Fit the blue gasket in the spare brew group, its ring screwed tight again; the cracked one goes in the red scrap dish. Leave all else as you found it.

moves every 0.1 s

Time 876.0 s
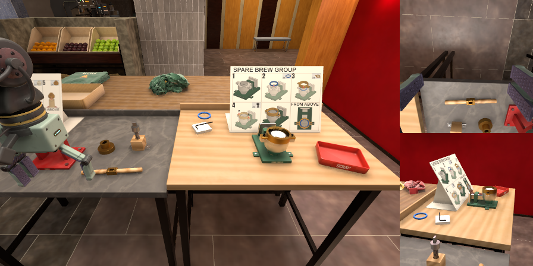C534 R424574319500600500400500496120e416547236 E498534

R500500500500500500480
R508500502e503493499
R521500504e505488501
R538500507e505487507
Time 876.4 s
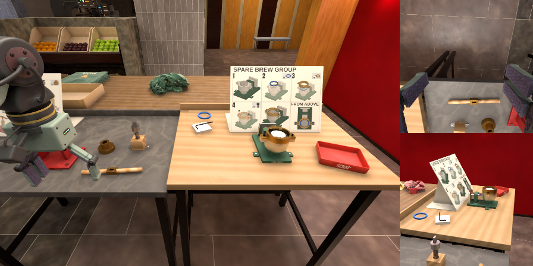C534 R430574320500600500400500496106e417544236 E498534

R553500510e503491517
R563500512e501494527
R566500512e501497534
R565500511e502499539
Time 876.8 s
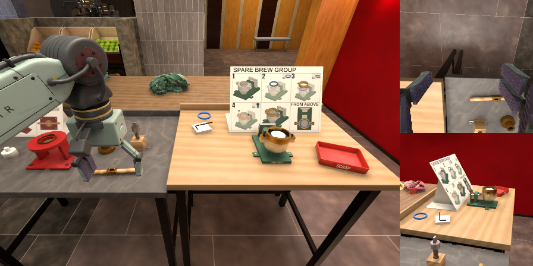C534 R455574325499600500400499496100e418541246 E498534

R566500509
R564500505e508495539
R561499500e509498538
R561500493
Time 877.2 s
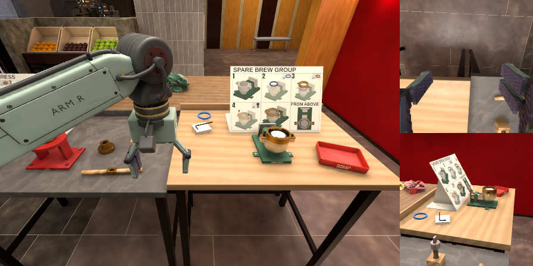C534 R481574327499600500400499496100e422539262 E498534

R558500487
R556500482e514491527
R554500478e514498533
R555500475e516502539
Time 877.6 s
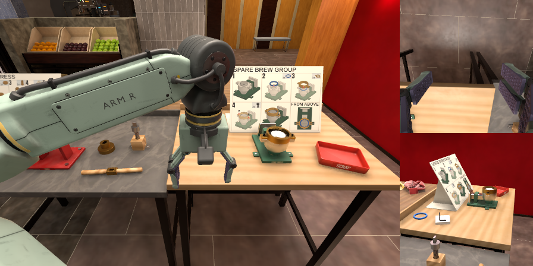C534 R505574319499600500400499496100e428535274 E498534

R553500475e520503543
R546500478e522501538
R536500483e520500530
R522500490e513501519
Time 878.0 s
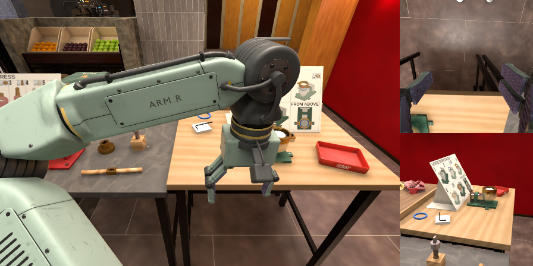C534 R521574311499600500400499496100e436535289 E498534

R510500496e506502510
hold
hold
hold
hold
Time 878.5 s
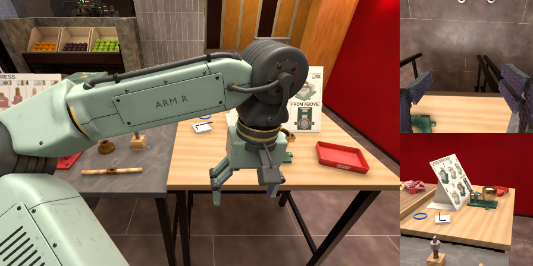C534 R523574310500600500400500496100e438535292 E498534

E502507
E505521
E508532
E507530
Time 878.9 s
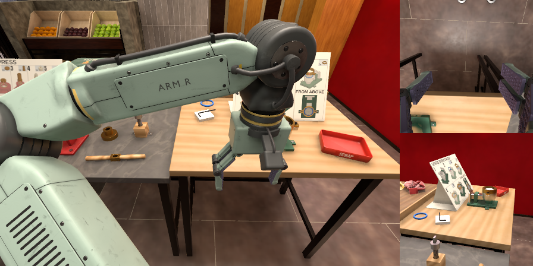C539 R525572311500600500400500498100e439534294 E499539

hold
hold
hold
hold
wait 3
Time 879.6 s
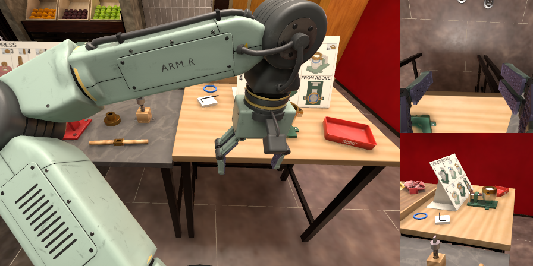C541 R526571311500600500400500499100e440533295 E500541

B503498500
B510494499
B521488499
R501501501 B531482498
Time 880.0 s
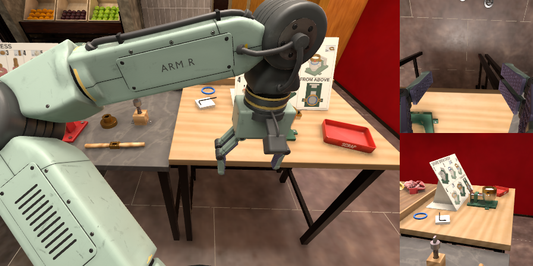C541 R526571311500600500400500499100e439533294 E500541

B540476498
B547472497
B553468497
B556466497
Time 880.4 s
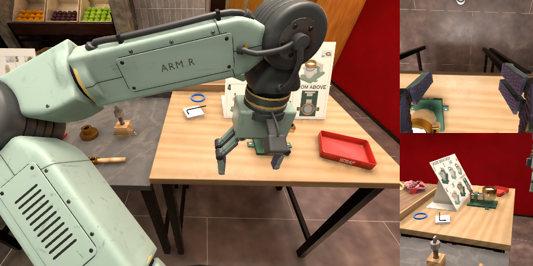C541 R526571311500600500400500499100e438532292 E500541

B559465497
B559465497
B559465497
B556466497
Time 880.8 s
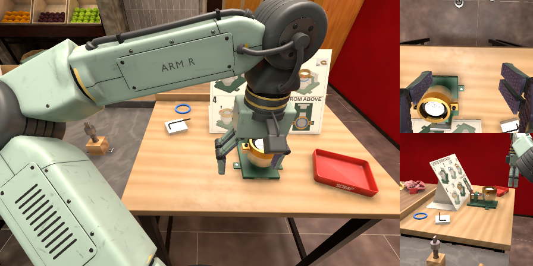C541 R526571311500600500400500499100e438532292 E500541

B553468497
B546472497
B538477498
B529483498
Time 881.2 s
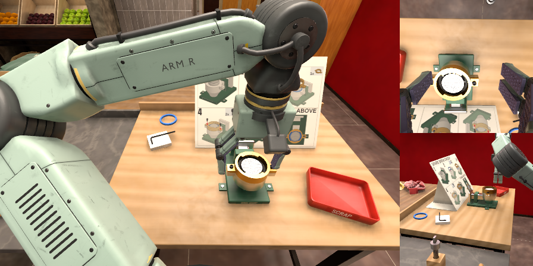C541 R526571311500600500400500499100e440532295 E500541

B520488499
B510494499
hold
hold
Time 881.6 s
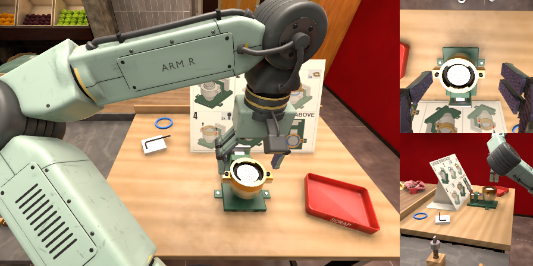C541 R526571311500600500400500499100e440532296 E500541

hold
hold
R491502506500504500460
R480505513500509500460
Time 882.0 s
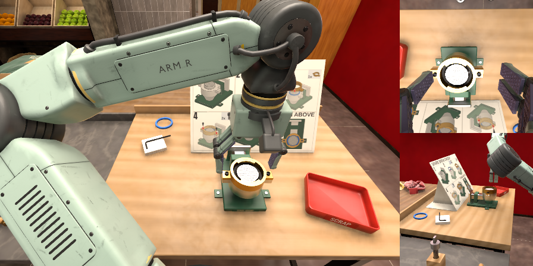C541 R524572313500600500400500503096e439534296 E500541

R467508523500514500460
R459511529500518500460e477529489
R455512532500520500460e476515475
R453512532500520501460e478506470
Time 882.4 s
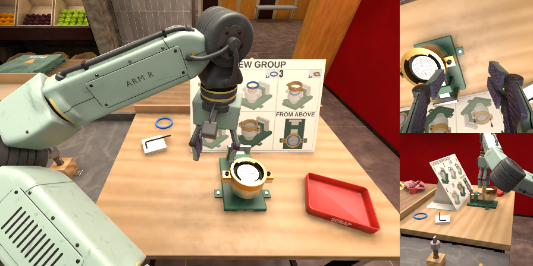C541 R509575322501600499403501525067e430544291 E500541

R453512532501521501460e482504472
R453513532501521501460e485503475
R453513532501521501467e488502478
R454514532501520501500e492499481
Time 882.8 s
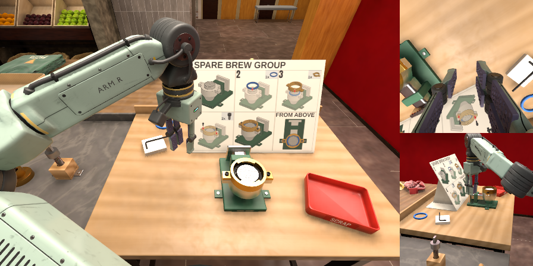C541 R488582337500600499417501555026e423546281 E500541

R454515533501520500500e493506488
R455515532501520500500e495505492
R456516533501521501500e497504497
R459516536501521501500e499507504
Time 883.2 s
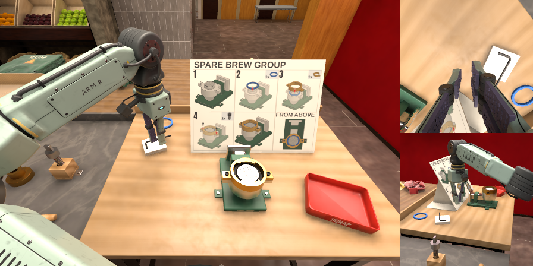C541 R469588350501600499436501577016e421548277 E500541

R469515541501521501500e504512518
R479515546501520501500e509513527
R489513541501517501500e511510528
R495509531501512501500e510506522
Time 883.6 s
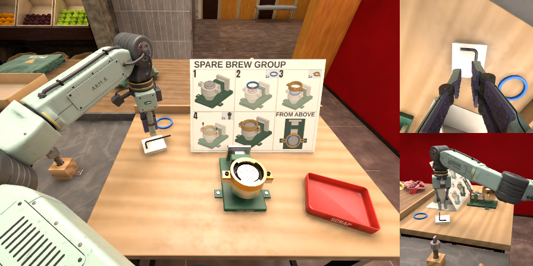C541 R461594367500600499457501590016e424553286 E500541

R498504517501507501500e506502512
R500501507
hold
hold
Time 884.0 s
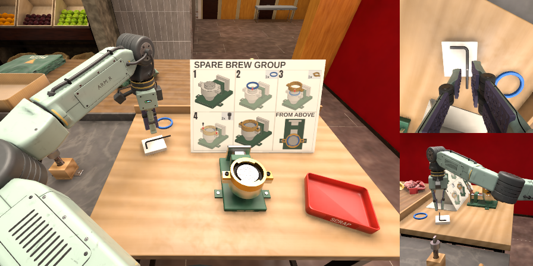C541 R461595370500600499461500592016e426554290 E500541

hold
hold
R500505500
R499511500
R499520500
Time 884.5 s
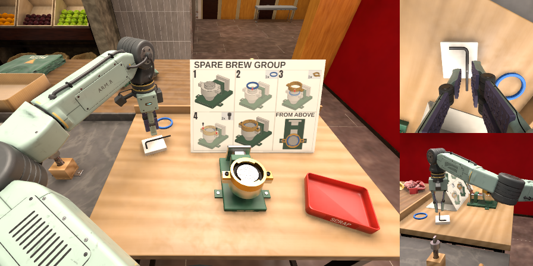C541 R461598370500600500461500592016e425555289 E500541

R498525501
R499524501e496511497
R499518501e497507497
R500510500
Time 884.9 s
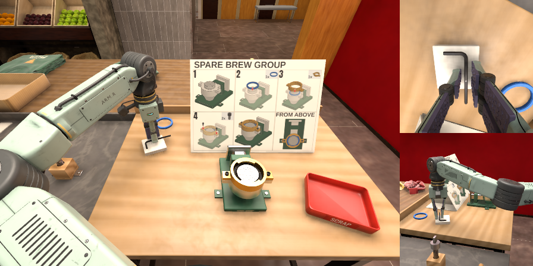C541 R460606370500600500461500592016e424560289 E500541

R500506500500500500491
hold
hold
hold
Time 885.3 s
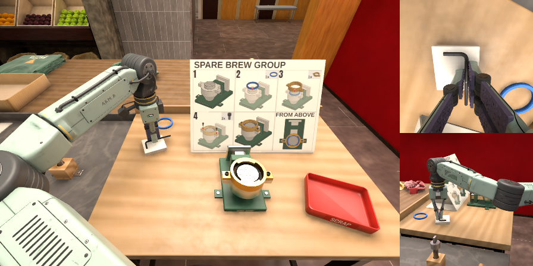C541 R460607370500600500461500592006e424560289 E500541

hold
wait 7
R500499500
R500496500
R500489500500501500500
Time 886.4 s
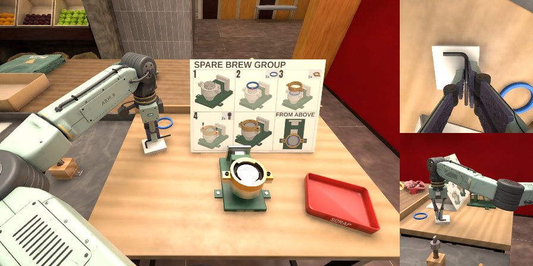C541 R460606370500600500461500592006e424560289 E500541

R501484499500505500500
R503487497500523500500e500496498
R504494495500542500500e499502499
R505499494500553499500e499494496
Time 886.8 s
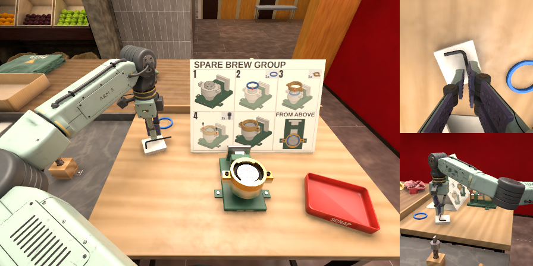C541 R461601369500600500501500600006e424559289 E500541

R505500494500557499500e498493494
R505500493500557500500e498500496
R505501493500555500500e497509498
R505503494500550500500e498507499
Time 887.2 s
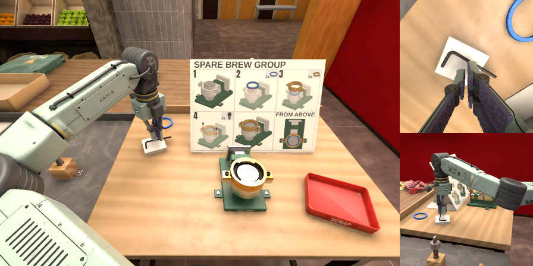C541 R463602366500600500572500570003e423559287 E500541

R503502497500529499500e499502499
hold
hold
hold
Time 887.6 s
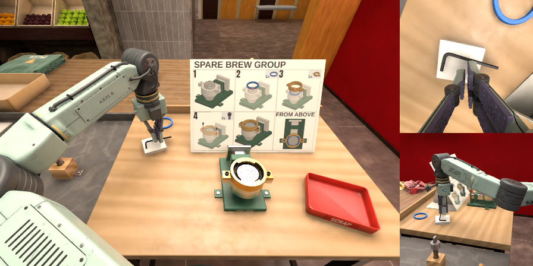C541 R464602365501600500583499556003e423559287 E500541

R499500501500491500513
R499500502500481500500
R498501504500467500500e501493499
R497501505500457500500e502491500
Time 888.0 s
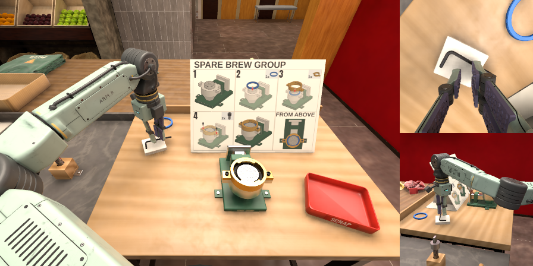C541 R463602366501600500559499581016e423558287 E500541

R496501506500450500500e502491500
R497501506500451500500e502493500
R497501506500451500500e503491501
R497501506500455500500e503492501
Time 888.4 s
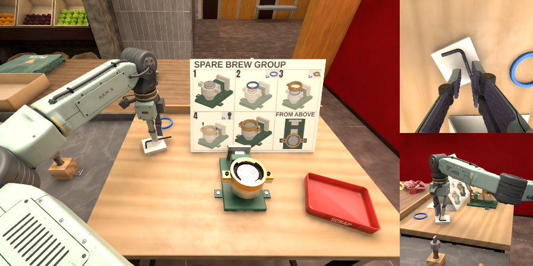C541 R462603369501600501493499600016e424554287 E500541

R497505504500468500500
R498508502500483500500
R499509501500492500500
R500507500500498500491
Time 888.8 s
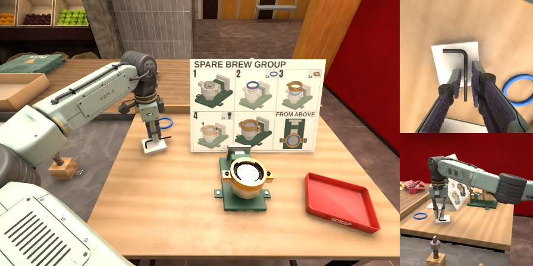C541 R461605370501600501470500595016e424554287 E500541

hold
R500502499
hold
R500501500500500500497
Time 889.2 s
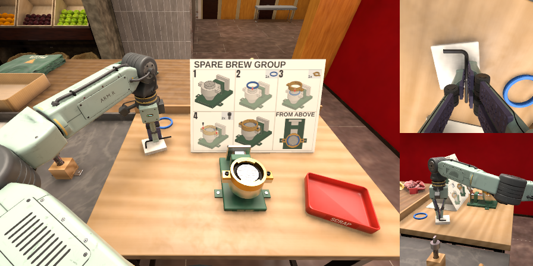C541 R461606370501600501470499595005e424555287 E500541

hold
hold
R501501499500507500500
R501503498500514500500
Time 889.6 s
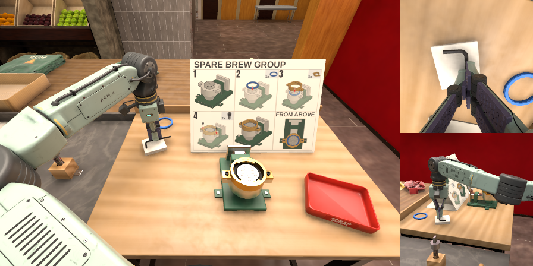C541 R462606370500600501476499597000e424555288 E500541

R502503497500524500500e498505499
R502503496500531500500
R503503496500536500507e498506499
R503503496500537500500e498506499
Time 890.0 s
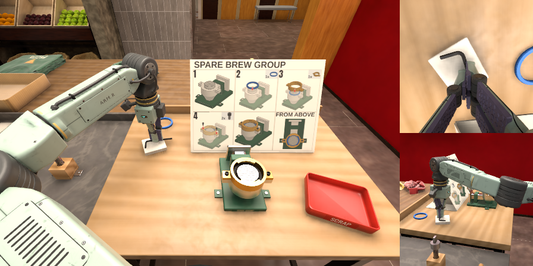C541 R462606368500600501520499598000e423557287 E500541

R503503495499536500500e498506499
R502504497499523500500e499505500
R501504499
hold
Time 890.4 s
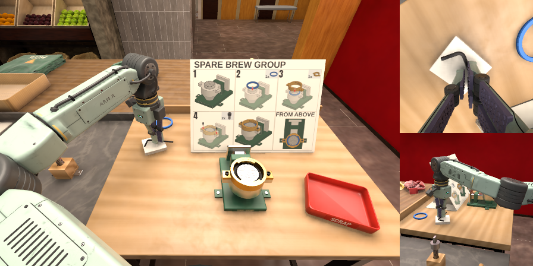C541 R463605367501600501545499589004e423558287 E500541

R500501500500500500500
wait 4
R502494501500499500500
R505489501500496500500
R516489500500488500500
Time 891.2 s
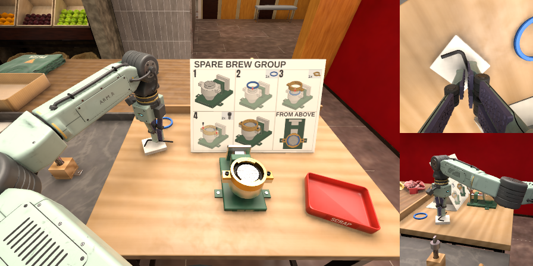C541 R463604367501600501544499590004e423557287 E500541

R526495500500480500512
R530501500500478500500e509491511
R525505500500481500500
R514509500500489500500
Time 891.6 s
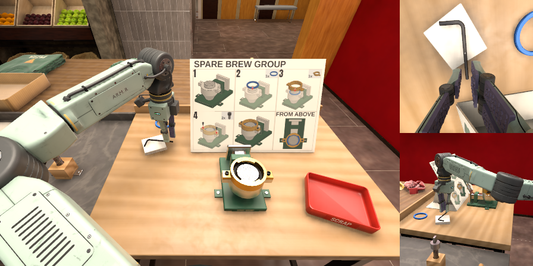C541 R473602367500600501519499598015e426554291 E500541

R505512500500495500500
R501512500
R500510500500500500491
R500505500499501500500
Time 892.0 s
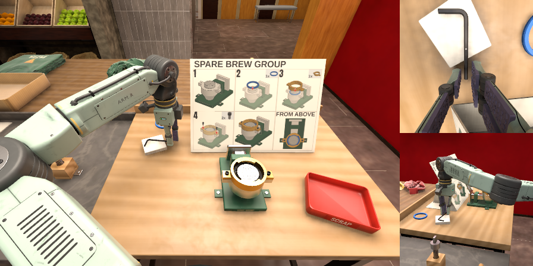C541 R476607367500600501512499599015e426556291 E500541

hold
R500500500499500500500
hold
hold
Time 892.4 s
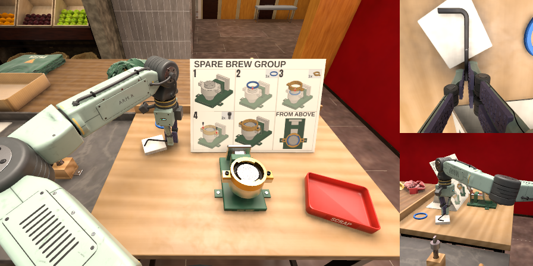C541 R476608367500600500512500599005e426556292 E500541

R501500494500508500500
R502500489500516500500e496500494
R502500486500520500500e495500492
R502500486500520500500e495501492
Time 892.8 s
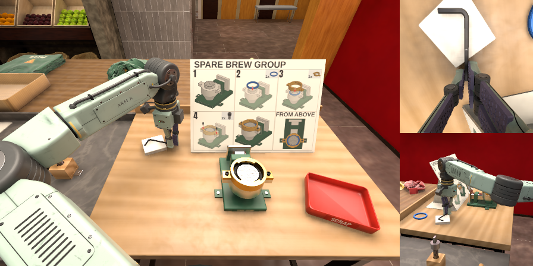C541 R476608364500600500530500595005e425557290 E500541

R502500484500521500500
R502500484500521500500
R500500484500520500500
R498500485499520500500
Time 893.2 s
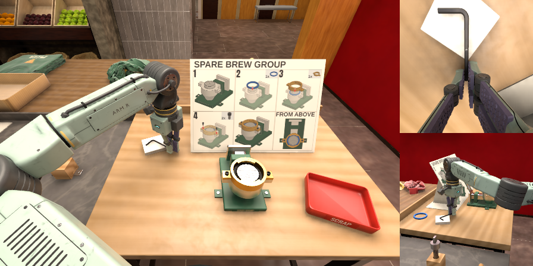C541 R477608357500600500556500583005e422559286 E500541

R495500486499520500500e494502489
R494500488499520500500
R491500491500521500500
R490500494500521500500
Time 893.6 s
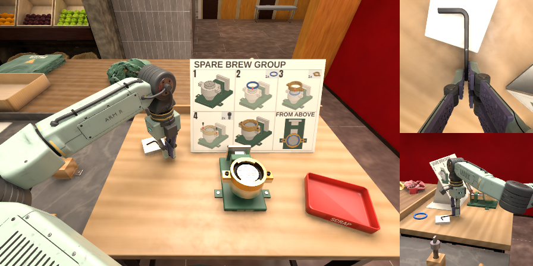C541 R475608352500600500576500565005e420561282 E500541

R488500497500520500500
R489500499500519500500e497503494
R493500501500512500500
R497500501500505500510
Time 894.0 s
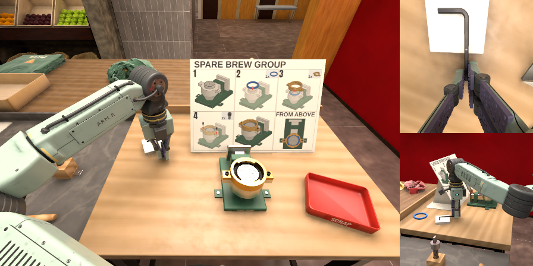C541 R470608351500600500591500541005e419562279 E500541

hold
hold
hold
hold
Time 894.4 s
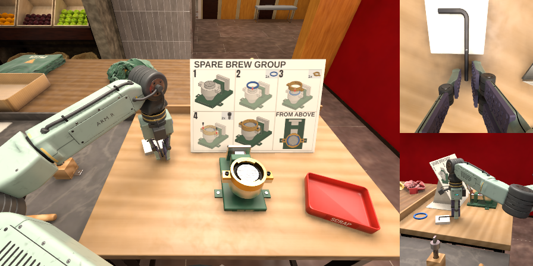C541 R470608352500600500591500540016e418563279 E500541

R500498500
R500495500
R500486500e503483499
R500480500e504473496
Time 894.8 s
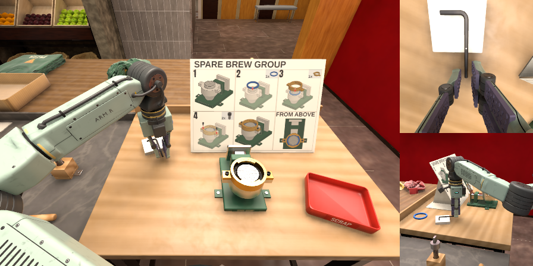C541 R470605351500600500591500540016e419560279 E500541

R500484500e504477497
R500494499
hold
hold
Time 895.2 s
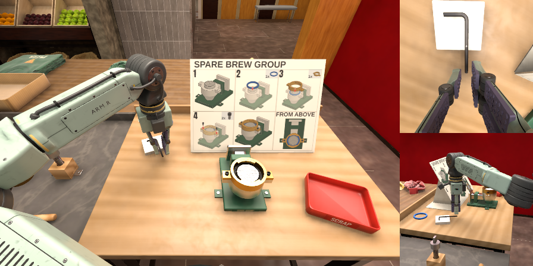C541 R470601351500600500591500541016e420554278 E500541

R500492500
R500485500500498500500
R500482500500488500500
R500485499499475500504e504484498
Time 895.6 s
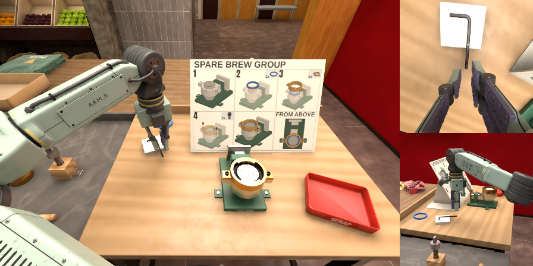C541 R470596351500600500586500550016e420552278 E500541

R501492499499461500500e504482496
R501498499500450500500e504481494
R500502499500447500500
R500503498500445500500
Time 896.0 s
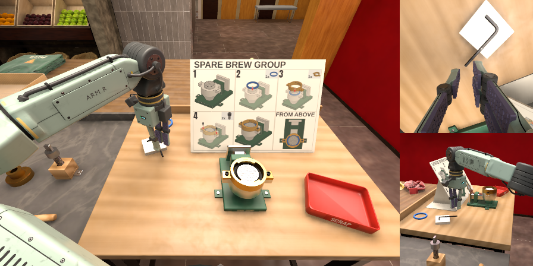C541 R470595351500600500543500590020e422545276 E500541

R501503498500445500500e501496497
R501503498500445500500
R501503499500445500500e499502499
R501502499500445500500
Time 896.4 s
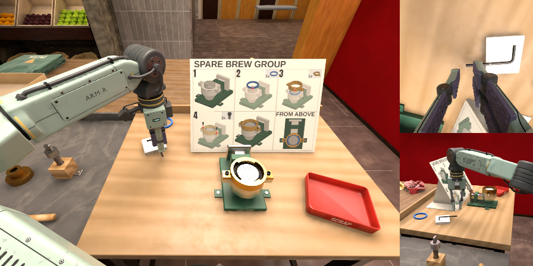C541 R471596350500600500458500591020e422543275 E500541

R501502499500446500500e498502499
R500503498500445500500e498502498
R500503498500445500500
R500503498500444500500e499502499
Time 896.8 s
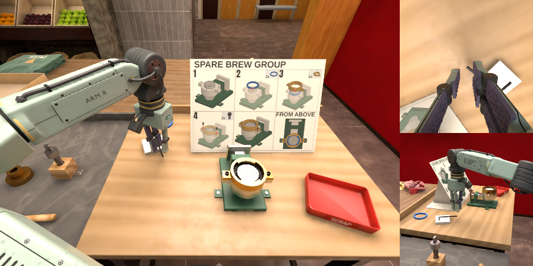C541 R471597349500600500406500535020e422543274 E500541

R501502498500445500500
R501503499500448500500e498506501
R501502499500457500500
R501502499500469499500
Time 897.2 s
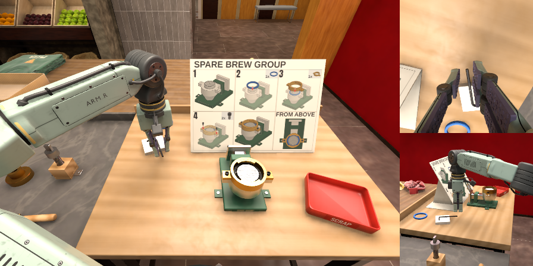C541 R471598349500600500405500468020e421544274 E500541

R500500499500483500500
R500500500500494500500
R500500501500499500500
hold
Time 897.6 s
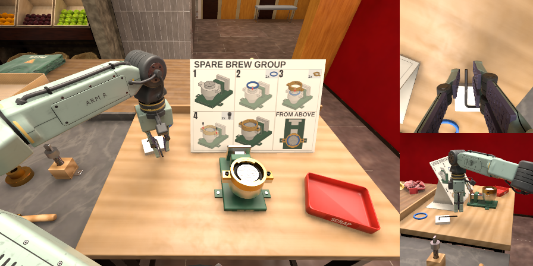C541 R471598349500600500409500459020e422543273 E500541

R500501500
R501505500
R500511500
R500518500
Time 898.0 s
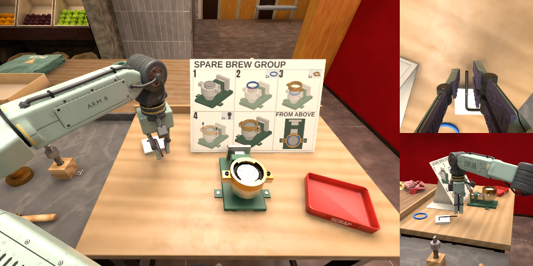C541 R471601349500600500409500459020e421544274 E500541

R499523500
R500522500
R500517500
R500509500
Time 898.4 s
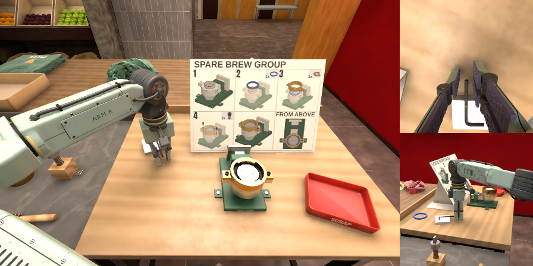C541 R471609349500600500409500459020e420549274 E500541

R500505500
hold
R500501500
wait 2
R500501500500500500480
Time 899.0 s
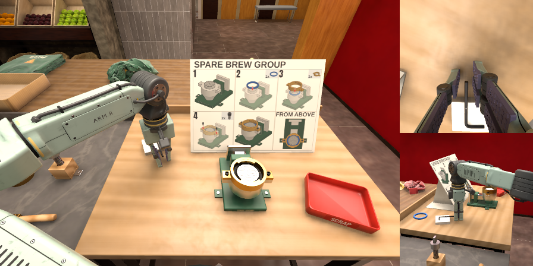C541 R471610349500600500409500459020e420549275 E500541

R500500500
hold
hold
hold
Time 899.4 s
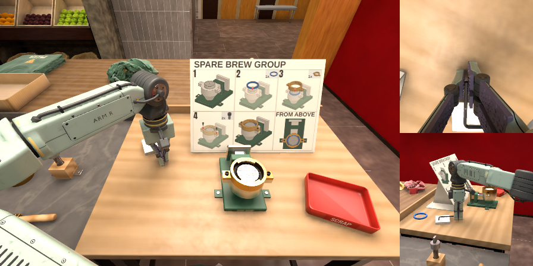C541 R471610349500600500409500459004e420549274 E500541

R500493500
R501485500500502500500e502491498
R506476495500509500500e503489498
R513470489500519500500e503490498
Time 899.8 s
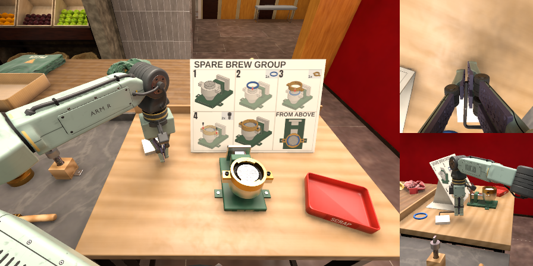C541 R473603348500600500406500467004e421547274 E500541

R522468480500533500500e502493498
R530469473500544500500e502497501
R534470470499550500500e502500506
R535470471499550500500e503503512
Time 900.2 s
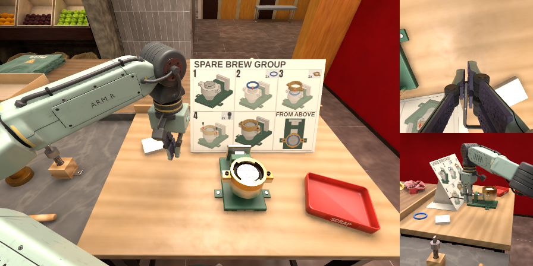C541 R485590337500600501404500528004e421545274 E500541

R535470473499550500500e506502517
R536472478499550500500e510502525
R541479493499550500500e518502539
R547488509499550500500e527492544
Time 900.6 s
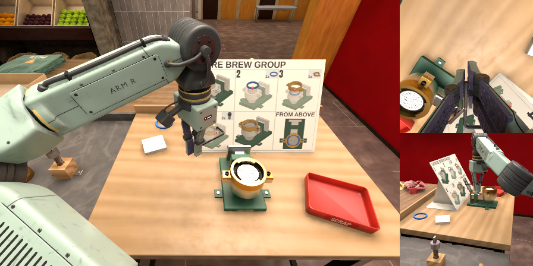C541 R501580331500600500446500584004e426546284 E500541

R549497517499549500500e532491545
R546502517500545500500e531500543
R533511512501532499500e521510532
R517518506501516499500
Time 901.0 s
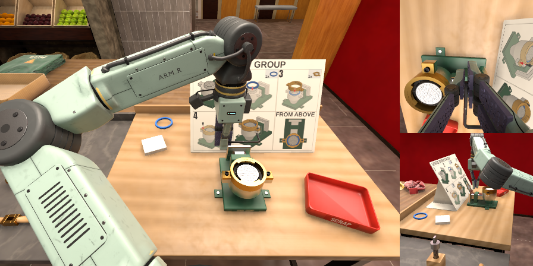C541 R517582337499600499497501600004e437545301 E500541

R505515502501505499500
hold
hold
hold
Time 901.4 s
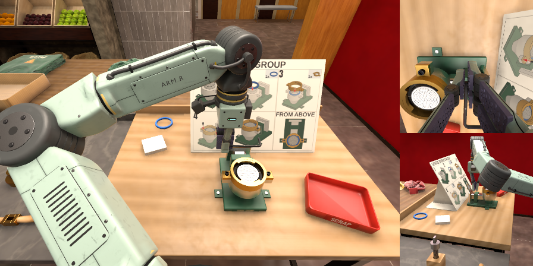C541 R518585337500600500500500600004e437547303 E500541

R499507500
R500515500
R500522500
R500523500
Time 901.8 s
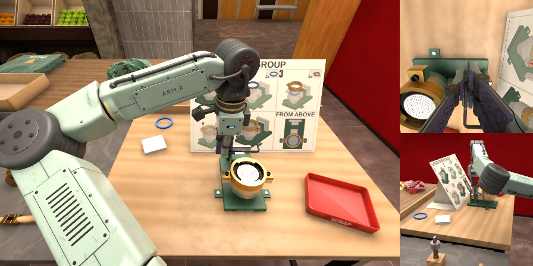C541 R518590337500600500499500600004e437550303 E500541

R500520500e497508500
R500512500e498503499
R500506500
hold
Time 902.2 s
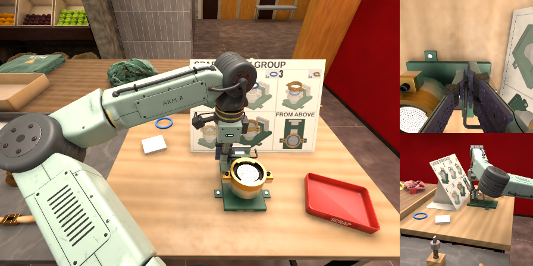C541 R517596337500600500499500600004e436553303 E500541

hold
hold
R500499500500500500510
hold
R500500500
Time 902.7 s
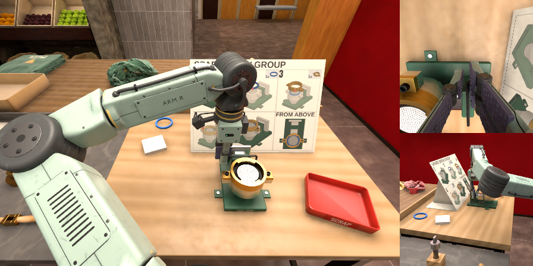C541 R518596337500600500499500600009e436553303 E500541

hold
hold
hold
R500498500
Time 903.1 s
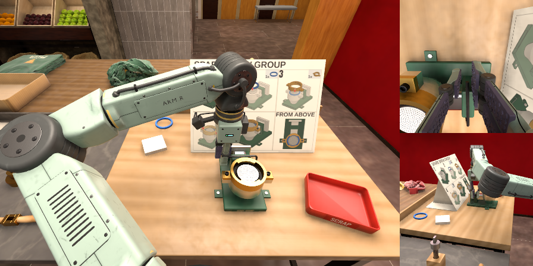C541 R518596337500600500499500600016e436553303 E500541

R500494500
R500489500
R501483500
R510480500
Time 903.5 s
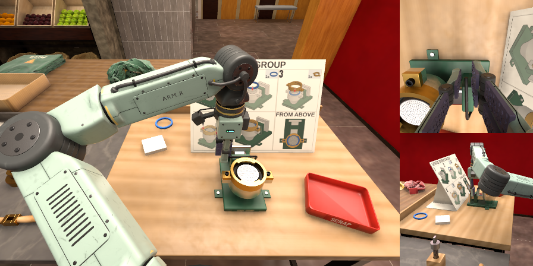C541 R518592337500600500499500600016e436551303 E500541

R524480500e520483513
R537485501499500500506e529482520
R545493502e535485524
R544501502500500500500e535490523
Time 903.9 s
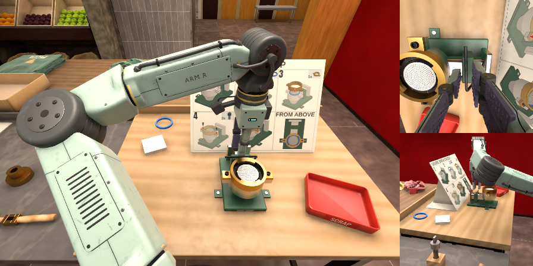C541 R531585338500600499499501600019e447544311 E500541

R540505501e532494520
R529505500e523496514
R515503500
hold
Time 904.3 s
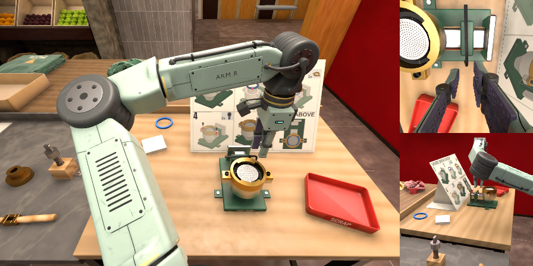C541 R543587338499600500499500600022e457542317 E500541

hold
hold
hold
hold
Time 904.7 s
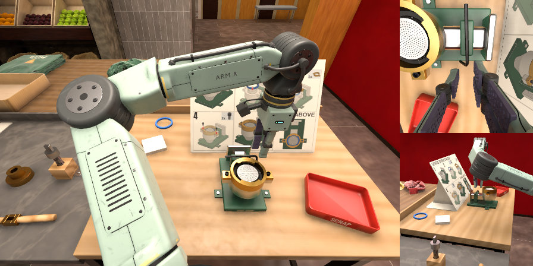C541 R543587338500600500499500600022e457543317 E500541

R500506500
R500513499
R500518499
R500517500
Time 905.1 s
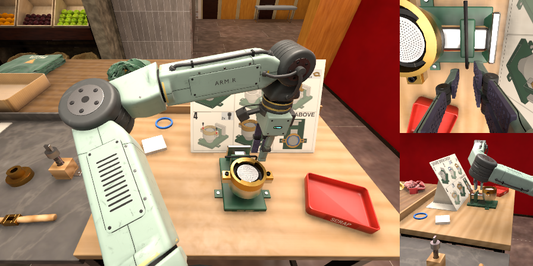C541 R543592338500600500500500600022e456545317 E500541

R500513500
R500509500
R500504500
hold
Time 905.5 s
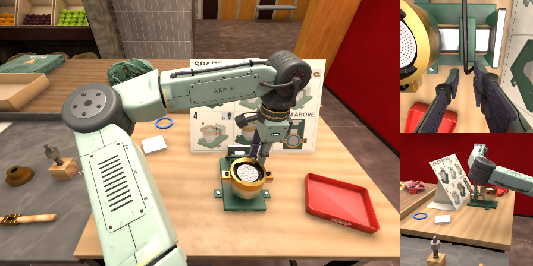C541 R543596338500600500500500600022e456547318 E500541

hold
hold
hold
hold
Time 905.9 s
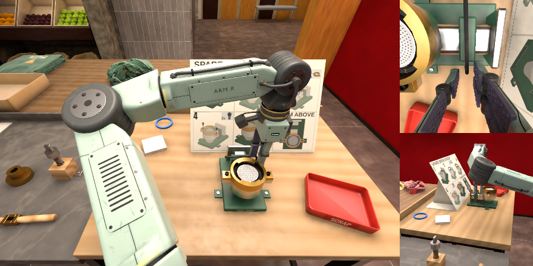C541 R543596338500600500500500600022e456547318 E500541

R500500500500500500478
hold
hold
hold
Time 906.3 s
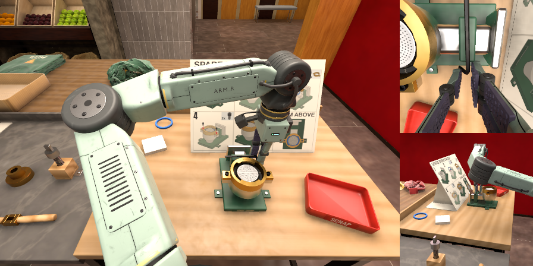C541 R543596338500600500500500600011e456547318 E500541

hold
hold
hold
hold
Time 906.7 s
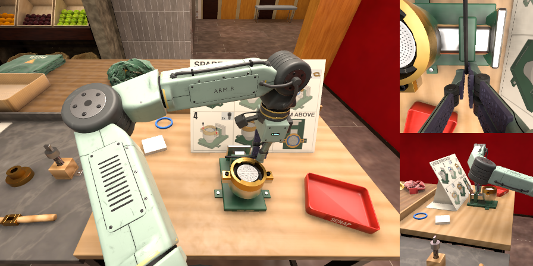C541 R543596338500600500500500600004e456547318 E500541

hold
hold
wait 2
R500491500e501492497
R500482500
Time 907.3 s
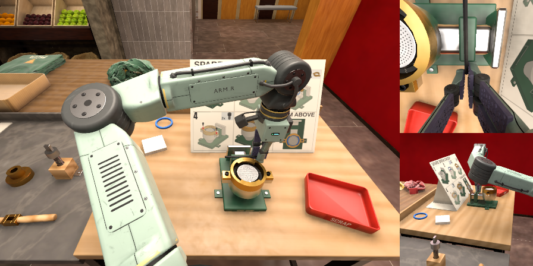C541 R543595338500600500500500600004e456546318 E500541

R500476500
R499475500500502500500
R497470498500509500500
R494467494500519500500e500493497
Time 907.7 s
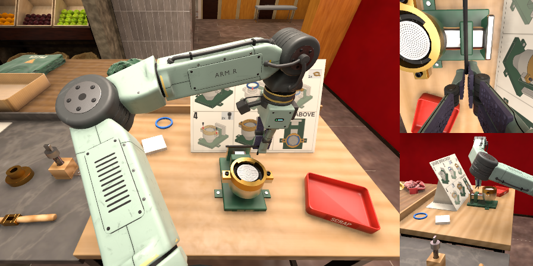C541 R543586338500600500502500600004e457542316 E500541

R484473486500531500500e491502495
R474484478500541501500e480511492
R465495472500544501500e470509482
R462499470499545501500e464501472
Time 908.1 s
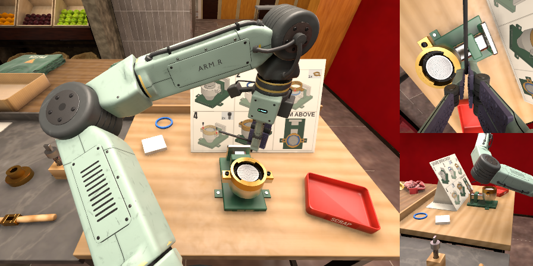C541 R533576330500600501554499584004e450544312 E500541

R461501469499546501500e462498466
R464502472499546501500e466500467
R474506480499546501500e475503475
R484510488499545501500e483504483
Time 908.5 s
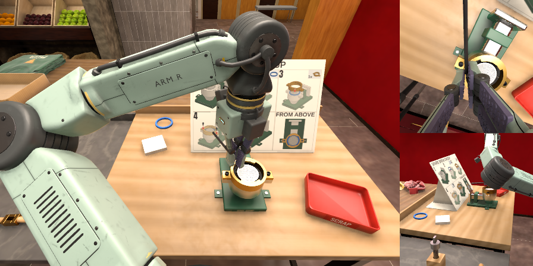C541 R520576320500600501591500542004e436545299 E500541

R493511495499537500500e491498487
R497509498499526500500e495499493
R499506499500514500500e498502499
R499505500e499503500
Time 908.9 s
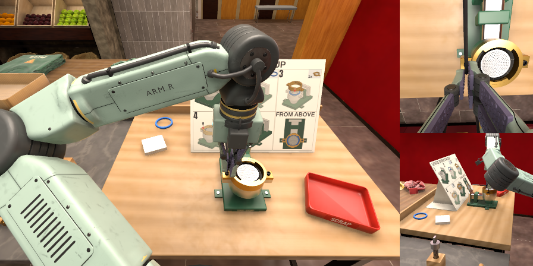C541 R517581317500600500600500495004e433545296 E500541

R500504501
R500504500
R500503500
hold
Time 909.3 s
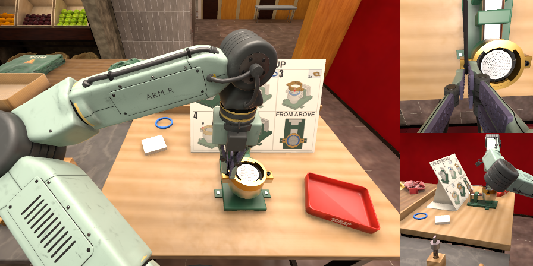C541 R517582317500600500600500495004e433546296 E500541

hold
hold
R501500500500485500500
R502501500500468500500e501479487
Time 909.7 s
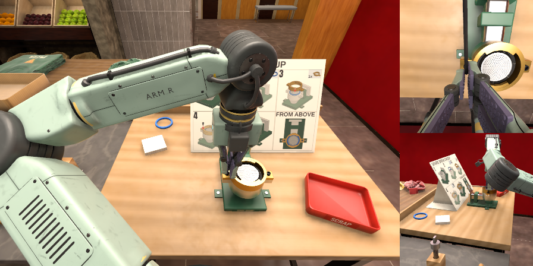C541 R518582317500600500600500508004e433545296 E500541

R503501500500453500500
R503500501500444500500e502479487
R502500502500440500500e503492497
R502500502500440500500e502500503
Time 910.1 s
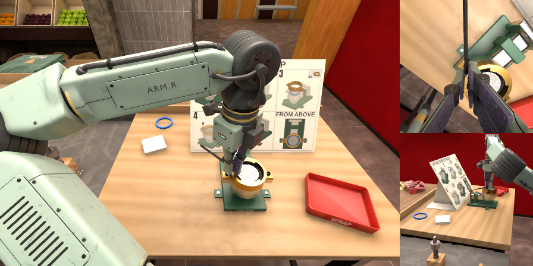C541 R519582318500600500573500569004e434537291 E500541

R502500502500439500500e502502504
R501500503500439500500e502502504
R500500503499440500500e501502503
R500500503500440500500e500501502
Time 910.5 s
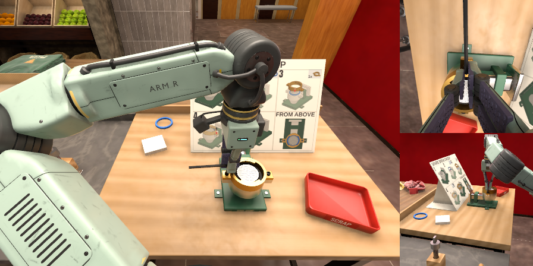C541 R519582319500600500484500599004e434537292 E500541

R499500502500440500500e500498498
R499500502500439500500e500498498
R498500502500439500500e499501499
R498500501500439500500e499503501
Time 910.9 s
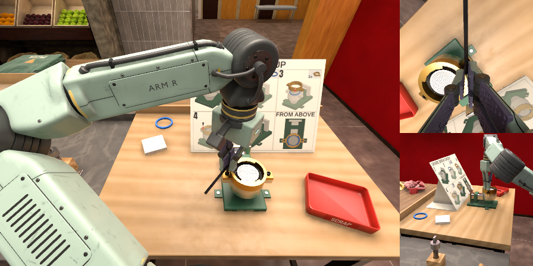C541 R519582320500600500421500561004e434537292 E500541

R497500501500439500500e498498496
R497500500499439500500e498497495
R497500500499439500500e498500497
R497500499500439500500e497504500
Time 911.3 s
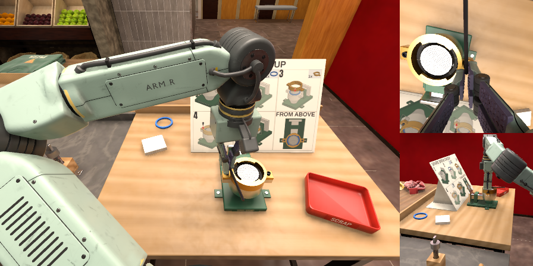C541 R517582320500600500405500469004e434536290 E500541

R498500498500439500500e497501497
R498500498500441500500e498497495
R499500498500448499500e498501498
R499500498500458500500
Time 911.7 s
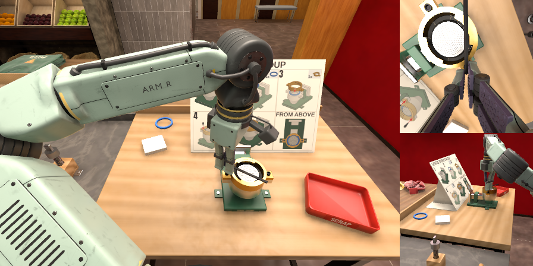C541 R516582320500600501448500415004e433537289 E500541

R500497499500475500500
R500494500500493500500
R501494501500514499500
R501498501500532499500
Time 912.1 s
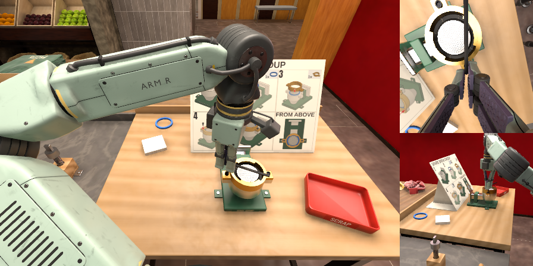C541 R516580320500600501460501408004e433536289 E500541

R502500502500546500500e501523519
R502500502500555501500e504524522
R503500502500560501500e504516516
R503500501500561500500e503507509
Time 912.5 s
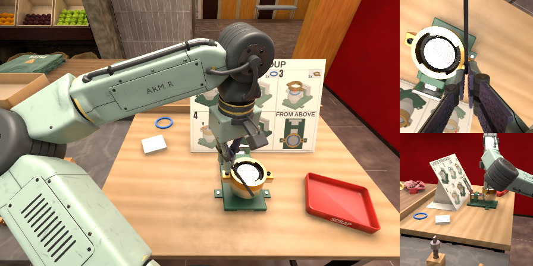C541 R517580320500600500405500469004e434545296 E500541

R503500500500561500500e502500503
R503500499500560500500e502499502
R503500499500560500500e502501503
R503500499500560500500e502500503
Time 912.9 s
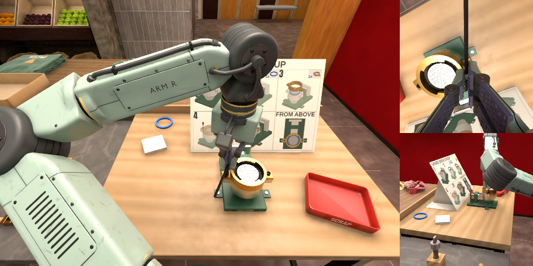C541 R518580320500600500409500541004e435545298 E500541

R502500498500562500500e502498501
R502500497500561500500e501501502
R501500497500560500500e501503503
R501500497500561500500e500501501
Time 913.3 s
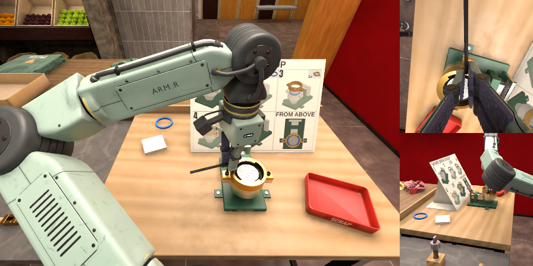C541 R519580319500600500472500596004e435545299 E500541

R500500497500562500500e499498498
R499500497500562500500e498497496
R498500497500560500500e498497496
R498500497500561500500e498498496
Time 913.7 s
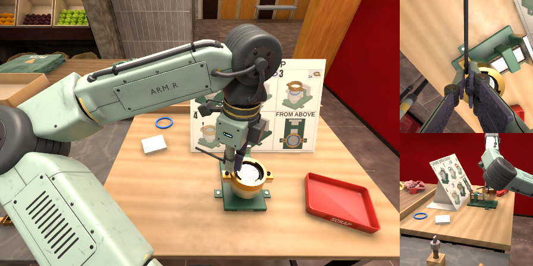C541 R519580318500600500565500576004e435545298 E500541

R497500498500562500500e498499497
R497500499500560500500e498501498
R497500500500560500500e498502499
R497500500500560500500e498500497
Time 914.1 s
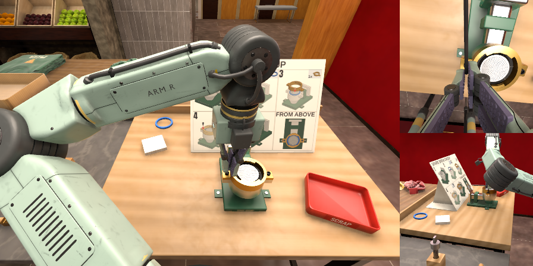C541 R518580318500600500600500501004e434545297 E500541

R497500500500561500500e497499496
R497500501500559500500e498504500
R498500502500553500500e498503500
R498500502500543500500e499504501
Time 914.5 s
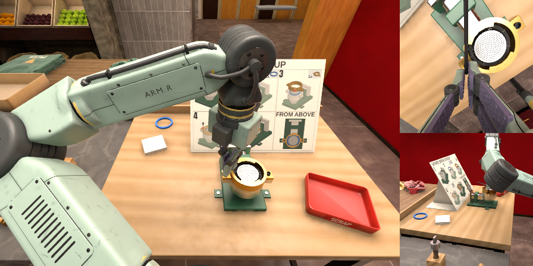C541 R517580318500600500576500435004e433546296 E500541

R499501501500525500500
R500502500500509500500
R500504500
R500504500
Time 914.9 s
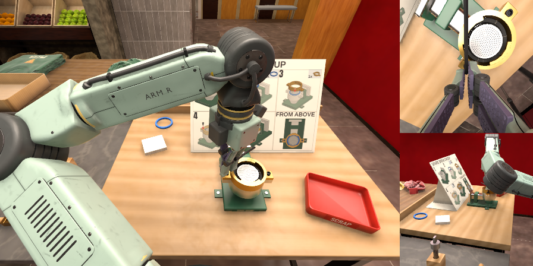C541 R516581318500600500560500420004e433547297 E500541

R500503500
hold
hold
R501501499500485500500e499489492
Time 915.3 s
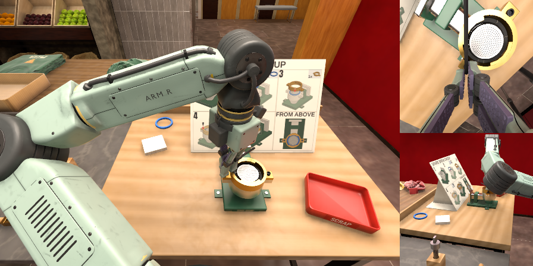C541 R516582318500600500561500421004e433548297 E500541

R501501499500468500500
R502501499500453500500e499469478
R503501499500444500500e501473482
R503501499500440500500e502484491
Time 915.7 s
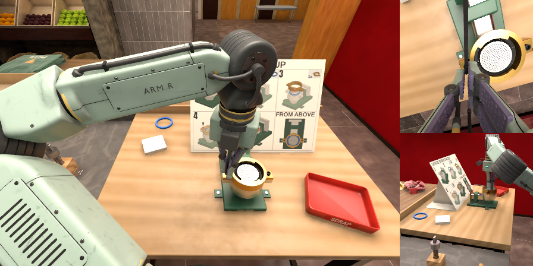C541 R517582318499600500597500478004e433538291 E500541

R503501500500439500500e502495498
R503500500500439500500e502503505
R503500501500439500500e502505506
R503501502500440500500e502502505
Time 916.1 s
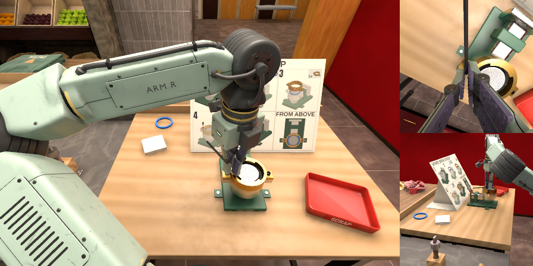C541 R519582318500600500580500560004e434537291 E500541

R502501502500439500500e502500503
R502501502500439500500e501500502
R501500503500439500500e501499501
R500500503500440500500e501499500
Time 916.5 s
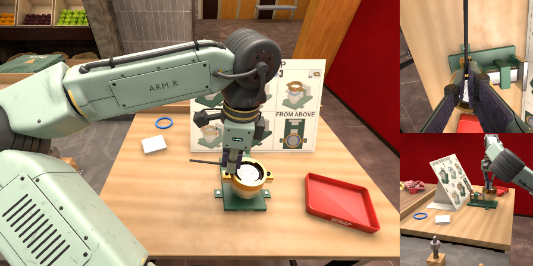C541 R519582319500600500516500599004e434537292 E500541

R500500503500440500500e501499500
R499500503500440500500e500500500
R499500502500439500500e500501501
R498500502500440500500e499503501
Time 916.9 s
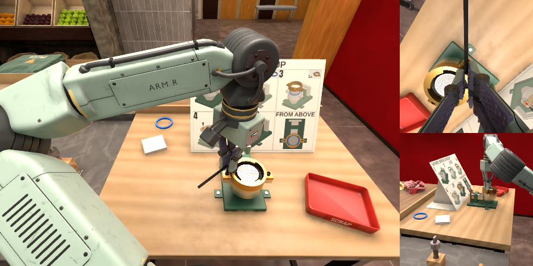C541 R519582320500600500428500570004e434537292 E500541

R498500501500440500500e499501499
R497500501499439500500e498500497
R497500500500439500500e498500497
R497500499500440500500e498498496
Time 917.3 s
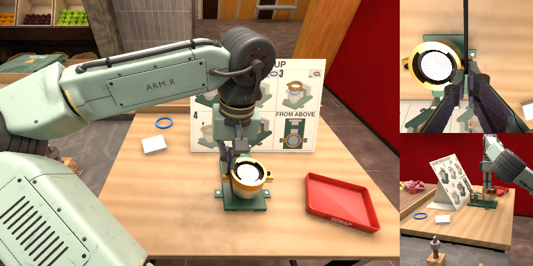C541 R517582320500600501401500490004e434537291 E500541

R498500499500440500500e498498496
R498500498499440500500e498501498
R498500498500440499500e498504499
R499500498500449499500e498500497
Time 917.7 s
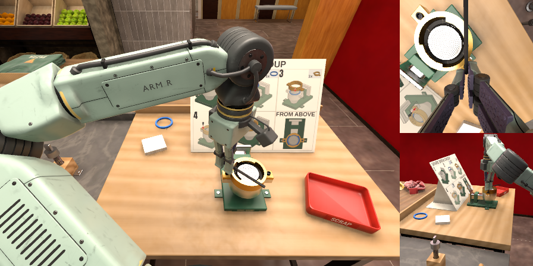C541 R516581320500600501441501419004e433537290 E500541

R499500498500459500500
R500497499500475500500
R500494500500493500500
R501494501500514499500
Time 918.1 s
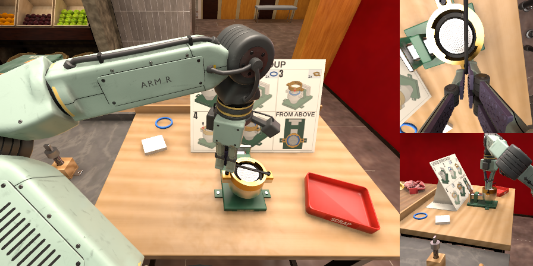C541 R516581320500600501467500406004e433533287 E500541

R501498501500532500500
R502500502500546500500e501523520
R503500502500556500500
R503500502500559500500e504517517
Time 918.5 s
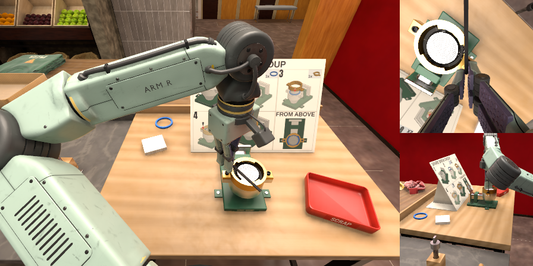C541 R517580320501600500414501449004e433543295 E500541

R503501501500560501500e503504508
R503500500500561501500e503501505
R503500499500561500500e503503505
R503500500500560500500e501500502
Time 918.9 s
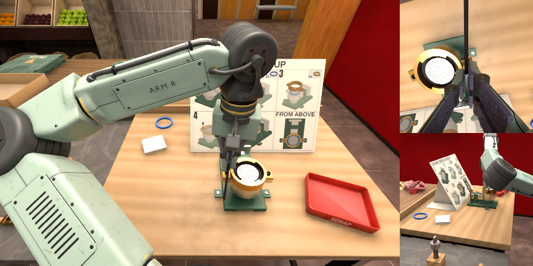C541 R518580320500600500402500522004e434545298 E500541

R502500499500560500500e502499502
R502500497500561500500e501499501
R502500497500561500500e500499500
R501499497500560500500e501500501
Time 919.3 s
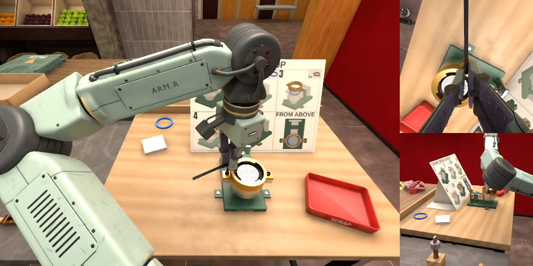C541 R519580319500600500464500593004e435545298 E500541

R500500497500559500500e500502501
R500500497500560500500e499500499
R499500497500561500500e499499498
R498500497500560500500e498499497
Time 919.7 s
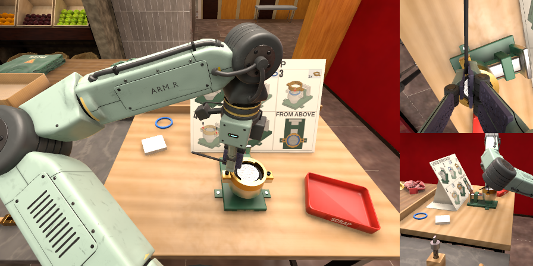C541 R519580318500600500547500588004e435545298 E500541

R498500497500561500500e498500498
R498500498500560500500e498501498
R497500499500561500500e498501498
R497500500500560500500e498500497
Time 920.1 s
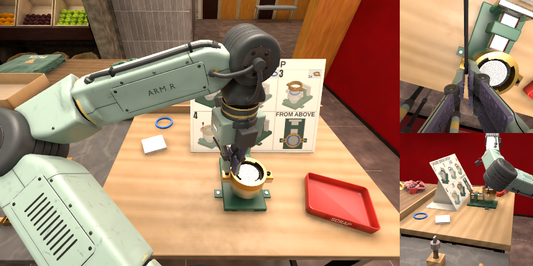C541 R518580317500600500598500521004e434545297 E500541

R497500500500560500500e498499497
R497500500500560500500e498499497
R497500501500559500500e498499497
R498500502500552500500e499503500
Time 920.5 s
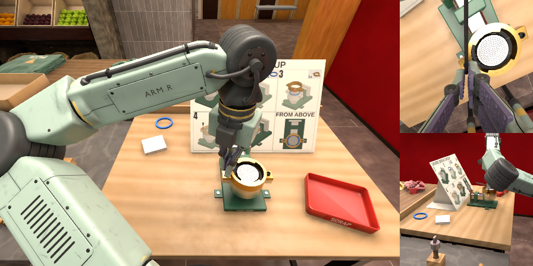C541 R517580318500600500581500442004e433545296 E500541

R498500502500543500500e500511506
R499501501500525500500
R500503500
R500504500
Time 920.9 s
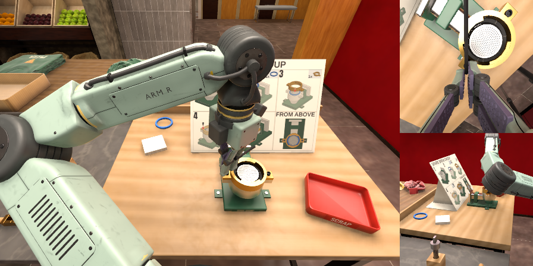C541 R516581318500600500560500420004e433549298 E500541

R500504500500500500500
R500503500
hold
hold
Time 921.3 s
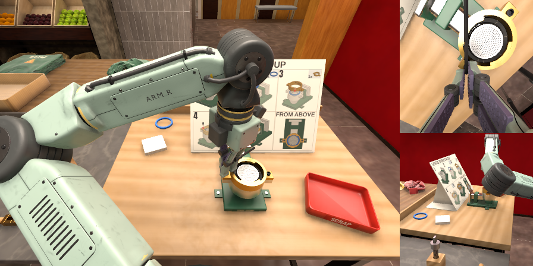C541 R516582318500600500560500420004e433549298 E500541

R501500500500485500500e499489493
R502501499500468500500
R502501499500452500500e498469478
R503501499501445500500
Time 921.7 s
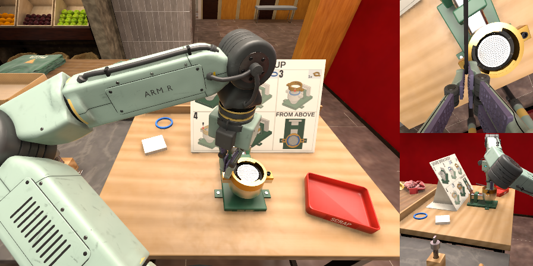C541 R517582318500600500591500459004e433542294 E500541

R503501499500441500500e501479486
R503500500500440500500e502493497
R503500501500439500500e501501503
R503500501500439500500e502502504
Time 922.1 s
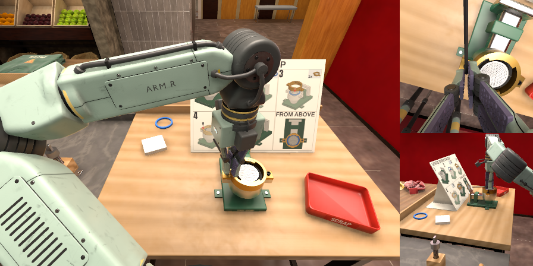C541 R518582318499600500591501542004e434536290 E500541

R503500502501439500500e501502504
R502500502500440500500e501501503
R502500502500439500500e501500502
R501500503500439500500e501500501
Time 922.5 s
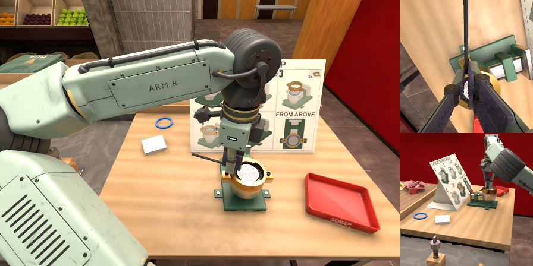C541 R519582318500600500528500596004e434537292 E500541

R500500503500440500500e501500501
R500500503500439500500e500501501
R499500502500440500500e500502501
R499500502500439500500e500503502
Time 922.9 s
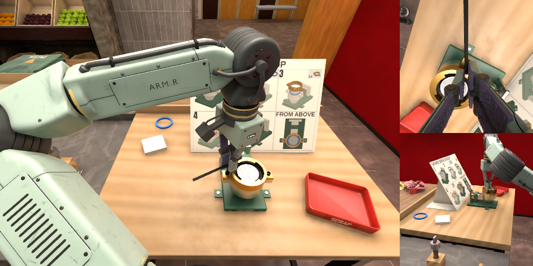C541 R519581320500600500454500589004e434537292 E500541

R498500502500440500500e499500499
R498500501499440500500e499498497
R497500501499439500500e499499497
R497500500500440500500e498500498
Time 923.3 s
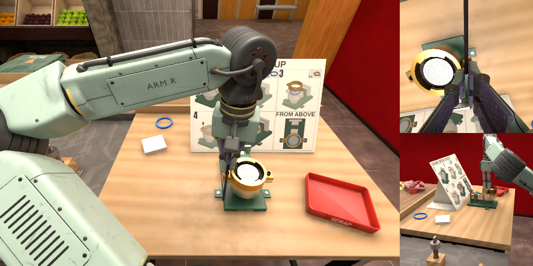C541 R518581321500600500401500512004e434537291 E500541

R497500499500440500500e498500497
R497500499500439500500e498500497
R498500498499439500500e498502499
R498500498500441500500e498498496
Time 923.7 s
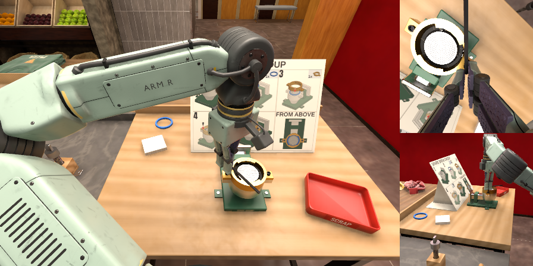C541 R517581320500600500419500441004e433537290 E500541

R499500498500448500500e498499497
R499500498500458500500e499497496
R500497499500475499500
R500494499500492499500
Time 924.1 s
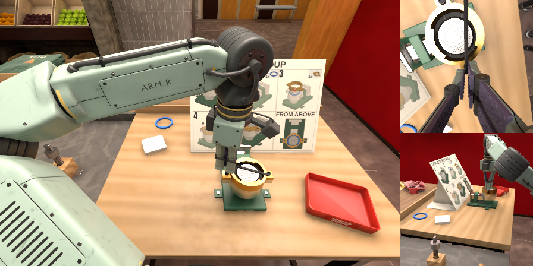C541 R516581319500600500468500405004e433535288 E500541

R501494501500514500500
R501497502500532500500
R502500502500547500500e501521518
R502501502500556500500
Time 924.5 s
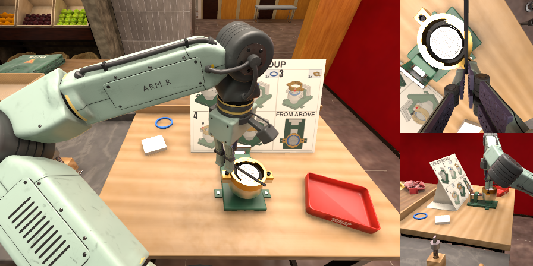C541 R517580320500600500426501432004e433541293 E500541

R503500502500559500500e504515515
R503500501500560500500e503503506
R503500500500561501500e503498503
R503500499500560500500e503501504
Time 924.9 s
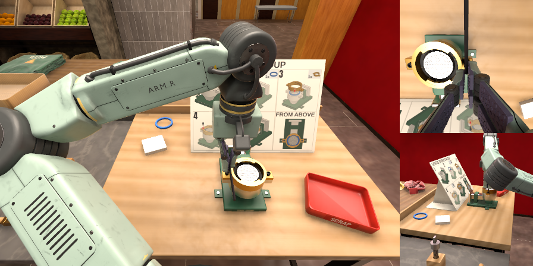C541 R518580320500600500401500512004e434545297 E500541

R503500500500561500500e502500503
R503500499500560500500e501498501
R503500497500561500500e502498501
R502500497500561500500e501500501
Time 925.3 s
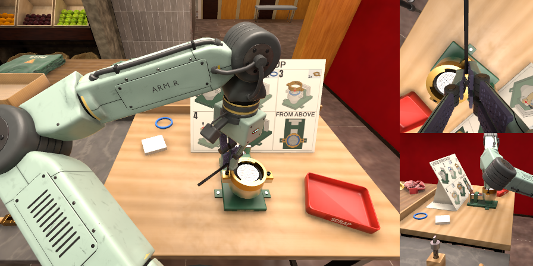C541 R519580320500600500444500583004e435545298 E500541

R501499497500560500500e500499500
R500500497500560500500e499499499
R500500497500561500500e498502500
R499500497500561500500e498503500
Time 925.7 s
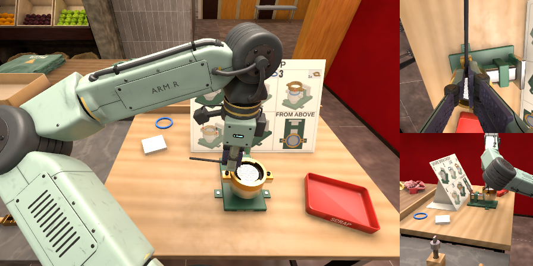C541 R519580319500600500527500596004e435545299 E500541

R498500497500561500500e499501499
R498500497500560500500e498499497
R498500498500560500500e497500497
R497500499500561500500e498501498
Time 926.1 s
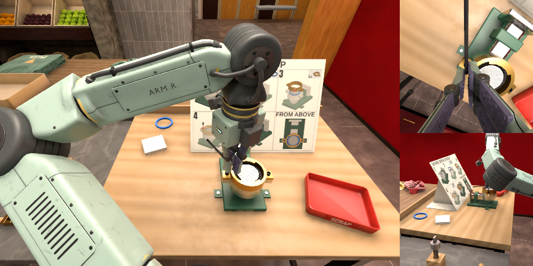C541 R518580318500600500590500543004e434545298 E500541

R497500500500560500500e497502498
R497500500500561500500e498501498
R497500500500560500500e497498495
R497500501500559500500e498497495
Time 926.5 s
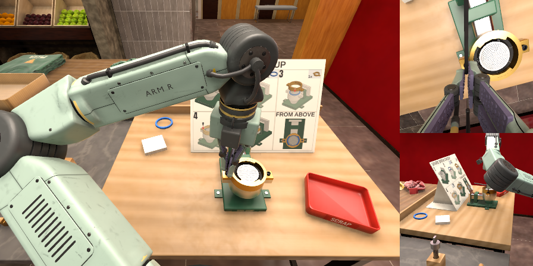C541 R517580317500600500591500459004e433545297 E500541

R498500502500553500500e500506503
R498500502500542500500
R499501501500524500500
R500503500
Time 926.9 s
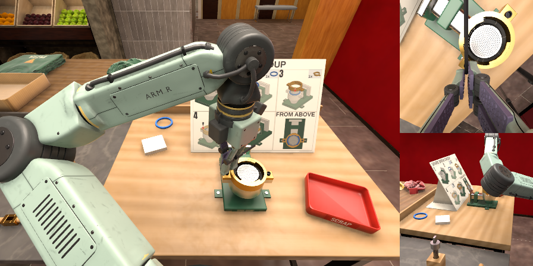C541 R516580318500600500560500420004e434550299 E500541

R500504500
R500505500500500500500e499499498
hold
hold
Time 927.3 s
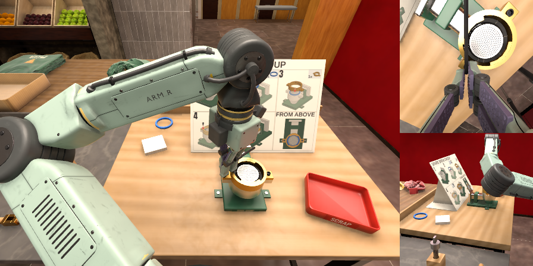C541 R516582318500600500560500420004e433550299 E500541

hold
R501500499500485500500
R501500499500468500500e498481487
R502500499500453500500e497470479
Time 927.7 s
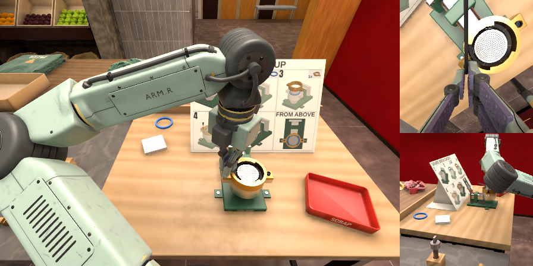C541 R517581318499600500580500440004e433547297 E500541

R503500499500445500500e499463474
R503500499500440500500e501472481
R503500500501440500500e502492496
R503500500501440500500e502502504
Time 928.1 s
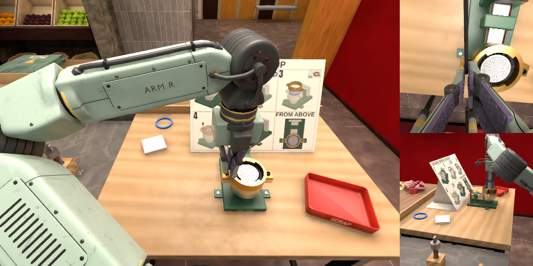C541 R518581317500600500598500520004e433537290 E500541

R503500501500438500500e502502505
R503500502500439500500e502500503
R502500502500440500500e502499502
R502500502500440500500e501499501
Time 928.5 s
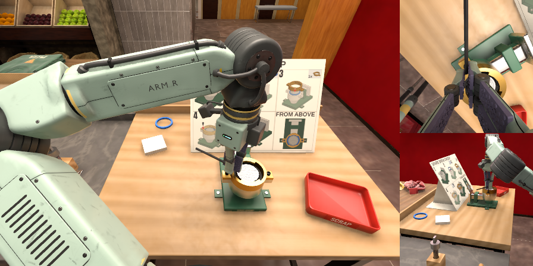C541 R519581318500600500547500588004e434537292 E500541

R501500503500439500500e501500502
R500500503500440500500e501501502
R500500503500439500500e500502502
R499500502500439500500e500499499
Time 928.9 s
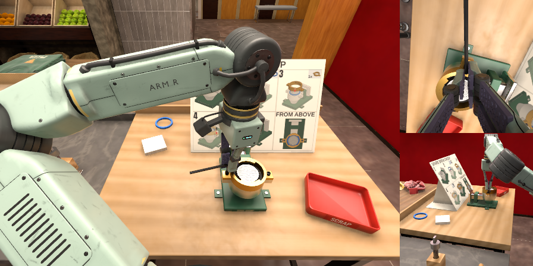C541 R519581320500600500463500593004e434537292 E500541

R498500502500439500500e500498498
R498500502500440500500e499499498
R498500501499439500500e499501499
R497500501499440500500e498502499
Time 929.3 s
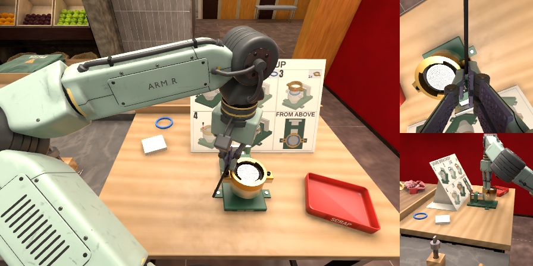C541 R518581320500600500406500534004e434536291 E500541

R497500500500438500500e498501498
R497500499500439500500e497500497
R497500499500440500500e498500497
R498500498500439499500e498498495
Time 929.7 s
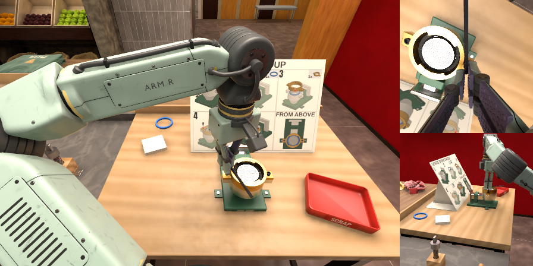C541 R517581320500600500413500450004e433537290 E500541

R498500498500441499500e499499496
R499500498500447500500e499495494
R499499498499458500500e499501499
R500497499500475500500
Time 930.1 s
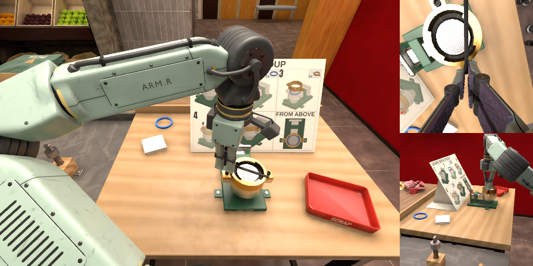C541 R516581320499600500465500406004e433535289 E500541

R500494499500493499500e500504504
R501494500500514499500e500511510
R501498502500532500500e500517514
R502501503500547500500e503520518
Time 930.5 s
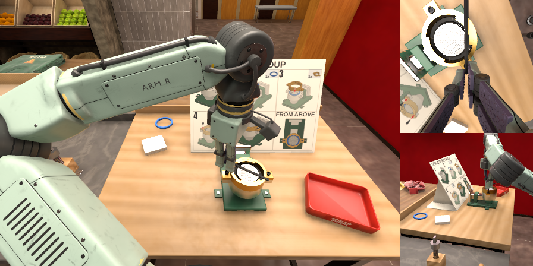C541 R516580320500600500442500419004e433539292 E500541

R502500502500555500500e504521519
R503499501500560500500e504513514
R503500501500561500500e504503506
R503500501500560501500e502496501
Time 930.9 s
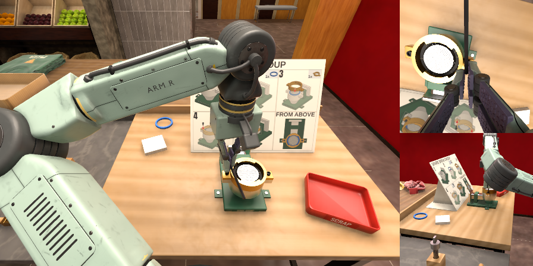C541 R518580320501600500400500490004e434545297 E500541

R503500500500560500500e503498502
R503500499500560500500e502500503
R503500498500561500500e501500502
R502500497500562500500e501501502
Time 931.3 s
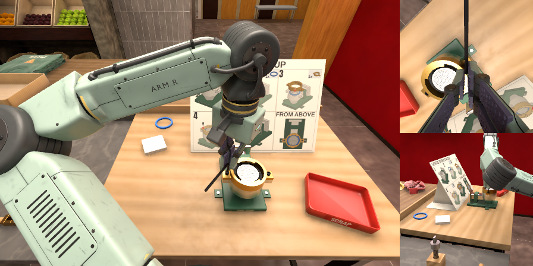C541 R519580320500600500427500569004e435545298 E500541

R502500497500560500500e501501502
R501500497500561500500e499500500
R500500497500561500500e499497498
R500500497500561500500e499498498
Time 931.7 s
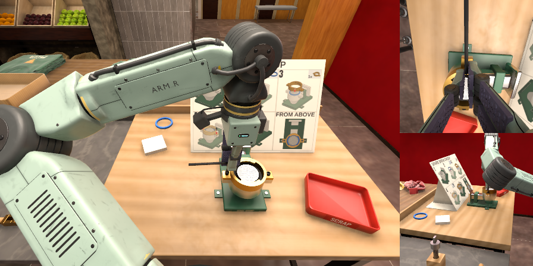C541 R519580319500600500494500600004e435545298 E500541

R499500497500561500500e499500498
R499500497500560500500e499501499
R498500497500561500500e498500498
R497500498500560500500e498499497
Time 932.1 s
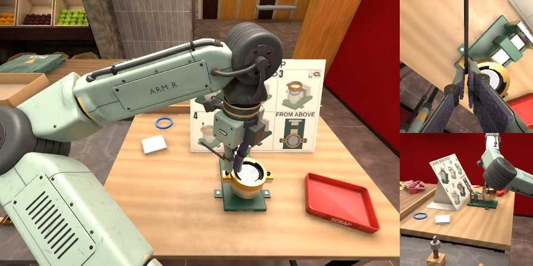C541 R519580318500600500573500568004e435545298 E500541

R497500499500560500500e497499496
R497500500500561500500e498499496
R497500500500560500500e498500497
R497500501500560500500e498501498
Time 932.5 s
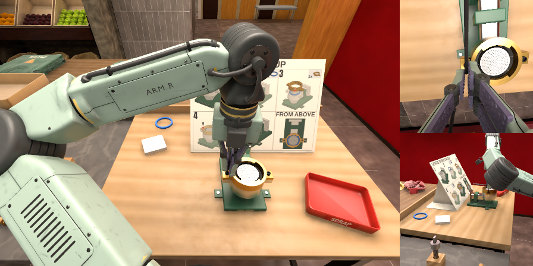C541 R517580317500600500598500479004e434544296 E500541

R497499501500558500500e499505502
R497500502500552500500e499509504
R499500502500542500500e501512508
R500501501500525500500
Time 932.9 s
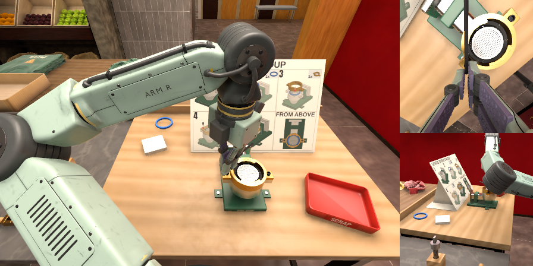C541 R516580318500600500563500422004e433548298 E500541

R500503500
R500505500
R500504500
R500503500
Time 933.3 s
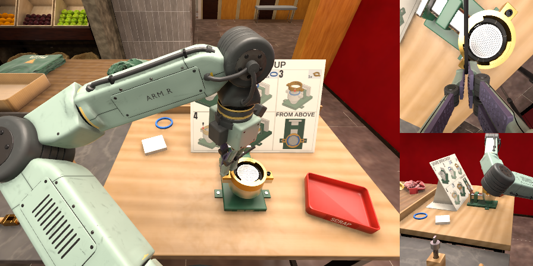C541 R516581318500600500560500420004e434550299 E500541

hold
hold
R501500499500485500500e498489492
R501500499500469500500
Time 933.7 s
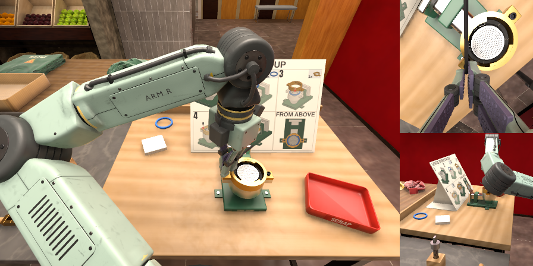C541 R517581318500600500570500429004e433549298 E500541

R502500498500454500500e498469479
R503500499500447500500
R503500499500443500500e501475483
R503500500500443500500e502488493
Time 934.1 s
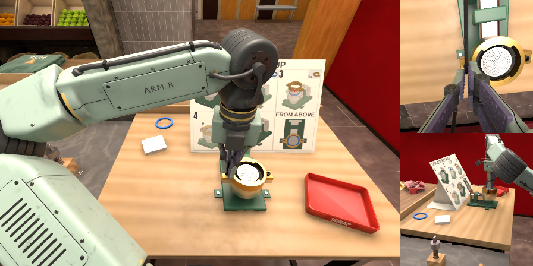C541 R517581317500600500600500496004e433537291 E500541

R503500500500443500500e502498501
R503500501500441500500e502499502
R502500501500442500500e502500502
R502500502500442500500e502499502
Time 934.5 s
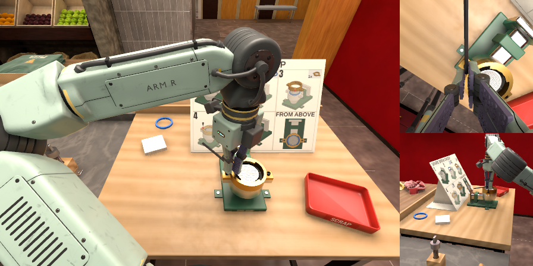C541 R519581318500600500570500571004e434536291 E500541

R502500502500442500500e502500503
R501500502500442500500e502503504
R500500503500442500500e502502503
R500500503500442500500e501503504
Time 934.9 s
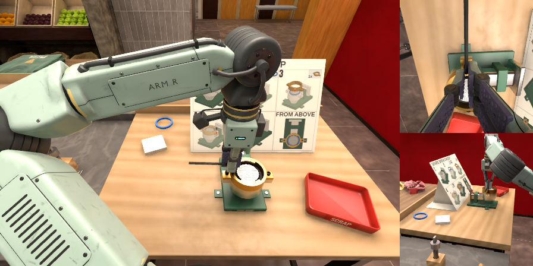C541 R519581319500600500495500600004e434537292 E500541

R499500502500442500500e501500501
R499500502500442500500e500498498
R498500502499441500500e500499498
R498500502499442500500e500500499
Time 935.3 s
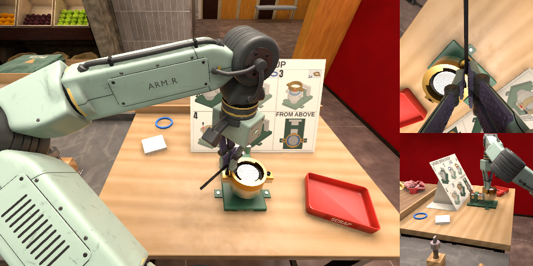C541 R519581320500600500423500564004e434536292 E500541

R498500501500442500500e499498497
R497500500500441500500e499500498
R497500500500442500500e498501499
R497500499499441500500e498503500
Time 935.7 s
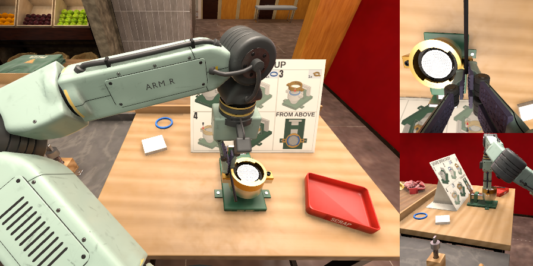C541 R517581320500600501401500486004e434537291 E500541

R498500499499442500500e498501498
R498500498500442499500e498499495
R498500498500442499500e498496493
R499500497500442500500e498499497
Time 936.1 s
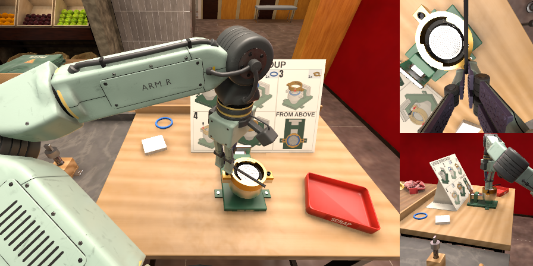C541 R516581320500600501435501424004e433536289 E500541

R499500497499449500500
R500500498500459500500
R500500499500476499500
hold
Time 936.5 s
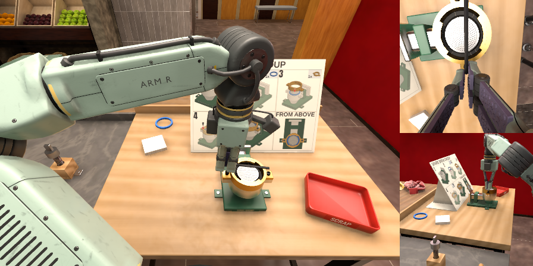C541 R516581319500600500488500401004e433531285 E500541

R500500500
R500500500500500500500
hold
R500499500
R500495500
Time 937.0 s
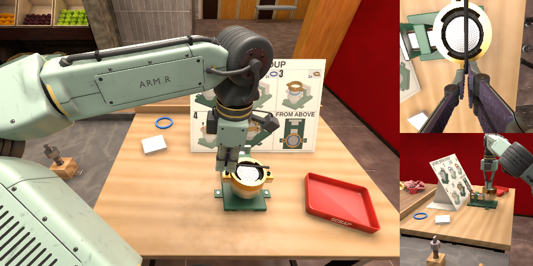C541 R516581319500600500488500401004e433531285 E500541

R501490500500502500500
R502491501500511500500
R503494501500523500500
R506495502500537500500
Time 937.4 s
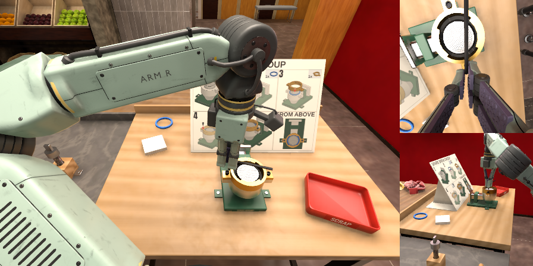C541 R517577319500600500467500406004e434533287 E500541

R509495502500549500500
R512496502500556501500
R515498502500557501500e515517530
R517500502500556500500e516509523
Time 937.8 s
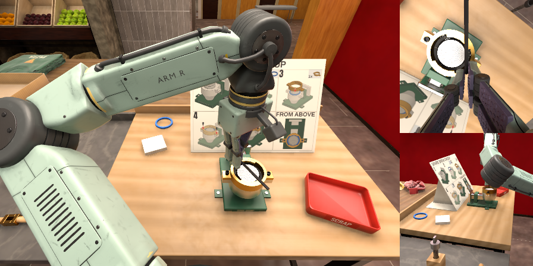C541 R522576320500600500410500456004e438543300 E500541

R517500501500557500500e514502516
R517500500500558500500e513497512
R518500499500558500500e515499514
R518500498500556499500e514500513
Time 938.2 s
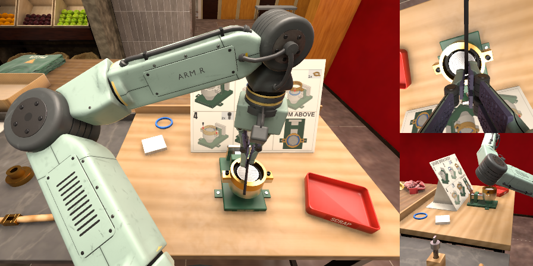C541 R530576320500600500406500535004e444543307 E500541

R517500499500556499500e514502513
R516500498500557500500e515499512
R516500497501556500500e514500511
R516500497501557500500e515502512
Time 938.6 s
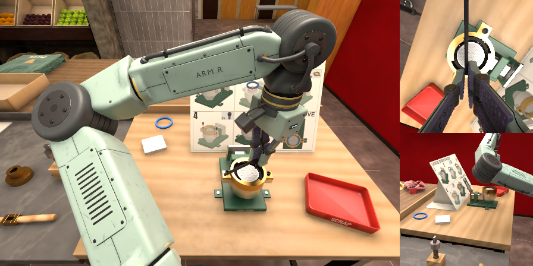C541 R536576319500600500461500592004e450543312 E500541

R515500497500557500500e514500510
R514500497499557500500e514502511
R513500497500557500500e513501509
R511501497500557499500e510498505
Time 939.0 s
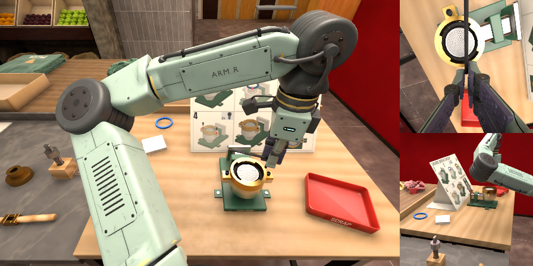C541 R542576318500600500532500595004e456544317 E500541

R509501497500556500500e509501506
R504502498500556500500e505504505
R500504499500556500500e500502501
R498504499500557500500e496500498
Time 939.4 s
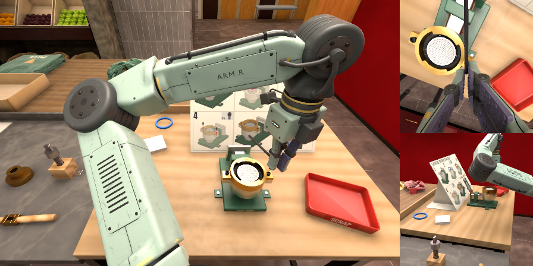C541 R544577317500600500594501533004e458545318 E500541

R497504499500557500500e495496495
R497504501500557500500e495498496
R497504501500556500500e496501498
R498504501500558499500e496503499
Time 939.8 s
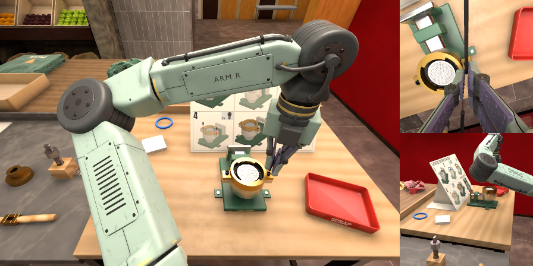C541 R542579318500600500589500454004e456544317 E500541

R498504502500555500500e498507502
R498503502500545500500e498503500
R499503501500532500500e499502500
R499503500500517500500
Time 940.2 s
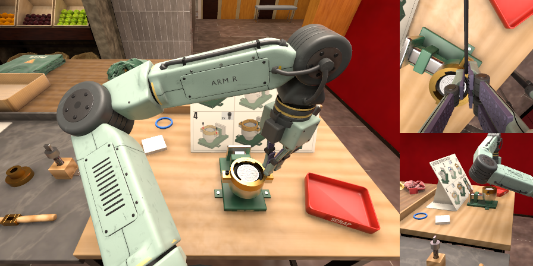C541 R542580318500600500549500413004e455546317 E500541

R500504500500506500500
R500504501
R500504500
R500503500
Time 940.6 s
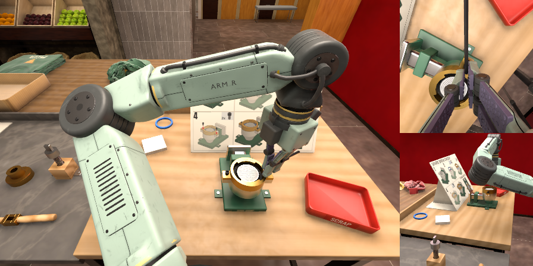C541 R542582318500600500547500412004e455547318 E500541

hold
hold
R501500499500485500500e498489494
R501500499500468500500
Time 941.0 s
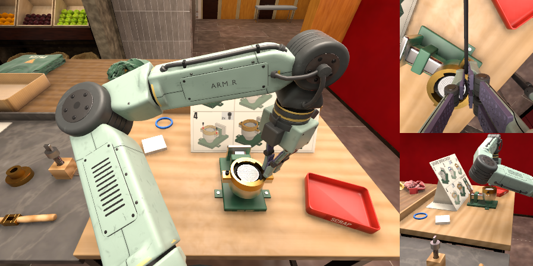C541 R542582318500600500559500419004e455546317 E500541

R502500498500454500500e495473484
R502500498500446500500e497478487
R503500499500442500500e500489494
R503500499500442500500e502495498
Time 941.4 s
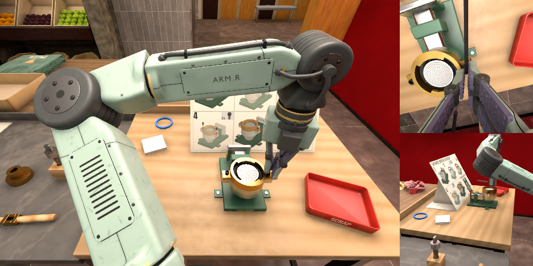C541 R543582318500600500596500472004e454538312 E500541

R503500500500440500500e502498501
R503500501500440500500e503503504
R503500501500440500500e503502503
R502500502500441500500e502500501
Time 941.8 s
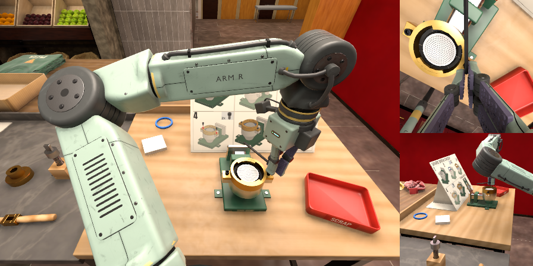C541 R544582318500600500578500563004e455537313 E500541

R502500502500441500500e501498500
R501500502500440500500e502501502
R501500503500440500500e502499500
R500500503500441500500e501500500
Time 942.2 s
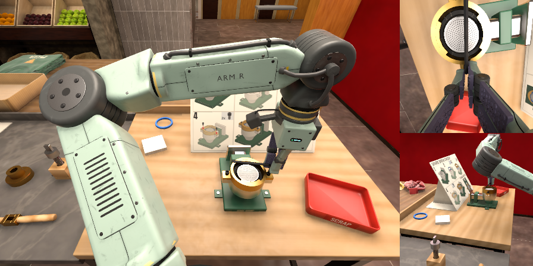C541 R545582319500600500515500599004e456537313 E500541

R499500503500441500500e500500500
R499500502500441500500e500502501
R498500502500441500500e500501500
R498500502499441500500e499497497
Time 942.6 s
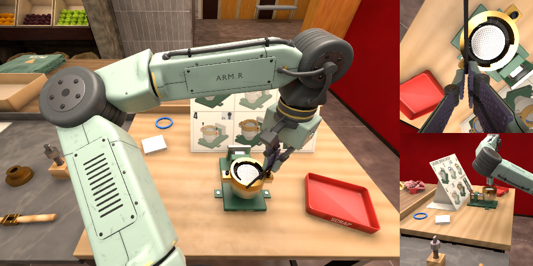C541 R544582320501600501428500569004e455538313 E500541

R497500501499441500500e498498497
R497500501500440500500e498501499
R497500500500440500500e499503501
R497500500499441500500e498500499
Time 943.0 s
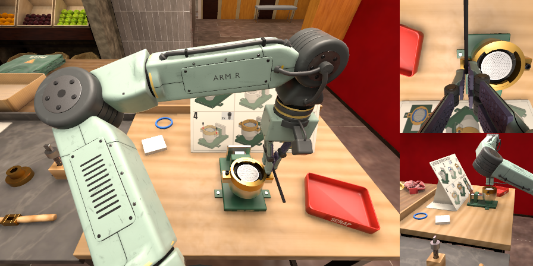C541 R543582321500600501400500492004e454538312 E500541

R497500499499441500500e498501499
R498500498500442500500e498500498
R498500498500448500500e498499498
R499499498500458500500
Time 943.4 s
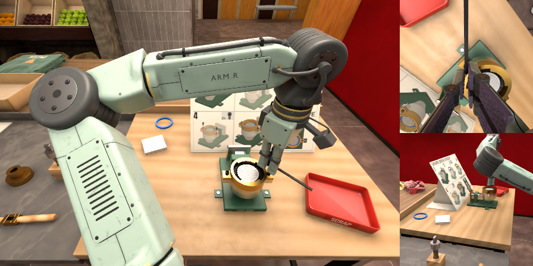C541 R542582320500600501434500425004e454537311 E500541

R500497499500475500500
R500494500500493500500
R501494501500514499500
R501497501500532499500
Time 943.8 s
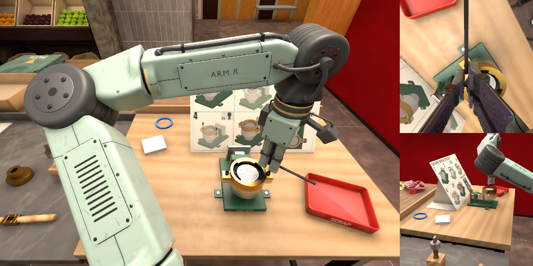C541 R542580320501600501435501424004e453536311 E500541

R502500501500547500500e506521515
R503500501500555501500e509521516
R503500501500559501500e509518514
R503501501500560500500e507513510
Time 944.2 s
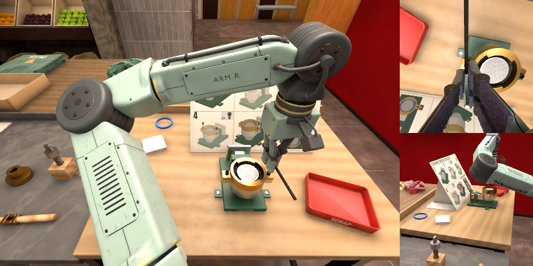C541 R543580320500600500402500482004e456544317 E500541

R503500500500561500500e504503504
R503500499500560500500e503498501
R503500498500560500500e503500502
R502500498500559500500e503501502
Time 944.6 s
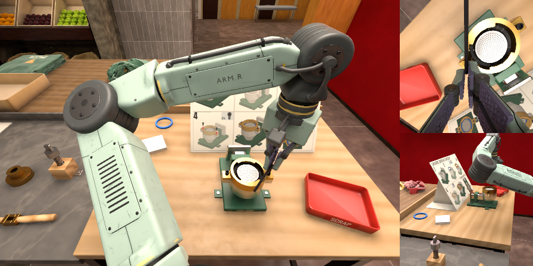C541 R544580320500600500430501571004e458545318 E500541

R501500497500560500500e502498500
R501500497500560500500e500495498
R500500497500560500500e500499500
R500500497500561500500e500501501
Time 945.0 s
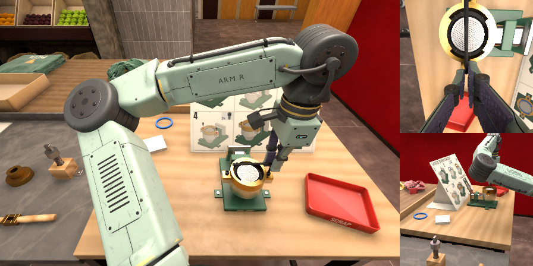C541 R545580319500600499508501600004e458545318 E500541

R499500497500561500500e499501500
R499500497500561500500e499502500
R498500497500561500500e498501499
R497500498500560500500e497499498
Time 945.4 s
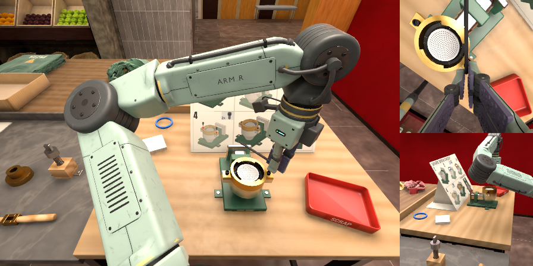C541 R544580318500600500580500559004e458545318 E500541

R497499499500561500500e496497497
R497500499500562500500e496498497
R497500500500560500500e498503500
R497500501500560500500e497503500
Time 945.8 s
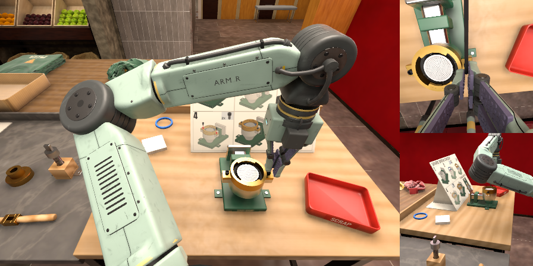C541 R543580317500600500597500477004e457545318 E500541

R497500502500561500500e497499498
R498500502500560500500e497498497
R498500502500553500500e498503500
R499500502500542500500e501510505
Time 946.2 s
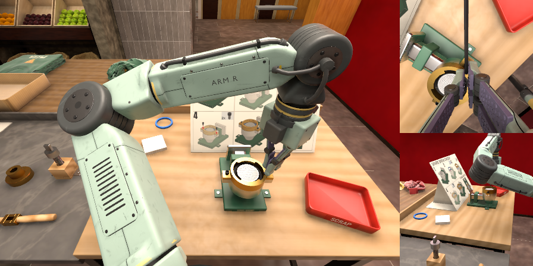C541 R542580318500600500552500415004e456546317 E500541

R499501501500525500500
R500503500500510500500
R500504500
R500504500
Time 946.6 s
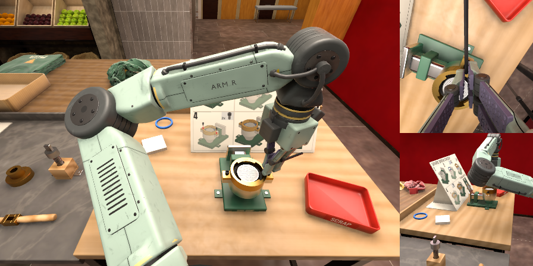C541 R542581318500600500539500408004e456549319 E500541

R500503500
hold
hold
R501500499500485500500e497489494
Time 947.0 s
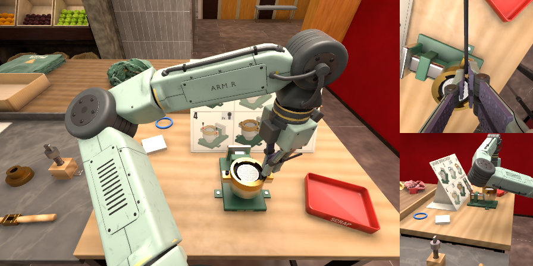C541 R542582318500600500540500409004e456549319 E500541

R501500499500468500500
R502500498500453500500e494473484
R502500498500444500500
R503500499500441500500e498479488
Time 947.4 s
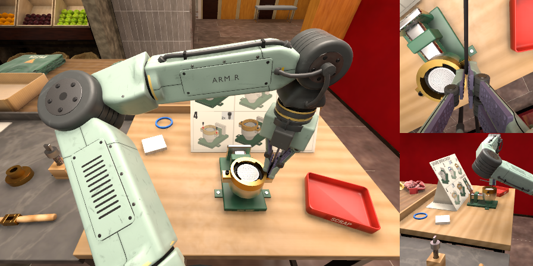C541 R542582318500600500585500447004e454539313 E500541

R503500499500440500500e501494498
R503500500500439500500e502498501
R503500500501439500500e502499501
R503500501501440500500e502501502
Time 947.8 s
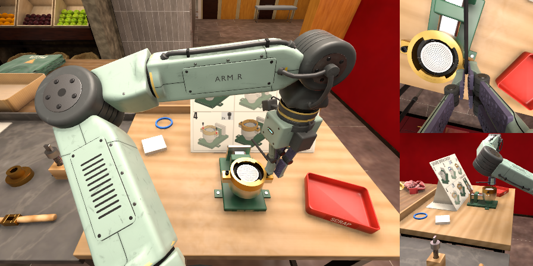C541 R544582318500600500592500539004e455537312 E500541

R502500502500440500500e503502503
R502500503499440500500e502501502
R501500503500439500500e501497499
R501500503500439500500e501498499
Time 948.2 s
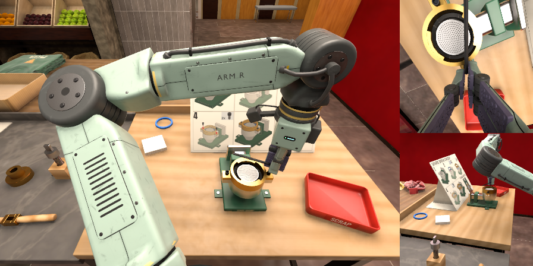C541 R545582319500600500530500595004e456537313 E500541

R500500503500440500500e501500500
R499500503500440500500e501502501
R499500503500440501500e500503502
R498500502500439501500e499499499
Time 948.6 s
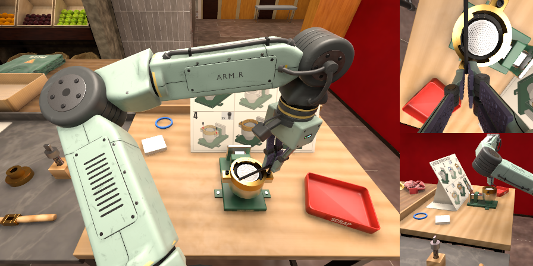C541 R544582320500600500447500585004e456538313 E500541

R498500502500440500500e499498498
R497500501500439500500e498500499
R497500501499440500500e497499498
R497500500499439500500e498499498
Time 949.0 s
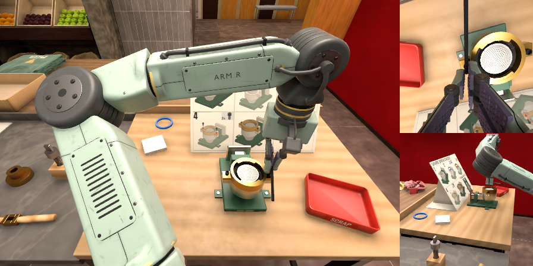C541 R543582321501600500401501516004e455537312 E500541

R497500499500439500500e498501498
R497500499500438500500e498502499
R497500498500440500500e498498497
R498500498499447500500e498500499
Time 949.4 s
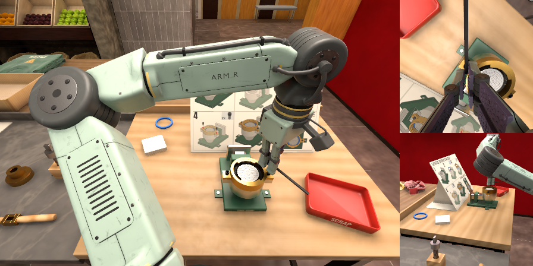C541 R542582320500600501424501435004e454537311 E500541

R499500498500459500500
R499497499499476500500
R500494500500493500500
R501494500500514500500
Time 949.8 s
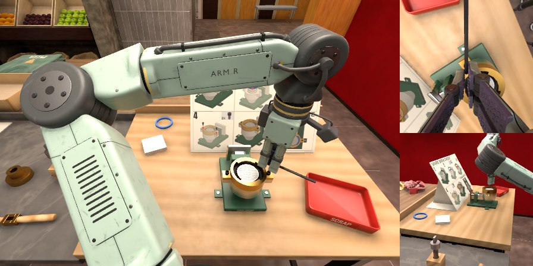C541 R542580320500600500443500418004e453535310 E500541

R501497501500532500500
R502500502500546500500e505522516
R503500502500555500500e508523517
R503500501500558500500e507514511
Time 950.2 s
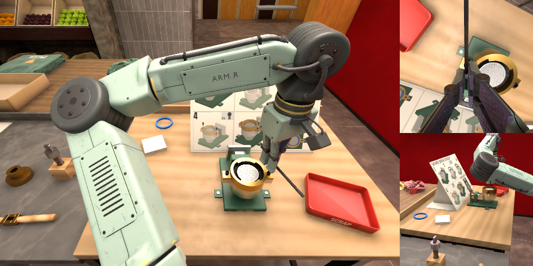C541 R543580320500600500404500472004e455543316 E500541

R503501500500560500500e506508507
R503500500500561500500e504503504
R503500499500560500500e504500502
R503500498500561500500e503499501
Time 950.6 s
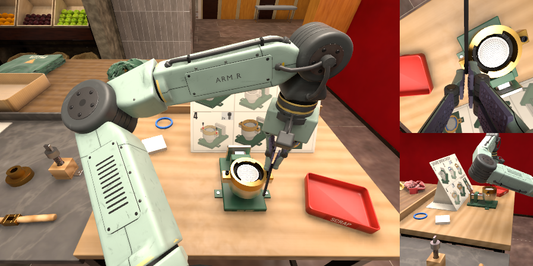C541 R544580320500600500416500554004e457545318 E500541

R502500498500560500500e503501502
R502500497500560500500e502499501
R501500497500560500500e501499500
R500500497500560500500e500498499
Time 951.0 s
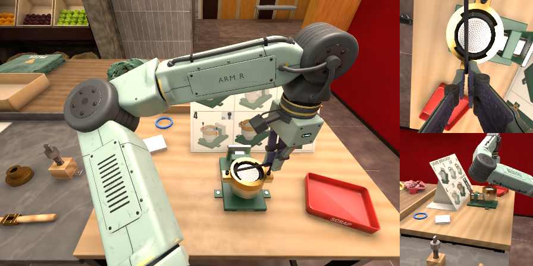C541 R545580319500600500487500599004e458545318 E500541

R500499497500560500500e500501501
R499500497500561500500e499500500
R499500497500561500500e498500499
R498500498500560500500e497497497
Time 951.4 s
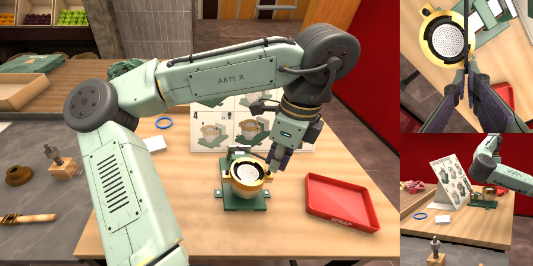C541 R544580318500600500566500575004e458545318 E500541

R497500498500561500500e499502500
R497500498500562500500e497501499
R497500499500561500500e496498497
R497500500500560500500e496499497
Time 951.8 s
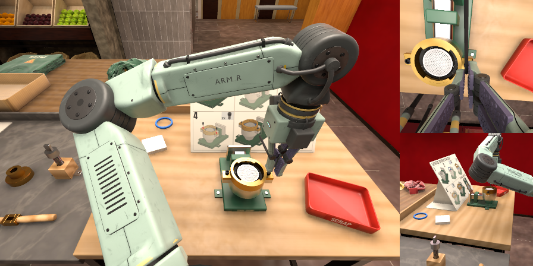C541 R543580317500600500600500498004e457545317 E500541

R497500501500560500500e497501499
R497500502500560500500e498503500
R497500502500559500500e497500498
R498500502500552500500e499505501
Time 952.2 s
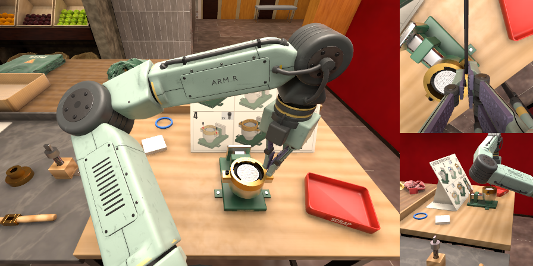C541 R542580318500600500564500423004e456545317 E500541

R499500502500541500500
R500501501500524500500
R500503500500509500500e502505503
R500504500
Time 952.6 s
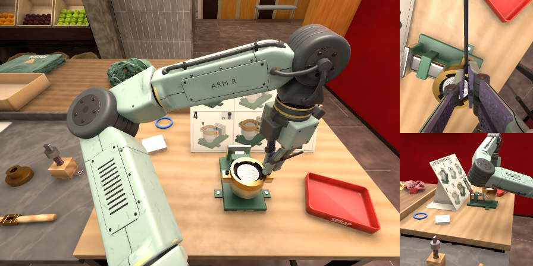C541 R542580318500600500539500408004e457549319 E500541

R500504500
R500503500500500500500
hold
hold
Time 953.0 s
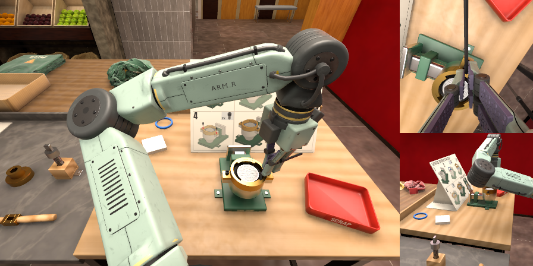C541 R542582318500600500539500408004e456550319 E500541

R500500500500484500500e496490494
R501500499500467500500
R502501498500453500500e494472484
R502500498500445500500
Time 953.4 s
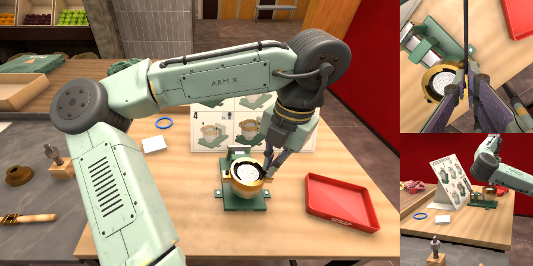C541 R542582318500600500578500437004e455543316 E500541

R503500499500440500500e497476486
R503500499500439500500e501490495
R503500500500439500500e502494498
R503500501501439500500e502497500
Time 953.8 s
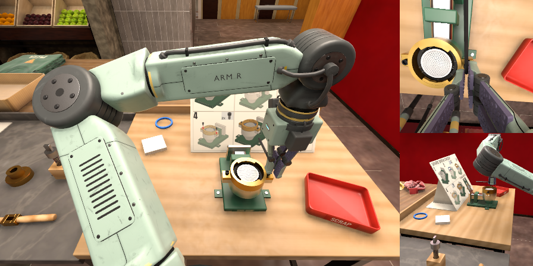C541 R543582317500600499598500519004e454537312 E500541

R503500501500440500500e503501503
R502500502500440500500e503505505
R502500502500439500500e502502502
R501500503500439500500e502501501
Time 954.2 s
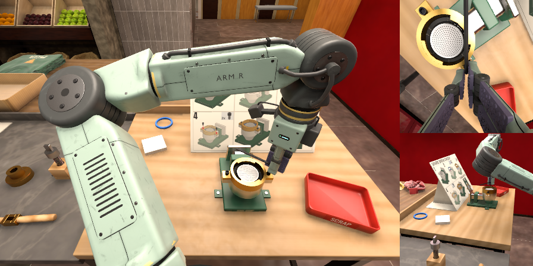C541 R544581318500600500550500587004e455537313 E500541

R501500503500440501500e501498500
R500500503500439501500e501500501
R499500503500440500500e500499499
R498500503500439500500e499500499
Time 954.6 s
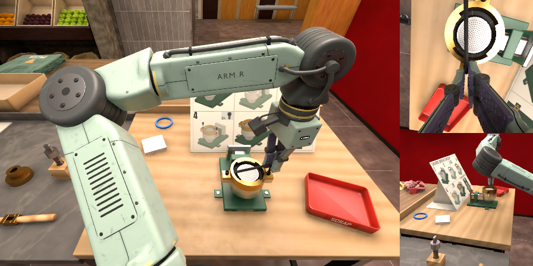C541 R545581320501600500467500594004e456537313 E500541

R498500502500439500500e499499499
R498500502500439501500e499501500
R497500501500440500500e498500499
R497500501499440500500e498501499
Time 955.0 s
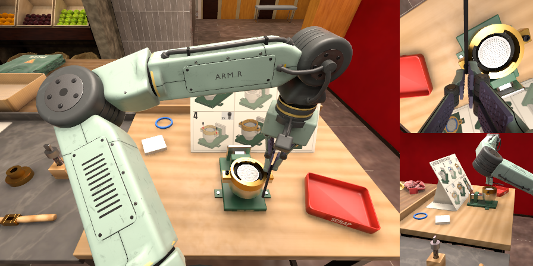C541 R544582320501600501407500535004e455537313 E500541

R497500500499438500500e497499498
R497500500499440500500e498501499
R497500499500440500500e497500498
R497500498500440500500e497497496
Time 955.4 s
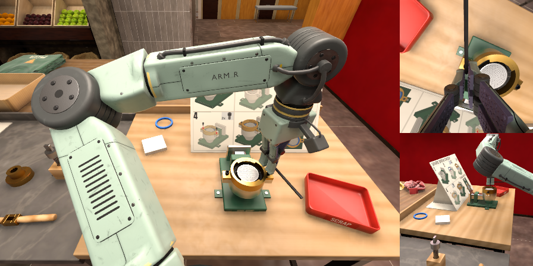C541 R542582320500600500412501452004e454537312 E500541

R498500498500448500500e498499498
R499500498500458500500e499498498
R499497499499476500500
R500494500499493500500
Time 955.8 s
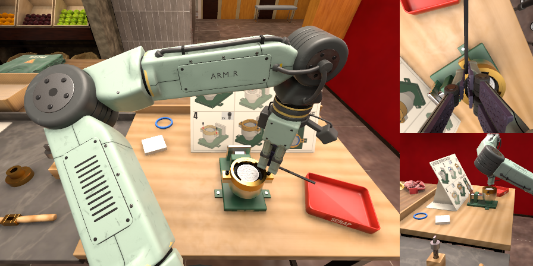C541 R542581320500600500446500416004e453536310 E500541

R501494501500514500500
R502498501500531500500
R502500502500546500500e505519514
R503500501500556500500
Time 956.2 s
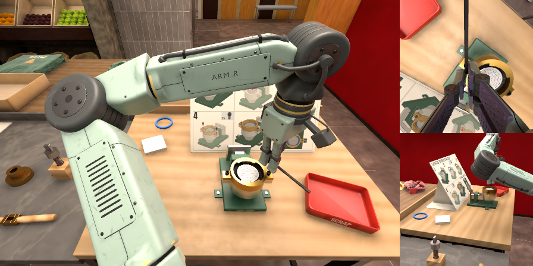C541 R542580320500600500412500452004e455541314 E500541

R503500501500559500500e506515511
R503501500500560500500e503503503
R503500500500561500500e503499501
R503499499500560500500e503500502
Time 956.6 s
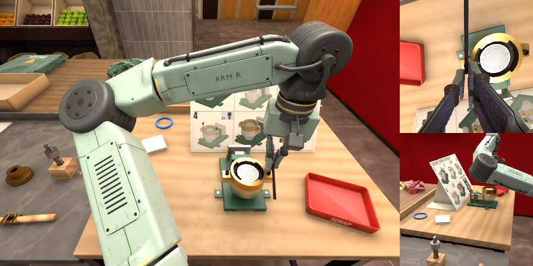C541 R544580320500600500406500534004e457544317 E500541

R503500498500561500500e503498501
R502500498501562500500e502501502
R501500497500560500500e502503503
R501500497500559500500e501501501
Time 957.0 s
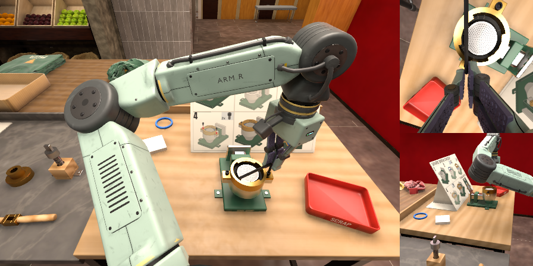C541 R544580319500600500465500594004e458545318 E500541

R501500497500561500500e501499500
R500500497500561500500e500499499
R499500497500562500500e499501500
R498500497500560500500e498498498
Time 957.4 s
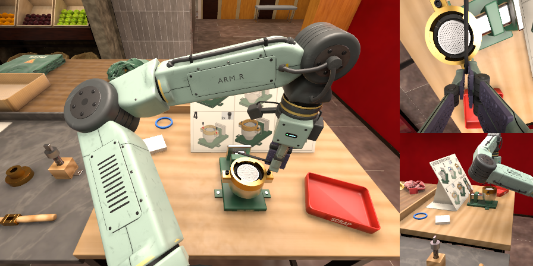C541 R544580318500600500550500587004e458545318 E500541

R498499497500560500500e498500499
R497500498500559500500e498501499
R497500499500561500500e498502500
R497500500500560500500e497499498
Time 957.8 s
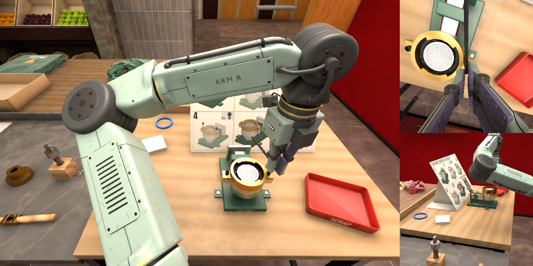C541 R543580318500600500598500519004e457545318 E500541

R497500500500561500500e496497496
R497500500500561500500e496495495
R497500501500562500500e498501499
R497500502500559500500e499504501
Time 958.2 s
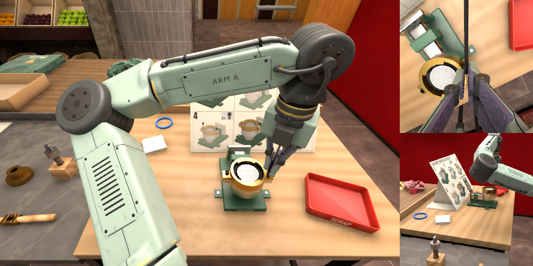C541 R542580318500600500579500438004e456544317 E500541

R498500503500552500500e501510505
R499500502500542500500e501508504
R500502501500525500500
R500503500e499501500
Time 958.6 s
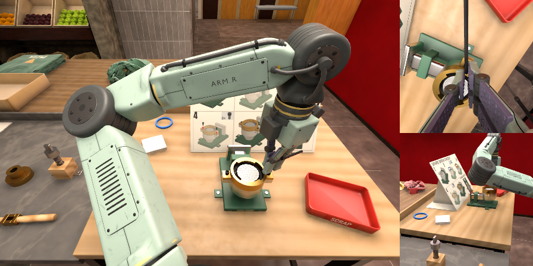C541 R542580318500600500539500408004e456548318 E500541

R500504500500502500500e499499499
R500504500e499500499
hold
hold
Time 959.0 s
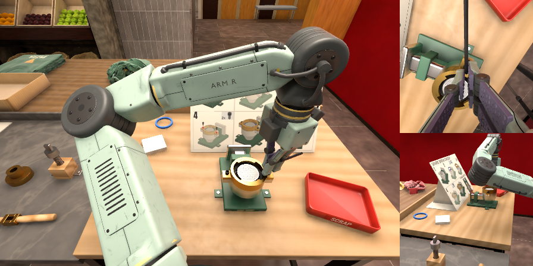C541 R542581318500600500539500408004e456548318 E500541

hold
R500500499501484500500
R501501499500467500500e495482490
R501501498500453500500
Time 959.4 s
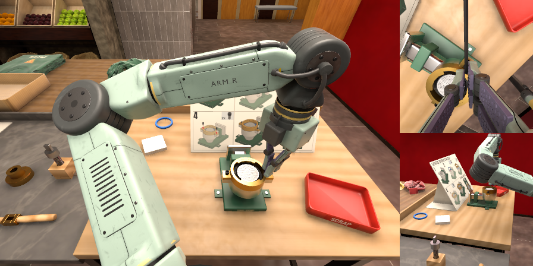C541 R542582318500600500565500424004e455544316 E500541

R502501498500446500500
R502501499500441500500e499480488
R503500499500439500500e501490495
R503500500500439500500e503500502
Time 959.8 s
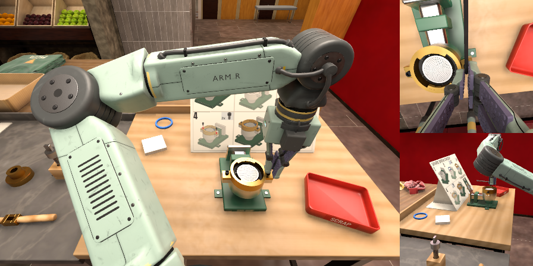C541 R543581317500600500600500497004e454537312 E500541

R503500501500440500500e504503504
R502500501500439500500e503499501
R502500502500439500500e503498500
R502500502500439501500e503500502
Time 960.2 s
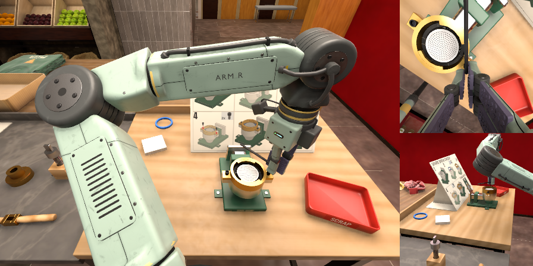C541 R544581318501600500567500574004e455537312 E500541

R501500503500439501500e503500502
R500500503500440500500e501501501
R500500503500439500500e500499499
R499500503500440500500e500500500
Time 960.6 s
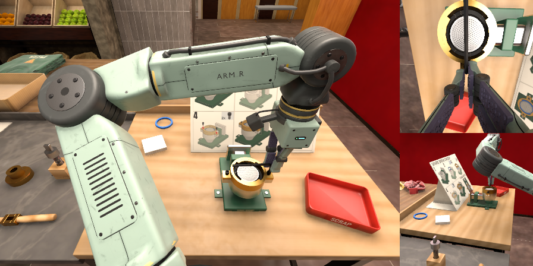C541 R545581319501600500487500599004e456537313 E500541

R498500503500440501500e500503502
R498500502500440501500e499502501
R497500502499439500500e499497497
R497500501500439500500e497497497
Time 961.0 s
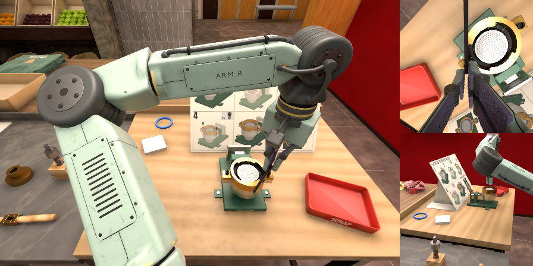C541 R544581320501600500417501555004e455537313 E500541

R497500501500440500500e498500498
R497500500499439501500e499502500
R496500500499439500500e498499498
R497500499500439500500e497499498
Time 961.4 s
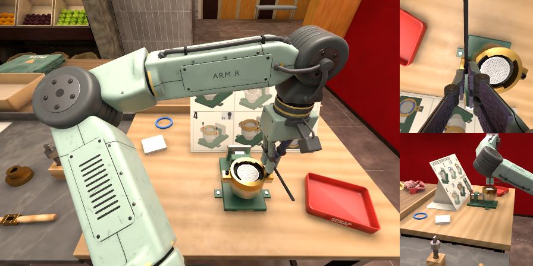C541 R543581321500600500404501471004e454537312 E500541

R497500498500440500500e497500498
R498500498500449500500e498498497
R498500498499458500500
R499497499500476500500
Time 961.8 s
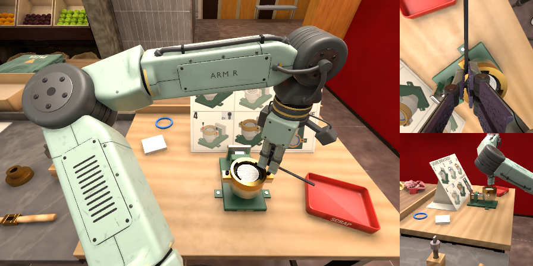C541 R542581320500600500443500418004e453535310 E500541

R500494500500494500500
R501494500500514500500
R501498501500531500500
R502500502500546500500e506521516
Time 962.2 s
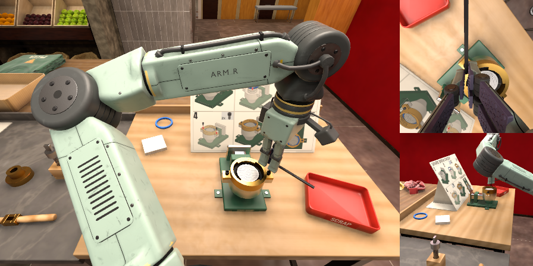C541 R542580320500600500429501430004e454537312 E500541

R503500502500555500500e508521516
R503500501500560500500e508519514
R503500500500561500500e507513510
R503500499500561500500e505503504
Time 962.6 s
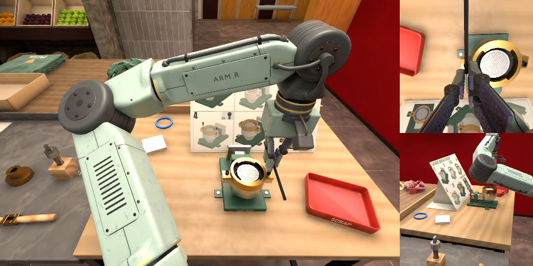C541 R543579320501600500401501514004e456545317 E500541

R503500499500560500500e504498501
R503500499500561500500e503500502
R502500498500560500500e503502503
R502500497501560500500e502499501
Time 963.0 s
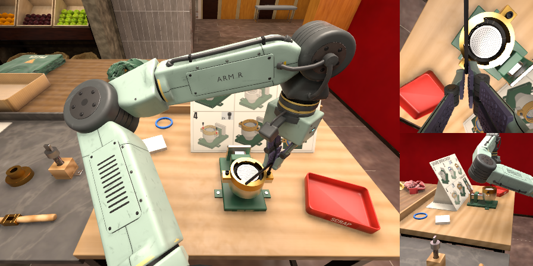C541 R544580320500600499446501584004e458545318 E500541

R501500497501560500500e501500501
R500500497500561500500e501500500
R500500497500560500500e499499499
R499500497500560500500e499497498
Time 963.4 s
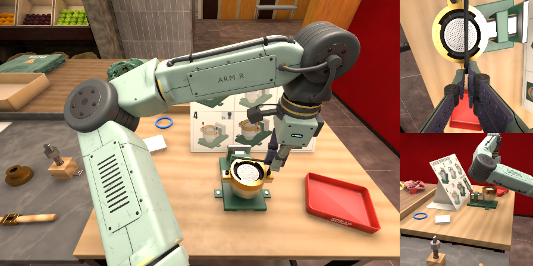C541 R544579318500600500530500595004e458545318 E500541

R498499497500561500500e499501500
R498500498500560500500e499502500
R498501498500560500500e498500499
R497500498500560500500e496498497
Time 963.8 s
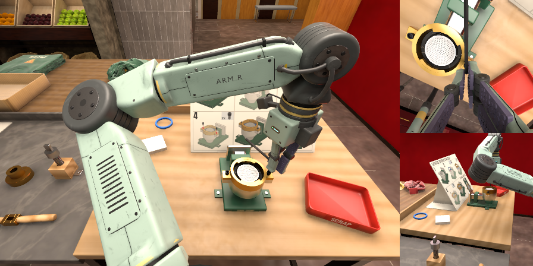C541 R544580318500600500592500539004e457545318 E500541

R496500499500561500500e496497496
R497500500500559500500e498503500
R497500501500560500500e499502500
R498500502500561500500e498499498
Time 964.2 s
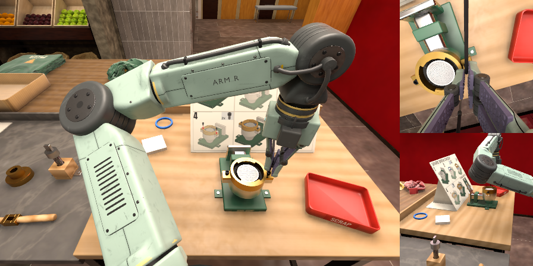C541 R542580318500600500590500456004e456546317 E500541

R498500502500560500500e497498497
R498500502500552500500e499502500
R498500502500542500500
R499501501500526500500e502511506
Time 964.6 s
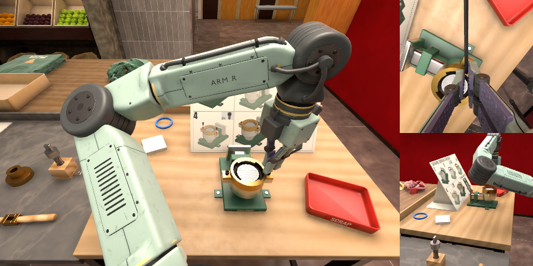C541 R541580318500600500542500409004e456547318 E500541

R500503500
R500504500
R500504500
R500503500
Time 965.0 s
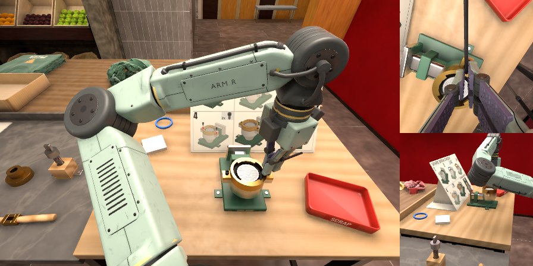C541 R541581318500600500539500408004e456549319 E500541

hold
hold
R500500500500485500500
R501500499500469500500e494481489
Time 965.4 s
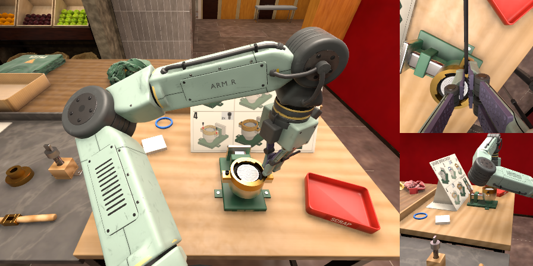C541 R542581318500600500552500414004e456548318 E500541

R502500498500455500500
R502500498501447500500e495468481
R502500499500443500500e498478487
R503500499500442500500e501491496
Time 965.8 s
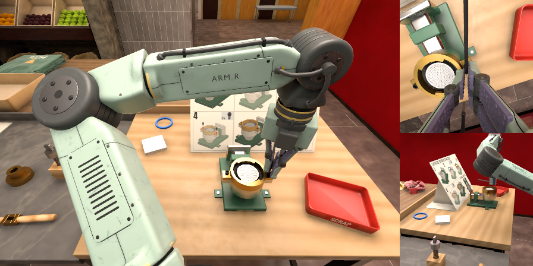C541 R542581318500600500592500462004e454537312 E500541

R503500500500441500500e503497500
R503500500500441501500e503496500
R502500501500441500500e503501502
R502500502500443500500e502502503
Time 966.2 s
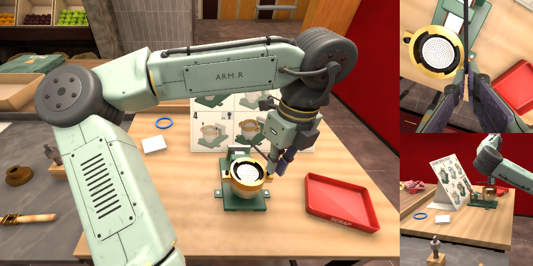C541 R544581318500600500585500552004e455536312 E500541

R502500502500441500500e502499501
R501500502500442501500e502497500
R501500503500443501500e502501502
R500500503500443500500e501503502
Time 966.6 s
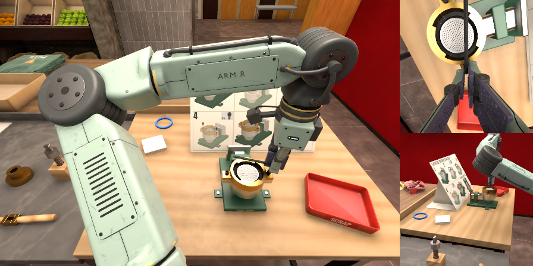C541 R545581319500600500519500598004e456536313 E500541

R499500503500442500500e500501500
R499500503500442500500e499499499
R498500503500442501500e500500500
R498500502500443501500e500503502
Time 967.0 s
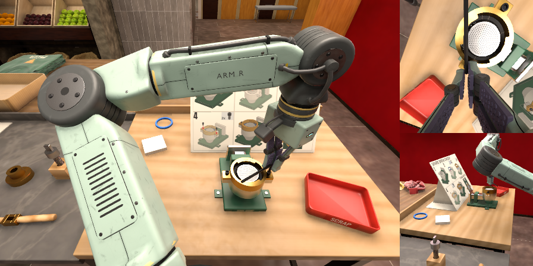C541 R544581320500600500441500580004e456537313 E500541

R497500502500442500500e498502500
R497500501500441500500e497499498
R497500501500442500500e497498497
R497500500499442500500e498497496
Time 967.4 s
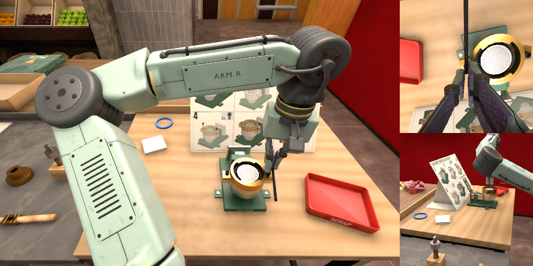C541 R543581321500600501401500511004e455537312 E500541

R497500499499442500500e497498497
R497500499500442500500e498502500
R497500499500449500500e498501499
R498500499499461500500e499504501
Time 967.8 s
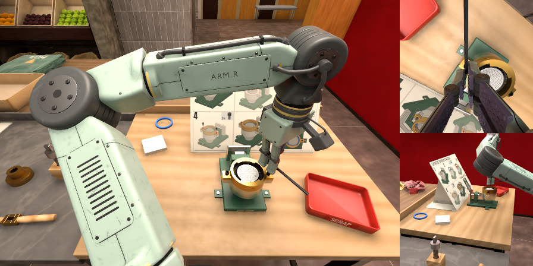C541 R542581320500600500421500439004e454537311 E500541

R499500499499476500500e500505503
R500500500500491500500
hold
hold
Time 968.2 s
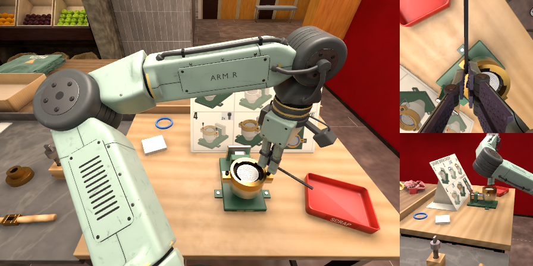C541 R542581320500600500430500429004e454538312 E500541

R500495500
R500489500500502500500
R501487503500512500500
R501489507500525500500
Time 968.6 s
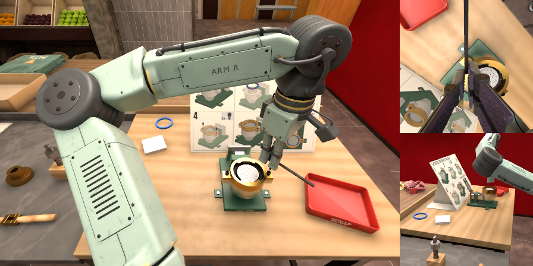C541 R542577321500600500423500437004e454538313 E500541

R501494511500539500500
R501498513500549500500e507514511
R502501514500552501500e507507507
R502500514501553500500e504502503
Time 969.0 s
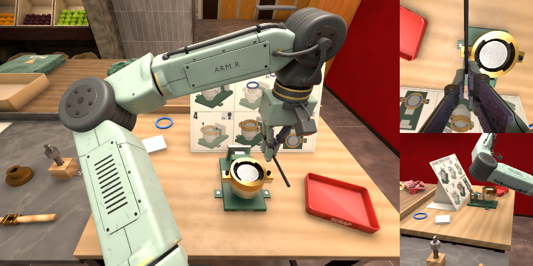C541 R543576326500600500400500500004e457544317 E500541

R502500514500554500500e502498500
R501500514500555500500e503499501
R502500513500554500500e503502503
R502500514501555499500e503501502
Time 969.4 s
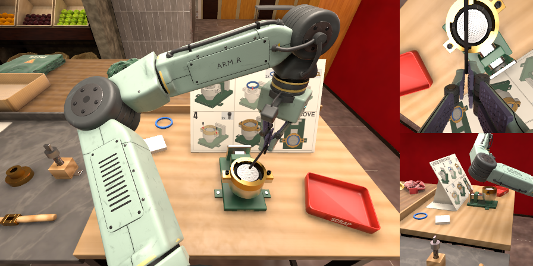C541 R543576332500600499429501570004e459544318 E500541

R502500514501553500500e504502503
R501501513500552500500e503498501
R502508511500545500500e502503503
R501517509500535500500e498505501
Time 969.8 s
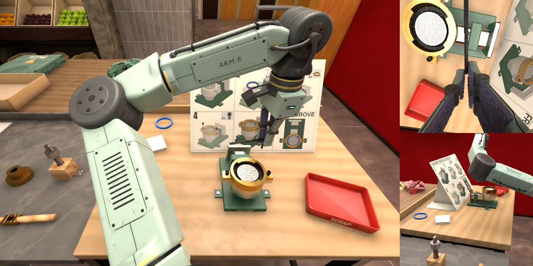C541 R544577337500600499482501598004e460544319 E500541

R501529505501522500500e495505499
R500536502501509500500e492508499
R500534501e493512501
R500527500e495513502
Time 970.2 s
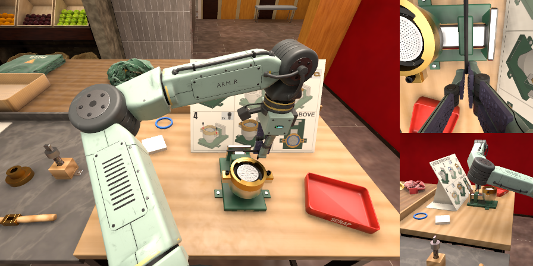C541 R544592338500600500503500600004e458548319 E500541

R499517500e497509501
R500510500e498505501
hold
hold
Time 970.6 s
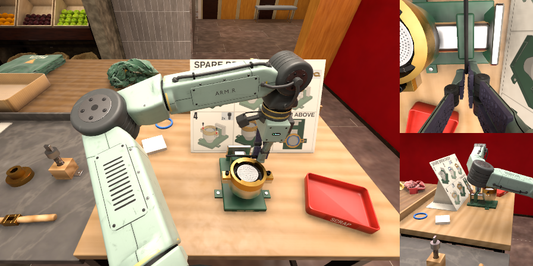C541 R544596338500600500502500600004e457551320 E500541

hold
R500500500500500500514
hold
hold
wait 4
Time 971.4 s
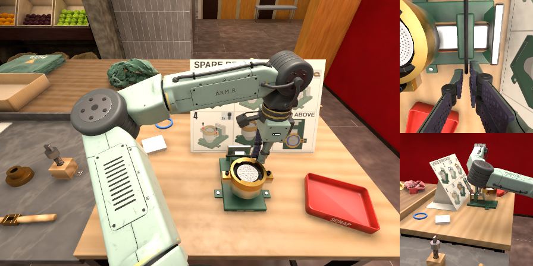C541 R544596338500600500502500600014e457551320 E500541

hold
R499499500
R499494500
R500486500
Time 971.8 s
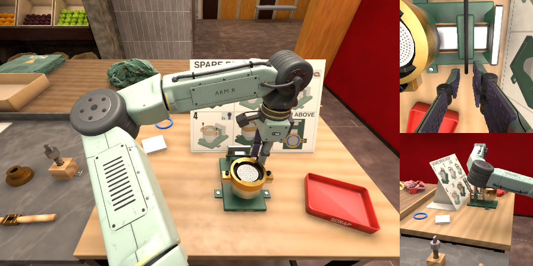C541 R544595338500600500502500600020e457550320 E500541

R501476500
R500470500
R498469498e503484495
R497473495e501485494
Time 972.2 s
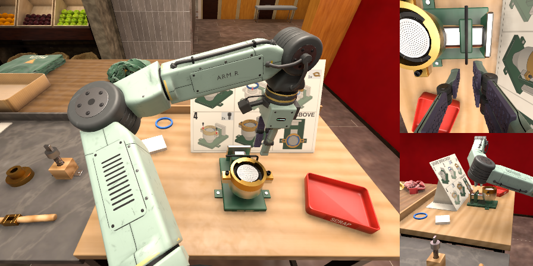C541 R544584338500600500502500600020e458545319 E500541

R493483489e495491493
R489493484499499500540e489497492
R486498482499499500540e485499490
R486499481500499500540
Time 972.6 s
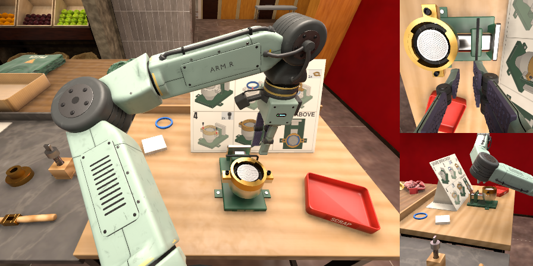C541 R540579332500600500502500600023e454543315 E500541

R486499480500499500540
R486500480499499500540
R486500481499499500540
R486500481500500501540
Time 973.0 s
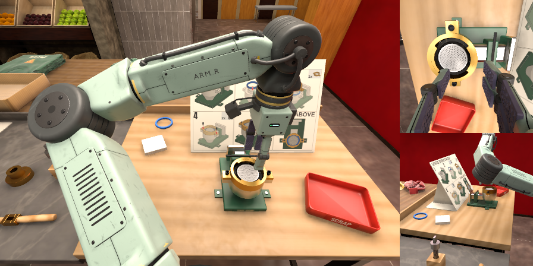C541 R534579324501600500500500600056e448544311 E500541

R489500484500500501540
R492500489499500500537
R496500495
hold
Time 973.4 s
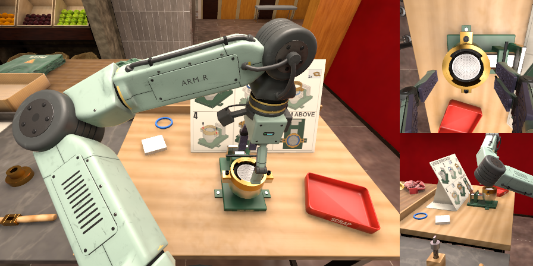C541 R530579319500600500500500600092e445545308 E500541

hold
hold
R500505500
R500511500e498502499
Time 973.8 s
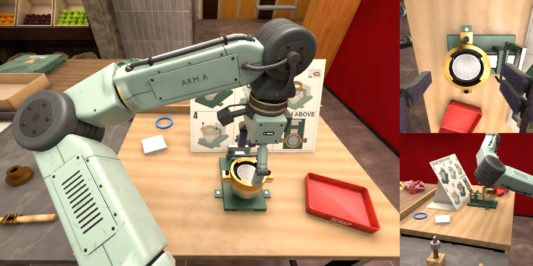C541 R530579319500600499500501600102e445545309 E500541

R500520500e496506499
R500524500
R500521500
R500515500
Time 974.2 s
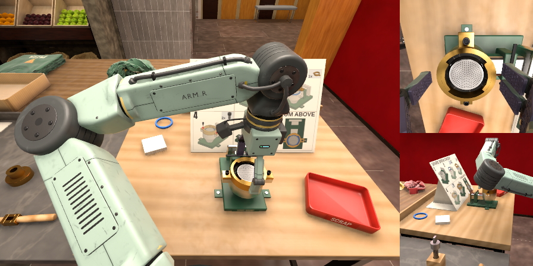C541 R530587319500600499500501600102e443548309 E500541

R500507500
R500502499
hold
R500500500
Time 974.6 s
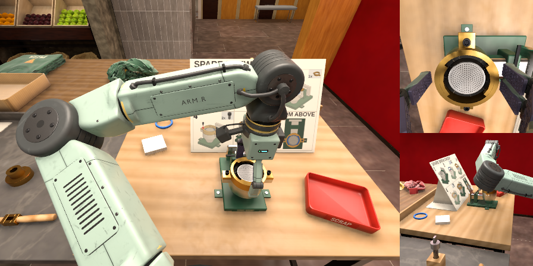C541 R530589319500600499500501600102e443549309 E500541

R500500500500500500473
hold
R500500500
hold
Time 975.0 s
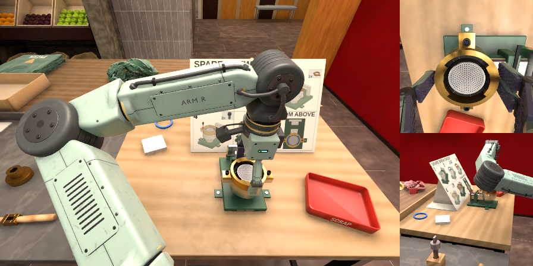C541 R530589319500600499500501600088e443549309 E500541

hold
hold
hold
hold
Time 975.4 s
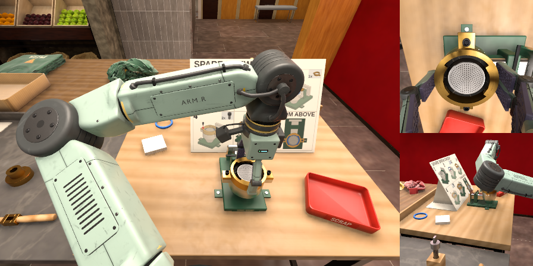C541 R530589319500600499500501600085e443549309 E500541

hold
R500498500
R500496500
R500495500
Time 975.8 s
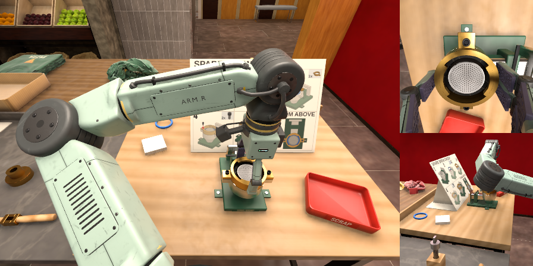C541 R530589319500600499500501600085e443549309 E500541

R500495500
R500496500
R500497500
R500496500
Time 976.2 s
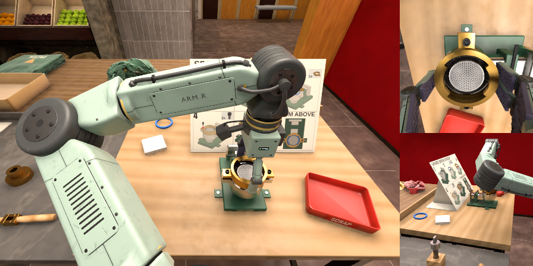C541 R530588319500600499500501600085e443548309 E500541

R500495500
R500495500
hold
R500498500
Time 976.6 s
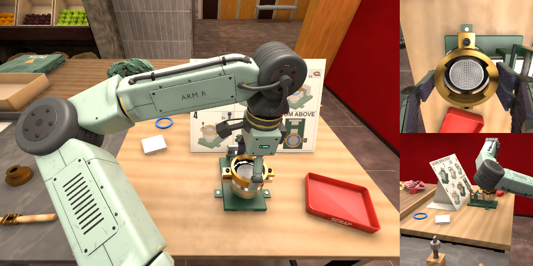C541 R530586319500600499500501600085e443548309 E500541

R500497500
R500496500
R500496500
R500497500
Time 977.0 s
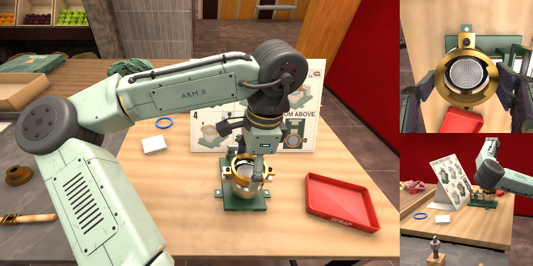C541 R530586319500600499500501600085e444548309 E500541

hold
hold
hold
R500492500
R498486500
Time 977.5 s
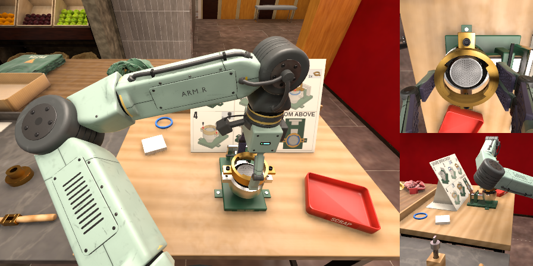C541 R530584319500600499500501600085e444547309 E500541

R489483501e493494491
R476485503e481490477
R460492505e469495465
R448498506e461500454
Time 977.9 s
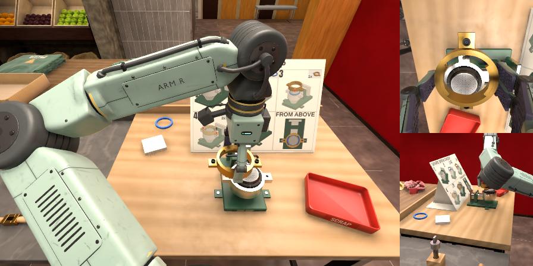C541 R518580320500600499500501600085e437545301 E500541

R442502507e462503449
R444504507e468498446
R451510506e475504455
R458519505e480506461
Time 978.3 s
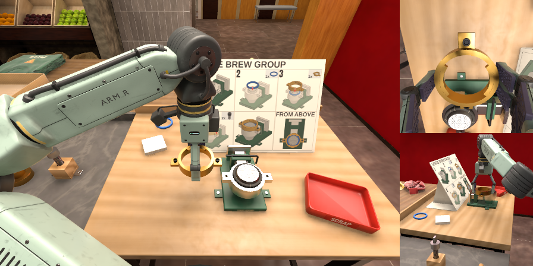C541 R497583323501600499500501600085e423546280 E500541

R472532504e486507471
R483542503e490511482
R493548501e492519493
R498548500e493523499
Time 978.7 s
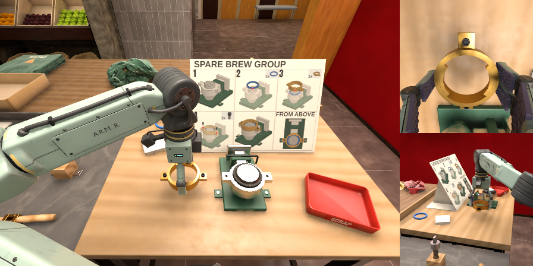C541 R490601324500600499500501600085e418552272 E500541

R501537499e496517501
R501523500
R500512500
R500506500
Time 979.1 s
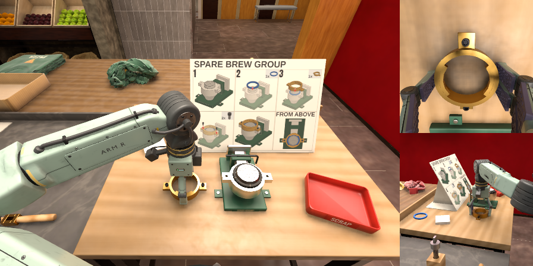C541 R490611324500600499500501600085e417557272 E500541

hold
hold
R501501500500500500513
hold
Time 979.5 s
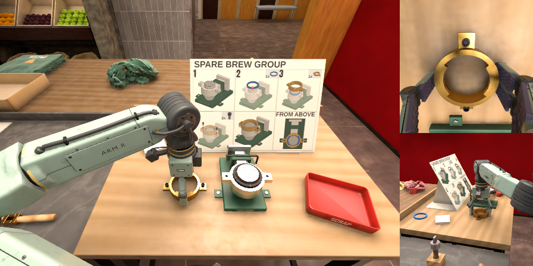C541 R490611324500600499500501600087e417558272 E500541

hold
hold
R500499500
R500491500
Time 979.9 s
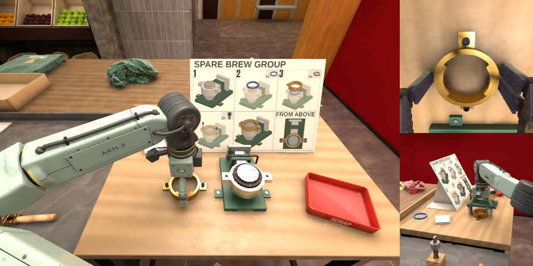C541 R490611324500600499500501600098e417558272 E500541

R499480500
R500464500e504482499
R500453500500500500486e506475498
R502446500e508473500
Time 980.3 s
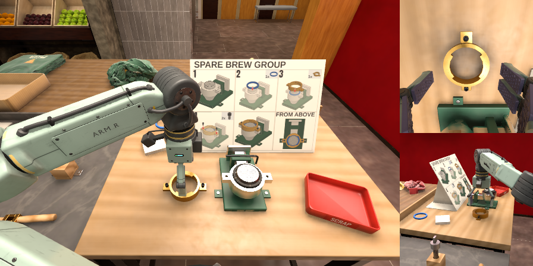C541 R490595324500600500500500600097e418552272 E500541

R505447499e510474503
R519460497e514474512
R535474496e519473521
R549489494500499500500e524475529
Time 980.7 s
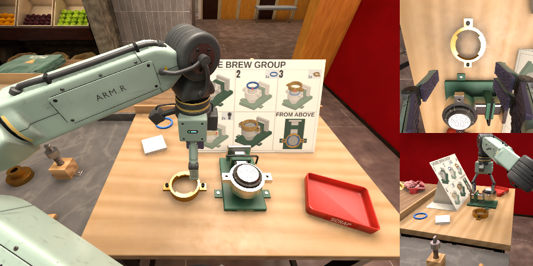C541 R500580323500600500500500600084e424541276 E500541

R556497493e528483539
R559500492e532493549
R557501493500500500500e535502554
R549500494e533501544
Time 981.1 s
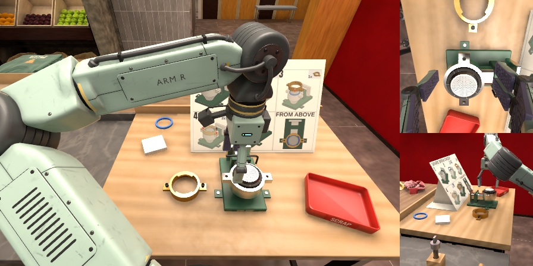C541 R524580320499600500499500600084e437536294 E500541

R534500496e525496525
R518500497
hold
R501500500
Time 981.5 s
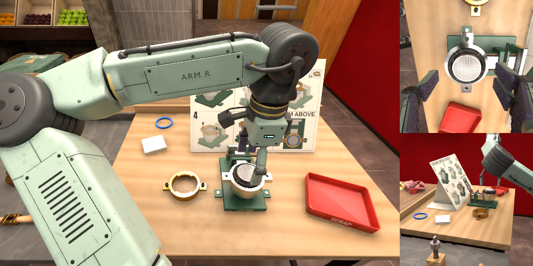C541 R530580319499600500499500600084e444534301 E500541

hold
R500501500
R500507500
R500514500
R500520500
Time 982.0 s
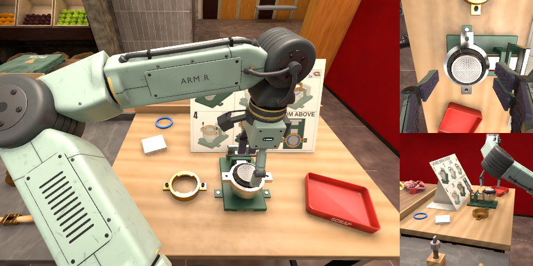C541 R531582319500600500499500600084e443536302 E500541

R500521500
R500515500
R500508500
R500503500
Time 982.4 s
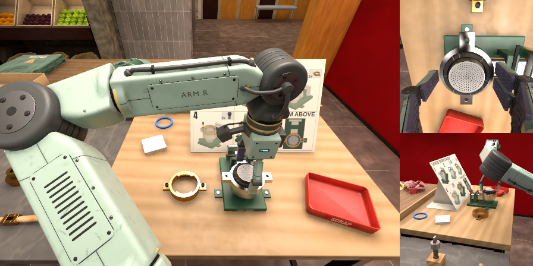C541 R530589319500600500499500600084e442539303 E500541

hold
hold
R500500501500500500466
hold
R500500500
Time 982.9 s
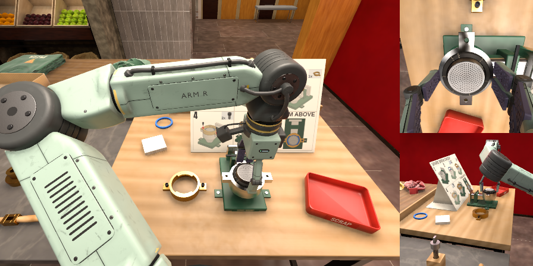C541 R531589319500600500499500600077e442539303 E500541

hold
hold
hold
hold
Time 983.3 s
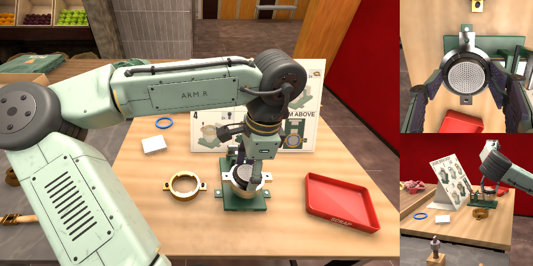C541 R531589319500600500499500600071e442539303 E500541

hold
R500499500
R500497500e500496498
R500494500e500495497
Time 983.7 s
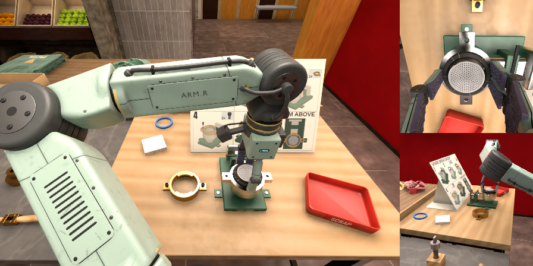C541 R531589319500600500499500600070e442538303 E500541

R500492500e500495497
R500492500
R500493500
R500495500
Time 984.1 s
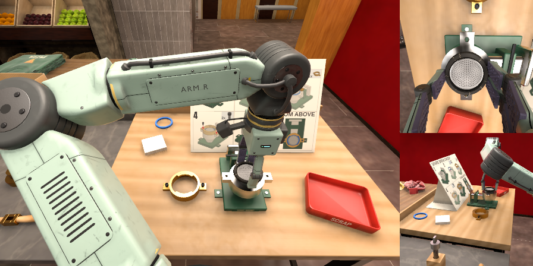C541 R530586319500600500499500600062e443537302 E500541

hold
hold
hold
hold
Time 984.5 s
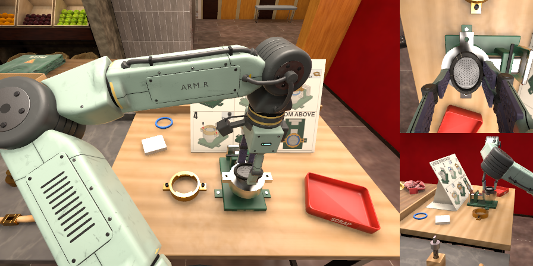C541 R531585319500600500499500600051e443536302 E500541

hold
hold
hold
R502492500500499500500e503505506
R506484499500497500500e508506512
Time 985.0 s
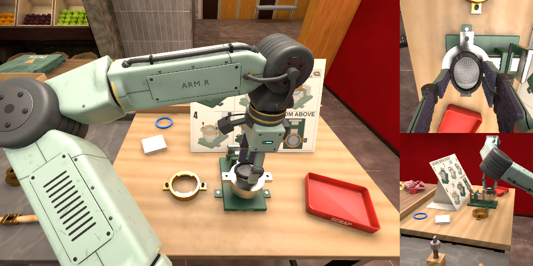C541 R531583319500600500498500600051e443537303 E500541

R523486498500491500500e521495517
R541492495500484500500e537491525
R552498494500479500500e548495532
R555501494500477500500e554504536
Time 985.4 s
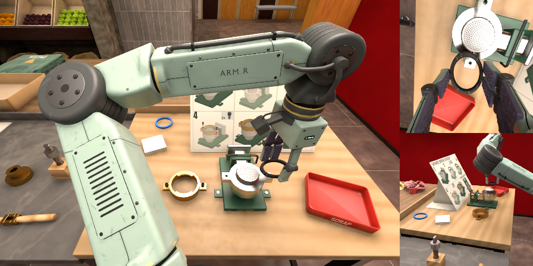C541 R548580317499600500475500597051e457535313 E500541

R554505494500477500500e554504531
R554509493500477500500e554505526
R553514493500478499500e551505520
R552518494501478499500e550508517
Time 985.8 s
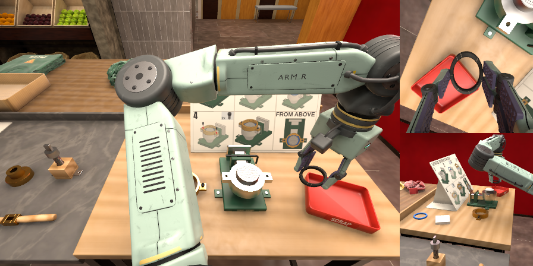C541 R567583315499600499449500586051e479537324 E500541

R551521495501477499500e550512515
R550522495500477499500
R540519496500482499500
R529514497501487499500e526507504
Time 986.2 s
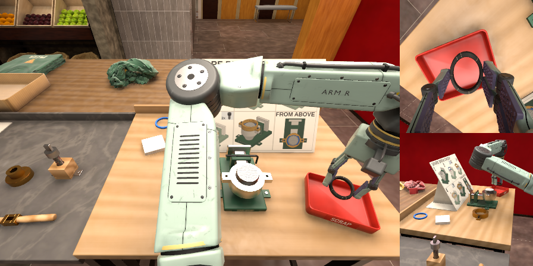C541 R588592313499600500424499565051e499540328 E500541

R514507499501493498500e513508503
R505503499
hold
R500500500500500500500
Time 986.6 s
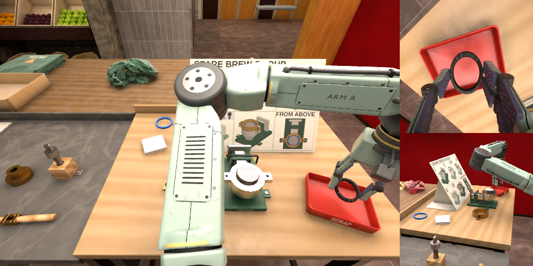C541 R591593312500600500421500562051e502542329 E500541

hold
hold
hold
R498511503500496500500
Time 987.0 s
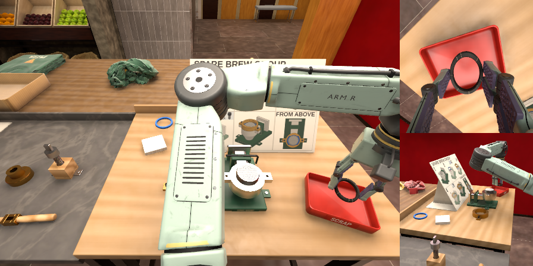C541 R591593312500600500421500561051e503542329 E500541

R498522506500493500500
R498531505
R499531502500498500500e498512504
R500525500e499509503
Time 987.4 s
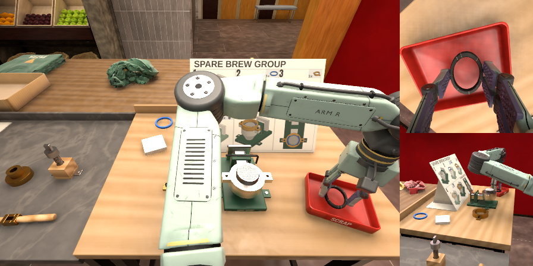C541 R590605314500600500417500556051e501547331 E500541

R500515500e500505502
R500507499
hold
hold
hold
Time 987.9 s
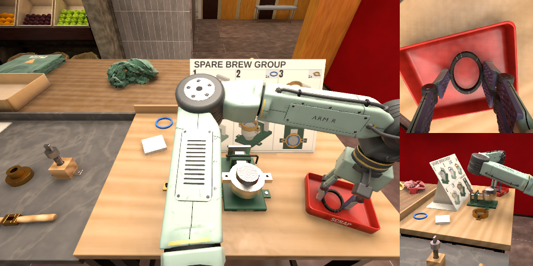C541 R590609314500600500417500556051e501548331 E500541

R500499500500500500527
hold
hold
hold
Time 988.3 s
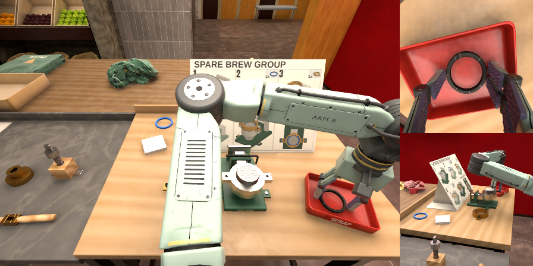C541 R590608314500600500417500556069e501548331 E500541

hold
hold
R500496500
R500489500
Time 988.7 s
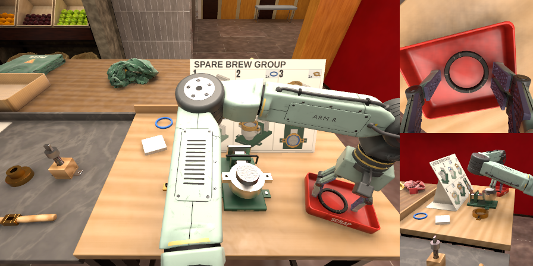C541 R590607314500600500417500556078e501548331 E500541

R497478501
R491469503500502500500
R481463506500504500500e480485494
R469461510500507500500e468486493
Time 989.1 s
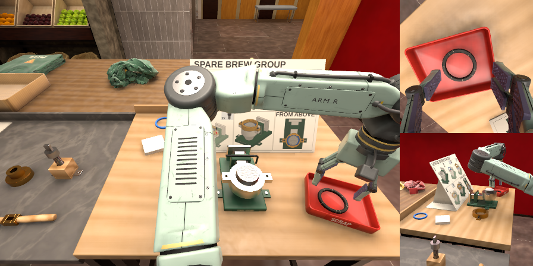C541 R585594315500600500419500559078e497544330 E500541

R458463513500508500512e459491492
R453467515500509500500e456497492
R450473515500509501500e455501491
R449480516499509501500e455506490
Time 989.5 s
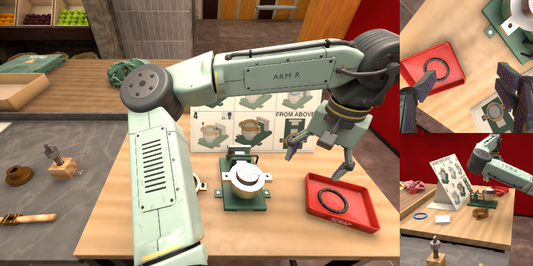C541 R565581321501600501428500569090e479542326 E500541

R446488517499509501500e454512489
R443495518500510501500e449508482
R443499517500509501500e448502475
R441500518500509501500e449500470
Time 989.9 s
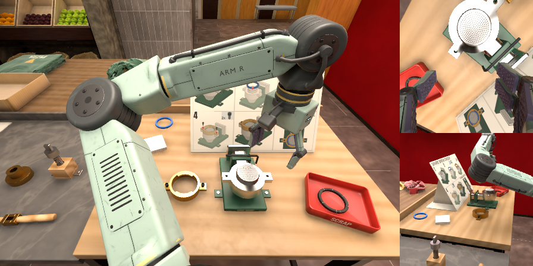C541 R542579328501600500437500578090e459545319 E500541

R440500519500509501500e451501467
R442500518500509501500e456495462
R442500518500509501500e461499463
R442500518500509501500e465497461
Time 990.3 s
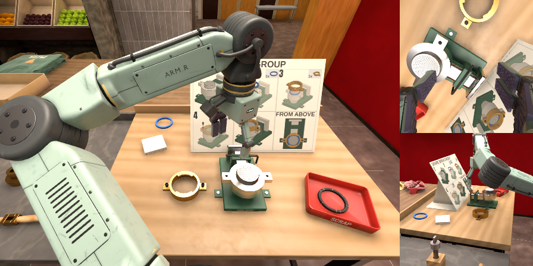C541 R517579336501600500448500586090e440544304 E500541

R443502518500509500500e470502465
R443502518500509501500e474498464
R441505518500509501500e476503467
R444507517500509501500e481502470
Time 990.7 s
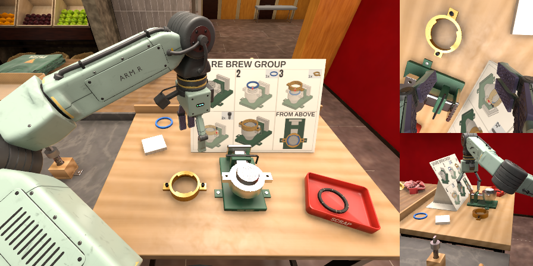C541 R497580342500600500458500591090e428545289 E500541

R443511518500509500500e483503471
R444513519500509501500e486508478
R449514523501509501500e491505485
R459515528501509501500e498499495
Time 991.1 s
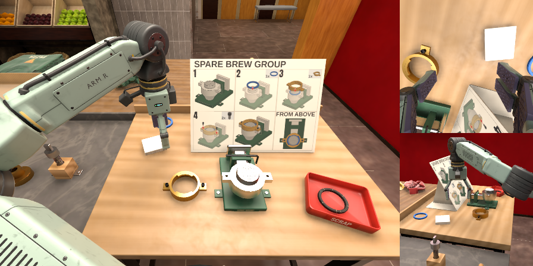C541 R472585351501600500472501596090e423548280 E500541

R468515536500510501500e504501509
R480515545500509501500e510507525
R491516552501509501500e516510536
R498515557501509501500e522510542
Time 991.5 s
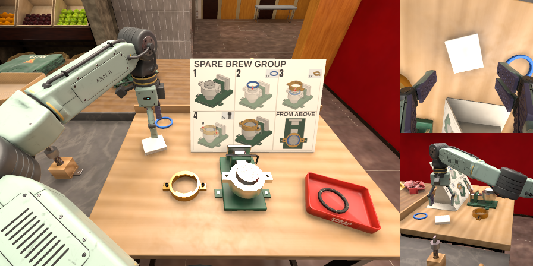C541 R464592370500600499485501599090e426550288 E500541

R501515558501509500500e527509544
R502515560501509500500e532509545
R502514554502508501500e532508540
R503511544502507501500
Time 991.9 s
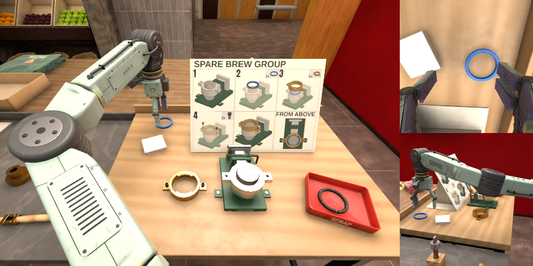C541 R463597393501600499497501600090e438554306 E500541

R503507528502504501500
R503503513
hold
hold
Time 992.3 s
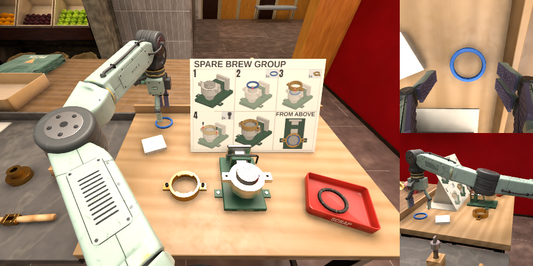C541 R464599398500600500499500600090e444555312 E500541

hold
hold
R500504500
R500510501
R501518501
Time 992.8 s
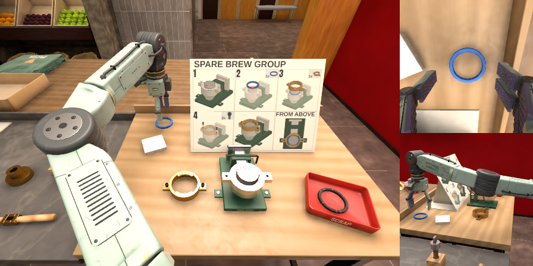C541 R464600398500600500499500600090e443556311 E500541

R501523502
R501520501500501500500
R500516501
R500508500
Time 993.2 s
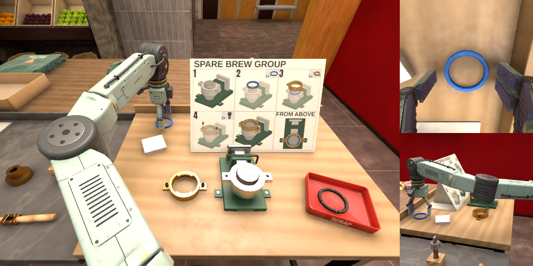C541 R464608398500600500500500600090e442561312 E500541

R500505500
R500502500
hold
hold
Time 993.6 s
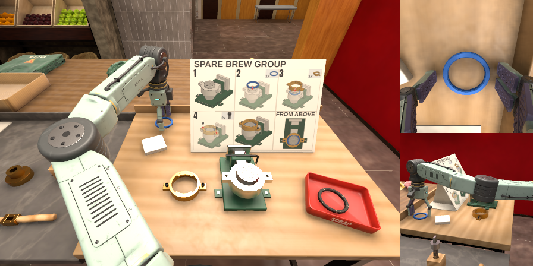C541 R464610398500600500500500600090e442561312 E500541

R500500500500500500490
R500500499500500500462e500496500
hold
hold
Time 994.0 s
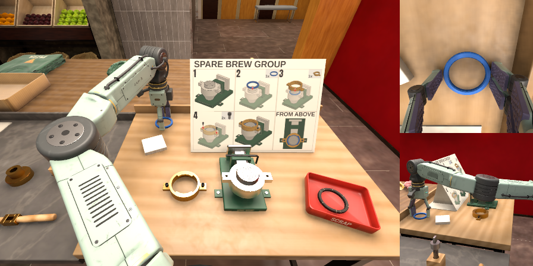C541 R464610398500600500500500600071e442560311 E500541

hold
hold
hold
hold
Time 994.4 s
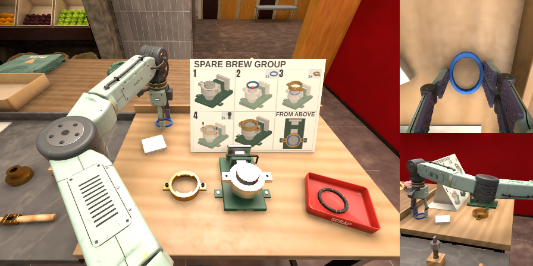C541 R464610398500600500500500600053e442560311 E500541

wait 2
R500498500
R500493500
R500482498
R500474492
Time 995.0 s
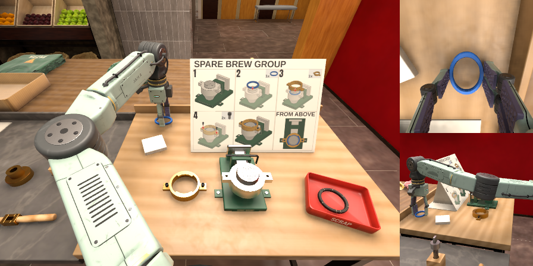C541 R464605397500600500500500600053e442559311 E500541

R500474477
R500479461e475487471
R499483450e470487463
R499484445e470489459
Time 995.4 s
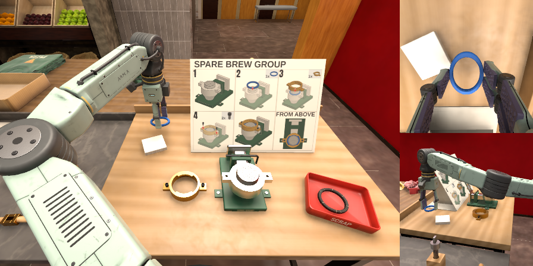C541 R464596381499600501500499600053e433554301 E500541

R499486445e473493459
R501485446e477493460
R506485448e483492465
R512486452e487492469
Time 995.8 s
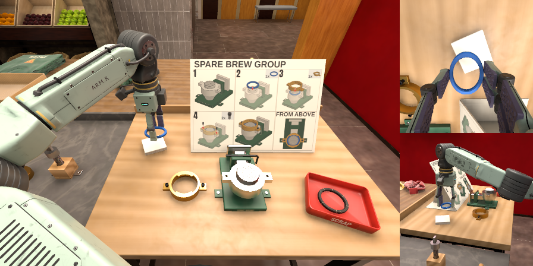C541 R466590360499600501500499600053e424550284 E500541

R520486457e493491478
R529485462e498489487
R537485469e503487497
R544486473e507485504
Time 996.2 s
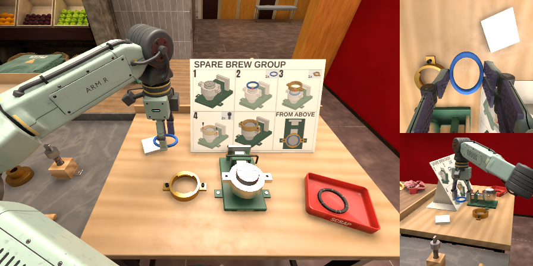C541 R478585345499600501500499600053e422546277 E500541

R549486474e511483509
R550487475e513483512
R550489475e515482514
R551491475e518481516
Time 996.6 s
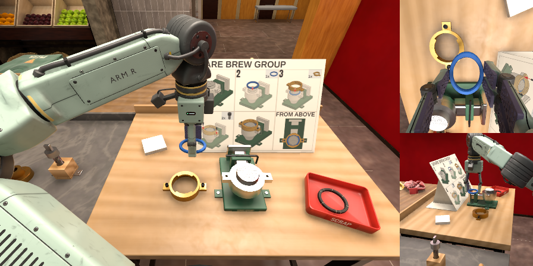C541 R499580335499600501500499600053e427539281 E500541

R551495475e518491523
R551497475e519498530
R552499474e523497532
R550500475e526500535
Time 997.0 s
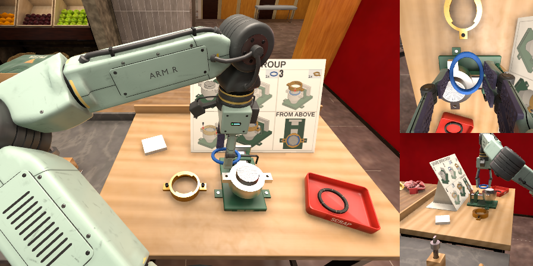C541 R520578324499600500500500600052e435535292 E500541

R542506479e523502530
R530510485e518507525
R516508492e510507515
hold
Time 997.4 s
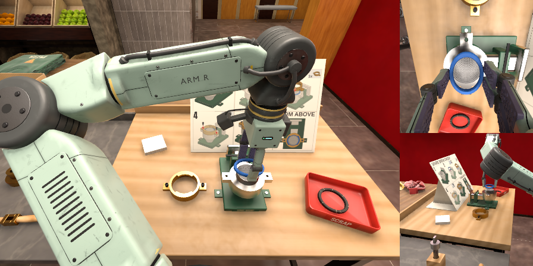C541 R530581319499600500500500600052e443536302 E500541

R501501500
hold
R500500500
hold
R500501500
R500504500
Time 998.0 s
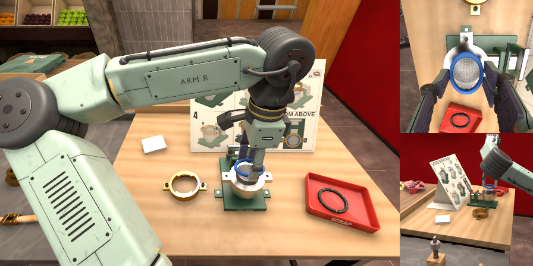C541 R530581319500600500500500600052e443537303 E500541

R500507500
R500508500
R500507500
R500504500
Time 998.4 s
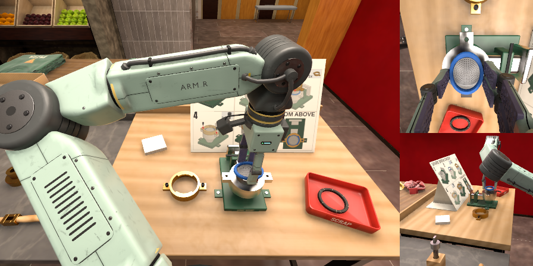C541 R530584319500600500500500600053e443538303 E500541

hold
hold
R500501500
R500501500500500500508
hold
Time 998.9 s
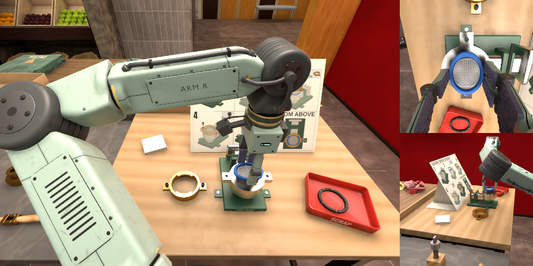C541 R530585319500600500500500600054e443539303 E500541

hold
hold
R500500500500500500506
hold
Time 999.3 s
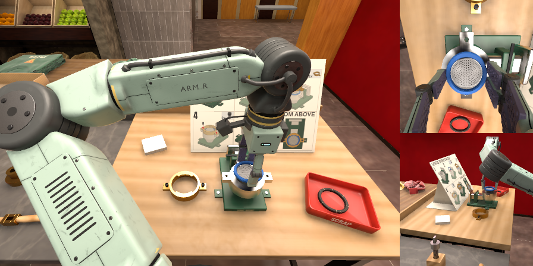C541 R530585319500600500500500600064e443539303 E500541

R500501500500500500510
R500502500
R500503500
R500504500
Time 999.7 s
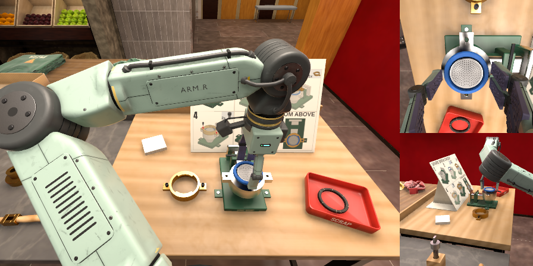C541 R530585319500600500500500600074e443539303 E500541

R500506500
R500507500
R500507500
hold
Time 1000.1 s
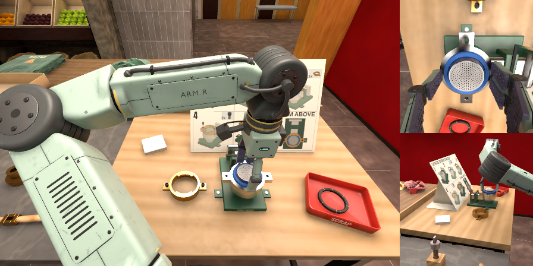C541 R530588319500600500500500600074e442540304 E500541

R500502500
hold
hold
R500493500500500500530
R499485500
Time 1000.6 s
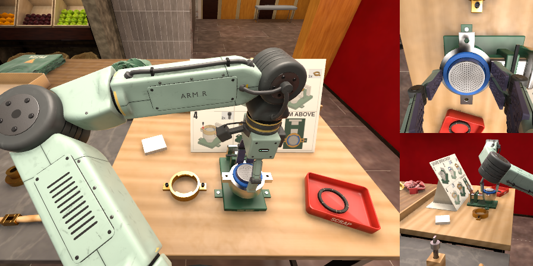C541 R530589319500600500500500600074e442540304 E500541

R493478501e497492492
R484478502
R469484504
R455493506e469517474
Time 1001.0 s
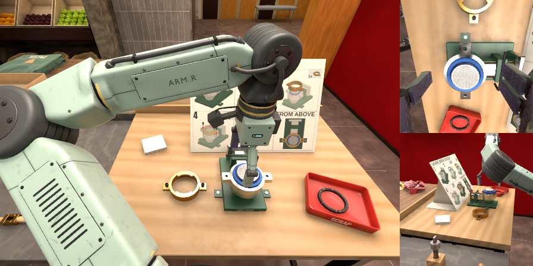C541 R524580320500600500500500600104e438540299 E500541

R446499507e465519466
R445502507e468509457
R450509506e472507457
R456519506e478502457
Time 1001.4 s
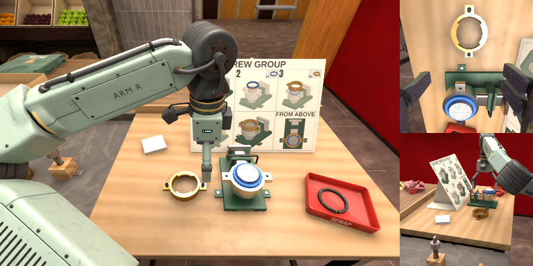C541 R502581322501600500500500600104e425545283 E500541

R468532505e483509468
R476542503e486518479
R486539501e489522490
R491530501e493516494
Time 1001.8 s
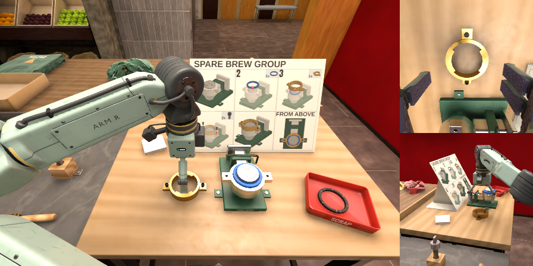C541 R491595324500600500500500600104e419552273 E500541

R496516501
hold
hold
hold
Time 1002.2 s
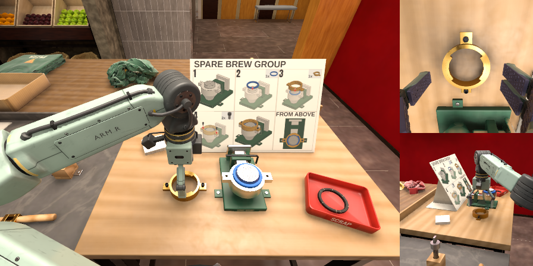C541 R490599324500600500500500600104e418554272 E500541

R500505500
R500512500
R500520500
R500525500
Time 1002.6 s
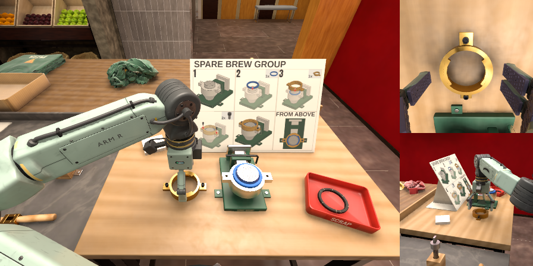C541 R490605324500600500500500600104e417556272 E500541

R500522500
R500515500
R500507499
hold
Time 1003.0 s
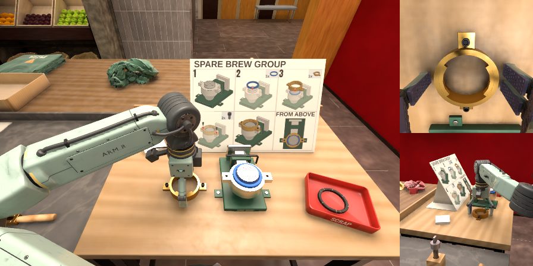C541 R490611324500600500500500600104e417560273 E500541

hold
hold
R500499500500500500471
hold
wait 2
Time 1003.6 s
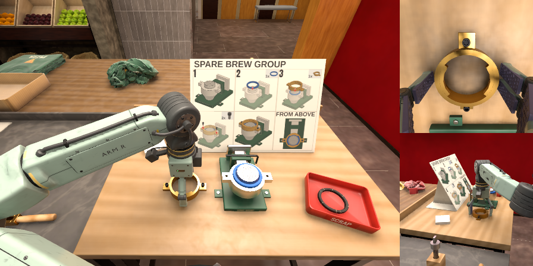C541 R490611324500600500500500600093e417560273 E500541

hold
hold
hold
hold
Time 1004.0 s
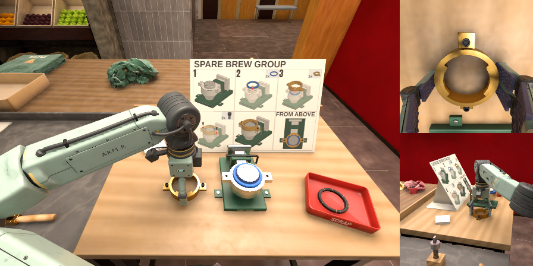C541 R490611324500600500500500600085e417560273 E500541

hold
hold
R500496500e501494499
R500488500
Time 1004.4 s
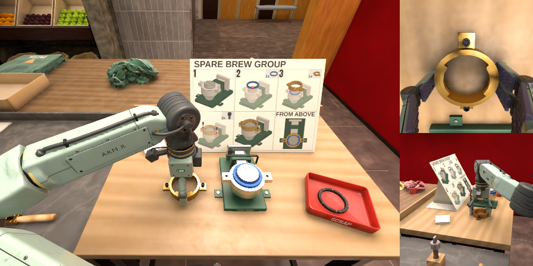C541 R490610324500600500500500600085e417559272 E500541

R500475501
R500461500
R500450500e506476500
R500444500e508471499
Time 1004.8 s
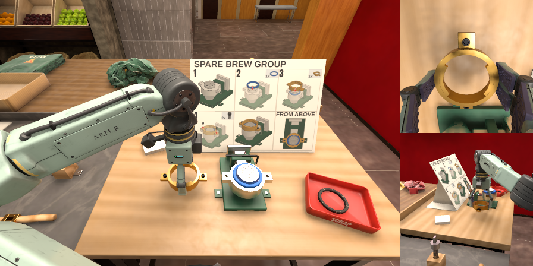C541 R490596324500600500500500600085e418553272 E500541

R505450500e510473503
R515460498e512475509
R528472497e516475517
R542485495e521475524
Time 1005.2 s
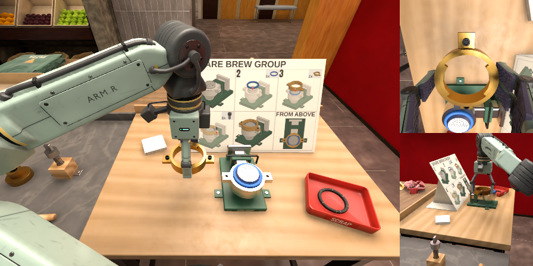C541 R496579323500600500500500600085e423542275 E500541

R551495494e525476529
R555499493e528485538
R554500492e530496545
R555500493e534505552
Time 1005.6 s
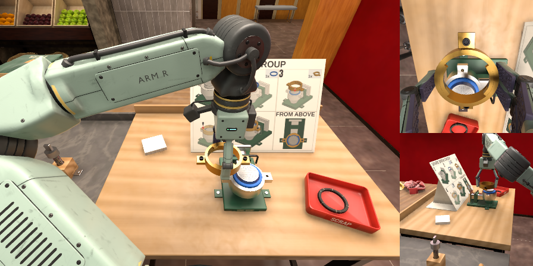C541 R517578321499600500500500600085e435535291 E500541

R545505494e530505541
R528514496e517505523
R511517498e505505509
Re499504502
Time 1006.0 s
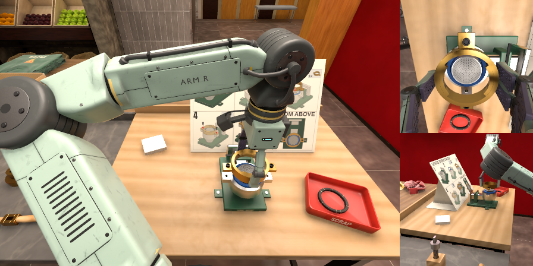C541 R530582319499600500500500600085e443537302 E500541

hold
R500499500
hold
R500499500
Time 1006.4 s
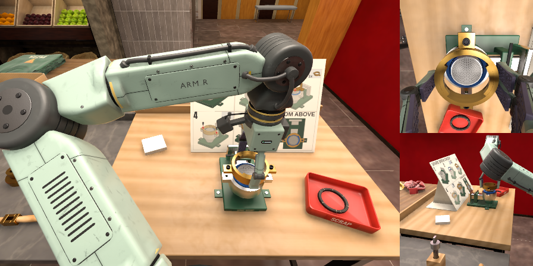C541 R530583319500600500500500600085e443537302 E500541

hold
R500500500
R500504500
R500507500
R500509500
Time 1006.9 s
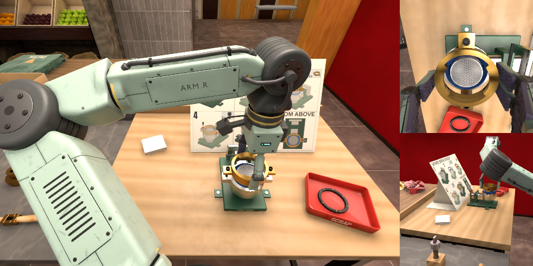C541 R530585319500600500500500600085e443538303 E500541

R500509500
R500508500
R500506500
R500503500
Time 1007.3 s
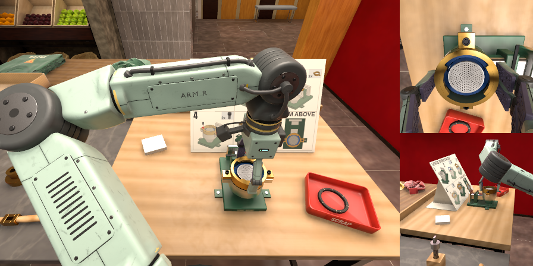C541 R530589319500600500500500600085e442540303 E500541

R500501500
hold
hold
R500501500500500500513
hold
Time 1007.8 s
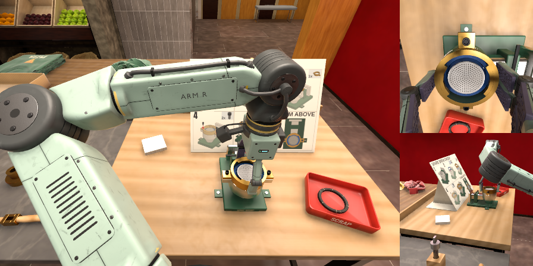C541 R530589319500600500500500600086e442540304 E500541

hold
hold
R500499500
R500492500
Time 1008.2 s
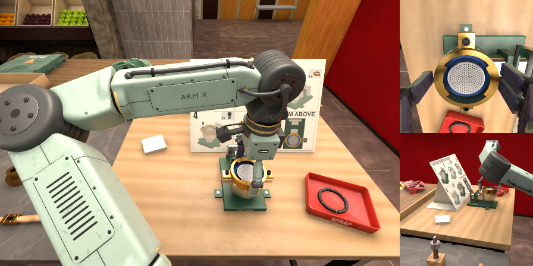C541 R530589319500600500500500600098e442540304 E500541

R500484500e502491497
R502477502e505488497
R505477506e508489500
R509484513e512492506
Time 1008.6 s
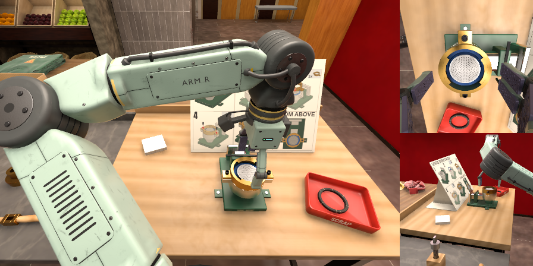C541 R531581320500600500500500600098e444536303 E500541

R513493519500500500460
R516499522500500500460
R516500522500500500460e518507519
R516500523500500500460e518514522
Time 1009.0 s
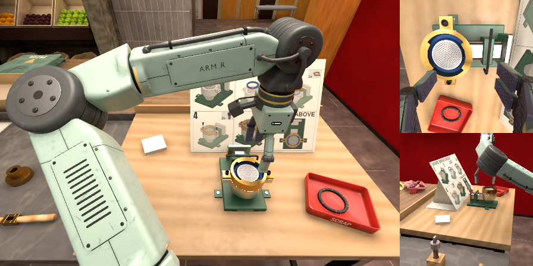C541 R536580327500600500500500600089e451536309 E500541

R516501523500500500460e518512520
R514504521501500500460
R512508517501500500460
R508517510501500500463
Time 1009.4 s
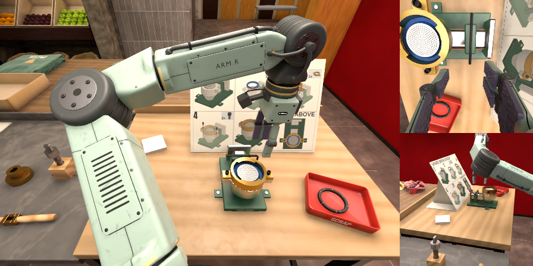C541 R543581337500600499500501600050e458540316 E500541

R503522504
R500515500
R500505500
hold
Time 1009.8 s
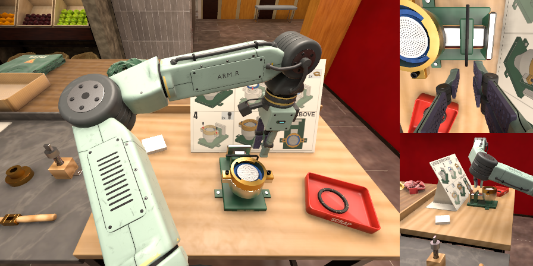C541 R544587338500600500500500600022e458542317 E500541

hold
R500506500
R500513500e497504500
R499518500e497505500
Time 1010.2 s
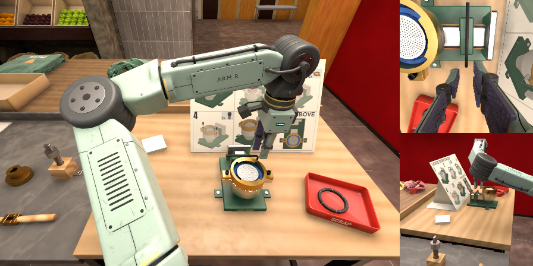C541 R544589338500600500500500600022e457543317 E500541

R500517500
R500513500
R500508500
R500504500
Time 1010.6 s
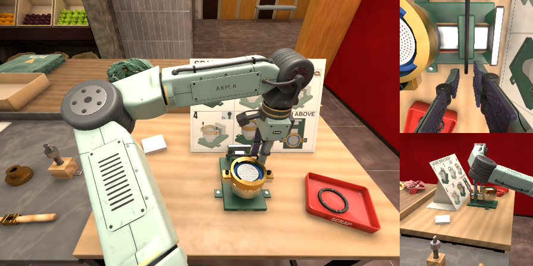C541 R544595338500600500500500600022e457545318 E500541

hold
hold
hold
R500500500500500500479
hold
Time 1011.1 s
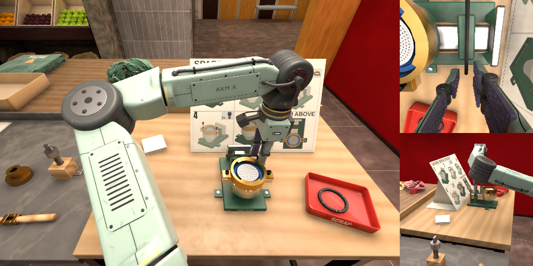C541 R544595338500600500500500600020e457546318 E500541

hold
hold
hold
hold
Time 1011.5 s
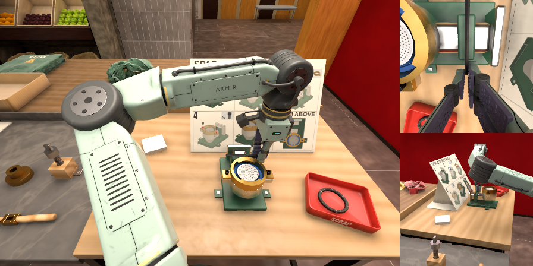C541 R544595338500600500500500600005e457546318 E500541

hold
hold
hold
hold
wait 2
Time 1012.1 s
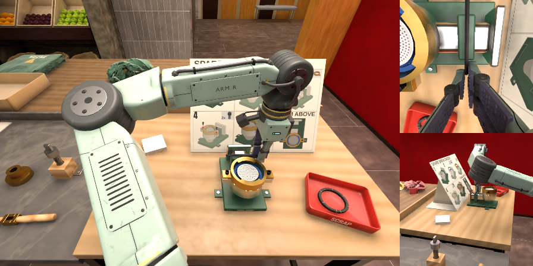C541 R544595338500600500500500600004e457546318 E500541

R500491500
R500482500
R500476500
R499474500500498500500e503487496
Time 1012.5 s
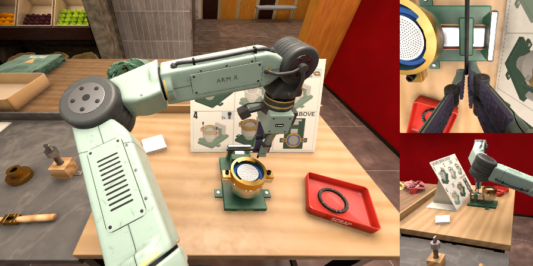C541 R544588338500600500500500600004e457544317 E500541

R498471499500487500500e502479491
R496470498500473500500e500475487
R491475496500457500500e495485489
R486483493499446500500e489496491
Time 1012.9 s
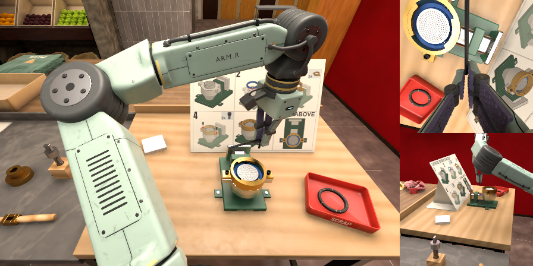C541 R541577337500600500456500590004e457536313 E500541

R479492488499440500500e481497485
R474498484500441500500e476500482
R472500481500440500500e473498477
R472500482499440500500e474499477
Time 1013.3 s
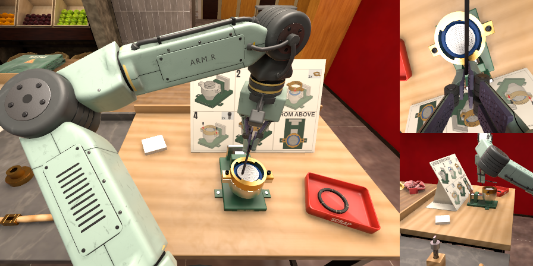C541 R531576330500600501403500525004e448535306 E500541

R471500481499439500500e474499474
R472500480499441500500e475498471
R473501480499440500500e477499471
R476502483499439500500e482499474
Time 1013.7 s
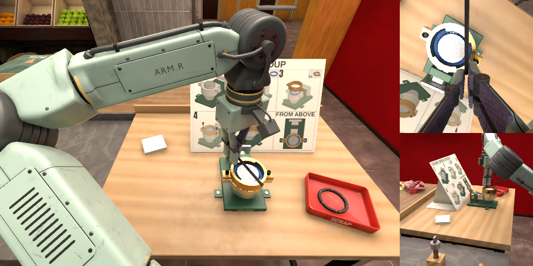C541 R519576322501600501418501443004e437535294 E500541

R484505488499440500500e488499481
R492507493499442500500e493501490
R497507496499450501500e497497493
R499506498500463500500
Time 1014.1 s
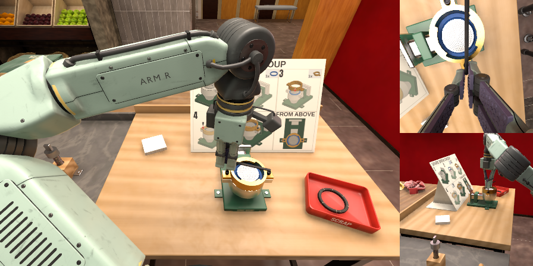C541 R516579319500600500478500402004e433534288 E500541

R500504499500480500500
R500504500
R500504500
R500504500
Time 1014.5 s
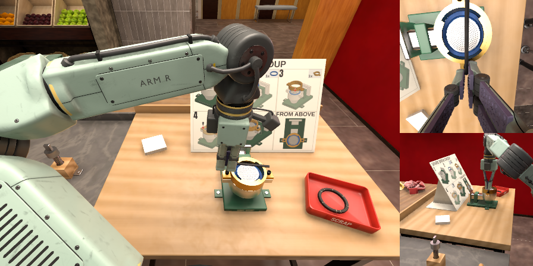C541 R516580319500600500490500401004e433532286 E500541

R500503500
hold
hold
R500500501500516500500
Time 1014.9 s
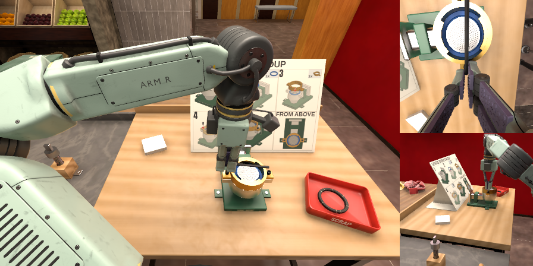C541 R516581319500600500489500401004e433533286 E500541

R500500502500533500500
R501501502500548500500
R501501502500556500500e502532526
R502501502500560500500e503519517
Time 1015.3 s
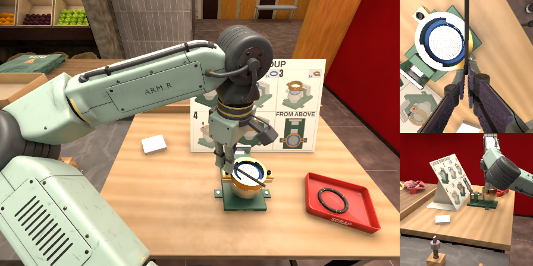C541 R517581320500600500427500432004e433543295 E500541

R503501501500562500500e503505507
R503501501500562500500e502501504
R503501500500561500500e502502504
R503501499500561500500e502500502
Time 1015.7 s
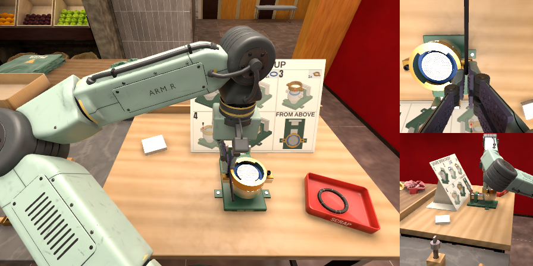C541 R518581320500600500401500513004e434546298 E500541

R503501499500562500500e502499501
R502501498500561500500e501500501
R502501498500562500500e501499501
R501501497500562500500e500499500
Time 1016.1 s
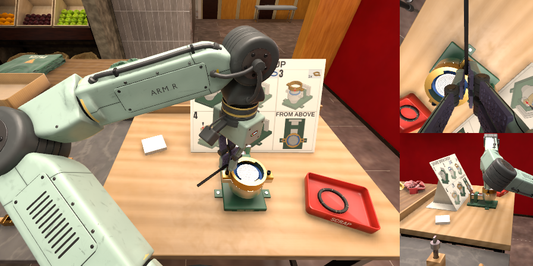C541 R519581320500600500446500584004e435545298 E500541

R501501497500563500500e501503502
R500501497500561500500e500504502
R499501497500560500500e500500499
R499501497500562500500e498498497
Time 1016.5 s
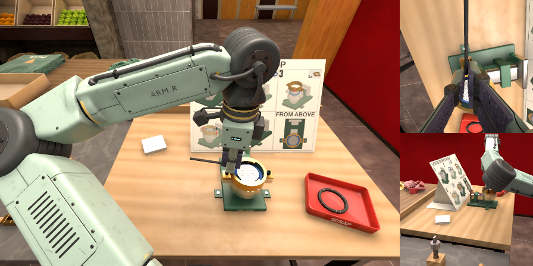C541 R519581319500600500520500598004e434546298 E500541

R498501497500561501500e499498497
R497501498500562501500e499499497
R497501498500562500500e498501497
R497501499499561500500e498502499
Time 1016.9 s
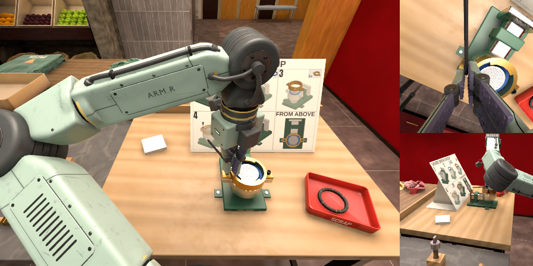C541 R518581318500600500593499537004e434546297 E500541

R497501499500562500500e498501498
R496501500500561501500e498500497
R496501501500560500500e498499496
R497501501500553500500e499499497
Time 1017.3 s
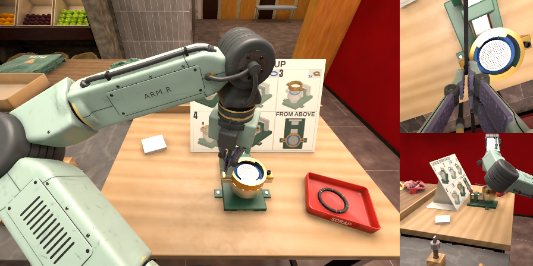C541 R517581318501600500589499454004e433546296 E500541

R498500501500542500500e499497497
R499497501500525501500
R499495500500507501500
R500495499500486500500e502486492
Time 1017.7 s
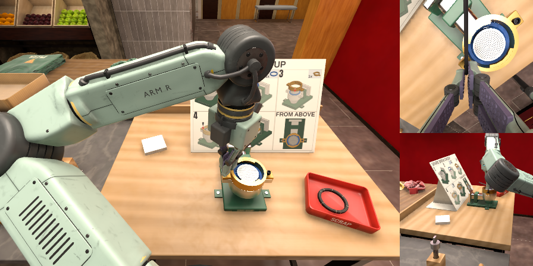C541 R516580318500600500573500431004e433545296 E500541

R501497499500468500500e499483488
R502499499500453500500
R503500499500445500500e501480486
R503500499500441500500e502489494
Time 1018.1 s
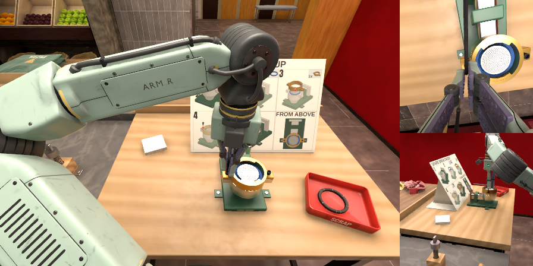C541 R517580317500600500600500492004e433537290 E500541

R503500501500440500500e501499502
R503500502500439499500e502502504
R502500501500440500500e502499501
R502500501500439500500e502497500
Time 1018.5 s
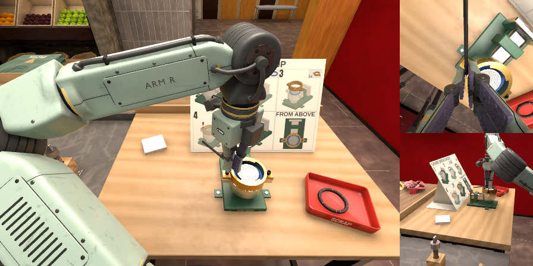C541 R518580318500600500578500563004e434536291 E500541

R502500502500439500500e502498501
R502500503500440500500e502500503
R501500503500439500500e502501503
R500500503500440500500e501502503
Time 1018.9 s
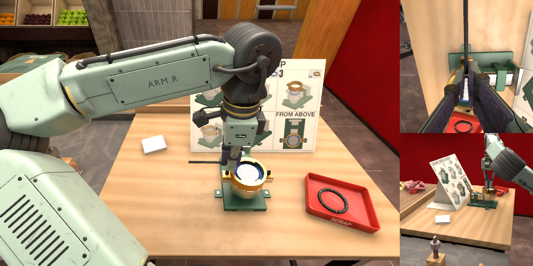C541 R519580319500600500492500600004e434536291 E500541

R499500503500438500500e500503502
R499500503500440500500e500501501
R499500502500440500500e500500500
R498499502500440500500e500497497
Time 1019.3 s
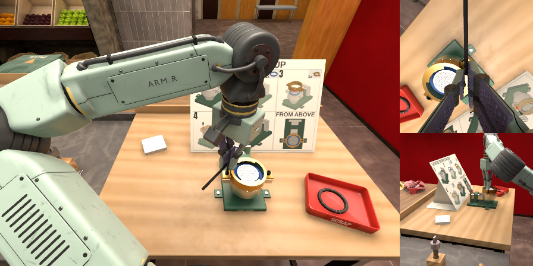C541 R518580320500600500418500558004e434536292 E500541

R497500501500439500500e499498496
R497500501500440500500e499500498
R497500500500439500500e498502499
R497500500500440500500e498502499
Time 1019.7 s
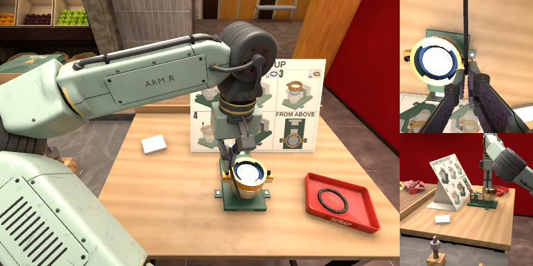C541 R517580320500600500403500476004e434536291 E500541

R497500499500439500500e498501497
R497500498500439500500e498498495
R498500498500440500500e499492491
R499499498500449500500e499496495
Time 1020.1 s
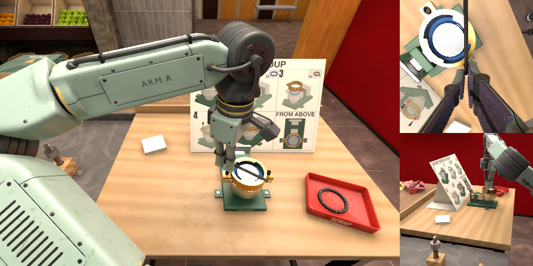C541 R516580320500600500453500412004e433535288 E500541

R499500498500458500500e499497496
R499501499500475499500
R500503500
R500504500
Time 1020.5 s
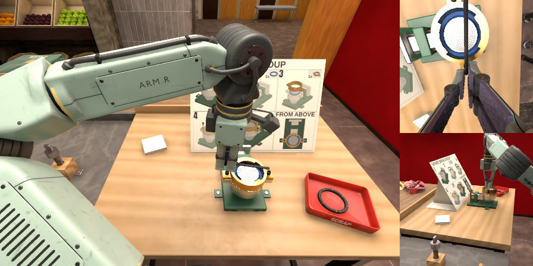C541 R516580319500600500482500402004e433534287 E500541

R500505500500500500500
R500503500
hold
hold
R500501501500516500500
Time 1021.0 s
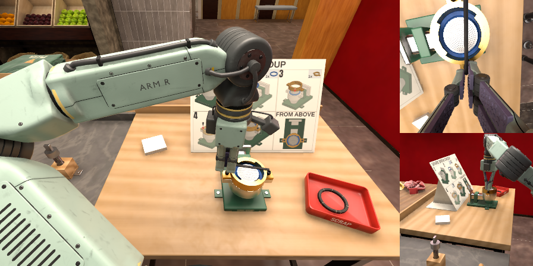C541 R516581319500600500482500402004e433534287 E500541

R501501501500533500500
R501501502500547500500
R502501502500555500500e503528523
R502501502500560500500e504516515
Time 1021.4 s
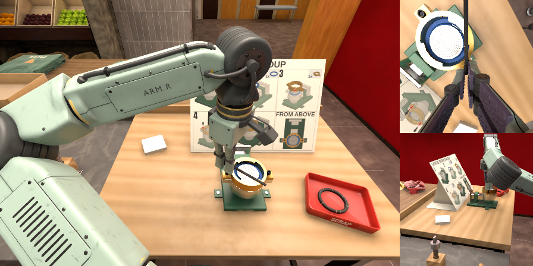C541 R516581320500600500438500421004e433544295 E500541

R503501501500562500500e503505507
R503501501500561500500e503500503
R503501500500560500500e502499502
R503501499500561500500e502498501
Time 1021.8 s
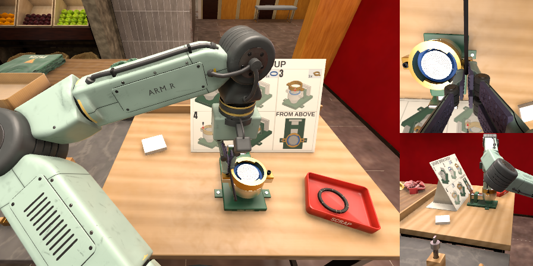C541 R518581320500600500400500507004e434545297 E500541

R503501498500562500500e502501503
R502501498500561500500e502502503
R502501497500560500500e500499500
R501501497500561500500e500501501
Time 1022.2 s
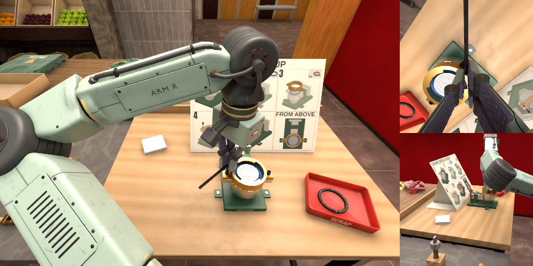C541 R519581320500600500440500580004e435545298 E500541

R501501497500562500500e500502501
R500501497499561500500e500501500
R499501497500561500500e499499498
R499501497500561500500e498499497
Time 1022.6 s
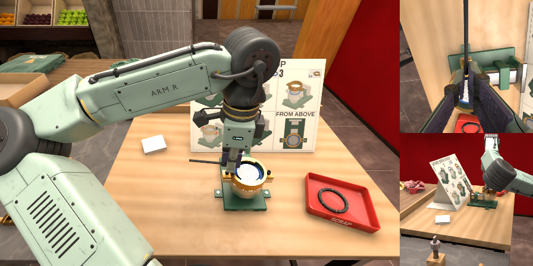C541 R519581319500600500513500599004e434545298 E500541

R498501497500559500500e498501498
R498501498500560500500e499502499
R497501498500561500500e499502499
R497501499500560500500e499502499
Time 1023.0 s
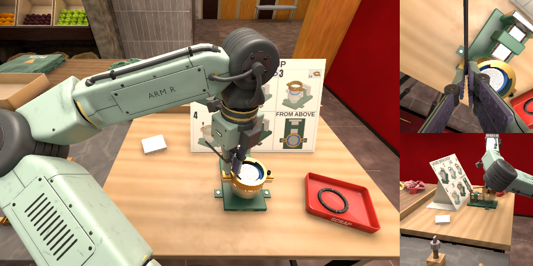C541 R518581318500600500589500546004e434546297 E500541

R497501499500561500500e498501498
R497501500500560500500e498500497
R497501501500559500500e498498496
R497501501500552501500e499503500
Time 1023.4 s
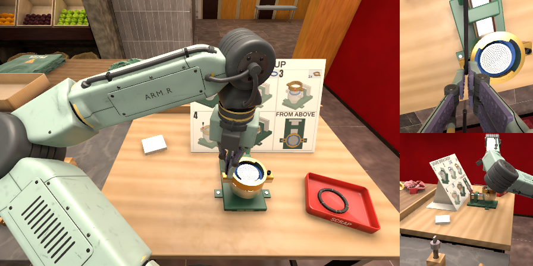C541 R517581318501600500593500463004e433546296 E500541

R498501501500543501500e498499498
R499498501500525500500e500495497
R499495500500506500500
R500494499500486500500
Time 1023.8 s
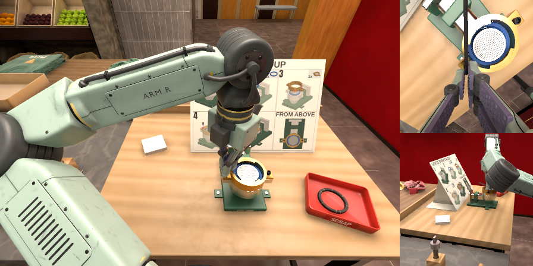C541 R516581318500600500571500430004e432545295 E500541

R501497499500469500500
R502499499500454500500
R502500499500444500500e502477484
R503500499500440500500e502491495
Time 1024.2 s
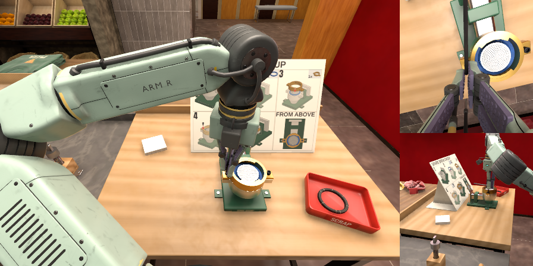C541 R517580317500600500598500482004e433537290 E500541

R503500501500440500500e502500503
R503500502500440500500e502501504
R503500501500439500500e502498502
R503500501500439500500e502498501
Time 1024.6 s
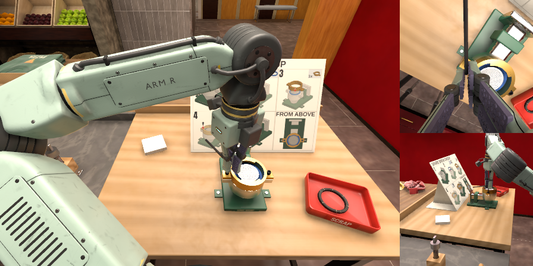C541 R518580318500600500578500562004e434536291 E500541

R502500502500438500500e502498501
R501500503500438500500e501500502
R501500503500439500500e501502503
R500500503500440500500e500502502
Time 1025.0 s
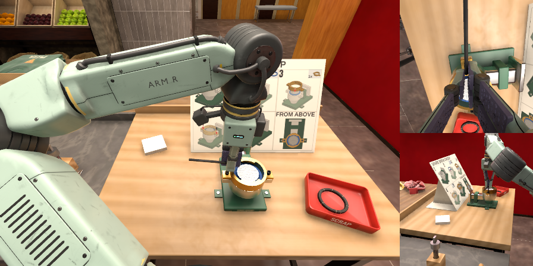C541 R519580319500600500501500600004e435536291 E500541

R499500503500441500500e500502502
R499500503500439500500e499501501
R499500502500439500500e500501500
R498500502500439500500e499499497
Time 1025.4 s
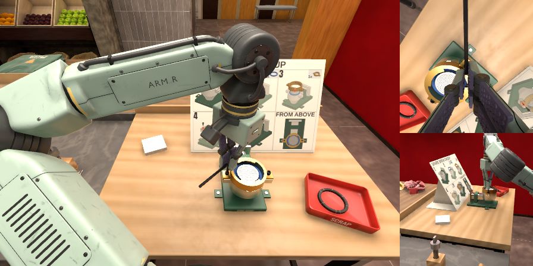C541 R519580320500600500425500566004e434536292 E500541

R497499501500441500500e499498496
R497500501500439500500e498500497
R497500500500439500500e498502499
R497500500500439500500e498502499
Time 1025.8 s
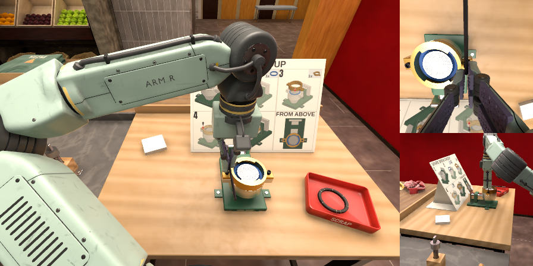C541 R517580320500600500401500488004e434536291 E500541

R497500499500439500500e498501498
R497500498500439500500e498498495
R498500498500441500500e499492491
R499500498500448500500e499496495
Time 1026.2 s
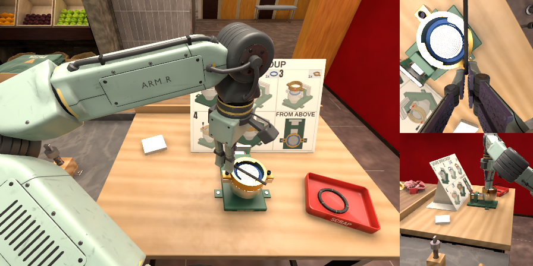C541 R516580320500600500445500416004e433535288 E500541

R499500498500458500500e499497496
R499501499500476500500
R500503500500491500500
R500504500
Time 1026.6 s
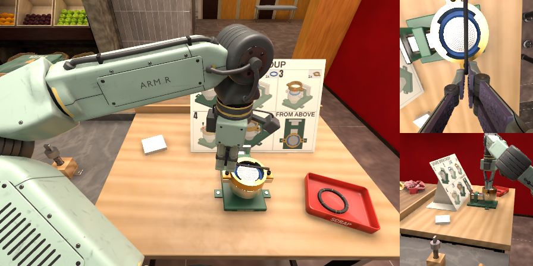C541 R516581319500600500482500402004e433534287 E500541

R500504500
R500503500
hold
hold
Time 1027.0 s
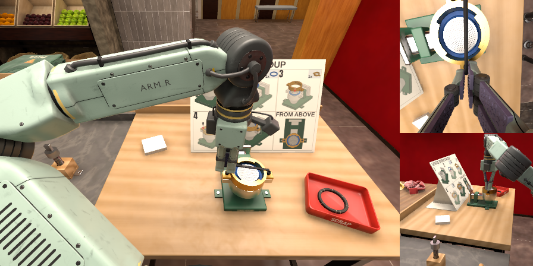C541 R516582319500600500482500402004e433534287 E500541

R500501501500515500500
R501501502500532500500
R501501502500548500500
R502501502500557500500e503529524
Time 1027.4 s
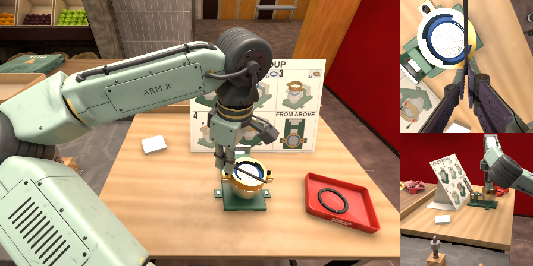C541 R516582320500600500437500422004e433542293 E500541

R502501502500559500500e504517515
R503501501500560500500e503504506
R503501501500561500500e503497501
R503501500500561500500e502498501
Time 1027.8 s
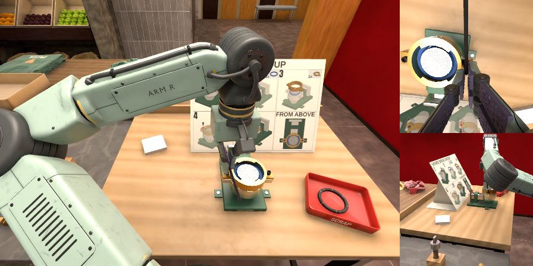C541 R517582320500600500401500486004e434545297 E500541

R503501499500560500500e503499502
R503501498500561500500e502504505
R503501498500561500500e502502504
R502501497500561500500e501499500
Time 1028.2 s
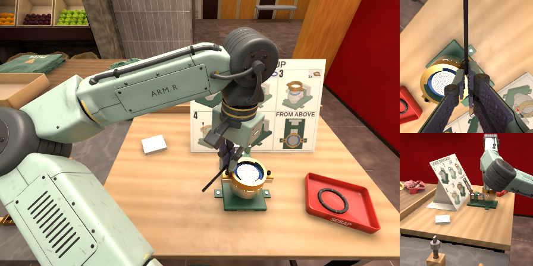C541 R519582320500600500432500574004e435546298 E500541

R501501497500561500500e500500500
R501501497500561500500e500502501
R500501497499560500500e501501501
R499501497499561500500e499501499
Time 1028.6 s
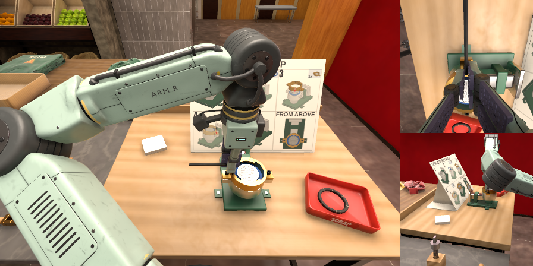C541 R519582319500600500501500600004e435546298 E500541

R499501497500561500500e498499497
R498501497500561500500e498501498
R498501497500562500500e498501498
R497501498500560500500e498502498
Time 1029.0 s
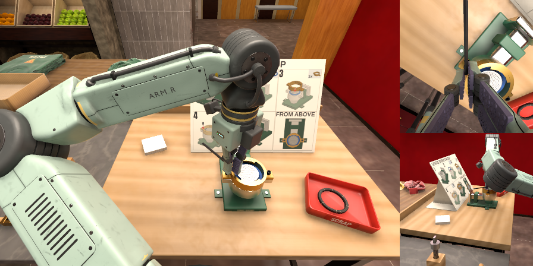C541 R518582318500600500584500555004e434546297 E500541

R497501499500560500500e498502498
R497501499500561501500e498501498
R497501500500561501500e498500498
R497501501500560500500e498498496
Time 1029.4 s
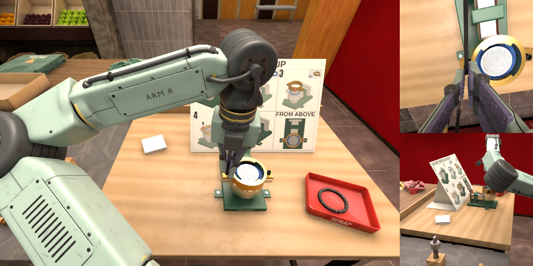C541 R517582318500600501596500472004e433546297 E500541

R497501501499551500500e498504500
R498500501499542500500e499499498
R499498501500525500500e500494496
R500495500500507500500
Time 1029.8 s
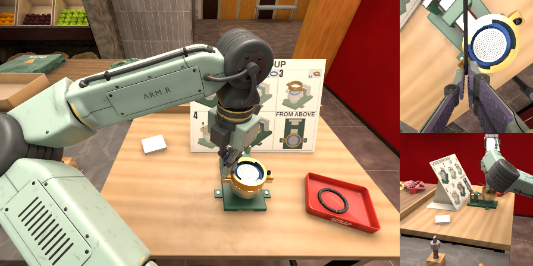C541 R516581318500600500571500430004e432546295 E500541

R500494499500486500500
R501497499500469500500
R502499499500454500500
R503500499500444500500e502479486
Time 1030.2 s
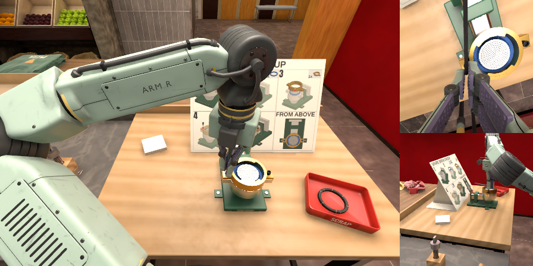C541 R517580317500600500596500471004e433539291 E500541

R503500500500440500500e502491496
R502500501500439500500e502500502
R503500501500439500500e502500503
R503500501500440500500e503498502
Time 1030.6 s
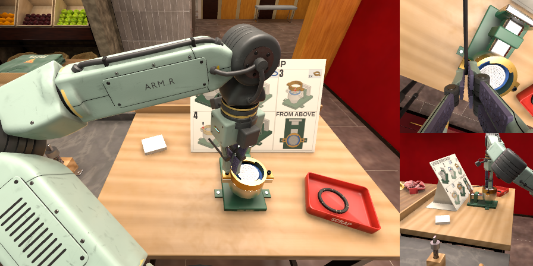C541 R518580318500600500590500544004e434536290 E500541

R503500502500439500500e502497501
R502500503500439500500e502499502
R501500503500439500500e501500502
R500500502500438500500e501502503
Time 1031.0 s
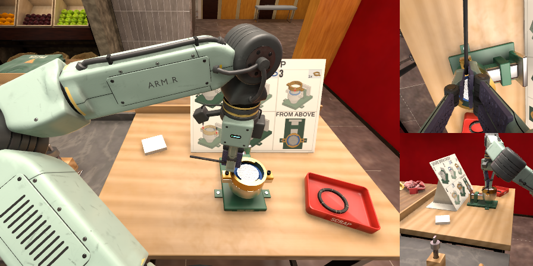C541 R519580319500600500513500599004e434536291 E500541

R500500502500440500500e501502503
R500500503500440500500e501502502
R499500503500440500500e500502501
R498500502500440500500e500501500
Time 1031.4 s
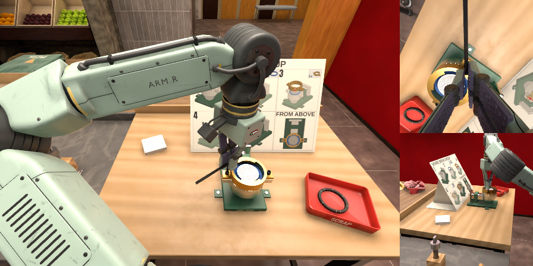C541 R519580320500600500433500574004e434537292 E500541

R498499502500439500500e499497497
R498500501500440500500e499497496
R497500501500438500500e498501498
R497500500500440500500e498503499
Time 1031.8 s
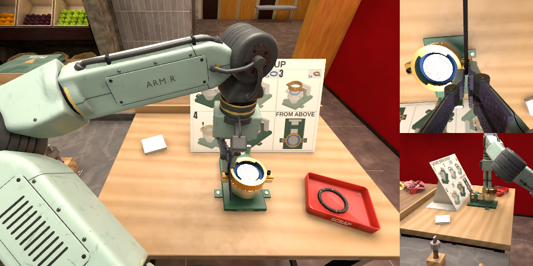C541 R518580320500600500400500498004e434536291 E500541

R497500500500440500500e498502499
R497500499500439500500e498497494
R497500498500440500500e498496494
R498500498500441500500e498494493
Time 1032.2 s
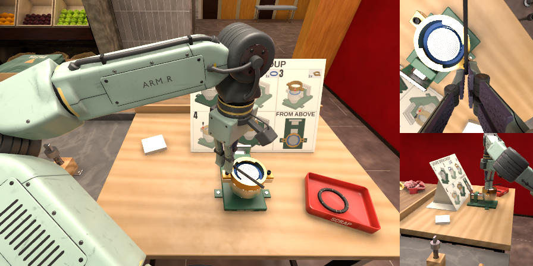C541 R516580320500600500437500422004e433535289 E500541

R499500498500448500500e498499497
R499500498500459500500e499499497
R499501499500475500500
R500502500500490500500
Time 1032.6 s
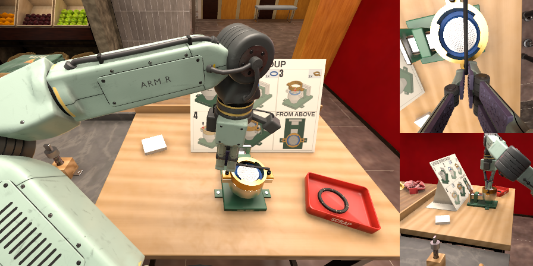C541 R516580319500600500480500402004e433534287 E500541

R500504500
R500505500
hold
hold
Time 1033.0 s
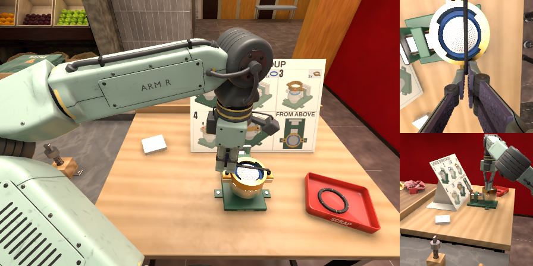C541 R516582319500600500482500402004e433535287 E500541

R500501501500515500500
R501501502500532500500
R501501502500546500500
R502501502500554500500e502528523
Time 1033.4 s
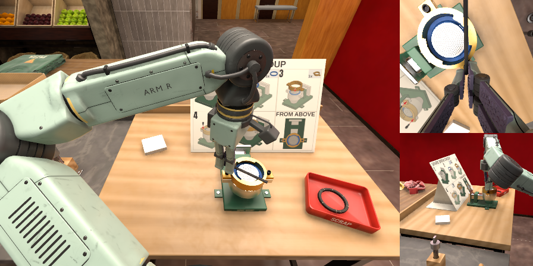C541 R516582320500600500439500421004e433542293 E500541

R502501502500559500500e503516514
R503501501500561500500e503505506
R503501501500560500500e502500502
R503501500500560500500e502497501
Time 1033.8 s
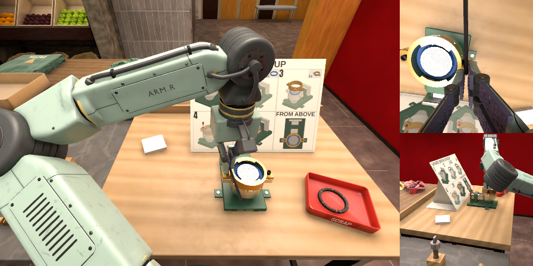C541 R518582320500600500400500494004e434545297 E500541

R503501499500560500500e502501503
R503501499500560500500e502502503
R502501498499560500500e502499501
R502501497499559500500e501499501
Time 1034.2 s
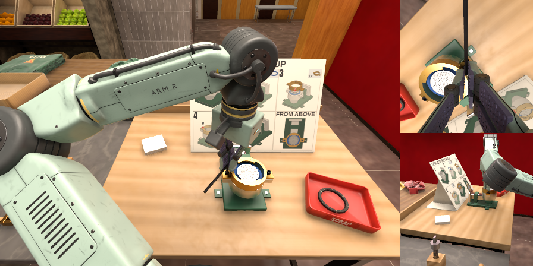C541 R518582320500600500422500563004e434545298 E500541

R502501497500560500500e500499500
R501501497500561500500e501503503
R500501497500561500500e500503501
R500501497500559500500e499500499
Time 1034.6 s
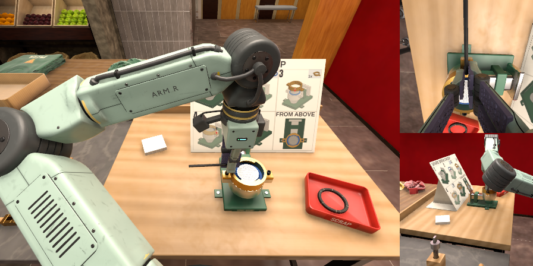C541 R519582319500600500508500600004e435546298 E500541

R499501497500559500500e498497496
R498501497500559500500e498501498
R498501498500558500500e498504500
R497501498500560500500e499503499
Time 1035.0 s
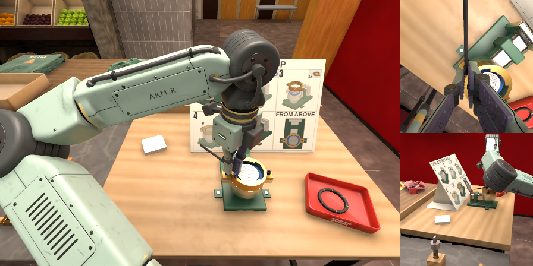C541 R519582318500600500572499569004e434546298 E500541

R497501499500560500500e498499496
R497501499500558501500e497497495
R497501500500550501500e499501499
R498501500500540500500e499498497
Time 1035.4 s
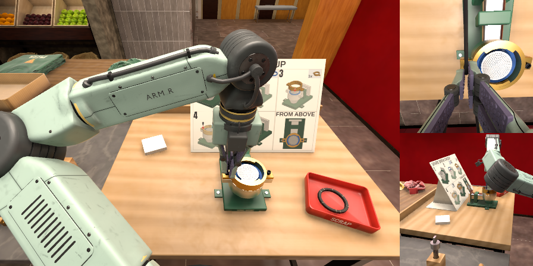C541 R517582318500600500599500489004e433546297 E500541

R498498500499524500500
R499495500500508500500e500492495
R500495500500487500500e502486492
R501497500500470500500e501485491
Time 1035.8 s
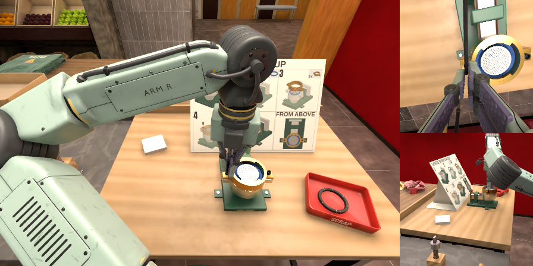C541 R517580318500600500599500488004e433543294 E500541

R502499500500456500500
R503500500500446500500e502480487
R503499500500442500500e503489495
R502500502500442500500e502495499
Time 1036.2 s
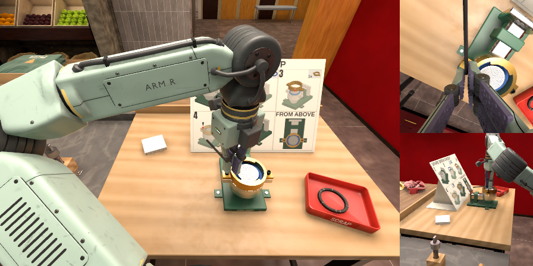C541 R518580318500600500581500559004e434536290 E500541

R502500503500442500500e502500503
R502500502500442500500e502499502
R502500502500442500500e501501502
R501500503500441500500e501502503
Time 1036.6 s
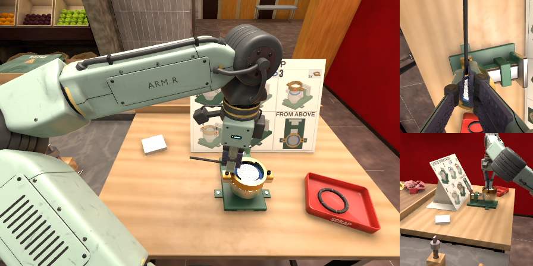C541 R519580318500600500521500598004e434536291 E500541

R500500503500442500500e500503503
R499500503500443500500e500498499
R499500502500441500500e500499499
R499500502500442500500e500501500
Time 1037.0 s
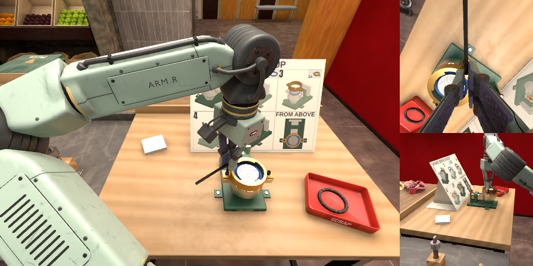C541 R519580320500600500434500575004e434536291 E500541

R498500502500442500500e499503501
R497500502500443500500e499501499
R497500501500443500500e499497496
R497500500500442500500e499496495
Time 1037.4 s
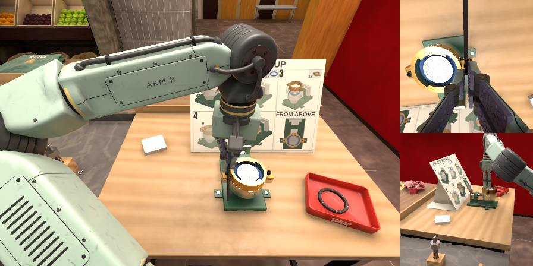C541 R518581320500600500400500503004e434536291 E500541

R497500499500441500500e498499496
R497500499500443500500e498505501
R498500499500450500500e499502499
R499500499500461500500e499503501
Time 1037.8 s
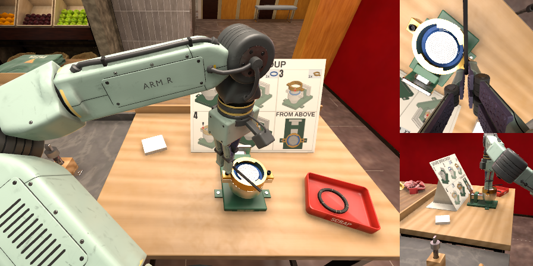C541 R517580320500600500425500434004e433536290 E500541

R499501499500476500500
R500503500e499505503
R500504500
R500504500
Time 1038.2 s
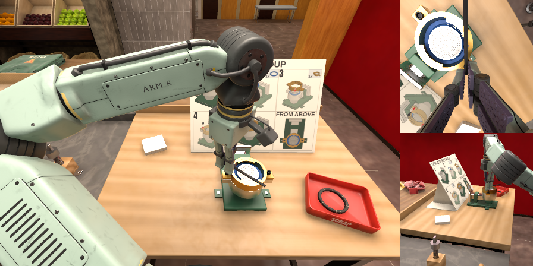C541 R517582320500600500435500424004e433538290 E500541

R500503500
hold
hold
R501501501499515500500
R501501501500531500500
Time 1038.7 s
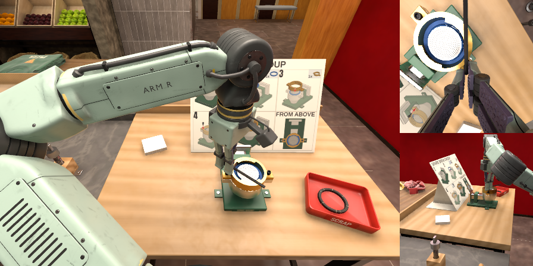C541 R517582320500600500430500428004e433539292 E500541

R502501501500546500500e502523518
R503501501500554500500e502515513
R503501500500557500500e502505506
R503501500500558500500e501499501
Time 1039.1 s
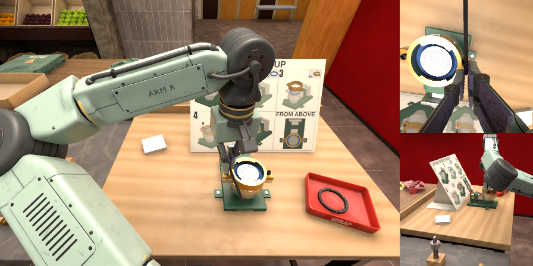C541 R517582320500600500402500482004e434545297 E500541

R503501499500558500500e502500502
R503501499499558500500e502502504
R502501498500559500500e501501502
R502501497500559500500e500499500
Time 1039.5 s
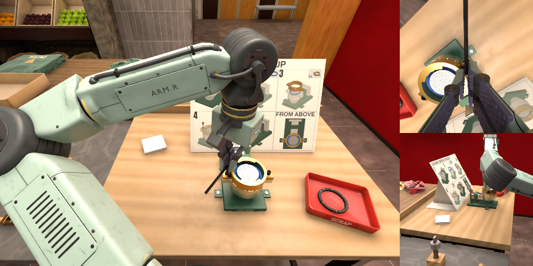C541 R519582320500600500427500569004e434545298 E500541

R501501497500557500500e500501501
R501501497499557500500e500503502
R500501497499559500500e500501500
R499501497500559500500e499500498
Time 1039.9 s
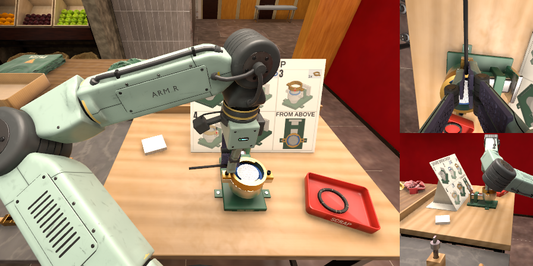C541 R519582319500600500500500600004e435545298 E500541

R499501497500559500500e498503500
R498501497500558500500e498501498
R498501498500558500500e498501498
R497501498500559500500e498499496
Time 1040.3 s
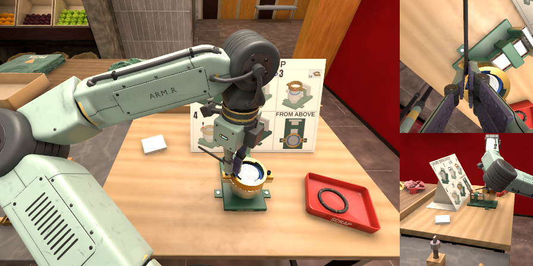C541 R519582318500600500574500568004e434546298 E500541

R497501499500559500500e498501498
R497501499500556500500e498498496
R497501500500551500500e498500497
R498501500500540501500e499501499
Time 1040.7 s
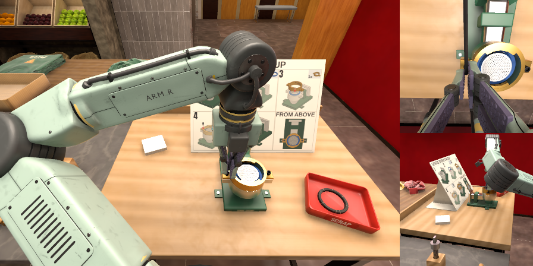C541 R517582318501600500600500494004e433546296 E500541

R499501500500523501500e500500500
R499501500
hold
hold
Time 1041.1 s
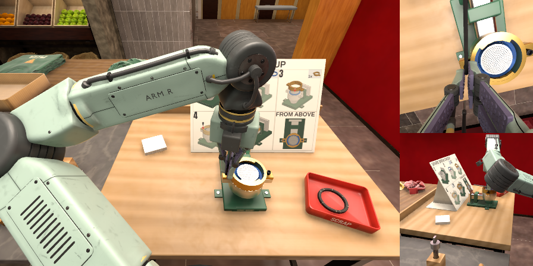C541 R517582318500600500596500474004e433546296 E500541

R500496500499500500500
R500491500499498500500
R502489500500488500500
R504491500500476500500e503478489
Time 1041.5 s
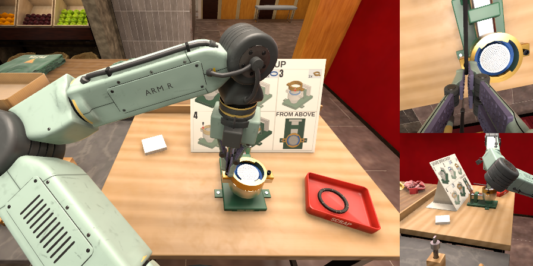C541 R517579317500600500598500480004e434544296 E500541

R507492500500460500500e505466482
R511492500500448500500e508476493
R515494501501443500500e512491508
R519497502500442500500e514499517
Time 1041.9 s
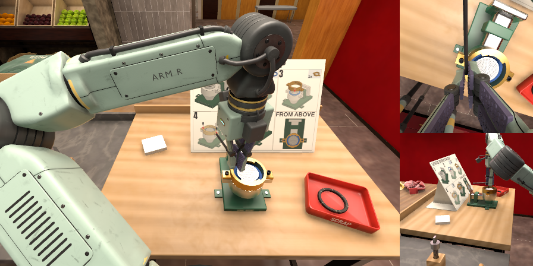C541 R522576318500600500589500545004e437535294 E500541

R521499502500441500500e516498518
R522499501500440500500e517497518
R521500502501441500500e517504521
R520500503500441499500e517506521
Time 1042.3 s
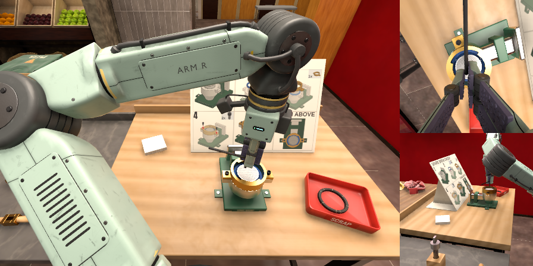C541 R530576318499600500527500596004e444534301 E500541

R520501503500441499500e517505519
R519500503500440500500e517501516
R518500502500441500500e516497511
R517500502500442500500e515497510
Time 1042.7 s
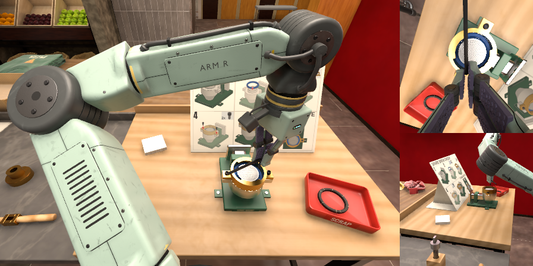C541 R538576320500600500446500584004e451535308 E500541

R515500502500442500500e514501511
R512502502500442500500e510502509
R506504501500441499500e505503505
R501504500500440500500e500503502
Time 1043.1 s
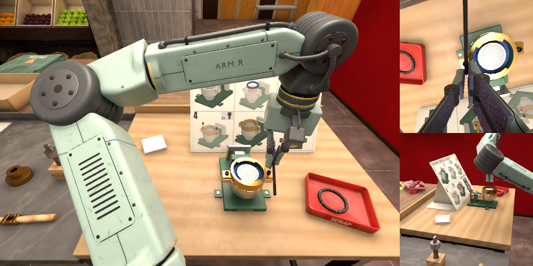C541 R543577320500600500401500516004e455535311 E500541

R498505500500441500500e497502499
R497505500500443500500e497501498
R498505499500453500500e497500498
R498504499500465500500e499505502
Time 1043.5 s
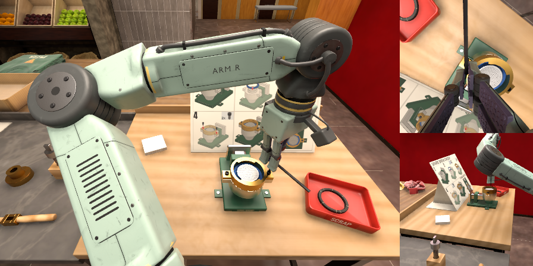C541 R542579320500600500418500442004e454535311 E500541

R499503499500481500500e500507504
R500504500
R500504500
R500504500
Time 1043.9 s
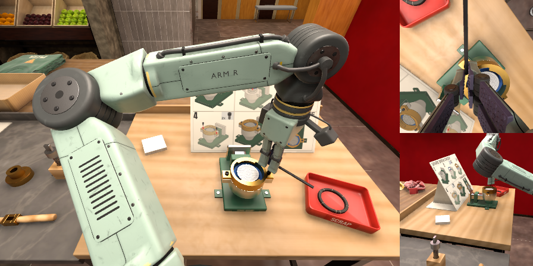C541 R542581320500600500429500429004e454538312 E500541

R500503500
hold
hold
R501501500500515500500
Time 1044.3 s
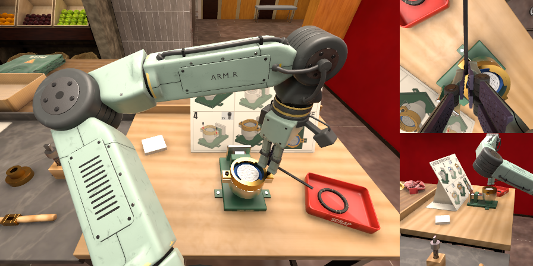C541 R542581320500600500429500429004e454538312 E500541

R501501501500531500500
R502501501500545500500
R503501501500552500500e506512509
R503501500500557500500e505506505
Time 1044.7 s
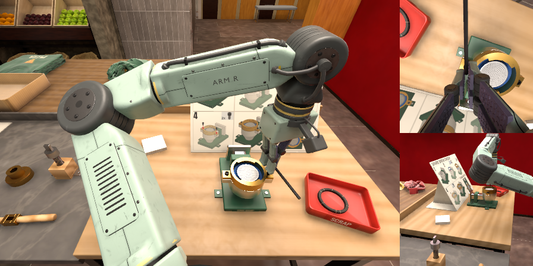C541 R543581320500600500402500479004e456545317 E500541

R503501499500556500500e503502503
R503501499500558500500e502499501
R503501498500558500500e503501502
R502501498500557500500e502503502
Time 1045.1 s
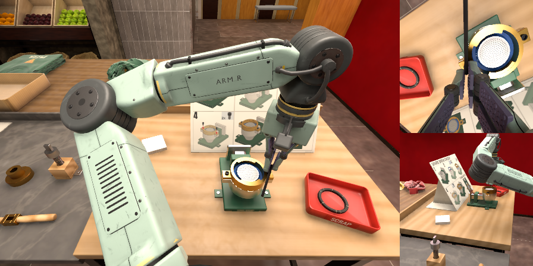C541 R544581320500600500418500557004e457545318 E500541

R502501497500556500500e501499500
R501501497500558500500e501501501
R500501497499557500500e501501501
R500501497499557500500e499499499
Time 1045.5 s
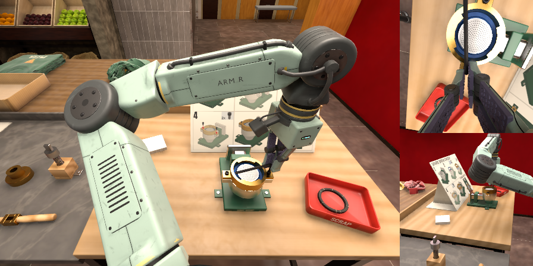C541 R545581319500600500484500599004e458545318 E500541

R499501497500557500500e500503501
R499501497500558500500e500503501
R498501497500558500500e499500499
R498501498500558500500e497497497
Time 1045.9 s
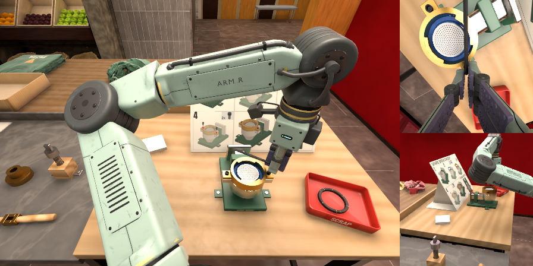C541 R544581318500600500560500580004e458546318 E500541

R497501498500558500500e497499498
R497501499499556501500e498500499
R497501499500558500500e498502499
R497501500500557500500e498504500
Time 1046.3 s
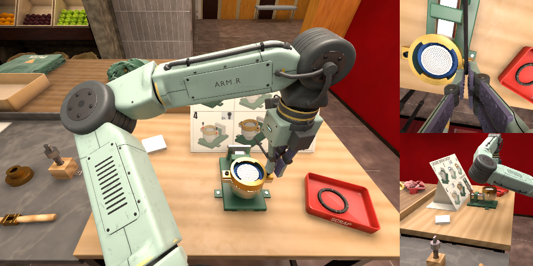C541 R543581318500600500599500510004e456546318 E500541

R497501500500557500500e497502499
R497501501500557501500e498498498
R498501502500556501500e497496497
R498501502500549500500e498501499
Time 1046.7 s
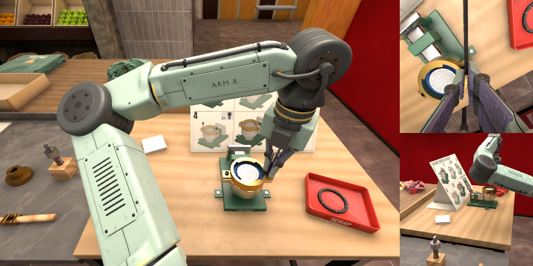C541 R542581318500600500576500435004e455545317 E500541

R499501502500539500500e501507503
R499498501500524500500
R500495500500507500500
R500495499500485500500
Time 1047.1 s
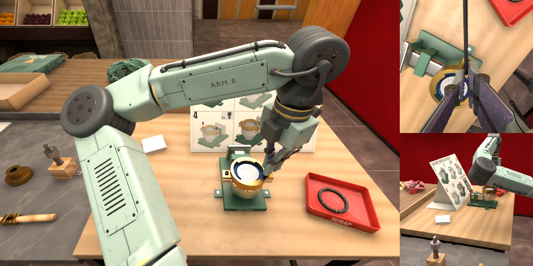C541 R542580318500600500548500412004e456547318 E500541

R501497499500468500500e497480489
R502499499500453500500
R502499499500445500500
R502500498500441499500e498484490
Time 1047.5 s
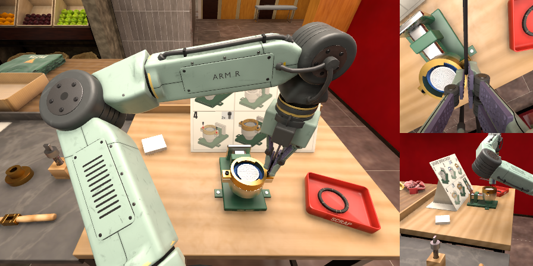C541 R542579318500600500589501455004e455538312 E500541

R503500499500440499500e501496499
R503500500500439500500e503502504
R503500501500440500500e503498501
R502500501500441500500e502497499
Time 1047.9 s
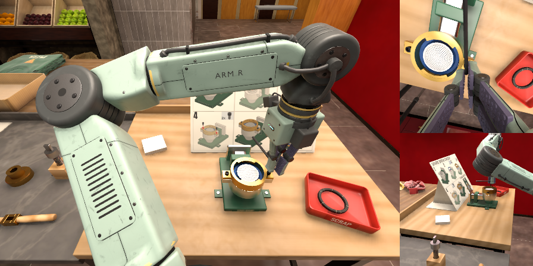C541 R543580318500600500596500528004e455536312 E500541

R502500501500440500500e502501502
R502500502500439500500e502500502
R502500503500439500500e502499501
R501500503500439500500e501500501
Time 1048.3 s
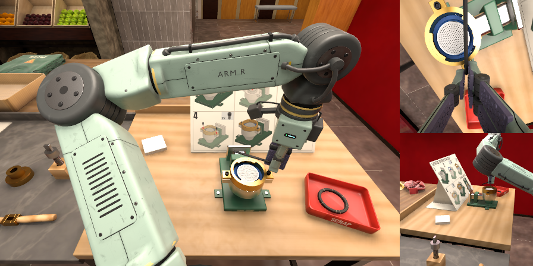C541 R544580318500600500532500595004e456536313 E500541

R500500503500439500500e501503502
R500500503500439500500e500502501
R499500503500439500500e499498498
R499500503500439500500e498498498
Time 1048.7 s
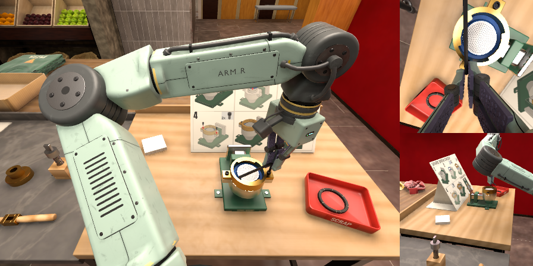C541 R544580320500600500449500586004e456536313 E500541

R498500502500439500500e498501499
R497500502500439500500e498503500
R497500501500438500500e497499497
R497500500500440500500e497498497
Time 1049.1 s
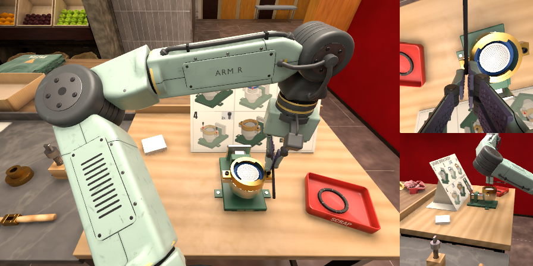C541 R543580320500600500404500527004e455536312 E500541

R497500499500439500500e497500498
R497500499500439500500e497500498
R497500499500440500500e498501499
R498500499500447500500
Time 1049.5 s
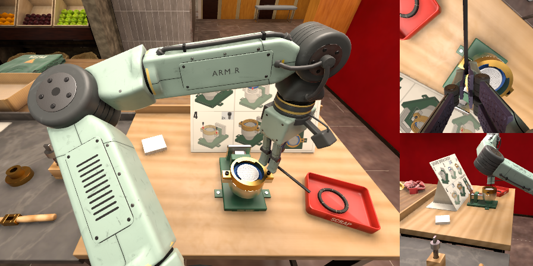C541 R542580320500600500424500435004e454536311 E500541

R499500499500459500500
R499501499500475500500
R500502499
R500504500e499507504
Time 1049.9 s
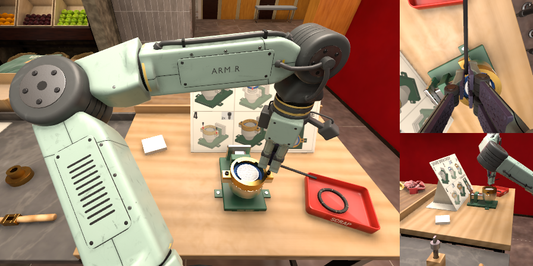C541 R542580320500600500454500411004e453532308 E500541

R500504500e500511507
R500503500500500500500e500508505
hold
hold
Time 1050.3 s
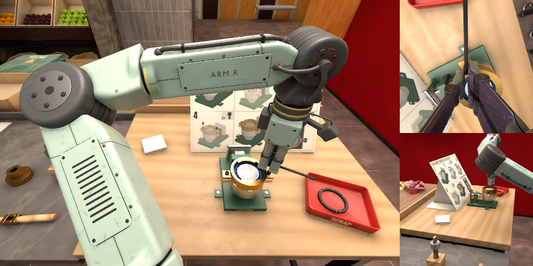C541 R542581320500600500454500411004e453535310 E500541

R501501501500516500500
R501501501500533500500
R502501502500547500500
R502501501500555500500e509529520
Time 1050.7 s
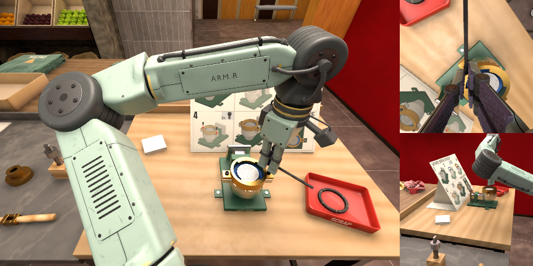C541 R542581320500600500424500435004e454541314 E500541

R503501501500561500500e507517512
R503501500500561500500e504504504
R503501500500560500500e504502503
R503501499500561500500e504502503
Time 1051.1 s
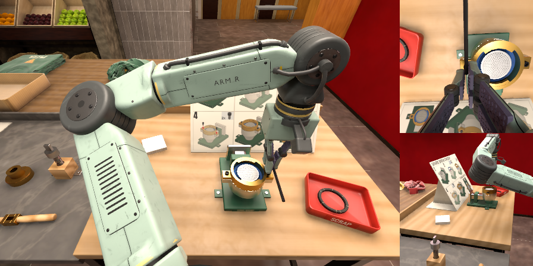C541 R543581320500600500401500516004e457546318 E500541

R503501498499560500500e502499501
R502501498500561500500e502500501
R502501497500560500500e502502502
R501501497500560500500e501499500
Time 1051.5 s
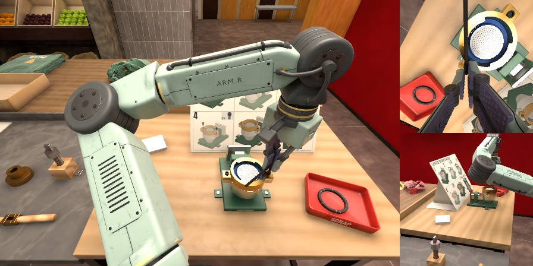C541 R544581320500600500447500585004e458546319 E500541

R501501497500562500500e499495497
R500501497500561500500e499498498
R499501497500561500500e499502500
R498501497500561500500e499501500
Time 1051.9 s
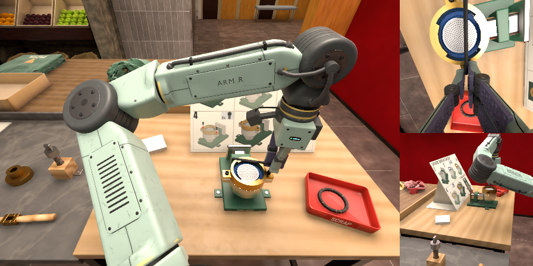C541 R544581319500600500531500595004e458545318 E500541

R498501497500560500500e498500499
R498501498500560501500e498500499
R497501498499561501500e498501499
R497501499499561500500e497500498
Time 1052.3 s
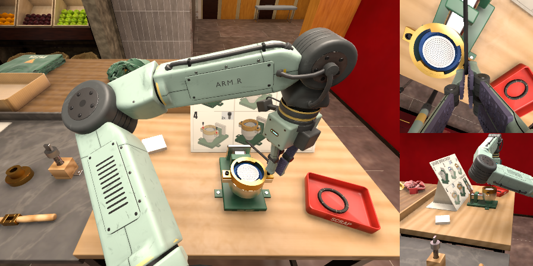C541 R544581318500600500592500539004e457545318 E500541

R497501500500561500500e495497496
R497501500500561500500e496500498
R497501501500560500500e498502499
R497501502500559500500e499501499
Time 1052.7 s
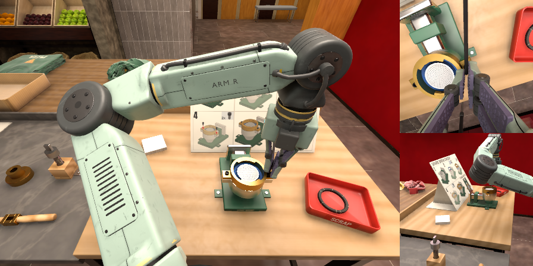C541 R543581318500600500593500464004e455546317 E500541

R498501502500551500500e500507503
R499501502500543501500e501507504
R499498501500525500500
R500495500500507500500e500495498
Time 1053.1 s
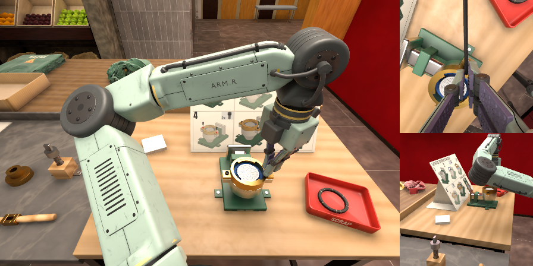C541 R542581318500600500548500412004e456547318 E500541

R500495499500486500500e498486493
R501497499500469501500e497478489
R502499499500454500500e495473484
R502499499500444500500e497477486
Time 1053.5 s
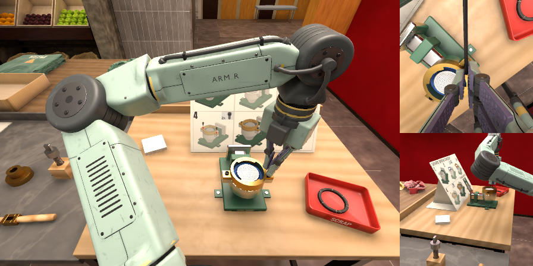C541 R542580318500600500578500437004e455540314 E500541

R502500498500441499500e500489493
R503500499500439499500e501495497
R503500500500440500500e502497500
R503500500500440500500e504501503
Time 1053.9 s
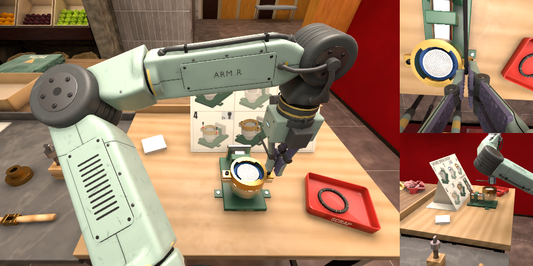C541 R543580318500600500599500517004e455536311 E500541

R503500501500439500500e504504505
R503500502500439500500e503499501
R502500502500439500500e502498500
R501500502500440500500e501499500
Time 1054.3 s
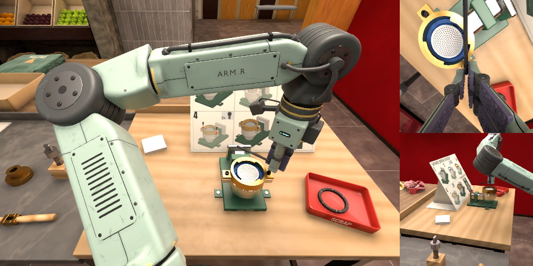C541 R544580318500600500561500580004e456536312 E500541

R501500503500439500500e501501502
R500500504500440500500e501502502
R500500503500440500500e500499499
R499500503500438500500e499499499
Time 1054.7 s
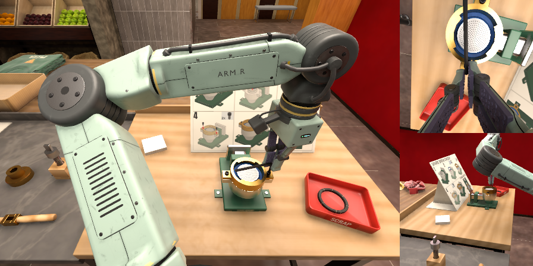C541 R544580319500600500467500595004e456536313 E500541

R498500502500440500500e499503501
R498500502500439500500e498503501
R497500502500440500500e498498497
R497500501500440500500e497497496
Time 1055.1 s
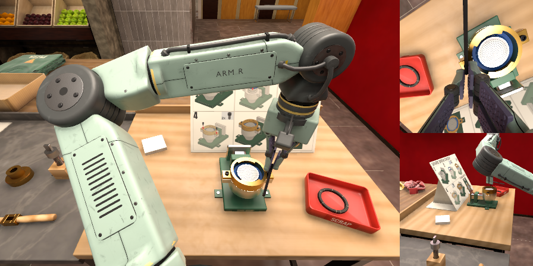C541 R544580320500600500412500547004e455536312 E500541

R497500500500439500500e498502499
R497500500500439500500e498502500
R497500500500439500500e498499498
R497500499500440500500e497499498
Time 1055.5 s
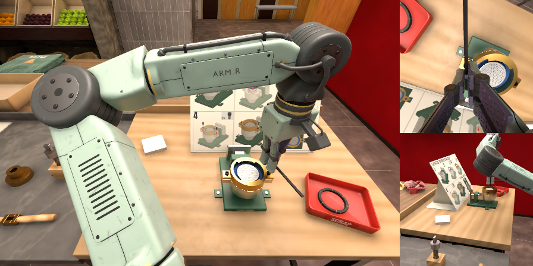C541 R542580320500600500412500453004e454536311 E500541

R498500498500448500500e498498497
R499500498500458500500
R500501499500475500500
R500502500
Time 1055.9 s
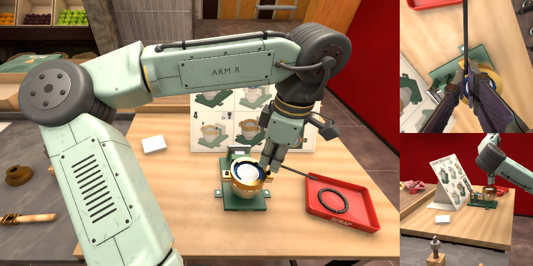C541 R542580320500600500453500412004e453533309 E500541

R500504500
R500505500
hold
hold
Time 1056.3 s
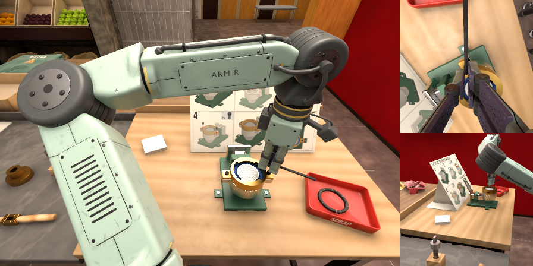C541 R542581320500600500454500411004e453534309 E500541

R500501501500515500500
R501501501500533500500
R502501502500548500500
R502501501499556500500
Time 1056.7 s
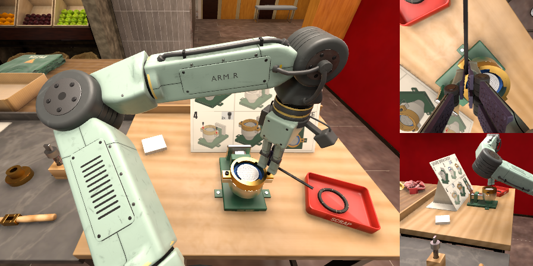C541 R542581320500600500424500435004e454540314 E500541

R503501501499561500500e506518513
R503501500500562500500e504504504
R503501499500560500500e503501502
R503501499500561500500e503501502
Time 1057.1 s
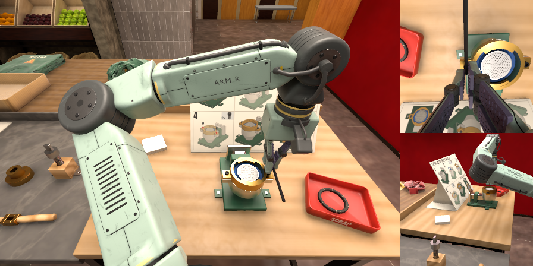C541 R543581321500600500401500515004e456545318 E500541

R503501498499562500500e502499501
R502501497500562500500e502501502
R502501497500560500500e502503503
R501501497500560500500e501500500
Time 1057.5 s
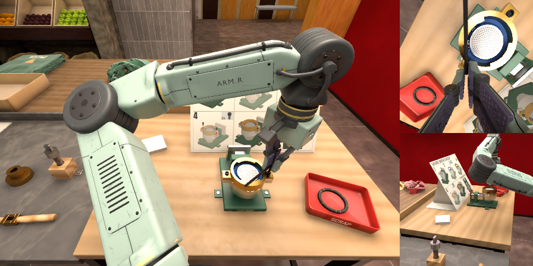C541 R544582320500600501448500585004e458546318 E500541

R500501497499560500500e500501500
R500501496499561500500e500503501
R499501497500560500500e499501500
R498501497500561500500e498500499
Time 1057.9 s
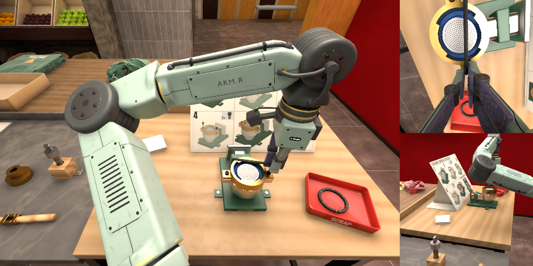C541 R545581319500600500520500598004e458546318 E500541

R498501497500561500500e497499498
R497501498500562500500e498501499
R497501498500560500500e497500498
R497501499500560501500e498501499
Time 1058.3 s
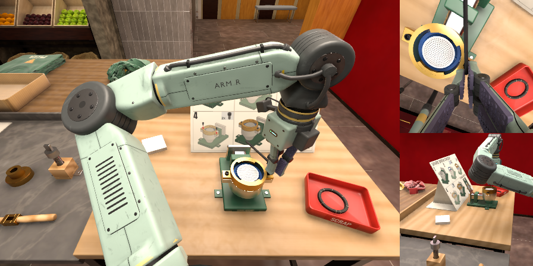C541 R544582318501600500592499538004e456546318 E500541

R497501500500560501500e498499498
R497501500500561501500e498502500
R497501501500561500500e497501499
R497501502500559500500e495497496
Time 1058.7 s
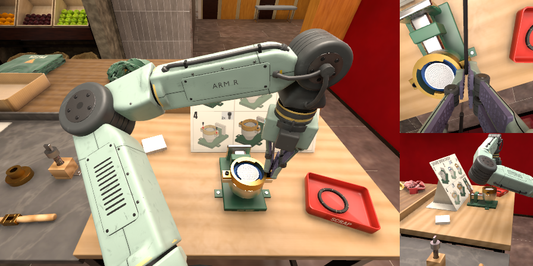C541 R542582318500600501589500454004e456546317 E500541

R498501502499552500500e499502500
R499501502500542501500
R499498501500525500500
R500495500500507500500
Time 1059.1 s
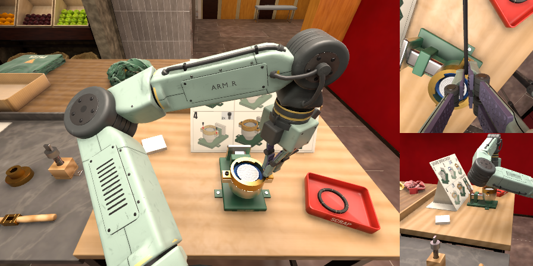C541 R542582318500600500548500412004e456549319 E500541

R500495499500485500500e498488494
R501497499500468500500e496477488
R502499499500454500500
R502500498500445500500
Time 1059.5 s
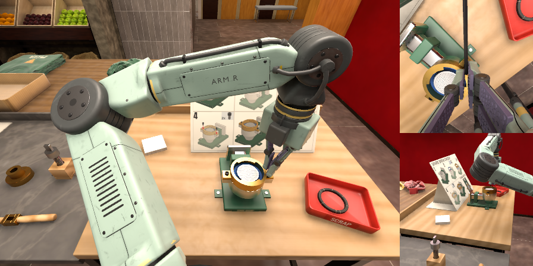C541 R542580318500600500577500437004e455542315 E500541

R502500499500440500500e498480487
R502500499500439500500e500490494
R503499500500439500500e502498500
R504500500500439500500e503500503
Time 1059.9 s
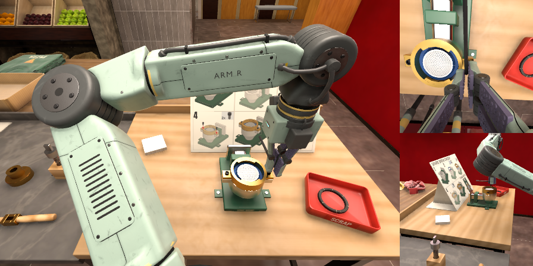C541 R543580317500600500599500517004e455536312 E500541

R503500501500439500500e503500502
R502500502500439500500e502502503
R502500503500439500500e501499500
R502500503500440500500e501498500
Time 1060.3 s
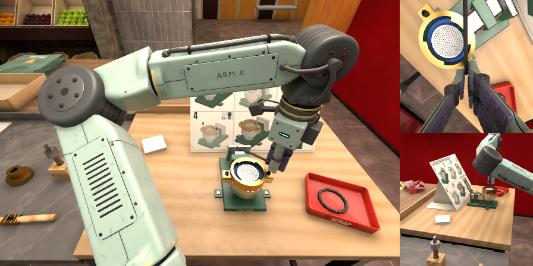C541 R544580318500600500551500586004e456537313 E500541

R501500503500439500500e501500500
R500500503500439500500e501502501
R499500503500439500500e500503501
R499500503500439500500e500499499
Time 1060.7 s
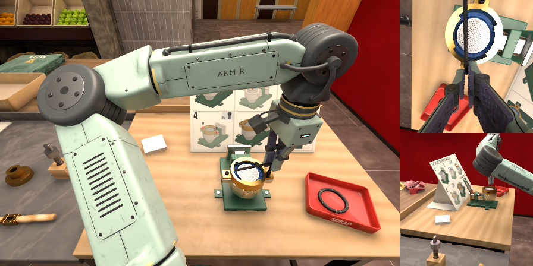C541 R544580319500600500468500595004e456537313 E500541

R499500502500439500500e499499499
R498500502500440501500e499499499
R497500502500438500500e498502500
R497500501500440500500e497499498
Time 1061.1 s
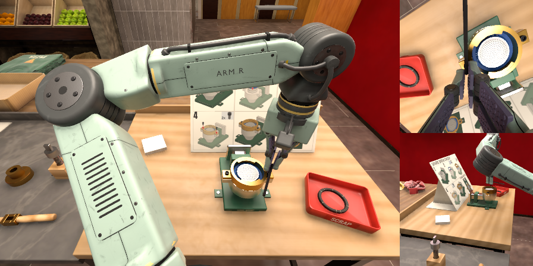C541 R544580320500600500407500536004e455536312 E500541

R497500500500440500500e497500498
R497500500500439500500e498500498
R497500499500440500500e497499497
R498500499500442500500e498502500
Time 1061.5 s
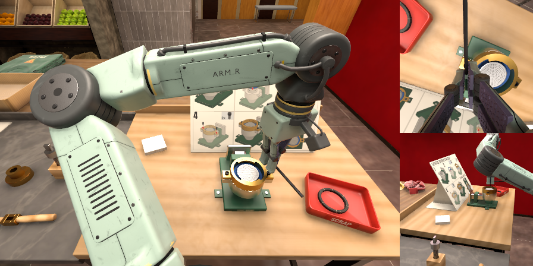C541 R542580320500600500411500454004e454536311 E500541

R498500498500447500500e498499498
R499500499500457500500
R499501499500475500500
R500503499
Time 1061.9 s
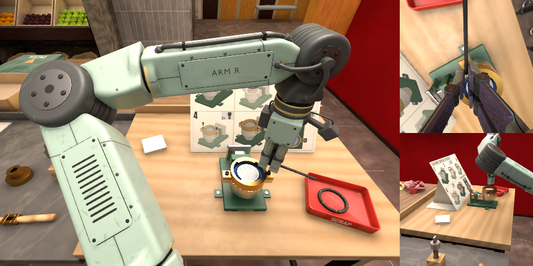C541 R542580320500600500453500412004e453534309 E500541

R500504500
R500504500
R500503500500500500500
hold
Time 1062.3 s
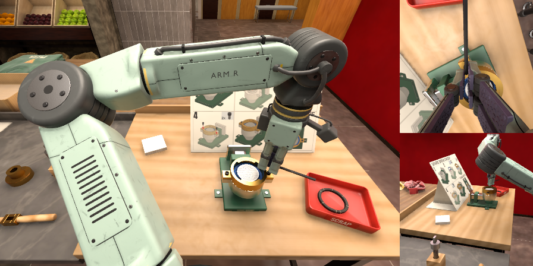C541 R542582320500600500454500411004e453534309 E500541

hold
R500501501500515500500
R501500501500532500500
R502500502500547500500
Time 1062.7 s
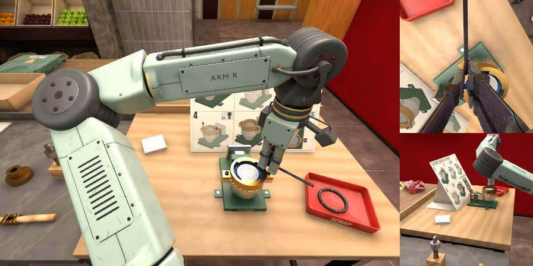C541 R542582320500600500430500428004e454538312 E500541

R502500501500554500500
R503501501500558500500e506517512
R503501500500560500500e505507506
R503501500500560500500e503503503
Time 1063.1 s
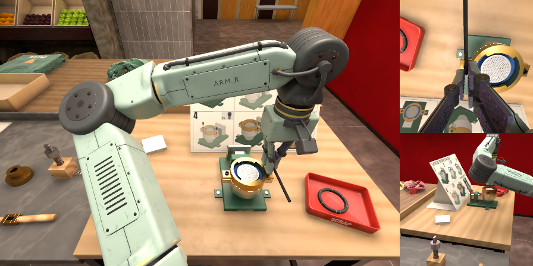C541 R543582321500600501400500503004e456545317 E500541

R503501499500560500500e502499501
R503501498499559500500e502497500
R502501498500560500500e504501502
R502501497500560500500e502500501
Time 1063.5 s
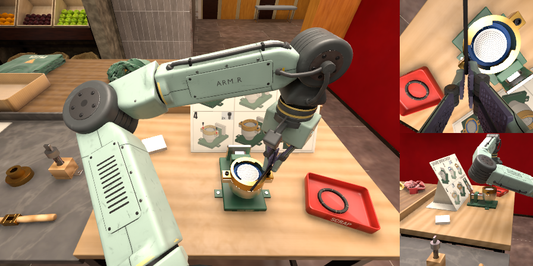C541 R544582320500600500436500576004e457546318 E500541

R501501497500560500500e501498499
R500501497500559500500e501501500
R500501497500560500500e500502501
R499501497500560500500e499499499
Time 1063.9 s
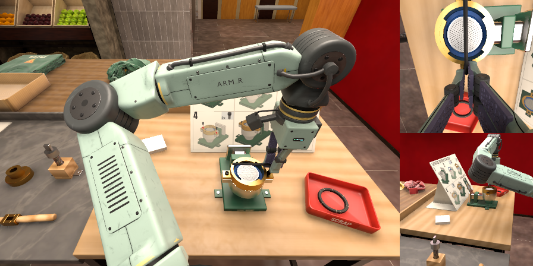C541 R545582319500600500515500599004e458546318 E500541

R498501497500559500500e499500499
R498501497500559501500e500503501
R497501498500560501500e499501500
R497501498499559501500e496495496
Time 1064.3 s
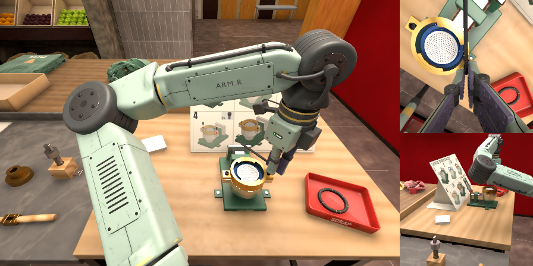C541 R544582318500600501584500554004e457546318 E500541

R497501499499559500500e496499497
R497501500500559500500e498504500
R497501500500557500500e497502499
R497501501500551500500e498501499
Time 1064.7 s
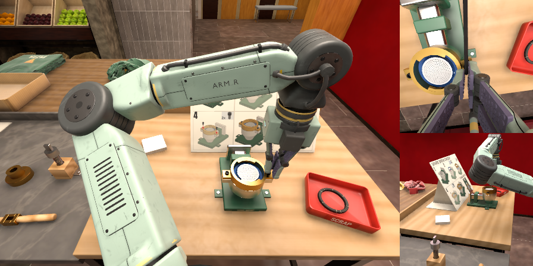C541 R543582318500600500597500474004e456546317 E500541

R498500501500541500500e498496497
R498497501500524500500
R499494500500506500500e500492496
R500494500500487501500e499486493
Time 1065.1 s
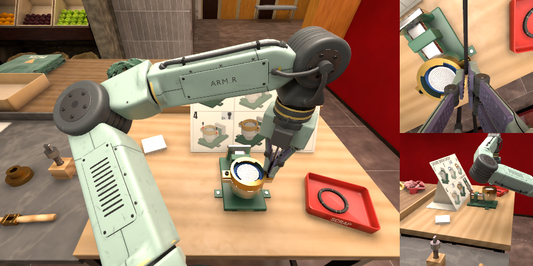C541 R542580318500600500587500450004e455545316 E500541

R502497499500470501500e500485493
R503500499500456500500
R503500500500447499500e498485491
R502500500500443500500e500488493
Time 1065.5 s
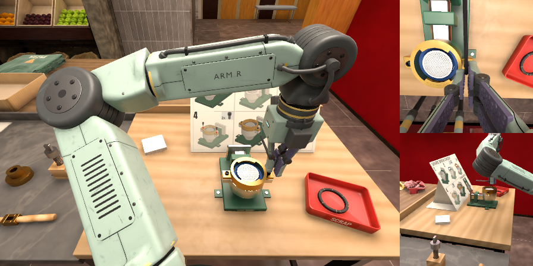C541 R543580318500600500599500512004e455538313 E500541

R502500501500443500500e501495498
R503500501500442500500e503499501
R503500502500443500500e503501503
R502500502500442500500e502499501
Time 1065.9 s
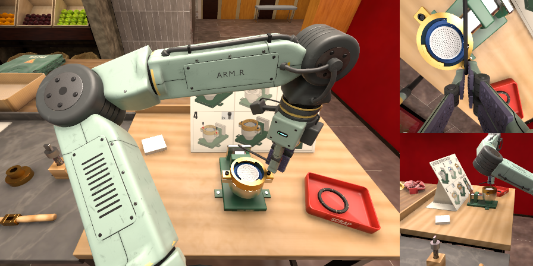C541 R544580318500600500557500582004e456536312 E500541

R501500502500442500500e501499500
R500500502500442500500e501501501
R500500503500442500500e501503502
R500500503500442500500e501500500
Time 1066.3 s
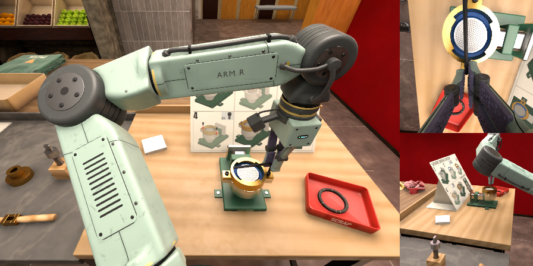C541 R544580319500600500489500599004e456537313 E500541

R499500503500442500500e500499499
R499500503500442500500e500502501
R498500502500443500500e499503501
R498500502500441500500e498497497
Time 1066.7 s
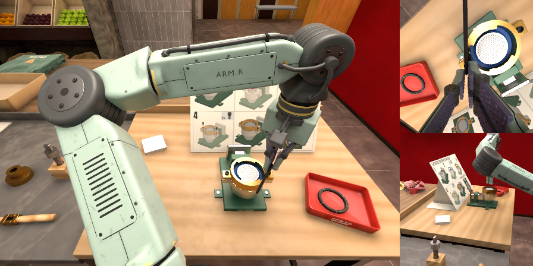C541 R544580320500600500414500551004e455537313 E500541

R497500501500442500500e498496496
R497500500500441500500e498500498
R497500500500444500500e498500498
R498500500499450500500e498502500
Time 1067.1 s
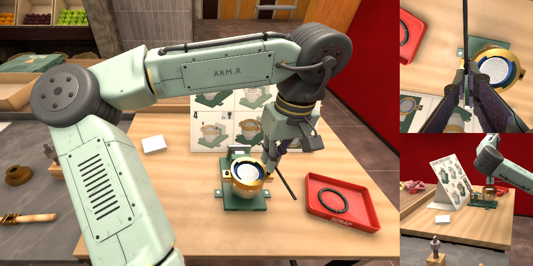C541 R543580320500600500402500481004e454536311 E500541

R498500500499460500500
R499501500500476500500e498497497
R500502500500491500500
R500504499
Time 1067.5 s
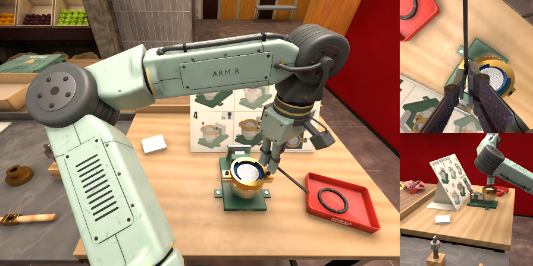C541 R542581320500600500416500446004e454535311 E500541

R500505500500500500500
hold
hold
hold
R501501500500515500500
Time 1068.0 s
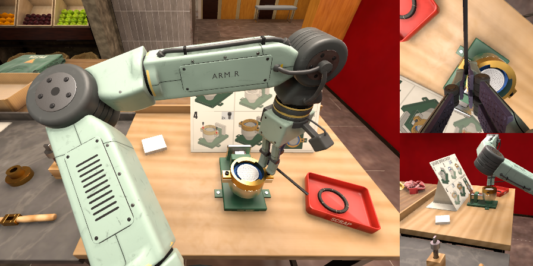C541 R542582320500600500416500446004e454536311 E500541

R501501500500531500500
R502501500500545500500
R503501500500554500500e507524516
R503501499500557500500e506514510
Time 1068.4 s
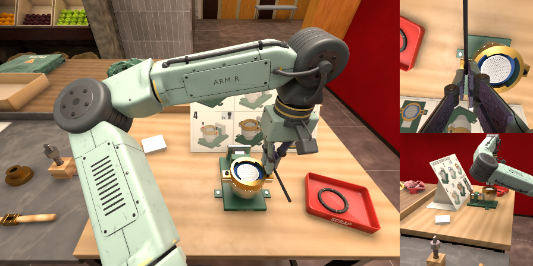C541 R543582320500600500400500501004e456544317 E500541

R503501499499557500500e503504504
R502501498499559500500e502501502
R502501498500559500500e502500501
R501501497500558500500e501501501
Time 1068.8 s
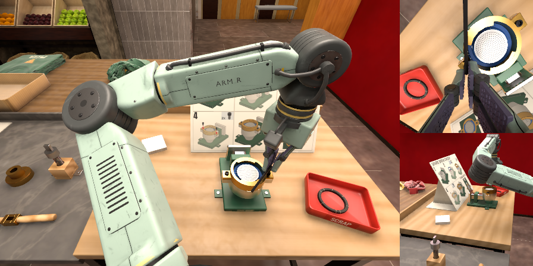C541 R544582320500600500433500574004e457546318 E500541

R501501497500558500500e502501501
R500501497500559500500e501502501
R499501497500558500500e500501500
R499501497500558500500e500501500
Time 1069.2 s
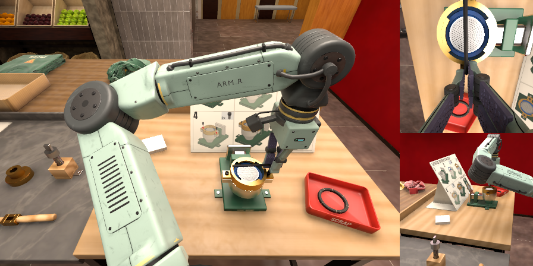C541 R545582319500600500499500600004e457546318 E500541

R498501497500558501500e499500500
R498501498500557501500e498497498
R497501498500557500500e497498497
R497501499499559500500e497500498
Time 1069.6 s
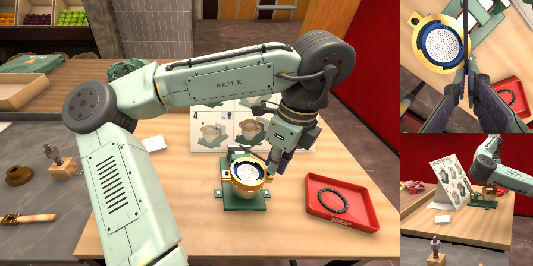C541 R544582318500600500579499561004e457546318 E500541

R497501499500559500500e497502499
R496501500500558501500e497498497
R496501500500556500500e498504500
R497501501500549501500e498501500
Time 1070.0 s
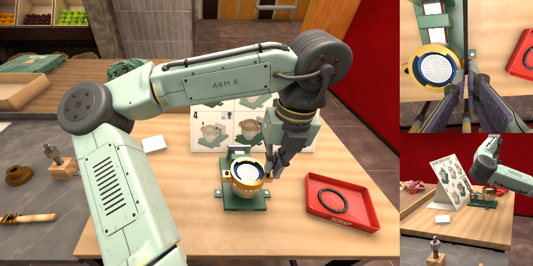C541 R543582318500600500599500483004e456546317 E500541

R498501501500541500500e500503501
R498498501500524500500
R499495501500507500500
R500494500500486501500
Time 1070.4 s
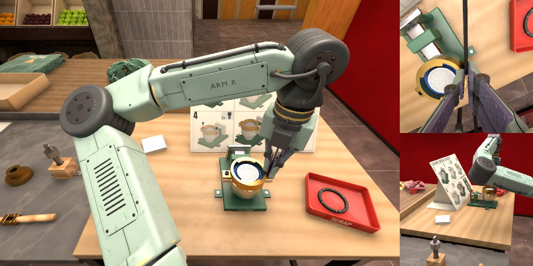C541 R542581318501600500585499448004e455547317 E500541

R501497499500470501500e498480490
R502500499500456500500e497479488
R503500500500447500500
R503499500500443499500e499483490
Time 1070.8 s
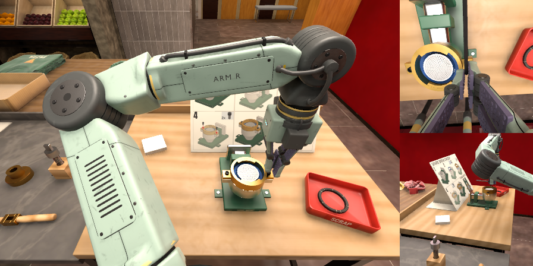C541 R543580318500600500600500503004e455538313 E500541

R503499501500442500500e501494498
R502500501500442500500e502500501
R503501502500441500500e503500502
R502500502501441500500e502501502
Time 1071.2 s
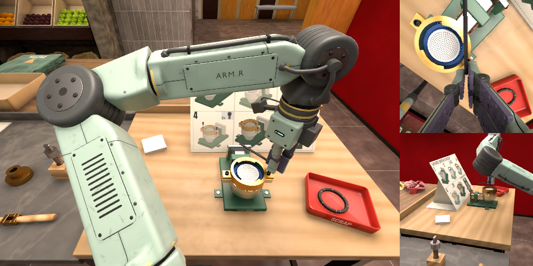C541 R544581318500600500566500575004e455537313 E500541

R501500502500442500500e502502502
R501500503500443500500e501500500
R500500503500443500500e501498499
R500500503500442500500e500498499
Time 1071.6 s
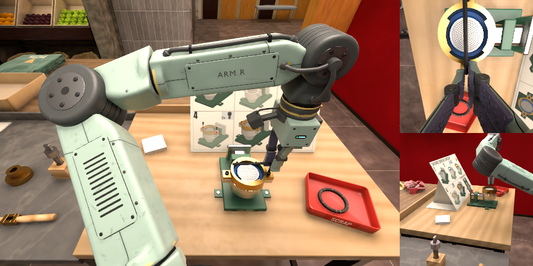C541 R544580319500600500489500599004e456537313 E500541

R499500503500442500500e499497498
R498500503500442500500e499498498
R498500502500442500500e499502500
R498500501500441500500e499504501
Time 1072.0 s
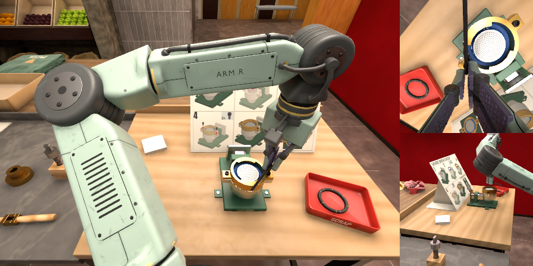C541 R544581320500600500420500559004e455536312 E500541

R498500501500442500500e498501499
R497500501500441500500e497499498
R497500500500443500500e497496496
R498500499500450500500e497499498
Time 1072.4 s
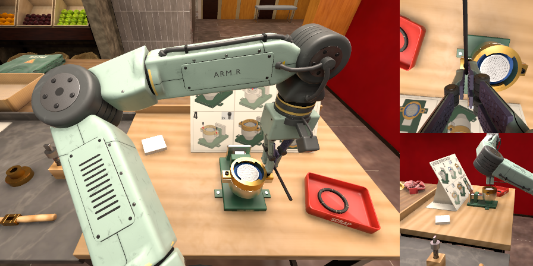C541 R543581320500600500402500480004e454536311 E500541

R498500499500461500500e498501499
R499501500500477500500
R499503500500491500500
R500504500
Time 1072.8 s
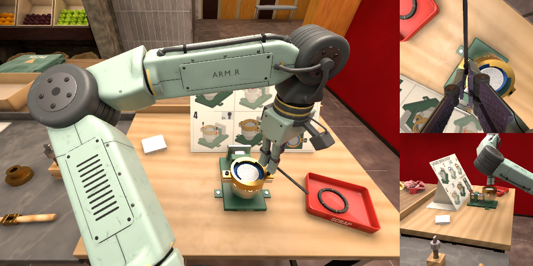C541 R542581320500600500416500446004e454536311 E500541

R500504500
R500503500
hold
hold
R500501500500500500510
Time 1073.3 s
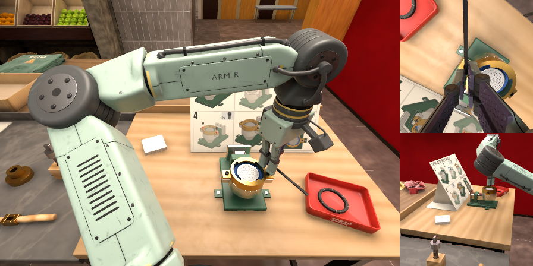C541 R542582320500600500416500446004e454536311 E500541

R500501500500500500508
hold
hold
R501500498
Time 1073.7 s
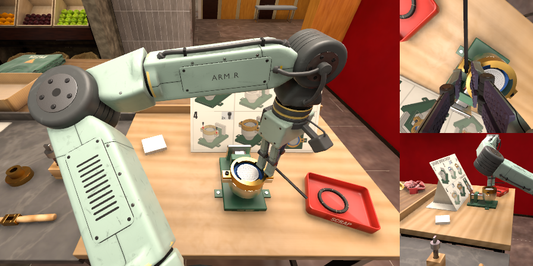C541 R542582320500600500416500446014e454536311 E500541

R503500495501499501500
R507499490502499502500e508497504
R510499485504499502500e514501510
R512499482504499503500e518499511
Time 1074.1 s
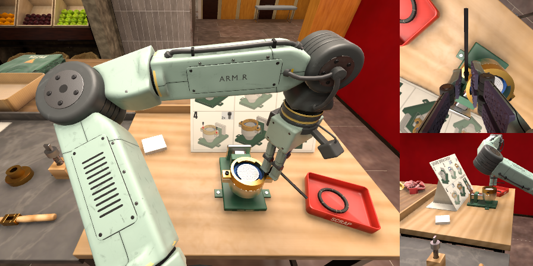C541 R545582316498600503416500445014e457536313 E500541

R513500481504498503500e520495509
R512499483504498503500e520497510
R509499487503499502500e516500509
R505500492502500501486e510503507
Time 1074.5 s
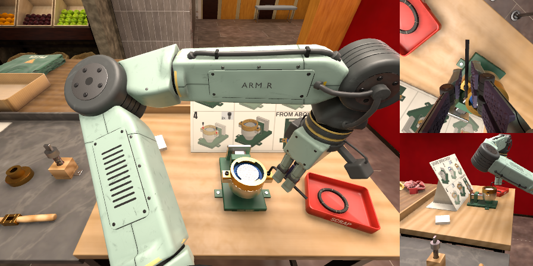C541 R549582310494599508418500443014e465535317 E500541

hold
hold
hold
hold
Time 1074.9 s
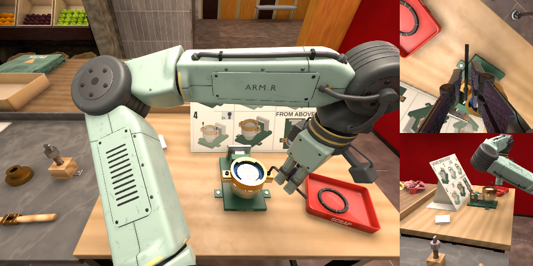C541 R550582309494599510418500443014e466535318 E500541

hold
hold
hold
hold
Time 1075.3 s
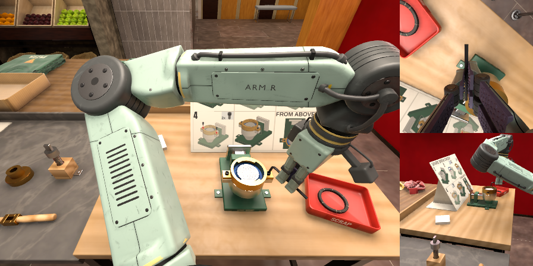C541 R550582309494599509418500443004e466535318 E500541

hold
hold
hold
hold
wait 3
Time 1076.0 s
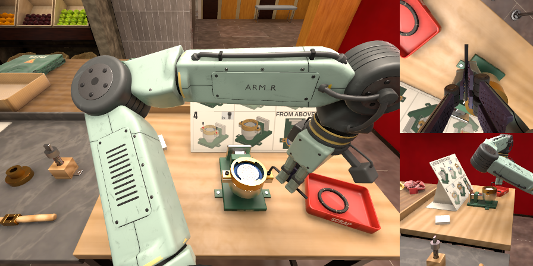C541 R550582309494599509418500443004e466535318 E500541

R495499499497511498500
R490498497494524497500
R486498498493534497500e483530505
R483498499493541499500e481519498
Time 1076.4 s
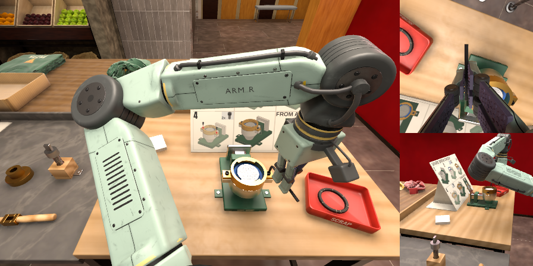C541 R547581308499600504405501469004e461544319 E500541

R482499500495544500500e480508492
R483500502498544501500e481498488
R484501504500544501500e482495486
R484501506500544501500e483497487
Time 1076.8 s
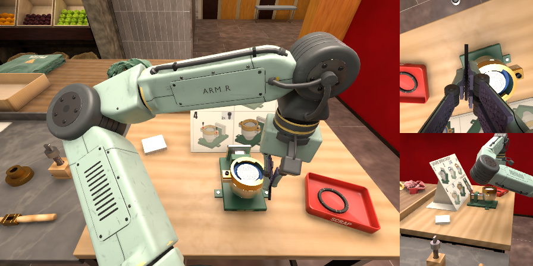C541 R539580309501600500408501539004e453545315 E500541

R485501509500544501500e485497488
R487501511500544501500e488498490
R489501513501544501500e490499492
R491501515501545500500e492501494
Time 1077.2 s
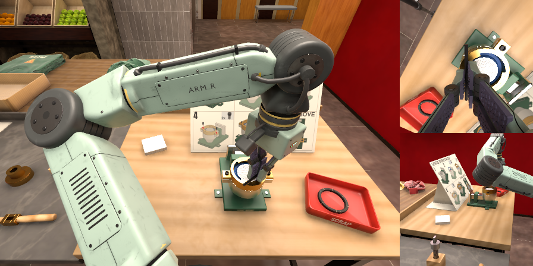C541 R533581313500600499448501585004e447545311 E500541

R493501516501545500500e495499495
R495501517501545500500e497500497
R498501518501545500500e500498499
R501501518501546500500e503501503
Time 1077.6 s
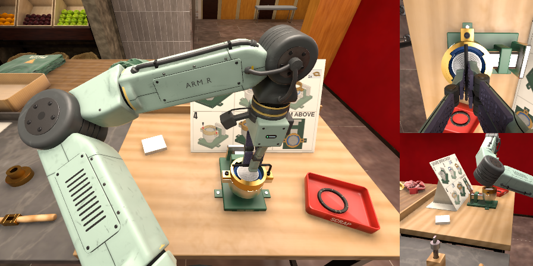C541 R532581320500600499507501600004e446545310 E500541

R504501518501547500500e505500504
R507501517501546499500e506504507
R509501516501547499500e508501507
R511501514501546499500e510504510
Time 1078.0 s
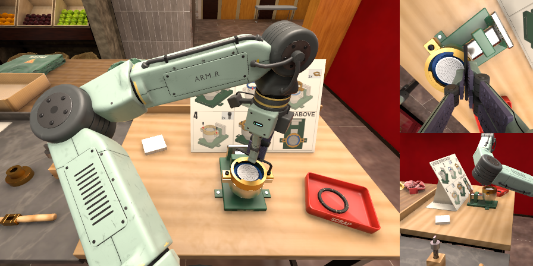C541 R535580326499600499564501576004e449544312 E500541

R512501511501540499500e509500507
R511501509501534499500e508500506
R508501506501522499500e505501504
Re501504503
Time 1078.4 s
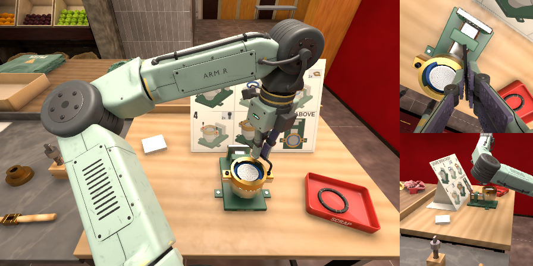C541 R537580329499600500587501549004e452544314 E500541

R502501502500505499500
hold
hold
R499501500500494499500
R497501498500486499510
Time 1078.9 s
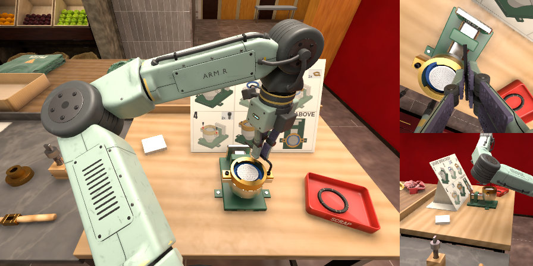C541 R537580329499600500585500552004e452544314 E500541

R496501498500489499508
R498501499500495500500
hold
R501500499e501497499
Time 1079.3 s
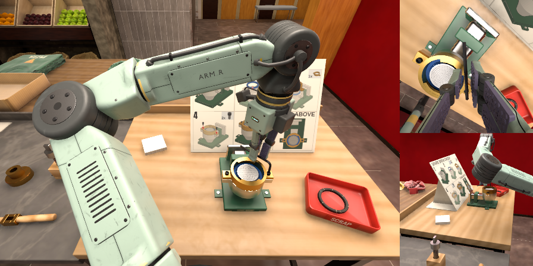C541 R536581328500600500580500561014e450543312 E500541

R503500495499500499500e500498499
R506501491497500498500e501500501
R511502485495500497500
R514502481494500496500
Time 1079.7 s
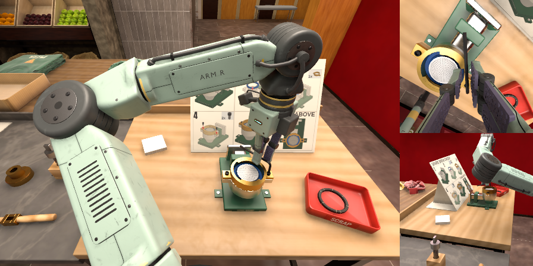C541 R539581325502600496580500561014e451543313 E500541

R513502483495500496500
R509501487496500497500
R505501493498500498500
R502500498499500499486
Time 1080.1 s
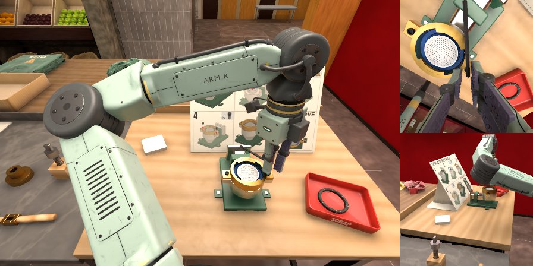C541 R543582319506599491580500561014e452545314 E500541

hold
hold
hold
hold
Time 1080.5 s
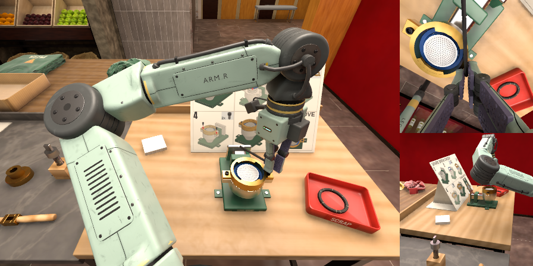C541 R543582319507599491580500561005e452545315 E500541

hold
hold
hold
hold
hold
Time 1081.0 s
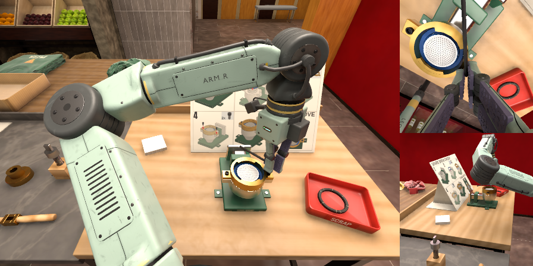C541 R543582319507599491580500561004e452545315 E500541

R501500498505500504500
R501499497509500507500e510478496
R501495497508500506500
R500490499503498502500
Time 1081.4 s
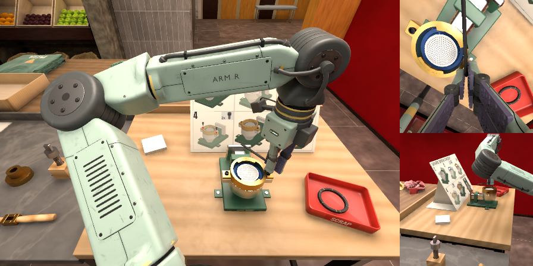C541 R543581319500600500580500561004e455539313 E500541

R496487500500487500500
R492488501500473500500
R483491501500460500500e486492485
R475495501500452500500e478497481
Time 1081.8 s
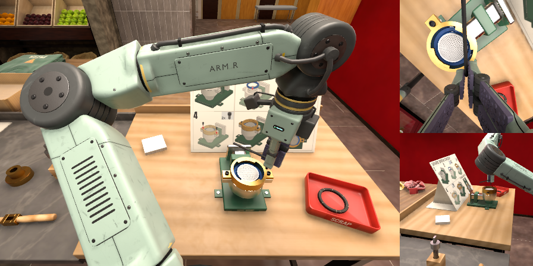C541 R540577319500600500555500583004e452535309 E500541

R469498501499447500500e473503479
R467500501499445500500e472497471
R467500501500446501500e474501474
R468500501500447501500e476498472
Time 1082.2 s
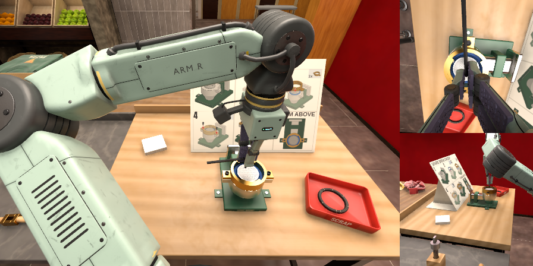C541 R527576319500600500482500598004e441535299 E500541

R473502501500446501500e480501477
R480504501500446500500e486499480
R489508501500446500500e492501489
R495509501499448500500e496503497
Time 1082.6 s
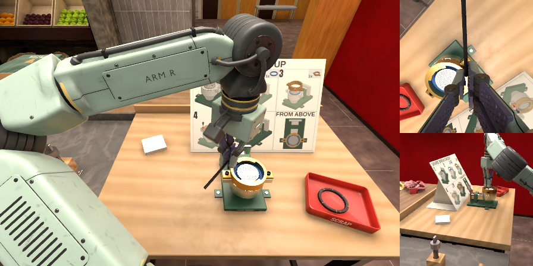C541 R518578319500600500419500558004e434535290 E500541

R499508501499458500500e499501499
R500506501500470500500e499503501
R500504500501484500500e499507504
R500504500e499512508
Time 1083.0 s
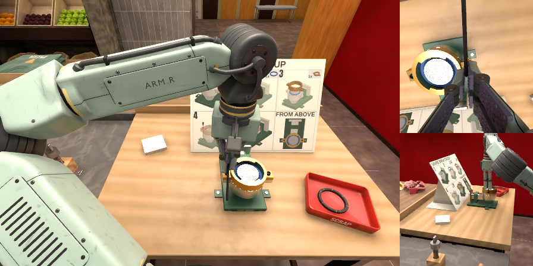C541 R518580320500600500401500516004e434537291 E500541

R500504500
R500504500
R500503500
hold
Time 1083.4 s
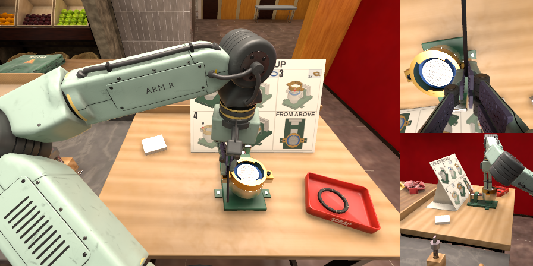C541 R518582320500600500401500516004e433539292 E500541

hold
R500501500500500500510
R500501500500500500508
hold
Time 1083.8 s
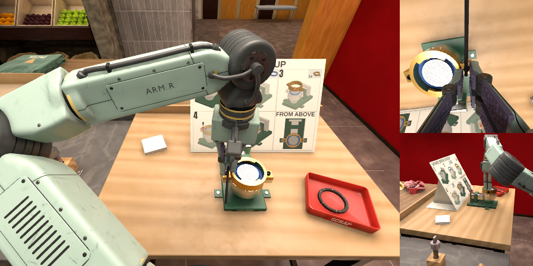C541 R518582319500600500401500516013e433539292 E500541

hold
R499500497
R498500491502500500500
R497499482504500500500
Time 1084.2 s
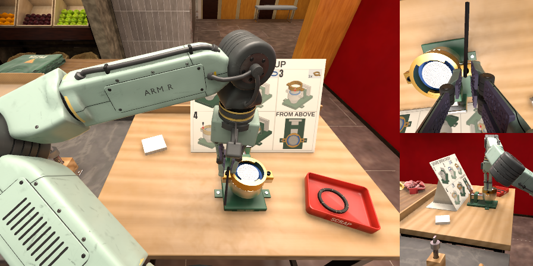C541 R517582318500600501401500516014e432539291 E500541

R496499475506500499500
R496499474507500499500
R496500479505500499500
R498500486503500499486
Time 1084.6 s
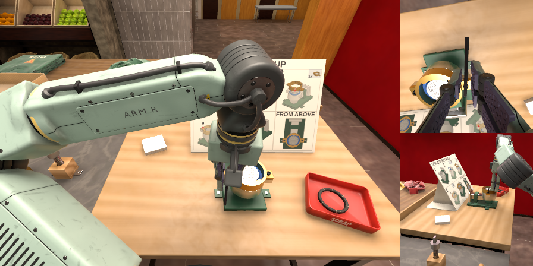C541 R516582308501599510401500515014e428540285 E500541

R499500494
hold
hold
hold
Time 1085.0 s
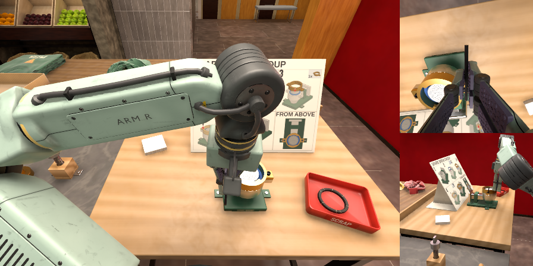C541 R515582307502599511401500516004e427540284 E500541

hold
hold
hold
hold
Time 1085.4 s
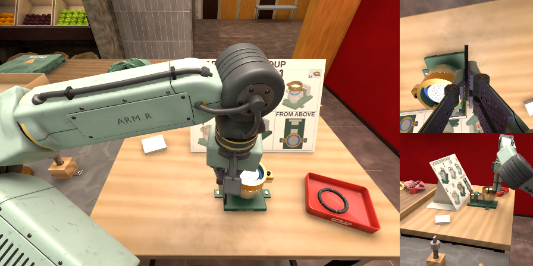C541 R515582307502599511401500515004e428540284 E500541

hold
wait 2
R496499502497511501500
R491498505494523502500
R488498508492534503500e498515509
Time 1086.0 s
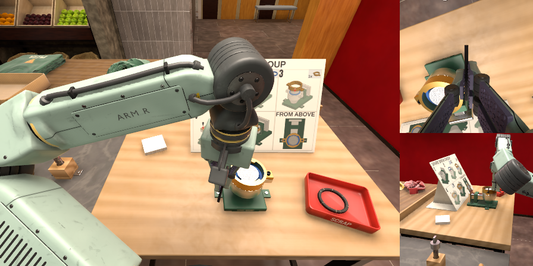C541 R513581308502600505407500535004e427545286 E500541

R487498510494540504500e499502500
R488499512497543503500e498497494
R489500513499543501500e497498493
R491501514500544500500e497499494
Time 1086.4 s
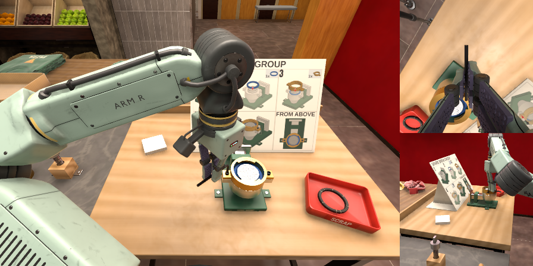C541 R508580313501600499443501582004e426545285 E500541

R493501515501543500500e499500498
R495501516501544500500e501498500
R498501517501544500500e502499503
R501501517501545500500e503497504
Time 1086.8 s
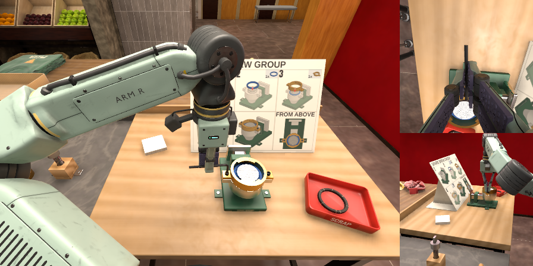C541 R506580319500600499501501600004e426545285 E500541

R503501517501545500500e505503511
R506501516501544500500e506501512
R508501516501545499500e507505515
R511501514501545499500e508500513
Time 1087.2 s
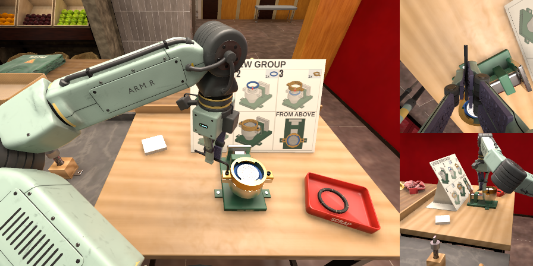C541 R508580326499600499557501582004e429545290 E500541

R513501513501546499500e509503516
R515501510501546499500e510504517
R516501508500545499500e510502515
R515501505500541499500e510504515
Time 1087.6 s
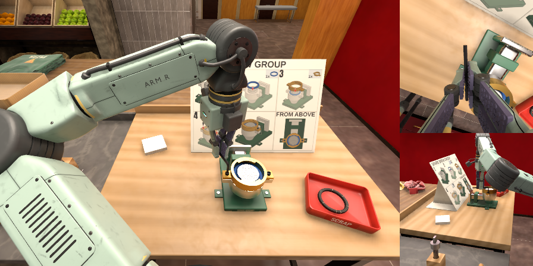C541 R513580329499600500591501542004e433544296 E500541

R514501503500534499500e509509516
R510501501500522499500e505510512
hold
hold
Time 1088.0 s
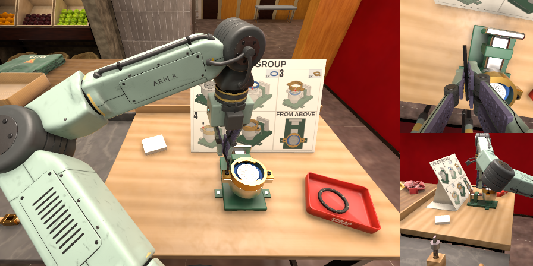C541 R516580330499600500599501515005e436546300 E500541

R503501499500504499500
hold
R502501499500501499500
R498501498500491499500
R495500498500485499500
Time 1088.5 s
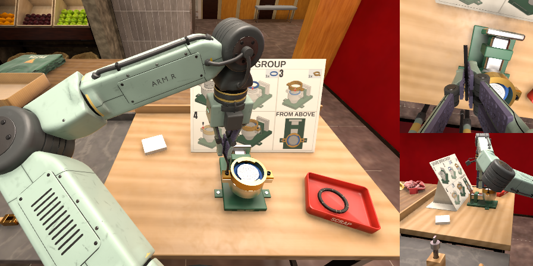C541 R515580330500600500598500520004e435546299 E500541

R496495498500488500500
R498489499500496500500e501491496
R497484501500505501500e502493499
R492486503500502500500e499496496
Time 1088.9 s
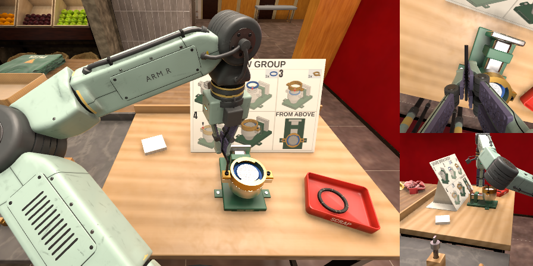C541 R514577330500600500596500527004e434544297 E500541

R484492507500481500500e494492486
R476497511500459500500e490484475
R473499512500448500500e490480470
R473500512500446500500e492480470
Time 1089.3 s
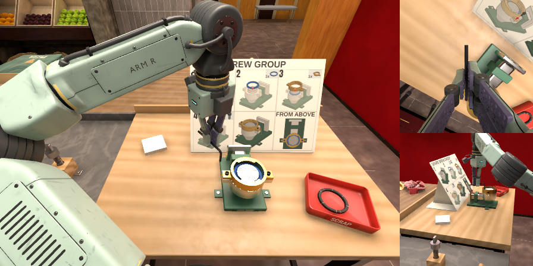C541 R505575334500600500575500566004e431538288 E500541

R473500512500446500500e495482473
R473500512500447500500e494494482
R473501512500446500500e494497485
R473504512500446500500e493504490
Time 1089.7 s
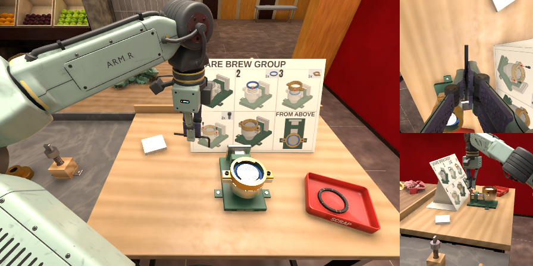C541 R494575338501600500508500600004e429534280 E500541

R475505511500447501500e495501490
R475507511500448501500e494506493
R475508512500447501500e495502492
R474510511500446500500e493508494
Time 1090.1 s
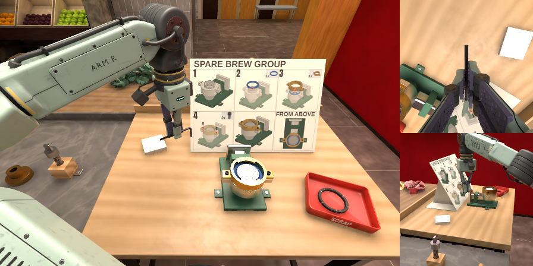C541 R484577343500600500437500578004e426536276 E500541

R475511511500446500500
R475511511500447500500e495507495
R476510511500447501500e496504495
R476511512501446501500
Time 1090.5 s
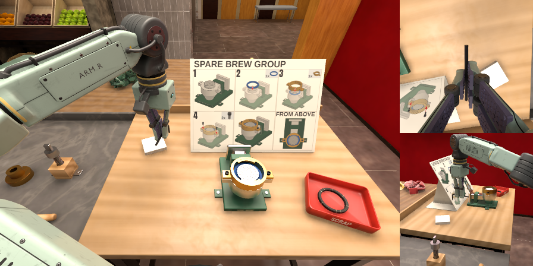C541 R474581347501600499402501521004e424538274 E500541

R479510512500447502500e499502500
R481510513499446503500
R486510515498447505500e505502515
R490509517496448506500e510499522
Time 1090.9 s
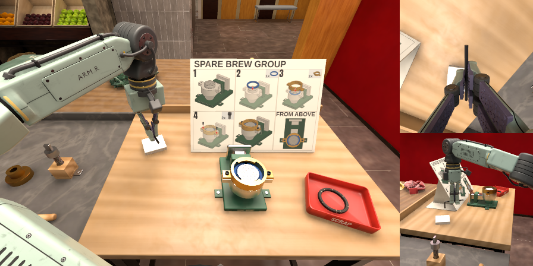C541 R465586353497600497420496440004e425538276 E500541

R495509519493448506500e516495528
R498509520491447506500e521491531
R500508520489446505500e522494533
R501507519489450503500e519500530
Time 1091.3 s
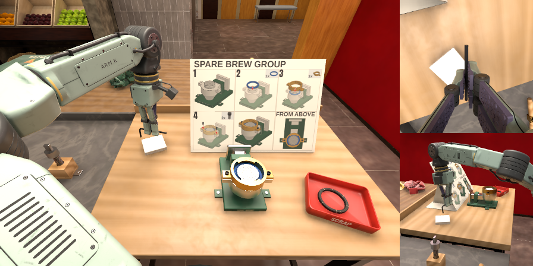C541 R464590361498598481484481403004e433536289 E500541

R501506516492461501500e513504522
R501504511495473500500e507505513
R500502505497486500500e503503505
hold
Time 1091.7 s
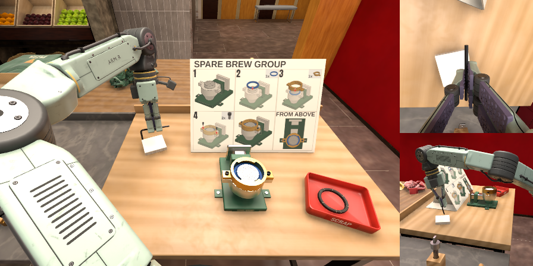C541 R464592366507596472525472407004e437538296 E500541

hold
R500503500497500499500
R500507500493500497500
R500513501487500496500
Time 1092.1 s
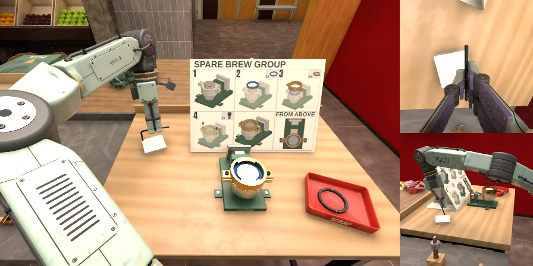C541 R464593366509594468525467409004e437540298 E500541

R500516501483500495500
R500518501483500495500e518517527
R500517501485500496500e524502522
R500511500e517496515
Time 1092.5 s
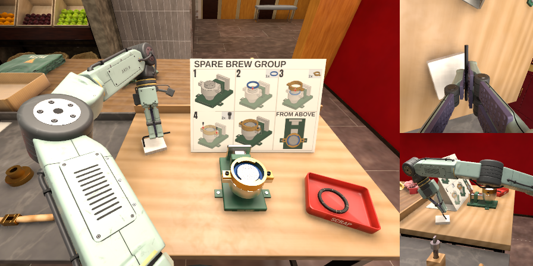C541 R464600366516584447522445419004e444546309 E500541

R500507501497500500500e508499506
R499505502500501500500e502502502
R499505504
R499505505503500501500
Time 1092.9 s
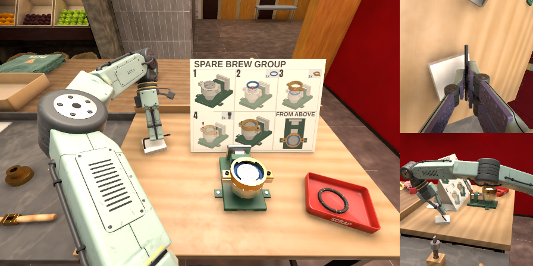C541 R464602367515582445521442421004e447547311 E500541

R499507505508500501500
R499507504517500503500
R498507502525500506500
R499504500529500507500e466481453
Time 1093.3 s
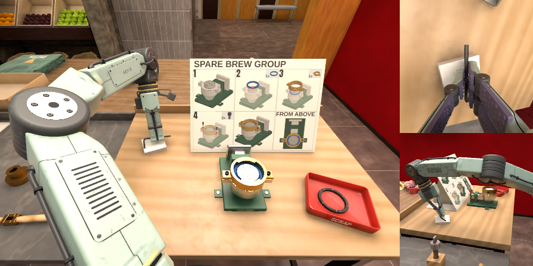C541 R463604369510592462524461411005e442541303 E500541

R500502500529500506500e464495453
R500501500525500505500e468504459
R500500499521500504500e476505467
R501499500512500503500
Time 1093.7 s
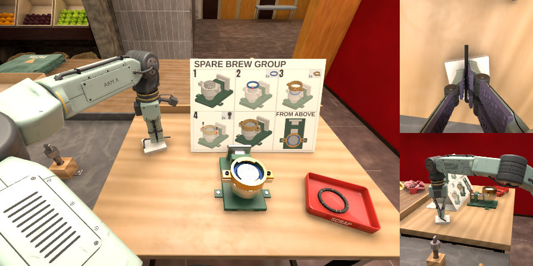C541 R463605369501600497526496403004e429540287 E500541

hold
hold
hold
R499501500501500500510
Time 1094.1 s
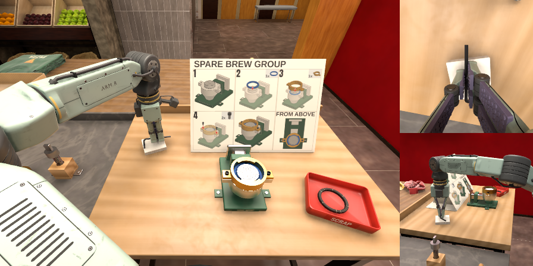C541 R464605369500600500526500403004e429540285 E500541

R499501500501500500508
hold
hold
hold
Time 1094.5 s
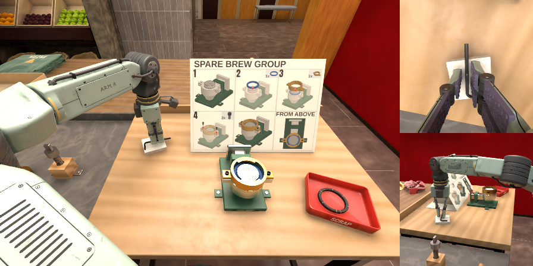C541 R463605369500600501526501403014e428540285 E500541

hold
R501499500
R501494500e498504501
R500487500e497507501
R500479500e497510503
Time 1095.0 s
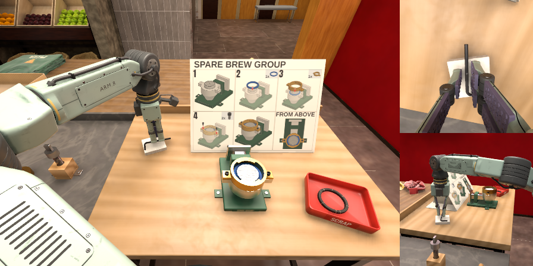C541 R463603369500600501526501403014e428541285 E500541

R502473500e498511505
R505470501e502503506
R507470502499500500540
R509471502499500500540
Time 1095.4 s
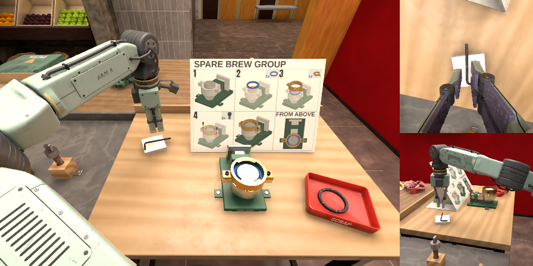C541 R465592369500600501526501403014e428543287 E500541

R510471503500500500540
R510472502500500500540
R510472503500500500540
R508478502500500500540e509488504
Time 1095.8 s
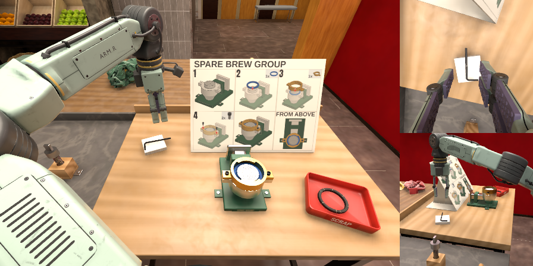C541 R469579370501600501526500403045e432538289 E500541

R506485502500500500540e507490502
R502493501500500500540
R501498500500500500537
hold
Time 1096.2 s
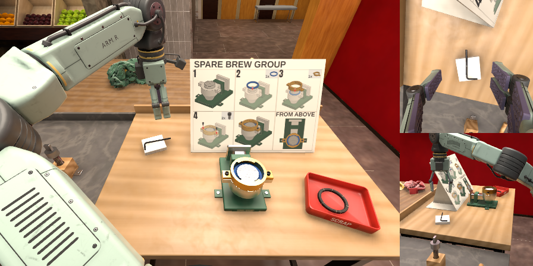C541 R471575370501600500526500403081e434535290 E500541

hold
hold
hold
hold
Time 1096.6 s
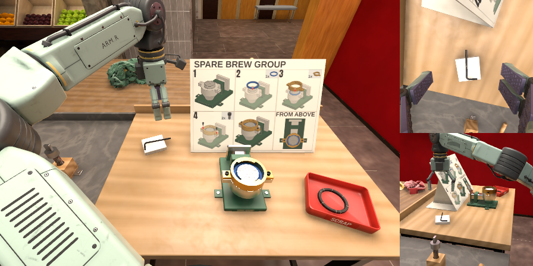C541 R471575370501600501526500403100e434535290 E500541

hold
hold
hold
hold
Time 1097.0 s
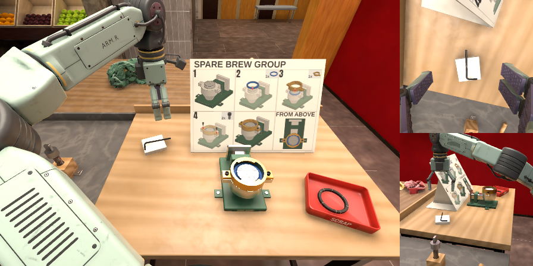C541 R471575370501600501526500403100e434535290 E500541

hold
hold
hold
hold
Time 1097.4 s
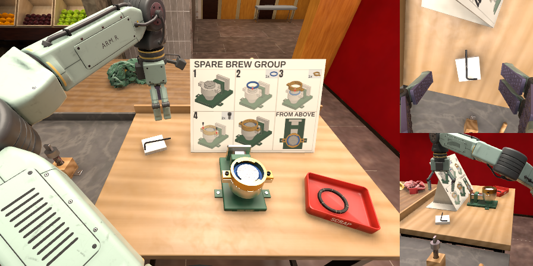C541 R471575370501600501526500403100e434535290 E500541

done
